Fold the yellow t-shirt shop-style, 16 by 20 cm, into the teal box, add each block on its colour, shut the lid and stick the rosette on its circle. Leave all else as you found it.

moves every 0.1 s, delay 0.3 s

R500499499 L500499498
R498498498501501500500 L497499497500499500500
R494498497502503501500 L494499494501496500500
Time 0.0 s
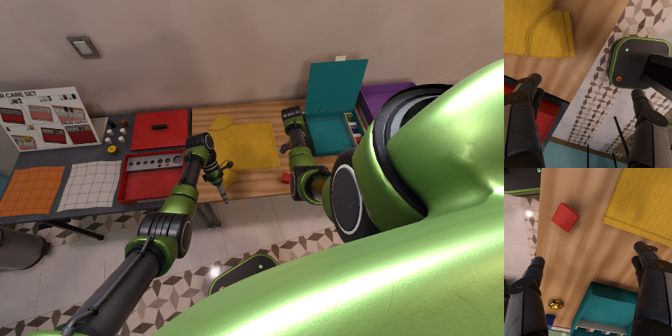C563 R547725381500600500450500586126t500425646i512574647m488574647e540645313 L463716342500600500550500414126t500575645i512426647m488426647e449633275

R491498495504505502500 L490499491501494500500
R488498494506507503500 L487499488501492500500
R486498493507509503500 L485498486501490500500
R484497493508510504500 L483498484501489500500
R482497492508511504500 L481498483502487500500
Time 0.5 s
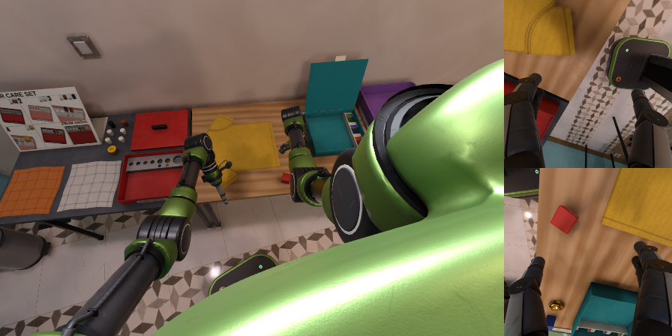C563 R545725381498600503453497588126t500425646i512574647m488574647e539646310 L460716340500600500555500416126t500575645i512426647m488426647e447636271

R481496491508512505500 L480498481502486500500
R479495489509512505500 L478497480502485500500
R478494488510513506500 L476496478502484500500
R477493487511514506500 L474496477502483500500
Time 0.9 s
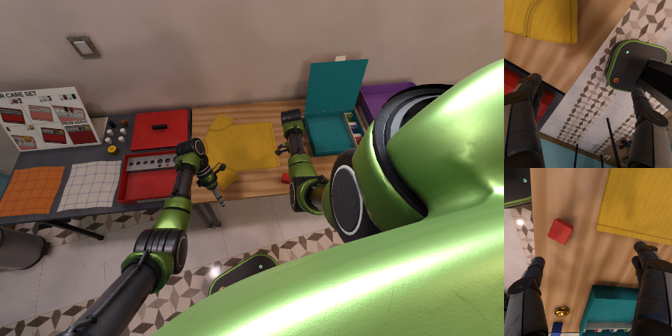C563 R541724379496599511462488592126t500425646i512574647m488574647e539649304 L456716337500600502564501423126t500575645i512426647m488426647e445642263

R476493486511515506500 L473495476502482500500
R474493485510516506500 L472495475502482500500
R473493484508517507500 L470494474502481500500
R473492483505519507500 L469494473502480500500
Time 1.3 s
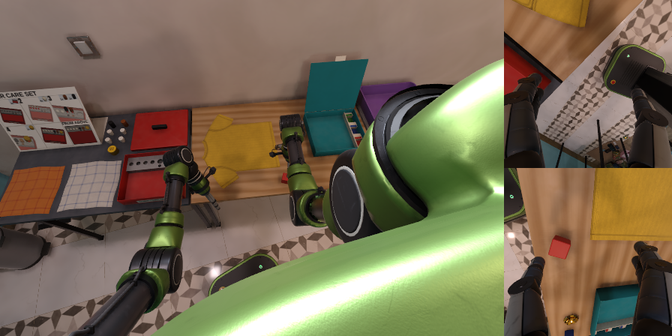C563 R534723377492597522477477594126t500425646i512574647m488574647e539652294 L448715330499600504576503435126t500575645i512426647m488426647e442647253

R472491482501520507500 L469493472502480501500
R472490482498521508500 L468492472502480501500
R472489481496521508500 L468492471502479501500
R472488479495521509500 L467492471503479500500
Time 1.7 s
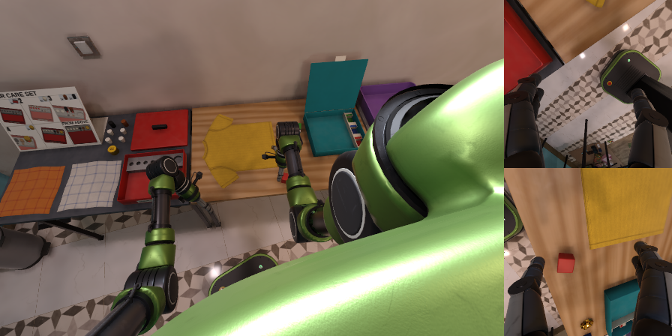C562 R527721371492594532497468595126t500425646i512574647m488574647e540654284 L440714323498600506588504452126t500575645i512426647m488426647e441651241

R472487478494521509500 L467491471503479500500
R472486477494521509500 L467490471502479500500
R472486476494521508500 L466489470502479500500
R473484476494521507500 L467488470501479499500
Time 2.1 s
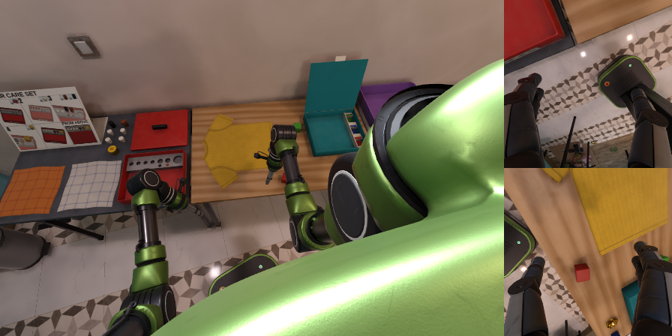C562 R518718366491595530522472594126t500425646i512574647m488574647e540654279 L430711314497600508596505473126t500575645i512426647m488426647e441654230

R473483476494521506500 L467487471502479499500
R474482476493520505500 L468486472501480499500
R474481476493520503500 L468484472501480499500
R475479477493519503500 L470484473501481499500
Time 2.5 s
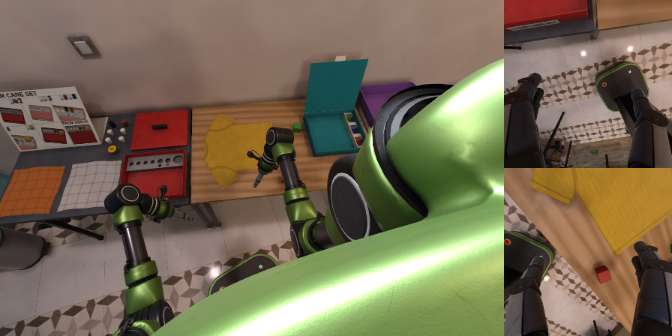C562 R508712358490596526548482586126t500425646i512574647m488574647e541655274 L418707304496599509600504498126t500575645i512426647m488426647e442655222

R476478477493518502500 L471483474501482499500
R478478477493517502500 L472484475501483500500
R479478478493516502500 L474483476501484500500
R481478479494516502500 L476484477501485500500
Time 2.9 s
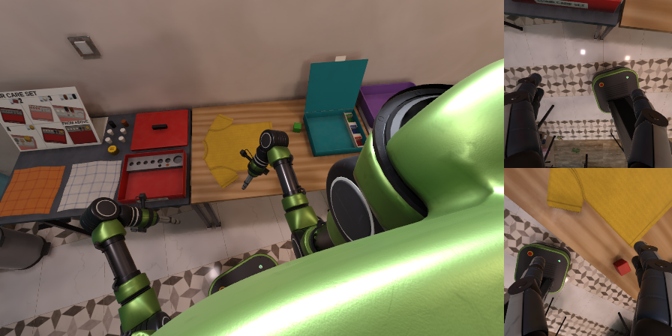C562 R501707352492597521563488577126t500425646i512574647m488574647e542655270 L410703297495599509598503517126t500575645i512426647m488426647e444655218

R482479480494515502500 L477485479501486499500
R484480481495513502500 L479486480501487499500
R485481483495512502500 L481487482501488500500
R486483484496510501500 L483488484501489500500
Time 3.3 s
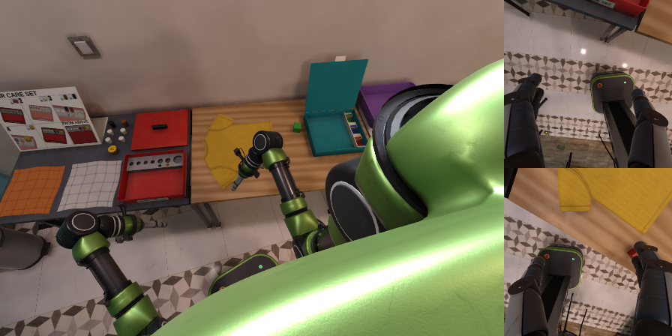C562 R495700345494599516576495565126t500425646i512574647m488574647e543655267 L401698290494599510594502534126t500575645i512426647m488426647e446655216

R488485486496509501500 L485489486500491500500
R491489489497507501500 L489491489500493500500
R495493493
L497497497
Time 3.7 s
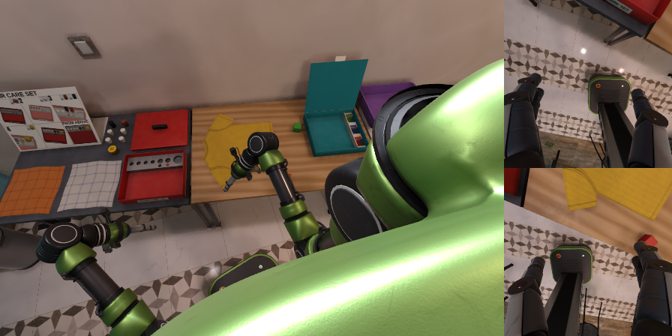C562 R489694340494599511585499553126t500425646i512574647m488574647e544655266 L395694284494599510588501547126t500575645i512426647m488426647e447655215

R500498498
hold
hold
hold
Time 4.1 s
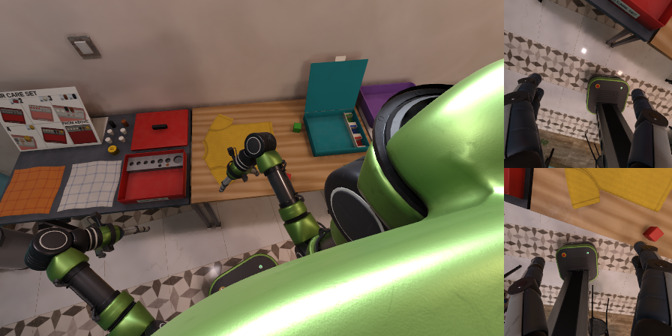C562 R488693338494599510586500550126t500425646i512574647m488574647e544655266 L393693283493599510587501550126t500575645i512426647m488426647e447655215

hold
R501499499 L501499499
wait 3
B503498498
B510494492
R501500500 B520489484
B529483475
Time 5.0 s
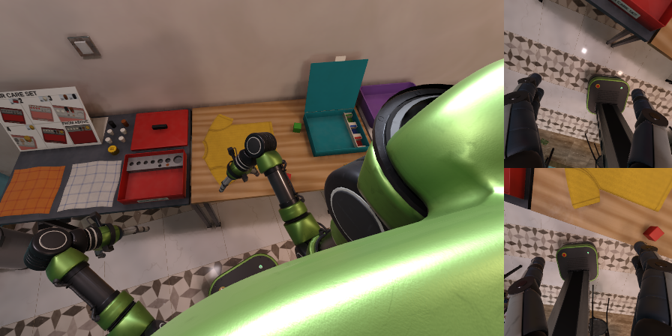C562 R488692338494599510587500550126t500425646i512574647m488574647e544655266 L393692283493599510587501550126t500575645i512426647m488426647e447655216

B538477468
B545471462
L501500503 B551468458
B555466454
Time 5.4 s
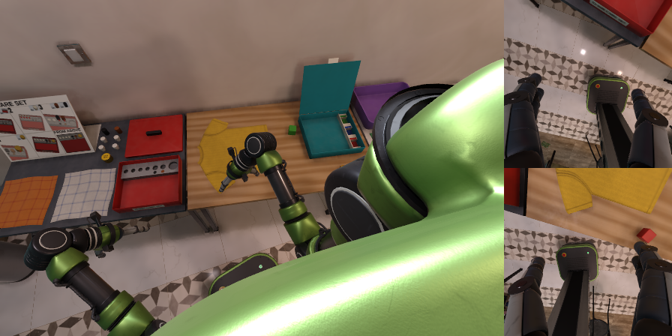C561 R491694350494599511587500549126t500425646i512574647m488574647e547657280 L395694297494599511587500549126t500575645i512426647m488426647e448657233

B557465452
B556464452
B555465453
B552467456
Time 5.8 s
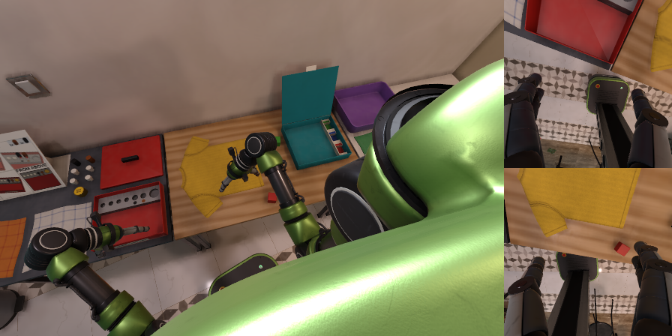C562 R493693349494599510588500548126t500425646i512574647m488574647e549655278 L397693296494599510588501548126t500575645i512426647m488426647e449655232

B548470460
B541474465
L501499497 B533480472
B524486479
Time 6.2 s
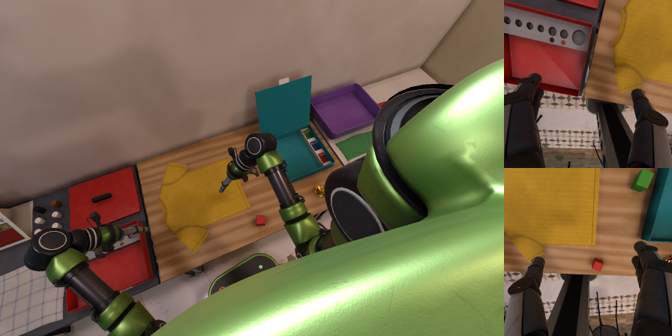C562 R492691345494599510588501548126t500425646i512574647m488574647e547653273 L395691292494599510588501548126t500575645i512426647m488426647e448653226

B515491488
hold
hold
hold
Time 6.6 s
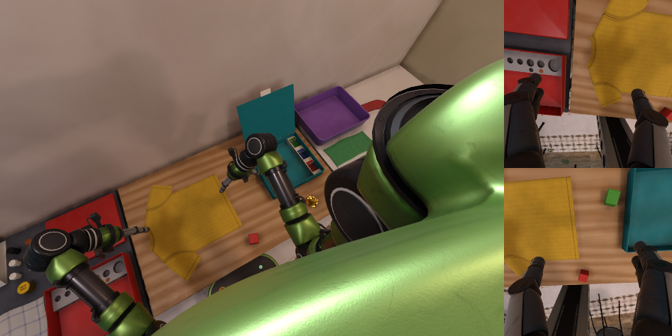C563 R491689339494599510587501549126t500425646i512574647m488574647e546651264 L395689285493599510587501549126t500575645i512426647m488426647e448651216

hold
hold
hold
hold
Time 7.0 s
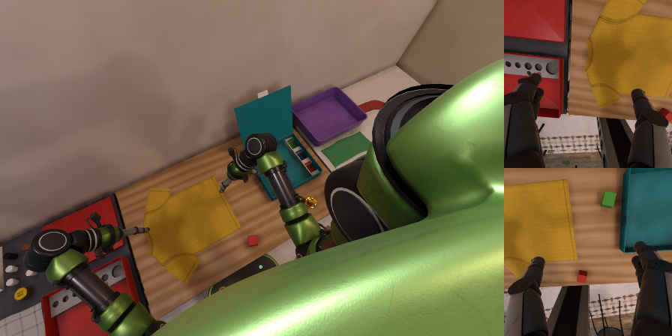C562 R489689336494599510587500550126t500425646i512574647m488574647e545651264 L394689282493599510587501550126t500575645i512426647m488426647e448652214

hold
hold
hold
hold
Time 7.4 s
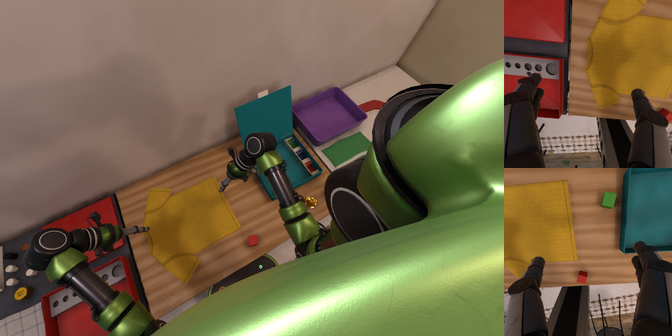C562 R489689338494599510587501550126t500425646i512574647m488574647e545651265 L394689283493599510587501550126t500575645i512426647m488426647e448652215

hold
hold
R501501500 L501500500
R501505499e500505500 L501505499e500505500
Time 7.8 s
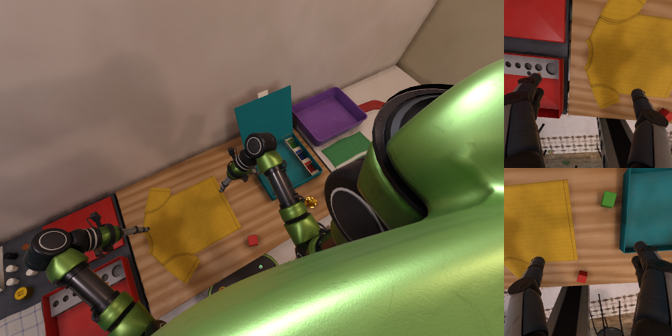C562 R489689338494599510587500550126t500425646i512574647m488574647e545651265 L394689283493599510587501550126t500575645i512426647m488426647e448652215

R501513498e500513500 L501513498e500513500
R501522498e500521500 L501522498e500521500
R500530499e500526499 L500530499e500526500
R500532500e500528500 L500532500e500528500
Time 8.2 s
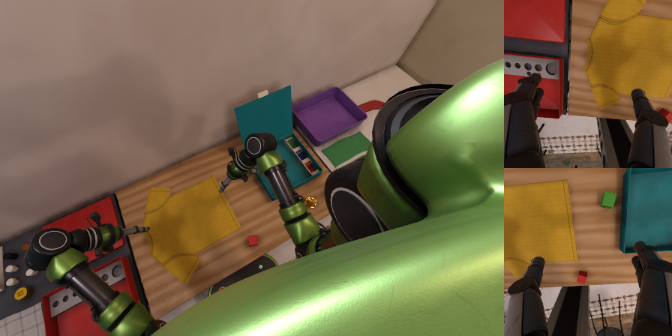C562 R489690337494599510587500550126t500425646i512574647m488574647e545653265 L394690283493599510587501550126t500575645i512426647m488426647e448653215

R500531500e500529500 L500531500e500529500
R501529499e500529500 L501529499e500529500
R501528499e500529500 L501528499e500529500
R501528499e500529500 L501528499e500529500
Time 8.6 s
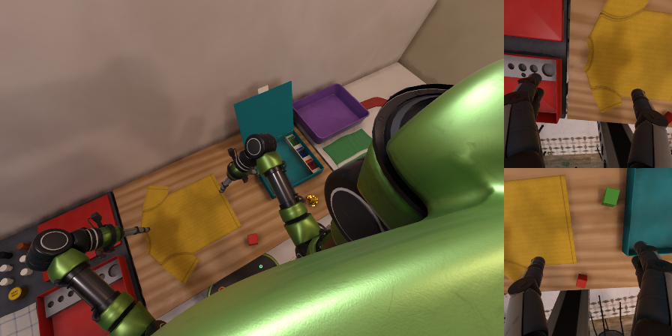C562 R488698341494599510587500550126t500425646i512574647m488574647e544659268 L392697286493599510587501550126t500575645i512426647m488426647e447659218

R501528499e500529500 L501528499e500529500
R501525499e500529501 L501526499e499529501
R500519499e499526502 L500519499e499526501
hold
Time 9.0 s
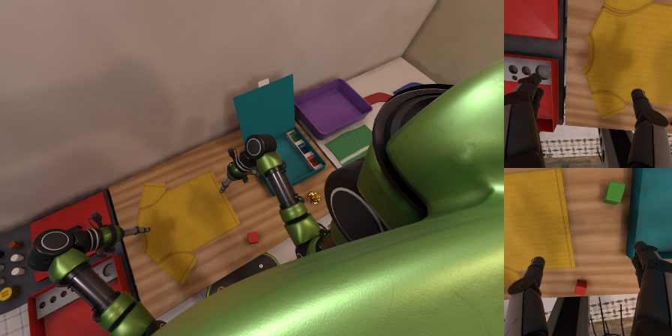C563 R487696342494599510586500551126t500425646i512574647m488574647e544658269 L392696286493599510586501551126t500575645i512426647m488426647e447658218

hold
hold
R501500499 L501500499
hold
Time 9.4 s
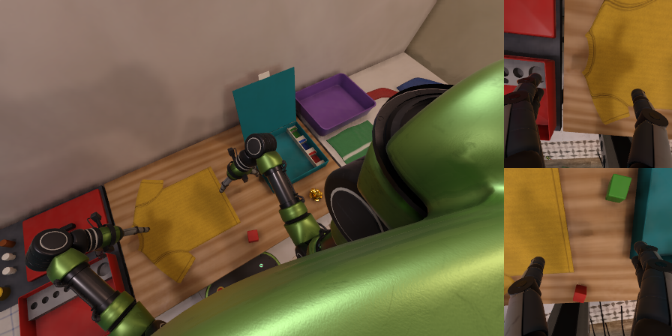C562 R489694339494599510587500549126t500425646i512574647m488574647e545656266 L393694284493599510587501549126t500575645i512426647m488426647e447656216

hold
R500500498500502500500t500507500i500493500m500493500 L503500499500498500500t500492500i500508500m500508500
R499500496500503500500t500512500i500488500m500488500 L506500498500496500500t500488500i500512500m500512500
R498500494499505500500t500511500i500489500m500489500 L509500496500494499500t500489500i500511500m500511500
R498500493499505500500t500511499i500490499m500490499 L511500495500493499500t500489500i500511500m500511500
R498500492499507500500t500511500i500489500m500489500 L513500494500492499500t500489500i500511500m500511500
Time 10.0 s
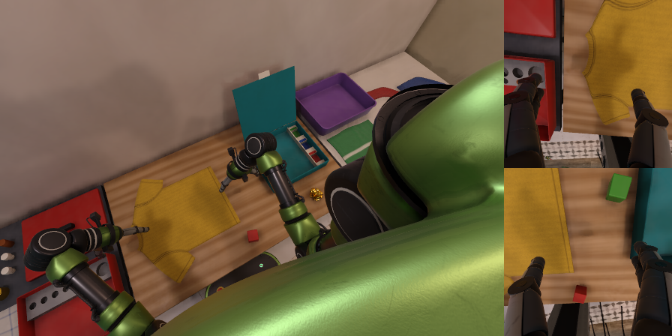C563 R488695335494599510586500550124t500429646i512570647m488570647e545658263 L394695279493599510586501552124t500571646i512431647m488431647e449658212

R497501491499507500500t500511500i500489500m500489500 L513500494499491499500t500489500i500511500m500511500
R497501489499509500500t500512500i500488500m500488500 L515501494499490499500t500489500i500511500m500511500
R497501489499509500500t500511500i500489500m500489500 L515501493499489499500t500489500i500511500m500511500
R497502488499510500500t500511500i500489500m500489500 L517502492500488499500t500489500i500511500m500511500
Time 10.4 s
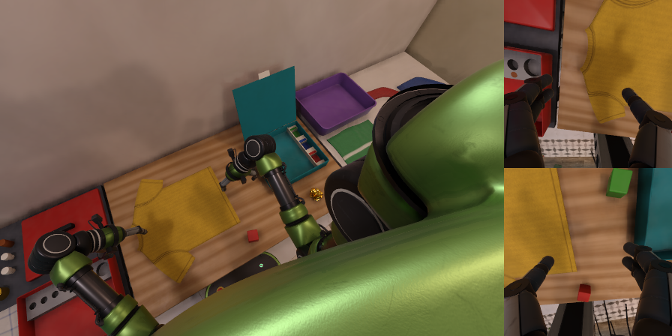C563 R487695333495599509589501545095t500443646i512555647m488555647e547657261 L397695278493599509581500558095t500557646i512445647m488445647e452658209

R496503488499510500500t500512500i500488500m500488500 L518502492500487499500t500489500i500511500m500511500
R496504487498511500500t500512500i500488500m500488500 L519503491500486498500t500489500i500512500m500512500
R496504487498512500500t500512500i500488500m500488500 L519503491499486498500t500488500i500512500m500512500
R496504486498512500500t500512500i500488500m500488500 L520504490499485498500t500488500i500512500m500512500
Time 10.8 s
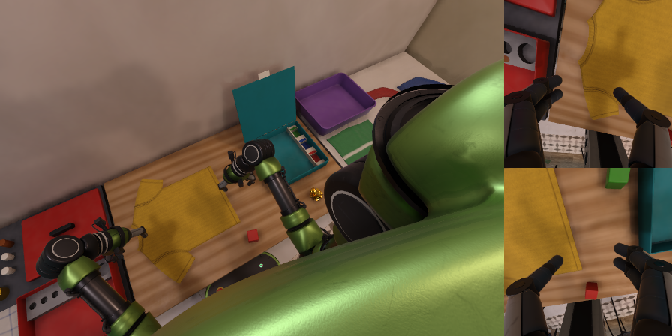C563 R486696329496600508594501534065t500459646i512541647m488540647e549657258 L402696275494600507573500569066t500542646i512459647m488459647e457657204

R496505486498513500500t500512500i500488500m500488500 L520505490499485498500t500488500i500512500m500512500
R496506486498513500500t500505499i500496499m500496499 L520506490499484499500t500491497i500507498m500507498
R496507485498513500500t500516495i500488497m500488497 L521507490499484499500t500497500i500503500m500503500
R496508485498513500500t500503499i500498499m500498499 L521507489500484499500t500491497i500507498m500507498
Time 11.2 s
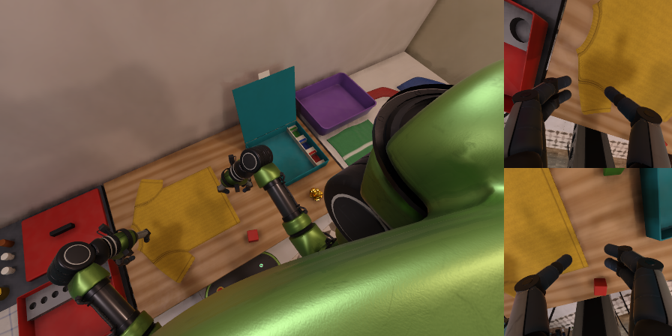C563 R485697326497600506597501524040t500471646i512528647m488528647e551656255 L407697273495600505563499578042t500530646i512471647m488471647e463655198

R496509485499513500500t500513496i500489498m500489498 L521508488500484498500t500482494i500514496m500514496
R496510486499513500500t500496502i500501501m500501501 L521509489500484498500t500498500i500502500m500502500
R496511485498513500500t500505499i500495499m500495499 L520510489499484498500t500506503i500496502m500496502
R496511486498513500500t500493503i500504502m500504502 L520511489499484498500t500511504
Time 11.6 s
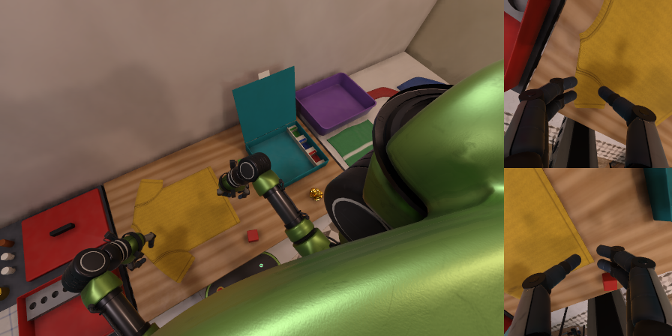C563 R483700321498600505600501510021t500482643i512520645m488520645e555656253 L414699270495600503548499588025t500520644i512479646m488479646e469653191

R497511486498513500500 L519511489499484498500
R497512487498513500500 L519511489499484498500
R497512487499513500500 L518511490500485499500
R497512488499512500500 L517512490500486499500
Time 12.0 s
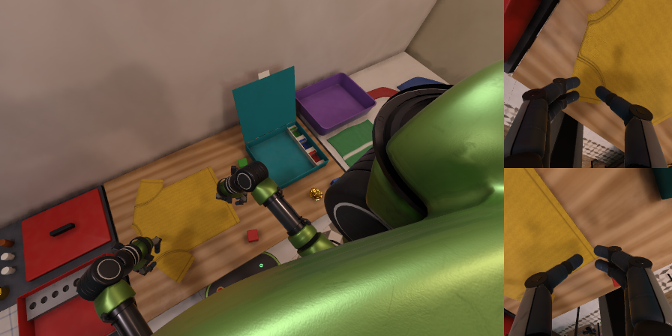C563 R482704317499600503600501493021t500481645i512519646m488519646e559655251 L421703267498600501530499595027t500522645i512478647m488478647e472649183

R498512488499511500500 L516512490500486499500
R498512489499511500500 L515512490499487499500
R498514490499510500500 L514513491499488499500
R498517491499510500500 L513516491500489499500
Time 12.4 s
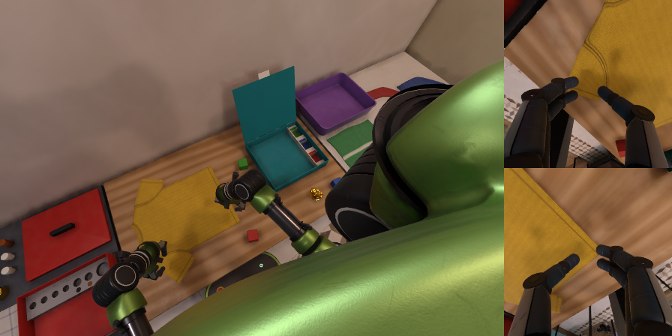C563 R481707313500600501598500480025t500479646i512520647m488520647e562654251 L426707264499600501514500599028t500523645i512478647m488478647e473646175

R498520491500509500500 L512520492500490500500
R499521492500508500500 L511523493500491500500
R499522493500507500500 L510523494500492500500
R499520494500506500500 L509522494500493500500
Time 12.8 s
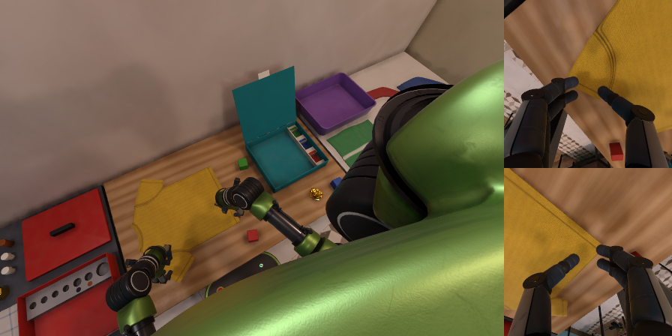C563 R480712310500600500596500471025t500479646i512520647m488520647e565653251 L430711261500600500503500600028t500523645i512478647m488478647e472643169

R499517495500505500500 L507519495501494500500
R500512496 L505514496
hold
L501503499500499500500
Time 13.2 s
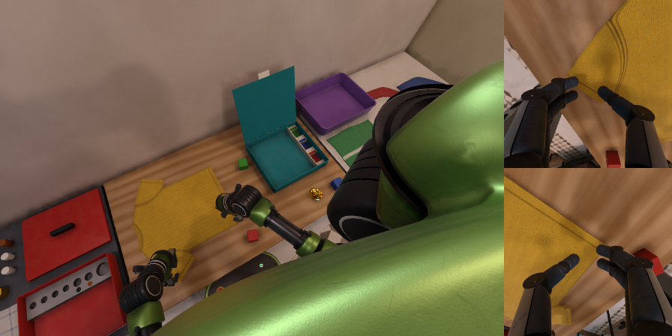C563 R480718308500600500593500463025t500479646i512520647m488520647e566653252 L433718259500600500494500600028t500523645i512478647m488478647e468642165

hold
R500500500
hold
hold
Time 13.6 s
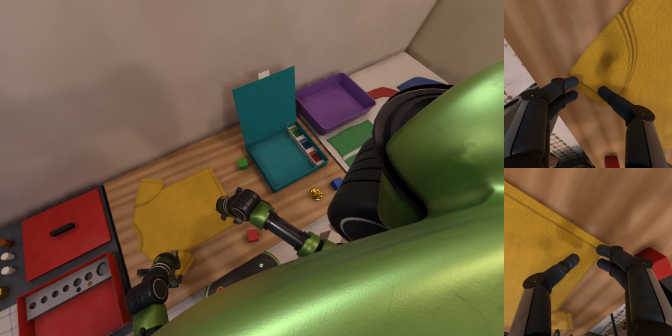C563 R480721307500600500592500462025t500479646i512520647m488520647e567653252 L434720259500600500491500600028t500523645i512478647m488478647e468642165

hold
hold
R499500501 L500500501
R499500501500501500500
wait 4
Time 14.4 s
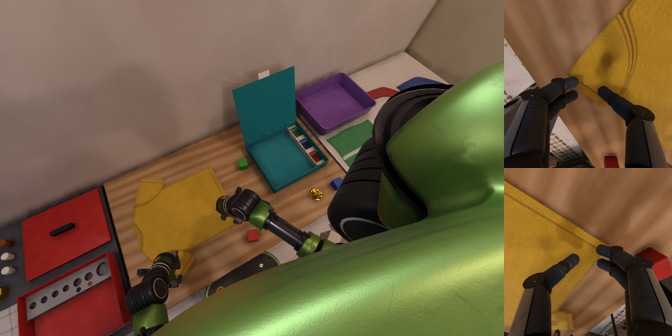C563 R480721308500600500592500461025t500479646i512520647m488520647e566653253 L434720259500600500491500600028t500523645i512478647m488478647e467642165

L500501499
R500501500 L500502500
R500502500 L500504500
L500505500
L500505500
R500501500 L500505500
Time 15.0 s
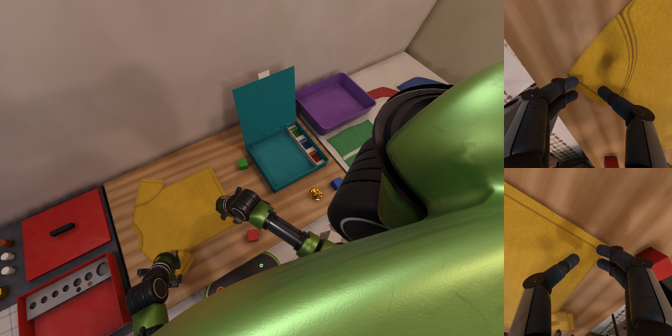C563 R480721308500600500592500461025t500479646i512520647m488520647e566653253 L434721259500600500491500600028t500523645i512478647m488478647e467642165

L500504500
L500504500
R500501500 L500504500
L500505499
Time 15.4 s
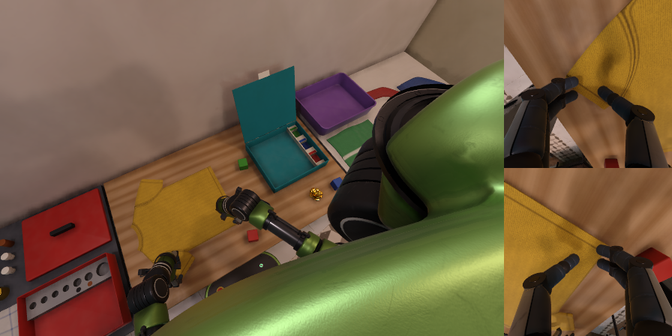C563 R480721308500600500592500461025t500479646i512520647m488520647e566653253 L434722259500600500491500600028t500523645i512478647m488478647e467642165

R500501500 L500505499
R500501499 L501504500
L501504500
R501501499 L500504500
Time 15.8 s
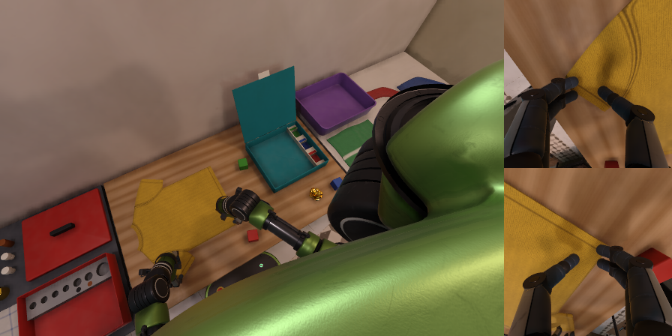C563 R480722308500600500592500461025t500479646i512520647m488520647e566653253 L434724259500600500491500600028t500523645i512478647m488478647e467642166

R501501500 L500504500
R501502500 L500504500
L500505500
R500501500 L500505500
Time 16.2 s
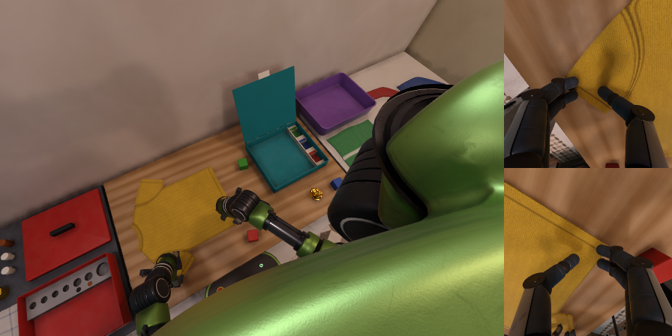C563 R480722307500600500592500461025t500479646i512520647m488520647e566653253 L434725259500600500491500600028t500523645i512478647m488478647e467643166

R500501500 L500505500
L500505500
R500502500
hold
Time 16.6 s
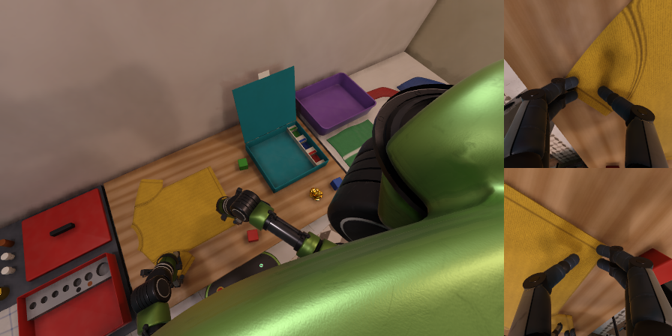C563 R480722308500600500592500461025t500479646i512520647m488520647e566653253 L434726259500600500491500600028t500523645i512478647m488478647e467643166

hold
Lm500501500
hold
hold
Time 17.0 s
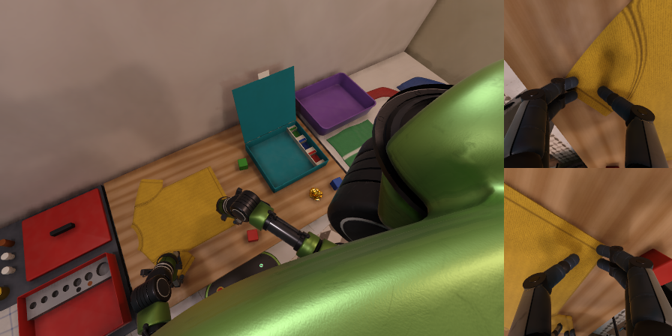C563 R479723308500600500592500461025t500479646i512520647m488520647e566653253 L433727259500600500491500600028t500523645i512478647m488478646e467643167

hold
Lt500501501i500501500
hold
hold
hold
Lt500502500
hold
Lt500503501
Lm500500501
hold
hold
Li500500501
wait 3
Li500499500
hold
hold
Lt500503501
hold
Lm500499501
Li500499501
hold
hold
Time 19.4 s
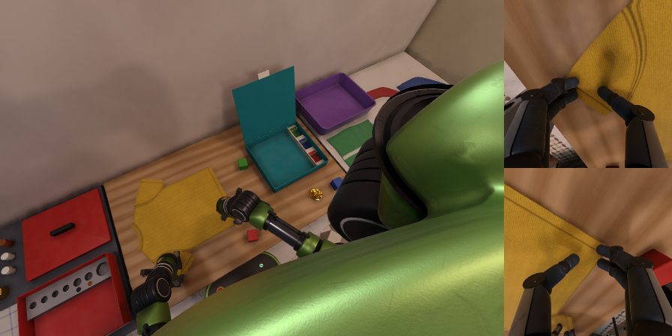C563 R480723308500600500592500461025t500479646i512520647m488520647e566653253 L433727259500600500491500600028t500523646i512478646m488478647e467643167

hold
hold
hold
hold
hold
Li500498501
hold
Li500498500m500499501
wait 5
Lt500504501i500499501
Lt500504500
R499502500
R499505500
R499506500
Lt500499500i500501500m500501500
R500503501 Lt500494499i500504499m500505499
R500503501 Lt500490497i500508498m500508498
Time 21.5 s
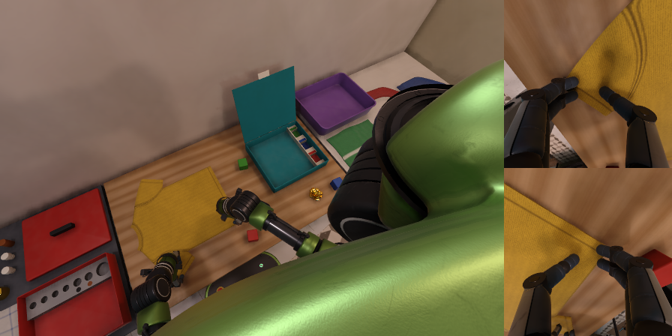C563 R479724308500600500592500461025t500479646i512520647m488520647e566653253 L433727259500600500491500600030t500525645i512478647m488478647e467643167

R500503501 Lt500489497i500508498m500508498
R500503500 Lt500494498
Lt500499500i500502500m500501500
Lt500502501i500499501m500499501
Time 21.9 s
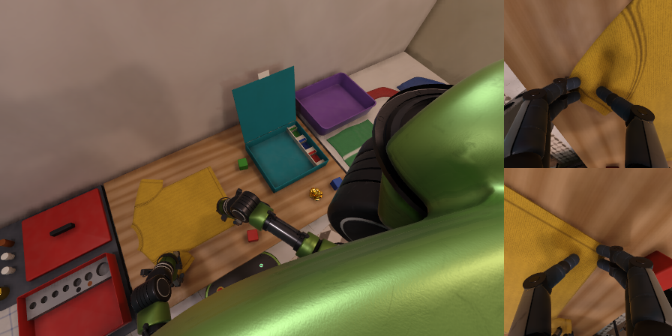C563 R479725308500600500592500461025t500479646i512520647m488520647e566653253 L433727259500600500491500600016t500517643i512484645m488485645e467643167

R500502500 Lt500503502i500498502m500498502
Lt500504502i500497502
R500502500 Lm500498502
hold
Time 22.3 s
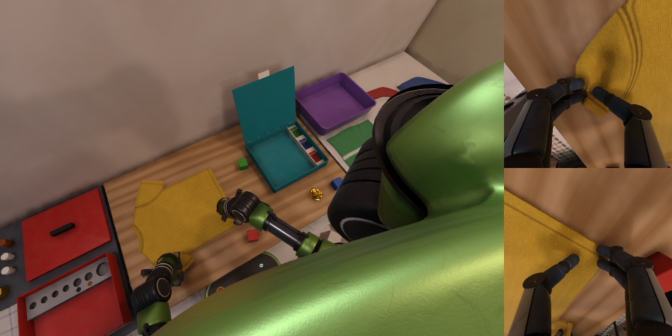C563 R480725308500600500592500461025t500479646i512520647m488520647e566653253 L433727259500600500491500600012t500516643i512487644m488486644e467643167

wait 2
Lm500497501
hold
Lt500503501
hold
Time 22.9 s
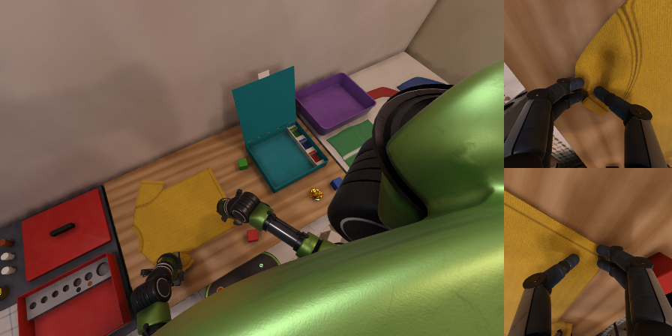C563 R480726308500600500592500461025t500479646i512520647m488520647e565653253 L433727259500600500491500600015t500518644i512486645m488486645e467643167

hold
R499502500
R499503500
R500503500 Li500497501
R500503500
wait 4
Rt500505500i500495500m500495500 Lt500496499i500502500m500502500
R498502501 L500504500t500486495i500510497m500510497
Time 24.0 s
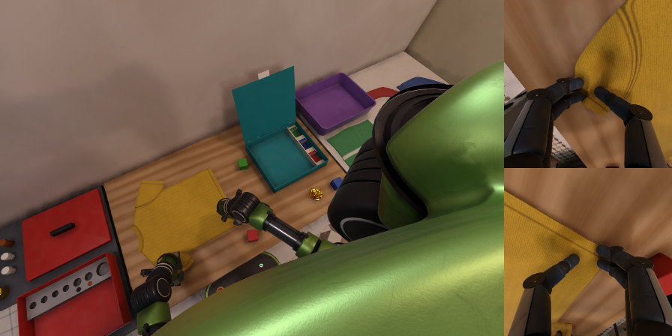C563 R479726308500600500592500461024t500479646i512520646m488520647e565653254 L433727259500600500491500600014t500517644i512486645m488486645e467643167

R497502501t500505500m500495500 L500503501t500475488i500519492m500518492
R496502502t500506500i500496500m500495500 L500503503t500474486i500521491m500520491
R496502502t500505500i500496500m500495500 Lt500481489i500517492m500517492
R496502502t500505500i500496500m500495500 L500502503m500516493
Rt500506500i500496501m500495500
R497502501t500505500i500496501m500495500 L500503502
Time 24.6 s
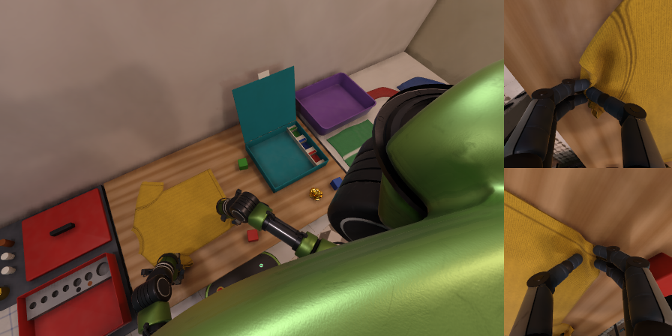C563 R479726308500600500592500461012t500485646i512515646m488514647e565654254 L433728260500600500491500600000t500506640i512494642m488495642e466643167

Rt500506500i500496500m500495500
Rt500506500i500495500m500495500 L500503501
Rt500506500i500495500m500494500
Rt500502499i500495500m500494499
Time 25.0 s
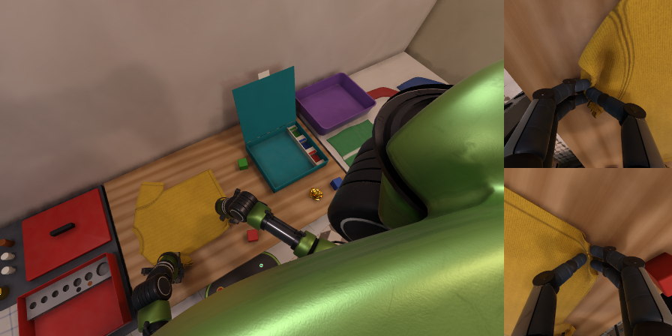C563 R478726309500600500592500461001t500491646i512510647m488509647e564654255 L433728260500600500491500600000t500506640i512494643m488495642e466644168

Ri500494500m500498499
R500503500i500493499
R500502500t500504498i500498499m500497499
Rt500515493i500491495m500489495 L500504500
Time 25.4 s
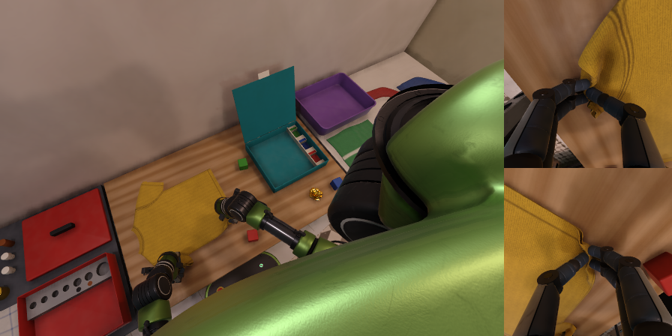C563 R477726309500600500592500461000t500491647i512506647m488507648e564654255 L433728261500600500491500600000t500506640i512494643m488495642e465644168

Rt500526485i500482490m500479490
Rt500534477i500474485m500473485
Rt500532478i500475485
hold
Ri500476486
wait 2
R500500501 L500501500
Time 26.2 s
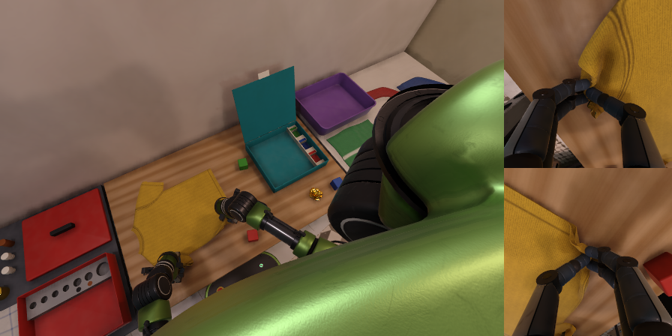C563 R477726309500600500592500461000t500494645i512504646m488503646e564654255 L433728261500600500491500600000t500506640i512494643m488495642e465644168

R500498501 L500498501
R499497502 L499493502
R499495502 L499489503t500481489
R499494502 L498485503i500516492m500516492
R499493502 L498483504
R499492502 L497483505i500517492
R498492502 L496483506
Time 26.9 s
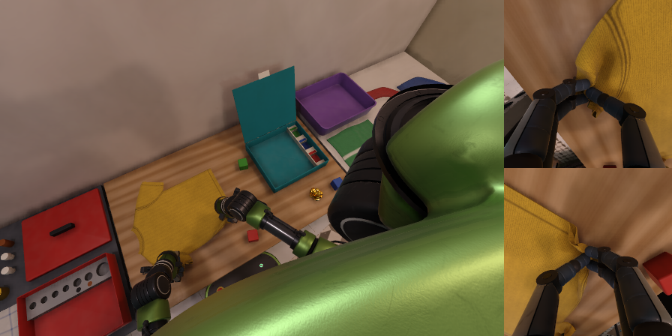C563 R477725309500600500592500461000t500495645i512504646m488503646e564654254 L433725261500600500491500600000t500505640i512495643m488496643e466644167

R498493503 L496484507t500481489
R498494503 L495485508i500517491
R499495503 L496488507
R499496502 L496490506t500480489m500517492
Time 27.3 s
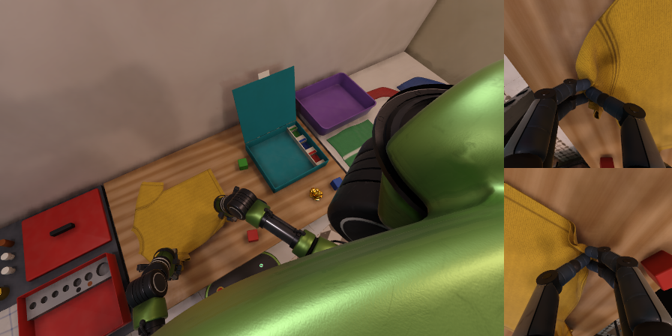C563 R477723310500600500592500461000t500495645i512504646m488503646e563654255 L432720263500600500492500600000t500505640i512495643m488496643e466644168

L498494504
hold
L500499501t500480488i500518491m500518491
Li500518490
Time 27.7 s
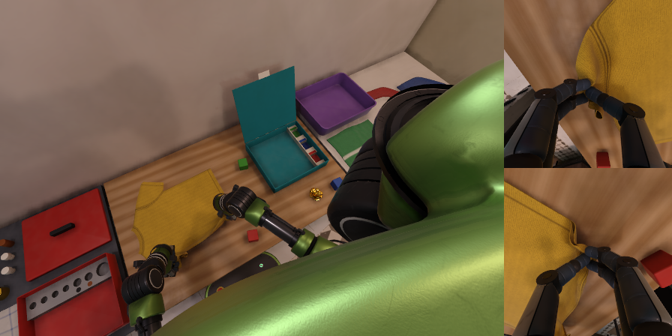C563 R477722310500600500592500461000t500495645i512504646m488503646e563654255 L431716265500600500491500600000t500505640i512495644m488496643e466645169

hold
Lt500479487i500518490
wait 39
Li500519490
R500499500 L500499500
R500499501 L499497502499500500500
R499499501499500500500 L497494504
R499498502498500499500 L496492506498500499500
R499498502 L495491508
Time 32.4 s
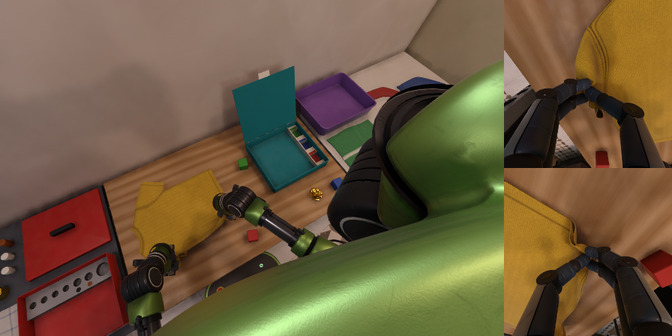C563 R476721310500600500592500461000t500495645i512504646m488503646e563654255 L431716265500600500491500600000t500505641i512495644m488496644e466645170

R498498503498500499500 L494489511498499499500
R498498503497500499500 L493489512497499499500
R498498504497500498500 L492489514497500499500
R498498504497500498500 L490490516496500498500
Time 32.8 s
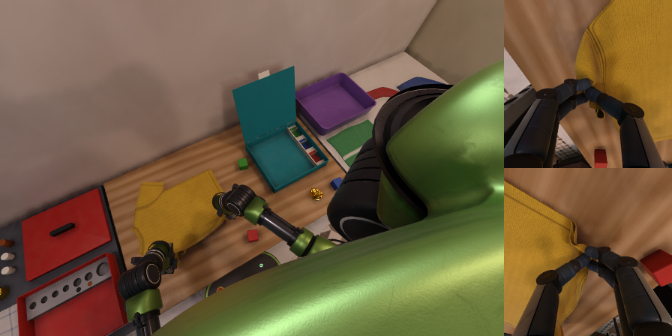C563 R476721311501600498592499461000t500495645i512504646m488503646e561655255 L429714267501600498491502600000t500505641i512495644m488496644e465647173

R498498505496499497500 L489492518496500498500
R497498506495499497500 L488493520495500497500
R497499506494500497500 L486494523495500497500
R497499506494500497500 L485495525494500497500
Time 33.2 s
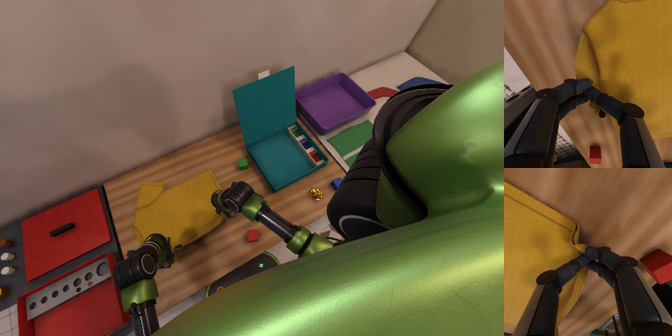C563 R476721312503600495592496461000t500495645i512504646m488503646e559656257 L427711271502600495491505599000t500505641i512495644m488496644e462650179

R497499507494500497500 L485496526494500496500
R497499507494500496500 L484497526494500496500
R497500507494500496500m500477486 L484500526494500496500
R497500507494500496500 L484503526494500497500
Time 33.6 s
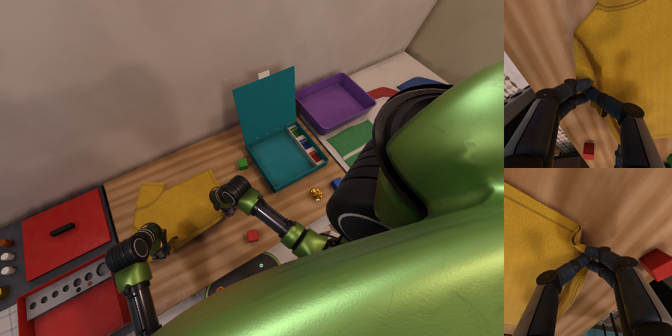C563 R474720314506599488592490462000t500495645i512504646m488503646e554657260 L422709279506599488491512599000t500505641i512495644m488496644e458655191

R497501506494500497500 L485506525494500497500
R497501506494500497500 L486508524494500497500
R498501506495500497500 L487510522495500497500
R498501505495500497500 L488511521495500497500
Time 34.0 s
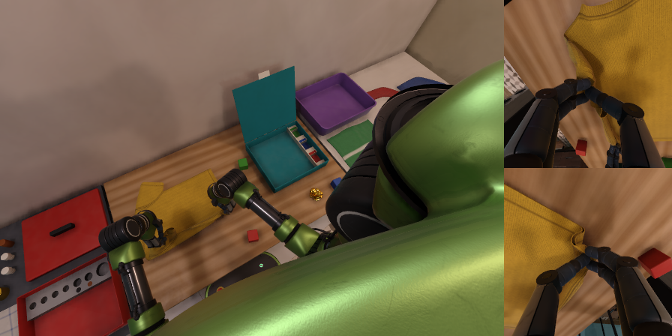C563 R474720316510598483591484463000t500495645i512504646m488503646e549657263 L418709286510598483492518598000t500505640i512495644m488496644e452657203

R498501505496500497500 L489511519496500498500
R498502504496500498500 L490512517496500498500
R498502504496500498500 L491512515496500498500
R499502503497500498500 L492512513
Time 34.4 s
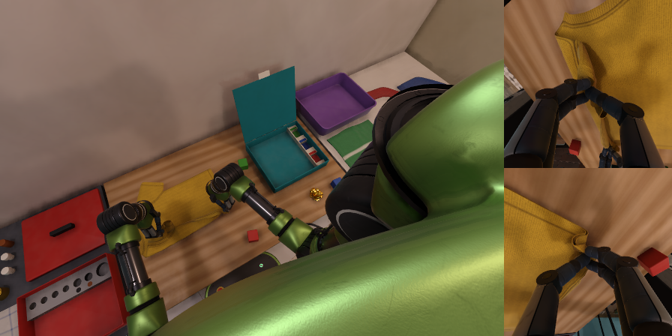C563 R473721317513596477591479464000t500495645i512504646m488503646e545658266 L414713293513596477493524597000t500505640i512495644m488496644e447658214

R499501503497500498500 L494512511497500499500
R499501502 L495512509498500499500
R500501502498500499500 L496510508498500499500
R500501501498500499500 L497509506
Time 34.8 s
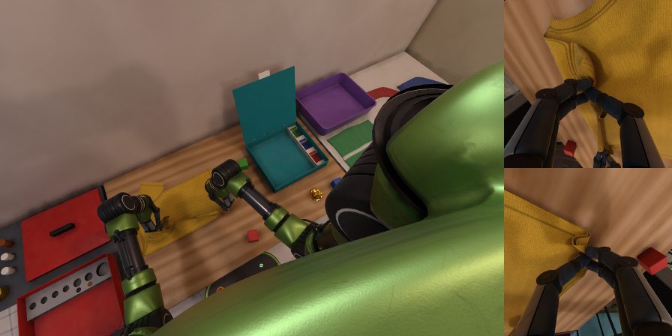C563 R472722319516595473590475465000t500495645i512504646m488503646e542658269 L411717298515595473493529596000t500505640i512496644m488496644e443657220

R500501501
hold
hold
L500500500500500500500
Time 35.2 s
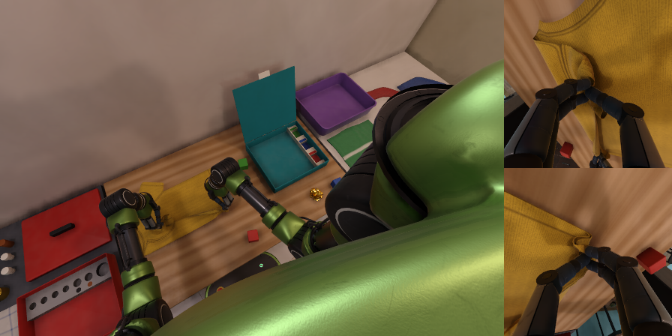C563 R472722319517594471590473465000t500495645i512504646m488503646e541658270 L409720301517594470493531595000t500505640i512495644m488496644e441657224

hold
hold
L500499499
hold
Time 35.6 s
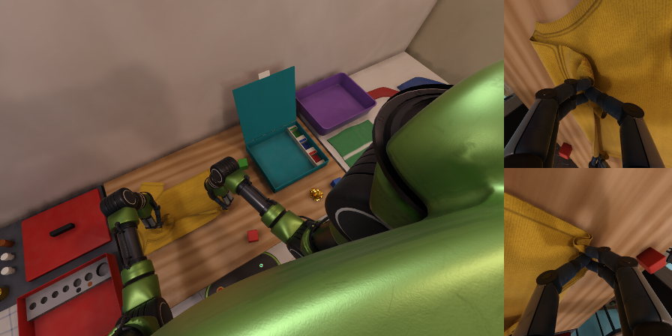C563 R472722319517594470590473465000t500495645i512504646m488503646e541658270 L409721301517594470493531595000t500505640i512495644m488496644e441657224

R501499499
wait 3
Rt500529480i500478487m500478487 Lt500481488i500517490m500517491
Rt500516489i500490493m500491493 Lt500492495i500507495m500507496
Rt500493498i500509499m500510499 Lt500510503i500490501m500489502
Rt500480501i500519501m500519501 L500500500t500521505i500480502m500480503
Rt500477502i500521502m500523502 Lt500523505i500479502m500478503
Rt500483502m500517502 Lt500516503i500486502m500486502
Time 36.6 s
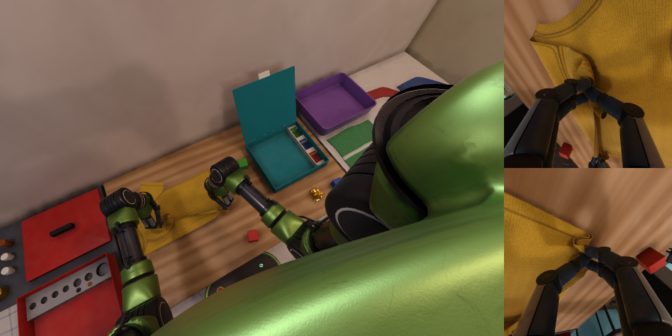C563 R472722319517594470590473465000t500494644i512505646m488504645e541658270 L409720301517594470493531595000t500505640i512495644m488495644e441657224

Rt500494500i500507500m500508500 Lt500506501
Rm500501500 Lt500501500i500499500m500499500
Lt500499500
hold
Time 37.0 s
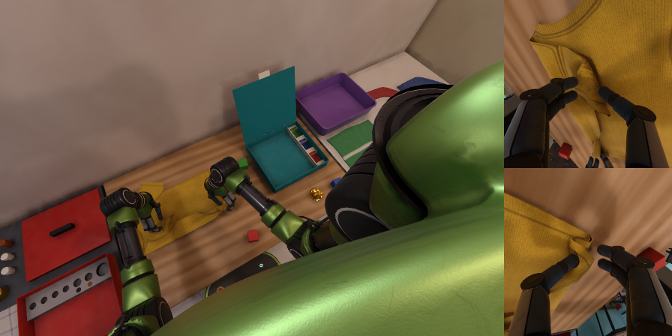C563 R472722319517594470590473465035t500473646i512525647m488525647e541658270 L409721301517594470493531595035t500527645i512475646m488475647e441657224

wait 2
L500500500
L500500501
R500500500
hold
L500500500
L500500500
hold
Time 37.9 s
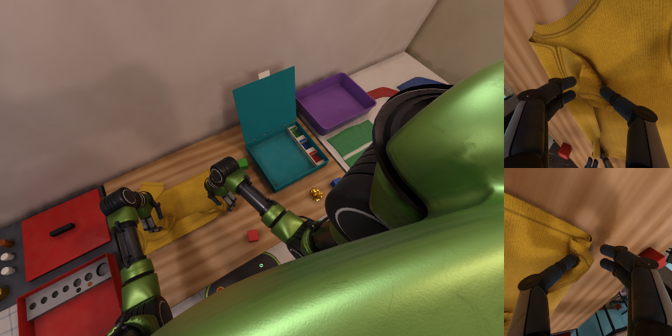C563 R472722320517594470590473465035t500474645i512526646m488525646e541658270 L409721301517594470494531595035t500526646i512475646m488475647e441657225

R500499500 L500500500
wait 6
L501499499
hold
hold
L501499499
hold
R501499498501500501500 L502499498501500500500
R501499496504500503500 L505499495504500502500
R501499493508500504500 L508499492507500504500
R502500491511500506500 L510499489510500506500
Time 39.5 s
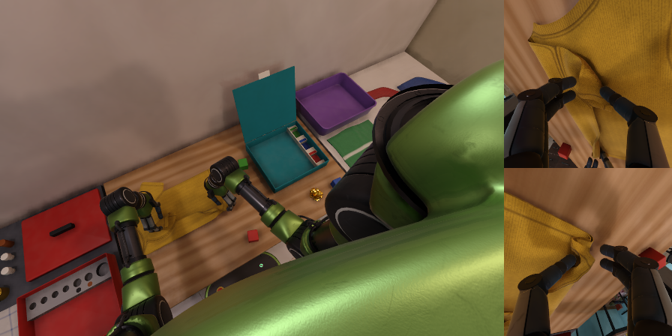C563 R472722320517594471590473465035t500474645i512526646m488525646e541658270 L409721301517594471493531595035t500526646i512475646m488475647e441657225

R502500490512500507500 L511499488512500507500
R502500491512500507500 L510500489513500507500
R501500493513501508500 L509501491513500507500
R501500495513501508500 L506501493513500507500
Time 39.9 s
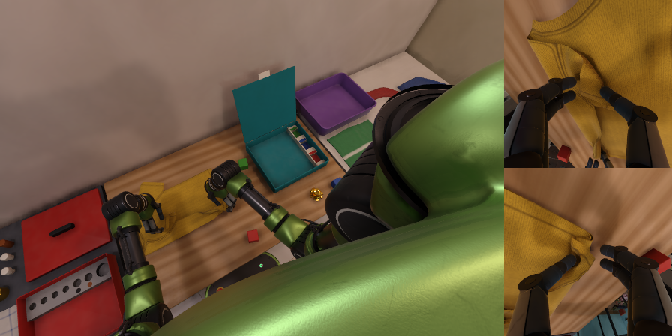C563 R472722318512597480591481463035t500474645i512526646m488525646e546658265 L411721299512597479492522597035t500526646i512475646m488475647e445658216

R501501496513502508500 L504502495513499507500
R501501497513504508500 L503502496514498507500
R501502499514505508500 L503503497514497508500
R500502499514506508500 L503503497514496508500
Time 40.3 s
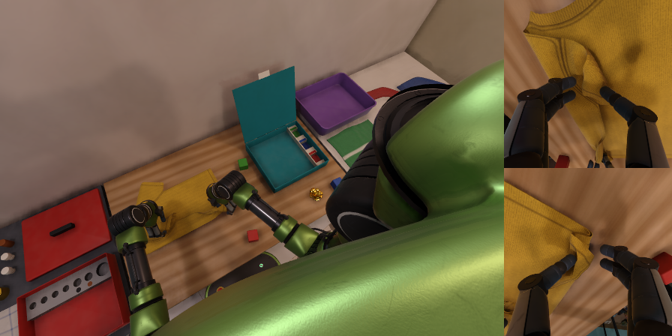C563 R472722317505600491592492461035t500474645i512526646m488525646e553657260 L413721298505599491491509599035t500526646i512475646m488475647e450658207

R500502501513506507500 L502502498513496507500
R499500502509504506500 L500501500509497505500
R497499504 L498501502
R496498507 L496500506
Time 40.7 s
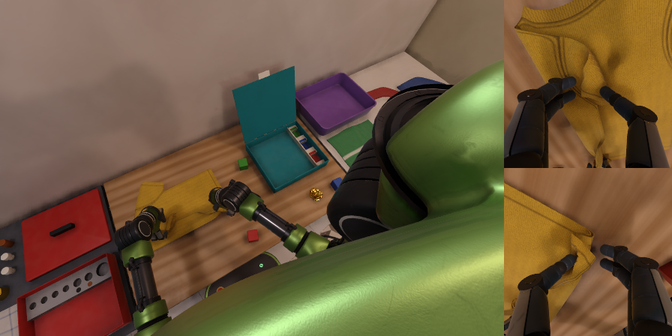C563 R472723317496600507589507455035t500474645i512526646m488525646e560655257 L414722297496600507487492599035t500526646i512475646m488475647e454656198

R495497510 L494500509501500501500
R494497512 L492500513
R493496514 L491500514
R493496515 L490499516
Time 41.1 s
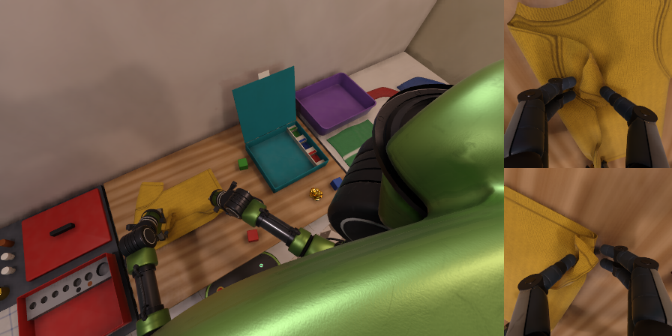C563 R471723319492599512588512454035t500474645i512526646m488525646e560655257 L412723299494599511486488598035t500526646i512475646m488475647e454656198

R493497515 L490499516
R493498515 L490499516
R492498516 L490499516
R492499516 L490500515
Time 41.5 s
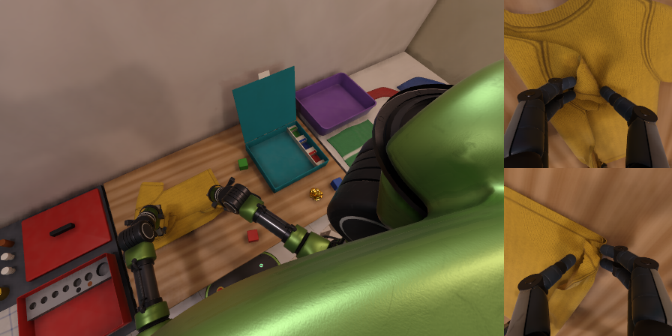C563 R468722324493599512588512454035t500474645i512526646m488525646e557656258 L409723304493599512486487598035t500526646i512475646m488475647e452657202

R492500517 L490499515
R492500517 L490499514
R492500517 L489498515
R492500518 L489499515
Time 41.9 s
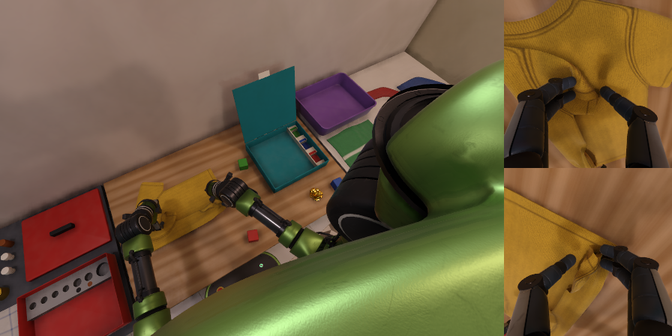C563 R466722329493599512588512454035t500474645i512526646m488525646e552657261 L406723308493599512486488598035t500526646i512475646m488475647e450658208

R491501518 L489499516
R491501518 L490499516
R491500518 L490498516
R491499519500501499500 L490498516499500499500
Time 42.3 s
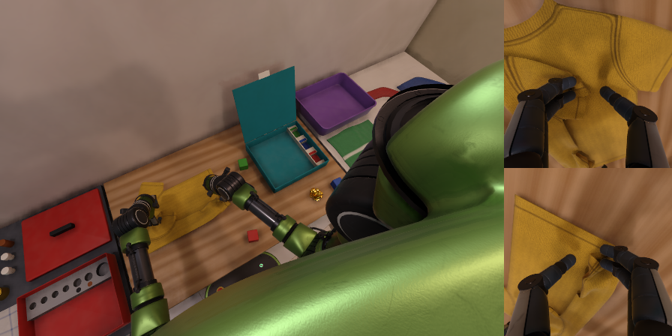C563 R463722334492599512588512454035t500474645i512526646m488525646e548658264 L403723313493599512486487598035t500526646i512475646m488475647e447658213

R490497519499501499500 L490497517
R490495519498502498500 L490495518498500498500
R490493519497502499500 L490493518497500498500
R490492518497502498500 L490491518497500498500
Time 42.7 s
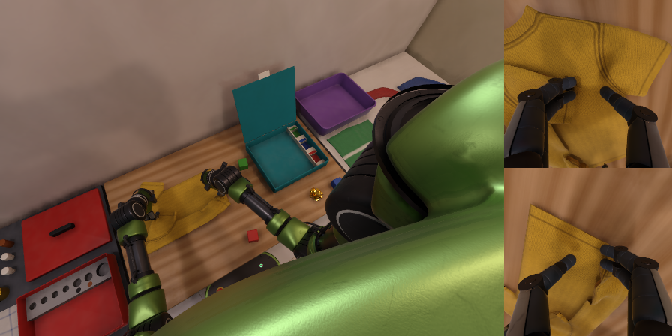C563 R460722340493599512588512454035t500474645i512526646m488525646e543658268 L400722318494599511486488598035t500526646i512475646m488475647e444657219

R490490518497502498500 L490490517496500498500
R491490516497502498500 L490489517
R493490515497502499500 L490489517497500499500
R494490514497502499500 L490490516497500499500
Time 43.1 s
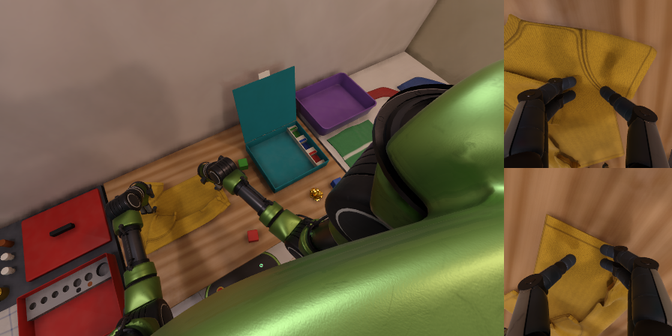C563 R457721345495600509587509452035t500474645i512526646m488525646e537657274 L396721324496600508486491599035t500526646i512475646m488475647e440657226

R494490513497501499500 L491490515
R495489512498501499500 L490489514498500499500
R496489512498501499500 L490489514498500499500
R497489511498501499500 L490489513498500499500
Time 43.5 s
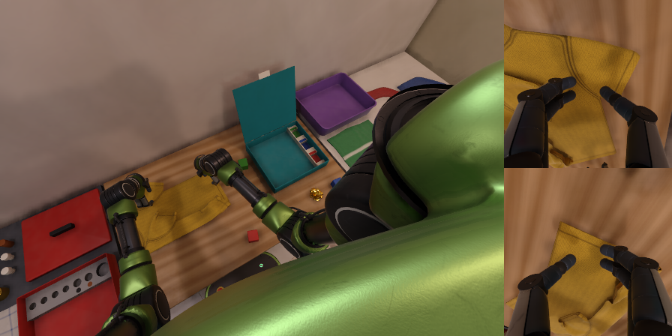C563 R455718350497600505586506450035t500474645i512526646m488525646e533657278 L393718329497600505486495599035t500526646i512475646m488475647e437655233

R497490510498501499500 L490489513498500499500
R498489510498501499500 L490489511498500499500
R499490509498501499500 L490489511498500499500
R499489508498501499500 L491489510
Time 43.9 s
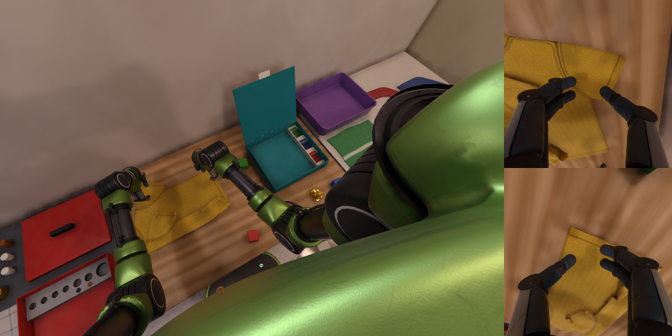C563 R453714354498600503586503448035t500474645i512526646m488525646e530656282 L390714334499600502486498599035t500526646i512475646m488475647e434653238

R499490507499501499500 L492490509499500499500
R500493504499501499500
L497495503
hold
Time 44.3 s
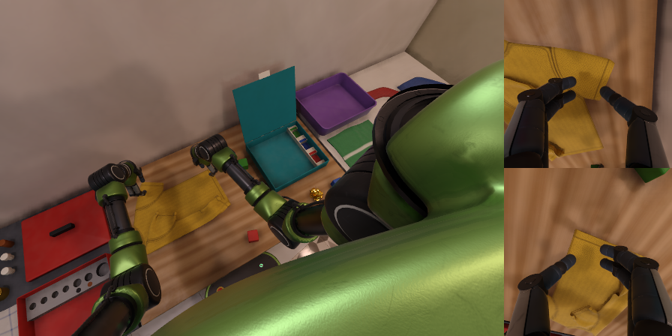C563 R453712357499600501585501448035t500474645i512526646m488525646e527655284 L387712337500600500486499599035t500526646i512475646m488475647e431651243

hold
hold
R499503500t500501500i500499500m500499500 L499504502t500498500i500501500m500502500
R498508501500501500500t500504500i500495500m500495500 L497509504t500495500i500504500m500505500
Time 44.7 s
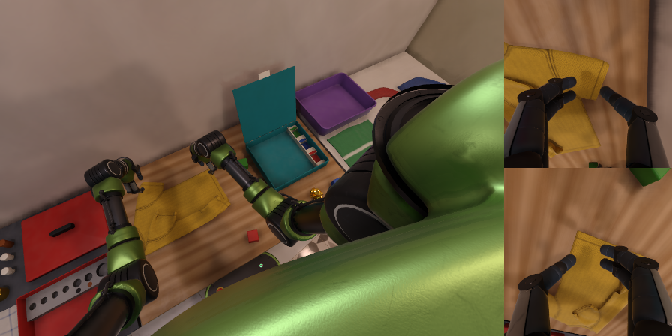C563 R453710358500600500585500447035t500474645i512526646m488525646e527655285 L386710338500600500486500599035t500526646i512475646m488475647e430650244

R497513502500502500500 L495514505500499500500t500495500m500505500
R496515503500503500500t500504500m500495500 L494515506t500496500i500504500m500504500
R496516503501503500500t500504500i500495500m500496500 L494516505500498500500t500497499m500503499
R497516502501503500500t500500501i500500501m500499500 L495516505t500490496i500507498m500508497
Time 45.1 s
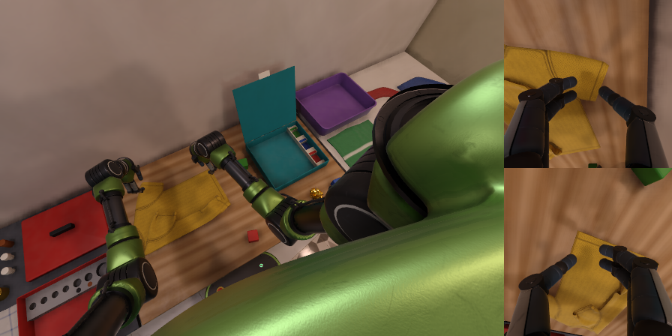C563 R452713358500600500584500446028t500477645i512522646m488521646e526655286 L385713339500600500485500599027t500522645i512478646m488479647e429650246

R498516502501503500500t500508497i500494498m500494498 L496515505500498500500t500498500i500501500m500502500
R498515502500503500500t500502500i500498500m500499500 L497515504t500494498i500504499m500504499
R498515501t500508497i500493498m500494498 L498515503t500505502i500498501m500497501
R499514500500502500500t500514494i500488496m500489496 L499514501500499500500m500497501
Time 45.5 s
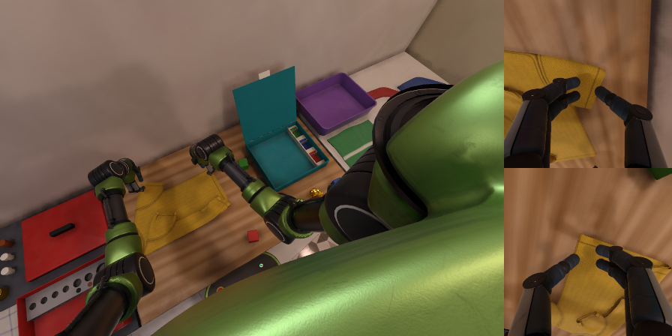C563 R451718359500600500582500443019t500482644i512518646m488517646e525654286 L383718341500600500484500599017t500516644i512482645m488483645e427648248

R500513500t500501500i500499500m500499500 L499513500
R501512499t500494503i500504502m500505502 L500512499
R501510499 L500510499
R501508499 L501508499
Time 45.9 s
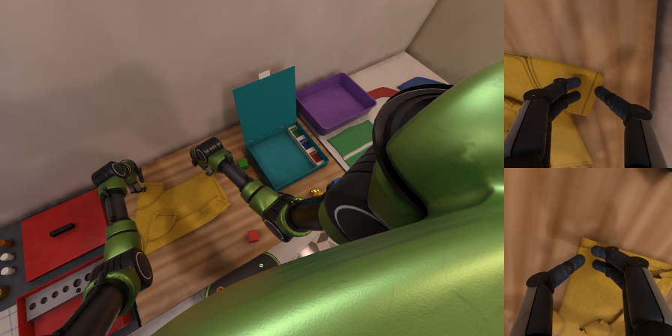C563 R450722359500600500581500442002t500491641i512510644m488510643e524654287 L382723342501600500483501598022t500520645i512481646m488481646e426647251

R501506499 L501506500
R500505500i500501500 L501505500
R501504499
R500503499 L500502499
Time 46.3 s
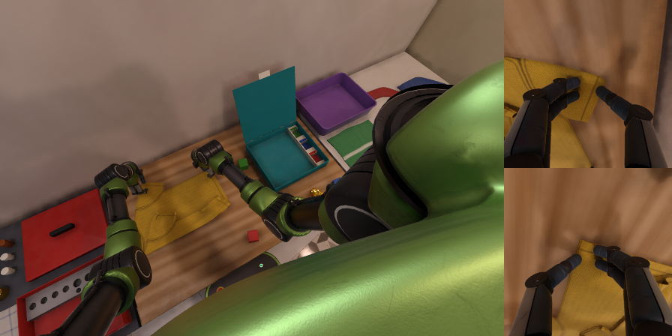C563 R450725360500600500581500441018t500482645i512517647m488517646e524654288 L382726342501600500482500598023t500520645i512481646m488481646e426646251

hold
hold
hold
Ri500501500
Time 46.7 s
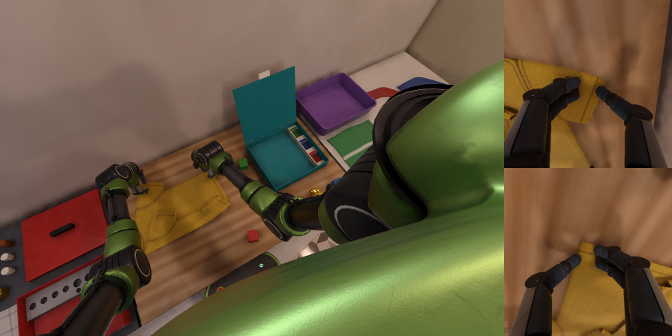C563 R450726360500600500581500441018t500482645i512517646m488517646e523654288 L382726342500600500483500598022t500520645i512481646m488481646e425646252

L501501499t500502501
Ri500502501
Rm500500501
hold
R501501499t500505500i500496500m500496500 Lt500496500i500504500m500505500
R502502498m500495500 L501503497
R504502498t500505500i500495500m500495500 L501503495t500495500i500504500
R504501497t500505500i500496500m500495500 L502504493t500495500i500504500m500505500
R505501496t500505500i500496500m500495500 L502503492i500504500m500505500
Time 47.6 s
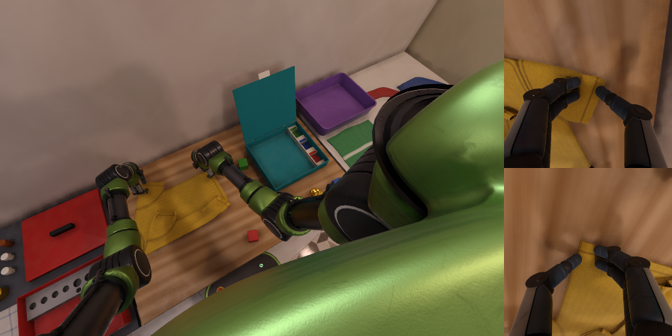C563 R450726360500600500581500441013t500485645i512515646m488515646e523654288 L382726342500600500483500598018t500518645i512483646m488483647e425646252

R505501496t500505500i500496500m500496500 L502503492t500496500i500504500m500504500
R505501496t500505500i500496500m500496500 L502504492t500496500i500504500m500505500
R505502497t500505500i500497501m500496501 L502504492t500496500i500504500m500504500
R504502497t500505500i500497501m500496501 L502504492t500496501i500504501m500504501
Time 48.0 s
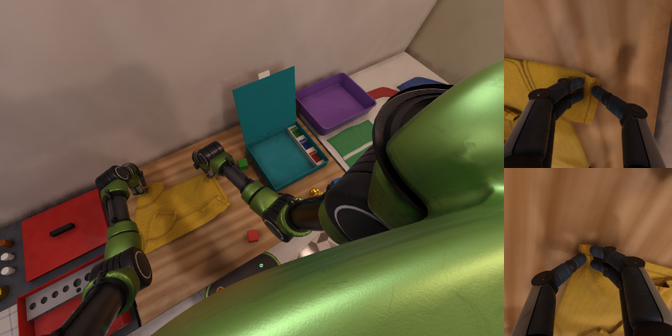C563 R451726359500600500581500441002t500490645i512510646m488509646e524654287 L382726341500600500482500598008t500513645i512488646m488489646e426647251

R504502497t500501499i500496500m500495500 Lt500497501i500504501m500504501
R504502497500500500500t500501499i500495500m500494500 L501504494t500501500i500504500m500504500
Ri500494500m500494500 Li500505500m500506500
Ri500495500m500495499 Li500506500m500506500
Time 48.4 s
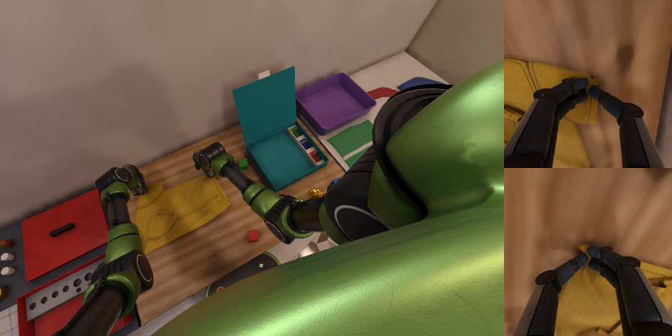C563 R452726358500600501581500441000t500491647i512507647m488506647e525654287 L382726339500600501482499598000t500509646i512492647m488493647e427648249

Rt500517492i500490495m500489494
Rt500529484i500481489m500480488 Lt500493497i500505497m500506497
Rt500536476i500476484m500474483 L501504498t500480490i500514492m500515491
Rm500475484 Lt500469482i500522487m500523486
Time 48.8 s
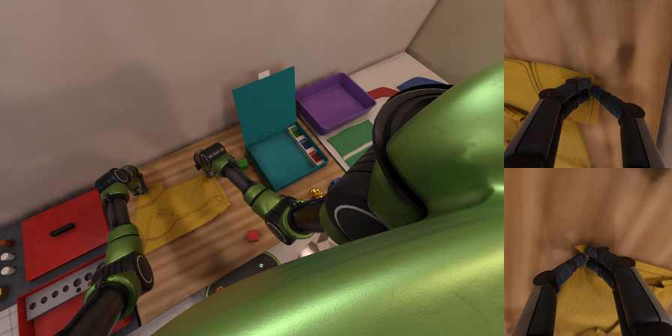C563 R452726358500600501581501441000t500490646i512502647m488503647e525655286 L382726339500600500483500598000t500512646i512497647m488497647e426648249

Rm500475485 Lt500468480i500523486m500525485
Rt500532479
Lt500470481
hold
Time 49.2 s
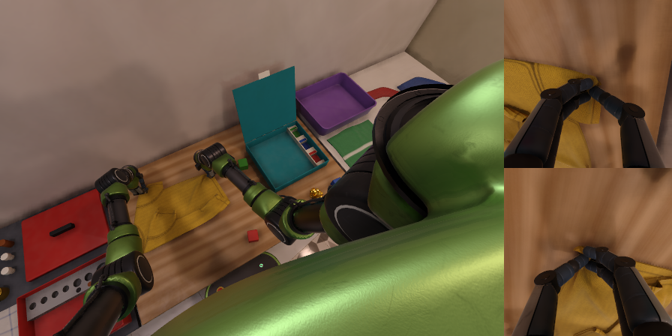C563 R452726358500600501581501441000t500493645i512501646m488502646e526655286 L382727339500600500483500598000t500510644i512499645m488498646e427648249

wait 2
R501499498 L501500497
R502496498 L502497497
R502494497 L502493496
R502492497501499501500 L502489496
R502491497502499501500 L503485495501501501500
R503491496504498502500 L503483494502502502500
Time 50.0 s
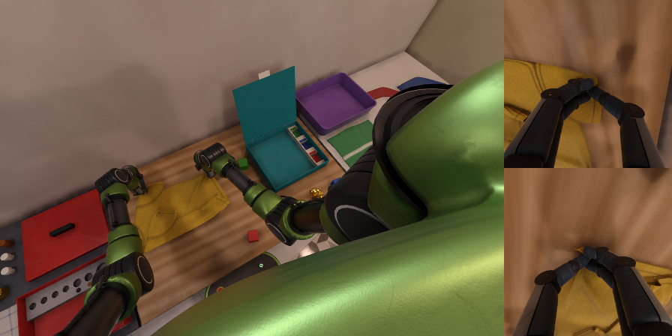C563 R453726358500600500581500441000t500493645i512502646m488502646e526655285 L383726338501600500483500598000t500509644i512499645m488498646e427649248

R502492496504498502500 L504483493503502502500
R503493496504498502500 L505483492503503502500
R502494497504498502500 L505484492503503502500m500524485
R502495497504498502500 L505486491
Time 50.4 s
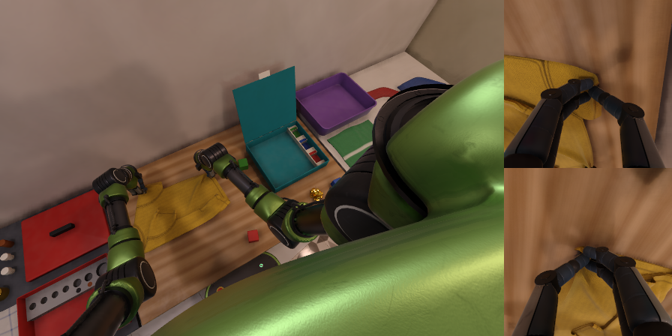C563 R454723356498600504582504443000t500493645i512502646m488502646e529656283 L384721336499600502484498599000t500509644i512499645m488498646e429650244

R502497497503498502500i500477486 L504488492502502502500
L504490493
R501499499502499501500 L503493495502501501500
hold
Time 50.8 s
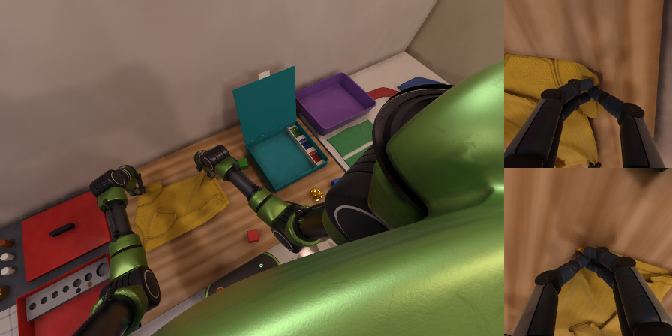C563 R454722356496600507583507445000t500494645i512502646m488502646e531656281 L385717334497600504487495599000t500509644i512499645m488498646e432652240

hold
hold
hold
hold
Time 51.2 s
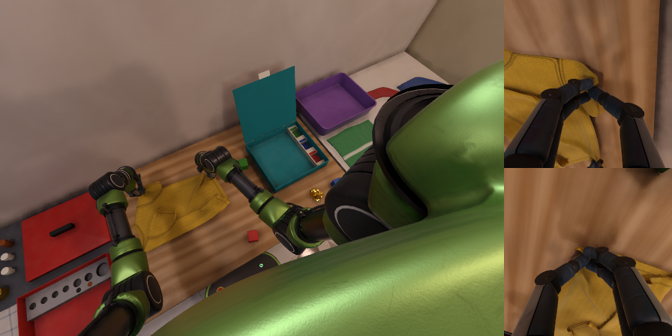C563 R454722356495599509584509446000t500494645i512502646m488502646e531656280 L386715333496600506488494599000t500509644i512499645m488499646e433653238

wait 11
R501499498 L502497498
R501498498501500501500 L503495496501500501500
R502498497502499502500 L504493493502501501500
R502498497503499502500 L505492491502501502500
R502498497504499502500 L506491490503501502500
R502498497504499502500 L507490488503501502500
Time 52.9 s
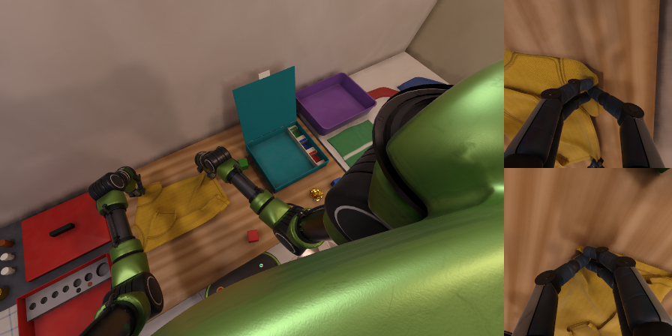C563 R454721356494599510584510446000t500494645i512502646m488501646e532657279 L386714332496600507488493599000t500508644i512499645m488499646e434654236

R502498497505499503500 L508490487504501502500
R502498496505499503500 L509491485504501502500
R503498496506499503500 L510492483504501502500
R503498496506499503500 L512493481504501503500
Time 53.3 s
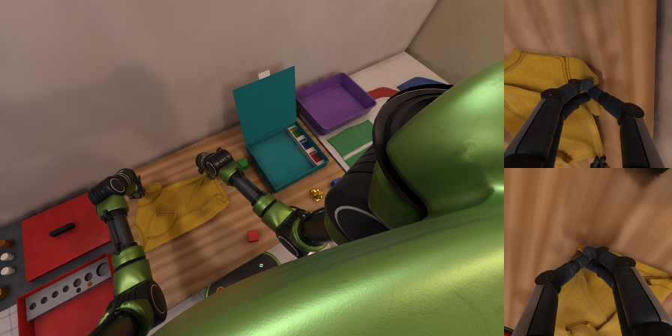C563 R454721355492599514584514448000t500494645i512502646m488501646e534657277 L388712329494599510489489599000t500508644i512499645m488499646e436655231

R503498496506499503500 L513495479505501503500
R503499495506499504500 L514495478505501503500
R503499495506499504500 L514496476505501503500
R503499495506499504500 L515497475505501503500
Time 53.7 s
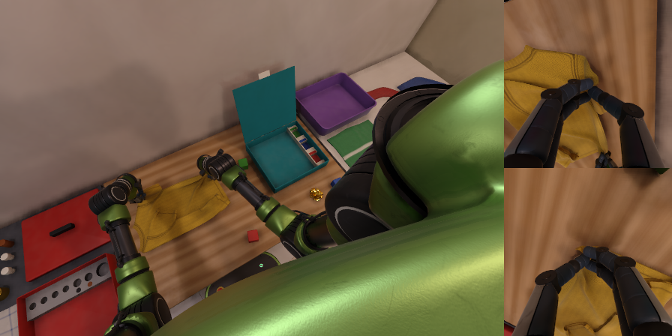C563 R455721354489597520584520450000t500494645i512502646m488501646e537657274 L391710324491599515491485598000t500508644i512499645m488499646e441657224

R503499495507499503500 L515499475505501503500
R503499495507499503500 L515501475505500503500
R504500495506499503500 L515504475505500503500
R503500496506499503500 L515507476505500503500
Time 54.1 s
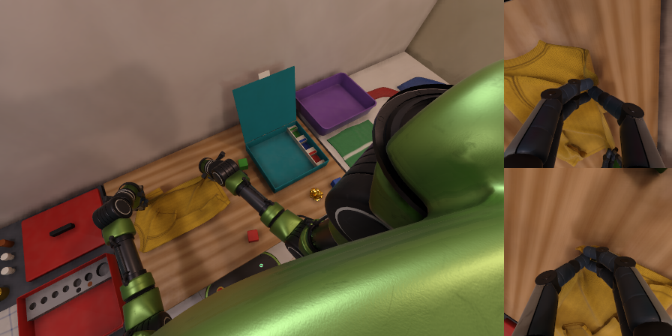C563 R455720353484595526584527452000t500494644i512502646m488502646e540658271 L395709317488597520492479597000t500508644i512499645m488499646e447658214

R503500496506499503500 L514509477505500503500
R503500496506499503500 L513510478505500503500
R503500496506500503500 L512510480505500503500
R503500496506500503500 L511511481504500503500
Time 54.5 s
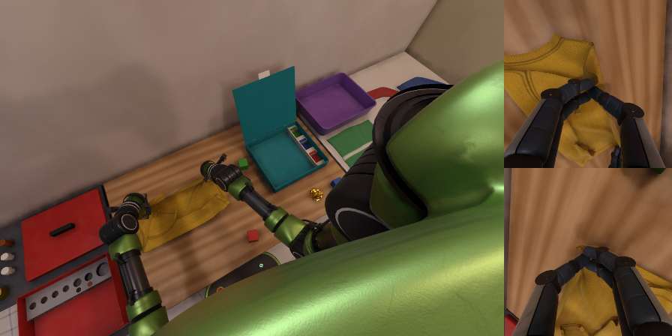C563 R456720352481593532583532455000t500494644i512502646m488502646e543658268 L400711310485596525493473596000t500508644i512499645m488499646e452657204

R503500496505500503500 L511511483504500502500
R502500496505500503500 L510511485504500502500
R502501496505500503500 L508511487504500502500
R502501496504500503500 L507511488504500502500
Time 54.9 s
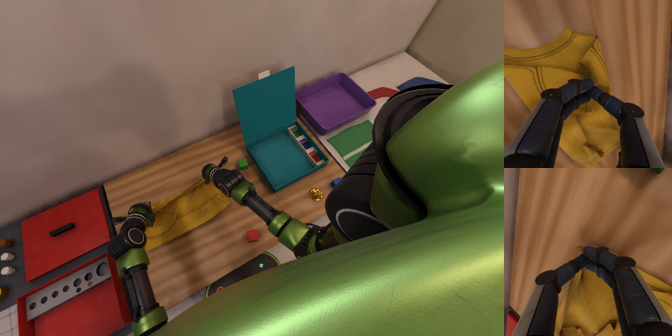C563 R457721351478590538582538457000t500494644i512502646m488502646e546658266 L403714304482594530494469595000t500508644i512499645m488499646e456656196

R502501497504500502500 L506510490503500502500
R502500498503500502500 L505508491
R501500498 L504505494502500501500
hold
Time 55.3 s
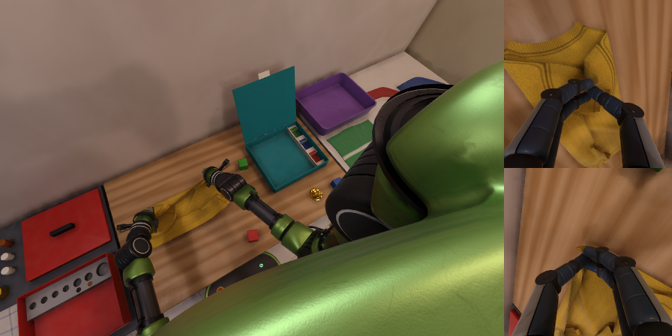C563 R457721350476588542581542459000t500494644i512502646m488502646e547658264 L405717301481592534495465593000t500508644i512499645m488499646e459655192

hold
hold
hold
R502500498 L501500498
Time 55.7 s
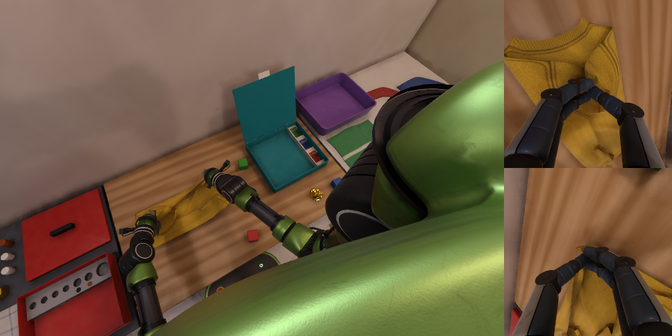C563 R457721350475587543581543460000t500494644i512502646m488502646e548657264 L406719300480591535495463593000t500508644i512499645m488499646e460654191

R503500497 L501500497
R504500495501499499500 L502501496
R505500493 L503501495
R505500492 L503501494501500501500
R506500491500499499500 L504501493
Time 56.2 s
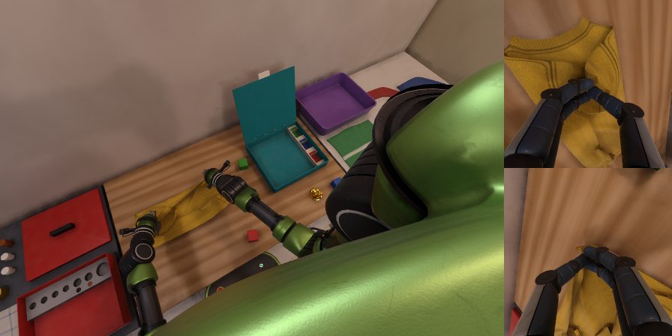C563 R458721350475587543581543460000t500494644i512502646m488502646e549657263 L406719299480591535495463593000t500508644i512499645m488499646e460654190

R506500491 L504501493
R506500491500498500500 L504501494
R505501492 L503501494
R504500494501499500500
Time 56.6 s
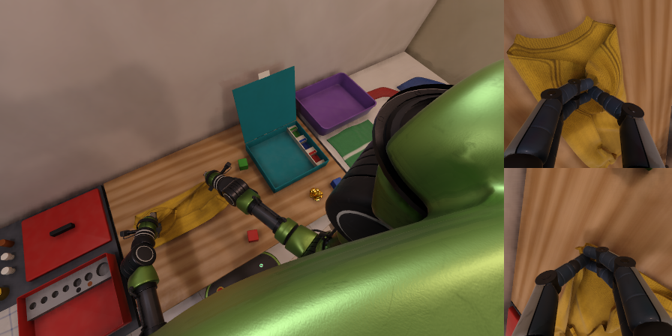C563 R459721348475587543582543461000t500494644i512502646m488502646e550657262 L407720298479591536495463593000t500508644i512499645m488499646e461653188

L502500497
hold
hold
hold
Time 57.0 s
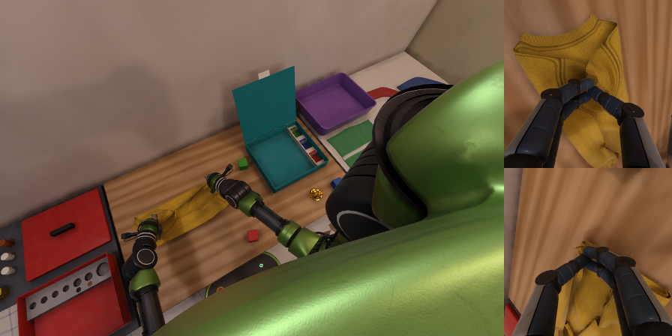C563 R461722345475587543582543463000t500494644i512502646m488502646e552657260 L408720296479591536495462593000t500508644i512499645m488499646e462653187

R501500499
Rt500529480i500478486m500476485 Lt500472482i500521487m500523486
Rt500519488i500487492m500486491 Lt500481489i500511492m500513491
Rt500498497i500507498m500506498 Lt500501498i500492499m500493498
Rt500483501i500518500m500520500 Lt500515501i500479501m500479500
Rt500479502i500521501m500521501 Lt500519503i500478502m500479501
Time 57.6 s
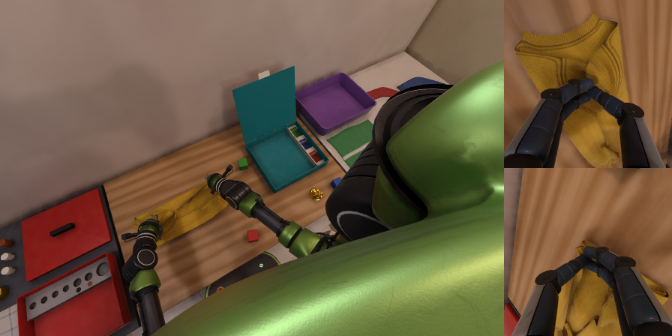C563 R461722345475586543582543463000t500494644i512502646m488502646e552657260 L408720296479591536495462593000t500508644i512499645m488499646e462653187

Rt500481503i500519502m500519502 Lt500517503i500481502m500481502
Rt500492501i500509501m500509501 Lt500507501i500492501m500492501
Rm500503500 Lt500501500
Rt500501500
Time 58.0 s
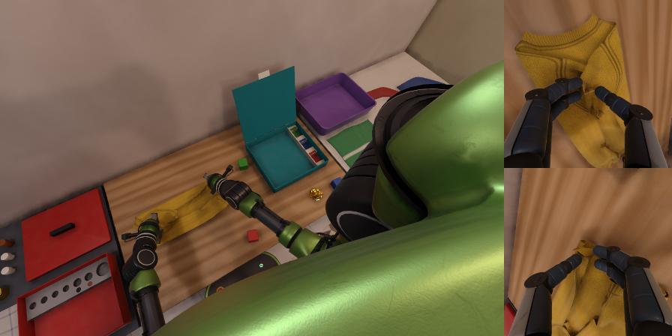C563 R461722345475586543582543463028t500476645i512521646m488521646e552657260 L408720296479591536495462593029t500524645i512478646m488478646e462653187

Ri500499500m500499500 Li500501500
hold
R501500499 L501500498
hold
R501500498
R501500498
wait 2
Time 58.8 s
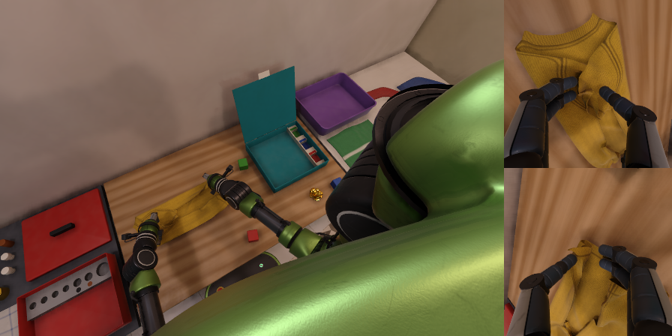C563 R461722345475586543582543463032t500475646i512524646m488524647e552657260 L408720296479591536495462593033t500525645i512476647m488476647e462653187

R501500499
hold
L501499499
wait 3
R499498502497499498500 L500499500498500499500
R497496505494499496500 L499498501496500497500
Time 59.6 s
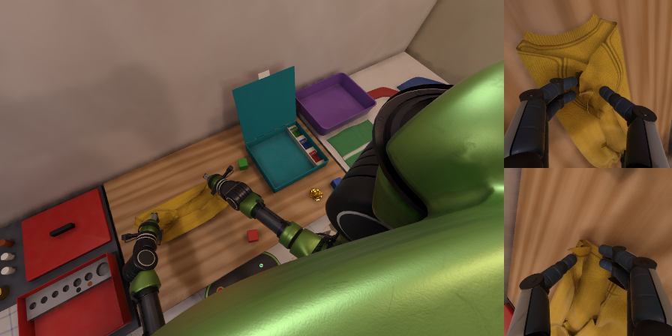C563 R461722345475586543582543463032t500475646i512524646m488524647e553657260 L409720296479591536495462593033t500525645i512476647m488476647e462653187

R495494508491499494500 L499497502493500496500
R495493510490499493500 L498496503492500495500
R495493510489498493500 L498497503491500495500
R496494510489498493500 L498497502491500495500
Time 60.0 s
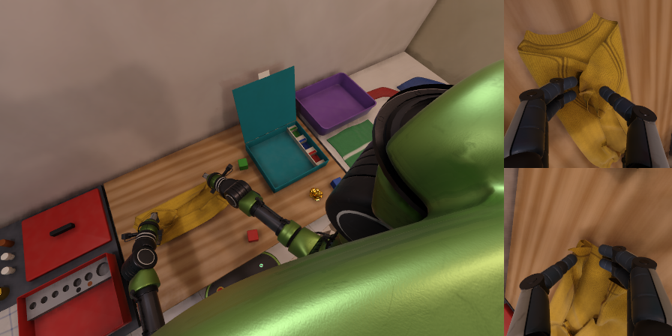C563 R460721346477589539584538461032t500475646i512524646m488524647e550657262 L408720296481593533495466594032t500525645i512476647m488476647e461653188

R496495509488498493500 L498497502491500495500
R496496508488498493500 L498497502490500495500
R497496508488498492500 L498498503490500495500
R497498508488498492500 L498499503489499494500
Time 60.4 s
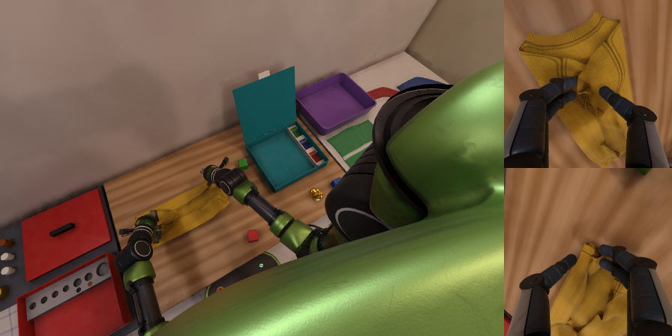C563 R459720349485595526588525459032t500475646i512524646m488524647e545658266 L408719297487597523493476597032t500525645i512476647m488476647e459655192

R497499508488498492500 L498499503489500494500
R497501509487498492500 L497499503489500494500
R498501509487498492500 L497500503489500494500
R498502508486498492500 L497500503489500494500
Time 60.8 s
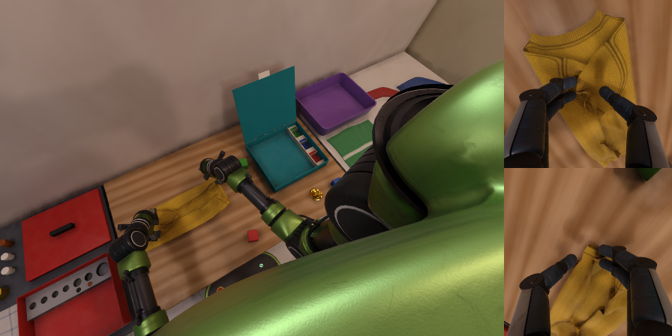C563 R458720351491599515590514458032t500475646i512524646m488524647e538658273 L407719297492599513492486599032t500525645i512476647m488476647e456656198

R499503506486499492500 L498501503489500493500
R500503504486499492500 L498501502489500493500
R501503503486499492500 L499503501489500494500
R501503502486498492500 L499503500489500494500
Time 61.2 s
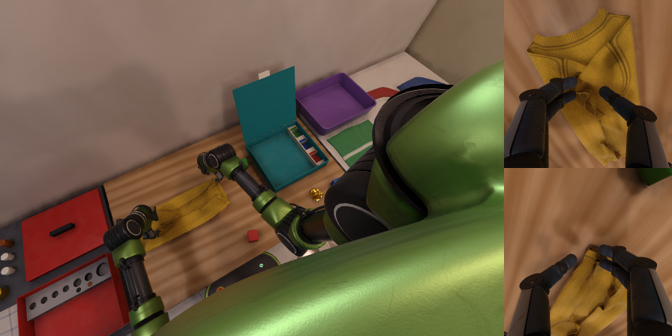C563 R458721353500600500591500459032t500475646i512524646m488524647e531656282 L407719298499600501491499600032t500525645i512476647m488476647e452657205

R502503500486498492500 L500504499490500494500
R502503499487499493500 L500503498490500494500
R503502497490499494500 L502502496492500496500
R504500495 L503501493
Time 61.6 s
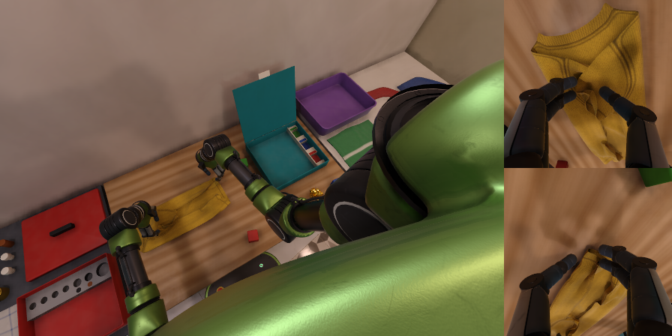C563 R458722354509599485591486462032t500475646i512524646m488524647e525654289 L406720298506599489492511599032t500525645i512476647m488476647e448658212

R505498492497500498500 L506500489
R507497488 L508500484499500499500
R509496486499500500500 L510500481
R509497485 L510500480
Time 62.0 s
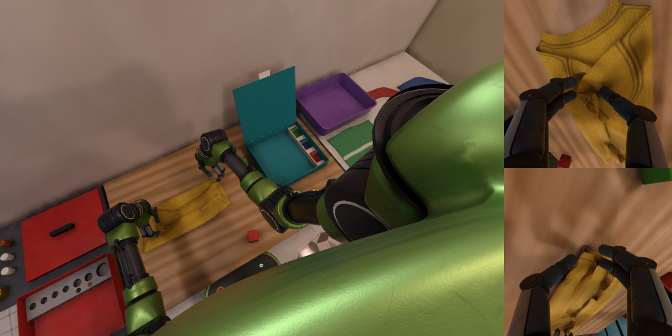C563 R459722352514596477591478464032t500475646i512524646m488524647e522652293 L407721296510598483492518598032t500525645i512476647m488476647e447658213

R509498485 L510500481
R509499484 L509500482
R510500483 L509500482
R511500483 L509500482
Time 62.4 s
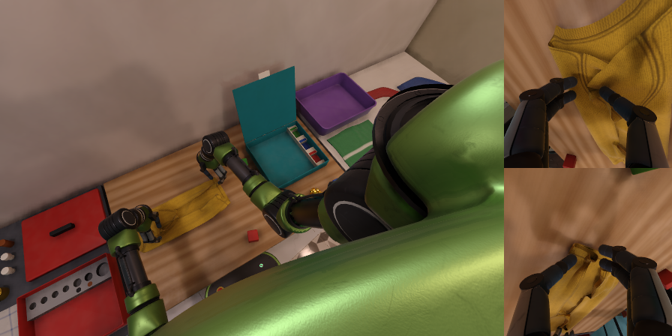C563 R462721348514596476591478464032t500475646i512524646m488524647e525654289 L410721290510598482492518598032t500525645i512476647m488476647e450658209

R512501482 L509500482
R512501483 L509500482
R511501484 L508500483
R509501485 L508500483
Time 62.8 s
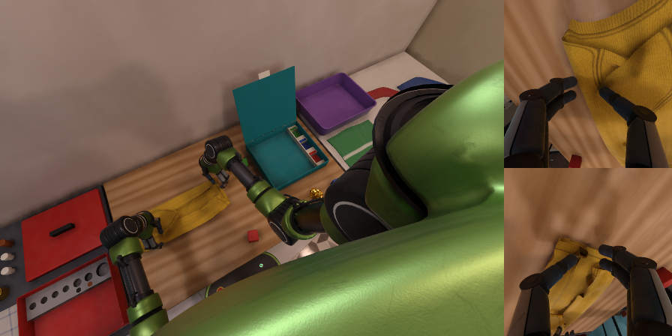C563 R465722343514596476591478464032t500475646i512524646m488524647e529655285 L413721285510598482492518598032t500525645i512476647m488476647e453657204

R508500487 L507500485
R506499489501499500500 L506499485501500501500
R505496491501498501500 L505497486502501501500
R504492492502496502500 L504494486503502501500
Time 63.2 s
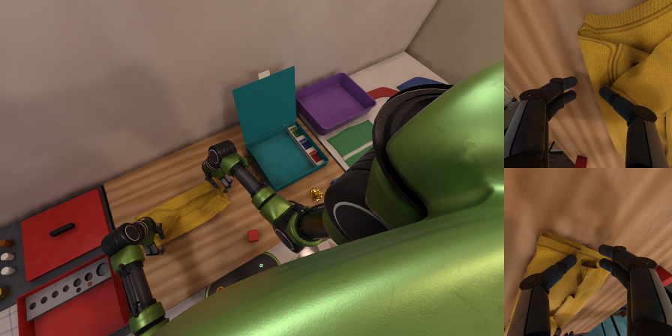C563 R468722339514596476591478464032t500475646i512524646m488524647e532656281 L415722280510598482492519598032t500525645i512476647m488476647e455656199

R503486493502496503500 L502490487503503501500
R502483493503495503500 L501488487503503502500
R501482494503495503500 L499486489504503502500
R500482496503494503500 L498486490504503502500
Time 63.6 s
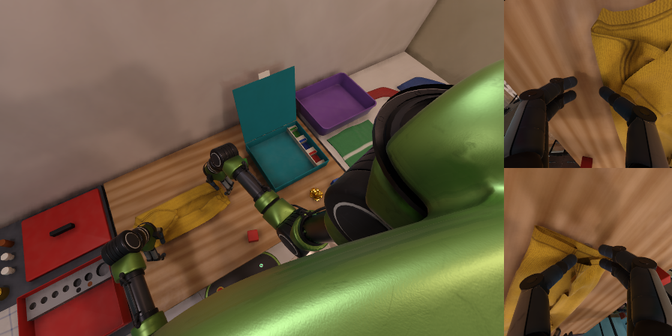C563 R469720336513597478592480467032t500475646i512524646m488524647e535657278 L416720276509598485494516599032t500525645i512476647m488476647e459655195

R498483497504493504500 L496487492504503502500
R496485497504492504500 L494488493504504502500
R494486497505490504500 L493489494504504502500
R492486498505490504500 L492489494504504502500
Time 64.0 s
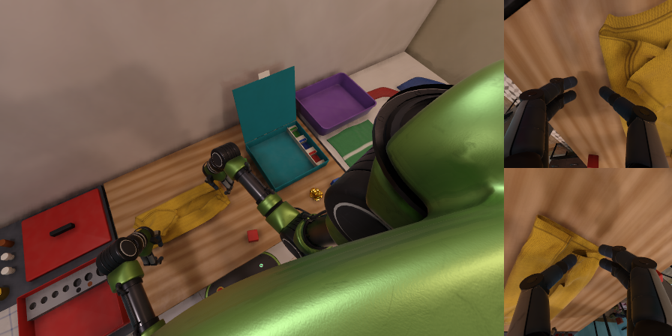C563 R469715335511598482595484472032t500475646i512524646m488524647e537657275 L415716273507599489497512599032t500525645i512476647m488476647e462654192

R490487498505490504500 L491489494504504502500
R488488499505490505500 L490489494504504502500
R486489499505490504500 L489490494504504502500
R484489499505491504500 L488490493503504502500
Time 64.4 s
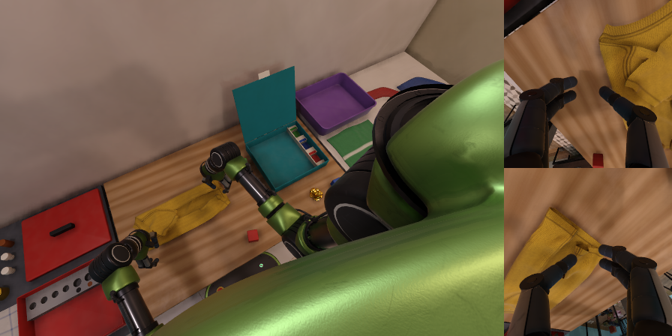C563 R466710335508599489598490482032t500475646i512524646m488524647e537657274 L412712272504600493501507600032t500525645i512476647m488476647e465654191

R483489500505491504500 L488490493503503502500
R483489500505491504500 L487490494503503502500
R482490500504491504500 L490493495
R483491501504492504500 L493495496502502501500
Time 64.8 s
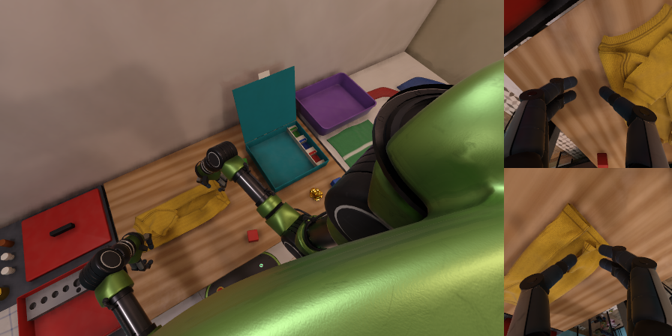C563 R461707335504600495600495492032t500475646i512524646m488524647e537657275 L408709270501600497505503600032t500525645i512476647m488476647e467653192

R487494500
R493496500
L500499499
hold
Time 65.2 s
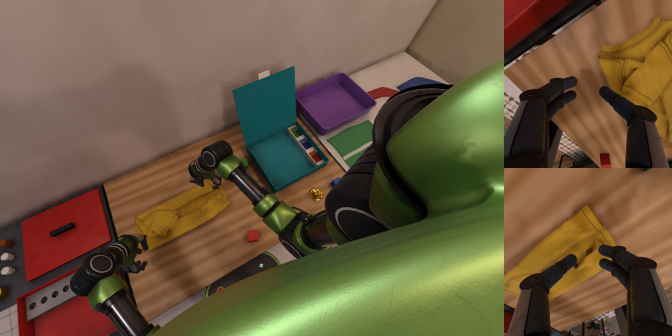C563 R456705335501600500600499500032t500475646i512524646m488524647e535657276 L406708269501600499507501600032t500525645i512476647m488476647e468653194

hold
R488500495500499500500t500504500i500496500m500496500 L499501502t500496500i500504500m500504500
R475500491t500505500i500495500m500495500 L498502504500501500500t500495500i500505500m500505500
R464500488500498500500t500502500i500499500m500498500 L497503506m500505500
R459500486t500508497i500494498m500493498 L497504506500502500500t500493497i500506498m500506498
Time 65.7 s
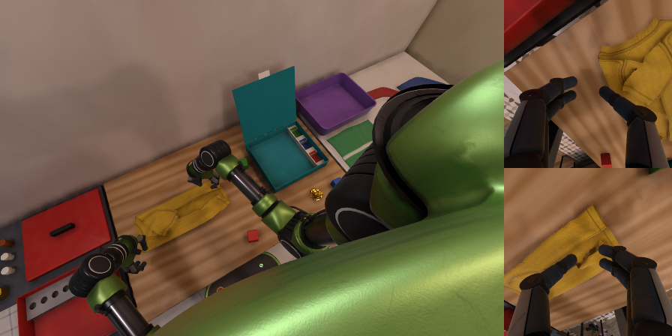C563 R455704335501600500600499500032t500475646i512524646m488524647e534657276 L406708269500600499507501600032t500525645i512476647m488476647e468653194

R457501485501498501500t500502500i500498500m500498500 L497504507501502500500t500499500i500501500m500501500
R456502484500498501500t500508498i500494499m500494499 L497504507501502500500
R456502483500498501500t500513495i500490497m500490497 L497504507501502500500
R455502484500498501500t500498501i500501501m500501501 L497505507500503500500
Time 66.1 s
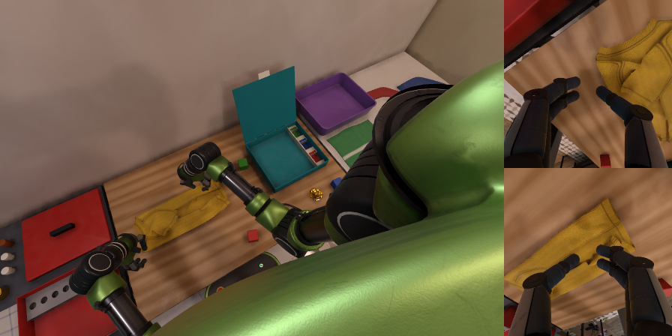C563 R444705332501600500600499502020t500481644i512519646m488518646e528656280 L405709271501600499509501600019t500518644i512482646m488482646e466654195

R455503483500498501500m500504501 L496506508
R455504483500498501500 L496506508500503501500
R456505483500498500500 L497506507
R458505484501498501500 L497506507501503500500
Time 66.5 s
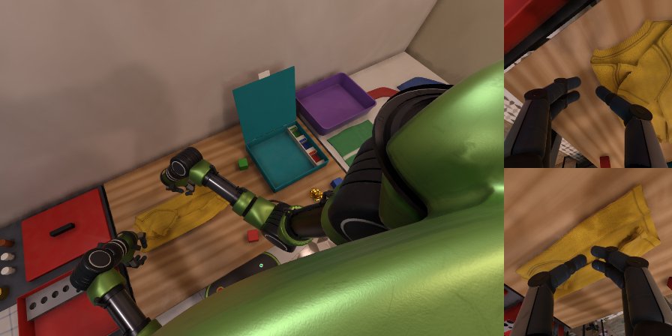C563 R428706326500600500600500504014t500485644i512515646m488515646e520654283 L404711273500600499512501599022t500520645i512481647m488481646e464655197

R459505483500497501500 L497507507
R461506483500497501500 L497507507501503500500
R463507483 L498507506
R465508483500498501500 L499508506500502500500
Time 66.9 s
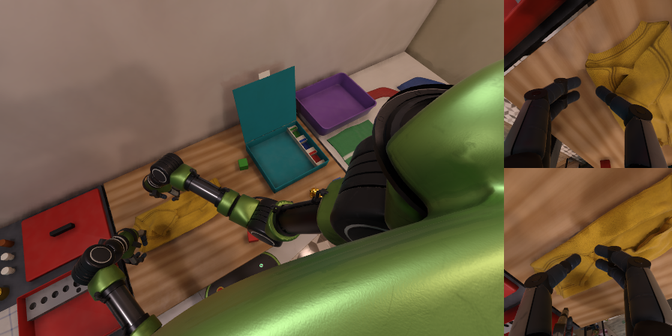C563 R415708321500600500600500507020t500481645i512518647m488518646e510651284 L403713276500600500514500599022t500520645i512481647m488481646e462656199

R466509483 L499508506
R466511483 L499509506
R467514483 L499509506
R469517484 L499509506
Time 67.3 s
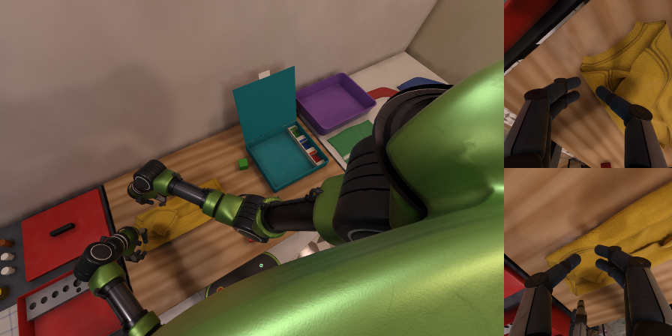C563 R405710317500600500600500509020t500481645i512518647m488518646e501646286 L402715278500600500516500599022t500520645i512481647m488481646e460656200

R473518485 L500509505
R477518487 L500509504
R484517490 L500509503
R490516493 L500509502
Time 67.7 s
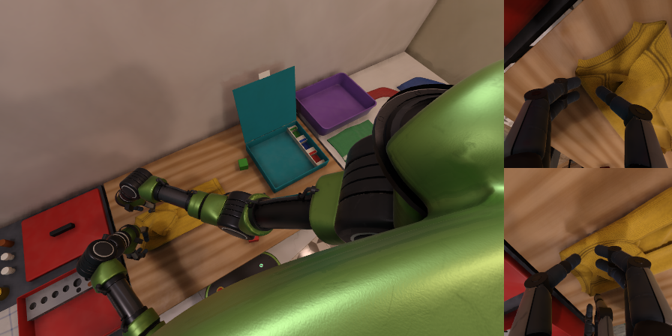C563 R393716311500600500600500509020t500481645i512518647m488518646e491640286 L401719280500600500517500599022t500520645i512481647m488481646e459656201

R495514496 L501509501
R498513498 L501509500
R500511499 L501509500
R502510500 L501508500
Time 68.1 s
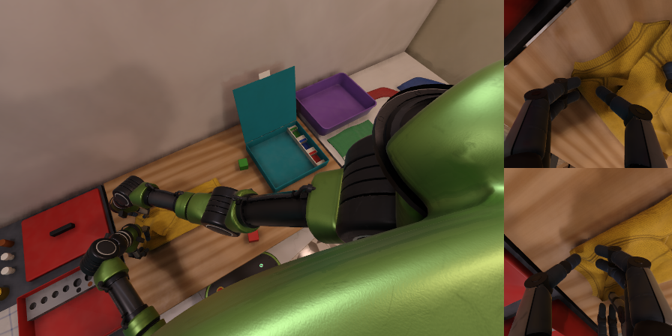C563 R389721309500600500600500509020t500481645i512518647m488518646e484635287 L401722281501600500517500599022t500520645i512481647m488481646e458657202

R502508500 L501508500
R501506500 L501506500
R501505500 L501505500
R502504499 L502504499
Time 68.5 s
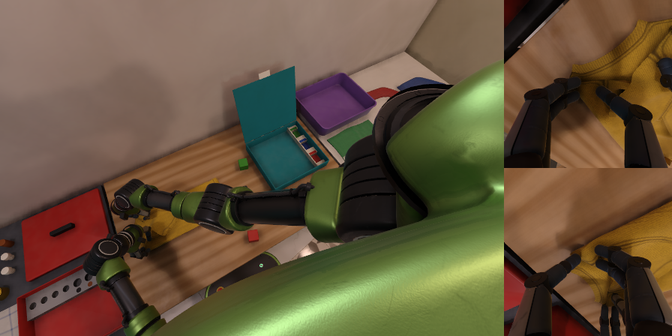C563 R388724308500600500600500509020t500481645i512518647m488518646e481632287 L401724281501600500517500599022t500520645i512481647m488481646e458657202

R501503499 L502503499
R502503499 L501503499
Rt500499500i500501500m500501500
hold
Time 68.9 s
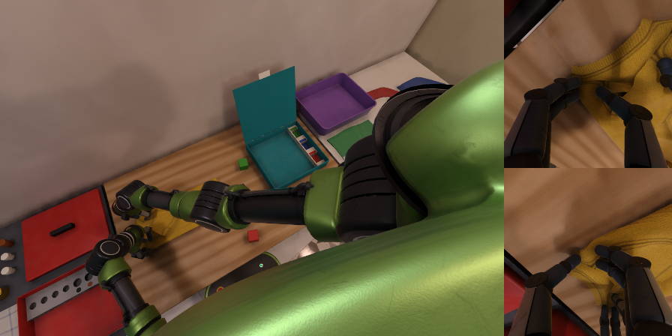C563 R388726308499600500600501509020t500481645i512518647m488518646e480631288 L401726281500600500517500599022t500520645i512481647m488481646e458657203

L501502499t500501501
Rm500501501
Lt500502501
Ri500501501
Rt500503501i500497501m500497501 Lt500497500i500504500m500504500
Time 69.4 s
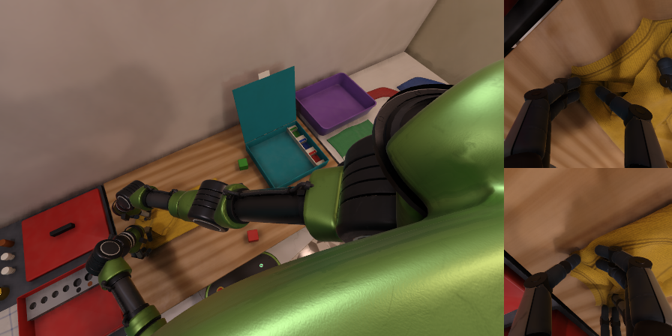C563 R388726309499600500600501509020t500481645i512518646m488518646e479630288 L400726281500600500517500599021t500519645i512482647m488481646e457657203

R503502500t500504500m500496500 L501502500t500496500i500505500
R505502500t500505500i500496500m500495500 L502503501t500496500i500505500m500505500
R506502500t500506500i500495500m500495500 L502503502t500496500i500505500m500505500
R507501500t500505500i500495500m500495500 L502503502t500496500i500505500m500505500
R506501500t500505500i500496500m500495500 L502502502t500496500i500505500m500505500
R507501500t500506500i500495500m500495500 L502503502t500496501i500506500m500505500
R506501500t500506500i500495500m500495500 L502503502t500496501i500506500m500505500
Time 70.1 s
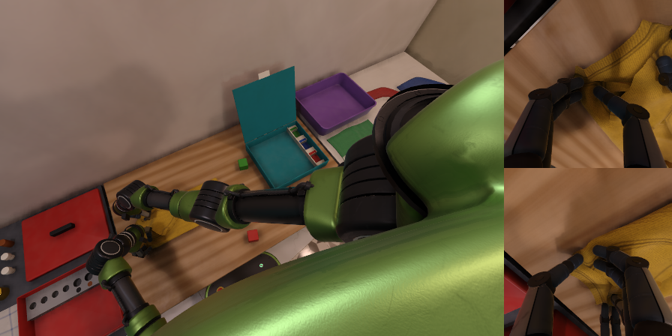C563 R388726309499600500600501509009t500487646i512513646m488513647e480632288 L401726282500600500517499599011t500515645i512488647m488487647e457657203

R506502500t500506499m500495500 Lt500496501i500506500m500505500
R505502499t500507499i500495500m500495500 L502503501t500501500i500506500m500505500
R505502499t500507499i500495500m500495500 Li500507500m500506500
Ri500495500m500495500 Li500506499m500506499
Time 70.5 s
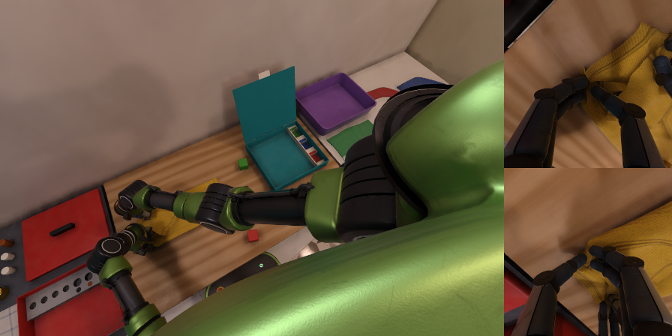C563 R390726309499600500600501509001t500491646i512509647m488508647e483634287 L401726283500600500517500599003t500511646i512492647m488490647e456657203

Rt500501499i500494500m500494500 Lm500507499
R503502500500500499500i500493499 Lt500494498i500506497m500506497
Rt500509496i500494497m500494497 Lt500482492i500515492m500514493
Rt500522489i500485492m500486492 Lt500472484i500523486m500522487
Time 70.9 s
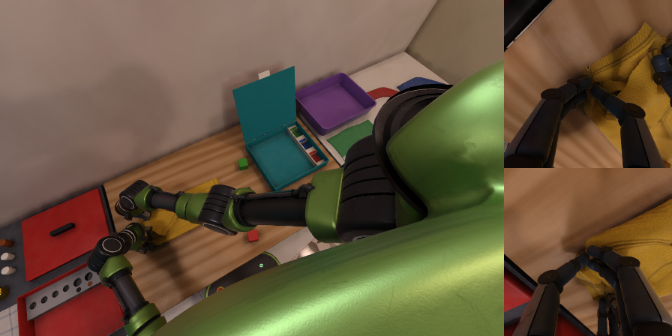C563 R390726309499600500600501509000t500494647i512507647m488505647e484635287 L401726283500600500517500599000t500512645i512498648m488495647e456657204

Rt500532479i500478486m500478486 L501502500t500469480i500526483m500524485
Rt500532477i500476485m500476485 Lt500471481i500525484
Rt500529479 Lm500523486
Rt500526481i500478487 Lt500472482
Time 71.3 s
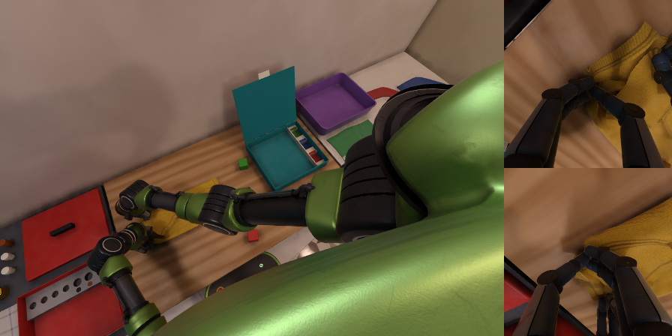C563 R390726309500600500600500509000t500497645i512503646m488502646e483635287 L401726283500600500517500599000t500510644i512499646m488497646e456657204

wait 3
R502497500 L501499500
R503495500 L502496500
R503491501 L503492501
R504488501 L504488501
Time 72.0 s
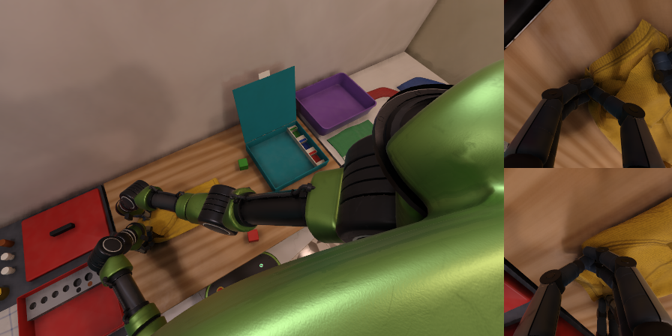C563 R391726309500600500600500509000t500501643i512501645m488500645e484635287 L401726283500600500517500599000t500509644i512499646m488497645e456657204

R505486502500500501500m500481488 L505486502500501501500
R506485502500499501500t500519486i500485491 L506484502
R507484503m500486491 L507483503500501502500
R508484504499499502500 L508483503499502502500
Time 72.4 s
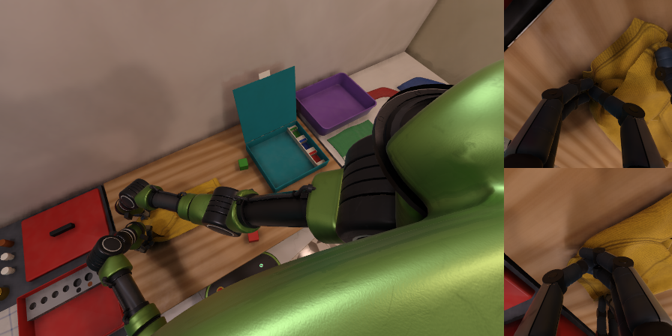C563 R392723309500600500600500509000t500508639i512495642m488494642e487637286 L402724284500600500517500599000t500509644i512499646m488497646e457657203

R509484504499499502500 L509483504
R510485504498498502500 L510484504499502501500
R509485504499498502500t500487507i500509505m500510505 L510485504499502501500
R510487504499498502500 L509487504
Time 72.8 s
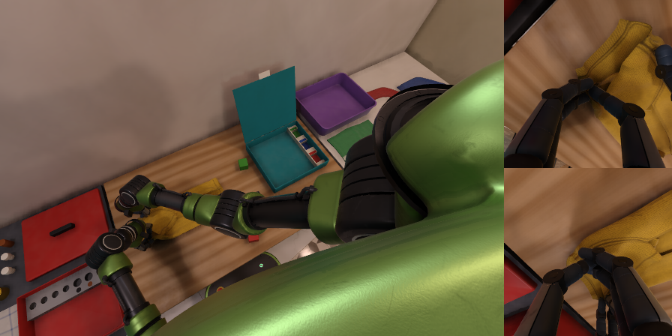C563 R394719310498600499599502510000t500508639i512495642m488494642e492641286 L404719285498600499519501598000t500509644i512499646m488497645e457657202

R508488504499499502500t500488505m500509504 L508489504500501501500
R508491503i500508504m500508504 L507491503500501501500
R505494502m500509504
Rt500489503i500509504 L503496501
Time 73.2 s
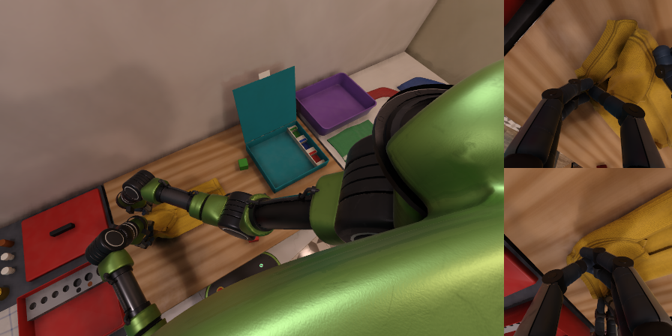C563 R396714311496600498599504512000t500505642i512497643m488496643e496644286 L406714286498600499520502598000t500509644i512499646m488497645e457657201

hold
hold
Rt500491503
Rt500492503
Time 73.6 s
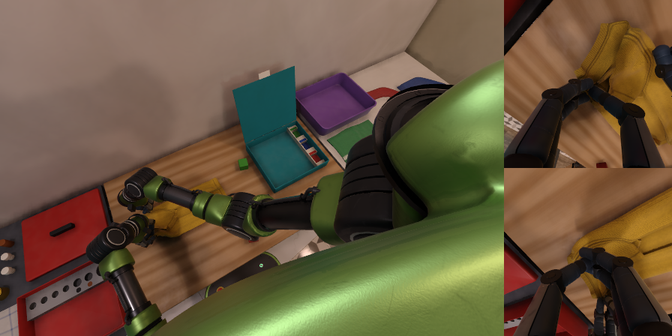C563 R397713312496600498599505512000t500503640i512495642m488495643e497644286 L407713287497600499521502598000t500509644i512499646m488497645e457657200

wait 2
Rt500491503
Ri500511505m500511505
Rt500491502
Rt500491502m500512505
R499499499t500485503i500517506m500517506 L499501498
R498499498501500499500t500477504i500526507m500525507 L498503497
R496500497t500472504i500529507m500528507 L495505496
R494500497501501498500t500472505i500530508m500528508 L494507495500499499500
R493501496501501498500t500476504i500521504m500527507 L493509495
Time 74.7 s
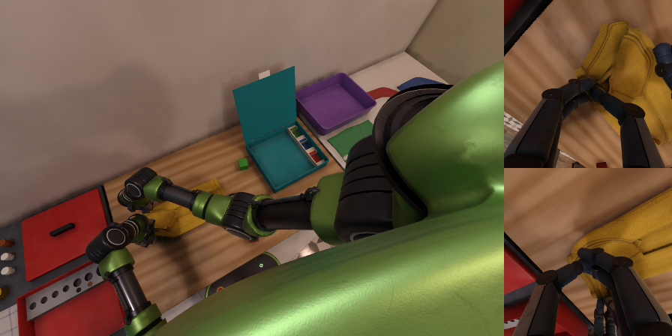C563 R397713312496600498599504512000t500500638i512495641m488493640e497644286 L407713286497600499521502598000t500509644i512499646m488497645e457657200

R492501496501501498500t500492501i500508501m500513502 L493510494501499498500
R493502495501501498500t500499501i500503500m500506500 L493511495
R493503496501501498500i500500499 L493512495501499499500
R493504495501501499500t500502501i500499499m500500499 L494513496
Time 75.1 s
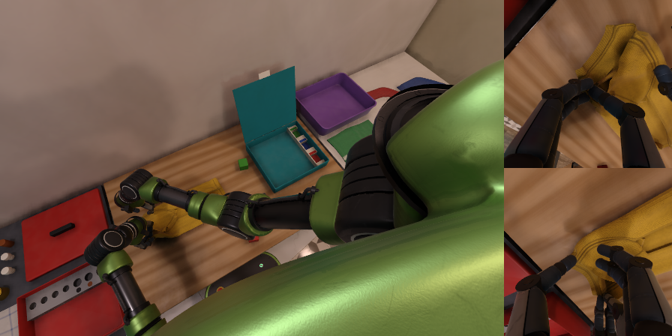C563 R395714311498600499599502512033t500473643i512524648m488521648e494642286 L405716285498600499520501598000t500509644i512499646m488497645e457657201

R494505495t500502501 L495514496500498500500
R495505496500501500500t500502501i500499499m500499499 L496513497
R496505497500501500500t500502501 L498512497
R496505497i500499500m500499500 L499510498500499500500
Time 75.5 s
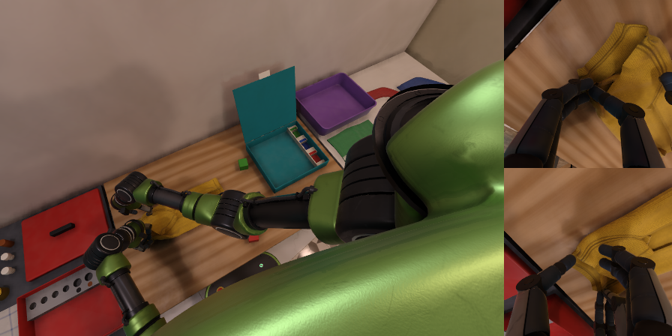C563 R392715310500600500599500510032t500474644i512524647m488523647e490640286 L402720284499600500519500598000t500509644i512499646m488497645e457657202

R497504497 L499508498
R498502498t500501500
Ri500499500 L500502499
Rm500499499
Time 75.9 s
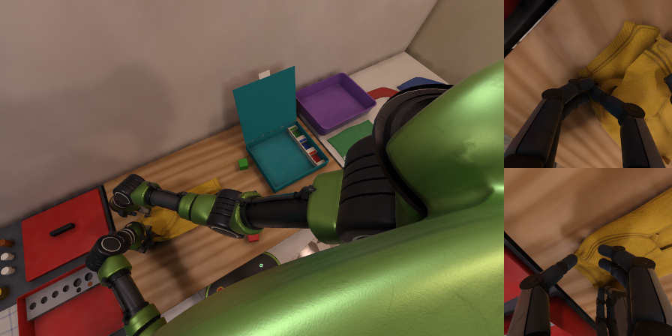C563 R390717309500600500600500510029t500476645i512523647m488522647e488638286 L401724283500600500518501598000t500509644i512499646m488497645e457657203

hold
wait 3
R502499500
hold
hold
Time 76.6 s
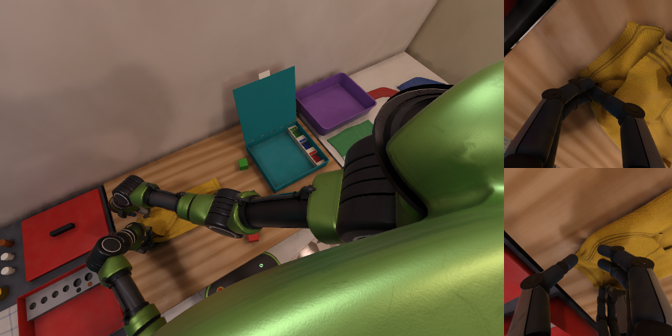C563 R390717309500600500600500510028t500477645i512522647m488521646e487638286 L401725283500600500518500598000t500509644i512499646m488497645e457657203

R502499500
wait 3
R501501497500498500500
R500504495500495500500
R500507493500492500500
R500508493500490500500
R501509494500489500500
R501510495500490501500
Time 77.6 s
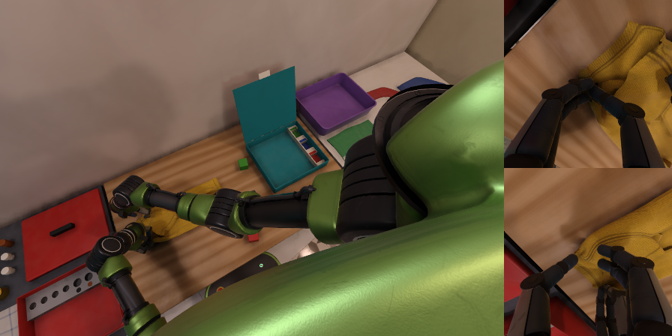C563 R390719308500600500599500514028t500477645i512522647m488521646e487637286 L401725283500600500518501598000t500509644i512499646m488497645e457657203

R501511497500493501500
R501511499
R501511500
R501509500
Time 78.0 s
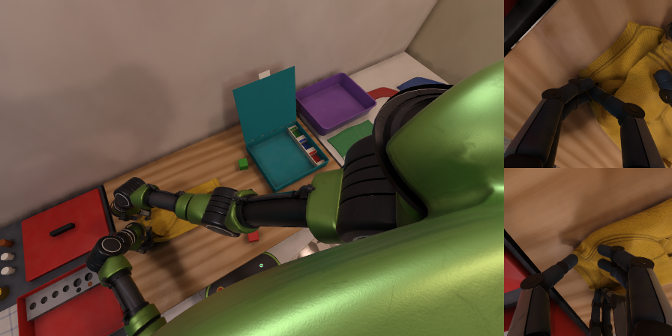C563 R390722306500600500597500524028t500477645i512522647m488521646e485636286 L401725283500600500518500598000t500509644i512499646m488497645e457657203

R501508500
R502506499
R502504499
hold
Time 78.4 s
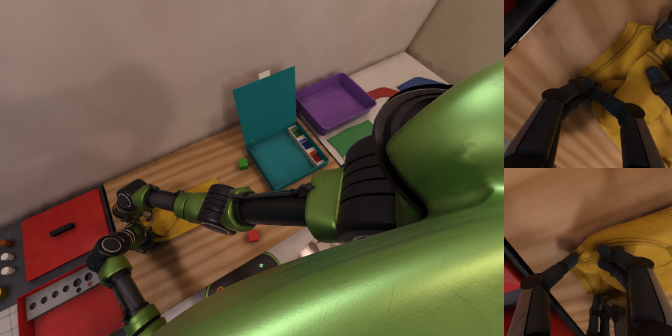C563 R390725306500600500597500525028t500477645i512522647m488521646e482634287 L401725283500600500518500598000t500509644i512499646m488497645e457657203

Rm500501501
hold
hold
Ri500499500
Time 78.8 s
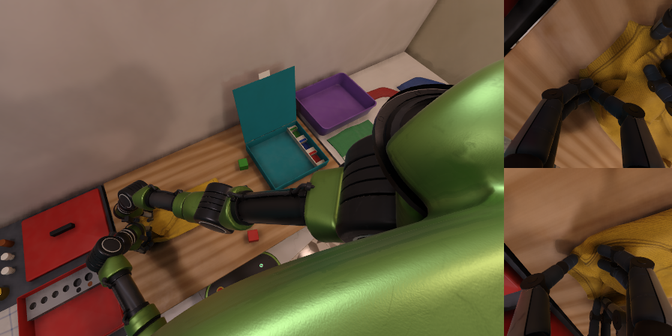C563 R390726306500600500597500525028t500477645i512522647m488521646e482633288 L401725283500600500518500598000t500509644i512499646m488497645e457657203

Rt500504500i500494499m500495500
R503501500500500500500i500495500
R504501500i500495500m500495500
R505501500t500504500i500496500m500495500
R506501500t500504500i500495500m500496500
R506501501m500496500
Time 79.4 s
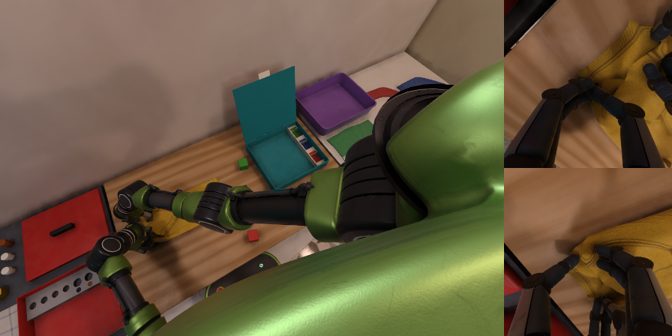C563 R390726306500600500597500525021t500480645i512518646m488517646e482633288 L401725283500600500518501598000t500509644i512499646m488497645e457657203

R506501501t500504500i500496500m500496500
R506501501t500504500i500495500m500496500
Rt500504500m500496500
R505501500t500504500i500496500m500496500
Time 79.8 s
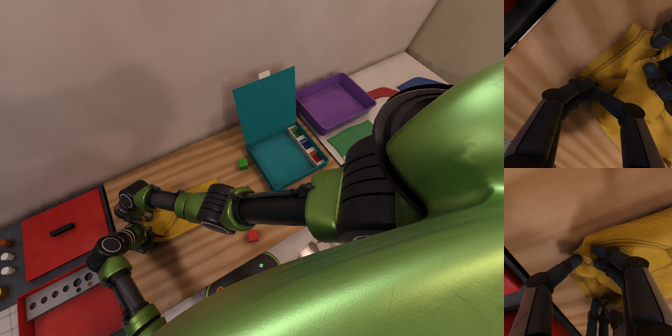C563 R391726306500600500597500525014t500483645i512514646m488513646e484635287 L401725283500600500518500598000t500509644i512499646m488497645e457657203

R505501500t500505500i500496500m500496500
Rt500505500i500495500m500496500
R504502500t500505500m500496500
Rt500506500i500495500m500496500
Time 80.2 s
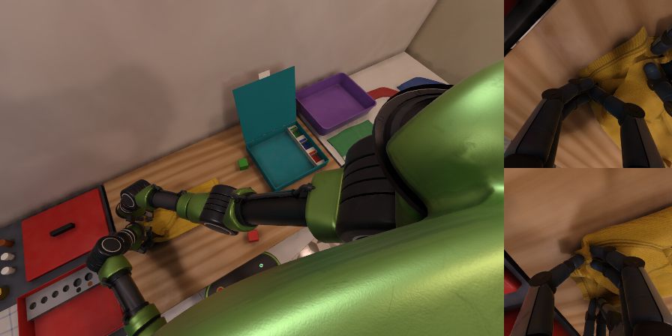C563 R392726307500600500597500525006t500487646i512511646m488509646e485636287 L401725283500600500518500598000t500509644i512499646m488497645e457657203

Rt500502499i500494500m500495500
Rm500495500
R503502500i500498499m500494500
Rt500509497i500494497m500496498
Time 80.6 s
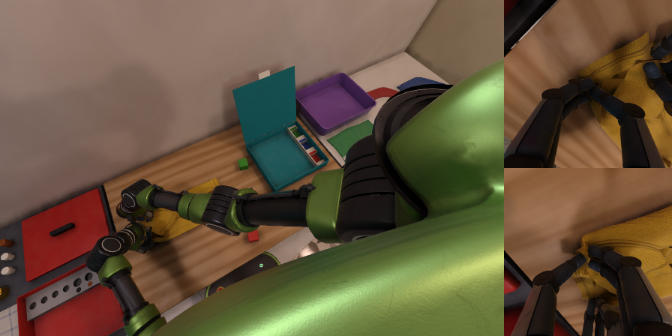C563 R392726307500600500597500525000t500490647i512508648m488506647e485636287 L401725283500600500518500598000t500509644i512499646m488497645e457657203

Rt500515494i500490495m500492495
Rt500520491i500487494m500489493
R502501499
hold
hold
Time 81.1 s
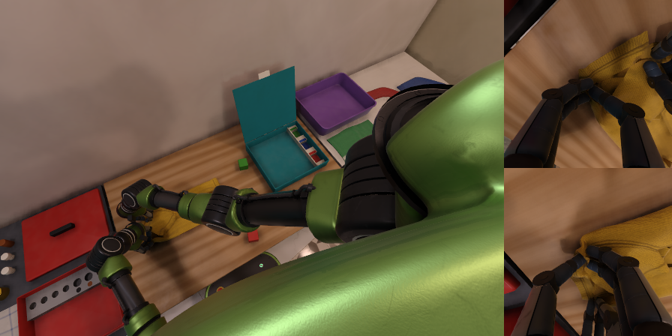C563 R392726307500600500597500525000t500490646i512506647m488504647e485636287 L401725283500600500518501598000t500509644i512499646m488497645e456657203

hold
R503498500 L502497500
R503495500 L503494501
R504491501 L505490501
R505487502 L506487502
R505484503 L507484502
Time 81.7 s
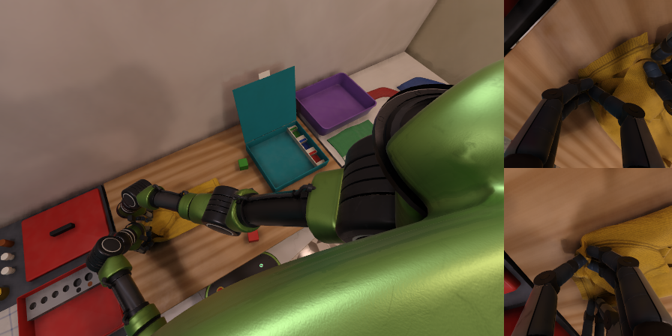C563 R393726307500600500597500525000t500491646i512506647m488504646e486637287 L401724283500600500518500598000t500509644i512499646m488497645e457657203

R507482504499500501500 L508483503
R508480505 L510482504500501501500
R510481505499499502500 L511482505
R510481506499499502500 L511482506499502501500
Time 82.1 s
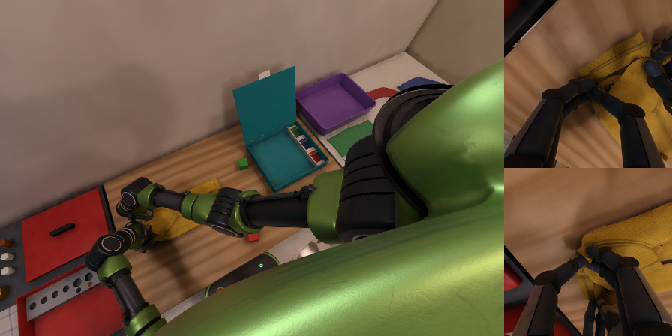C563 R394721308500600500597500525000t500492645i512506647m488504646e490639286 L403720284499600500518500598000t500509644i512499646m488497645e457657202

R511482506 L512483506
R511483507499500502500 L512485506499501501500
R511485506 L511486505499501501500
R510488506499500501500 L510488504500501501500
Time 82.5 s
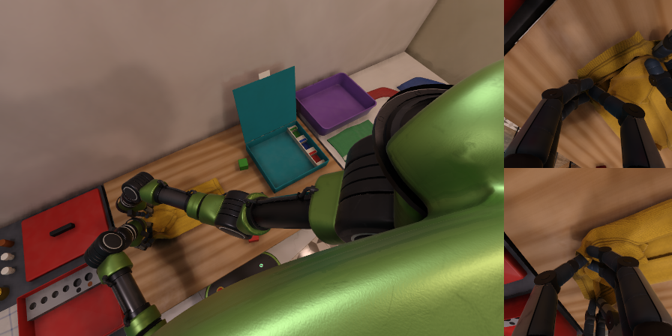C563 R396716309498600499597502526000t500492645i512506647m488504646e495643286 L406715285499600499519501598000t500509644i512499646m488497645e457656201

R508490505499500501500 L509490504
R506494503
R504496502
hold
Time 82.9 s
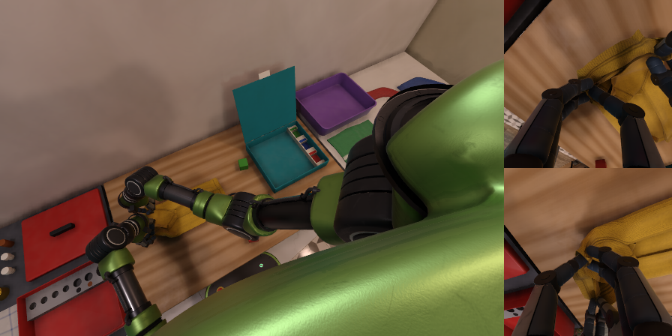C563 R399712311496600498596504526000t500492645i512506647m488504646e498645286 L409711287498600498520502598000t500509644i512499646m488497645e457656200

hold
hold
R503496501499500501500 L504495501499501501500
R505493502499500502500 L507491503499502502500
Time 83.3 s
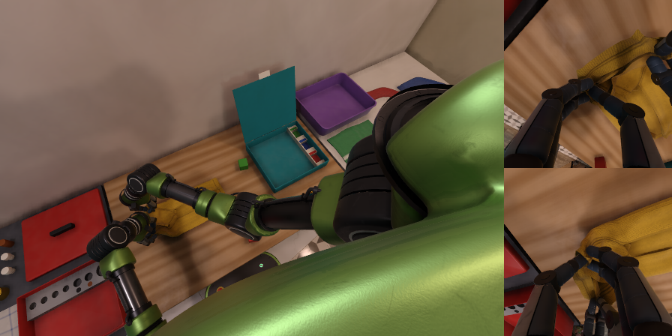C563 R400711312496600497596505526000t500492645i512506647m488504646e499645286 L410710287498600499520502598000t500509644i512499646m488497645e457656200

R508489504498500503500 L510487505499502502500
R510488504498500503500 L512486506498502502500
R511487505498500504500 L513485506498503502500
R511486506498500504500 L514484507498503503500
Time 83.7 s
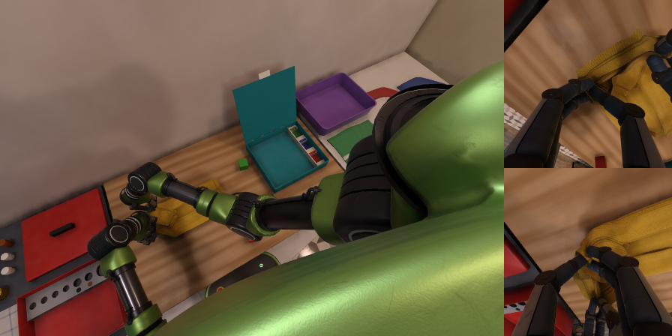C563 R401709313494600496596506526000t500492645i512506647m488504646e501646286 L411708288496600498521503598000t500509644i512499646m488497646e456656199

R512486507498500505500 L515483508498504503500
R513486507498500505500 L517483508498504503500
R515487508497500505500 L518484509498504503500
R516488508497500505500 L519485509498504503500
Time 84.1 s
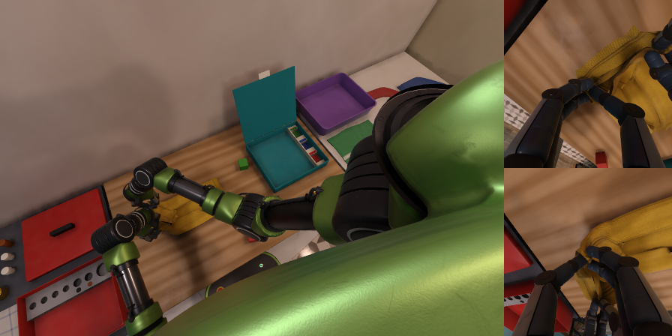C563 R404705315489599494596512526000t500492645i512506647m488504646e505648286 L415703291493600496525506597000t500509644i512499646m488497646e454657199

R517490509497500505500 L520487510497504503500
R518491510497499506500 L521489511497504504500
R519493510496499506500 L523491512497504504500
R520494511496500506500 L524491512497505504500
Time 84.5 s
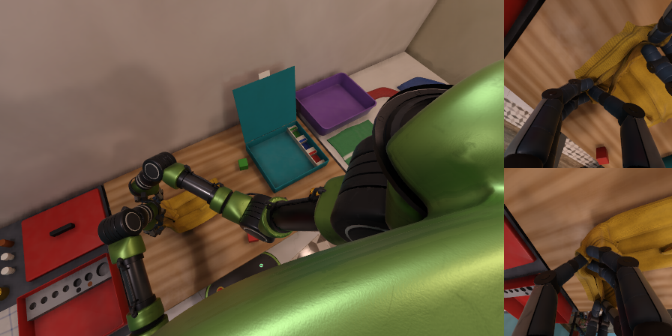C563 R408702317485598491595517525000t500492645i512506647m488504646e510650286 L420699293490599494528509595000t500509644i512499646m488497646e452657201

R522495512496500506500 L525492513497505504500
R523495512496500507500 L526493513496505504500
R524496513496500507500 L527494514496505504500
R524496513496500508500 L527495514496505504500
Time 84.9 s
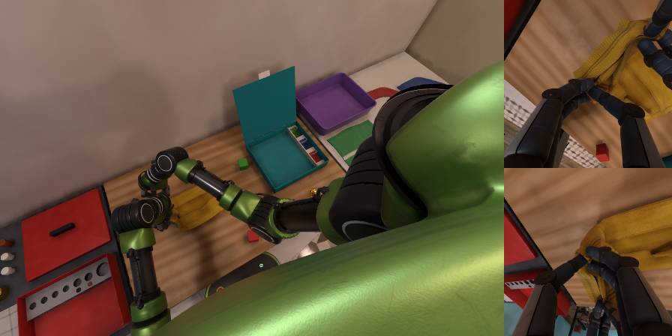C563 R415699321477596487594525525000t500492645i512506647m488504646e516652286 L428696298484598491533514593000t500509644i512499646m488497646e450657204

R525498513496500507500 L527497515497505504500
R524499513496500507500 L527498515497504504500
R524502513496500507500 L527501514497504504500
R524504513496500507500 L527504514496504504500
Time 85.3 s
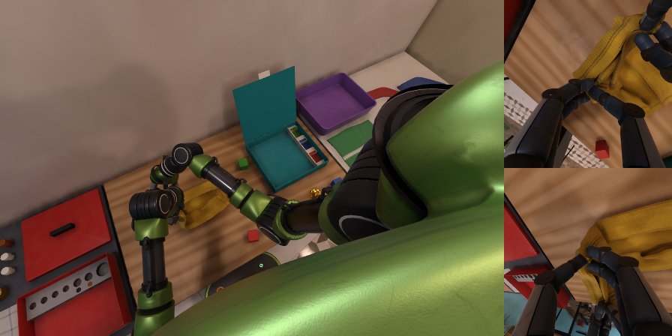C563 R422698325470594482591534523000t500492645i512506647m488504646e521654285 L436695302479597487537520591000t500509644i512499646m488497646e448658209

R524507512496500506500 L527509514496504504500
R523509512496500506500 L527512514497504504500
R522511512497500506500 L526514514497503504500
R522512512497500506500 L525515513497503503500
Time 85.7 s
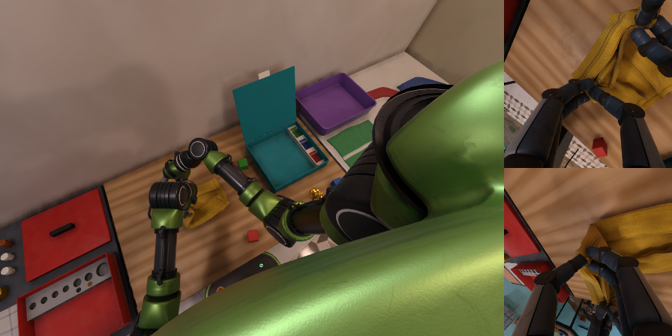C563 R429700329463590478588541522000t500492645i512506647m488504646e526655284 L444696307474595484540525588000t500509644i512500646m488497646e447658215

R521513511497500506500 L524516512497503503500
R521513510497500506500 L523516511497504503500
R519513509497500505500 L522516511497503503500
R518512509497500505500 L520515510497503503500
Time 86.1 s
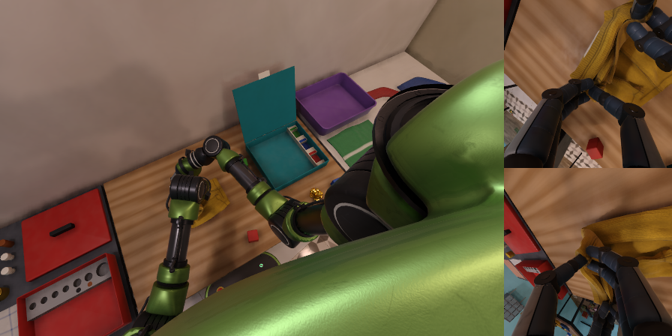C563 R435704333457587475585548520000t500492645i512506647m488504646e529655284 L451701311470594482542530586000t500509644i512500646m488497646e448657221

R516511509497500504500 L519514510497502503500
R515511508498500504500 L518514509498502503500
R514511507498500503500 L517514509498502503500
R514511506499500503500 L515514507498502503500
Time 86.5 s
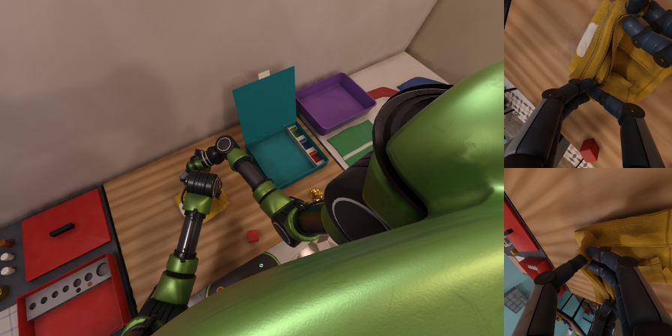C563 R440707336453584472583552519000t500492645i512506647m488504646e531656285 L456706314466592480543534583000t500509644i512500646m488497646e450657226

R512511506498500503500 L514513507498502503500
R511511506 L513513506498502502500
R510510505498500503500 L512512506498502502500
R510510504 L511511505
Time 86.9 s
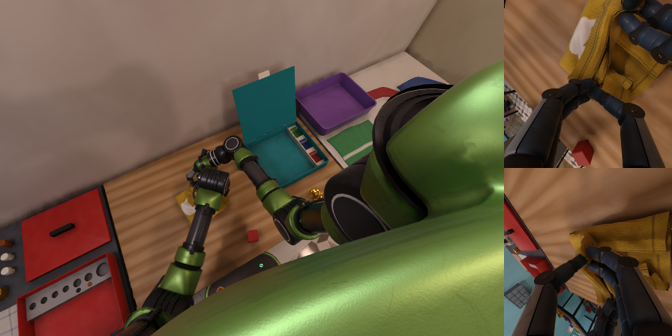C563 R444711338450582471581556518000t500492645i512506647m488504646e531655286 L461710317463590478544538582000t500509644i512500646m488497646e452656231

R509509504499500502500 L510510504499501502500
R507508503499500502500 L508509503499501502500
L506506502
hold
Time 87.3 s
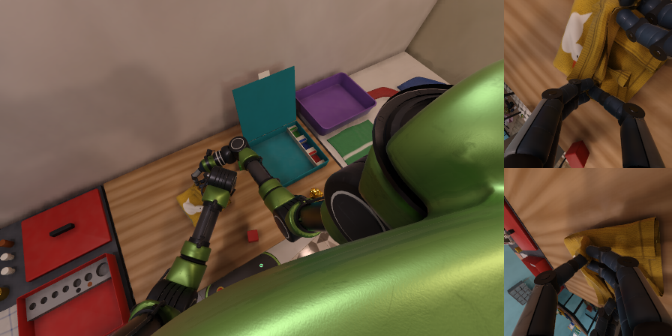C563 R447714340448579469579559516000t500492645i512505647m488504646e531655288 L465714319460589477544541580000t500509644i512500646m488497646e454655235

R501500500
hold
hold
hold
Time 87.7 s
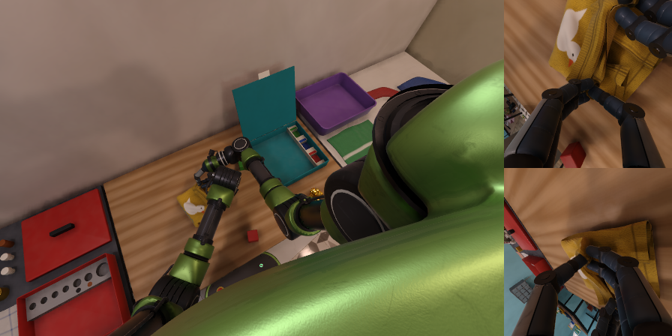C563 R448715341447579469579559516000t500492645i512505647m488504646e531655289 L466716320459588477544542580000t500509644i512500646m488497646e455654236

hold
hold
R499500498 L500500499
R498500498
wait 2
R500499499
hold
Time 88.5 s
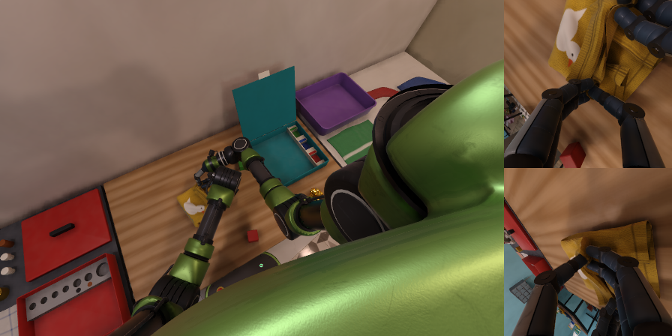C563 R448716340447579469579559516000t500492645i512505647m488504646e531655289 L466716320459588477544542580000t500509644i512500646m488497646e455654236

hold
R502499500
R504499502 L499500499
R507500503
R508500504 L499501499
R510500505 L499501499
R510500505500501500500 L499501499
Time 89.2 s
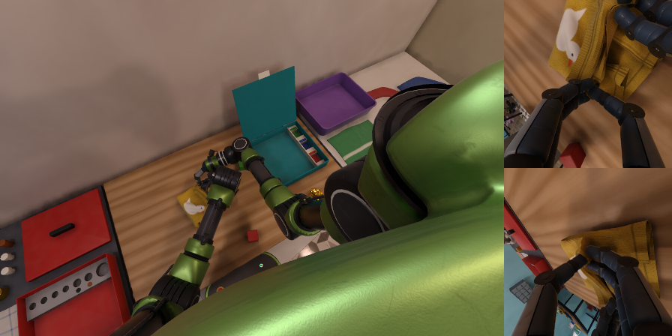C563 R449716341447579469579559516000t500492645i512505647m488504646e531655289 L466716320459588477544542580000t500509644i512500646m488497646e455654236

R509500505
R507500504 L499500499
R505500502501500500500 L499500499
hold
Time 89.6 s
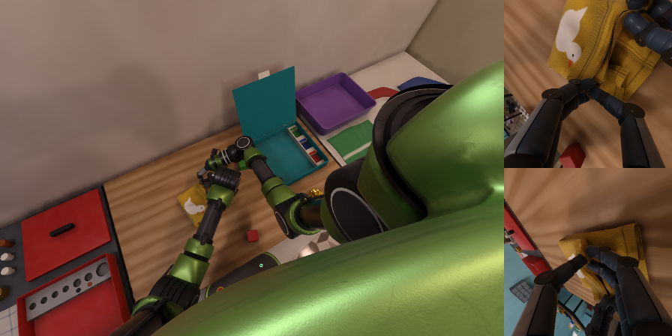C563 R452716343447579469579559516000t500492645i512505647m488504646e532655289 L466716320459588477544542580000t500509644i512500646m488497646e455654236

hold
hold
R500499499
hold
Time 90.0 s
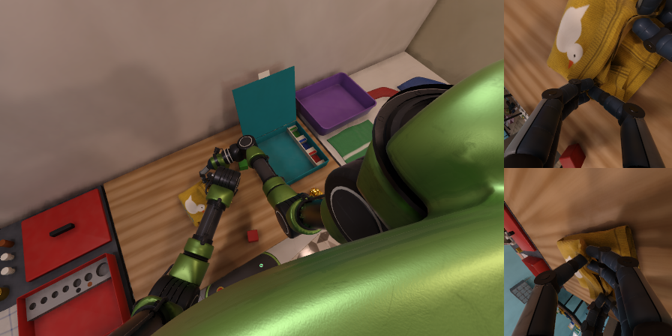C563 R453716344447579469579559516000t500492645i512505647m488504646e532655289 L466716320459588477544542580000t500509644i512500646m488497646e455654236

Rt500516492 Lt500472483i500523486m500522487
Rt500509495i500495497m500496497 Lt500481489i500513491m500513492
Rt500494499i500508500m500509500 Lt500500498i500493499m500494499
Rt500484500i500517500m500518500 Lt500514502i500479501m500481501
Rt500482501i500518500m500519501 Lt500517502i500477501m500479501
Ri500514500 Lt500517503i500480501m500481501
Rt500495500i500506500m500506500 Lt500507501i500491501m500492501
Lt500501500m500498500
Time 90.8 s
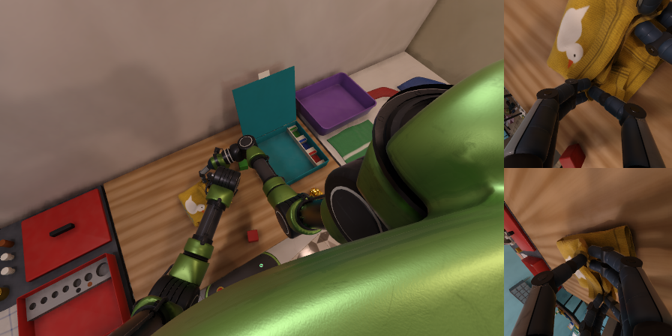C563 R453716344447579469579559516015t500483645i512515646m488515646e532655289 L466716320459588477544542580010t500515644i512489646m488487646e455654236

L500500499500499500500i500501500m500501500
R501500499
hold
R501500500 L500500499500500500500
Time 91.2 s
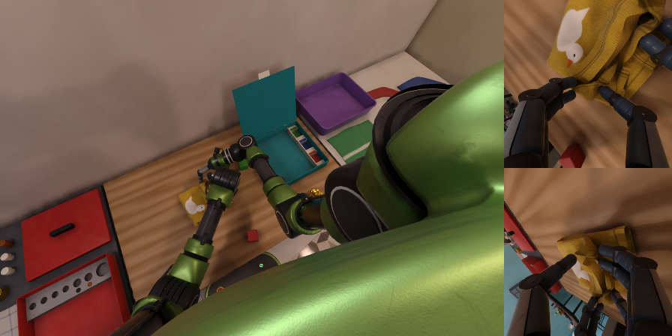C563 R453716344447579470579559516032t500475645i512524646m488524646e532655289 L466716320459588477544542580034t500526646i512475647m488475647e455654236

R501500500
R501500500 L501501499
hold
R501500499
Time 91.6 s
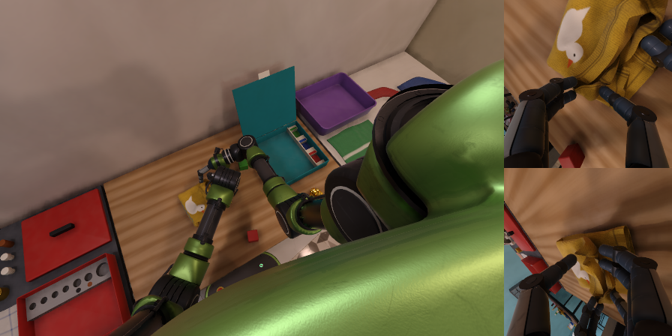C563 R453716344447579469579559516032t500475645i512524646m488524646e532655290 L466717320459588476543542580032t500525645i512476646m488476647e455654237

R501500499 L500500500
L500500500
R501500499
hold
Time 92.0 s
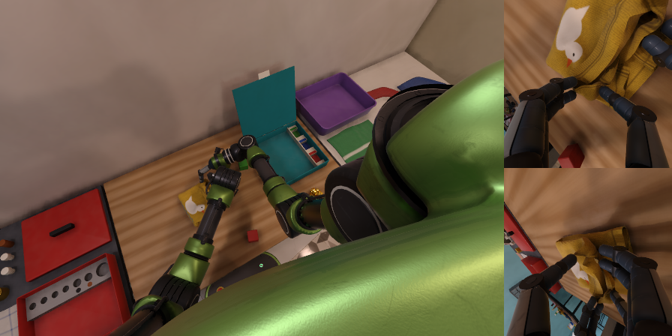C563 R454716344447579470579559516032t500475645i512524646m488524646e532655290 L466717320459588476544542580032t500525645i512476646m488476647e455654237

hold
R499497498502500496500t500496500i500504500m500504500 L498496498502501496500t500504500i500496500m500496500
R498494497505500492500 L496493497504502493500
R496491495507499489500 L495491495505502490500
R496490495508499487500 L494491495506502489500
R495490494508499487500 L493491495506503488500
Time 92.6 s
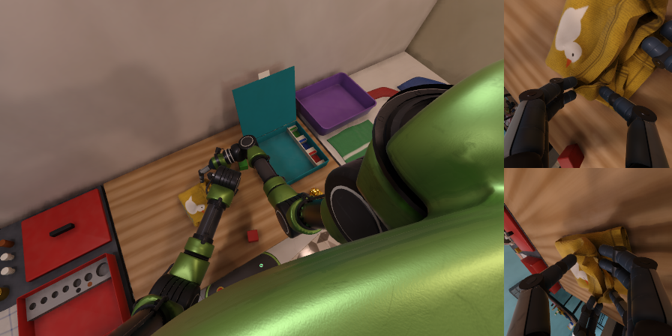C563 R454716344448580470580558516035t500473645i512526646m488525646e532655289 L466717320461589477545540580035t500527645i512475647m488474647e454655235

R495491494508499486500 L493492495506503488500
R495491494509499486500 L493492495506503487500
R495492495509499486500 L493493495507503487500
R495493494509499485500 L493494495507503487500
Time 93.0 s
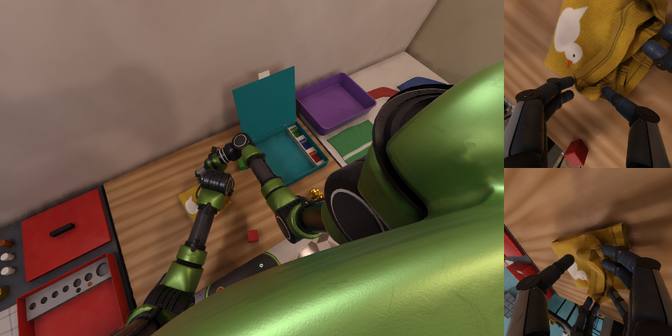C563 R453714343460589477587545522040t500471645i512528646m488528646e532656285 L464714319471594484551530581040t500529645i512472647m488472647e451656229

R495494494509499485500 L492494495507503487500
R494495493509499485500 L492496495507503487500
R494497494509499485500 L492497495507503487500
R493498493510499484500 L492499495508503486500
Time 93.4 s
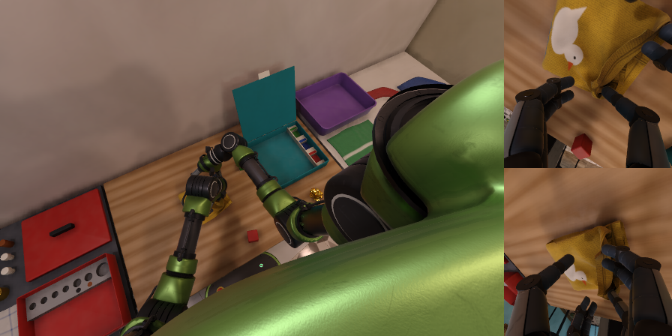C563 R452712342475596485592529526040t500471645i512528646m488528646e531656284 L462712318484598491557516581040t500529645i512472647m488472647e448657222

R492499493510499484500 L491499495508503486500
R491499492510499484500 L490500494508503486500
R490499492510499483500 L490501494508503486500
R491500492510498483500 L490502495509503486500
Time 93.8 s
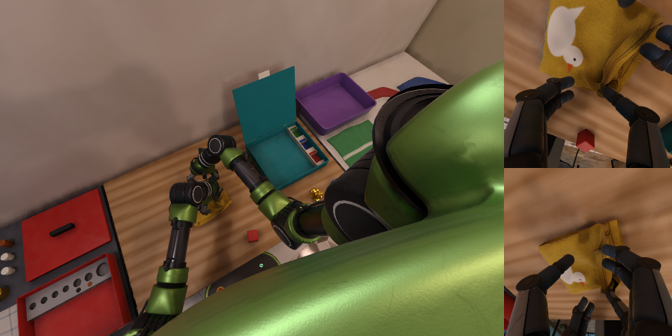C563 R450712340493600496595507530040t500471645i512528646m488528646e529656283 L460712317500600501561499579040t500529645i512472647m488472647e447658216

R491501492510498483500 L491502495509503486500
R493502494509498483500 L492503496509503486500
R495503494509499483500 L494503497508502487500
R497505496508499485500 L496505498507502488500
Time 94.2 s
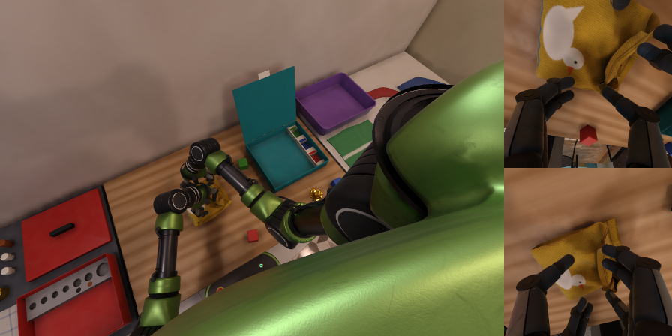C563 R448712338509599505595489531040t500471645i512528646m488528646e524655284 L458712316514599508563485576040t500529645i512472647m488472647e447658211

R498507497508499487500 L498508498506502489500
R499508498507499488500 L499509499506502490500
R499509498506498489500 L500509499506501491500
R501507499505499491500 L501507500505500493500
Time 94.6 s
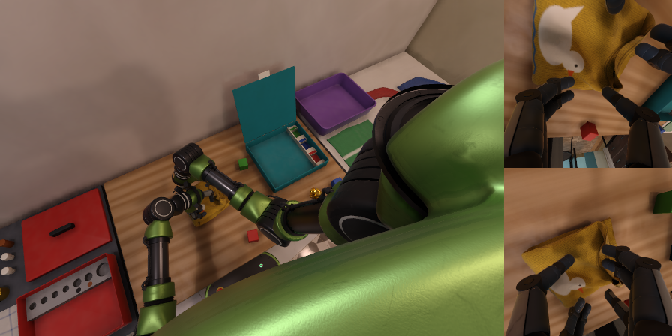C563 R447713337526595515591470530040t500471645i512528646m488528646e519653285 L456713315528595516562470573040t500529645i512472647m488472647e448658209

R503504500503499493500 L504504501
R507500503 L508501504502500498500
R512499505 L513499507
R517498509 L519498511
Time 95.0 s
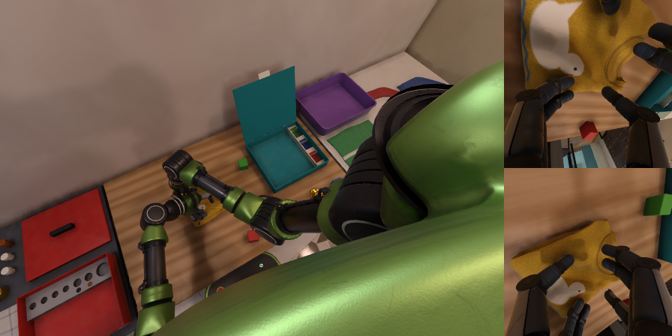C563 R447716337537590521586458529040t500471645i512528646m488528646e515652285 L456716315537591521559460570040t500529645i512472647m488472647e448658209

R521498511 L523498512
R523498513 L525499513
R523498512 L525499513
R523499512 L524499513
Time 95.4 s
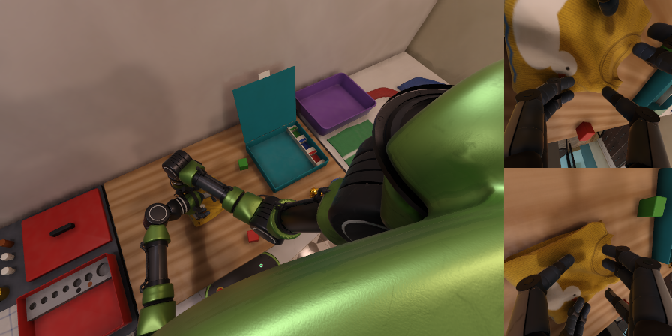C563 R450716339539589522585456529040t500471645i512528646m488528646e517653285 L460716318538590522559458570040t500529645i512472647m488472647e448658211

R522500511 L523499513501501500500
R521500511 L523500512501502501500
R521501511 L523501512
R522501511501500500500 L523501512500502501500
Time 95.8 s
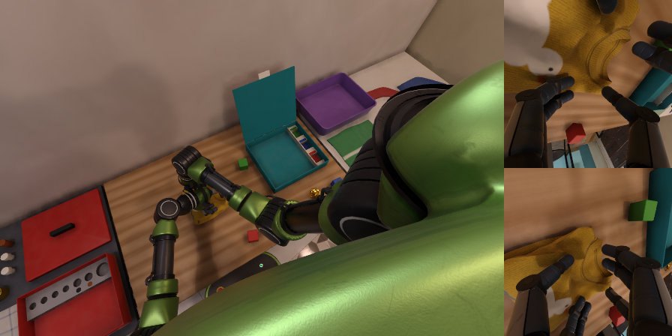C563 R457715343539589522585456529040t500471645i512528646m488528646e521654285 L467716322538590522559459570040t500529645i512472647m488472647e447658214

R522502511 L523501512500502501500
R522502511 L523502511500502501500
R521502511 L523502511501502501500
R520502510 L521502510501502502500
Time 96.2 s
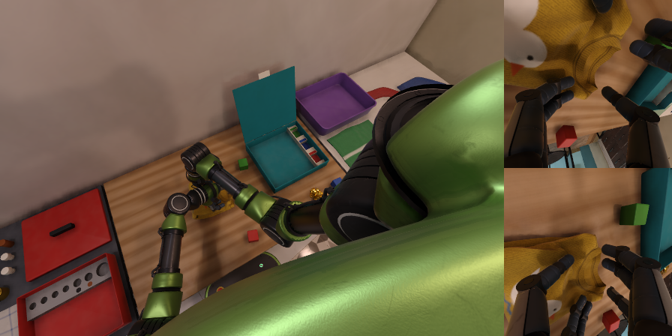C563 R465716347539589522585456529040t500471645i512528646m488528646e524655284 L475716327537590521561459568040t500529645i512472647m488472647e447658218

R518502509 L519502508
R515501508500500500500 L516501507500502502500
R513501507499500501500 L514500505500502502500
R511498506498499503500 L512498504498501504500
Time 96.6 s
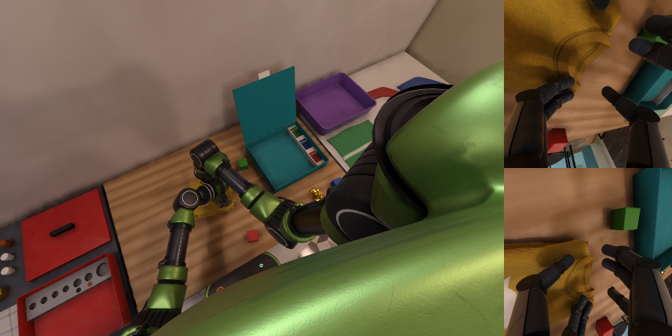C563 R471717351539589522585456529040t500471645i512528646m488528646e527655283 L482717330536591521563460566040t500529645i512472647m488472647e448657222

R510496506496497505500 L511495502496499506500
R508492506495497507500 L510492501495497507500
R507490506494496508500 L510490499495496508500
R505488506494496508500 L509488498495496508500
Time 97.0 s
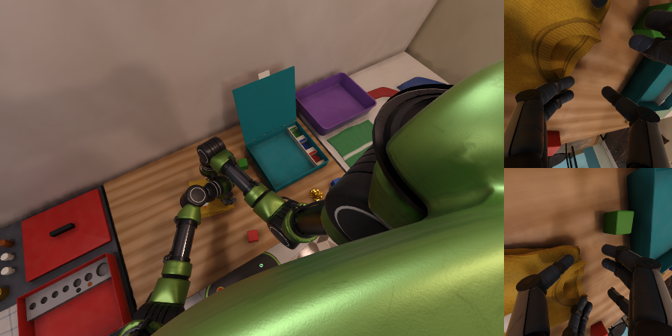C563 R474716353536591521586459531040t500471645i512528646m488528646e528655283 L486717332533592519565463567040t500529645i512472647m488472647e448657225

R503488506494496509500 L508488497494496508500
R501488505494496509500 L505488496494496508500
R499489503494496509500 L503489495494496508500
R497490502493495509500 L500490494495496508500
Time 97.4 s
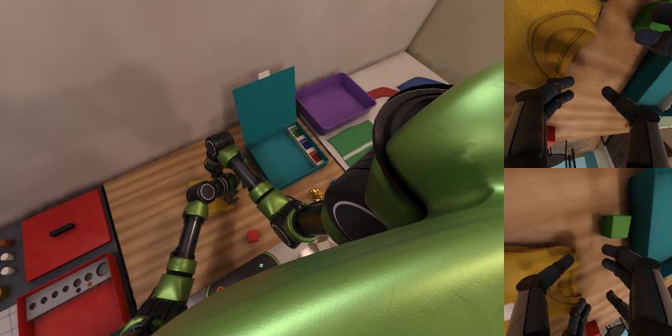C563 R476714354529594517587467536040t500471645i512528646m488528646e530656284 L488715331525596515565472571040t500529645i512472647m488472647e449657226

R496491501493495509500 L498490492495495508500
R494491499494495509500 L495491491495495508500
R493491499494495509500 L493491490495495508500
R491490498494495509500 L491491489495495508500
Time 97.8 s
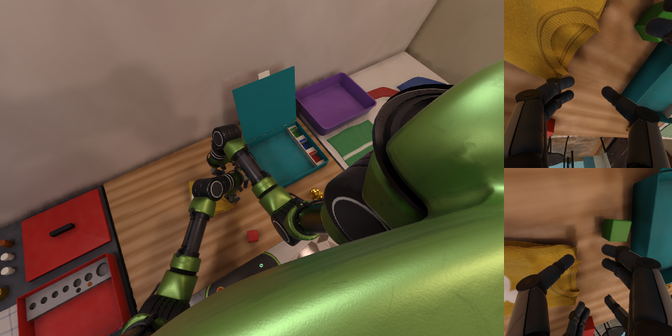C563 R475711356518598511588479542040t500471645i512528646m488528646e530655286 L489712330517598510564482575040t500529645i512472647m488472647e450657227

R489491498494495509500 L489491488495495508500
R488491497495495509500 L487492487495496508500
R487492496495495508500 L487492487495496507500
L490494490
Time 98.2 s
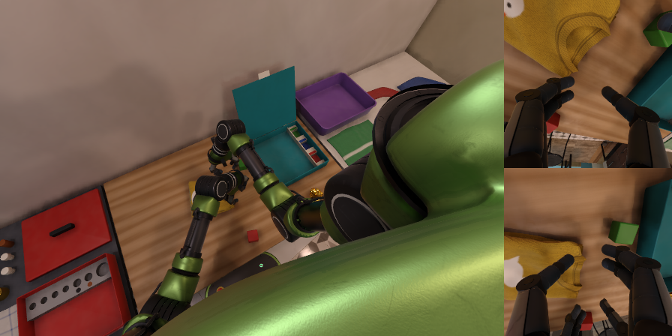C563 R473708356508600505587490548040t500471645i512528646m488528646e530655288 L486709327508600505561491579040t500529645i512472647m488472647e451657226

R494496497498498503500 L494496493498498503500
hold
hold
hold
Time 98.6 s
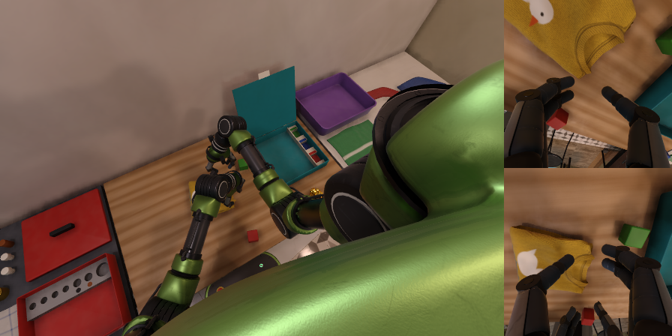C563 R469706355501600500585499552040t500471645i512528646m488528646e529654290 L482707324501600501558499581040t500529645i512472647m488472647e450657225

hold
R500500499 L500500499
R499500498 L499500499 B500499500
R498500498 L498500498 B500498500
R497500497 L497500497 B500497500
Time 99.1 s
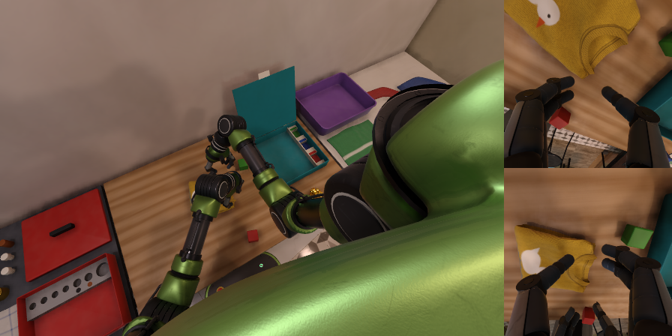C563 R468706354500600500585500553040t500471645i512528646m488528646e529654290 L482707323500600500557500582040t500529645i512472647m488472647e450657225

R496500497 L496499496 B500496500
R495499496 L495499496 B500494500
R493499495 L493499495 B500493500
R492499494 L492500495 B500492500
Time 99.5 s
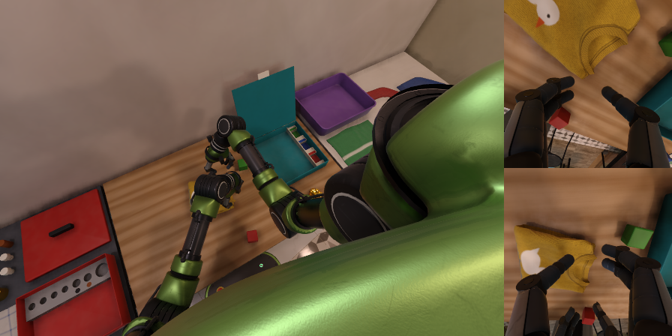C563 R468706354500600500585500553040t500471645i512528646m488528646e529654290 L482707323500600500557500582040t500529645i512472647m488472647e451657225

R491499494 L491500494 B500492500
R490499493 L490499493 B500491500
R489499493 L488499492 B500490500
R487499492 L487500492 B500488500
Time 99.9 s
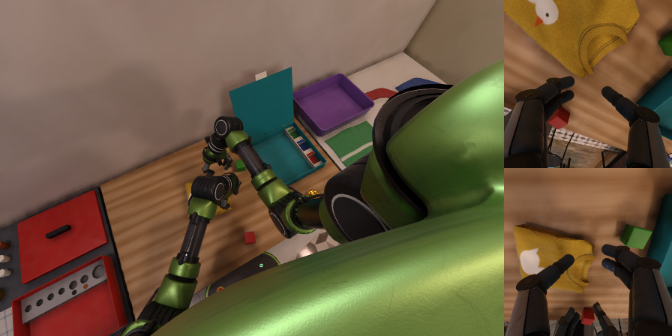C562 R469706356500600500586500552040t500471645i512528646m488528646e531654292 L482706325500600500558500581040t500529645i512472647m488472647e452657226

R487499491 L487500491 B500487500
R486500491 L486499491 B500487499
R485500490 L485499491 B499487499
R484499490 L484500490 B499486500
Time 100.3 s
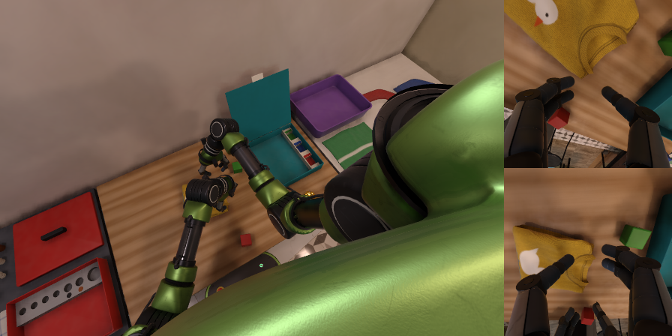C562 R466704357500600500585500552040t500471645i512528646m488528646e532652295 L480705325500600500558500582040t500529645i512472647m488472647e453655226

R483499489 L483499489 B500485500
R483499489 L483500489 B500484500
R482500489 L482500489 B500484500
R481500489 L481500489 B500484500
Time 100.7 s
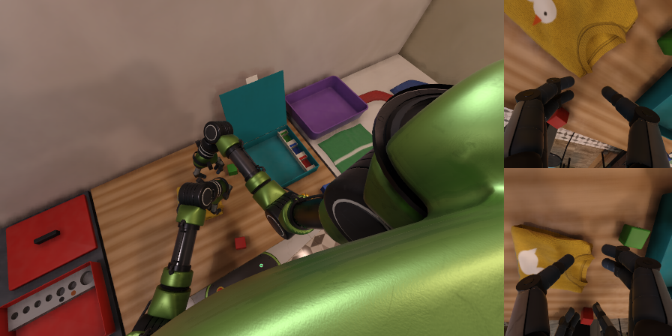C562 R458705352500600500585500552040t500471645i512528646m488528646e526653294 L471705321500600500558500581040t500529645i512472647m488472647e448656221

R481499488 L481499488 B500483500
R480499488 L480500487 B500483500
R481499488 L481499488 B500483500
R480499487 L481499488 B500483499
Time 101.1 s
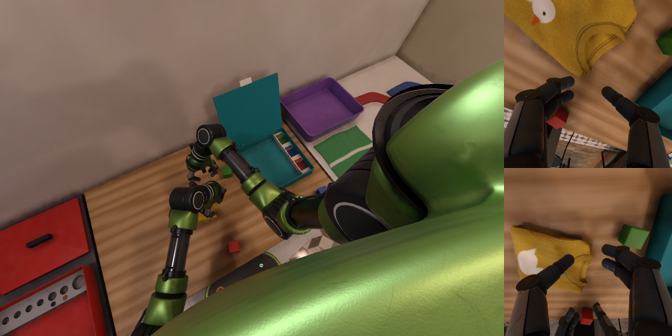C562 R450704350500600500586500551040t500471645i512528646m488528646e521651293 L463704318500600500559500581040t500529645i512472647m488472647e444655218

R480499488 L480500488 B499482499
R480499487 L480500488 B499482500
R481499487 L480500488 B500482500
R480499487 L481499487 B500483500
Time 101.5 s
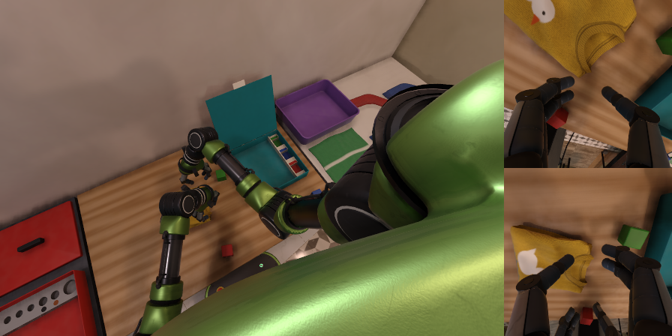C563 R446704343500600500585500552040t500471645i512528646m488528646e523651291 L460705312500600500558500581040t500529645i512472647m488472647e448656211

R480500488 L480499488 B500483500
R480500488 L480499488 B500483500
R481499488 L481500488 B500483500
R482499489 L481500488 B500484500
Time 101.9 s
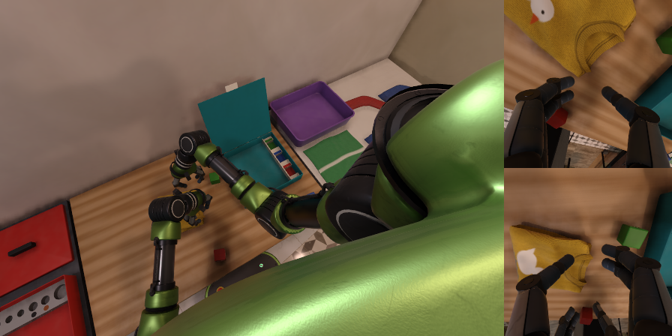C561 R437705345500600500586500551040t500471645i512528646m488528646e516651296 L450705313500600500559499581040t500529645i512472647m488472647e445656213

R482499489 L483500489 B500484500
R483499489 L483499489 B500485499
R483499489 L483500490 B499486499
R484499490 L484499490 B499486500
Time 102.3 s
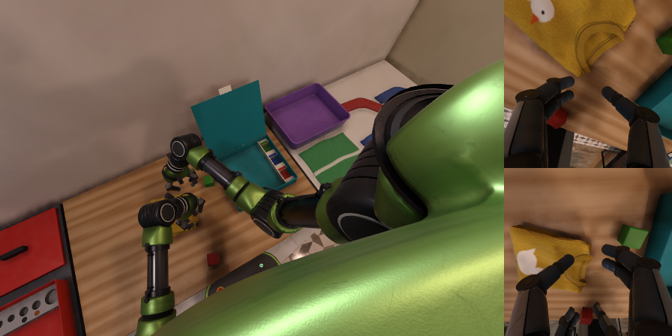C563 R433703341500600500585500552040t500471645i512528646m488528646e516648297 L447703310500600500558499582040t500529645i512472647m488472647e450654210

R485499490 L485500490 B500487500
R486499491 L486499490 B500488500
R487500492 L487500492 B500489500
R487500492 L487499492 B500489500
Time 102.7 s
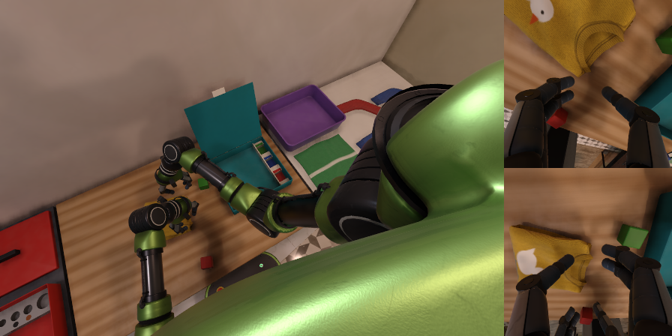C563 R428705334500600500585500552040t500471645i512528646m488528646e513650292 L441706302500600500558500581040t500529645i512472647m488472647e450656204

R489499492 L489499493 B500490500
R490499493 L490499493 B500491500
R491499494 L491500494 B500492500
R492499494 L492500494 B500493500
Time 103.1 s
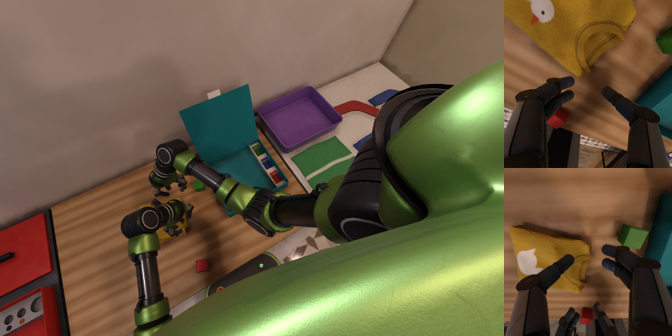C562 R425704337500600500585500553040t500471645i512528646m488528646e513647298 L439705306500600500557500582040t500529645i512472647m488472647e454655208

R493499495 L493500495 B500494500
R495499496 L495500496 B500496500
R496499497 L496499497 B500497500
L497499497 B500498500
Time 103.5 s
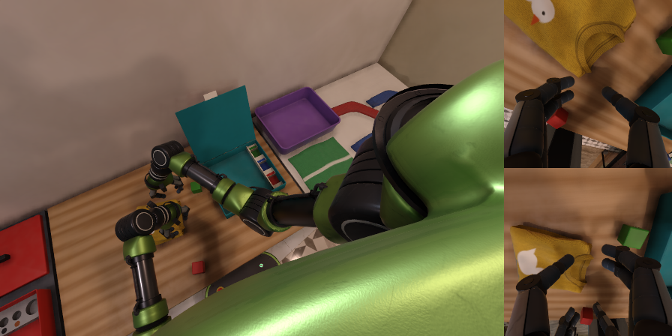C562 R424706330500600500585500552040t500471645i512528646m488528646e513648293 L438706299500600500558500582040t500529645i512472647m488472647e456656203

R498500498
hold
hold
hold
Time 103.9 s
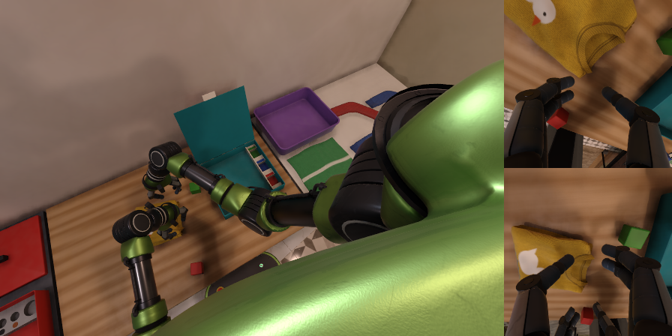C562 R419704328500600500586500552040t500471645i512528646m488528646e507646291 L432704297500600500558500581040t500529645i512472647m488472647e451655201

R501499499
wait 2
R500500497t500501500 L498500500500496500500t500497500i500502500m500502500
R499501495t500505499i500496499m500496499 L495501500500491500500t500487496i500510497m500510497
R498502494t500503500i500497500m500497500 L492502500500487500500t500496499i500503499m500503499
R498503493t500504500i500497500 L491503500500485500500t500486495i500512497m500512497
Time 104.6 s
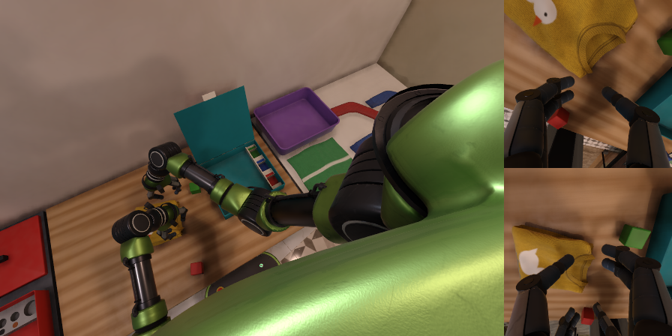C562 R423706329500600500585500552040t500471645i512528646m488528646e511648293 L436706298500600500557500582040t500529645i512472647m488472647e456656203

R498504492t500509498i500493499m500493499 L490503500500484501500t500504502i500498501m500498501
R498505492t500502500i500499500m500499500 L490504500500483501500t500495500i500503500m500504500
R498506492t500507498i500494499m500494499 L491505500500482501500t500508503i500495502m500495502
R498507493500499500500t500496501i500502501m500502501 L491506500500481500500
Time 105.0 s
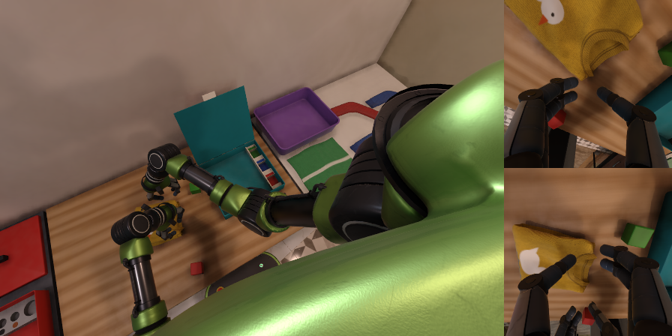C562 R422707328500600500585500552033t500475645i512525646m488525646e511648292 L434707298501600500546500589021t500518642i512481645m488480645e457656202

R498508493t500496501 L492507500500481500500
R498508493 L493508499501480501500
R498509494 L494509499501480501500
R498510494 L495510498501480501500
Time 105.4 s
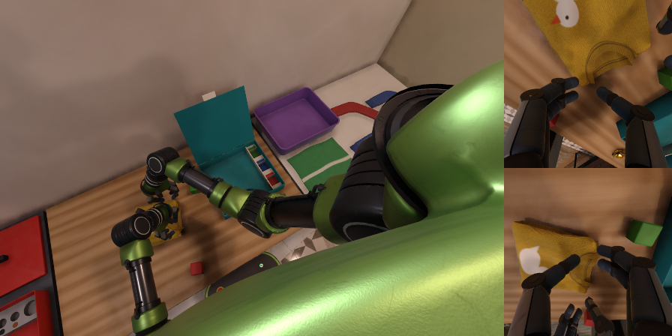C562 R421709325500600500585500553028t500477645i512522646m488522646e511648292 L430709298500600500526500597031t500524645i512477646m488477646e457656201

R498511495 L496511498500482500500
R499513495 L497513498500485500500
R499514496 L498515498500487500500
R500516496 L498516498500489501500
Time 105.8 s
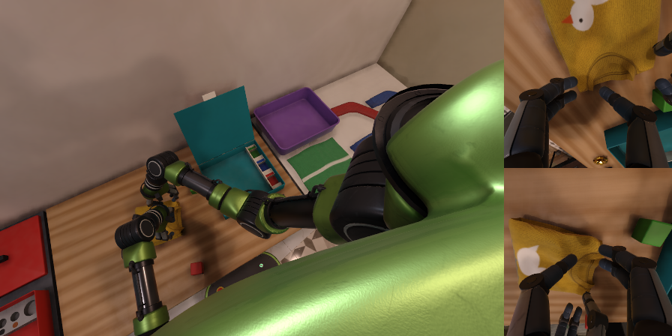C562 R420712323500600500585500553031t500475645i512524647m488523647e510648291 L428712298500600500504500600032t500525645i512477646m488476646e457656199

R500516497 L499516498500491501500
R500515498 L500515499500493501500
R500513499 L500514499
R501512499 L501513499
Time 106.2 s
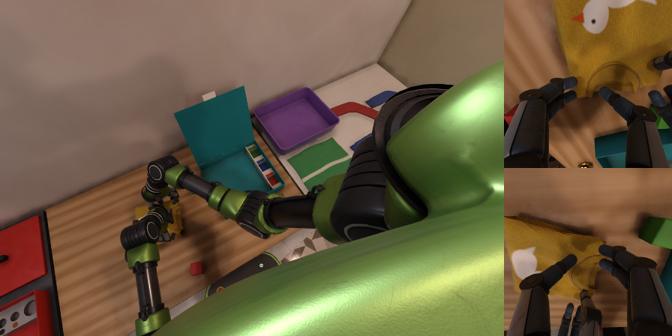C562 R419717322500600500585500553032t500475645i512524647m488523647e510648291 L427717298500600500493500600032t500525645i512477646m488476646e457656199

R501511499 L501511500
R501511499 L501510500
R501509500 L501509500
R501508500 L501508500
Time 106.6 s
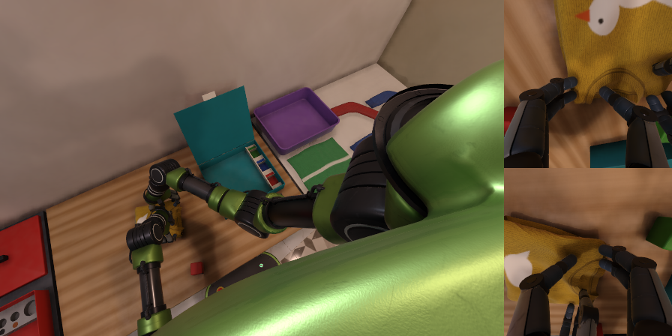C562 R419722322500600500585500553032t500475645i512524647m488523647e509647292 L427722297500600500488500599032t500525645i512477646m488476646e457656199

R501506500 L501506499
R501505499 L501505499
R501504499 L501504499i500499500
R501504499 L501504500
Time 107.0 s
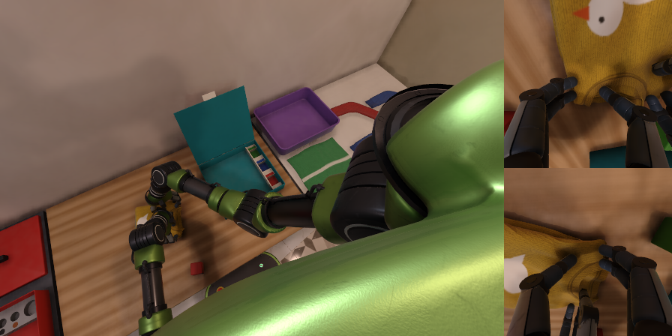C562 R419724322500600500585500553031t500475645i512524647m488523647e508647292 L427724298500600500488500599032t500525645i512477646m488476646e457656199

hold
Rt500499501 Li500499501
R502503500 Li500499501
Rt500498501i500501500
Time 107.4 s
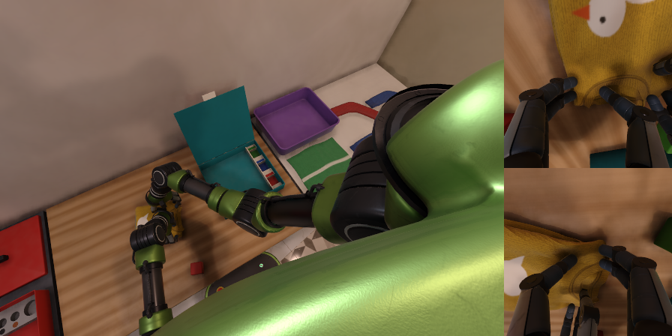C562 R419725322500600500585500553031t500476645i512524647m488524647e508647293 L427725298499600500488500599032t500525645i512476646m488476646e456656200

hold
Li500499501
Lt500500501
Rt500504500i500496500m500495500 Lt500496501i500504501m500505501
R501502499 L500503500m500505500
R500502498t500504500i500496500m500495500 L500503501t500494500i500505500m500505500
R499502498t500504500i500496500m500495500 Lt500493499i500505500m500506499
R499502498t500504500i500496500m500495500 L501503501i500505500m500506500
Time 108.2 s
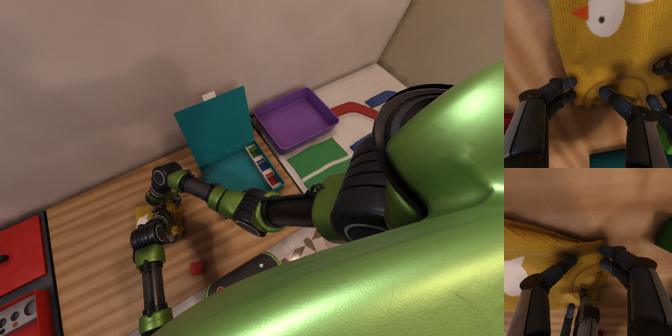C562 R414723321499600500585501553027t500477645i512521646m488521647e503645291 L422723297499600500489500599028t500523646i512478647m488478647e451654199

R499502498t500504500i500496500m500495500 L501503501t500494500i500505500m500506500
R499502498t500504500i500496500m500495500 L501503502t500494500i500505500m500506500
R499502498t500504500i500495500m500495500 L501503502i500505500m500507499
R499502498t500504500i500495500m500494499 L501504502t500498499m500507499
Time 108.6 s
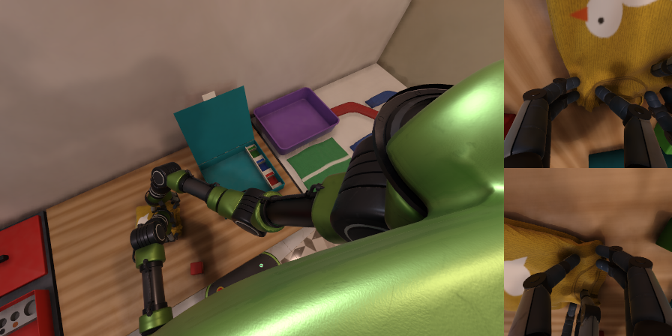C562 R414723321500600500585500552020t500481645i512518646m488517647e502644291 L422723298499600500489500599020t500518646i512481646m488482647e451654199

R498502497t500504500i500495500m500494499 L501504502i500505500m500507499
Rt500504501i500495500m500494500 L500503502m500507499
R498502497t500504500i500494500 L500503502i500504500m500507499
Rt500505500i500494499m500494499 L500503502i500499500m500507499
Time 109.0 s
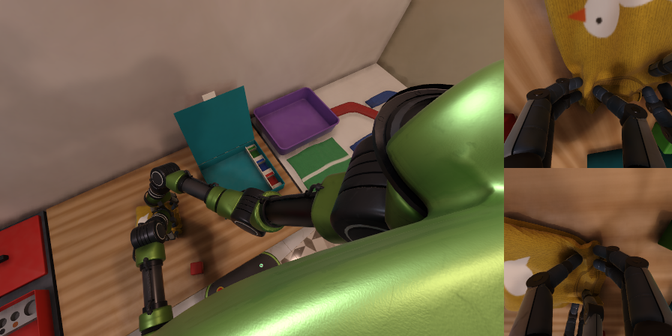C562 R413723320500600500585500552013t500484645i512515647m488513647e502644291 L422723298499600500489500599014t500515646i512485646m488485647e451654200

Rt500506500i500493499m500492499 Lt500500501m500505499
R500502499t500501500i500493499 L501503501t500494498i500504499m500507497
Ri500493499m500497499 Lt500488495i500510497m500511495
Rt500506498i500495498m500494497 Lt500484492i500513495m500515493
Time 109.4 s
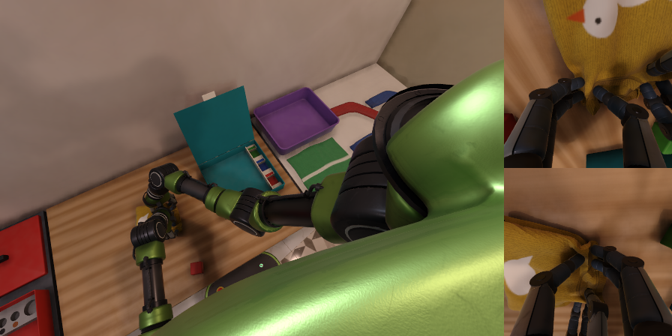C562 R412723320500600500585500552006t500488646i512511648m488511648e501644291 L422723299499600500489500599012t500516646i512486646m488488648e450654201

Rt500512495i500491495m500490495
Rt500518492i500487493m500485493 Lt500487494i500510496m500513494
R501502499t500518491i500485493m500485493 Lt500488495
Ri500486494 L501503499
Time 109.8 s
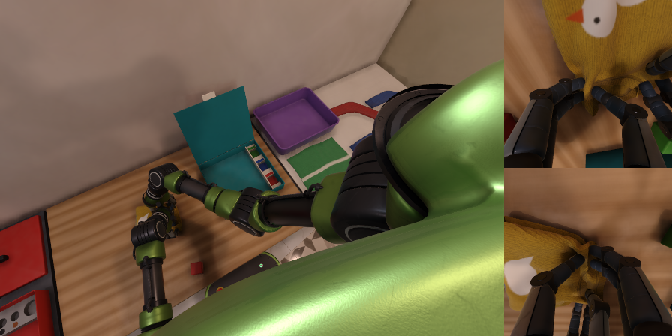C562 R412723320500600500585500553002t500489645i512509647m488508647e501644291 L422723299499600500489500599006t500512643i512489645m488490646e450654201

Rt500517492
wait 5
R501499499 L500500499
R501496499 L500497499
R502492499 L501492499
R501488499 L501487499
R501485499 L501483499
R500482499 L500480499
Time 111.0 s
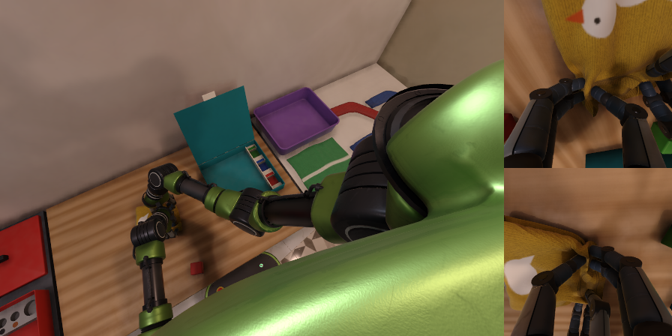C562 R412722320500600500585500553002t500490645i512509647m488508647e501644291 L422723299499600500489500599005t500512644i512489645m488490646e450654200

R500482499 L499479499
R500482499 L498479499
R499483500 L497480499
R499484499 L497482499
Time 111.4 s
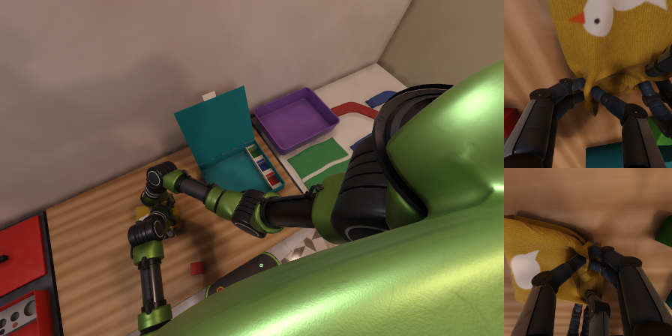C562 R417720320500600500585500553002t500490645i512509647m488508647e508647291 L427720300499600500488500599005t500512644i512489645m488491646e456656201

R498486499 L497484498
R498488499 L497487499
hold
hold
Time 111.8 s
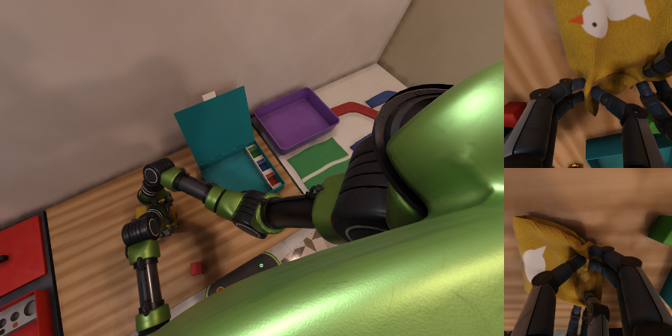C562 R416714320500600500585500553002t500490645i512509647m488508647e508647291 L425713300499600500488500599005t500512644i512489645m488491646e456656201

hold
hold
L501499499
hold
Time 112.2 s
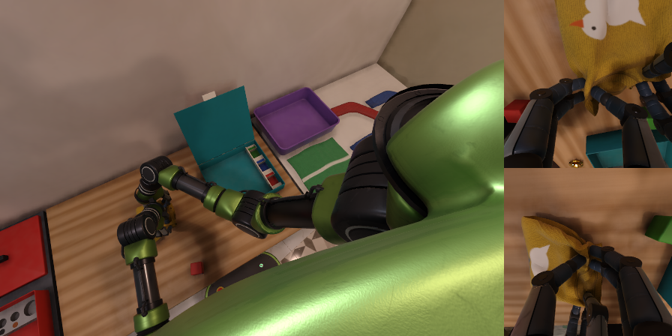C562 R415712320500600500585500553002t500490645i512509647m488508647e507647291 L425711300500600500488500599005t500512644i512489645m488491646e457656201

R502499500
hold
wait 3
R499496499 L499496499
R497493498 L497492498
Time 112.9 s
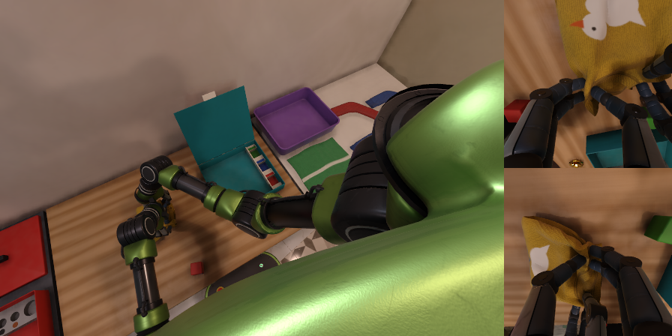C562 R416712320500600500585500553002t500490645i512509647m488508647e508647291 L425711300500600500488500599005t500512644i512489645m488491646e457656201

R494489497500501500500 L494488497
R493487496 L493485496500501500500
R493485497 L492482496
R494483497500501500500 L492480497
R495481498500502500500 L493479498500502499500
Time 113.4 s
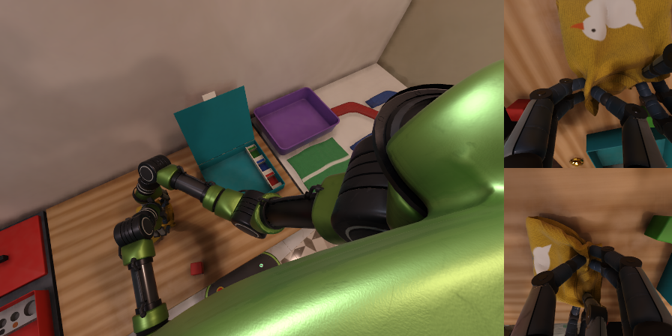C562 R414710320500600500585500553002t500490645i512509647m488508647e507646291 L423709299500600500488500599005t500512644i512489645m488491646e457656201

R495479499 L494477498
R496477500500502501500 L495475500500502500500
R498476501500503500500 L497474501500503500500
R501475502500504500500 L499473502500504500500
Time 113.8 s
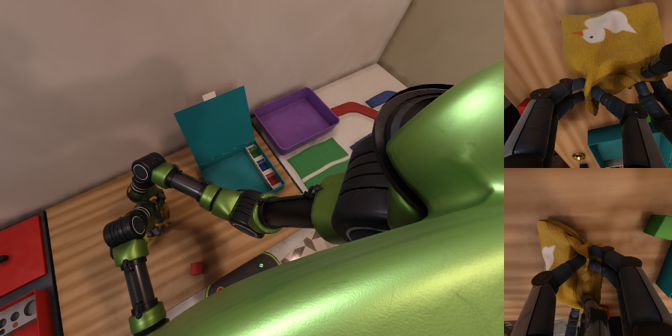C562 R412704319500600500586500551002t500490645i512509647m488508647e505646291 L420702298500600500490500599005t500512644i512489645m488491646e457656202

R503475504500505500500 L501473503500505500500m500512495
R506474506500506500500 L503473504500506500500
R508475507500506500500 L504473506500506500500
R510475508500506500500 L505474507500506500500
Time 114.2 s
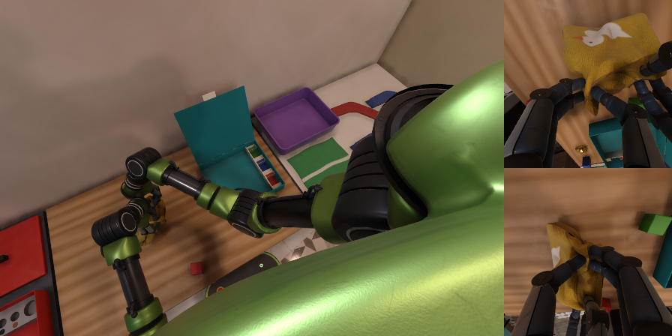C562 R412697320500600500588500548002t500490645i512509647m488508647e505645291 L419694299500600500493500600005t500512644i512489645m488491646e457656205

R511476509500506500500 L506475507500506500500
R512477510500505500500 L507477508500505500500
R512478509500505500500 L508478508500505500500
R512481509500504500500 L508481507500504500500
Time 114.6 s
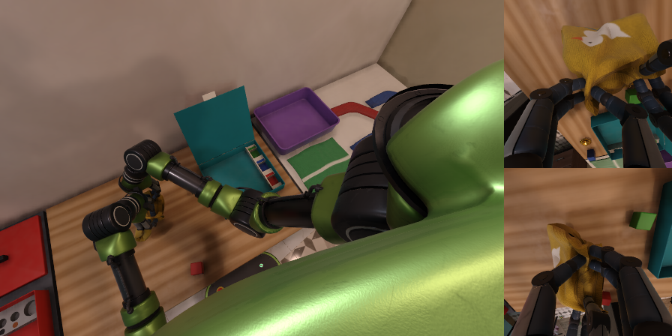C562 R414688323500600500591500542002t500490645i512509647m488508647e507646292 L421685301500600500501500600005t500512644i512489645m488491646e455657208

R511483507500503500500 L507483507500503500500
R508489505 L506489504500502500500
hold
R503497501 L502497500
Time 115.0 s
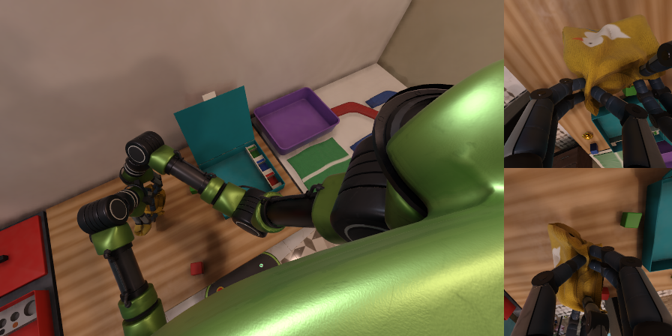C562 R417683325500600500592500538002t500490645i512509647m488508647e508647292 L423680303500600500504500600005t500512644i512489645m488491646e453657212

hold
hold
hold
hold
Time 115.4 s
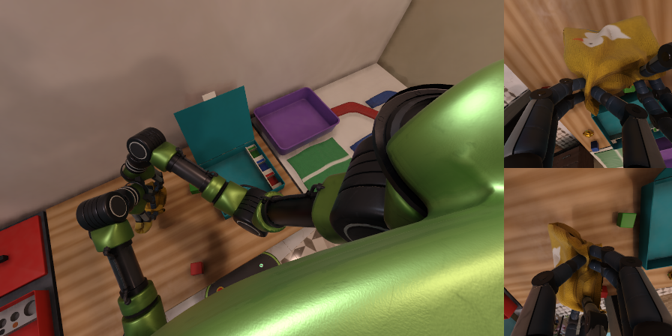C562 R418682326500600500593500537002t500490645i512509647m488508647e508647292 L423679304500600500505500600005t500512644i512489645m488491646e452657213

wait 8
R505499501500502500500 L504499501500502500500
R509499502500504500500 L506498503500503500500
R513498503500506500500 L509498504500505500500
R516498504500506500500 L511497505500506500500
R519497506501507500500 L512498506500508500500
R521498506501508500500 L514498507500509501500
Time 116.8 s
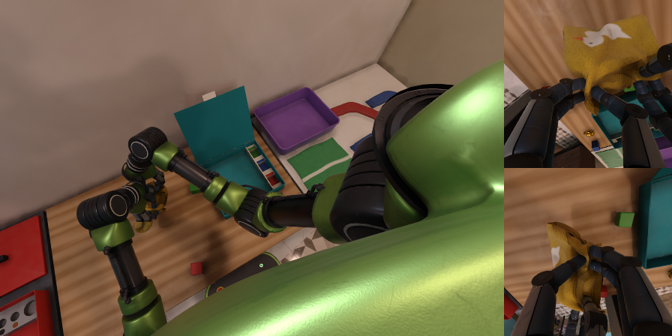C562 R421682327500600500594500534002t500490645i512509647m488508647e510648292 L425678305501600500509500600005t500512644i512489645m488491646e452657214

R524497507500509500500 L515498507500509500500
R525497508500510500500 L517497508500510500500
R528498509500511500500 L518497510500511500500
R529498509500512500500 L519497511500512500500
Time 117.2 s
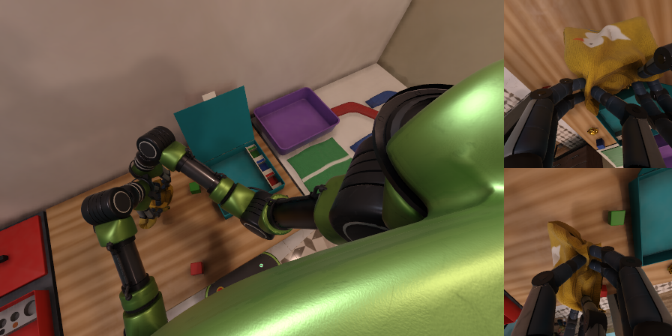C562 R426681329500600500596500527002t500490645i512509647m488508647e514650291 L428678307500600500517500599005t500512644i512490645m488491646e451657215

R532498510500513500500 L521498512500513500500
R533498511500514500500 L522498512500514500500i500509497
R534498512500515500500 L524498513501514500500
R535498512500515500500 L524498513501515500500
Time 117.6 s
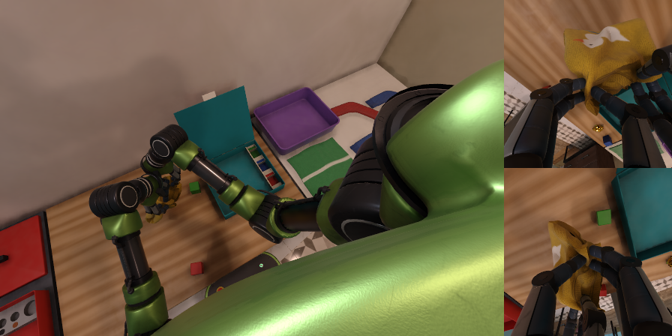C562 R435680332500600500599500515001t500490645i512509647m488508647e521652289 L434677310500600500529500596004t500512643i512490645m488492646e451657218

R536498513501516500500 L526498514500516500500
R538499513501516499500 L526499515500516500500
R539499514500517499500 L527499516500517500500
R539499515500517500500 L528499516500517500500
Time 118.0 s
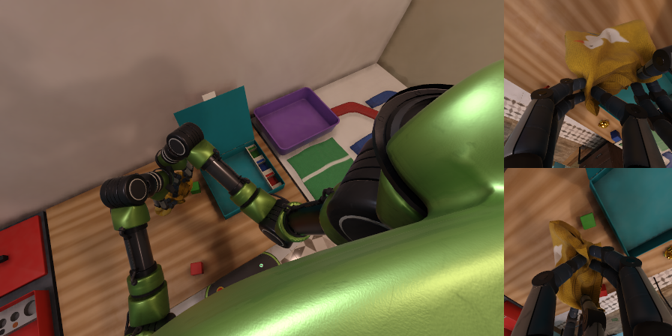C562 R441678334499600500600501498001t500490645i512509647m488507647e523653284 L436675313500600500544500590004t500512643i512490645m488492646e445655220

R539500515500517500500 L528499517500517500500
R540500516501517500500 L530499518500517500500
R541500516500516499500 L531500520500516499500
R543501517500515499500 L532501522501515499500
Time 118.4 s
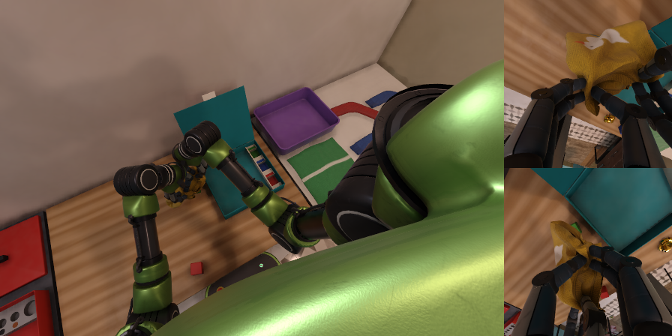C562 R454678340499600500597501477001t500490645i512509647m488507647e529654281 L446675319499600500562501579004t500512643i512490645m488492646e444655226

R544501518500515500500 L533501524501515499500
R544503518500515500500 L532502526501515500500
R543503518501515500500 L532503526500515500500
R542504518501515499500 L531504526500515500500
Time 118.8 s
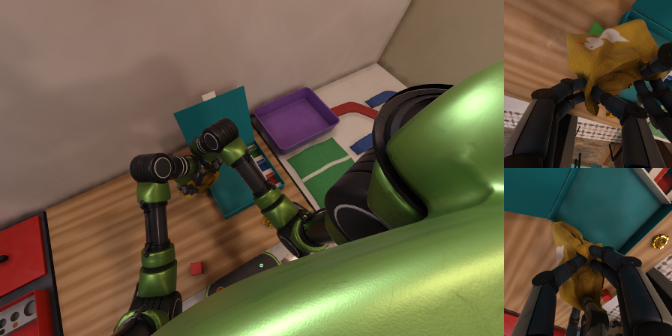C562 R466679345500600500593500463001t500490645i512509647m488507647e535655277 L454676325500600500572500569003t500511643i512491645m488492646e445654234

R539505517501514499500 L529504525500514500500
R535506515500514499500 L526505523501514500500
R530506513500514500500 L523505520501514499500
R525506511500513500500 L519506517501513499500
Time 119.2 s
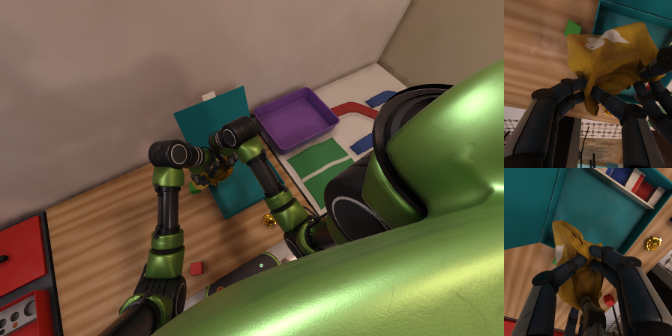C562 R479680350500600500586500449000t500491645i512509647m488507647e538655274 L464677334499600500583501556003t500511643i512491645m488492646e447651243

R520506509501511500500 L515506514500511499500
R516508507501508499500 L512508511500508500500
R512510506 L510510509500505500500
R510512505500503499500 L508512508
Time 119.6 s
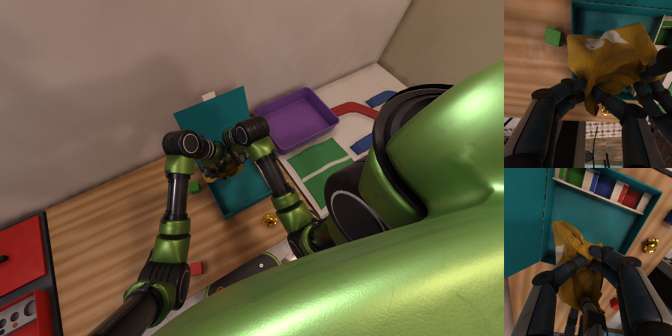C562 R487682354499600500578500437000t500491645i512508647m488507647e540656272 L471679340500600500590500544003t500511643i512491645m488492646e448649249

R508513505500502500500 L507513507501502500500
R507515504500502500500 L506515505
R506515504 L505515504501502500500
R505516503501501500500 L504516503
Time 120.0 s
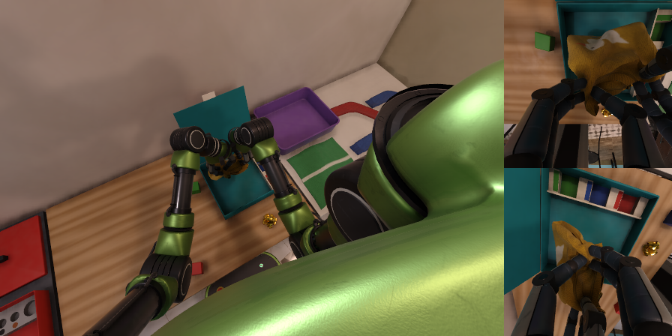C562 R491686357500600500575500433000t500491645i512508647m488507647e541656271 L474683343500600500592500540003t500511643i512491645m488492646e449647252

R504515503501501500500 L503515503
R503515502 L502515502500501500500
R501514501500501500500 L502513502
R500512501 L501512501
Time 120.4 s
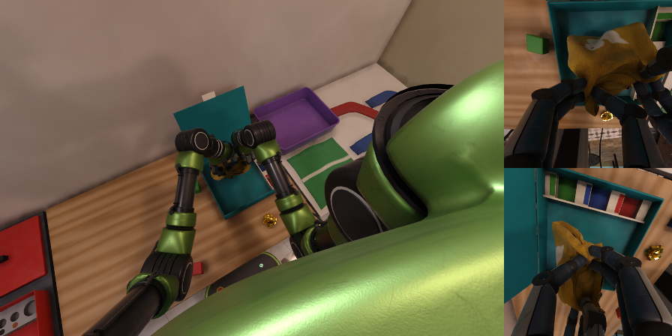C562 R493691358500600500574500433000t500491645i512508647m488507647e541656270 L475688345500600500592500539003t500511643i512491645m488492646e450647253

R500511501500501500500 L500510500
R500509501 L500509500
hold
L500503499
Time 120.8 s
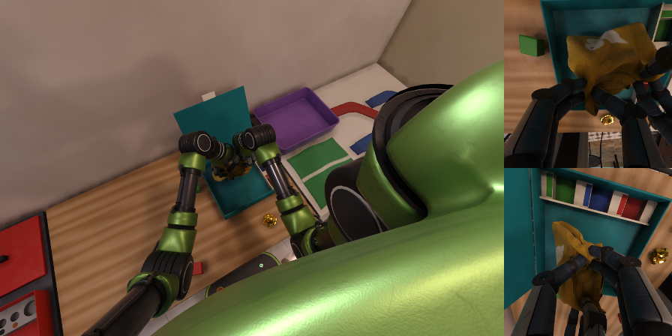C562 R493695359500600500573500432000t500491645i512508647m488507647e541656269 L475692345500600500592500538003t500511643i512491645m488492646e450647253

hold
hold
hold
hold
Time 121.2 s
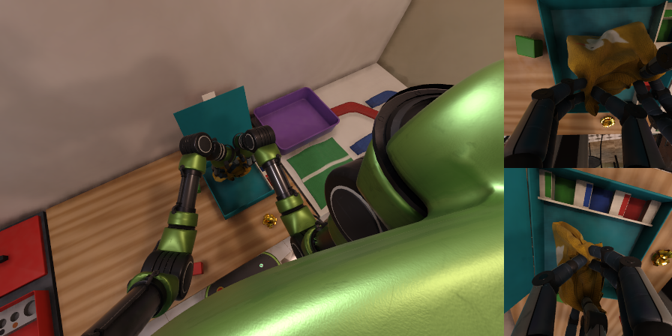C562 R493697359500600500573500432000t500491645i512508647m488507647e541656269 L476694345500600500592500538003t500511643i512491645m488492646e450647253

hold
R499499498
L499499498500501500500
hold
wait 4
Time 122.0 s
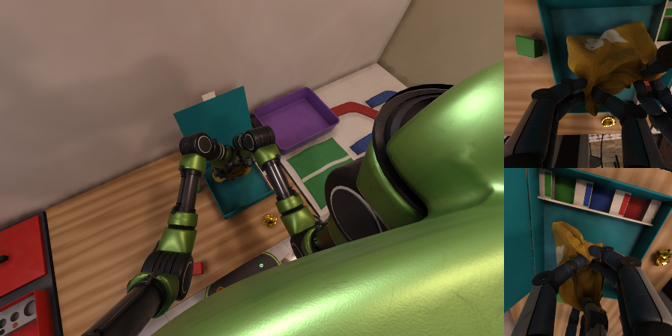C562 R493697359500600500573500432000t500491645i512508647m488507647e541656269 L475694345500600500593500537003t500511643i512491645m488492646e450647253

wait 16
R499501499 L499502499
R499504500 L499504500
R498506500 L499507500
R499508500 L499508500
R499509500 L499510499
R499511499 L499511498
R500511499 L500513498
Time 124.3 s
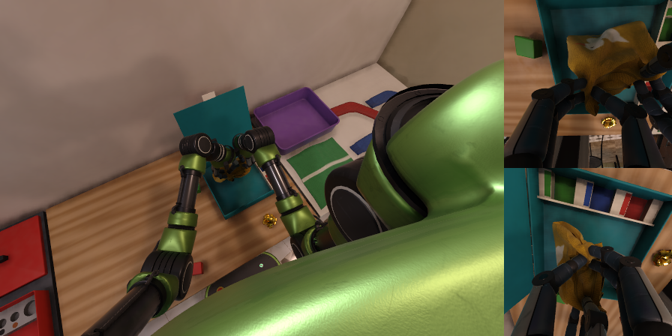C562 R493698359500600500573500432000t500491645i512508647m488507647e541656269 L475695346500600500593500537003t500511643i512491645m488492646e450647253

R500512498 L500513498501499500500i500508497
R501513497 L501515497
R501514496 L501516496
R502515495 L502517494
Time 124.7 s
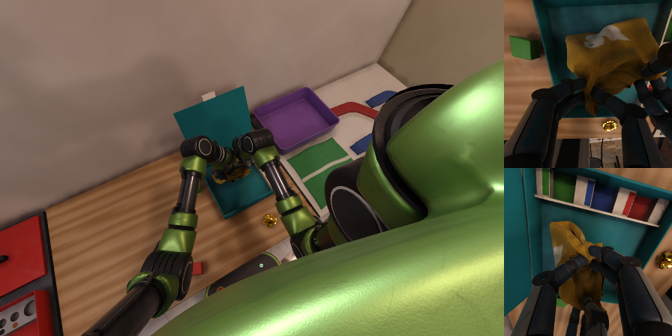C562 R492702359500600500573500432000t500491645i512508647m488507647e541656269 L475699346500600500593500537003t500511643i512491645m488492646e450647253

R503515493 L503517493m500511495
R504515492 L504517491
R505515491 L504516491
R505515491 L504516491
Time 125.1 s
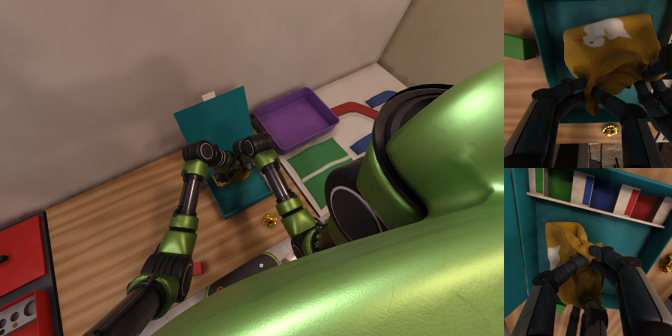C562 R493707358500600500573500432000t500491645i512508647m488507647e542656268 L476705344500600500592500538003t500511643i512491645m488492646e450648251

R505514491 L504516491
R504513491 L505516491
R504512491 L505515491
R504512490 L505513491
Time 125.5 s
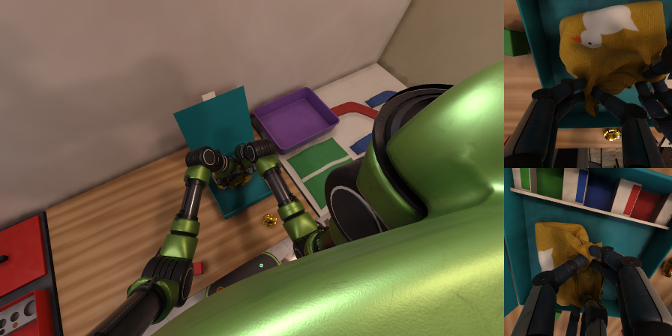C562 R495712356500600500573500432000t500491645i512508647m488507647e543655265 L477710342500600500592500538003t500511643i512491645m488492646e450649249

R505511491 L504512491
R505509491 L504511491
R504508491 L504510491
R504507492 L504509492
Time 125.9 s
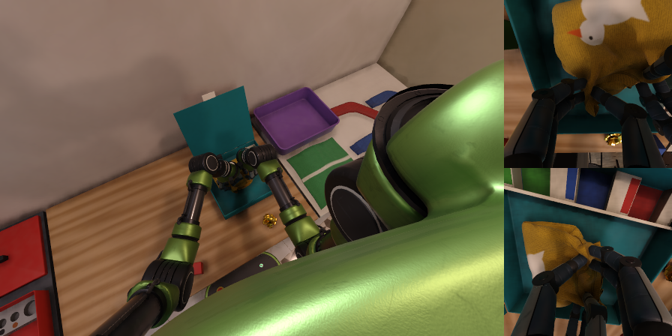C562 R496715354500600500573500432000t500491645i512508647m488507647e544655262 L478714340500600500592500538003t500511643i512491645m488492646e450649247

R504506492 L504507492
R504505493 L504506492
R503504493 L503505493
R503503494 L503504494
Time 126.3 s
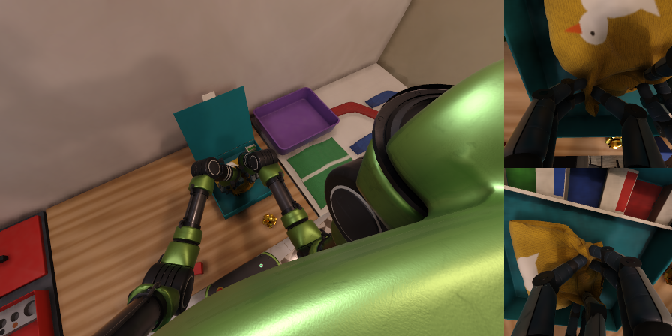C562 R497718351500600500573500432000t500491645i512508647m488507647e545655260 L479718338500600500592500538003t500511643i512491645m488492646e450650246

R502503494 L503503495
L502502496
R501501497
hold
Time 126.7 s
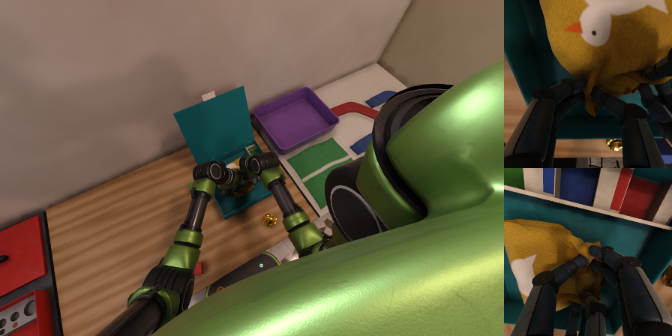C562 R498719350500600500573500432000t500491645i512508647m488507647e546655259 L480719336500600501592500538002t500511643i512491645m488492646e451651244

L500500498
hold
hold
hold
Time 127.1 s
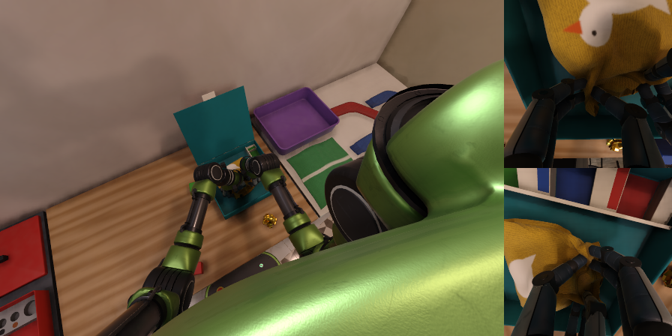C562 R499720349500600500573500432000t500491645i512508647m488507647e546655258 L481720335500600501592500538002t500511643i512491645m488492646e451651244

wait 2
R500500499 L500501499
R500501499 L500502499
R500503499 L500503498
R500504499 L500504498
R501504499 L499505497
R501504499 L499505498
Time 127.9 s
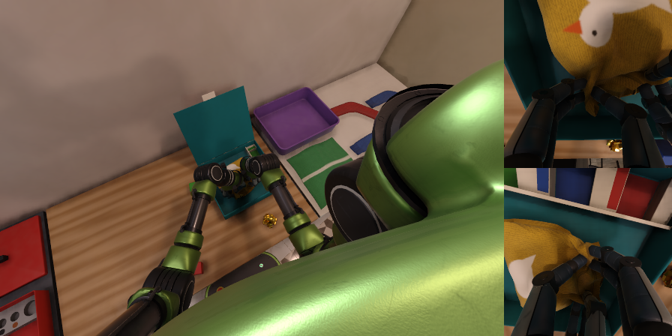C562 R499720349500600500573500432000t500491645i512508647m488507647e546655258 L481720335500600501592500538002t500511643i512491645m488492646e451651244

R501504499 L499505498
R501504498 L500504498
hold
hold
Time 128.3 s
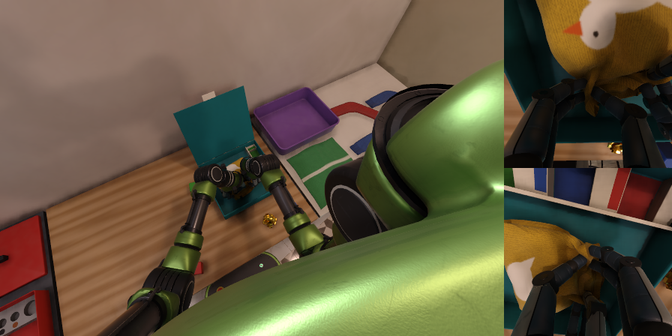C562 R499721349500600500573500432000t500491645i512508647m488507647e546655258 L481722335500600501592500538002t500511643i512491645m488492646e450651244

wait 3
R501502498t500513494i500489495m500489495 L499502498t500491496i500506497m500509496
R502502497t500501498i500500498m500500498 L498502498t500500499i500497500m500499499
R503502497t500488501i500512500m500513500 L497502497t500511502i500487502m500487501
R503502496t500484501i500516500m500517500 L497502497t500514502i500485502m500484500
R503501496t500483502i500516501m500517501 L497501497t500515503i500485502m500484501
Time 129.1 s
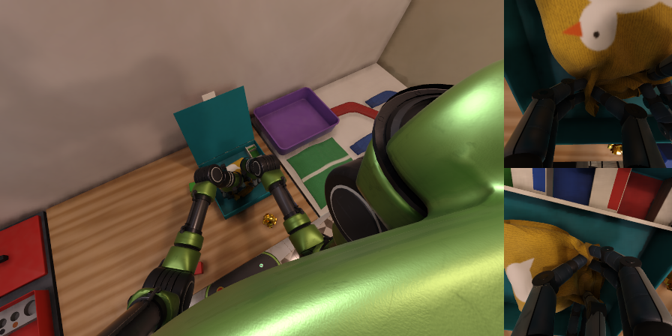C562 R499722349500600501573501432001t500490644i512509647m488508646e546655258 L481722335500600501592500538003t500511643i512491645m488492646e450651244

R503501497t500486501i500510500 L498501498t500513502i500488501m500491500
R503501497t500489501i500503500m500507501 L497501498t500510501i500492500m500497500
R503501498m500502500 Lt500508501
R503500497t500497500m500499500 L497500498t500503501i500498500
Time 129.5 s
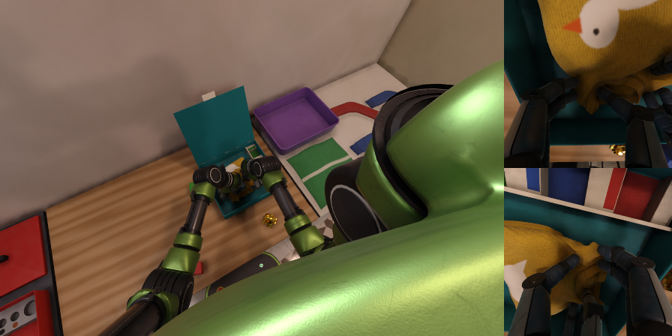C562 R500722348500600500573500432034t500474645i512526647m488525647e547655257 L480722334500600501592500538034t500526645i512474647m488475647e450651243

Rt500507499i500495499m500494499 Lt500493499i500506499m500505499
R502500497t500514497i500491498m500490498 L497500498t500485497i500512498m500509498
R503501497t500518495i500488496m500487496 Lt500482495i500515497m500512497
Rt500513496i500491497m500491497
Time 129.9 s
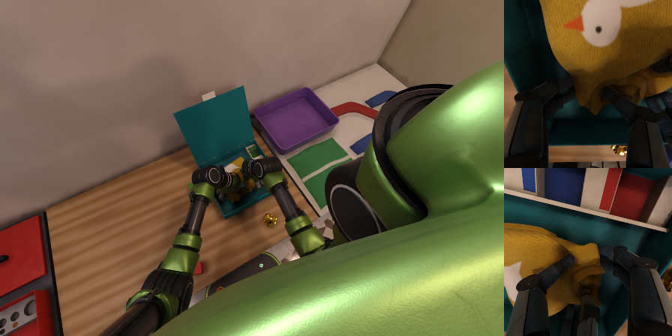C562 R501722348500600500573501432032t500474645i512523646m488523646e547655257 L479722334500600501592500538034t500526645i512474646m488477646e450651243

Rt500505499i500496499m500496499 L498500499t500494498i500505499m500505499
Rt500499501i500500501m500500501 Lt500499501i500501501m500501501
R500499499t500497502i500502502m500501502 Lt500501502i500499502m500499502
Rt500497502i500502502 Lt500502501i500499501m500498501
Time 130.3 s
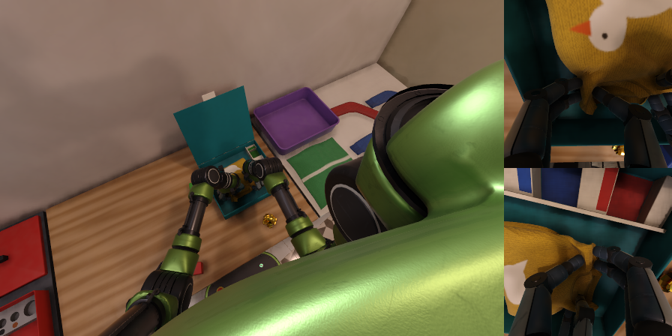C562 R501722347500600500573500432011t500486642i512514644m488515644e547654255 L478722333500600501592500538012t500514642i512485644m488486644e450651242

Rt500497502i500502501m500501501 Lt500501501m500499501
Ri500501501 Lt500501501
Li500499501m500499501
Rt500498501 Lt500502501
Ri500501500m500501500
R500500499
R501500498 L499500499
L499500498
R502499498 L499499498
R502499498 L499499498t500501501
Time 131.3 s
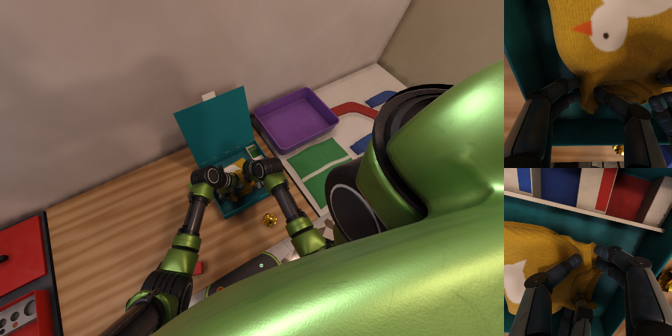C562 R501722347500600500573500432018t500482644i512518646m488518646e547654256 L478722334500600501592500538017t500517644i512482647m488483646e450651243

R502499497 L498499498
R502498497
L498499498
R502497498 L499498498
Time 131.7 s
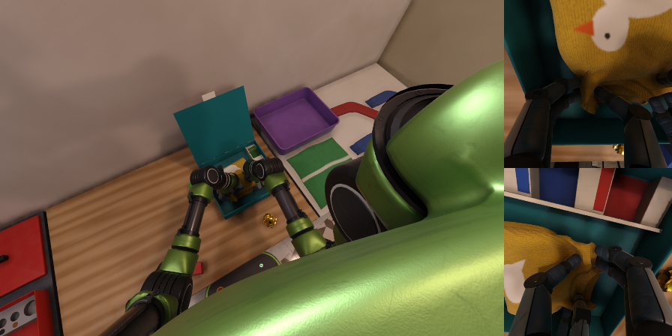C562 R502722346500600500573500432020t500481645i512518646m488518646e547654255 L478722333500600501592500538018t500518645i512482647m488483646e449651242

R501497498 L499497499
R501496498 L499496499
R501495498 L499495499
R501492498 L499492499
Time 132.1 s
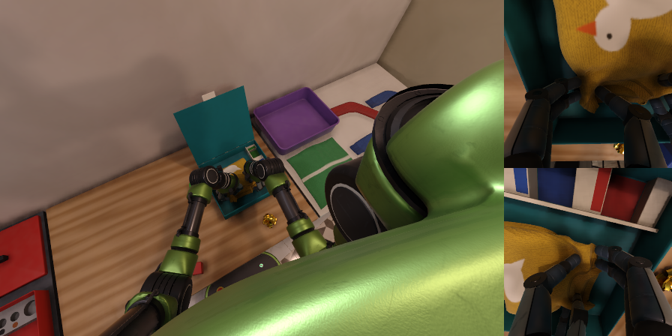C562 R502721346500600500573500432020t500481645i512518646m488518646e547654254 L477722333500600501592500538019t500519645i512483647m488483646e449652242

R500489499 L500489499
R500486499 L500486499
R500483499t500495501i500505501m500505501 L500484499
R500482499t500494501i500506501m500507501 L500482499
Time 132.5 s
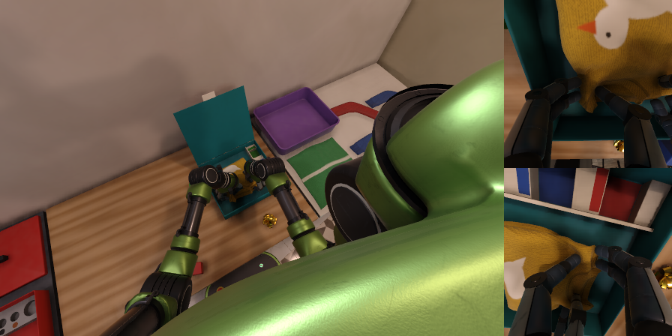C562 R503719345500600500573500432020t500481645i512518646m488518646e548654254 L477720333500600501592500538019t500518645i512483647m488483646e449652241

R500481499t500494500 L500481499t500504500i500497500m500496500
R500481499t500497500i500503500 L499480499t500507500i500493500m500492500
R500481500500499500500 L498480500t500507500
R501482501 L496481501
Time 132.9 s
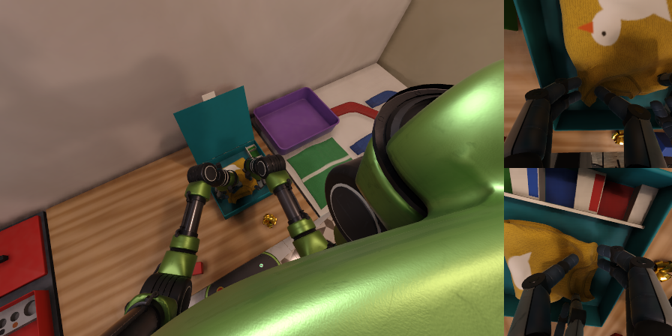C562 R503714346500600500573500432030t500476646i512523647m488523647e548654253 L477714333500600501592500538019t500519645i512482647m488483646e449652240

R502482502500498500500 L493481502500499500500
R504483504 L490481503
R505483505500498499500 L488480504499498499500
R506483506 L485480505
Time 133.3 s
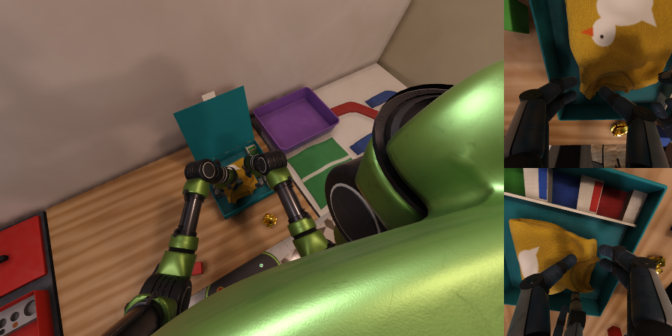C562 R503708346500600500574500433033t500475646i512524647m488524647e548654253 L476708334500600501592500539033t500525645i512476647m488476646e449652241

R507483507500498500500 L483480506
R507483508 L481480506500499500500
R508484509500498500500 L481480506
R508485509 L480480507500498500500
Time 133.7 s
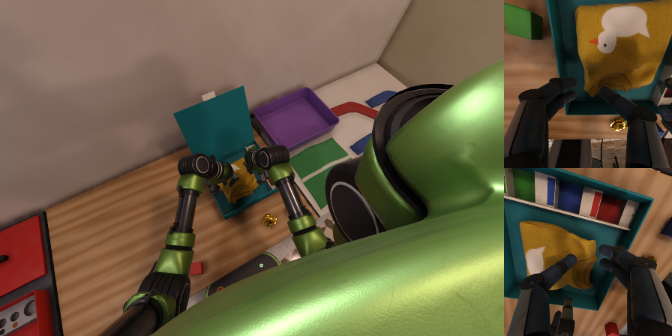C562 R505703348500600500575500434033t500475646i512524647m488524647e546654255 L471702335501600500592499540033t500526645i512476647m488476646e448651242

R508486508 L481482506
R505489505 L486487505
R503493503 L492492502
hold
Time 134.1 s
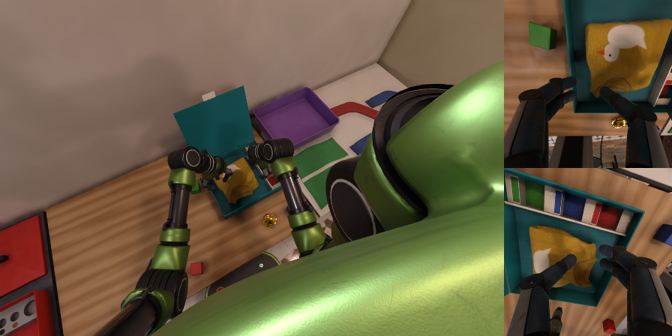C562 R507698351500600500576500435033t500475646i512524647m488524647e545655257 L465696338501600500591499541033t500526645i512476647m488476646e447651244

hold
hold
hold
R499499497500497500500t500492500i500508500m500508500 L501499502501500501500t500509500i500491500m500491500
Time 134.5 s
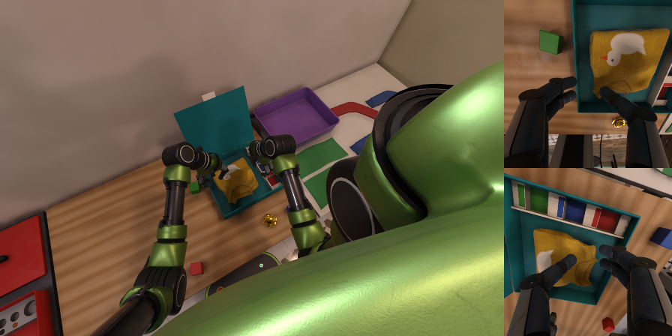C562 R508697352500600500576500435033t500475646i512524647m488524647e545655258 L464695338501600500591500542033t500526645i512476647m488476646e446650245

R499499496501495500500t500484500i500517500m500516500 L502500505t500517500i500483500m500483500
R498499494502492501500t500477500i500524500m500524500 L503500509502499501500t500524500i500476500m500476500
R499499493503490501500t500478500i500523500m500522500 L503500511502499501500t500521500i500478500m500478500
R498499492504488501500 L504500513502499501500
R498499491505487501500 L504500514502499502500
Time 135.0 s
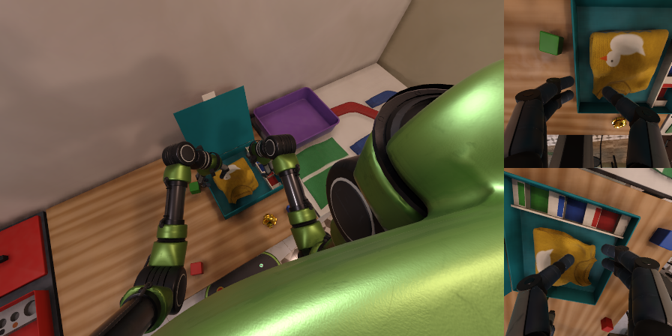C562 R508697351500600501579500439060t500461646i512538647m488538647e545655258 L464695340500600500591500542062t500540646i512461647m488461647e446650246

R497499490505486501500 L505500516503499502500
R496500489505484501500 L506500517504499502500
R496499489505483501500 L506501517504499502500
R495499489505482501500 L506501518504498502500
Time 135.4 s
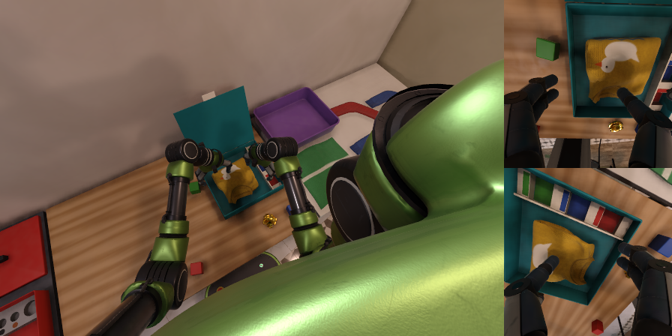C562 R507697349499600505586504450089t500446646i512553647m488552647e545654254 L465695345498600503590501543089t500553646i512447647m488447647e447649250

R494499489506481501500 L506501518504498502500
R493499489506480502500 L506502518504498502500
R492500489506480502500 L507503516504499502500
R491500489506479502500 L507503515504499502500
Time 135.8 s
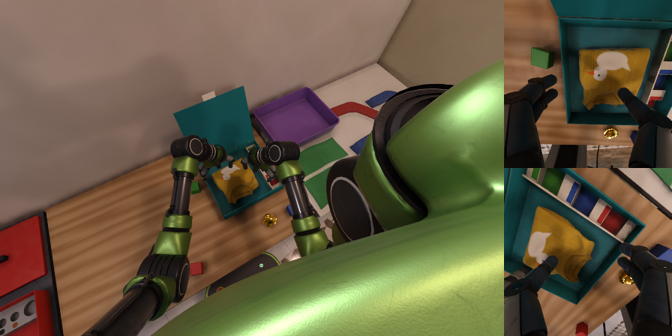C562 R506697346497599510593507465089t500446646i512553647m488552647e546654251 L467695350496600506590501544090t500554646i512447647m488447647e448647253

R490500490507479501500 L507503514505498502500
R489500490508479500500 L506504512505498502500
R488502490509479500500 L506505512504498502500
R488505490509480499500 L506507510504499502500
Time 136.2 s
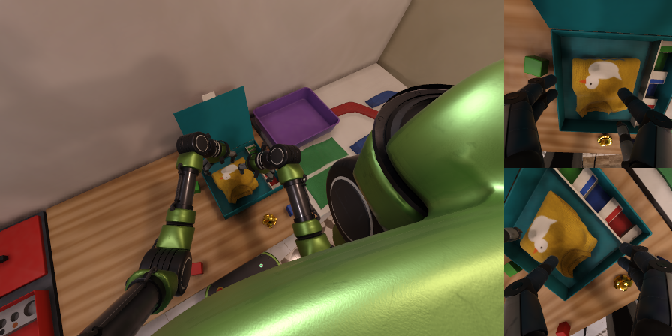C562 R503697343492598516599510490089t500446646i512553647m488552647e547653249 L469697356494599510589501546090t500554646i512447647m488447647e449646256

R488508491509480499500 L506509510504499502500
R488511491509481499500 L505511508504499502500
R488513491509482499500 L505512508504499502500
R488514491508483499500 L504513506
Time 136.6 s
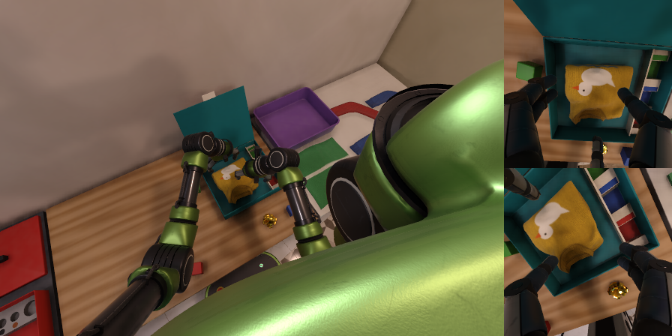C562 R499698341489597522599509510089t500446646i512553647m488552647e548653247 L471698359491599514588501547090t500554646i512447647m488447647e451645258

R488514491508484499500 L504513505503499501500
R488513492507485499500 L504512504503499501500
R489513493507486499500 L504512503503499501500
R490512493506488499500 L503510503503499501500
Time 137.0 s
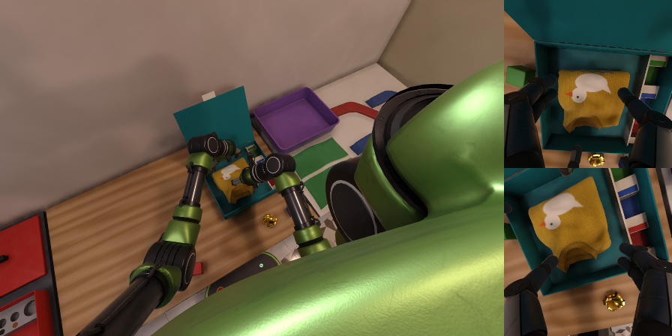C562 R496702339485595529595506530089t500446646i512553647m488552647e550652246 L473703362489598517588501548090t500554646i512447647m488447647e452644259

R492511494505489499500 L502510502
R493509494504491499500 L502508501502499501500
hold
R497503497502497500500
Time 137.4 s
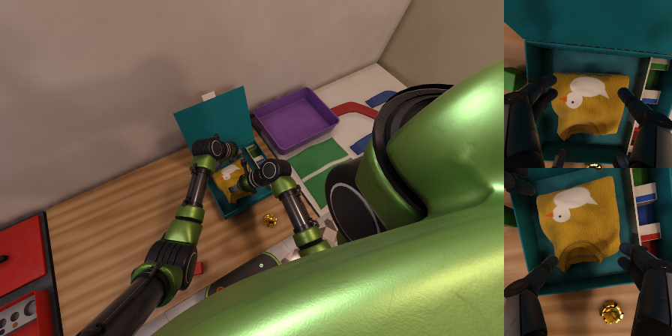C562 R492706337482593533590502544089t500446646i512553647m488552647e551652246 L474706364488597520587501549090t500554646i512447647m488447647e452644259

hold
hold
R500499499
hold
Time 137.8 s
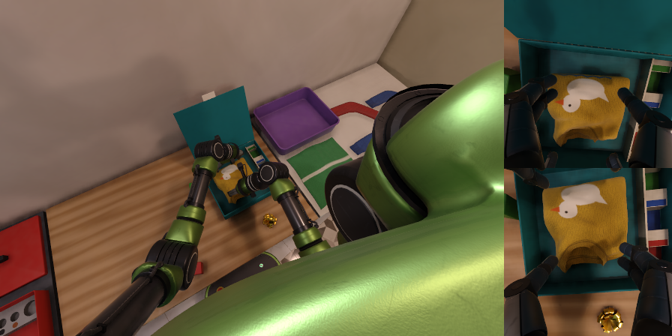C562 R491708336480592535587500550089t500446646i512553647m488552647e551652246 L474708364487597521587501550090t500554646i512447647m488447647e453644259

R500500499 L500500499
R499504500501499499500 L500504500
R499508500502497497500 L500508500
R499512501502496496500 L499511501
R499513502503495495500 L499514501500500501500
R499514502503495495500 L499514501
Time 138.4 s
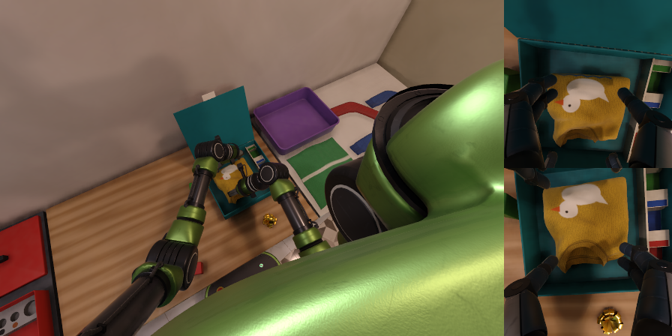C562 R491709336480591535586499551089t500446646i512553647m488552647e551652246 L474709364487597521587501550090t500554646i512447647m488447647e453644259

R498514501503495495500 L499515500499500501500
R499513500503496496500 L500514499
R499512499 L500513499
R500511499501499498500 L500512499
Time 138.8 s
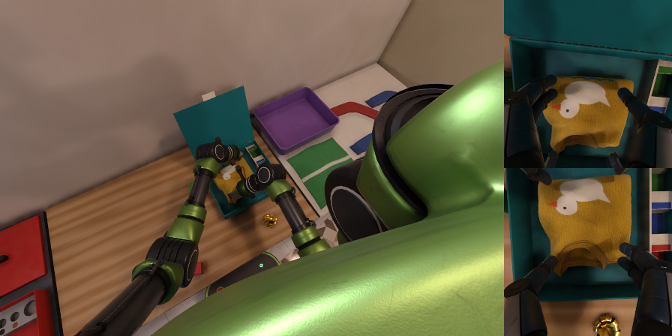C562 R490714337483591537583493555089t500446646i512553647m488552647e551653248 L474714365486597520587502550090t500554646i512447647m488447647e453643261

R500510498 L500511499
R500509499 L500510499
R500508499 L500509499
R500507499 L500508499
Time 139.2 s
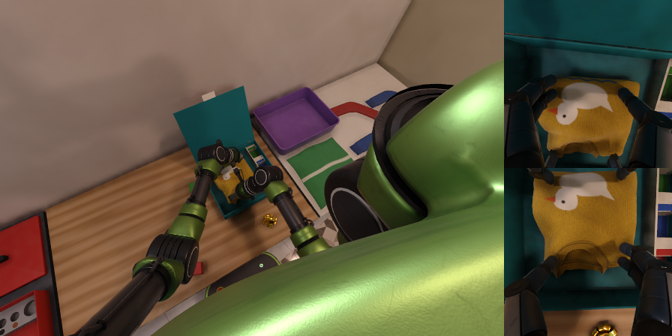C562 R490718337485591538582490556089t500446646i512553647m488552647e551653249 L474718365486597520587502550090t500554646i512447647m488447647e453642262

R500506499 L500507498
R500505499 L500506499
R500505499 L499505499t500501500
hold
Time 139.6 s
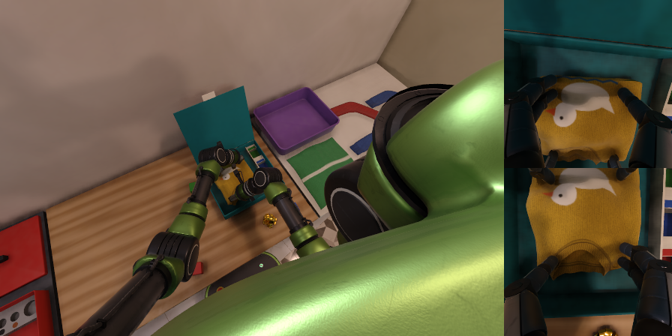C562 R490720337485591538582490556090t500446646i512553647m488552647e551653250 L474721365486597520587502550090t500554646i512447647m488447647e453641263

hold
Lm500501500
hold
hold
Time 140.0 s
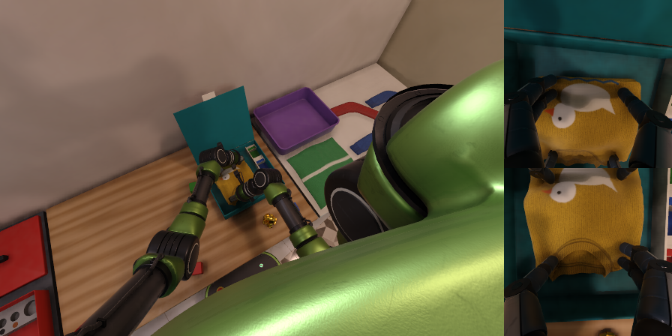C562 R490721337485591538582490556090t500446646i512553647m488552647e551653250 L474722365486597520587502550090t500554646i512447647m488447646e453641264

hold
Rt500499500 Lt500501500
Rt500499499
Lm500501501
hold
R500500498 L499502499
L499502500
R501500497 L498502501
Rt500500501 L497502502
R501500497 L497502503
R501500497t500501501 L497502503
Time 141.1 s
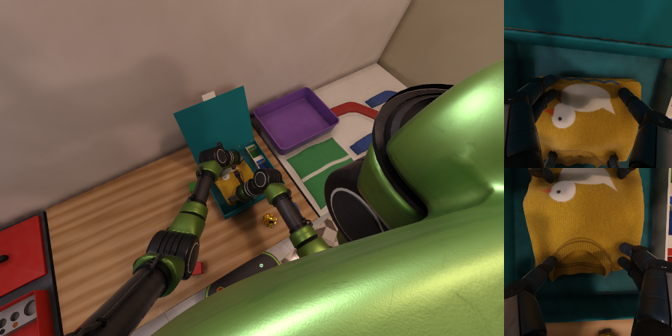C562 R490721337485591538582490556091t500445645i512553647m488552647e551653250 L474722366486597520587502550090t500554645i512447647m488447647e453641265

R502501496 L497502503
L497502503
R501501497 L497502502
R501500497t500501500
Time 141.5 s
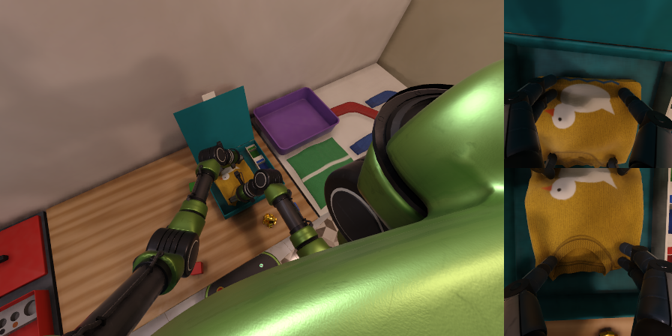C562 R491721337485591538582490556090t500445646i512553647m488552647e551653249 L473722367486597520587502550091t500554645i512447647m488447647e453640266

Lm500502500
L498502500
hold
hold
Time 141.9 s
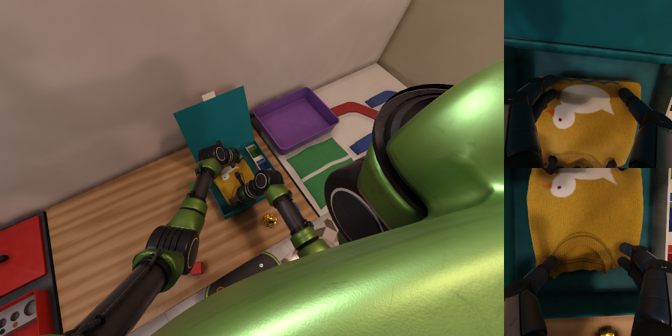C562 R491721336485591538582490556090t500446646i512553647m488552647e552653249 L473722367486597519587502550091t500554645i512447647m488447647e453639267

hold
L498502501
hold
R501500498 L497502502t500499500m500502501
L497502503
R501500498 L496502503
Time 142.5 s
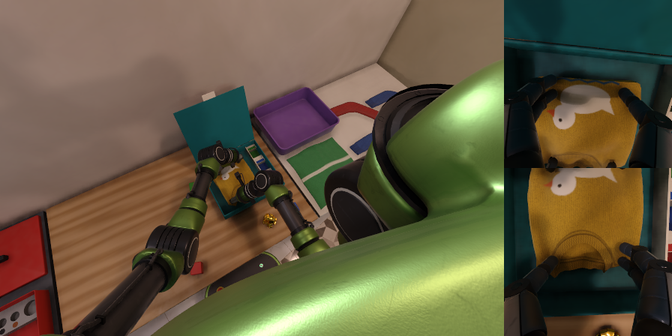C562 R491721336485591538582490556090t500446646i512553647m488552647e552653249 L473722368486597520587502550091t500555645i512447647m488447646e453639267

R501500498 L496502503
hold
R500500498 L497501502
hold
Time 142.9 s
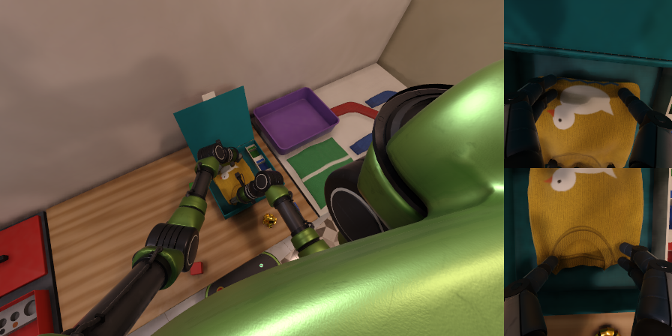C562 R491722335485591538582490556090t500446646i512553647m488552647e552653248 L472722369486597519587502550090t500554645i512447647m488447646e453638269

Lt500500501
hold
hold
Lm500501501
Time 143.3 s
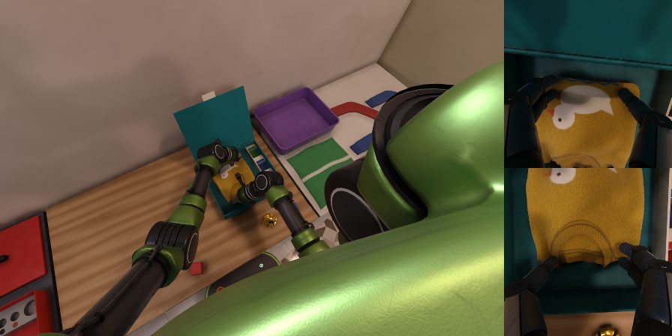C562 R491722335485591538582490556089t500446646i512553647m488552647e552652248 L472722369486597519587502550090t500554646i512447647m488447647e453638269

hold
Rt500504500i500497500m500497500 Lt500498500i500504500m500505501
R500498499t500511500i500489500m500490500 L498501499t500490500i500511500m500511500
R500497499t500506500i500496500m500496500 L498499499
R500495499t500507500i500496500m500495500 L499498499i500505500
R500494500t500513499i500491499m500490499 L500496499t500497499i500503500m500505500
R500493499t500518498i500486499m500486499 L500494498t500500499i500501500m500501500
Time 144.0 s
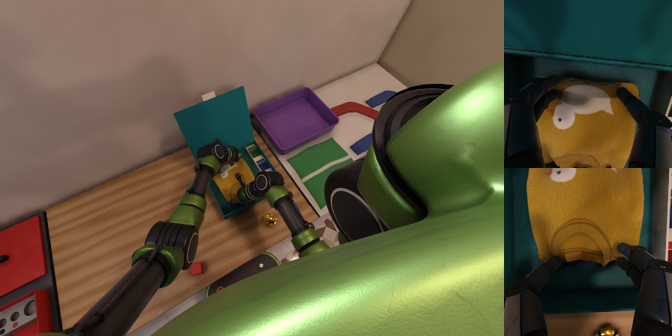C562 R491721335485591538582490556076t500454646i512546647m488546647e552652248 L472722369486597520587503550077t500548646i512455647m488452647e453638269

R500492499t500518497i500485498m500485498 L500492498t500494500i500507500m500505500
R500491499t500493500i500502500m500503500 L500490498t500486499i500512499m500511500
R500489499 L500489498t500482498i500515498m500515499
R500490499t500487502m500509501 L500490498t500487498
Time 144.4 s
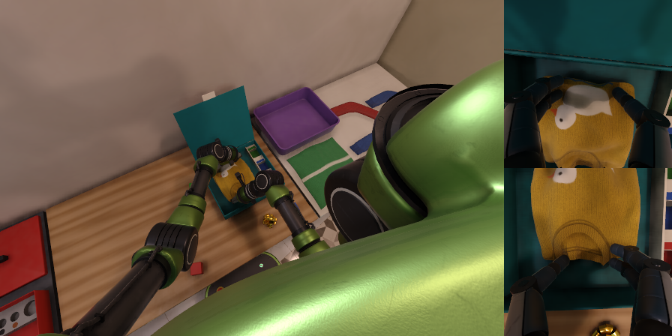C562 R492719335485591538582490556048t500470644i512535646m488534646e552652247 L472720369486597520587502550071t500544645i512458647m488455647e453639268

R500493499499500500500 Lt500493499i500508499m500509499
R500496499 Li500505500
Rt500499500 Lt500499501i500503501
L500498499t500500501
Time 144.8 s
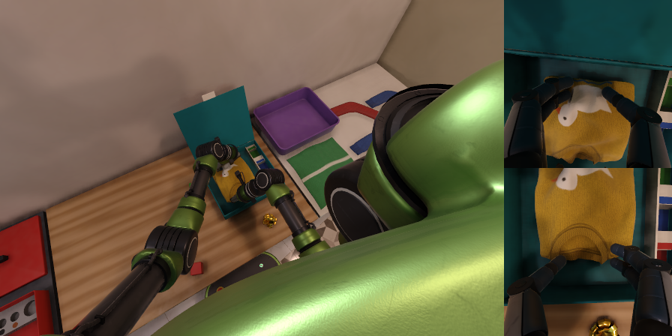C562 R492717335485591538582490556067t500458645i512541646m488541647e552652247 L472717369486597520587502550040t500528644i512473645m488469646e453640266

hold
Lm500501501
hold
Lt500504501i500496501m500497501
Lt500516502i500484502m500486501
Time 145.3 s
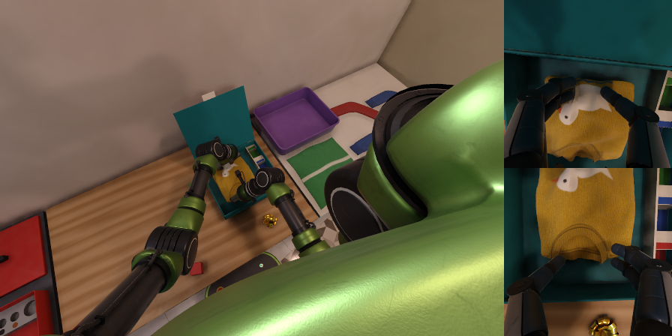C562 R492716335485592537582490557068t500457645i512541646m488542647e552652247 L472717369486597520587502550037t500527645i512475646m488472646e453640266

Lt500526501i500473501m500476500
Lt500524500i500474500m500477500
hold
Lt500507499
Li500497499
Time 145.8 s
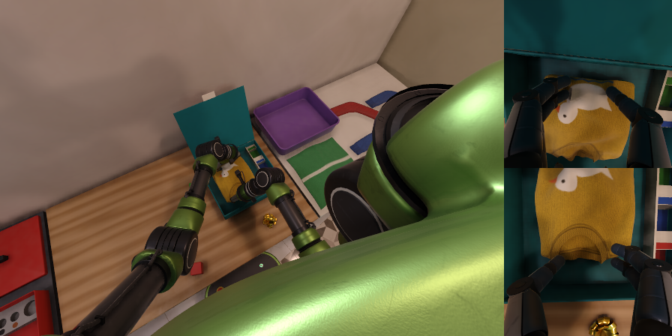C562 R492716335485592537582490557068t500457645i512541646m488542647e552652247 L472717369486597520587502550072t500545647i512457648m488456648e453640266

hold
hold
hold
hold
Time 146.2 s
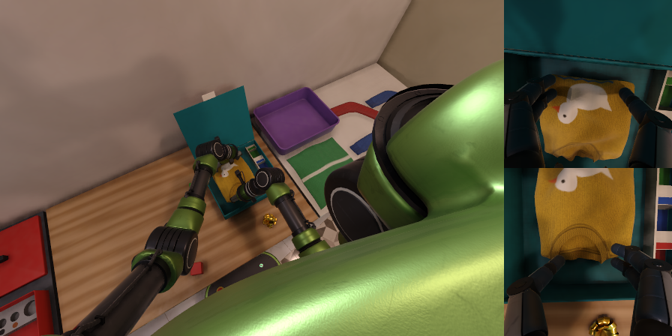C562 R492716335485592537582490557068t500457645i512541646m488542647e552652247 L472717369486597520587502550094t500556646i512445647m488446647e453640266

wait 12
R500496499499501500500 L500496498
R500492499498501501500 L500493498
R500489499497502501500 L500490497500500499500
R500487499497502501500 L500488497
R500486499496503501500 L500486496
R500485500496503502500 L500486496500500499500
R500485500496503502500 L500485495
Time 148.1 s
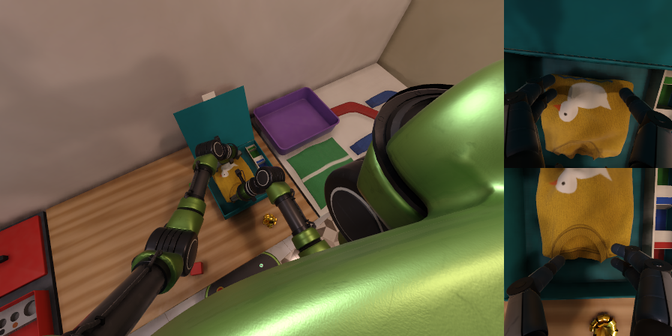C562 R492714335485592535583492555068t500457645i512541646m488542647e552652247 L472715368487597520587502550094t500556646i512445647m488446647e453640265

R501485500495503502500 L500484496500500498500
R501484500495504501500 L500483495
R502484500494506501500 L499483494499501498500
R505484501494509501500 L496482491497502498500
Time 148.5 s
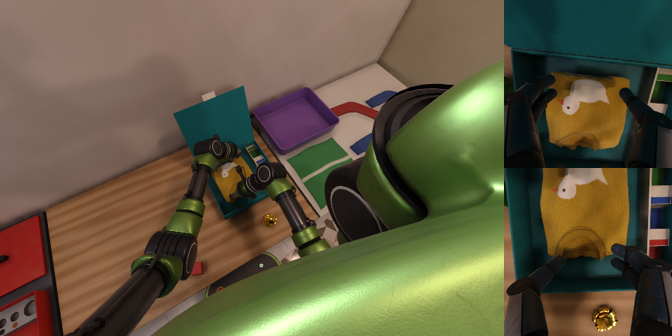C562 R492710335484593532585496553068t500457645i512541646m488542647e551653248 L472711367488597520587501550094t500556646i512445647m488446647e452642263

R508484503493512500500 L491481489496503498500
R513484505492514500500 L485480485495503498500
R517484506492515500500 L480480482495503498500
R520485507492515500500 L477481480495503498500
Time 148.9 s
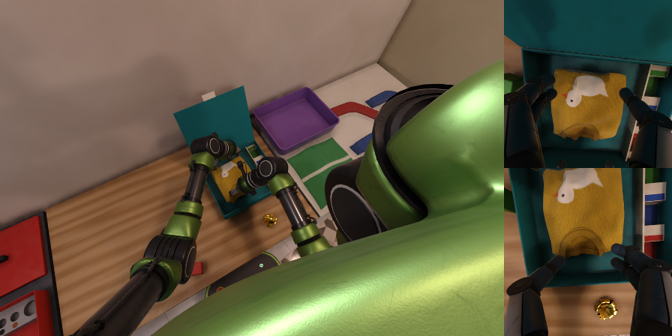C562 R493705335485595527588501547068t500457645i512541646m488542647e550653249 L472706366490598518587500549094t500556646i512445647m488446647e451643261

R521487507492515499500 L475483479495503498500
R521489507492515499500 L474486479495503498500
R520491506493515499500 L474490480495504498500
R519494505493515499500 L474493480495504498500
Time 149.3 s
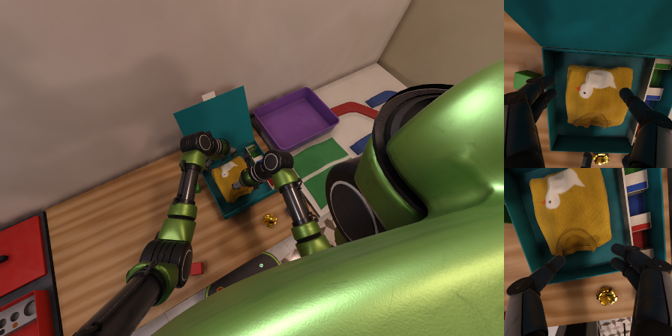C562 R499700338489597520595505531068t500457645i512541646m488542647e547653250 L465699360493599513589500545094t500556646i512445647m488446647e448645258

R518495505494514498500 L474494481496505498500
R517496505494514498500 L475496482497505499500
R516496505494514498500 L475497482497505499500
R515497504495513498500 L476498483498505500500
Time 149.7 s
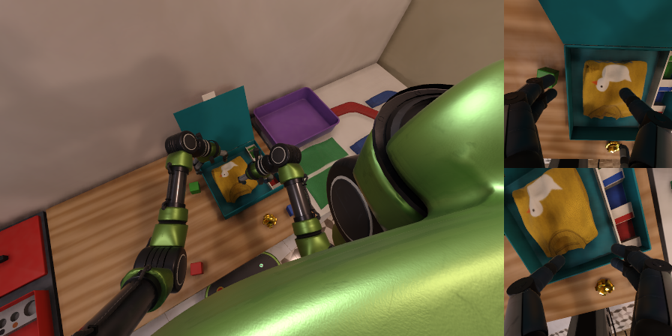C562 R505698340492599513599506515068t500457645i512541646m488542647e545654251 L457697354496600509591500541094t500556646i512445647m488446647e445646255

R514497503495512499500 L476498484498504499500
R513498502496511499500 L478498485498504499500
R511499502496510499500 L480499486498503499500
R508499501 L486499490
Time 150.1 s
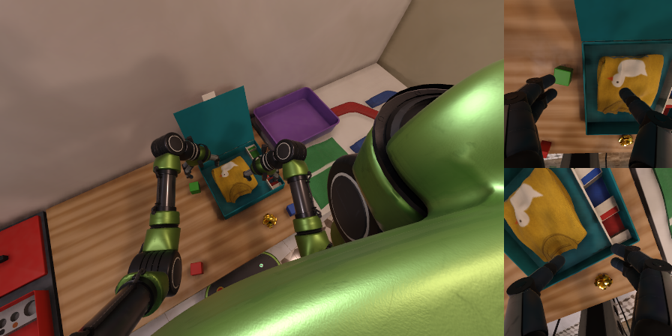C562 R510697341495600509600504502068t500457645i512541646m488542647e544654252 L450696349497600507593501537094t500556646i512445647m488446647e442647253

L492499494
hold
hold
hold
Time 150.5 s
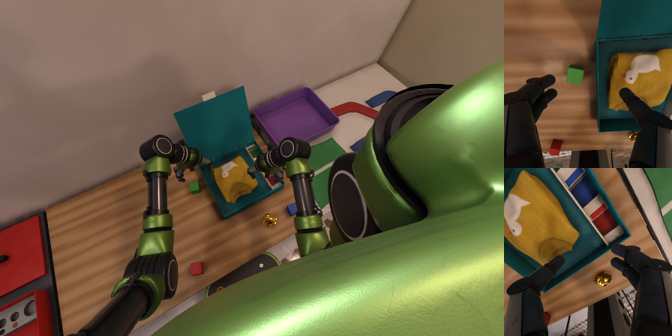C562 R513697342497600505600504492068t500457645i512541646m488542647e544654253 L444696346498600505594500534094t500556646i512445647m488446647e441648251

B499500500
B491501500
B477502500
B461503500
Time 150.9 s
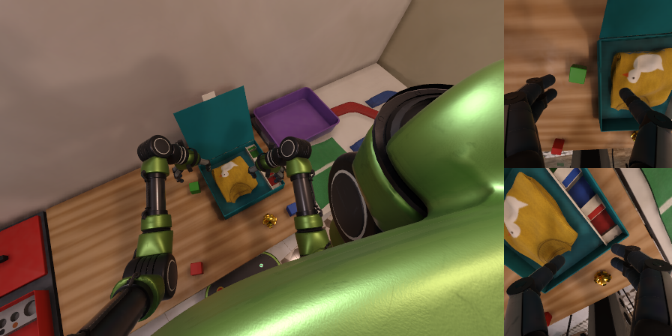C562 R513697342497600505600503491068t500457645i512541646m488542647e544654253 L444696345498600505594500534094t500556646i512445647m488446647e440648251

B451504500
B446504500
B448504500
B457503500
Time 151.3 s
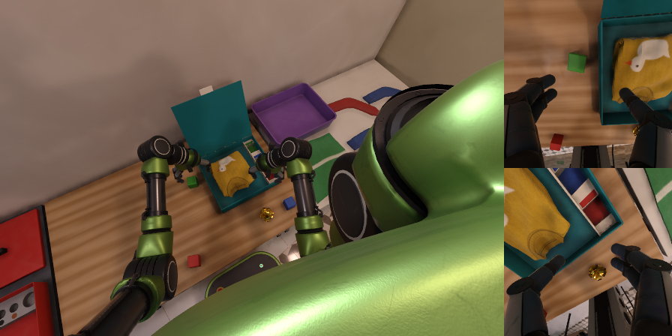C563 R520698336497600504600503491068t500457645i512541646m488542647e550655245 L450697339498600504594500534094t500556646i512445647m488446647e447649244

B472503500
B488501500
R497502505
hold
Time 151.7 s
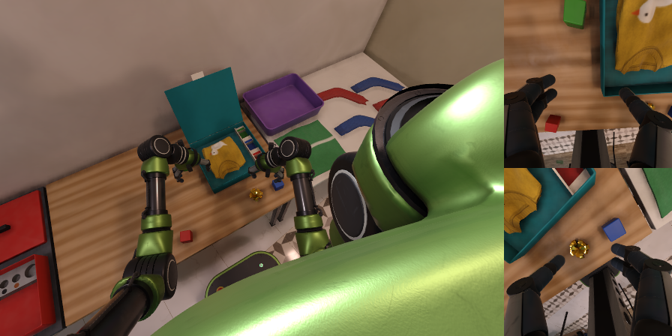C561 R511695347497600505600504493068t500457645i512541646m488542647e542653260 L442693349497600505593500536094t500556646i512445647m488446647e439646257

hold
hold
hold
hold
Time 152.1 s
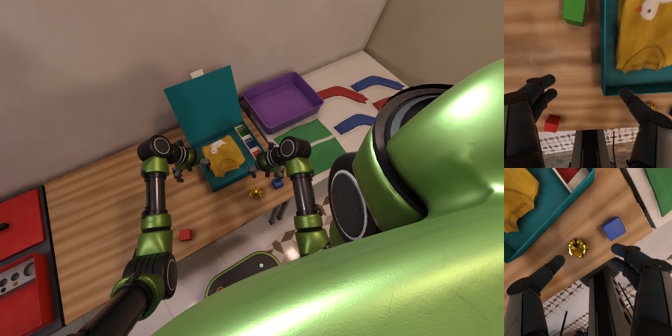C562 R511696348497600504600503493068t500457645i512541646m488542647e543653259 L441695351498600504593500536094t500556646i512445647m488446647e440646256

hold
hold
hold
hold
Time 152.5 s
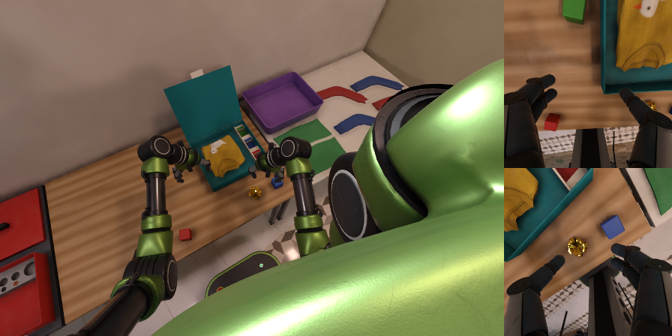C562 R511695348497600505600503493068t500457645i512541646m488542647e542653260 L441694350498600505593500535094t500556646i512445647m488446647e439646257

hold
hold
R502499499500502500500t500501500i500499500m500499500 L495498495500499500500
R503500500500505500500t500506500i500496500m500496500 L490497491
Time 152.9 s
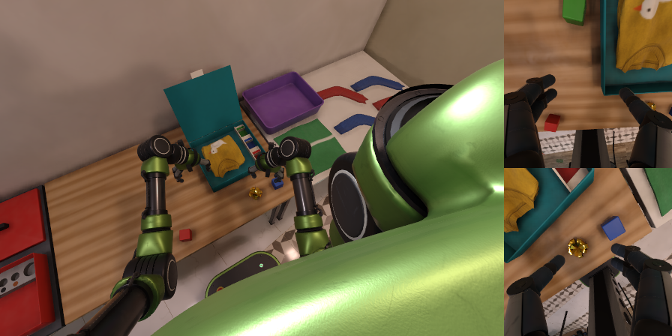C562 R511695347497600505600503493068t500457645i512541646m488542647e543653259 L441694350498600505593500536094t500556646i512445647m488446647e439646256

R505500501499507500500t500503500m500497500 L484496486500498500500
R506500501499509500500t500504500i500496500m500496500 L481495483500497500500
R507499501499511500500t500511498i500491499m500491499 L478495479499496499500
R507500501499512499500t500503500i500498500m500498500 L475495476499496499500
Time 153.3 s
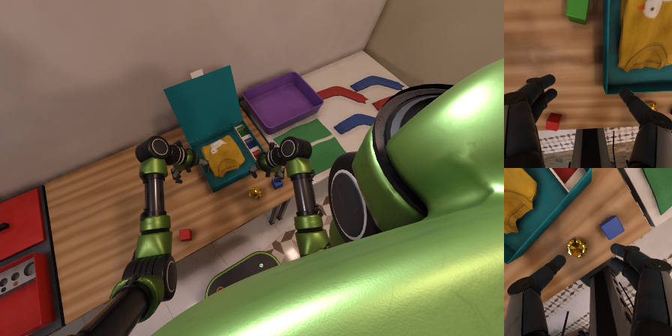C562 R512695348497600504599503489062t500460646i512539646m488539647e542652259 L439694348498600505593500536094t500556646i512445647m488446647e439647254

R508500501499513499500t500499500i500501500 L472494473499495499500
R509501502499514499500 L469494470499495500500
R510501502499516500500 L466494468498495500500
R510502502499517500500 L464494465498495500500
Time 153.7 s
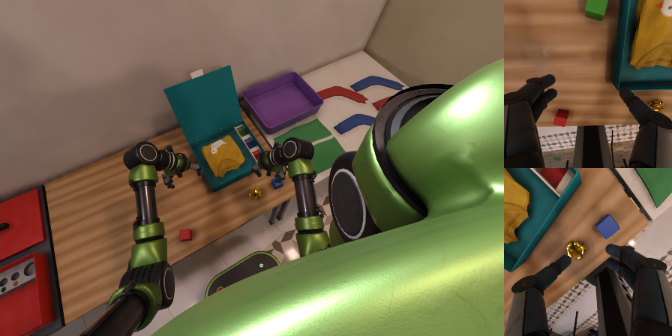C562 R514696349498600503597503477053t500465645i512535646m488535646e542652258 L432692341499600504591500540094t500556646i512445647m488446647e437649249

R510502502499518500500 L462494463498494499500
R510503502499518499500 L460495460498494499500
R510503502499519499500 L459495459498494499500
R509503502499519499500 L457496457498493500500
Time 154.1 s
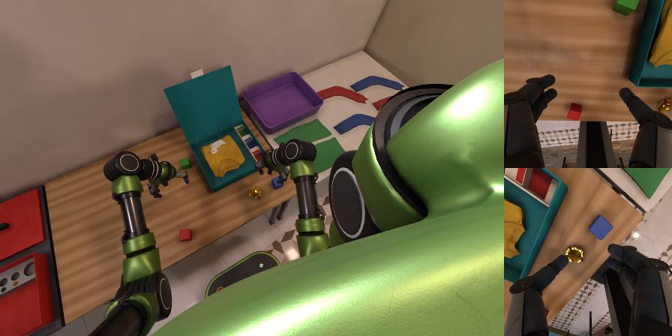C562 R517696350499600502592502460057t500462645i512537646m488536647e542652256 L421690331499600502589500546094t500556646i512445647m488446647e436651243

R509503501499519499500 L457497457499493500500
R509504501499519500500 L457498455499493500500
R508505501500518500500 L457499455499492500500
R508506501500517500500 L457500454499492500500
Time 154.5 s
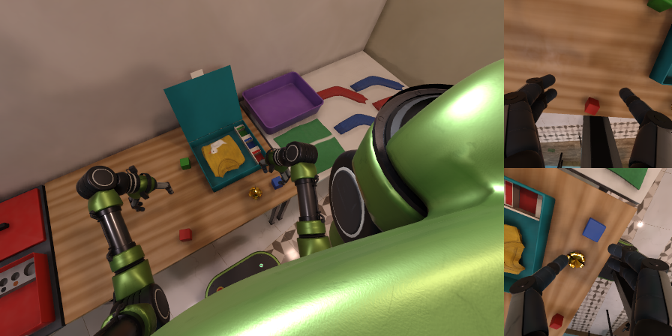C562 R520697351500600501582500442057t500462645i512537646m488536647e542652254 L408689318500600501585500552094t500556646i512445647m488446647e435652236

R507507501500516500500 L458500454499492501500
R507507501500515500500 L459500455499492501500
R507508501500514499500 L461499456499492501500
R506508501500513499500 L463499458500493500500
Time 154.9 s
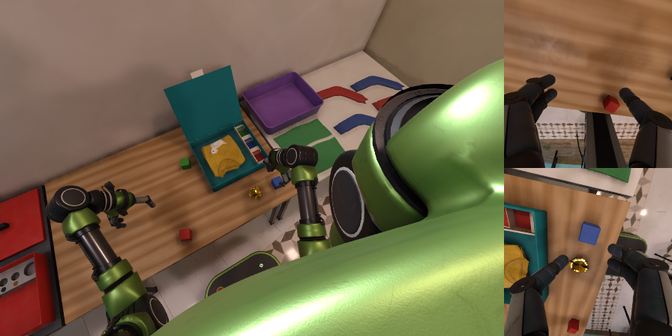C562 R523700351500600500568500426057t500462645i512537646m488536647e542651253 L393689303500600501580499560094t500556646i512445647m488446647e435653231

R505508501501512500500 L465499460500493500500
R505508501501512500500 L468500462500494500500
R504508500501511500500 L471500465499494501500
R504507500500510500500 L474500468499495501500
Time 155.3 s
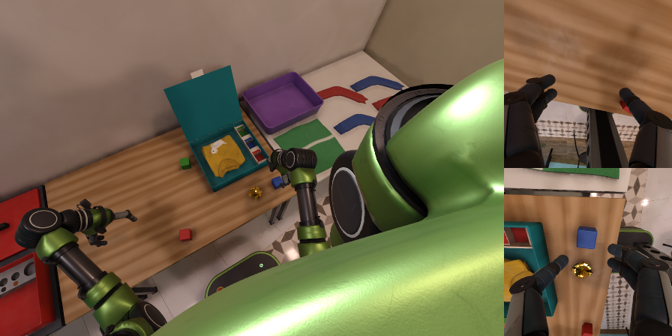C562 R524702352500600500558500418057t500462645i512537646m488536647e542651252 L382689291500600501576499565094t500556646i512445647m488446647e435653227

R503506500500508500500 L477500473499495501500
R503505500500507500500 L481501478500496501500
L487501485500497501500
R501502499
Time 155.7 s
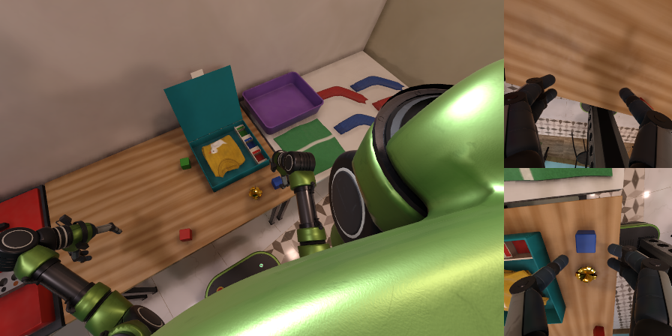C562 R525704352500600500548500412057t500462645i512537646m488536647e543651251 L374689281500600501572500570094t500556646i512445647m488446647e434653226

hold
hold
hold
hold
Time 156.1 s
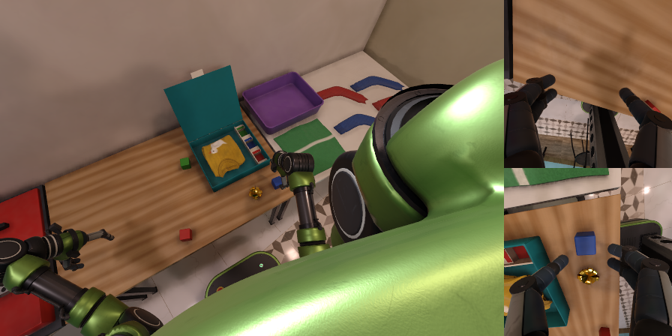C562 R526705352500600500545500411057t500462645i512537646m488536647e543651251 L370690277499600501570500571094t500556646i512445647m488446647e433653226

hold
R502500499
hold
R502500500
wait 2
R500502500t500502500i500499500m500499500
R499505500t500507499i500495500m500494499
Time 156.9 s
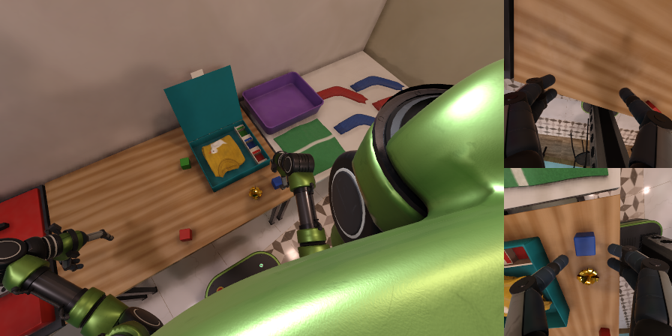C562 R526705352500600500545500411057t500462645i512537646m488536647e543651250 L370690277499600500570500572094t500556646i512445647m488446647e433653226

R499508501500501500500t500502500i500498500m500498500
R498511502t500508499i500493499m500493499
R498513502t500499501i500500501m500501501
R498514501500501500500i500500501
R499515501t500496501
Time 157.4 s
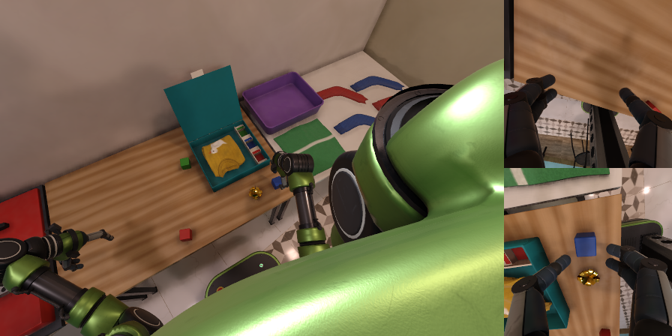C562 R526708353500600500544500410050t500467645i512534646m488533646e543651251 L370690277499600500570500572094t500556646i512445647m488446647e433653226

R500515500500501500500i500501500m500501500
R500515500
R501514500
R501512499
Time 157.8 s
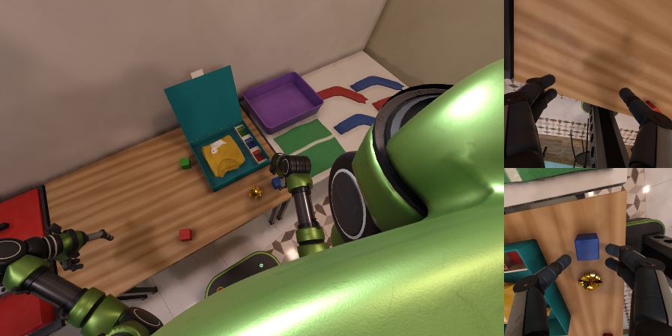C562 R525712353500600500543500410051t500465646i512534647m488534647e543651252 L370690277499600500570500572094t500556646i512445647m488446647e433653226

R501509499
R500506499
hold
hold
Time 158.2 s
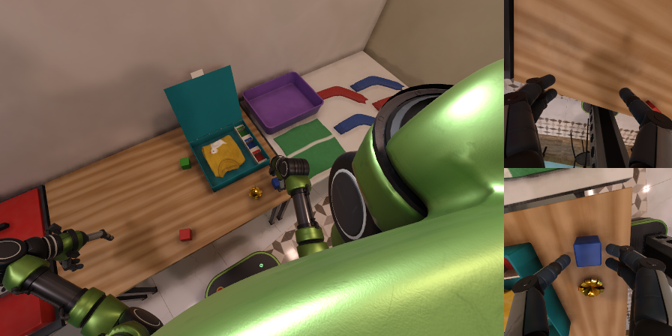C562 R525716353500600500543500410052t500465646i512534647m488534647e543651252 L370690277499600500570500572094t500556646i512445647m488446647e433653226

hold
Rt500505500i500495500m500495500
hold
Rt500505500i500495500m500495500
Rt500506500i500495500m500494500
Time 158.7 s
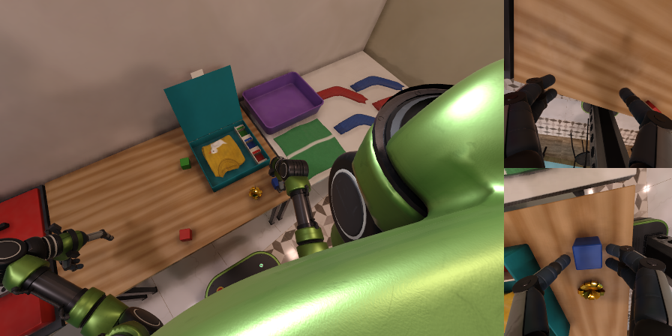C562 R525717353500600500543500410052t500465646i512534647m488534647e543651252 L370690277499600500570500572094t500556646i512445647m488446647e433653226

Rt500506500i500494500m500494500
Rt500506500i500494500m500494500
Rt500502499i500499499m500499499
Rt500507497i500495498m500495498
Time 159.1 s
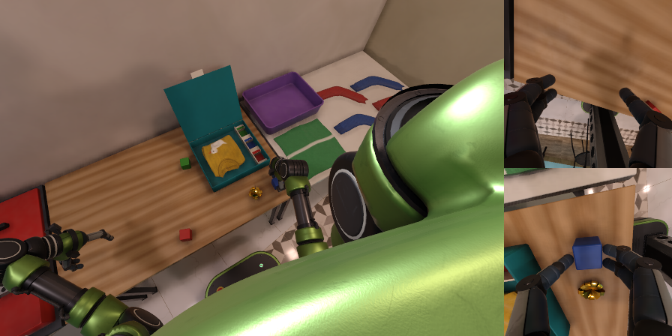C562 R525717353500600500543500410038t500472646i512527647m488527647e543651252 L370690277499600500570500572094t500556646i512445647m488446647e433653226

Rt500513496i500491497m500490497
Rt500516495i500488497m500487497
Ri500488497
hold
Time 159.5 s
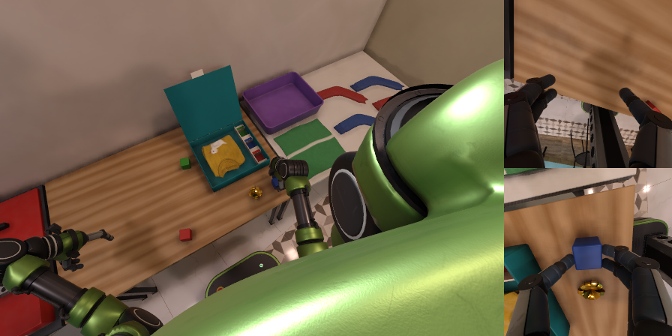C562 R525717353500600500543500410035t500474645i512527646m488526647e543651252 L370690277499600500570500572094t500556646i512445647m488446647e433653226

Ri500488497
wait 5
R501494500
R501487500
R500481501
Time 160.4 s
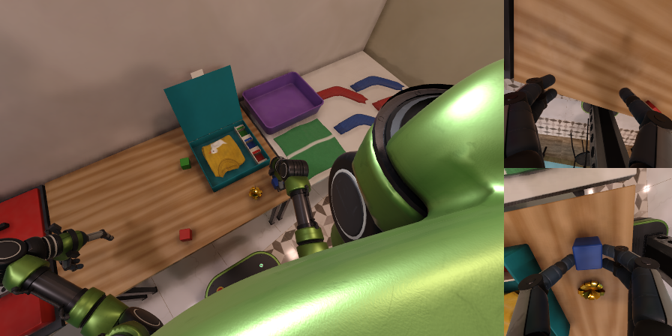C562 R525717353500600500543500410035t500474645i512526646m488526647e543651252 L370690277499600500570500572094t500556646i512445647m488446647e433653226

R499477502
R497475504
R496475507
R493475512500499500500
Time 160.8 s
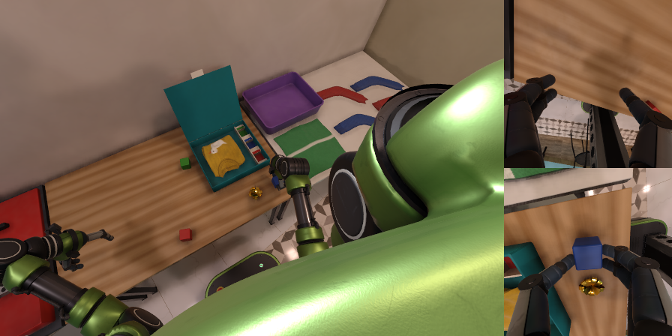C562 R525712354500600500543500410035t500474645i512526646m488526647e543651252 L370690277499600500570500572094t500556646i512445647m488446647e433653226

R491475518
R486476525500498500500
R483478531
R480483535500498500500
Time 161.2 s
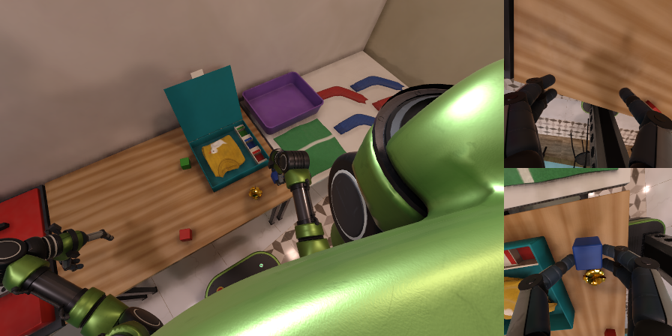C562 R522704358500600500544500410035t500474645i512526646m488526647e543652256 L370690277499600500570500572094t500556646i512445647m488446647e433653226

R479488537500498501500
R478493538500497501500
R478496538
R478498539501497500500
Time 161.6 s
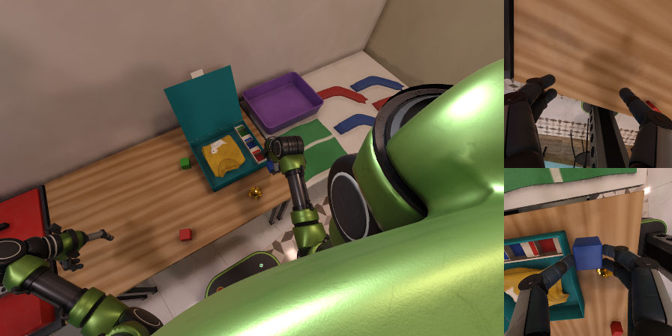C562 R516699369500600500546500411035t500474645i512526646m488526647e542654267 L370690277499600500570500572094t500556646i512445647m488446647e433653226

R478498539
R478499538501498500500
R479499537500498500500
R480499535500498500500
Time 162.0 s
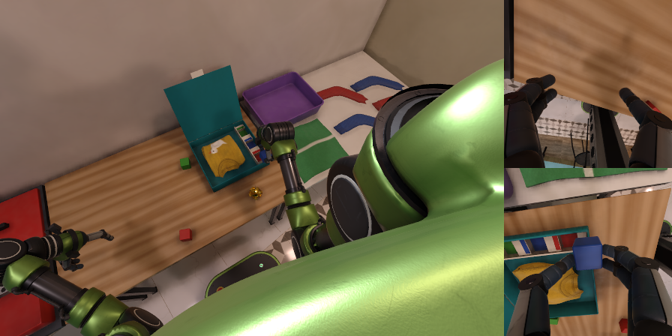C562 R510699379500600500548500412035t500474645i512526646m488526647e539654281 L370690277499600500570500572094t500556646i512445647m488446647e433653226

R481499534500498501500
R483501531
R484503528t500514496m500487496
R487505525501499500500
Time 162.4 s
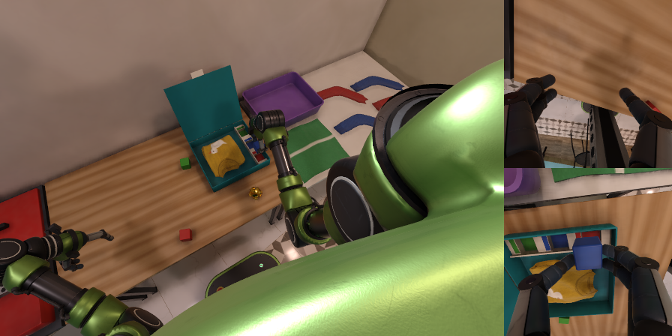C562 R502699392500600499550500413035t500474645i512526646m488526647e535652293 L370690277499600500570500572094t500556646i512445647m488446647e433653225

R489507522
R491508519
R493508516
R495505511
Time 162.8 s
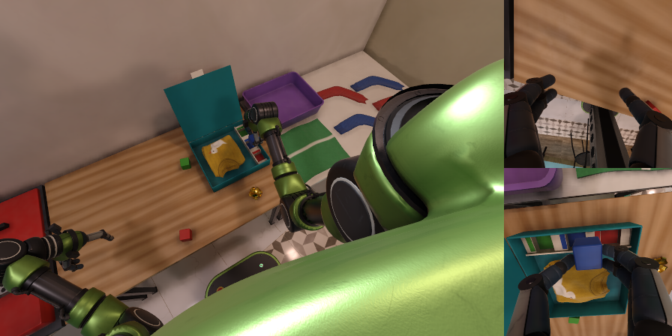C562 R498700399500600500551500414035t500474645i512526646m488526647e532650301 L370690277499600500570500572094t500556646i512445647m488446647e433653225

hold
hold
hold
hold
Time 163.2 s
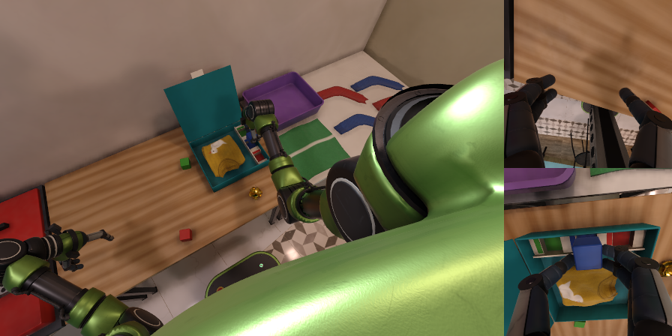C562 R496703403500600500551500414035t500474645i512526646m488526647e531649305 L370690277499600500570500572094t500556646i512445647m488446647e433653225

R500503499
R500508500
R499512500
R499513500
R499513500
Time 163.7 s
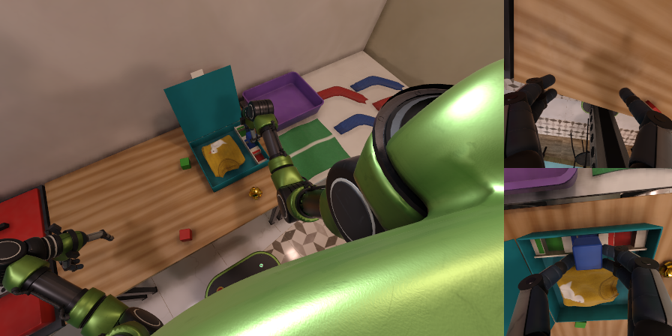C562 R496704403500600500551500414035t500474645i512526646m488526647e531649306 L370690277499600500570500572094t500556646i512445647m488446647e433653225

R499512500
R500508500
R500505499
hold
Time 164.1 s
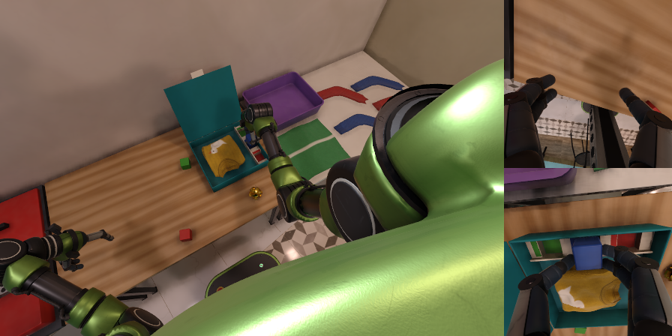C562 R495708404500600500551500414035t500474645i512526646m488526647e531648306 L370690277499600500570500572094t500556646i512445647m488446647e433653225

hold
hold
hold
R501500499
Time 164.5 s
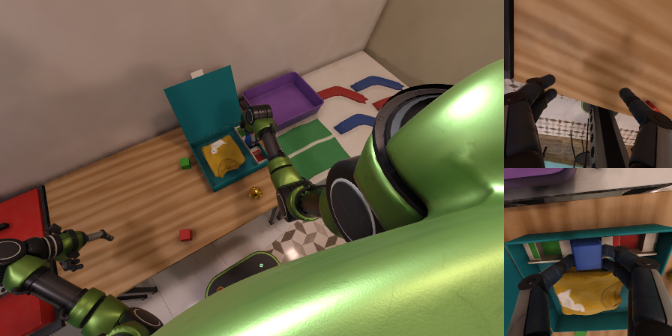C562 R495709404500600500551500414035t500474645i512526646m488526647e531648306 L370690277499600500570500572094t500556646i512445647m488446647e433653225

R501502499
R501504499
R500506500
R500506500
R500506500
R500506499
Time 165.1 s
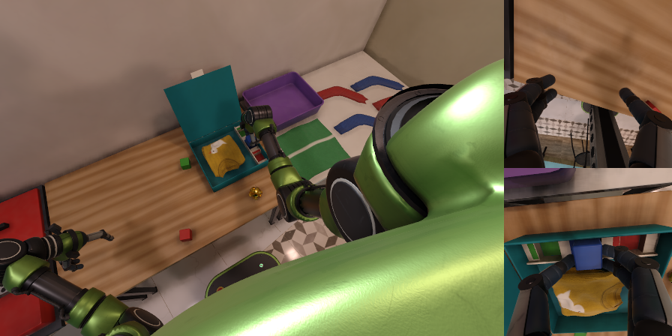C562 R495711404500600500551500414035t500474645i512526646m488526647e531648306 L370690277499600500570500572094t500556646i512445647m488446647e433653225

R500506499
R501507499
R501499499
hold
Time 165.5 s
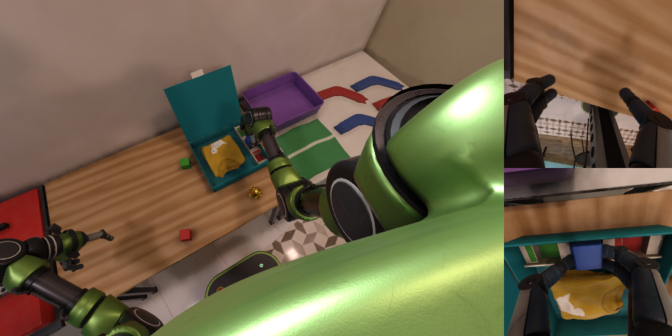C562 R495712404500600500551500414035t500474645i512526646m488526646e531648306 L370690277499600500570500572094t500556646i512445647m488446647e433653225

hold
hold
hold
hold
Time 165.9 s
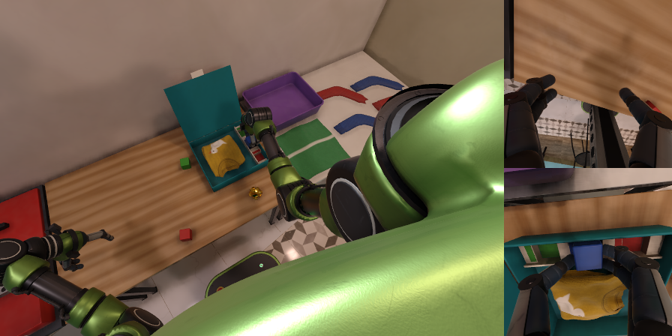C562 R495712404500600500551500414035t500475645i512526646m488526646e530648307 L370690278499600500570500572094t500556646i512445647m488446647e433653226

hold
R501500498
R501501498499501500500
R501503498
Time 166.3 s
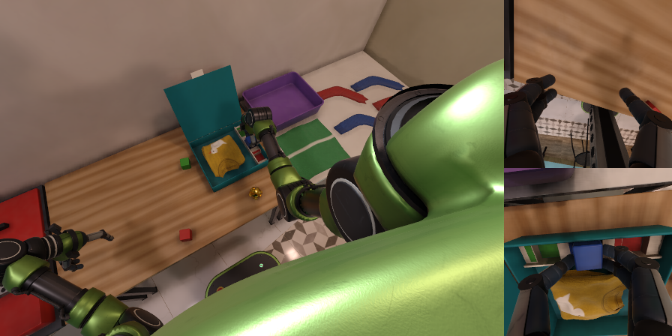C562 R495712404500600500551500414035t500474645i512526646m488526646e531648306 L370690277499600500570500572094t500556646i512445647m488446647e433653225

R501505498
R501507498500500500500
R501509498
R501499499
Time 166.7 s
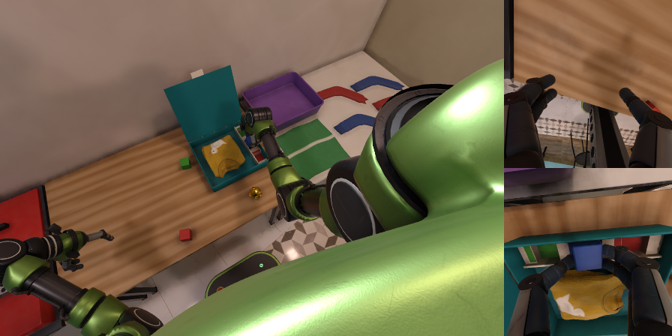C562 R495712404500600500550500414035t500475645i512526646m488526646e531648306 L370690277499600500570500572094t500556646i512445647m488446647e433653225

hold
hold
hold
hold
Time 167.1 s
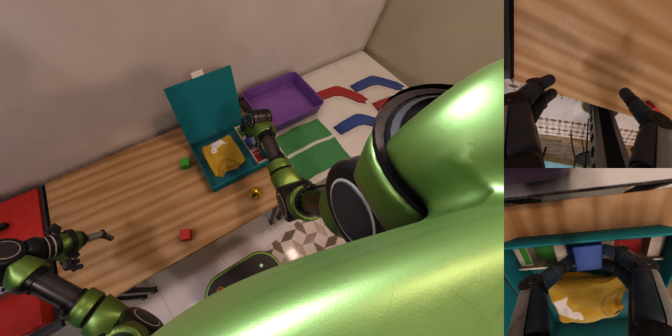C562 R495713404500600500550500414035t500475645i512526646m488526646e531648307 L370690277499600500570500572094t500556646i512445647m488446647e433653226

hold
R501499498
R501499497
R502498496
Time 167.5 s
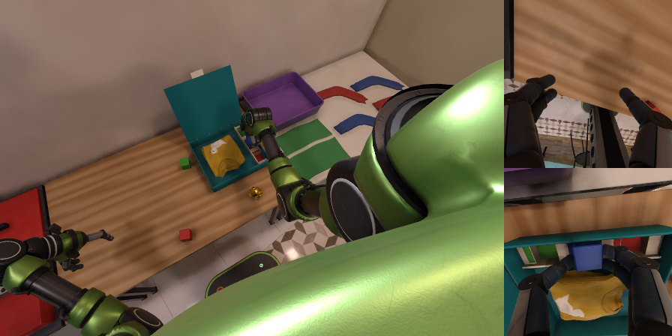C562 R496713404500600500550500414035t500474645i512526646m488526646e531648306 L370690277499600500570500572094t500556646i512445647m488446647e433653225

hold
R502499497
R501501498
R501503499
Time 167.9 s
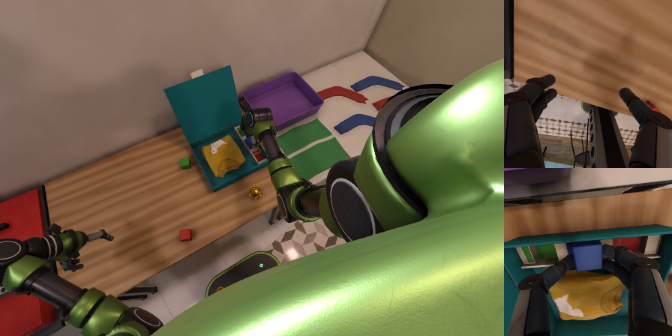C562 R496712403500600500550500414035t500474645i512526646m488526646e531649305 L370690277499600500570500572094t500556646i512445647m488446647e433653225

R500505500
R500505500
R500505499
R501505499
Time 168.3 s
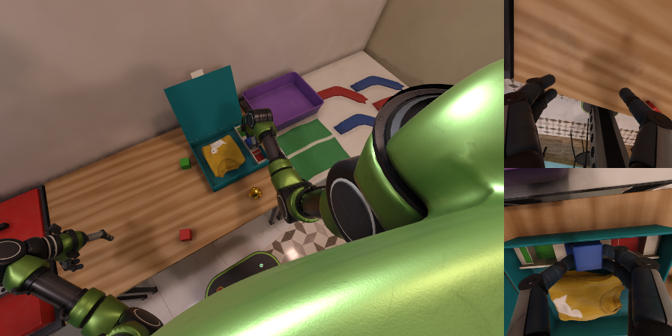C562 R496714403500600500550500414035t500474645i512526646m488526646e531649305 L370690277499600500570500572094t500556646i512445647m488446647e433653225

R501505499
R501504499
R500503499
R500502499
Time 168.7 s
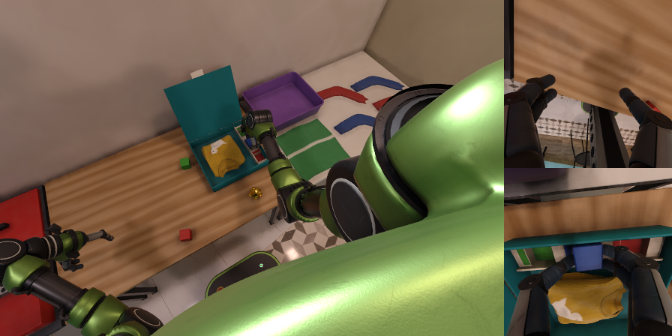C562 R496715403500600500550500414035t500474645i512526646m488526646e531649305 L370690277499600500570500572094t500556646i512445647m488446647e433653225

hold
hold
hold
Rt500511497i500490497m500489497
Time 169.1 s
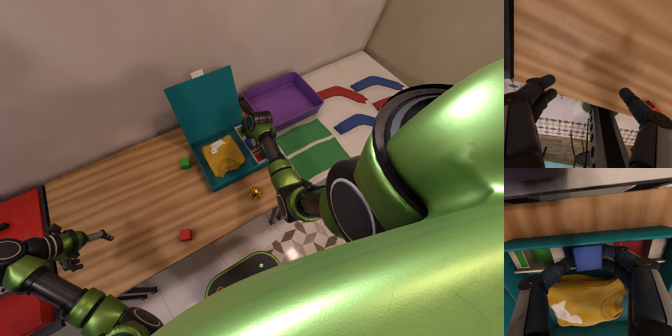C562 R496716403500600500550500414035t500474645i512526646m488526646e531649306 L370690277499600500570500572094t500556646i512445647m488446647e433653225

Rt500504499i500496499m500496499
Rt500499500i500501500m500501500
Rt500498500i500502500m500502500
Rt500497500i500503500m500503500
Rt500496500i500504500m500504500
Rt500489500i500509500m500510500
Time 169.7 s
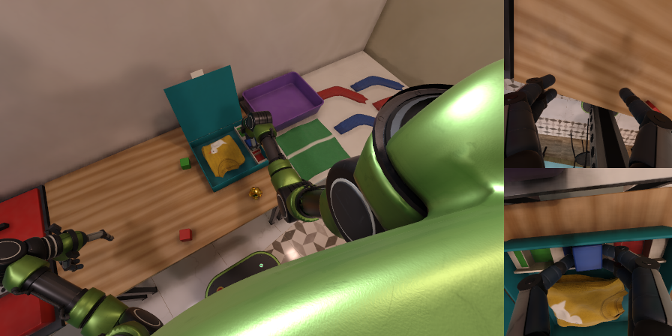C562 R496716403500600500550500414039t500472645i512528646m488528646e531649306 L370690277499600500570500572094t500556646i512445647m488446647e433653225

Rt500491500
hold
Ri500503500
hold
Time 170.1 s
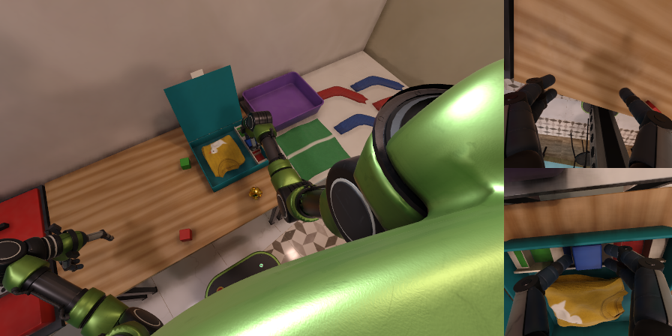C562 R496716403500600500550500414056t500463645i512536646m488536646e531649306 L370690277499600500570500572094t500556646i512445647m488446647e433653225

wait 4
R501496499
R501492499
R501485499
R501479500
R500474500
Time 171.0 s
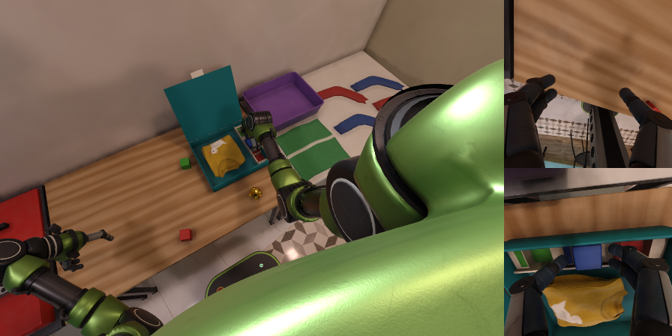C562 R496716402500600500550500414059t500462645i512537646m488538646e531649305 L370690277499600500570500572094t500556646i512445647m488446647e433653225

R500474499
R500480499
R501488499
hold
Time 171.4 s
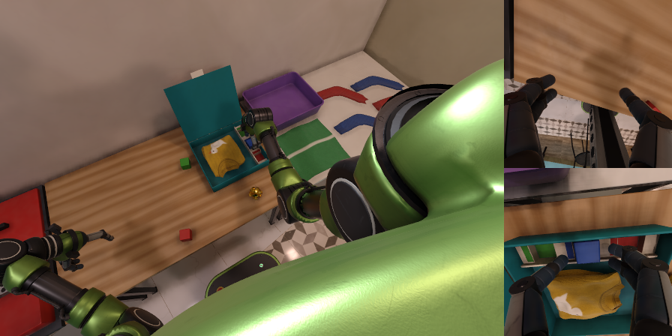C562 R496710403500600500550500414059t500462645i512537646m488538646e531649305 L370690277499600500570500572094t500556646i512445647m488446647e433653225

hold
hold
R494494497500497500500
R487489494500494500500
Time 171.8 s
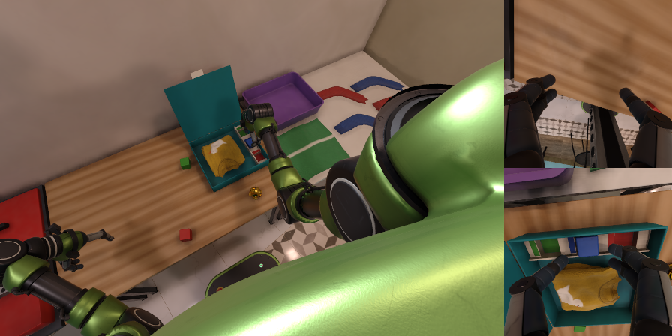C562 R496706402500600500550500414059t500462645i512537646m488538646e531649305 L370690277499600500570500572094t500556646i512445647m488446647e433653225

R478484491501490500500
R473482489501488500500
R470484487500486500500
R468486487500484500500
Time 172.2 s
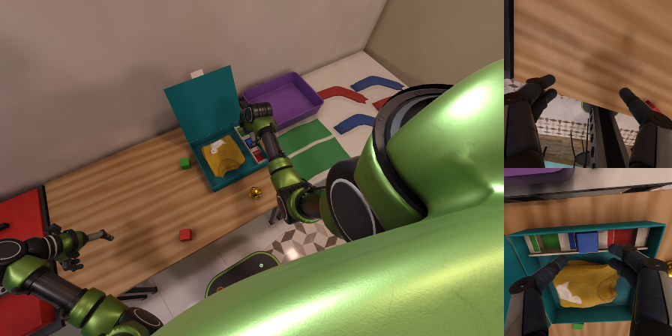C562 R493703401500600500555500416059t500462645i512537646m488538646e530649304 L370690277499600500570500572094t500556646i512445647m488446647e433653225

R466490486500482500500
R464493486500481500500
R463495485500480500500
R462495484500479500500
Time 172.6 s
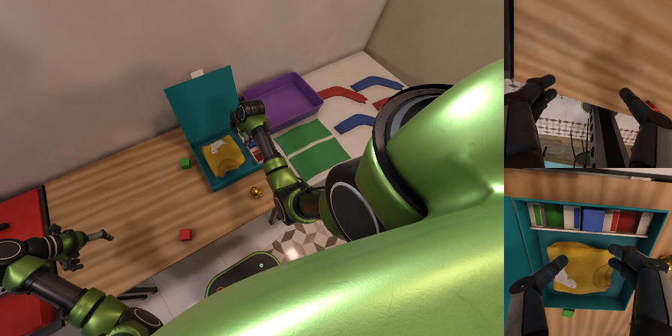C562 R482699397500600501569500428059t500462645i512537646m488538646e528649305 L370690277499600500570500572094t500556646i512445647m488446647e433653225

R462496483500477500500
R463496483500476500500
R462497484500476501500
R461497484499476501500
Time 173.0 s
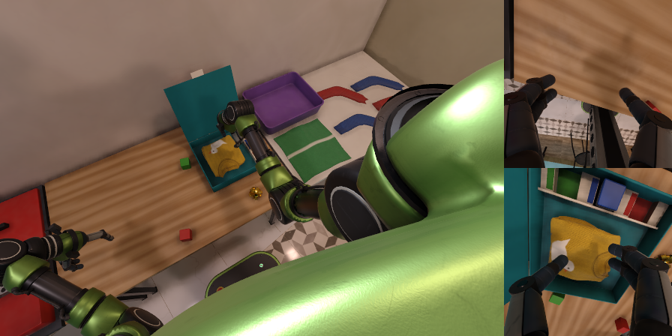C562 R471698393501600501582500443059t500462645i512537646m488538646e525648305 L370690277499600500570500572094t500556646i512445647m488446647e433653225

R460498484499476501500
R459497484499476500500
R459498484500476500500
R457498483500477500500
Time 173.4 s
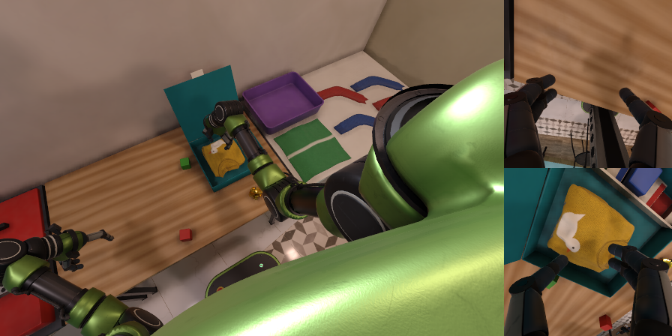C562 R459697388501600501594500467059t500462645i512537646m488538646e521646308 L370690277499600500570500572094t500556646i512445647m488446647e433653225

R456500484500478501500
R455501484500479501500
R455504485500480501500
R455506486500482500500
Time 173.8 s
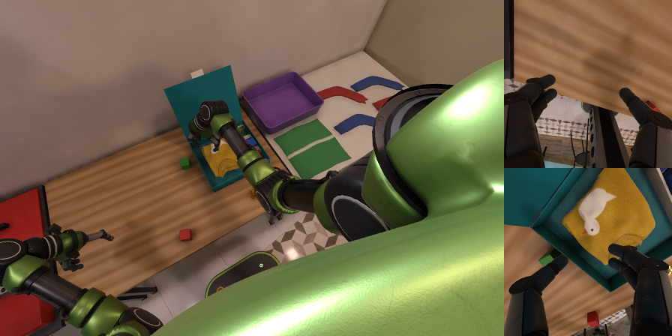C562 R446697383501600501600499491059t500462645i512537646m488538646e514643311 L370690277499600500570500572094t500556646i512445647m488446647e433653225

R457508487500484500500
R459509488500485500500
R464509490500487501500
R470507492500489501500
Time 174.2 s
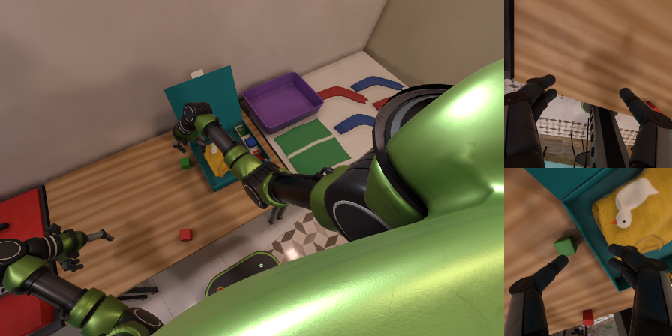C562 R431699378501600501599499512059t500462645i512537646m488538646e506638315 L370690277499600500570500572094t500556646i512445647m488446647e434653225

R480504494
R490502496
hold
hold
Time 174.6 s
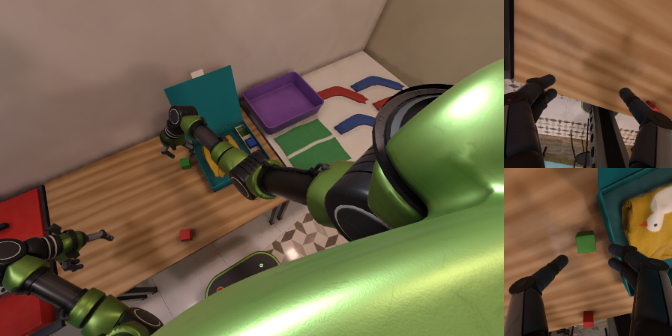C562 R425702371501600501597499524059t500462645i512537646m488538646e502633314 L374690273499600500570500572094t500556646i512445647m488446647e437654221

hold
hold
R501505500499499500500
R500512500
R500519500
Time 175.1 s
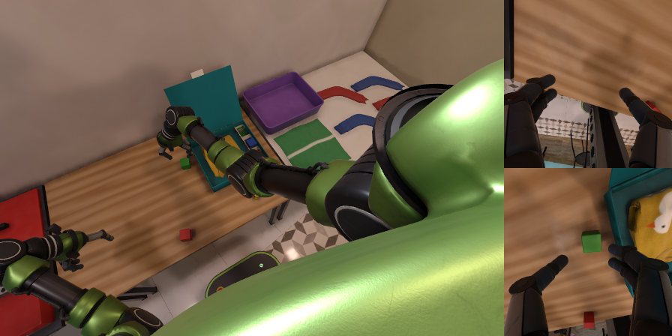C562 R420702375500600501597500525059t500462645i512537646m488538646e497632319 L370690277499600500570500572094t500556646i512445647m488446647e434653225

R501524500
R501525500
R501524500
R501521499
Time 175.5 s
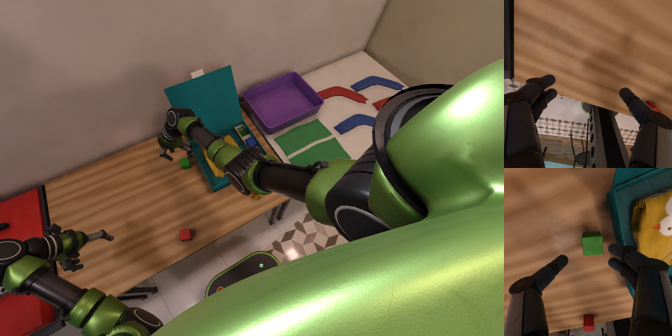C562 R420707375501600500597499526059t500462645i512537646m488538646e496629321 L370690277499600500570500572094t500556646i512445647m488446647e434653225

R502517499
R502512499
R502508499
R502504499
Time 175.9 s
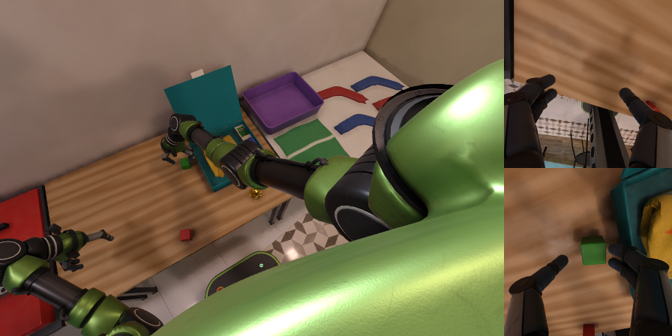C562 R420715375501600500597500526059t500462645i512537646m488538646e493626323 L370690277499600500570500572094t500556646i512445647m488446647e434653225

hold
hold
hold
hold
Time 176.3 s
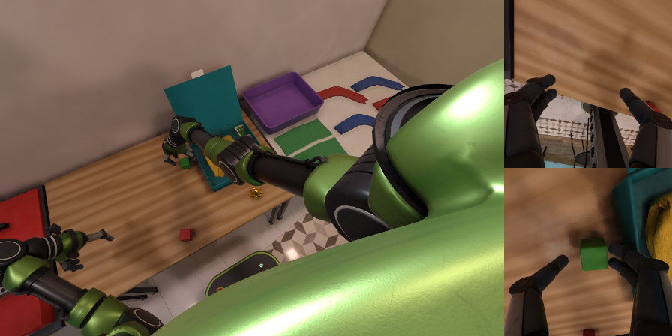C562 R420717376500600500597500526059t500462645i512537646m488538646e492624324 L371690277499600500570500572094t500556646i512445647m488446647e434653225

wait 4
Rt500508500i500492500m500492500
Rt500512500i500488500m500488500
Rt500512500i500488500m500488500
Rt500510500i500489500m500489500
Rt500504499i500497499m500497499
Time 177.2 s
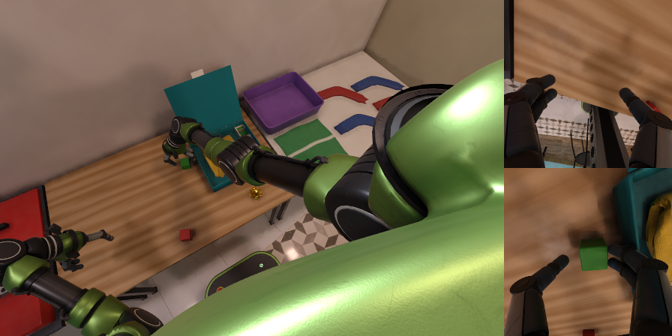C562 R420717375500600500597500526044t500470645i512530647m488530647e492624324 L371690277499600500570500572094t500556646i512445647m488446647e434653225

Rt500508497i500494498m500494498
Rt500514495i500490497m500490497
Ri500489497
Rt500514496i500488497m500488497
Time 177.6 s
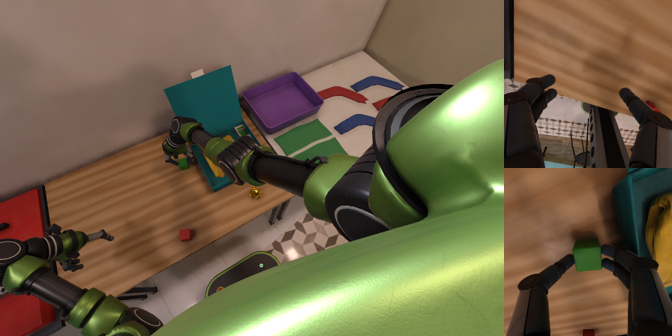C562 R420717375501600500597500526036t500474645i512526646m488527646e492624324 L370690277499600500570500572094t500556646i512445647m488446647e434653225

R502498499
hold
hold
hold
R501489499
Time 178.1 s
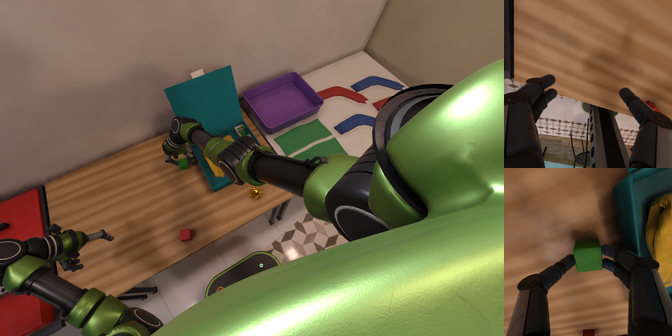C562 R420717375500600500597500526035t500474644i512526646m488526646e492624324 L371690277499600500570500572094t500556646i512445647m488446647e434653225

R500480498
R500471498
R501468498
R506467501500503501500
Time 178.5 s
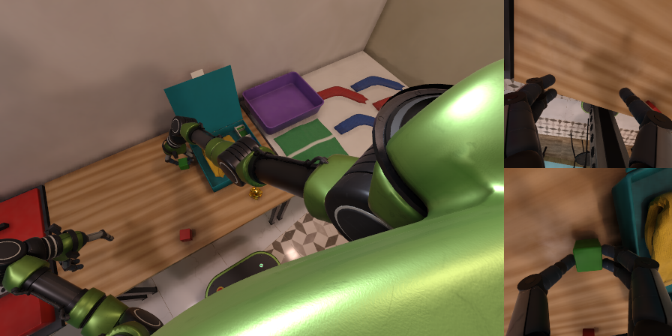C562 R420715375500600500597500526035t500474644i512526646m488526646e493626323 L371690277499600500570500572094t500556646i512445647m488446647e434653225

R513468504500507500500
R526470511500511500500
R538473516500514500500
R545481521500517500500
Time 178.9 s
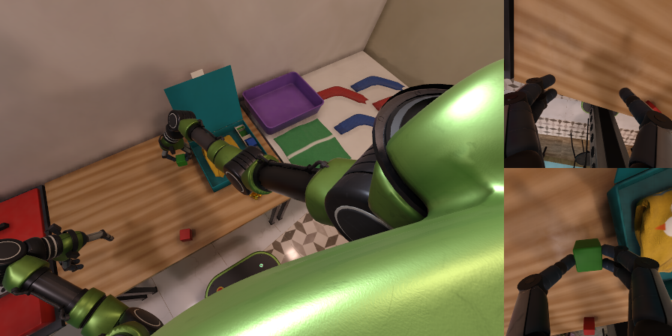C562 R421704376500600500597500522035t500474644i512526646m488526646e498631319 L370690277499600500570500572094t500556646i512445647m488446647e434653225

R546488522500519501500
R545495523500521501500
R542498523501522500500
R541499523501522500500
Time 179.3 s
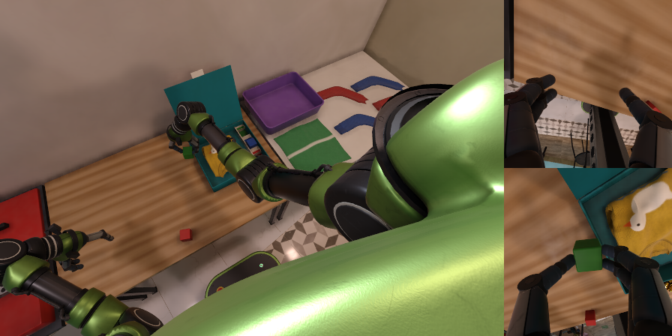C562 R436699377500600500600500507035t500474644i512526646m488526646e510638312 L374690273499600500570500572094t500556646i512445647m488446647e437654221

R540499523501523500500
R539499523501523500500
R539499522501524500500
R538499523501523500500
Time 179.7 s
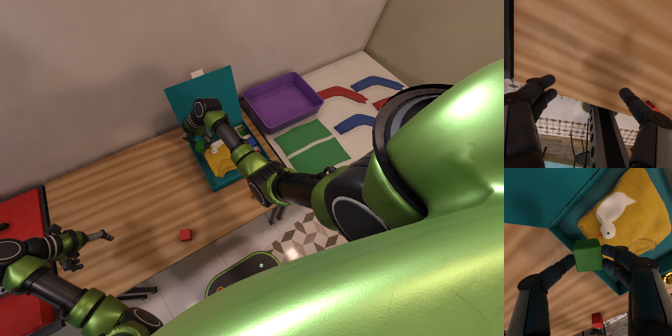C562 R447698390499600501598501480035t500474644i512526646m488526646e513641315 L370690277499600500570500572094t500556646i512445647m488446647e433653225

R538499523501524500500
R537500523501523500500
R536499523501523501500
R535499523502522501500
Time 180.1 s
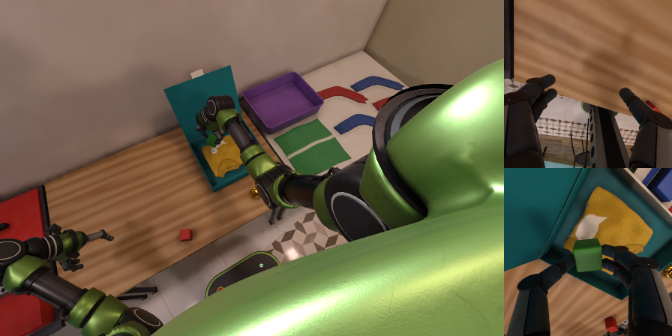C562 R458698397499600501590501456035t500474644i512526646m488526646e518643314 L370690277499600500570500572094t500556646i512445647m488446647e433653225

R535499522502521500500
R535500522501520500500
R534500522501519500500
R532501522501518500500
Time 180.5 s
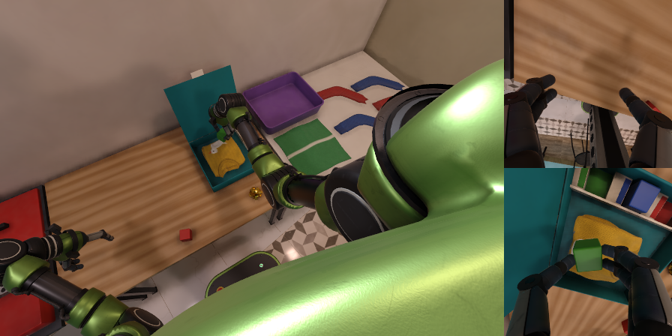C562 R468698404499600503579503438035t500474644i512526646m488526646e521643314 L370690277499600500570500572094t500556646i512445647m488446647e433653225

R530503522501516500500
R528507523501515500500
R525510523501513500500
R522512522501512500500
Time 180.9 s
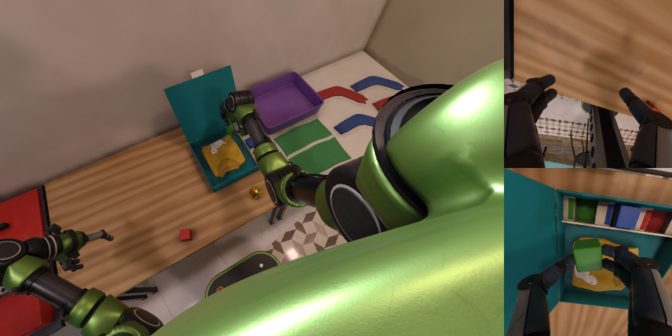C562 R477698411499600504565503424035t500474644i512526646m488526646e523643316 L370690277499600500570500572094t500556646i512445647m488446647e433653225

R518511519501510500500
R513508513501507500500
hold
R503501502
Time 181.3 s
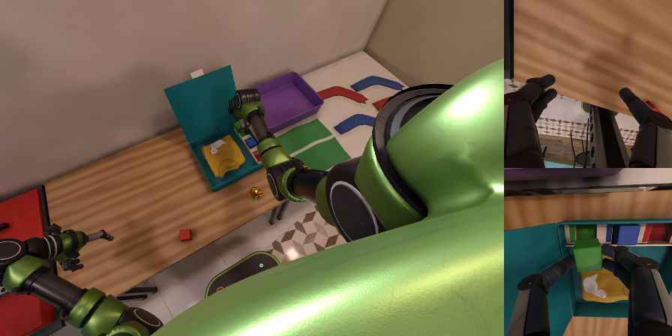C562 R484702418499600504554504416035t500474644i512526646m488526646e524641320 L370690277499600500570500572094t500556646i512445647m488446647e433653225

hold
hold
hold
hold
R500499500
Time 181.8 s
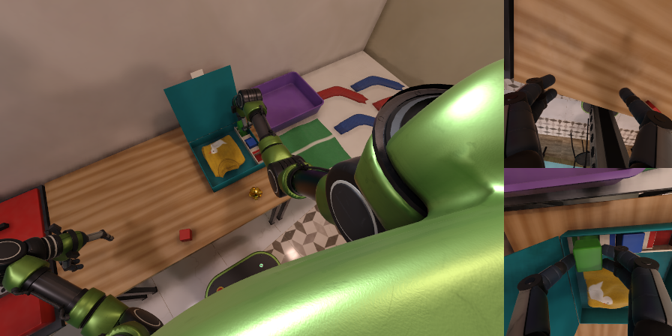C562 R486703420500600505551504414035t500474644i512526646m488526646e524641321 L370690277499600500570500572094t500556646i512445647m488446647e433653225

R499499500
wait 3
R501500499
R501502498
R501504498
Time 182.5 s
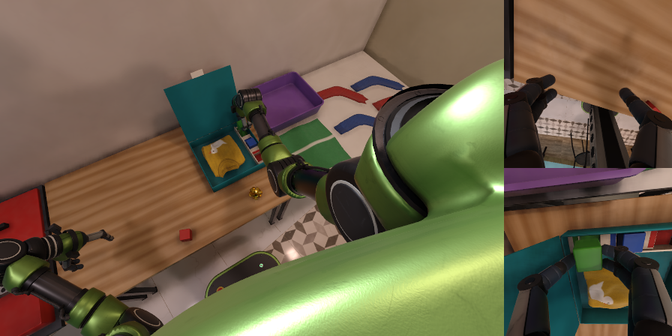C562 R486703421500600505551504414035t500474644i512526646m488526646e524640321 L370690277499600500570500572094t500556646i512445647m488446647e433653225

R501505498
R501506498t500513497
R501507499
R501507499
R500507499
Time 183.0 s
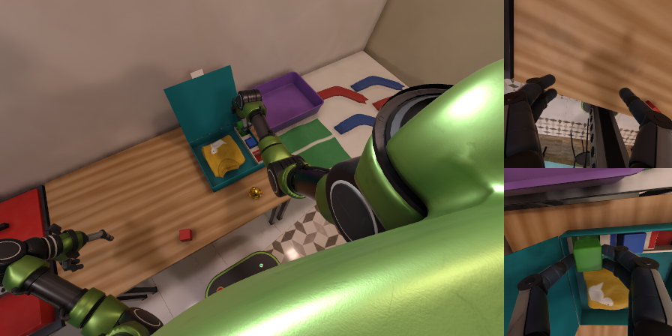C562 R486705420500600505551504414035t500474644i512526646m488526646e524640321 L370690277499600500570500572094t500556646i512445647m488446647e433653225

R500507499
R500507499501500500500
R500507499
R501507499
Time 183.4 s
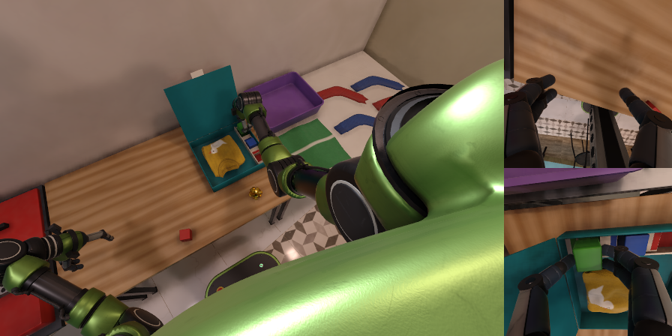C562 R486708420500600505551504414035t500474645i512526646m488526646e524640322 L370690277499600500570500572094t500556646i512445647m488446647e433653225

R501507499
R501506499
R501507499
R500507499
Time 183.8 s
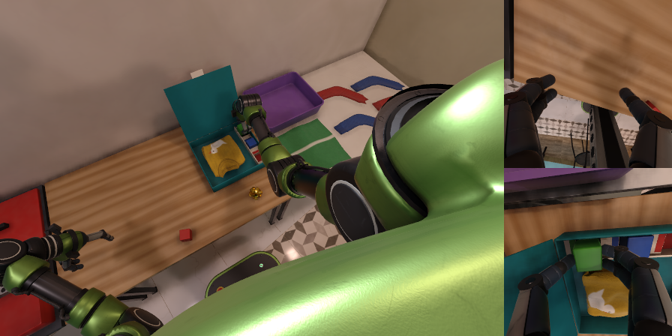C562 R486710420500600505551505414035t500474645i512526646m488526646e524640322 L370690277499600500570500572094t500556646i512445647m488446647e433653225

R500507500
R500507500
R501507499
R501506499
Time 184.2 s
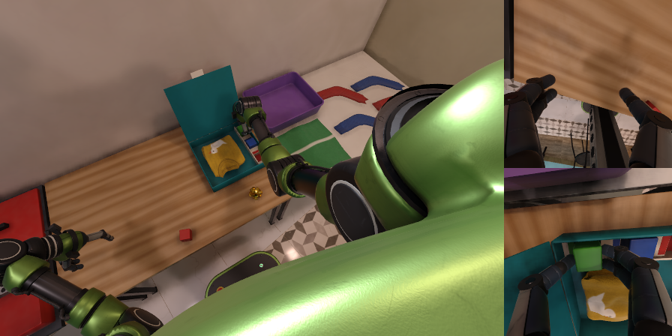C562 R486713420500600505551505414035t500474645i512526646m488526646e524640322 L370690277499600500570500572094t500556646i512445647m488446647e433653225

R501505499
R500504499
hold
R500501499
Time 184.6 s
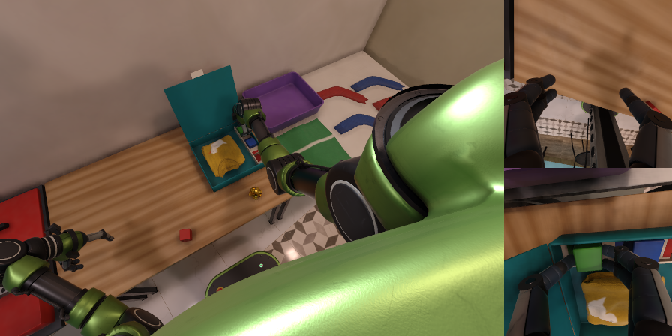C562 R486715420500600505551505414035t500474645i512526646m488526646e524639323 L370690277499600500570500572094t500556646i512445647m488446647e433653225

hold
hold
Rt500510497i500490497m500490497
Rt500504499i500496499m500496499
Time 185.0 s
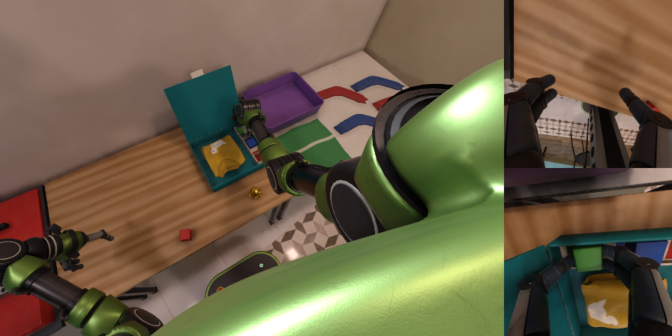C562 R486716420500600505551505414035t500474645i512526646m488526646e523639323 L370690277499600500570500572094t500556646i512445647m488446647e433653225

Rt500499500i500501500m500501500
Rt500498500i500502500m500502500
Rt500497500i500504500m500504500
Rt500497500i500504500m500504500
hold
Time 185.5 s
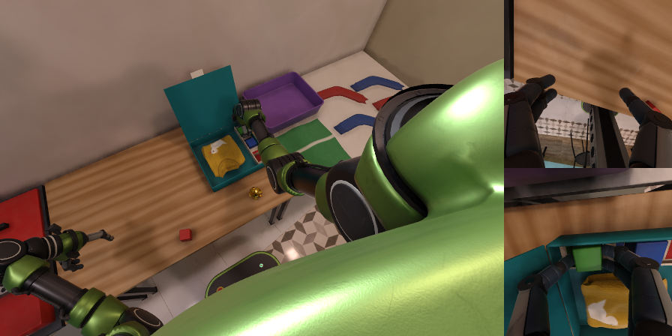C562 R486716420500600505551505414038t500472645i512527646m488527646e523639323 L370690277499600500570500572094t500556646i512445647m488446647e433653225

Rt500497500i500502500
hold
Ri500501500
hold
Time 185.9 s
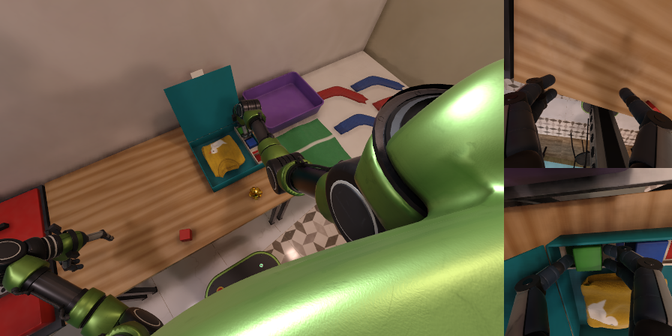C562 R486716420500600505551505414047t500468645i512532646m488531646e523639323 L370690277499600500570500572094t500556646i512445647m488446647e433653225

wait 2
R501496499
R501491498
R501484498
R501478498
R501473498
R501471497
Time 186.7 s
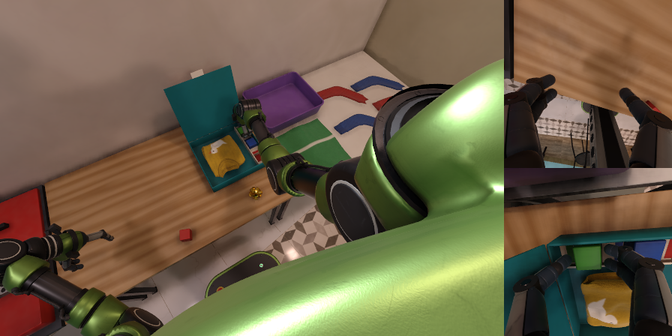C562 R486713420500600505551505414047t500468645i512532646m488531646e524640322 L370690277499600500570500572094t500556646i512445647m488446647e433653225

R501478497
hold
R500494499
hold
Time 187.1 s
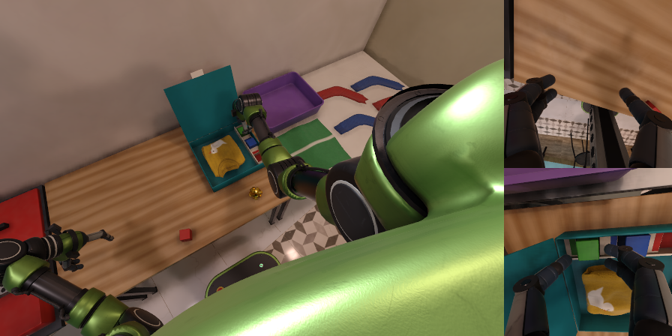C562 R486706420500600506551505414047t500468645i512532646m488531646e524641320 L370690277499600500570500572094t500556646i512445647m488446647e433653225

hold
hold
R500496492499499500500t500496500i500504500m500504500
R499492485499497500500t500492500i500507500m500508500
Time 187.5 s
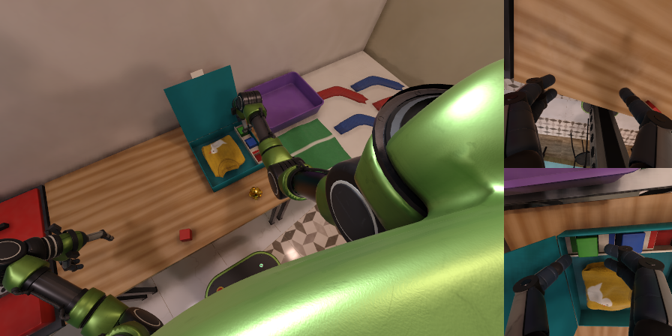C562 R486705420500600505551505414047t500468645i512532646m488531646e524641320 L370690277499600500570500572094t500556646i512445647m488446647e433653225

R498489477498495500500
R496486471498494500500
R495486467497493500500
R494486463497492499500
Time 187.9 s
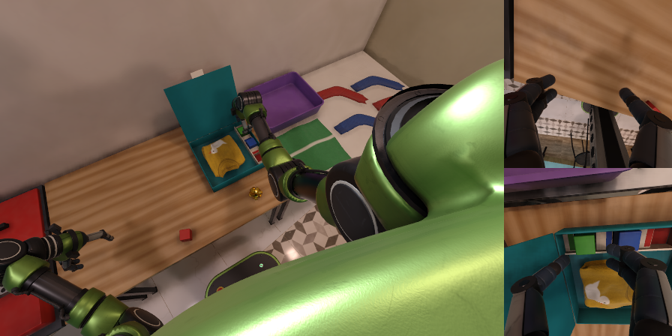C562 R486703416500600505553504415058t500461645i512537646m488537646e525643317 L370690277499600500570500572094t500556646i512445647m488446647e433653225

R492488460497491499500
R489490457497489500500
R486493453497487500500
R484495451498486500500
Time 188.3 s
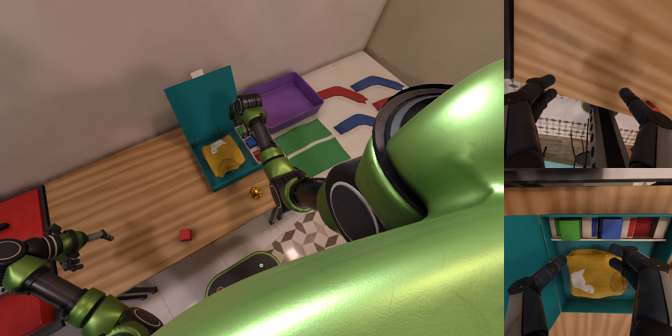C562 R483699404500600502561501421062t500460645i512538646m488539646e527646310 L370690277499600500570500572094t500556646i512445647m488446647e433653225

R481496448499485500500
R478496446499484500500
R476496443499482500500
R473497442499482500500
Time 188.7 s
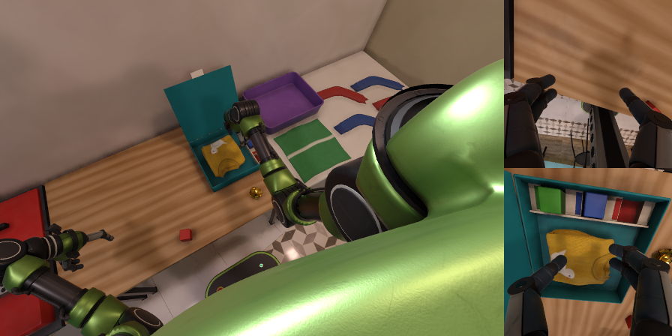C562 R479697391500600500571500429062t500460645i512538646m488539646e529650300 L370690277499600500570500572094t500556646i512445647m488446647e433653225

R472497440500481500500
R470497439500481501500
R468497438500481501500
R467497437499481501500
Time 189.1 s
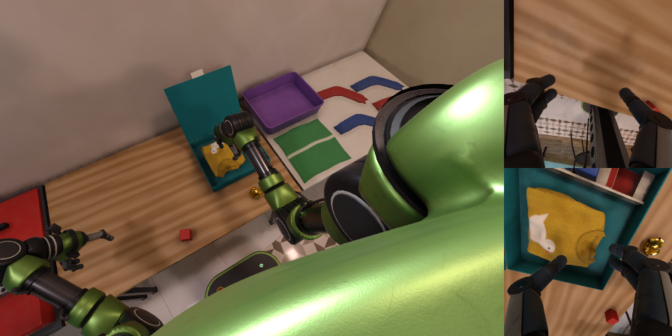C562 R471696373501600500583499444062t500460645i512538646m488539646e531652291 L370690277499600500570500572094t500556646i512445647m488446647e433653225

R467498437499481500500
R467499438499481500500
R468499439499481500500
R469499440499481501500
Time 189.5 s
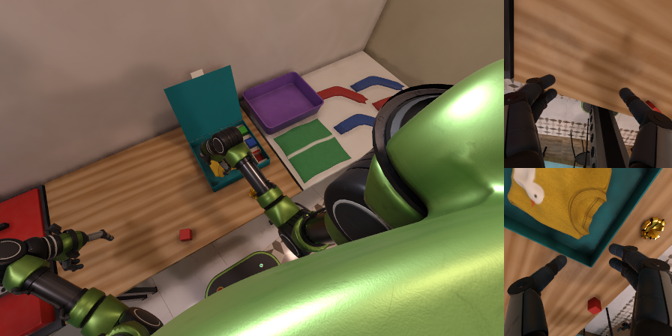C562 R459695351500600500594500465062t500460645i512538646m488539646e534654283 L370690277499600500570500572094t500556646i512445647m488446647e433653226

R470498441499482501500
R472499442499483501500
R474499444499484500500
R477500447499485500500
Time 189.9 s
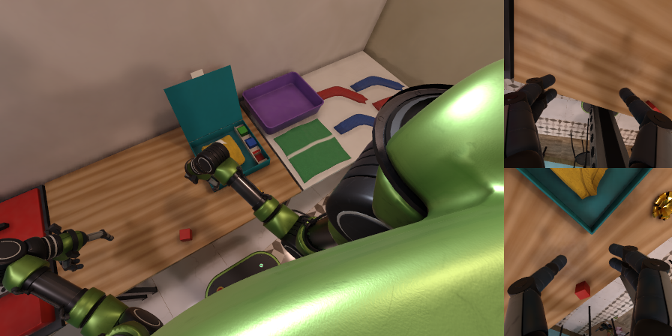C562 R450695333500600500599500484062t500460645i512538646m488539646e535654280 L370690277499600500570500572094t500556646i512445647m488446647e433653226

R479503450500486501500
R481507453500488501500
R483510456499489501500
R484511459499490500500
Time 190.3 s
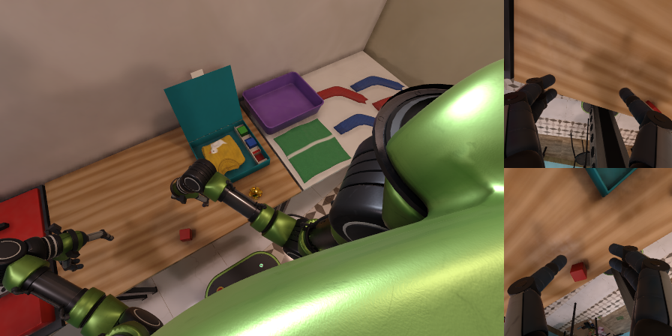C562 R442696316501600500600499500062t500460645i512538646m488539646e536654278 L370690277499600500570500572094t500556646i512445647m488446647e433653226

R486512463499491500500
R488512466500492500500
R490511470500494501500
R492510475500495501500
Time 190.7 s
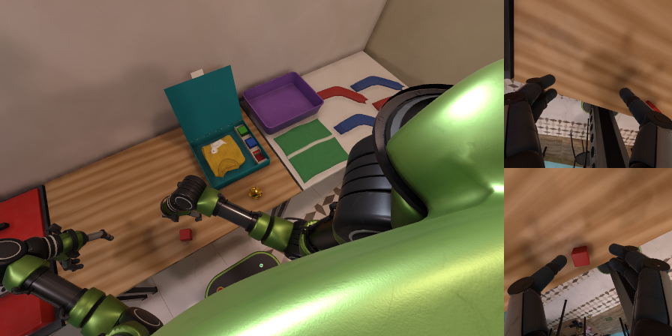C562 R437699305501600500599499510062t500460645i512538646m488539646e535654278 L370690277499600500570500572094t500556646i512445647m488446647e433653226

R495506483499496501500
R498503490
hold
hold
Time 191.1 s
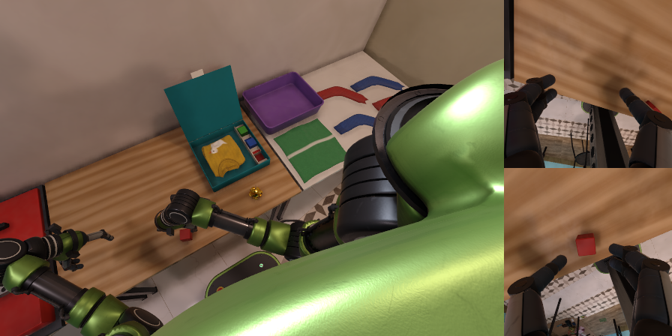C562 R438703292500600500599500517062t500460645i512538646m488539646e538655273 L374690273499600500570500572094t500556646i512445647m488446647e437654222

R501500499500500500500
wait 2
R500506501501500500500
R500514502
R500522501501499500500
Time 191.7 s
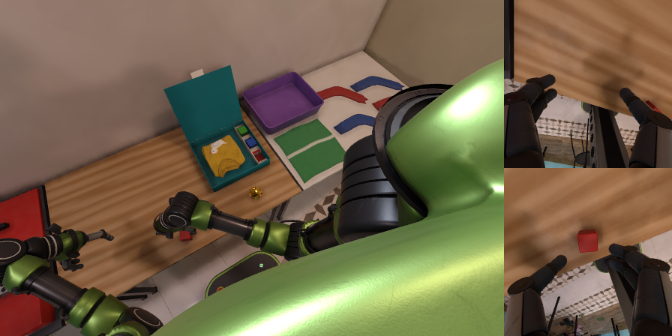C562 R434703296500600499599500517062t500460645i512538646m488539646e535654277 L370690277499600500570500572094t500556646i512445647m488446647e433653226

R501527501
R501528500
R501526500
R501521499
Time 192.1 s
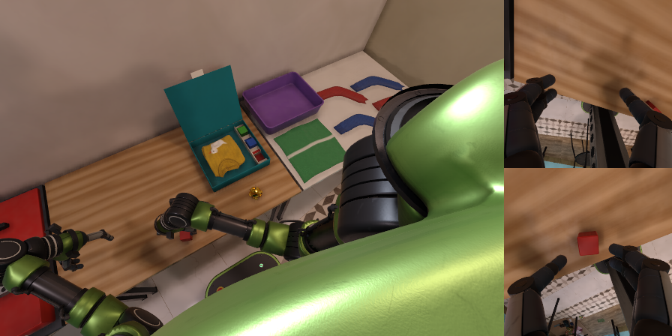C562 R434708296501600500598499518062t500460645i512538646m488539646e534654277 L370690277499600500570500572094t500556646i512445647m488446647e433653226

R501516499
hold
hold
R501501500
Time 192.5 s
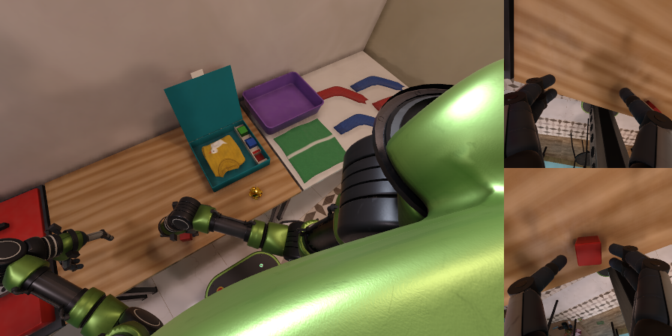C562 R434715296501600500598499518062t500460645i512538646m488539646e534654277 L370690277499600500570500572094t500556646i512445647m488446647e433653226

hold
hold
hold
hold
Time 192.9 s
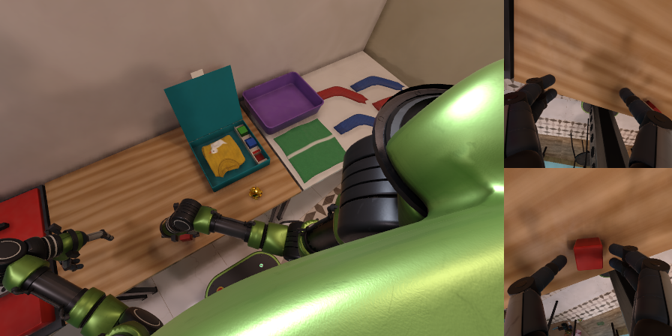C562 R437718292500600500598499518062t500460645i512538646m488539646e538655273 L374690273499600500570500572094t500556646i512445647m488446647e437654222

Rt500504500i500496500m500496500
Rt500512500i500488500m500488500
hold
Rt500512500i500488500m500488500
Rt500501500i500499500m500499500
Rt500505499i500496499m500496499
Rt500510497i500492498m500493498
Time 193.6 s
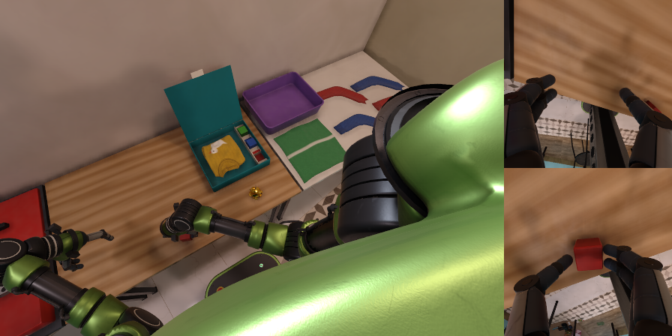C562 R437718292500600500598499518039t500471645i512527646m488528646e538655273 L374690273499600500570500572094t500556646i512445647m488446647e437654222

Rt500515495i500489497m500489497
Rt500513496i500489497
Rt500513496i500488497m500489497
hold
hold
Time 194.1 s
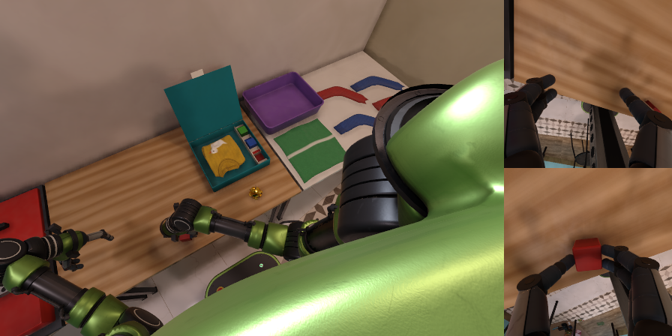C562 R437718292500600500598499518035t500474644i512526646m488527646e538655273 L374690273499600500570500572094t500556646i512445647m488446647e437654222

R502491500
R502482501
R504475503
R505473505500501500500
R508473510500504500500
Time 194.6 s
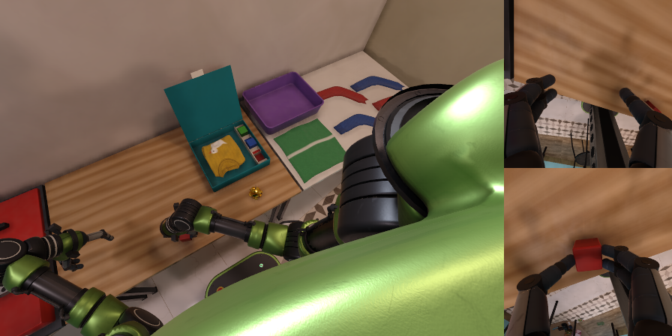C562 R437717292500600500598500518035t500474644i512526646m488526646e538655273 L374690273499600500570500572094t500556646i512445647m488446647e437654222

R512475515500508501500
R518477523500511501500
R524479530500512500500
R531481538500514500500
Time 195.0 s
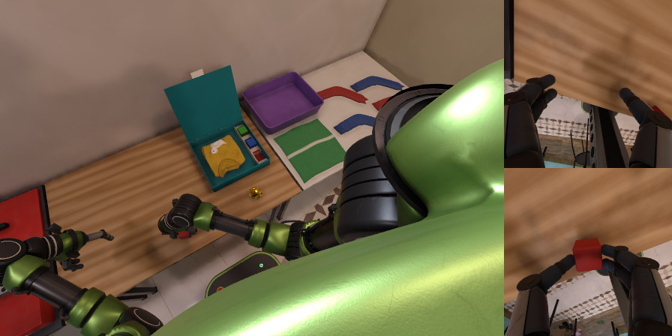C562 R439708295500600500599500515035t500474644i512526646m488526646e539655273 L374690273499600500570500572094t500556646i512445647m488446647e437654222

R536483544500515500500
R540487548500516500500
R541491550500517500500
R542494550500518499500
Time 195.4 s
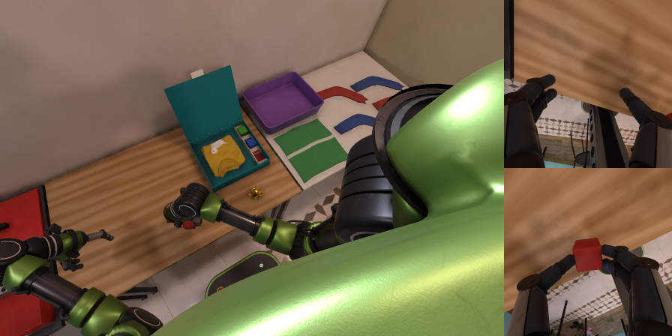C562 R446702304500600500600500503035t500474644i512526646m488526646e544655272 L374690273499600500570500572094t500556646i512445647m488446647e437654222

R542497550500519499500
R543498550501520499500
R543499551501521499500
R544499551501521499500
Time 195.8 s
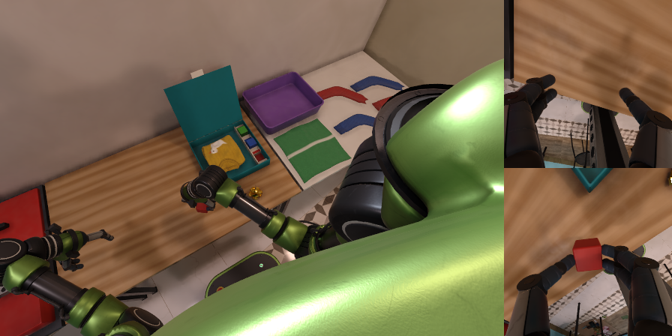C562 R456699326499600499598500482035t500474644i512526646m488526646e544654273 L370690277499600500570500572094t500556646i512445647m488446647e433653226

R545499551501521499500
R545499551501521499500
R544499551501521498500
R543500550500521498500
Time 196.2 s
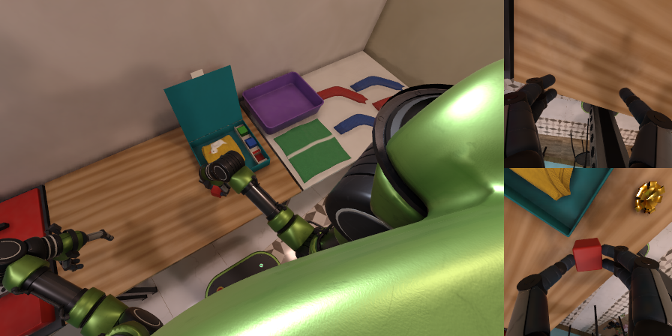C562 R469698342500600499592500460035t500474644i512526646m488526646e544654272 L370690277499600500570500572094t500556646i512445647m488446647e433653226

R542499548500520499500
R541500546500519499500
R540499544501518499500
R537499541501518499500
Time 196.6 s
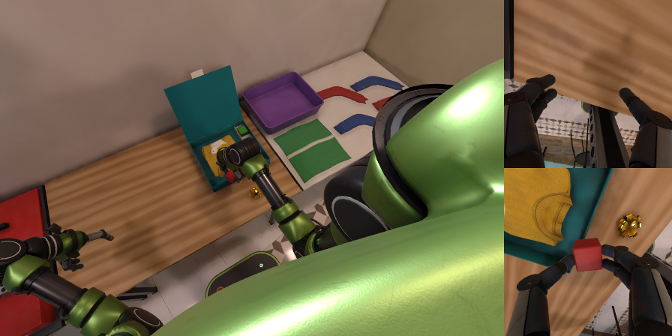C562 R482698358501600499580499441035t500474644i512526646m488526646e541654275 L370690277499600500570500572094t500556646i512445647m488446647e433653226

R535500538501517499500
R532501536501515499500
R530502533500514499500
R526505529500512499500
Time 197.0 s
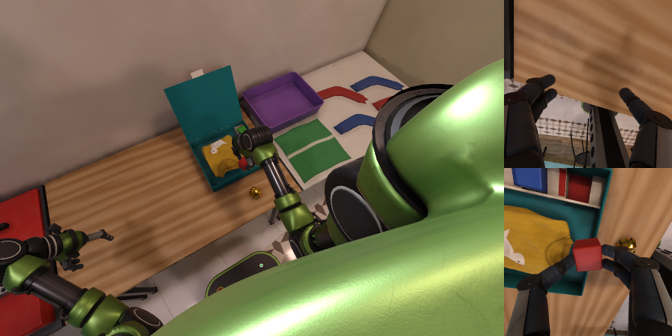C562 R492698370501600499569499428035t500474644i512526646m488526646e539654280 L370690277499600500570500572094t500556646i512445647m488446647e433653226

R524509525500511499500
R521511522500510499500
R518511518500508499500
R512507513
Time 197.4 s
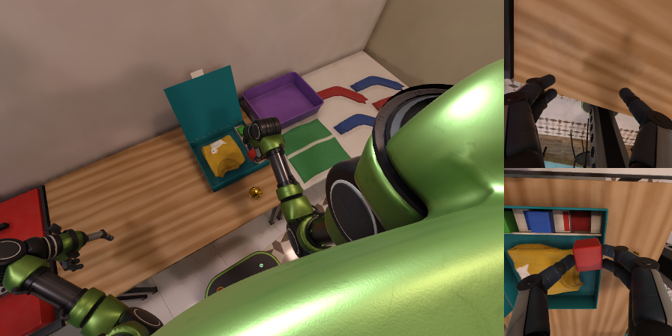C562 R501699380501600499558498418035t500474644i512526646m488526646e537653286 L370690277499600500570500572094t500556646i512445647m488446647e433653226

R507504506501503499500t500512498m500488498
hold
hold
hold
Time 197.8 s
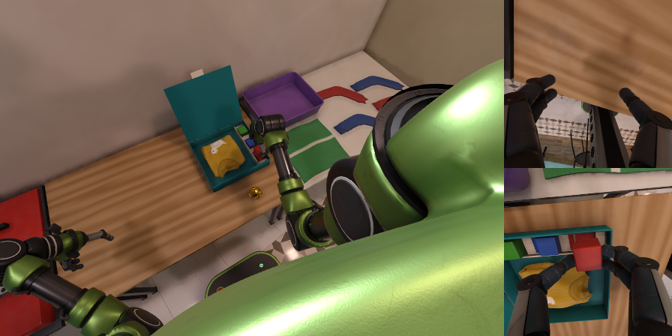C562 R506703386502600498551497414035t500474644i512526646m488526646e537653289 L370690277499600500570500572094t500556646i512445647m488446647e433653225

hold
R499500500
R498501500
R498503500
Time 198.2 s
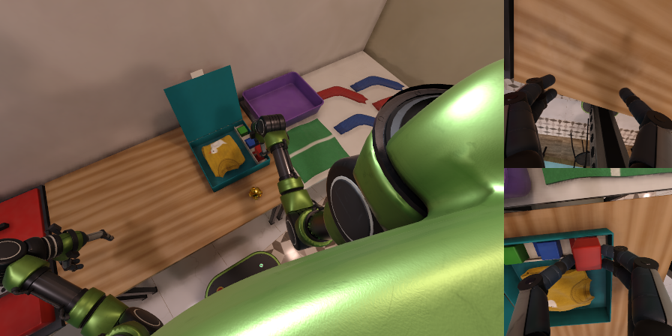C562 R507703386503600499550498413035t500473645i512525646m488526646e537653288 L370690277499600500570500572094t500556646i512445647m488446647e433653225

R499504500
R499506499
R500506499
R500507499
R501507499
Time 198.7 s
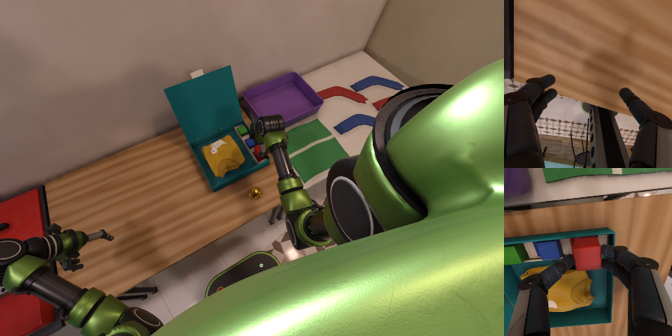C562 R506704386503600499550498413035t500473645i512525646m488526646e537653289 L370690277499600500570500572094t500556646i512445647m488446647e433653225

R501508499
R501508499
R500507500
R500507500
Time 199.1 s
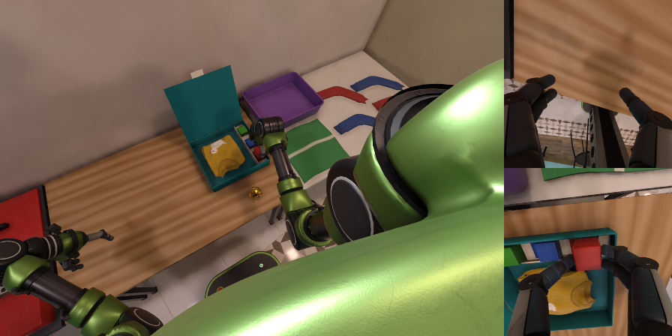C562 R506706386503600499550498413035t500473645i512525646m488526646e537653288 L370690277499600500570500572094t500556646i512445647m488446647e433653225

R500507500
R500507499
R501507499
R501507499
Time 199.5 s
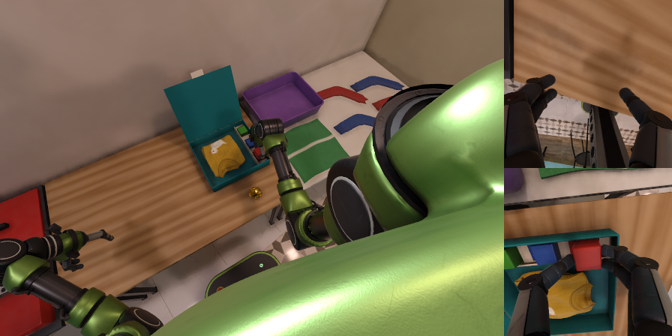C562 R506709387503600499550498413035t500473645i512525646m488526646e537653289 L370690277499600500570500572094t500556646i512445647m488446647e433653225

R501507499
R501507499
R500507499
R500507499
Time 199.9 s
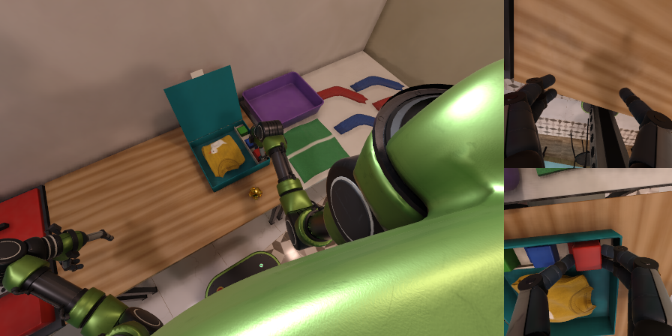C562 R506711386503600499550498413035t500473645i512525646m488526646e537653289 L370690277499600500570500572094t500556646i512445647m488446647e433653225

R500507500
R501505500
R501504500
R501502499
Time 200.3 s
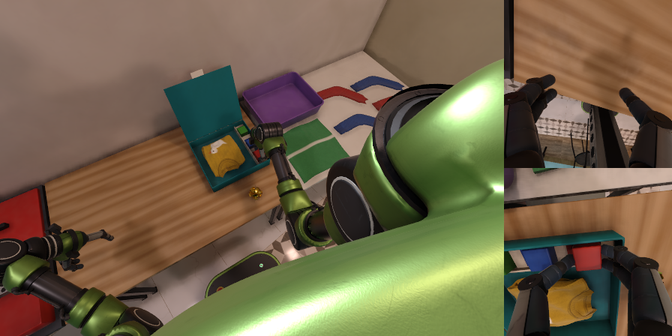C562 R506714386503600499550498413035t500473645i512525646m488526646e537653289 L370690277499600500570500572094t500556646i512445647m488446647e433653225

hold
hold
Rt500512496i500490498m500490497
Rt500506499i500496499m500496499
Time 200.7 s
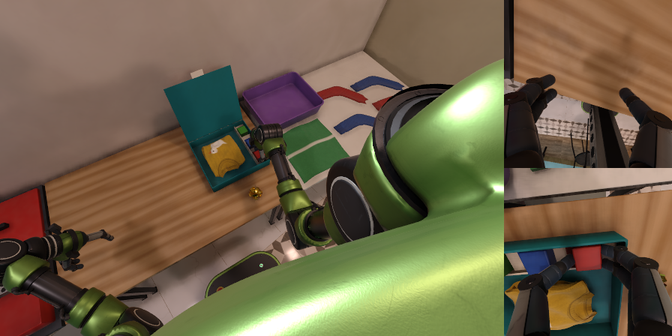C562 R506715386503600499550498413035t500473645i512525646m488525646e537653289 L370690277499600500570500572094t500556646i512445647m488446647e433653225

Rt500499500i500501500m500501500
Rt500498500i500502500m500502500
Rt500497500i500503500m500503500
Rt500497500i500504500m500504500
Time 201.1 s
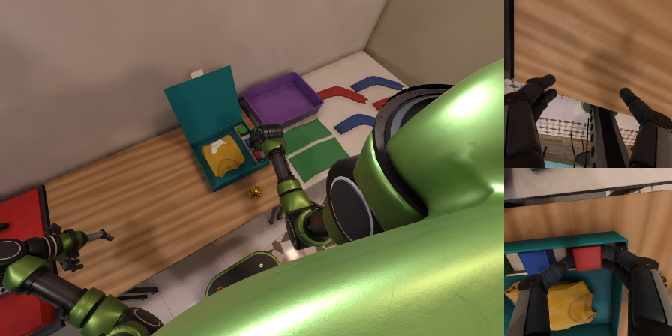C562 R506715386503600499550498413036t500472645i512526646m488526646e537653289 L370690277499600500570500572094t500556646i512445647m488446647e433653225

Rm500504500
Ri500504500m500505500
hold
Ri500503500m500504500
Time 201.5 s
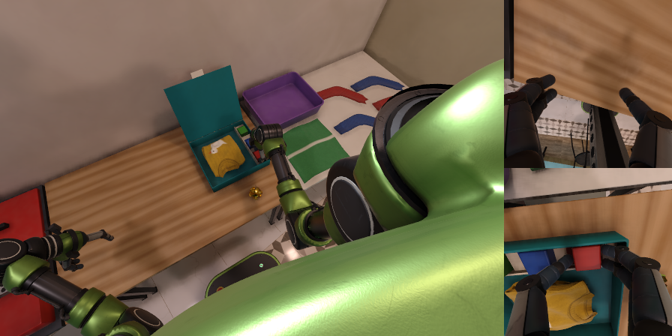C562 R506715386503600499550498413043t500468645i512529646m488528646e537653289 L370690277499600500570500572094t500556646i512445647m488446647e433653225

Ri500503500m500504500
hold
Rm500504501
R501497499
R501493500
R500487500i500501500
R500479500i500499500m500501500
R499474500m500499500
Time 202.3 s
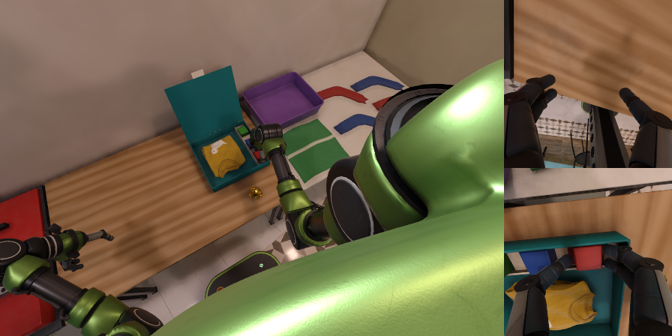C562 R506715386503600499550497413046t500468645i512531646m488532647e537653289 L370690277499600500570500572094t500556646i512445647m488446647e433653225

R499471500
R499476500
Rm500499499
hold
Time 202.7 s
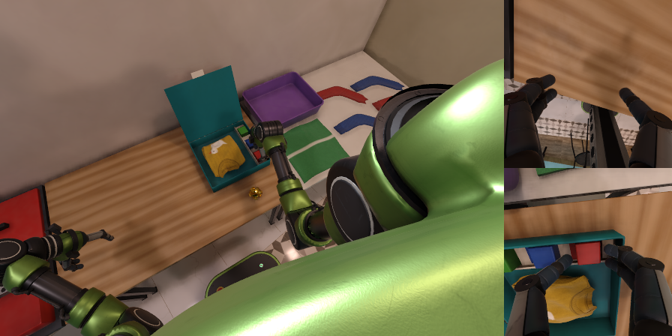C562 R506709387503600499550498413046t500468645i512531646m488533647e537653289 L370690277499600500570500572094t500556646i512445647m488446647e433653225

Rm500499500
hold
hold
R498493501500499501500t500501500
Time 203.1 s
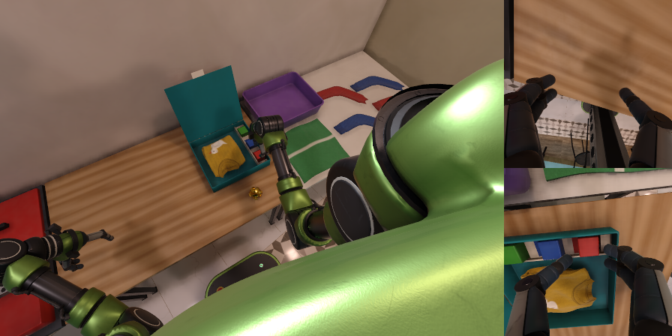C562 R506704387503600499550498413046t500468645i512531646m488531647e537653289 L370690277499600500570500572094t500556646i512445647m488446647e433653225

R495486503t500505499i500497500m500496499
R492479505500498501500t500502500m500497500
R489474506501498501500t500505499i500497500m500496499
R487470508501497501500t500500501i500499500m500499500
R485467509502497502500
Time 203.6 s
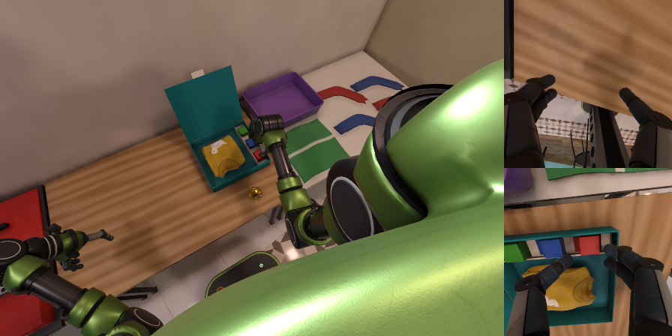C562 R505702387502600499550498414042t500471645i512530646m488529646e536653290 L370690277499600500570500572094t500556646i512445647m488446647e433653225

R483464511502496502500
R481462512502496502500t500499500
R479459514502496502500
R476458515502496502500
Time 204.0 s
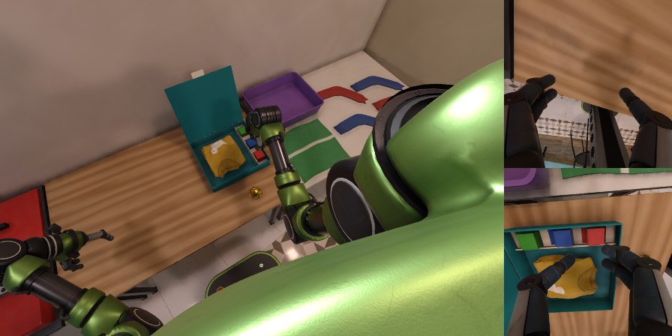C562 R500692390500600501554500416040t500471646i512528646m488528646e534652294 L370690277499600500570500572094t500556646i512445647m488446647e433653225

R474457517502495502500
R473456518502495502500
R471454519502496502500
R469453521502497502500
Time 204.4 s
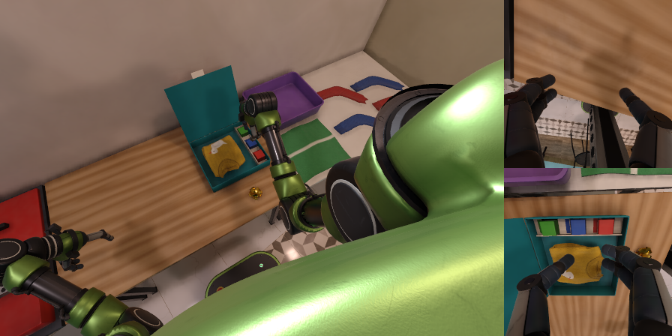C562 R493681395499600503557503418040t500471646i512528646m488528646e531650302 L370690277499600500570500572094t500556646i512445647m488446647e433653225

R466451522503497502500
R464451523503497502500
R463451524503497502500
R463452525503498502500
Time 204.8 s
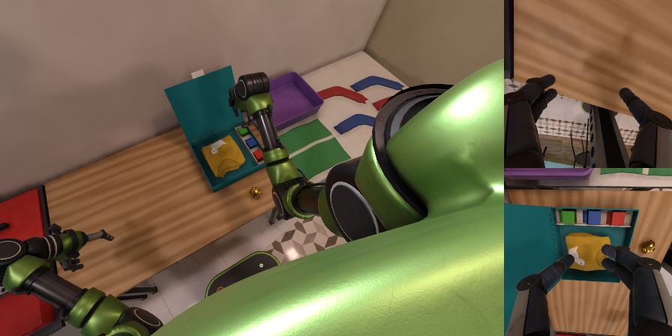C562 R483665402496600505561506421040t500471646i512528646m488528646e525645312 L370690277499600500570500572094t500556646i512445647m488446647e433653225

R463456526503498501500
R463461527503498501500
R464468528503498501500
R466474529503498502500
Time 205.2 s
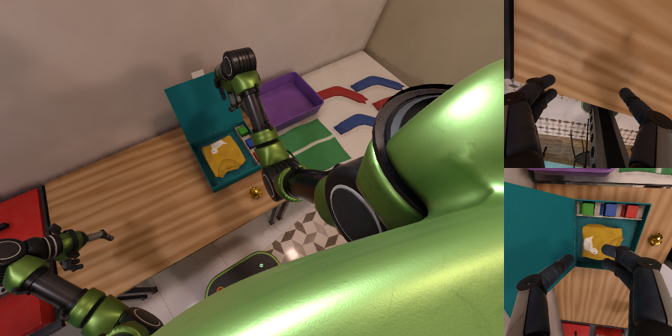C562 R472652409495600508562509422040t500471646i512528646m488528646e518638323 L370690277499600500570500572094t500556646i512445647m488446647e433653225

R468482529503498502500
R469487529
R472492528502499502500
R473494528
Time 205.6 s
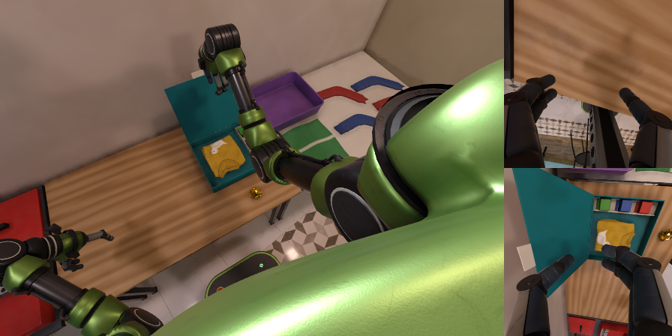C562 R461642418494599510564512424040t500471646i512528646m488528646e510629332 L370690277499600500570500572094t500556646i512445647m488446647e434653225

R476496527503500501500
R478497526503500501500
R481498523
R484498519502500501500
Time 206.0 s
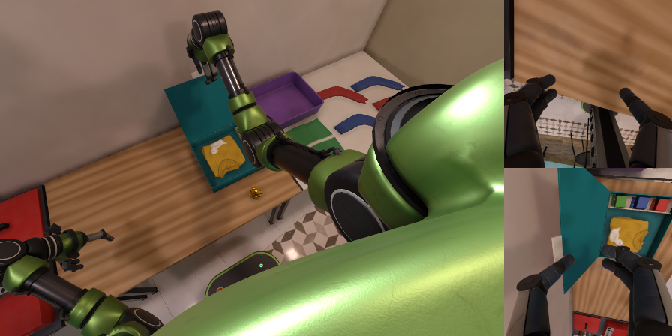C562 R450640428492599512565514425040t500471646i512528646m488528646e505620338 L370690277499600500570500572094t500556646i512445647m488446647e434653225

R489498513
hold
hold
hold
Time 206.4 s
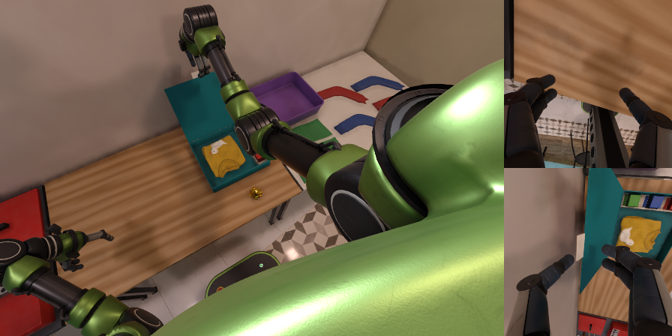C562 R445639435492599514565516425040t500471646i512528646m488528646e502614342 L370690277499600500570500572094t500556646i512445647m488446647e434653225

hold
R501506499501500501500
R500513500
R500520500
R500524501
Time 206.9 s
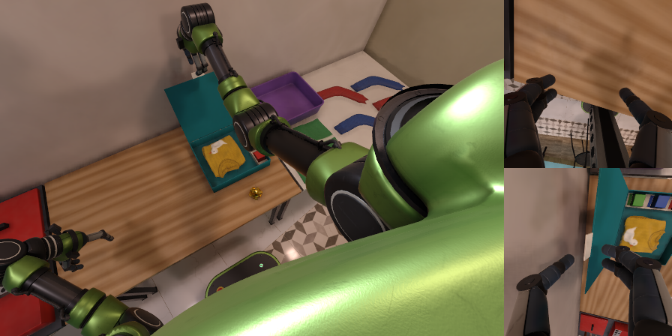C562 R444639435491599514564516425040t500471646i512528646m488528646e502613342 L371690277499600500570500572094t500556646i512445647m488446647e434653225

R500523500
R501521499
R501515499
R501510499
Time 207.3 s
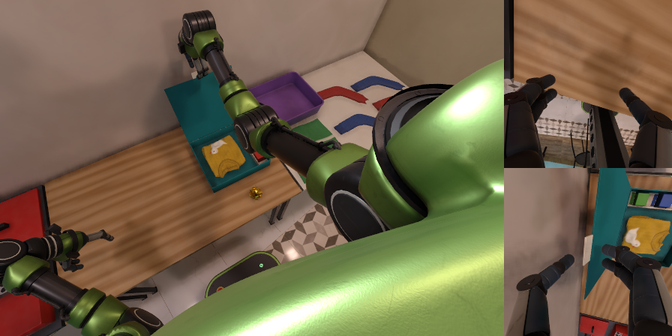C562 R444645436491598515564517425040t500471646i512528646m488528646e502615341 L371690277499600500570500572094t500556646i512445647m488446647e434653225

hold
hold
hold
hold
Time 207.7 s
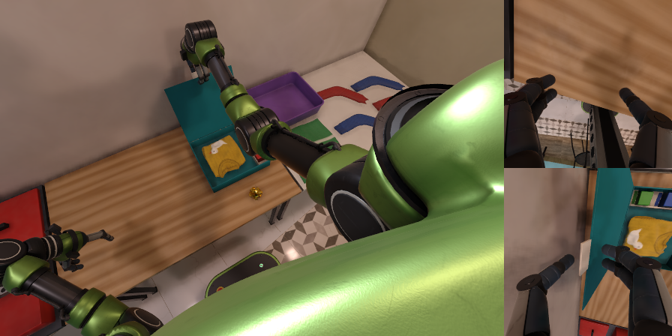C562 R443651436491598515564517425040t500471646i512528646m488528646e503616341 L371690277499600500570500572094t500556646i512445647m488446647e434653225

R502499497501501500500t500505500i500497501m500496501
R503498494501501499500t500512500i500489501m500489501
R505496491t500512500i500489500m500488500
R507494487501500500500t500503499i500497499m500497499
R510494483t500508497i500493498m500493498
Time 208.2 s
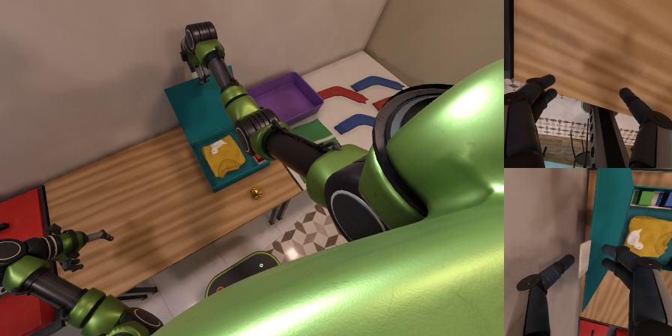C562 R444651436491598515564518425036t500473646i512527647m488526647e503617340 L370690277499600500570500572094t500556646i512445647m488446647e434653225

R512493480501500501500t500503499i500498499m500498499
R514493476501500501500t500508498i500493499m500493499
R516493473501500501500t500511496i500492497m500491497
R518493470502500501500t500512495i500491497m500490497
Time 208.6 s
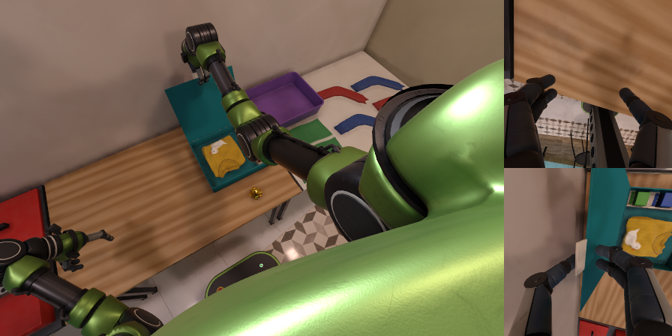C562 R446649431491598517564519425015t500484644i512517646m488516646e505622337 L371690277499600500570500572094t500556646i512445647m488446647e434653225

R519494468t500495503i500502502m500503502
R521495465502500501500t500491504i500504503
R522497463502500501500t500489505m500508503
R523500462502500501500t500496502i500502501m500503501
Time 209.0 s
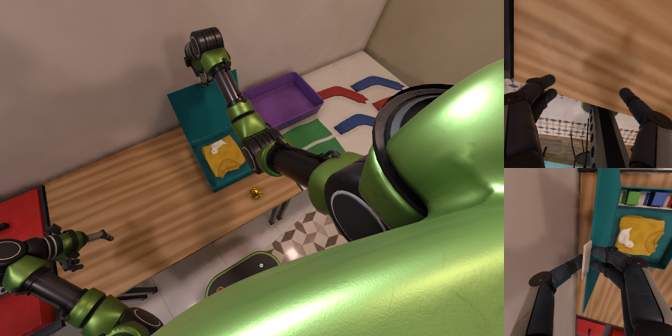C562 R450648424490598518564520426002t500492642i512512644m488509644e509629330 L370690277499600500570500572094t500556646i512445647m488446647e434653225

R523502461t500499500m500501500
R522504461502500501500t500502499i500500499
R522507461
R521509463502500501500
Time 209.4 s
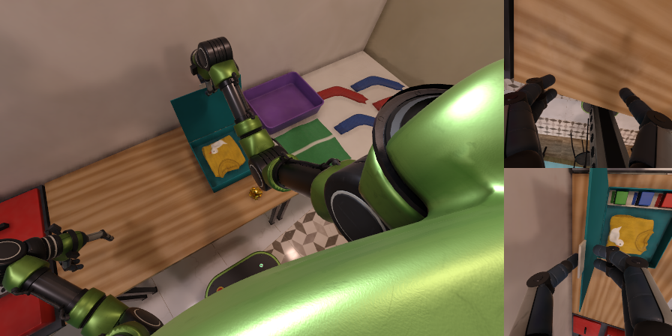C562 R458647412488597521563524426017t500482647i512516647m488516647e514638321 L371690277499600500570500572094t500556646i512445647m488446647e434653225

R521511464
R520512467501500501500
R518512469501500501500
R516512473501500501500
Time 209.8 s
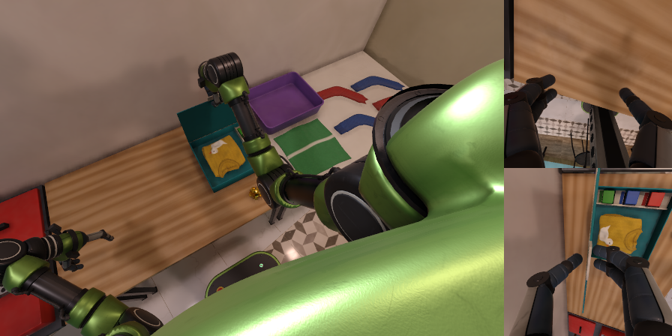C562 R464649400487596523563526427015t500483646i512516646m488515647e520645310 L370690277499600500570500572094t500556646i512445647m488446647e433653225

R514512476501500501500
R512511480501500501500
R511510483501500501500
R508508487
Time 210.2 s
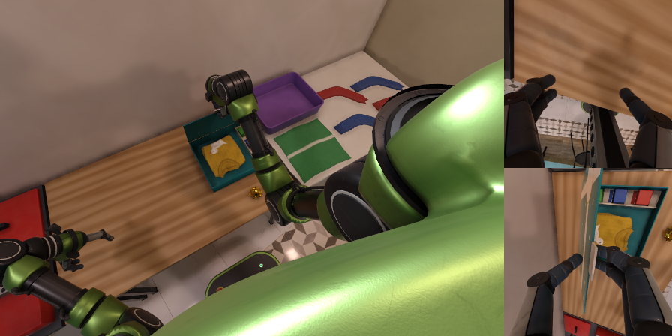C562 R469653392486596524563527427015t500483646i512516646m488515647e526649301 L370690277499600500570500572094t500556646i512445647m488446647e433653225

R506506490
R504503494
hold
hold
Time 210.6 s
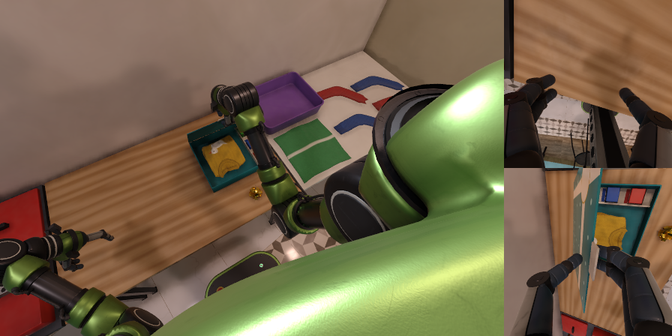C562 R472656387485596525562529427016t500483646i512516646m488515647e529651296 L370690277499600500570500572094t500556646i512445647m488446647e433653225

hold
R501500498501499500500t500496500i500504500m500504500
R501501497t500488500i500512500m500513500
R502504493502499501500t500486500i500513500m500514500
R504507490
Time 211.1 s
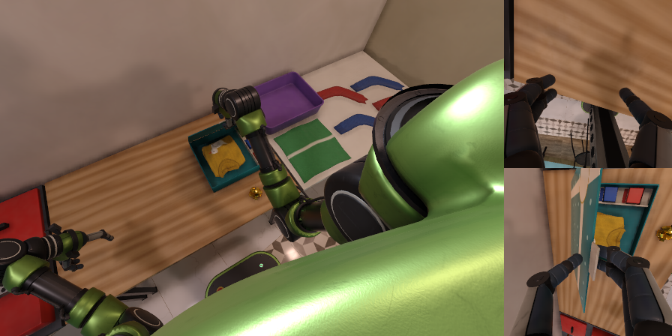C562 R472657386485596525563529427017t500483646i512517646m488516647e529651295 L370690277499600500570500572094t500556646i512445647m488446647e433653225

R507512486502500502500
R509516484503500502500
R511521480504500502500
R513525477504500502500
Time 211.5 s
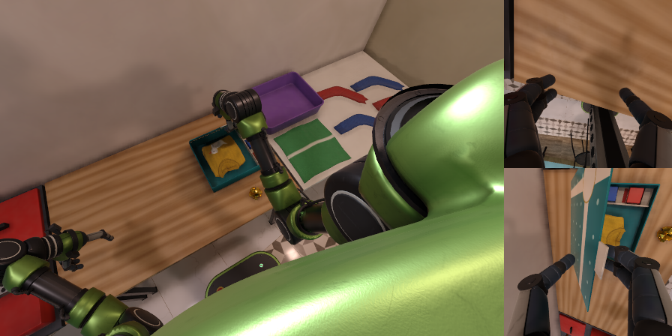C562 R473658385485595527563530428042t500470646i512529647m488529647e531652291 L370690277499600500570500572094t500556646i512445647m488446647e433653225

R514529475504501503500
R515534474504501503500
R515537474505500503500
R515538475505500503500
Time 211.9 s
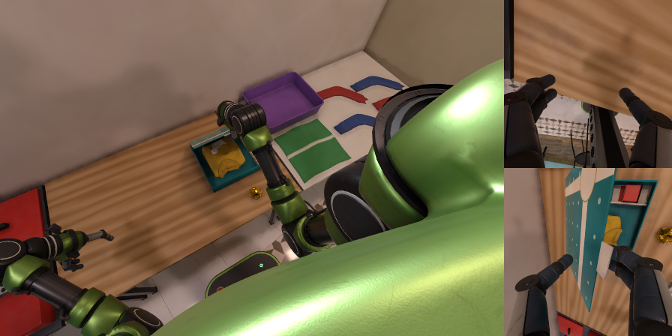C562 R477666378482594531562535430044t500469646i512530647m488530647e538654280 L370690277499600500570500572094t500556646i512445647m488446647e433653225

R514539477505500503500
R514539478505501503500
R512539481505500503500
R511538482504500503500
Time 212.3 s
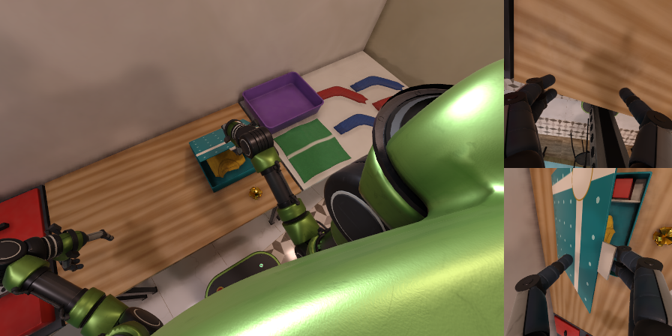C562 R481678371479591535560540431044t500469646i512530647m488530647e546653266 L370690277499600500570500572094t500556646i512445647m488446647e433653226

R510537485504500503500
R509536487504501502500i500499500
R507534489504501502500
R506532491
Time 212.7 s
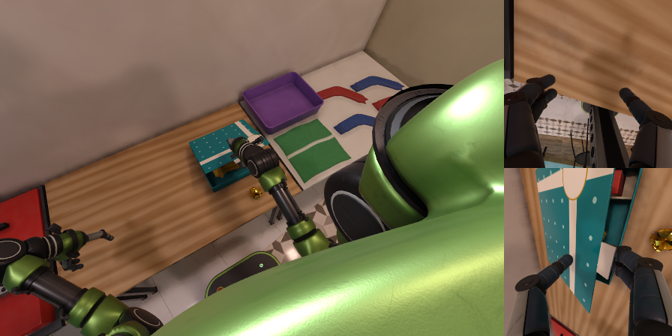C562 R484688366477589539559545433044t500469646i512530647m488530647e551651257 L370690277499600500570500572094t500556646i512445647m488446647e433653226

R504529493503500502500
R504526495
R503523496502500502500
R502521498502500501500
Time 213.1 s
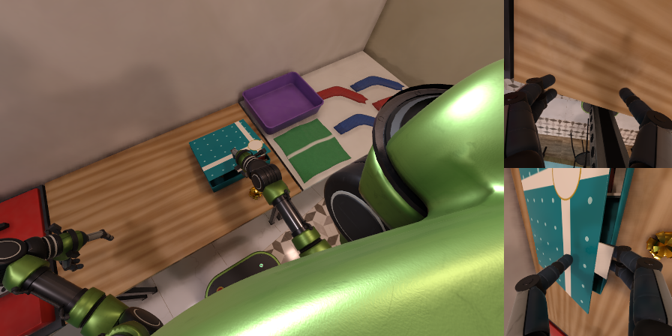C562 R486699363475587543558549434044t500469646i512530647m488530647e554650253 L370690277499600500570500572094t500556646i512445647m488446647e433653226

R502518499502500501500
R501515499
R501512499
R501511499
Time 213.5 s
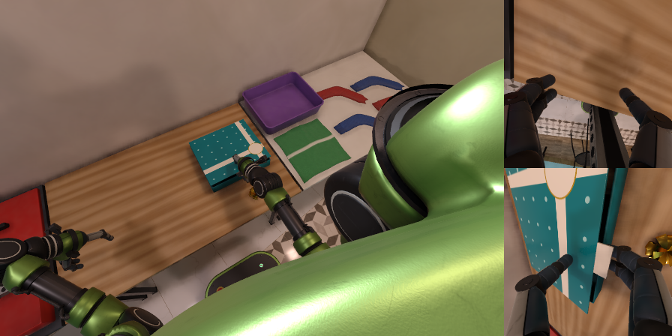C562 R486707362474586545557551436044t500469646i512530647m488530647e554650253 L370690277499600500570500572094t500556646i512445647m488446647e433653226

R501509500
R501508500
R501506500501500501500
R500505500
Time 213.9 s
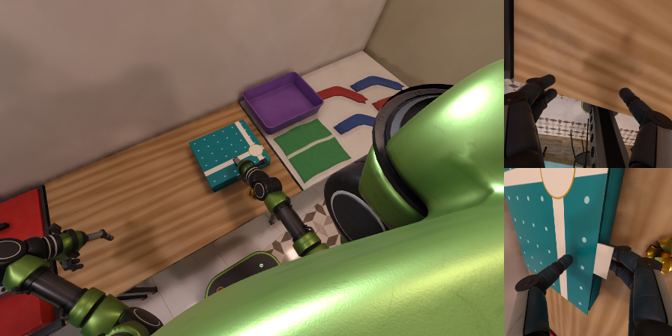C562 R486711362473585545557552436044t500469646i512530647m488530647e553650253 L370690277499600500570500572094t500556646i512445647m488446647e433653226

R501504499
R500503499
hold
hold
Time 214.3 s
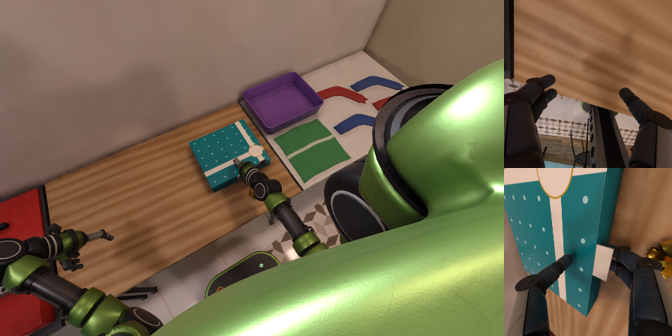C562 R486713362473585546556553436044t500469646i512530647m488530647e553651254 L370690277499600500570500572094t500556646i512445647m488446647e433653226

hold
R503499496
R505498493
R508495488
R509493486
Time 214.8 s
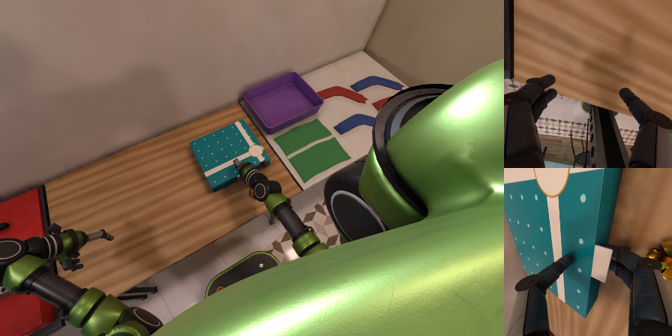C562 R486714362473585546556553436044t500469646i512530647m488530647e553650254 L370690277499600500570500572094t500556646i512445647m488446647e433653226

R509489485
R509486485
R508481487
R507479489
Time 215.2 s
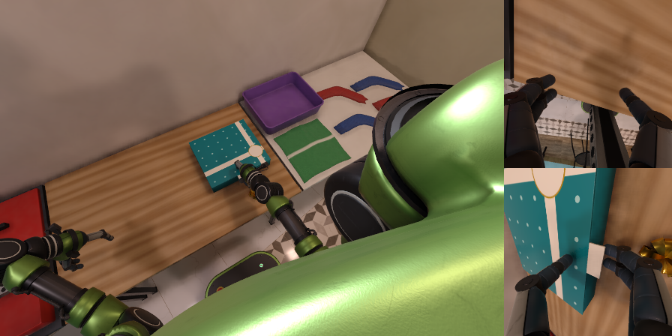C562 R488712359473585546556553436044t500469646i512530647m488530647e555649250 L370690277499600500570500572094t500556646i512445647m488446647e433653226

R505483493
hold
hold
R500498499
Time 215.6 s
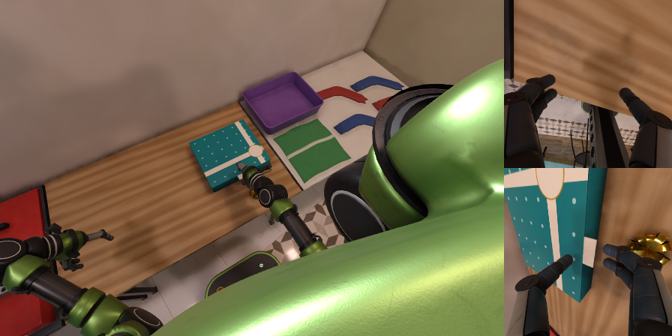C562 R491706355473585546556553436044t500469646i512530647m488530647e558647245 L370690277499600500570500572094t500556646i512445647m488446647e433653226

hold
hold
hold
R502499498499499499500t500496500i500504500m500504500
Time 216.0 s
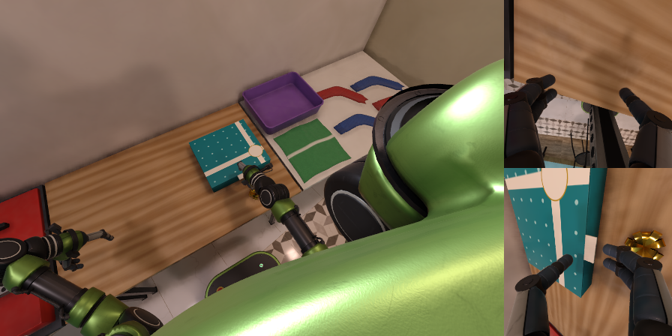C562 R491705354473585546556553436044t500469646i512530647m488530647e558647245 L370690277499600500570500572094t500556646i512445647m488446647e433653226

R503498497498497497500t500488500i500512500m500512500
R505497496497496496500t500481500i500520500m500520500
R505497495496494495500
R506497494496493494500
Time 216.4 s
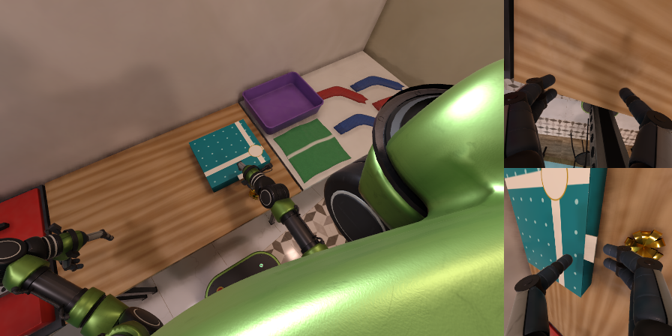C562 R491705354473586544558551437057t500462646i512536647m488536647e558647245 L370690277499600500570500572094t500556646i512445647m488446647e433653226

R506497493495492493500
R507497492494491492500
R508497492494490492500
R508497491493490491500
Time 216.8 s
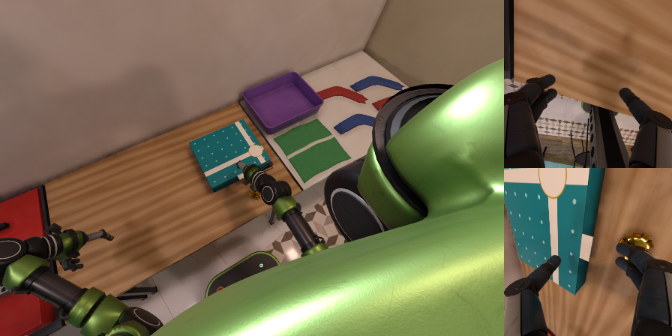C562 R493705352476589540565545439083t500450646i512549647m488550647e557647244 L370690277499600500570500572094t500556646i512445647m488446647e433653226

R508497491493489491500
R508498491492489490500
R508499491492488490500
R508499491492488490500
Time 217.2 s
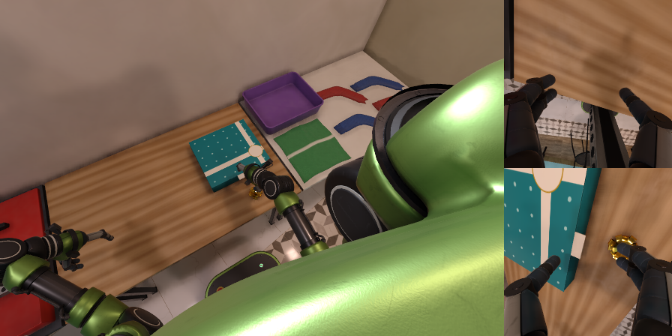C562 R495704349481594530576533444084t500449646i512550647m488550647e555647244 L370690277499600500570500572094t500556646i512445647m488446647e433653226

R508499491491487491500
R509502491491487491500
R509505491490487492500
R508508491491487493500
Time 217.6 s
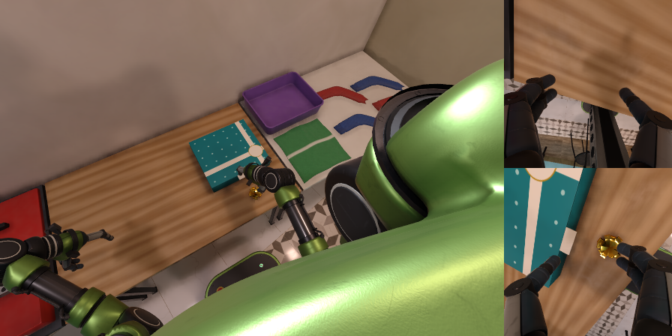C562 R497704347487597521585521452084t500449646i512550647m488550647e552649247 L370690277499600500570500572094t500556646i512445647m488446647e433653226

R508511491491487493500
R507514492491487493500
R505515494492488494500
R504517496493490495500
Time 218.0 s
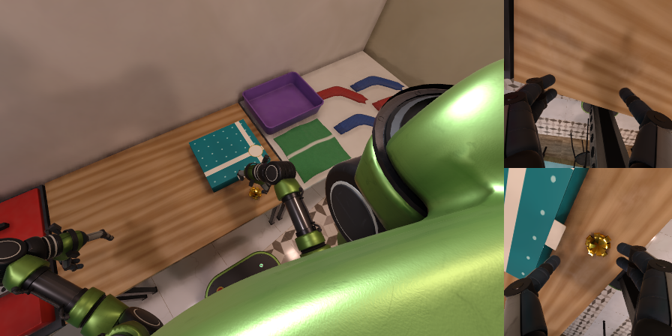C562 R500706344494599510592510463084t500449646i512550647m488550647e549650251 L370690277499600500570500572094t500556646i512445647m488446647e433653226

R502519497495493496500
R502523498
R501526498498498499500
R501524499
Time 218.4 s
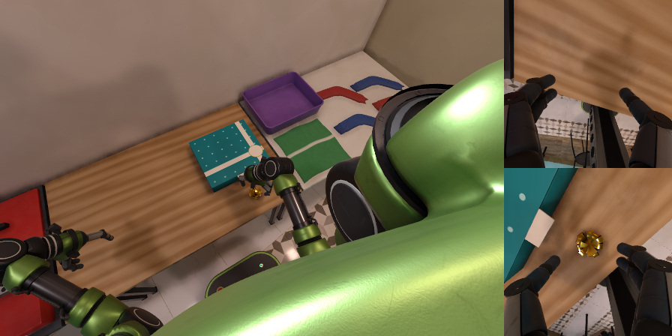C562 R501711342499600502596501473084t500449646i512550647m488550647e547651255 L370690277499600500570500572094t500556646i512445647m488446647e433653226

R501521499
R501516499
R501511499
R501506499
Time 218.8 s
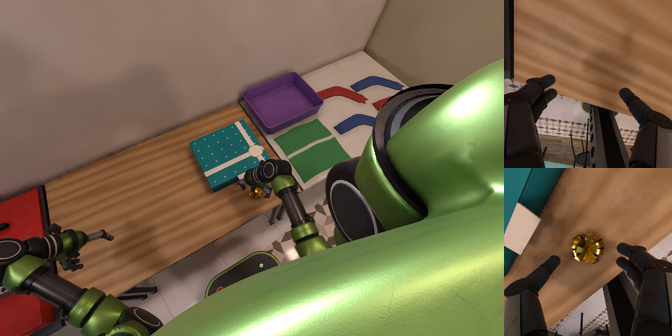C562 R501719342500600500597500475084t500449646i512550647m488550647e547652257 L370690277499600500570500572094t500556646i512445647m488446647e433653226

hold
hold
hold
Rt500503500i500496500m500496500
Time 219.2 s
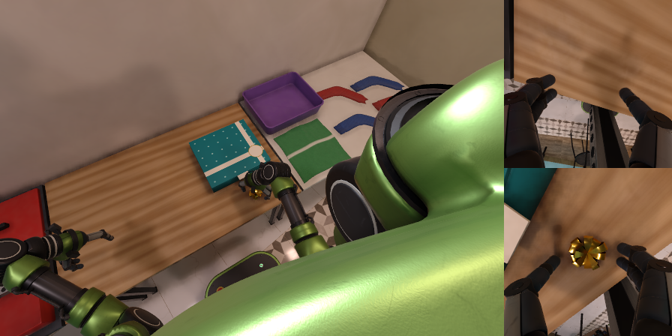C562 R502722342500600500597500475084t500449646i512550647m488550647e547652257 L370690277499600500570500572094t500556646i512445647m488446647e433653226

Rt500511500i500488500m500489500
Rt500511500i500488500m500489500
Rt500511500i500488500m500488500
Rt500512500i500488500m500488500
Rt500512500i500488500m500488500
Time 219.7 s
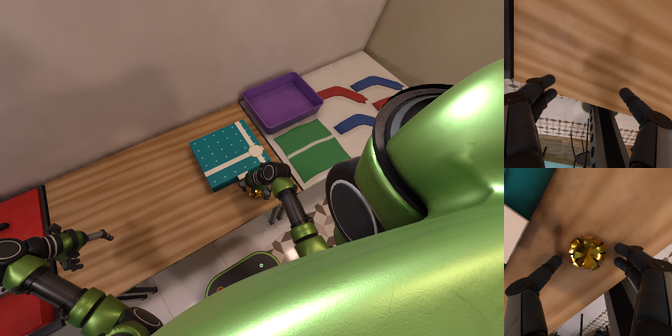C562 R502722342500600500597500475067t500458646i512541647m488542647e547652257 L370690277499600500570500572094t500556646i512445647m488446647e433653226

Rt500512500i500488500m500488500
Rt500500499i500501500m500487500
Rt500504499i500497499m500498499
Rt500509497i500494498m500496498
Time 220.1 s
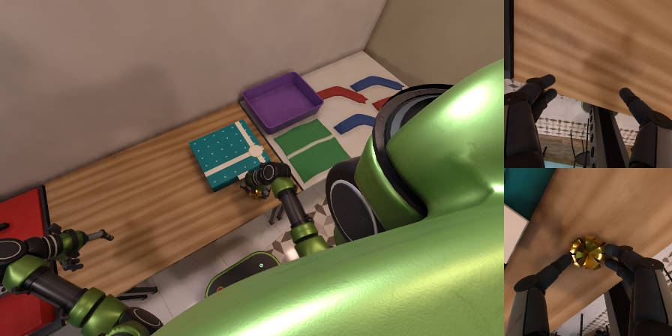C562 R502722342500600500597500475047t500468646i512532647m488530647e547652257 L370690277499600500570500572094t500556646i512445647m488446647e433653226

Rt500514497i500490498m500494497
Rm500492498
hold
hold
R501494499
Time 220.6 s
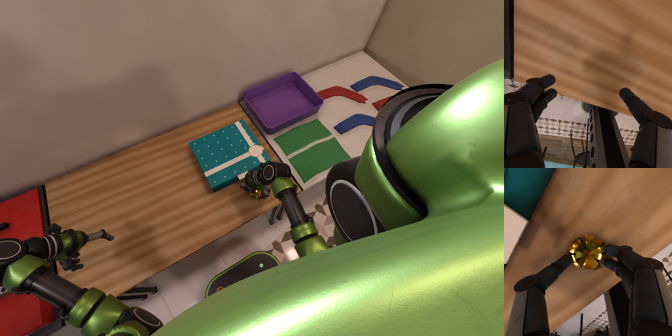C562 R501722342500600500597500475046t500468645i512532647m488531647e547652257 L370690277499600500570500572094t500556646i512445647m488446647e433653226

R501488500
R501482500
R501478500
R501475501
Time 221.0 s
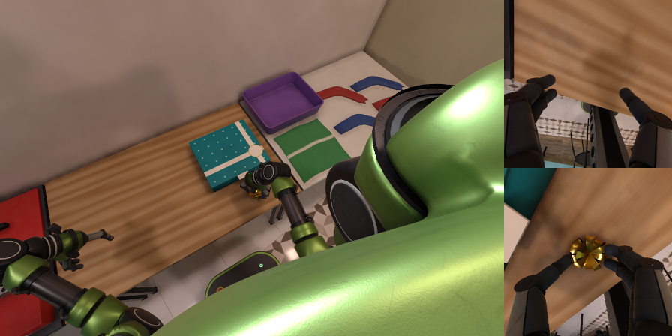C562 R502721342500600500597500475046t500469645i512532647m488530647e547652257 L370690277499600500570500572094t500556646i512445647m488446647e433653226

R501473501
R501473503
R500474505
R500475511
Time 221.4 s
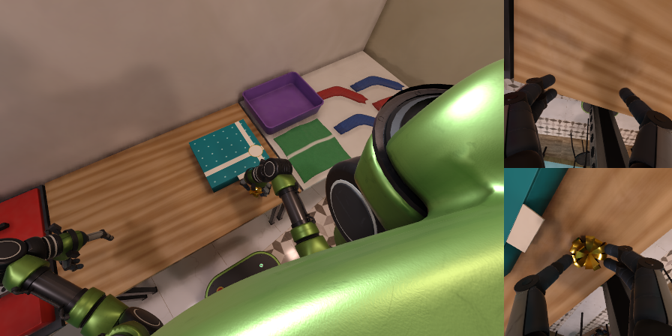C562 R502714342500600500597500475046t500469645i512532647m488530647e547652256 L370690277499600500570500572094t500556646i512445647m488446647e433653226

R500476518
R500477528500501500500
R500479536
R500483540
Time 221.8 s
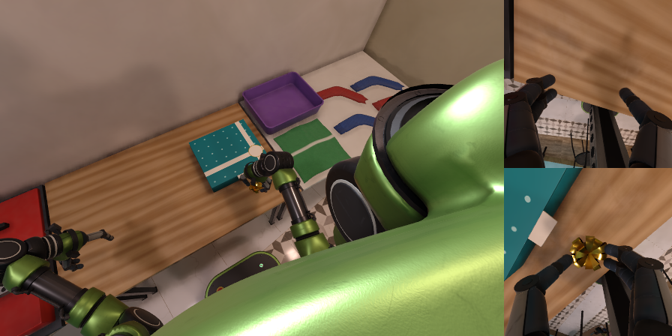C562 R501705346500600500597500475046t500469645i512532647m488530647e546652259 L370690277499600500570500572094t500556646i512445647m488446647e433653226

R501488542500501500500
R501493541500501500500
R501496540500501500500
R501498538500502500500
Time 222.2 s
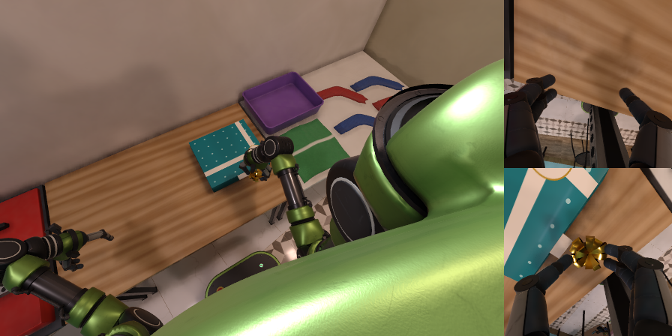C562 R501700357500600500597500474046t500469645i512532647m488530647e542654270 L370690277499600500570500572094t500556646i512445647m488446647e433653226

R501500537
R501502535
R501503534
R501504532501501500500
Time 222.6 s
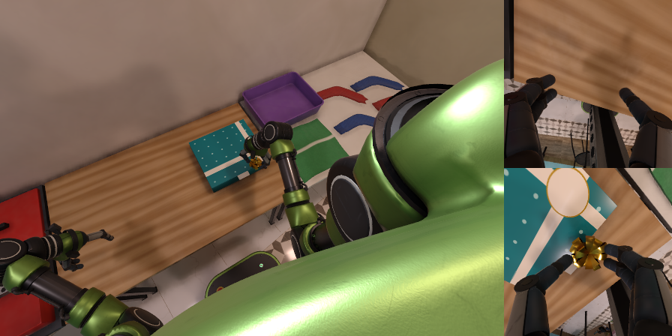C562 R501700369500600500596500472046t500469645i512532647m488530647e539654281 L370690277499600500570500572094t500556646i512445647m488446647e433653226

R501504530
R501505527
R501506525500501500500
R502506522
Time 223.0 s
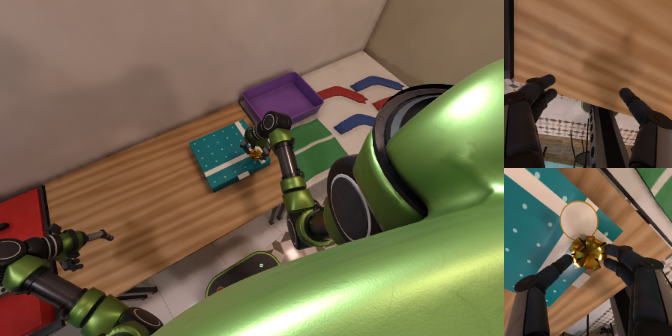C562 R501701379500600500596500471046t500469645i512532647m488530647e537653290 L370690277499600500570500572094t500556646i512445647m488446647e433653225

R502506518500501500500
hold
R501502506
hold
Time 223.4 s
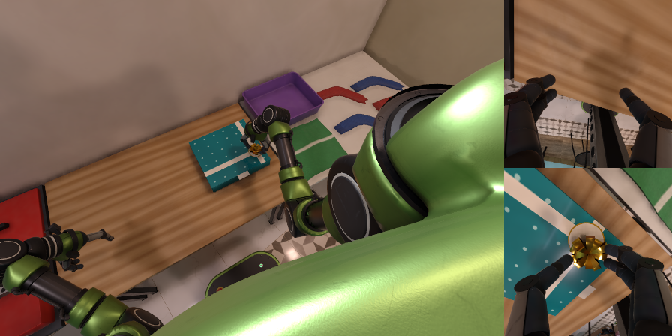C562 R501703387500600499596500471046t500469645i512532647m488530647e536651297 L370690277499600500570500572094t500556646i512445647m488446647e433653225

hold
hold
Rt500513497i500488497m500490498
R500503499t500516496i500486497m500487497
R500507499
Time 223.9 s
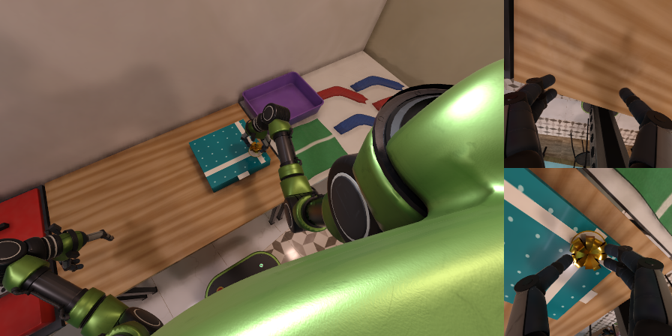C562 R502704389500600500595500470046t500469645i512532647m488530647e536651299 L370690277499600500570500572094t500556646i512445647m488446647e433653225

R500510499t500517496i500486497
R501511499
R501510499
R501508499
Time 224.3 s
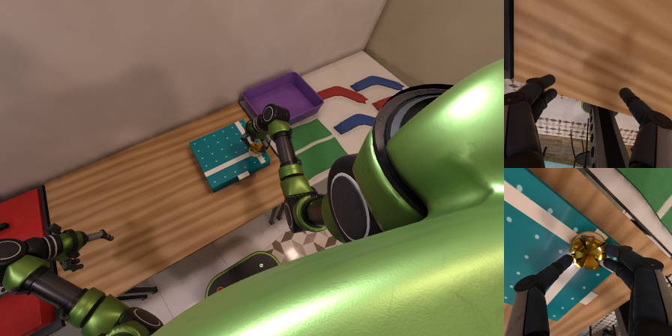C562 R501705389500600500595500470045t500469645i512532647m488530647e536651299 L370690277499600500570500572094t500556646i512445647m488446647e433653225

R501507499
R500506499
R500506499
hold
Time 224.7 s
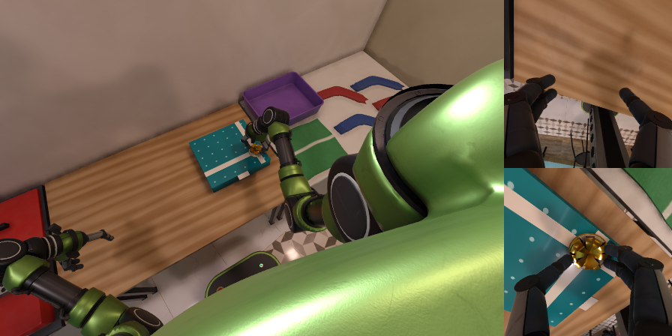C562 R502708389500600500595500470045t500469645i512532647m488530647e536651299 L370690277499600500570500572094t500556646i512445647m488446647e433653225

R500505499
R501504499500500500500
hold
hold
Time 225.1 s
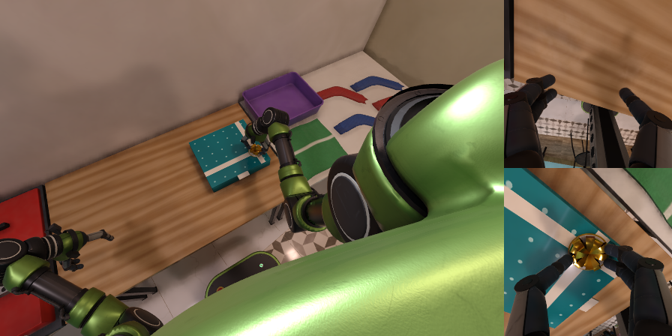C562 R501709389500600500595500470045t500469645i512532646m488530646e535651299 L370690278499600500570500572094t500556646i512445647m488446647e433653226

hold
R501503499
hold
hold
hold
R501504499
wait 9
R501502499
hold
R501501499
R501500499
R501499499
hold
R500498499
hold
hold
hold
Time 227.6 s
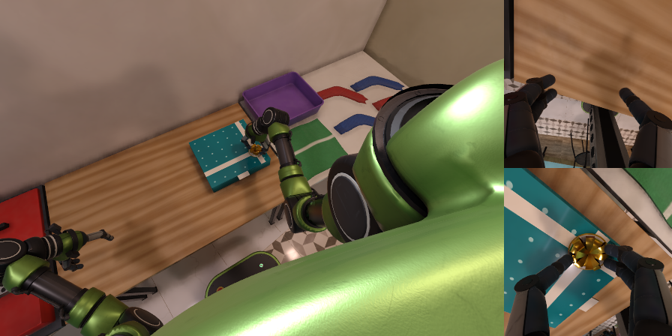C562 R501708389500600500595500470045t500469645i512532647m488530646e536651299 L370690277499600500570500572094t500556646i512445647m488446647e433653226

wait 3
R501499500
R501498500
hold
R501498499
R501498499
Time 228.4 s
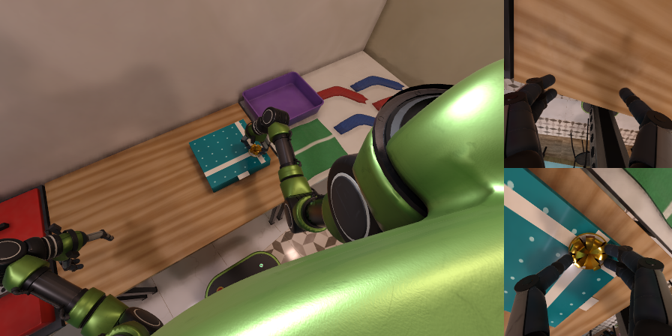C562 R501708389500600500595500470045t500469645i512532647m488530646e536651299 L370690277499600500570500572094t500556646i512445647m488446647e433653225

hold
hold
R500499499
Rt500516496i500485496
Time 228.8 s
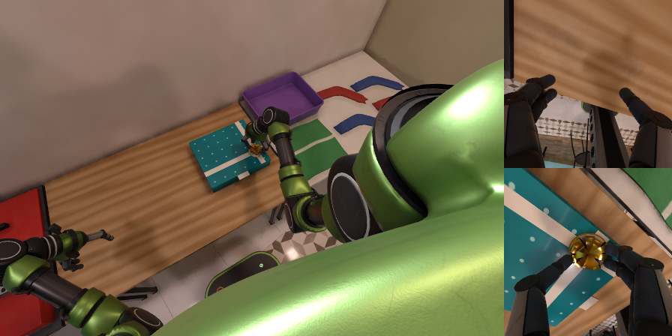C562 R502707389500600500595500470045t500469645i512532647m488530646e536651298 L370690277499600500570500572094t500556646i512445647m488446647e433653225

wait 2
Rt500519495i500483496m500485496
R501502499t500524492i500478494m500480494
R501505499t500525492
R501508499
R500509499
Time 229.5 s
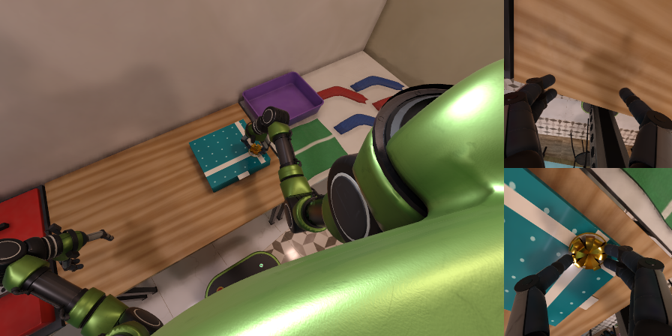C562 R501707389500600500595500470045t500469645i512531646m488530646e536651298 L370690277499600500570500572094t500556646i512445647m488446647e433653225

R500510500
hold
R501508500
Rt500525491i500479495
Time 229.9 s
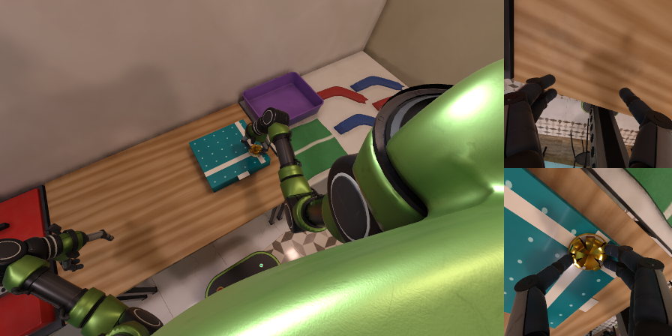C562 R501709389500600500595500470044t500470645i512532646m488530646e536651299 L370690277499600501570500572094t500556646i512445647m488446647e433653226

R501507499
hold
R501508499
hold
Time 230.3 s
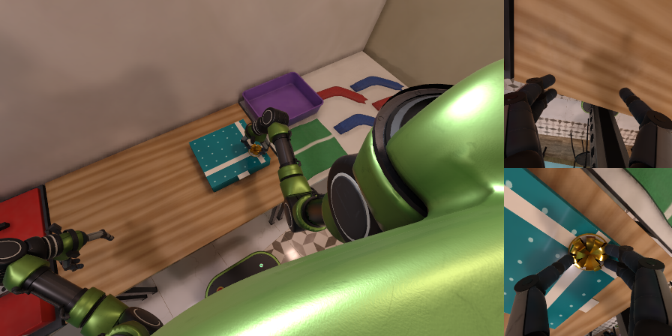C562 R503706387500600500595500469044t500471644i512532646m488531646e537648297 L371687277499600501571500571094t500556646i512445647m488446647e434650225

hold
R502507499
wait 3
R501508499
hold
hold
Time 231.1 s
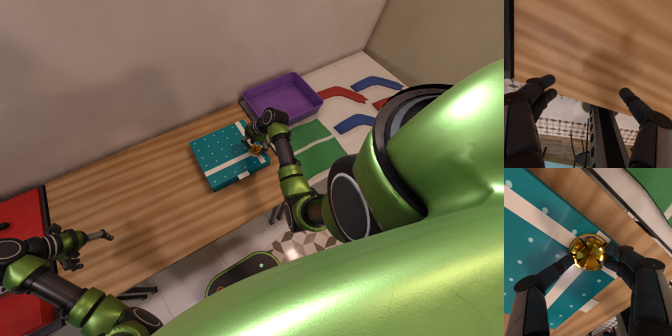C562 R505710385501600500595500470044t500471644i512532646m488531646e539652296 L374690273499600501570500572094t500556646i512445647m488446647e436654222

hold
R502507499
hold
hold
R501508499
hold
hold
hold
R502507499
hold
R502508499
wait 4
R501506499
R501504499
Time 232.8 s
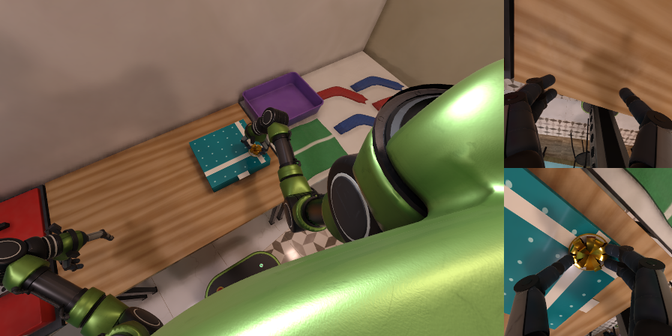C562 R505710385501600500595500470044t500471644i512532646m488531646e539652296 L373690273499600501570500572094t500556646i512445647m488446647e436654222

R501502499
R501500499
R501499499
R501498499
hold
R501498499
R501498499
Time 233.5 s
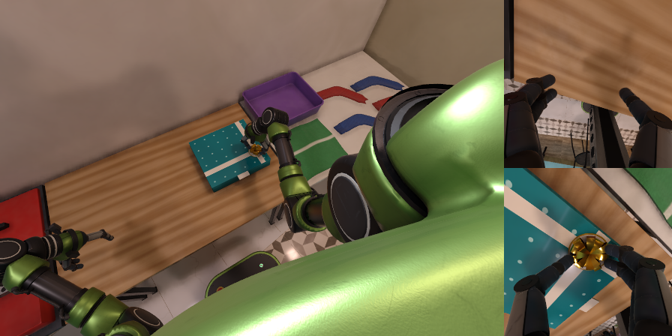C562 R501708389501600500595499470044t500471644i512532646m488531646e536651299 L370690277499600500570500572094t500556646i512445647m488446647e433653226

hold
hold
hold
hold
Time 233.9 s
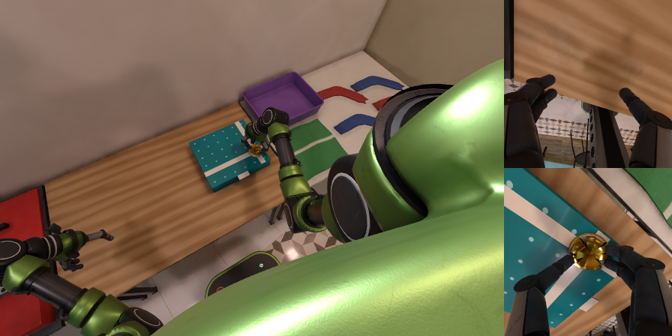C562 R501708388500600500595500470044t500471644i512533646m488531646e536651298 L370690277499600500570500572094t500556646i512445647m488446647e433653225

hold
R501498499
hold
R501497499
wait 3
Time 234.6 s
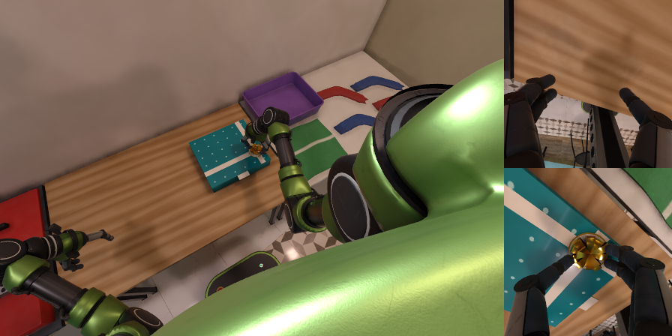C562 R502708388500600500595500470044t500471644i512533646m488531646e536651298 L370690277499600500570500572094t500556646i512445647m488446647e433653225

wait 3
R500501500
R499503500
R499505500
R499506500
R500506500
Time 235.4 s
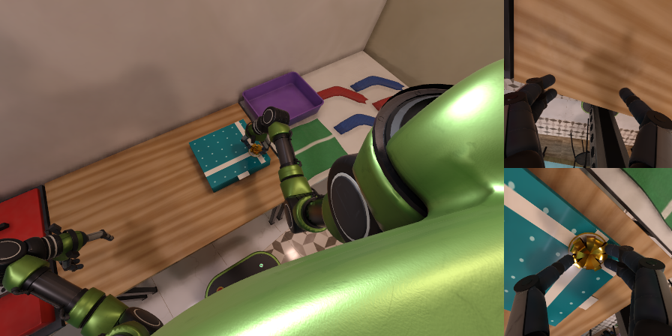C562 R502708389500600500595500470044t500471644i512533646m488531646e536651299 L370690277499600500570500572094t500556646i512445647m488446647e433653225

R500507499
R500506499
hold
R500505499
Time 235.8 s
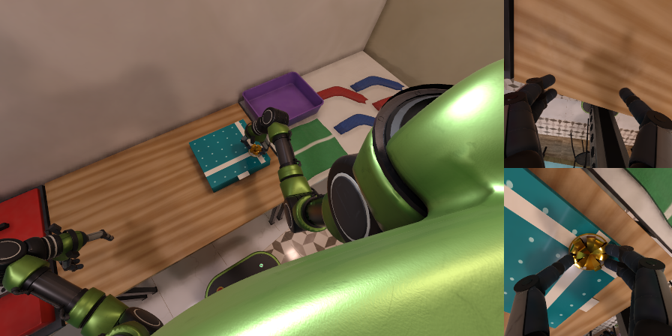C562 R501709389500600500595500470044t500471644i512533646m488531646e535651299 L370690277499600501570500572094t500556646i512445647m488446647e433653226

hold
R500504499
hold
hold
hold
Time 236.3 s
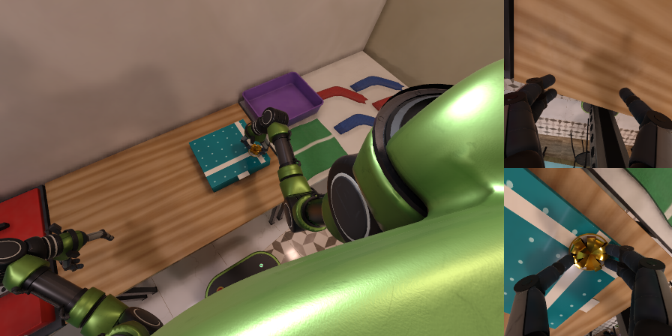C562 R501709389500600500595500470044t500471644i512533646m488531646e535651300 L370690278499600500570500572094t500556646i512445647m488446647e433653226

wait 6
R500500500
hold
hold
hold
R501499499500500500500
hold
hold
hold
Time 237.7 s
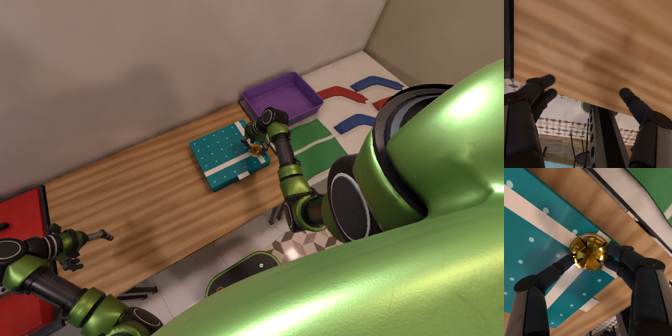C562 R501708389500600500595499470044t500471644i512533646m488531646e535651299 L370690277499600500570500572094t500556646i512445647m488446647e433653226

Rt500517496i500484497m500484497
Rt500505499i500495499m500495499
R500500499t500499500i500501500m500501500
Rt500498500i500502500m500502500
Rt500497500i500503500m500503500
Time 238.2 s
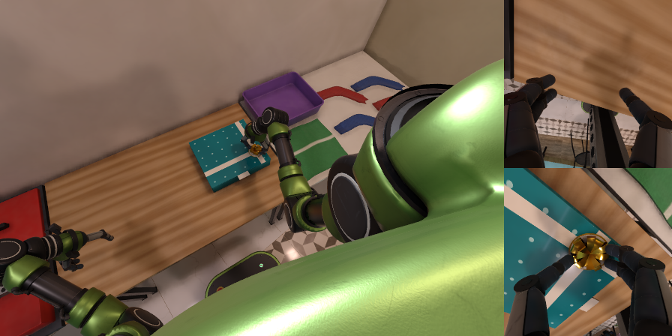C562 R501708389501600500595499470045t500470644i512533646m488531646e536651299 L370690277499600500570500572094t500556646i512445647m488446647e433653225

Rt500496500i500504500m500504500
Rt500494500i500505500m500505500
Rt500495501i500502500m500503500
Rt500496501
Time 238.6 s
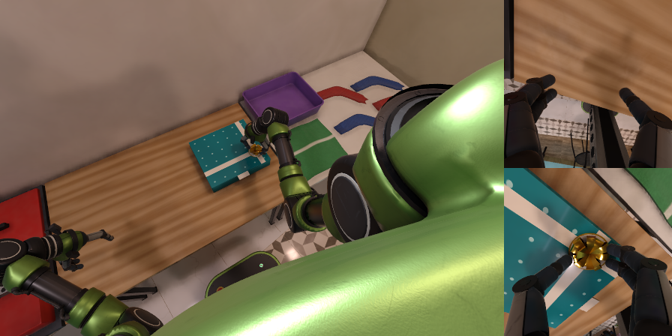C562 R501709389501600500595499470051t500467644i512536646m488534646e535651299 L370690277499600500570500572094t500556646i512445647m488446647e433653225

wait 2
R501501500
R501502499
R501501499
R500499499
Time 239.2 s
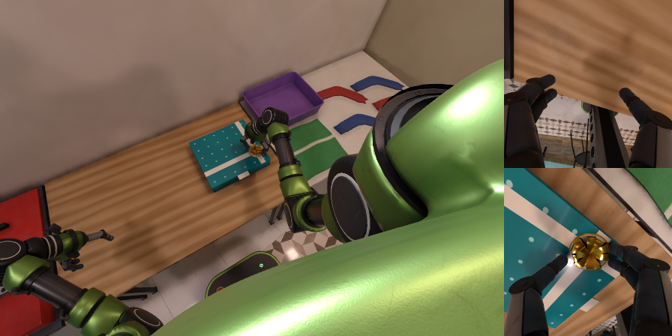C562 R501709389500600500595499470060t500461645i512539646m488537646e535651299 L370690277499600500570500572094t500556646i512445647m488446647e433653225

R500498499
R500497499
hold
hold
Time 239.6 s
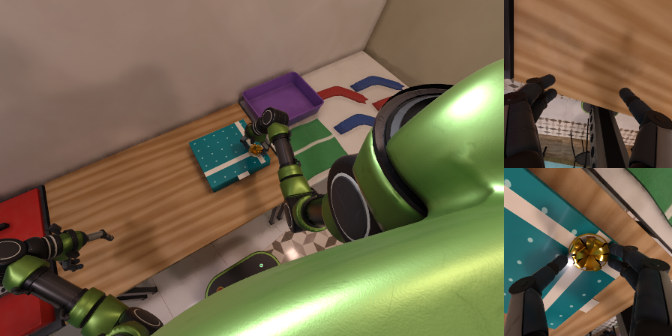C562 R501709389500600500595500470060t500461645i512539646m488537646e535651299 L370690277499600500570500572094t500556646i512445647m488446647e433653225

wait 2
R500500500
R499500500
R498499501
R497499500
R498499500
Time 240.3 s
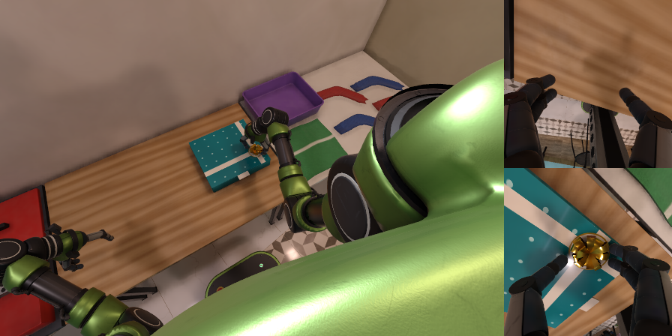C562 R501709389500600500595499470060t500461645i512539646m488537646e535651299 L370690277499600500570500572094t500556646i512445647m488446647e433653225

R498499500
hold
R499499500
hold
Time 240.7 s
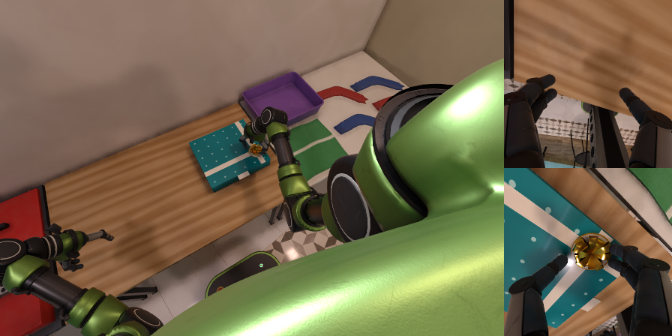C562 R500708389501600500595499470060t500461645i512539646m488537646e535651299 L370690277499600500570500572094t500556646i512445647m488446647e433653225

hold
R500500499
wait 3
R501496499
R503493499
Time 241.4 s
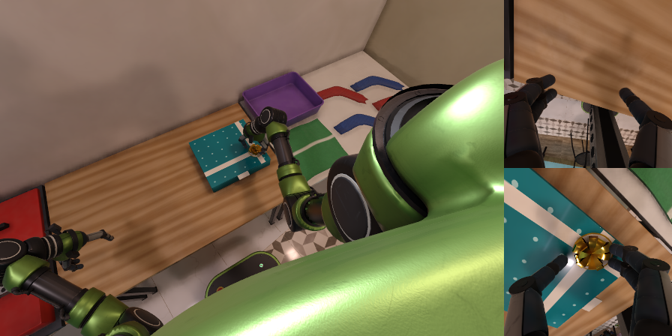C562 R500709389500600500595500470060t500461645i512539646m488537646e535651299 L370690277499600500570500572094t500556646i512445647m488446647e433653225

R504488499
R505484499
R504483499
R503485499
hold
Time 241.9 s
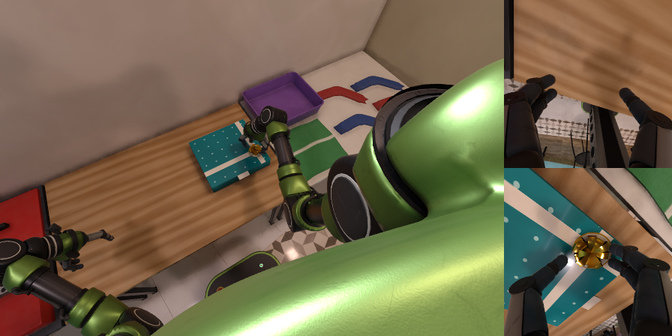C562 R500706389500600500595500470060t500461645i512538646m488537646e535651299 L370690277499600500570500572094t500556646i512445647m488446647e433653225

hold
hold
hold
hold
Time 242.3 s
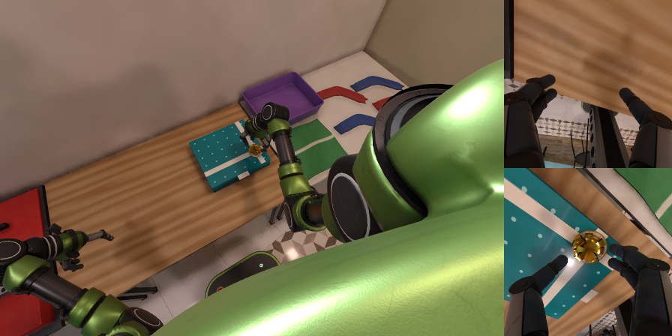C562 R501702389500600500595500470060t500461645i512538646m488537646e535651299 L370690277499600500570500572094t500556646i512445647m488446647e433653225

R500499499t500508500i500492500m500492500
Rt500512500i500488500m500488500
Rt500512500i500488500m500488500
Rt500512500i500488500m500489500
Rt500512500i500488500m500489500
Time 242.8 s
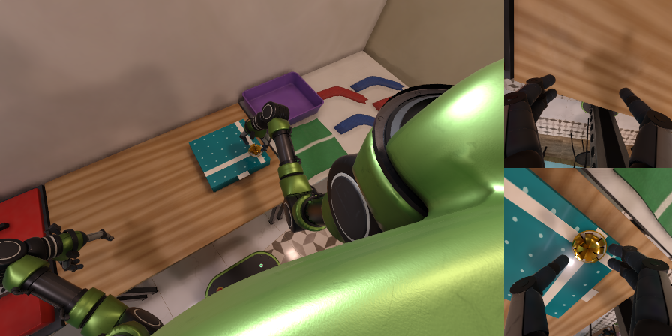C562 R501702389500600500595500470044t500469645i512531646m488530646e535651299 L370690277499600500570500572094t500556646i512445647m488446647e433653225

Rt500512500i500488500m500489500
Rt500510500i500488500m500489500
Rt500503499i500498499m500498499
Rt500502500i500498500m500498500
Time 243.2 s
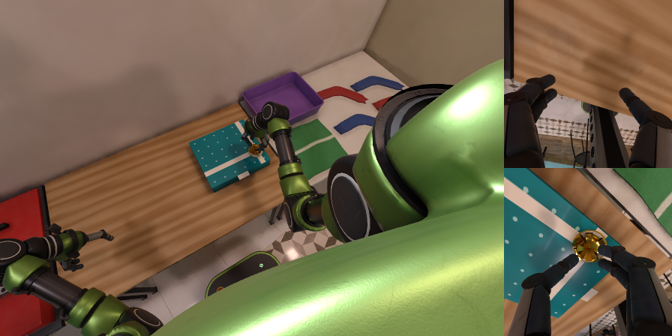C562 R501702389500600500595499470020t500481645i512519647m488519646e535651299 L370690277499600500570500572094t500556646i512445647m488446647e433653225

Rt500502500i500499500m500499500
Rt500506498i500495499m500495499
Rt500499500i500499500m500499500
Rt500503499i500497499m500498499
Rt500499501i500499501m500499501
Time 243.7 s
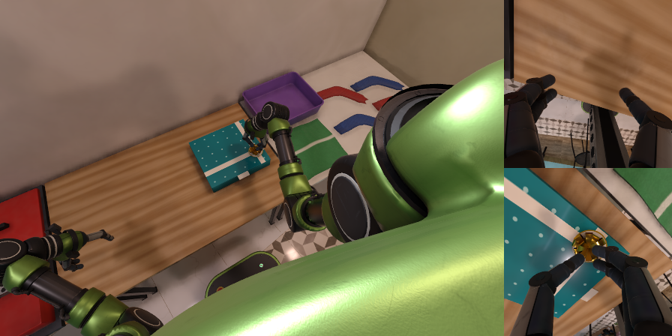C562 R501702389500600500595499470006t500489644i512512646m488512646e535651299 L370690277499600500570500572094t500556646i512445647m488446647e433653225

Rt500502500i500499500m500499500
Rt500505498i500496499m500496499
Rt500501500i500499500m500499500
Rt500498501i500501501m500500501
Ri500502501
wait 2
R501501499
R501504499
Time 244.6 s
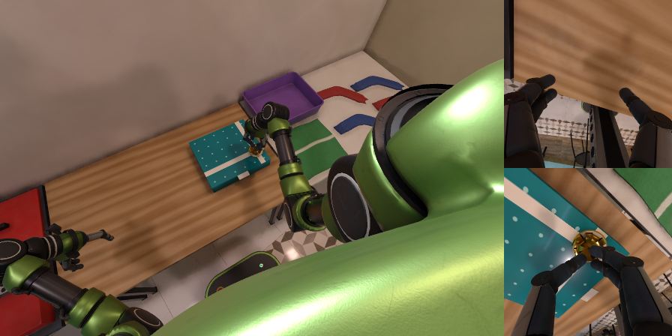C562 R501702389500600500595499470006t500488645i512511647m488511647e535651299 L370690277499600500570500572094t500556646i512445647m488446647e433653225

R501506499
R500508500
R500508500
R500509499
R501509499
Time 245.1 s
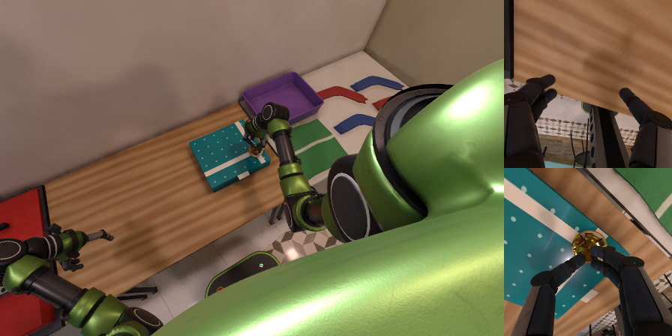C562 R501703389500600500595500470006t500488645i512511647m488511647e535651299 L370690277499600500570500572094t500556646i512445647m488446647e433653225

hold
R501508499t500499501
R501507499
R501506499
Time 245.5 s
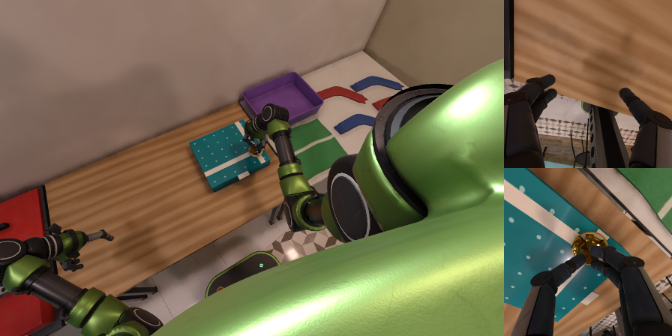C562 R501704390500600500595500470005t500489645i512511646m488511646e535651300 L370690277499600501570500572094t500556646i512445647m488446647e433653226

Rt500498501
hold
hold
Rt500497502m500501501
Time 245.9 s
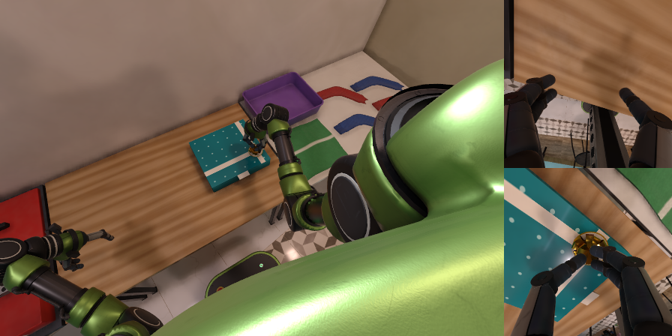C562 R504705386500600500595500470005t500489645i512511646m488511646e539652296 L373691273499600500570500572094t500556646i512445647m488446647e436654222

hold
hold
Rt500496502
Ri500499501
hold
Rt500495502
R501506498
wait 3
Rt500495502
hold
Rt500494502
Ri500501500
R501507499
hold
hold
Rt500493502
Rm500502501
hold
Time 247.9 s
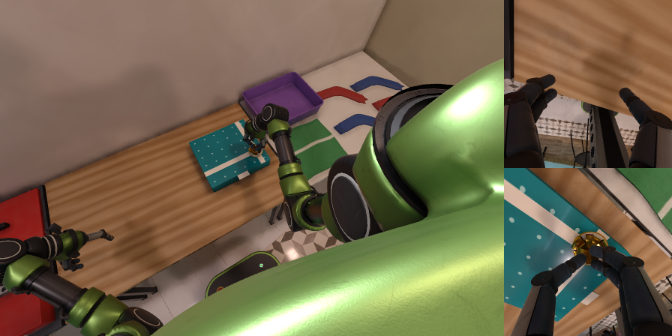C562 R501704390500600500595500470005t500488645i512510646m488510646e535651300 L370690278499600501570500572094t500556646i512445647m488446647e433653226

hold
R501504499
R501501499
R501499499
R501498499
Rt500495502
R501499498t500503499
R501500498t500505499
R501501498m500500499
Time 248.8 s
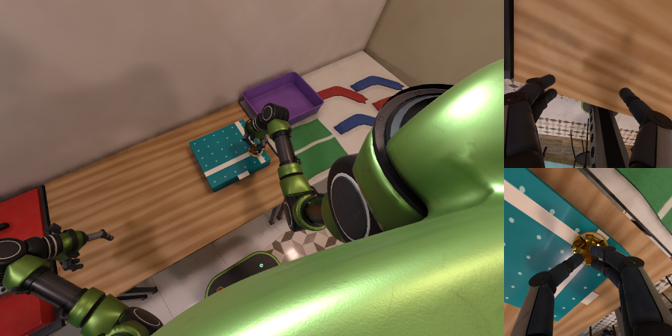C562 R501704389500600500595500470011t500483647i512511647m488511647e535651300 L370690277499600500570500572094t500556646i512445647m488446647e433653226

Rt500503499m500499499
R502502499
Rt500502499
R503501498t500503499
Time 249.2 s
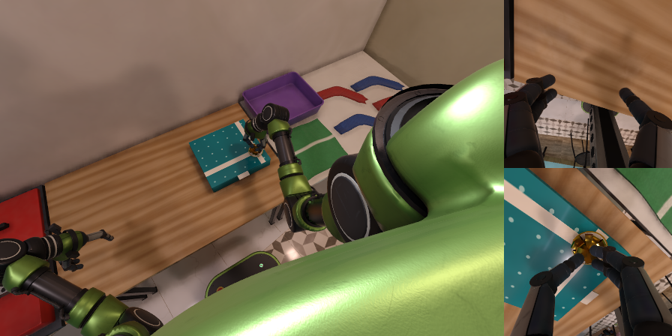C562 R501704389500600500595500470008t500486646i512511647m488511646e535651299 L370690277499600500570500572094t500556646i512445647m488446647e433653225

hold
hold
R503501499500500500500t500504499
R502501499t500503499
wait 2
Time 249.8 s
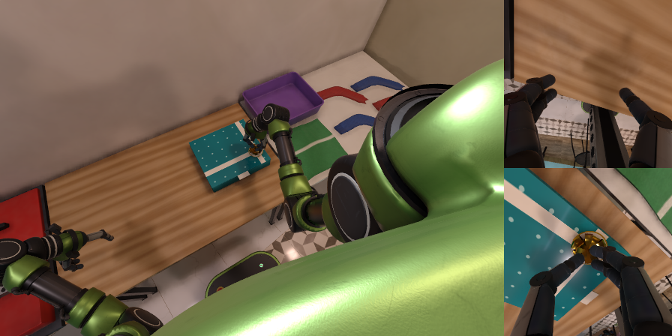C562 R502704389500600500595500470006t500488645i512511647m488511646e536651299 L370690277499600500570500572094t500556646i512445647m488446647e433653225

R501498499t500495500i500505500m500504500
R500496499t500486501i500515500m500514500
R499494500t500478501i500526499m500522500
R498494501t500475500i500525500m500524500
Ri500516500
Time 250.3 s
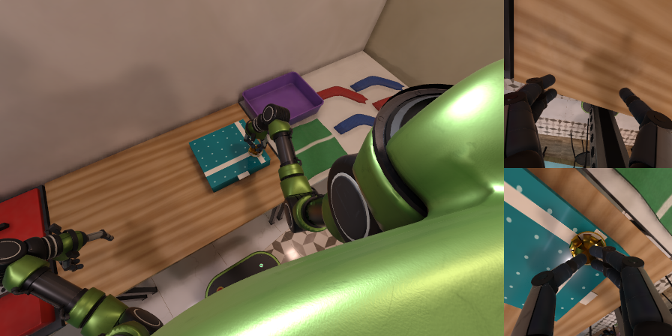C562 R502704389500600500595500470013t500485645i512515646m488515646e536651299 L370690277499600500570500572094t500556646i512445647m488446647e433653226

Rm500509500
Rt500497500
hold
hold
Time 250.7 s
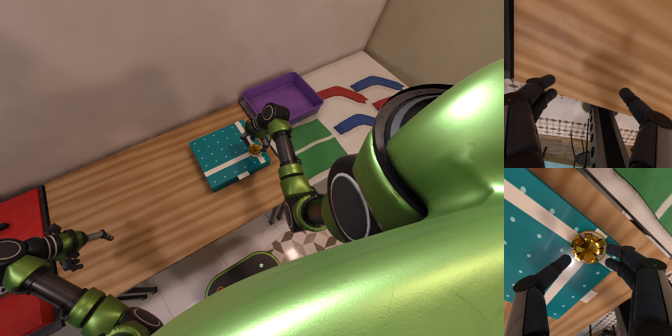C562 R501703389500600500595500470060t500461645i512538646m488537646e535651299 L370690277499600500570500572094t500556646i512445647m488446647e433653225

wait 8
R500500499
R500503499
R500506499
R501510499
R501513499
R501513499
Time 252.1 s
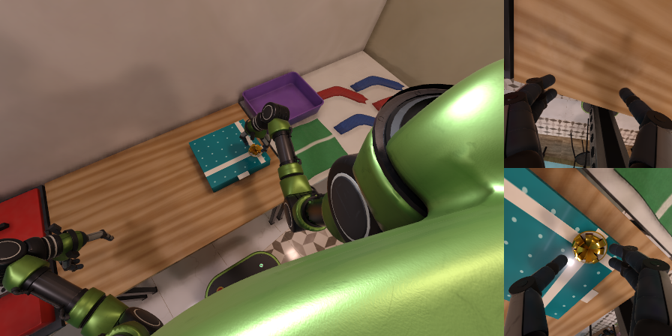C562 R501703389500600500595500470061t500461645i512538646m488538647e535651299 L370690277499600500570500572094t500556646i512445647m488446647e433653225

R500511499
R500507499
R500504499
hold
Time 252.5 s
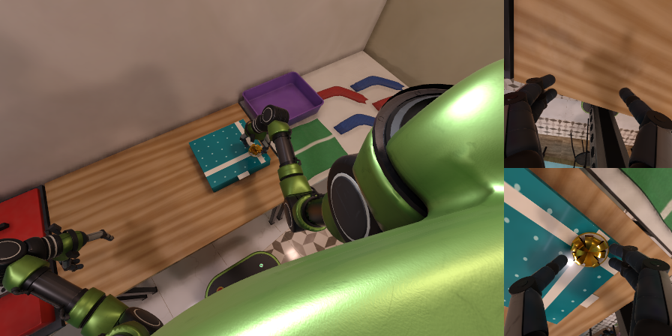C562 R501707389500600500595500470061t500461645i512538646m488538647e535651299 L370690277499600500570500572094t500556646i512445647m488446647e433653225

hold
hold
hold
R502499499
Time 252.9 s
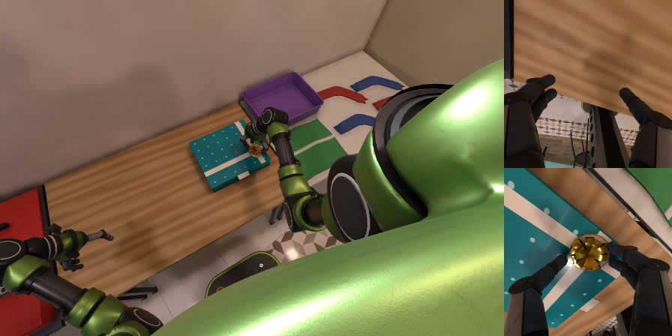C562 R501709389500600500595500470061t500461645i512538646m488538647e535651299 L370690277499600500570500572094t500556646i512445647m488446647e433653225

R504499499
R504499498
R504499498
R503499498
R503499499
R502500499
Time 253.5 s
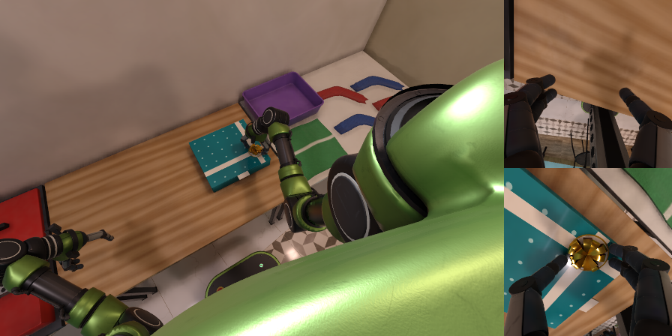C562 R502709389500600500595500470061t500461645i512538646m488538647e536651299 L370690277499600500570500572094t500556646i512445647m488446647e433653225

R502500499
hold
hold
hold
hold
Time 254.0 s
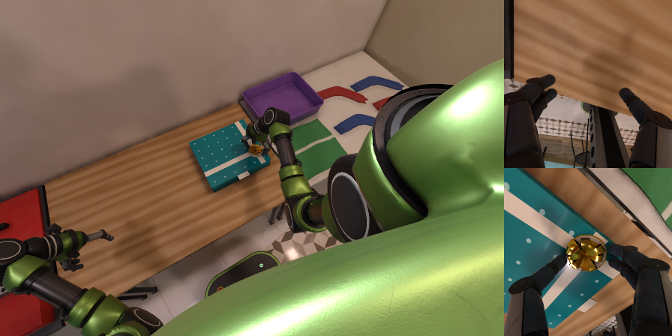C562 R503709389500600500595500470062t500460646i512538646m488538647e536651298 L370690277499600500570500572094t500556646i512445647m488446647e433653225

hold
R499492499t500492500i500509500m500509500
R498485500t500481499i500517500m500517500
R498475499t500479499i500518500m500518500
R499469497t500488500i500512500
R501464493
R502461490t500501501
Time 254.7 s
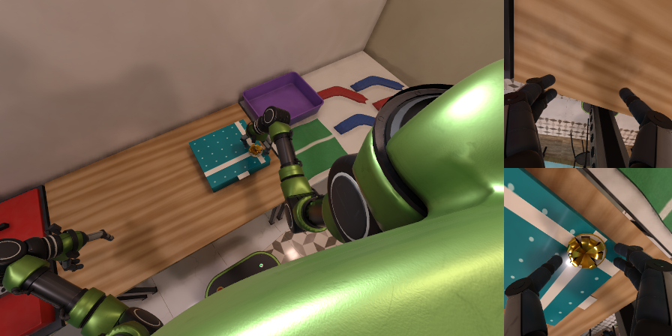C562 R502704389500600500595500470096t500442645i512554647m488554647e536651298 L370690277499600500570500572094t500556646i512445647m488446647e433653225

R504459485t500501500
R505458481500499500500
R507458475
R508459470499499500500
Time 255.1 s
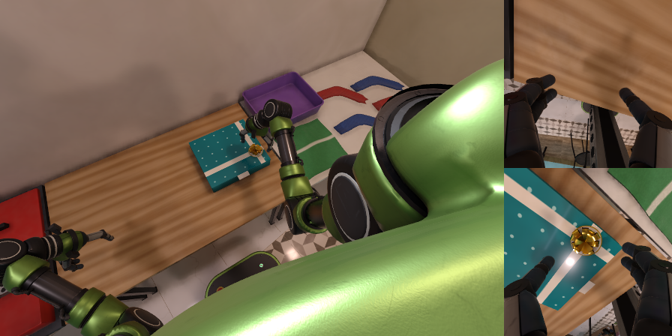C562 R502694386500600500595500470099t500441646i512557647m488557647e536651297 L370690277499600500570500572094t500556646i512445647m488446647e433653225

R509461464499499500500
R511463460
R512467457499499500500
R512471455499499500500
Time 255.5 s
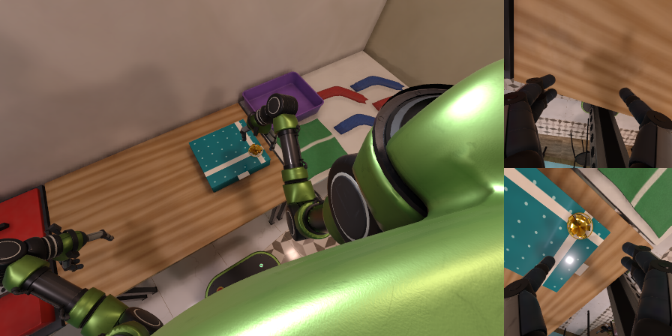C562 R504681378500600500596500471099t500441645i512557647m488557647e537653292 L370690277499600500570500572094t500556646i512445647m488446647e433653225

R512476456
R512480457499499500500
R511484462
R509487467
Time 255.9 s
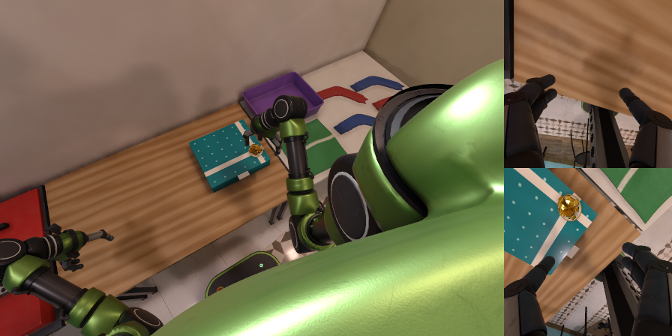C562 R509671363500600500596500472099t500441645i512557647m488557647e539654283 L370690277499600500570500572094t500556646i512445647m488446647e433653225

R506492477
hold
hold
hold
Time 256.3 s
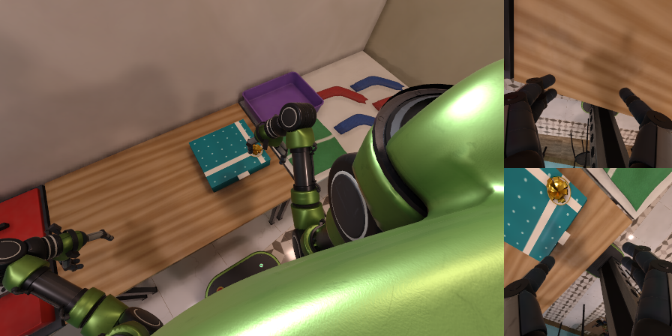C562 R511667354500600500596500473099t500441645i512557647m488557647e540654276 L370690277499600500570500572094t500556646i512445647m488446647e433653226

hold
hold
hold
hold
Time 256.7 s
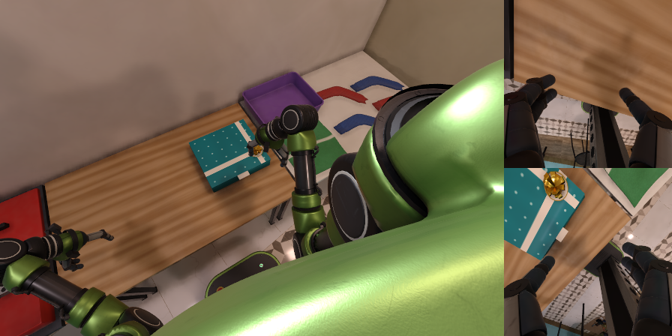C562 R511667353500600499596500473099t500441645i512557647m488557647e540654275 L370690277499600500570500572094t500556646i512445647m488446647e433653226

hold
hold
hold
hold
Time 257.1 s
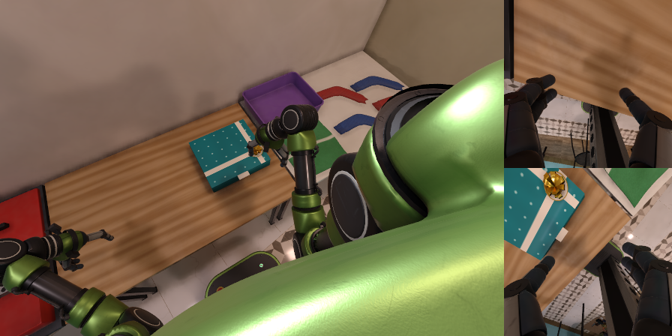C562 R511667353500600499596500473099t500441645i512557647m488557647e540654275 L370690277499600500570500572094t500556646i512445647m488446647e433653226

hold
hold
hold
hold
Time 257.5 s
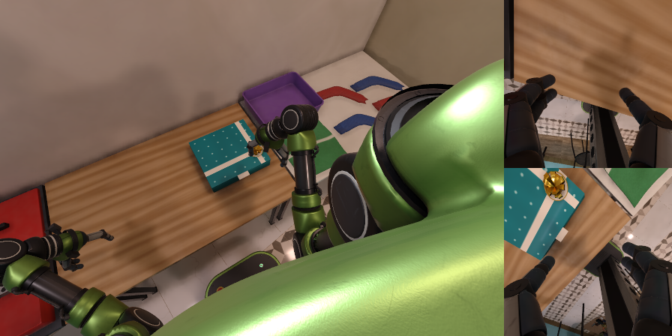C562 R511667353500600499596500473099t500441645i512557647m488557647e540654275 L370690277499600500570500572094t500556646i512445647m488446647e433653226

done
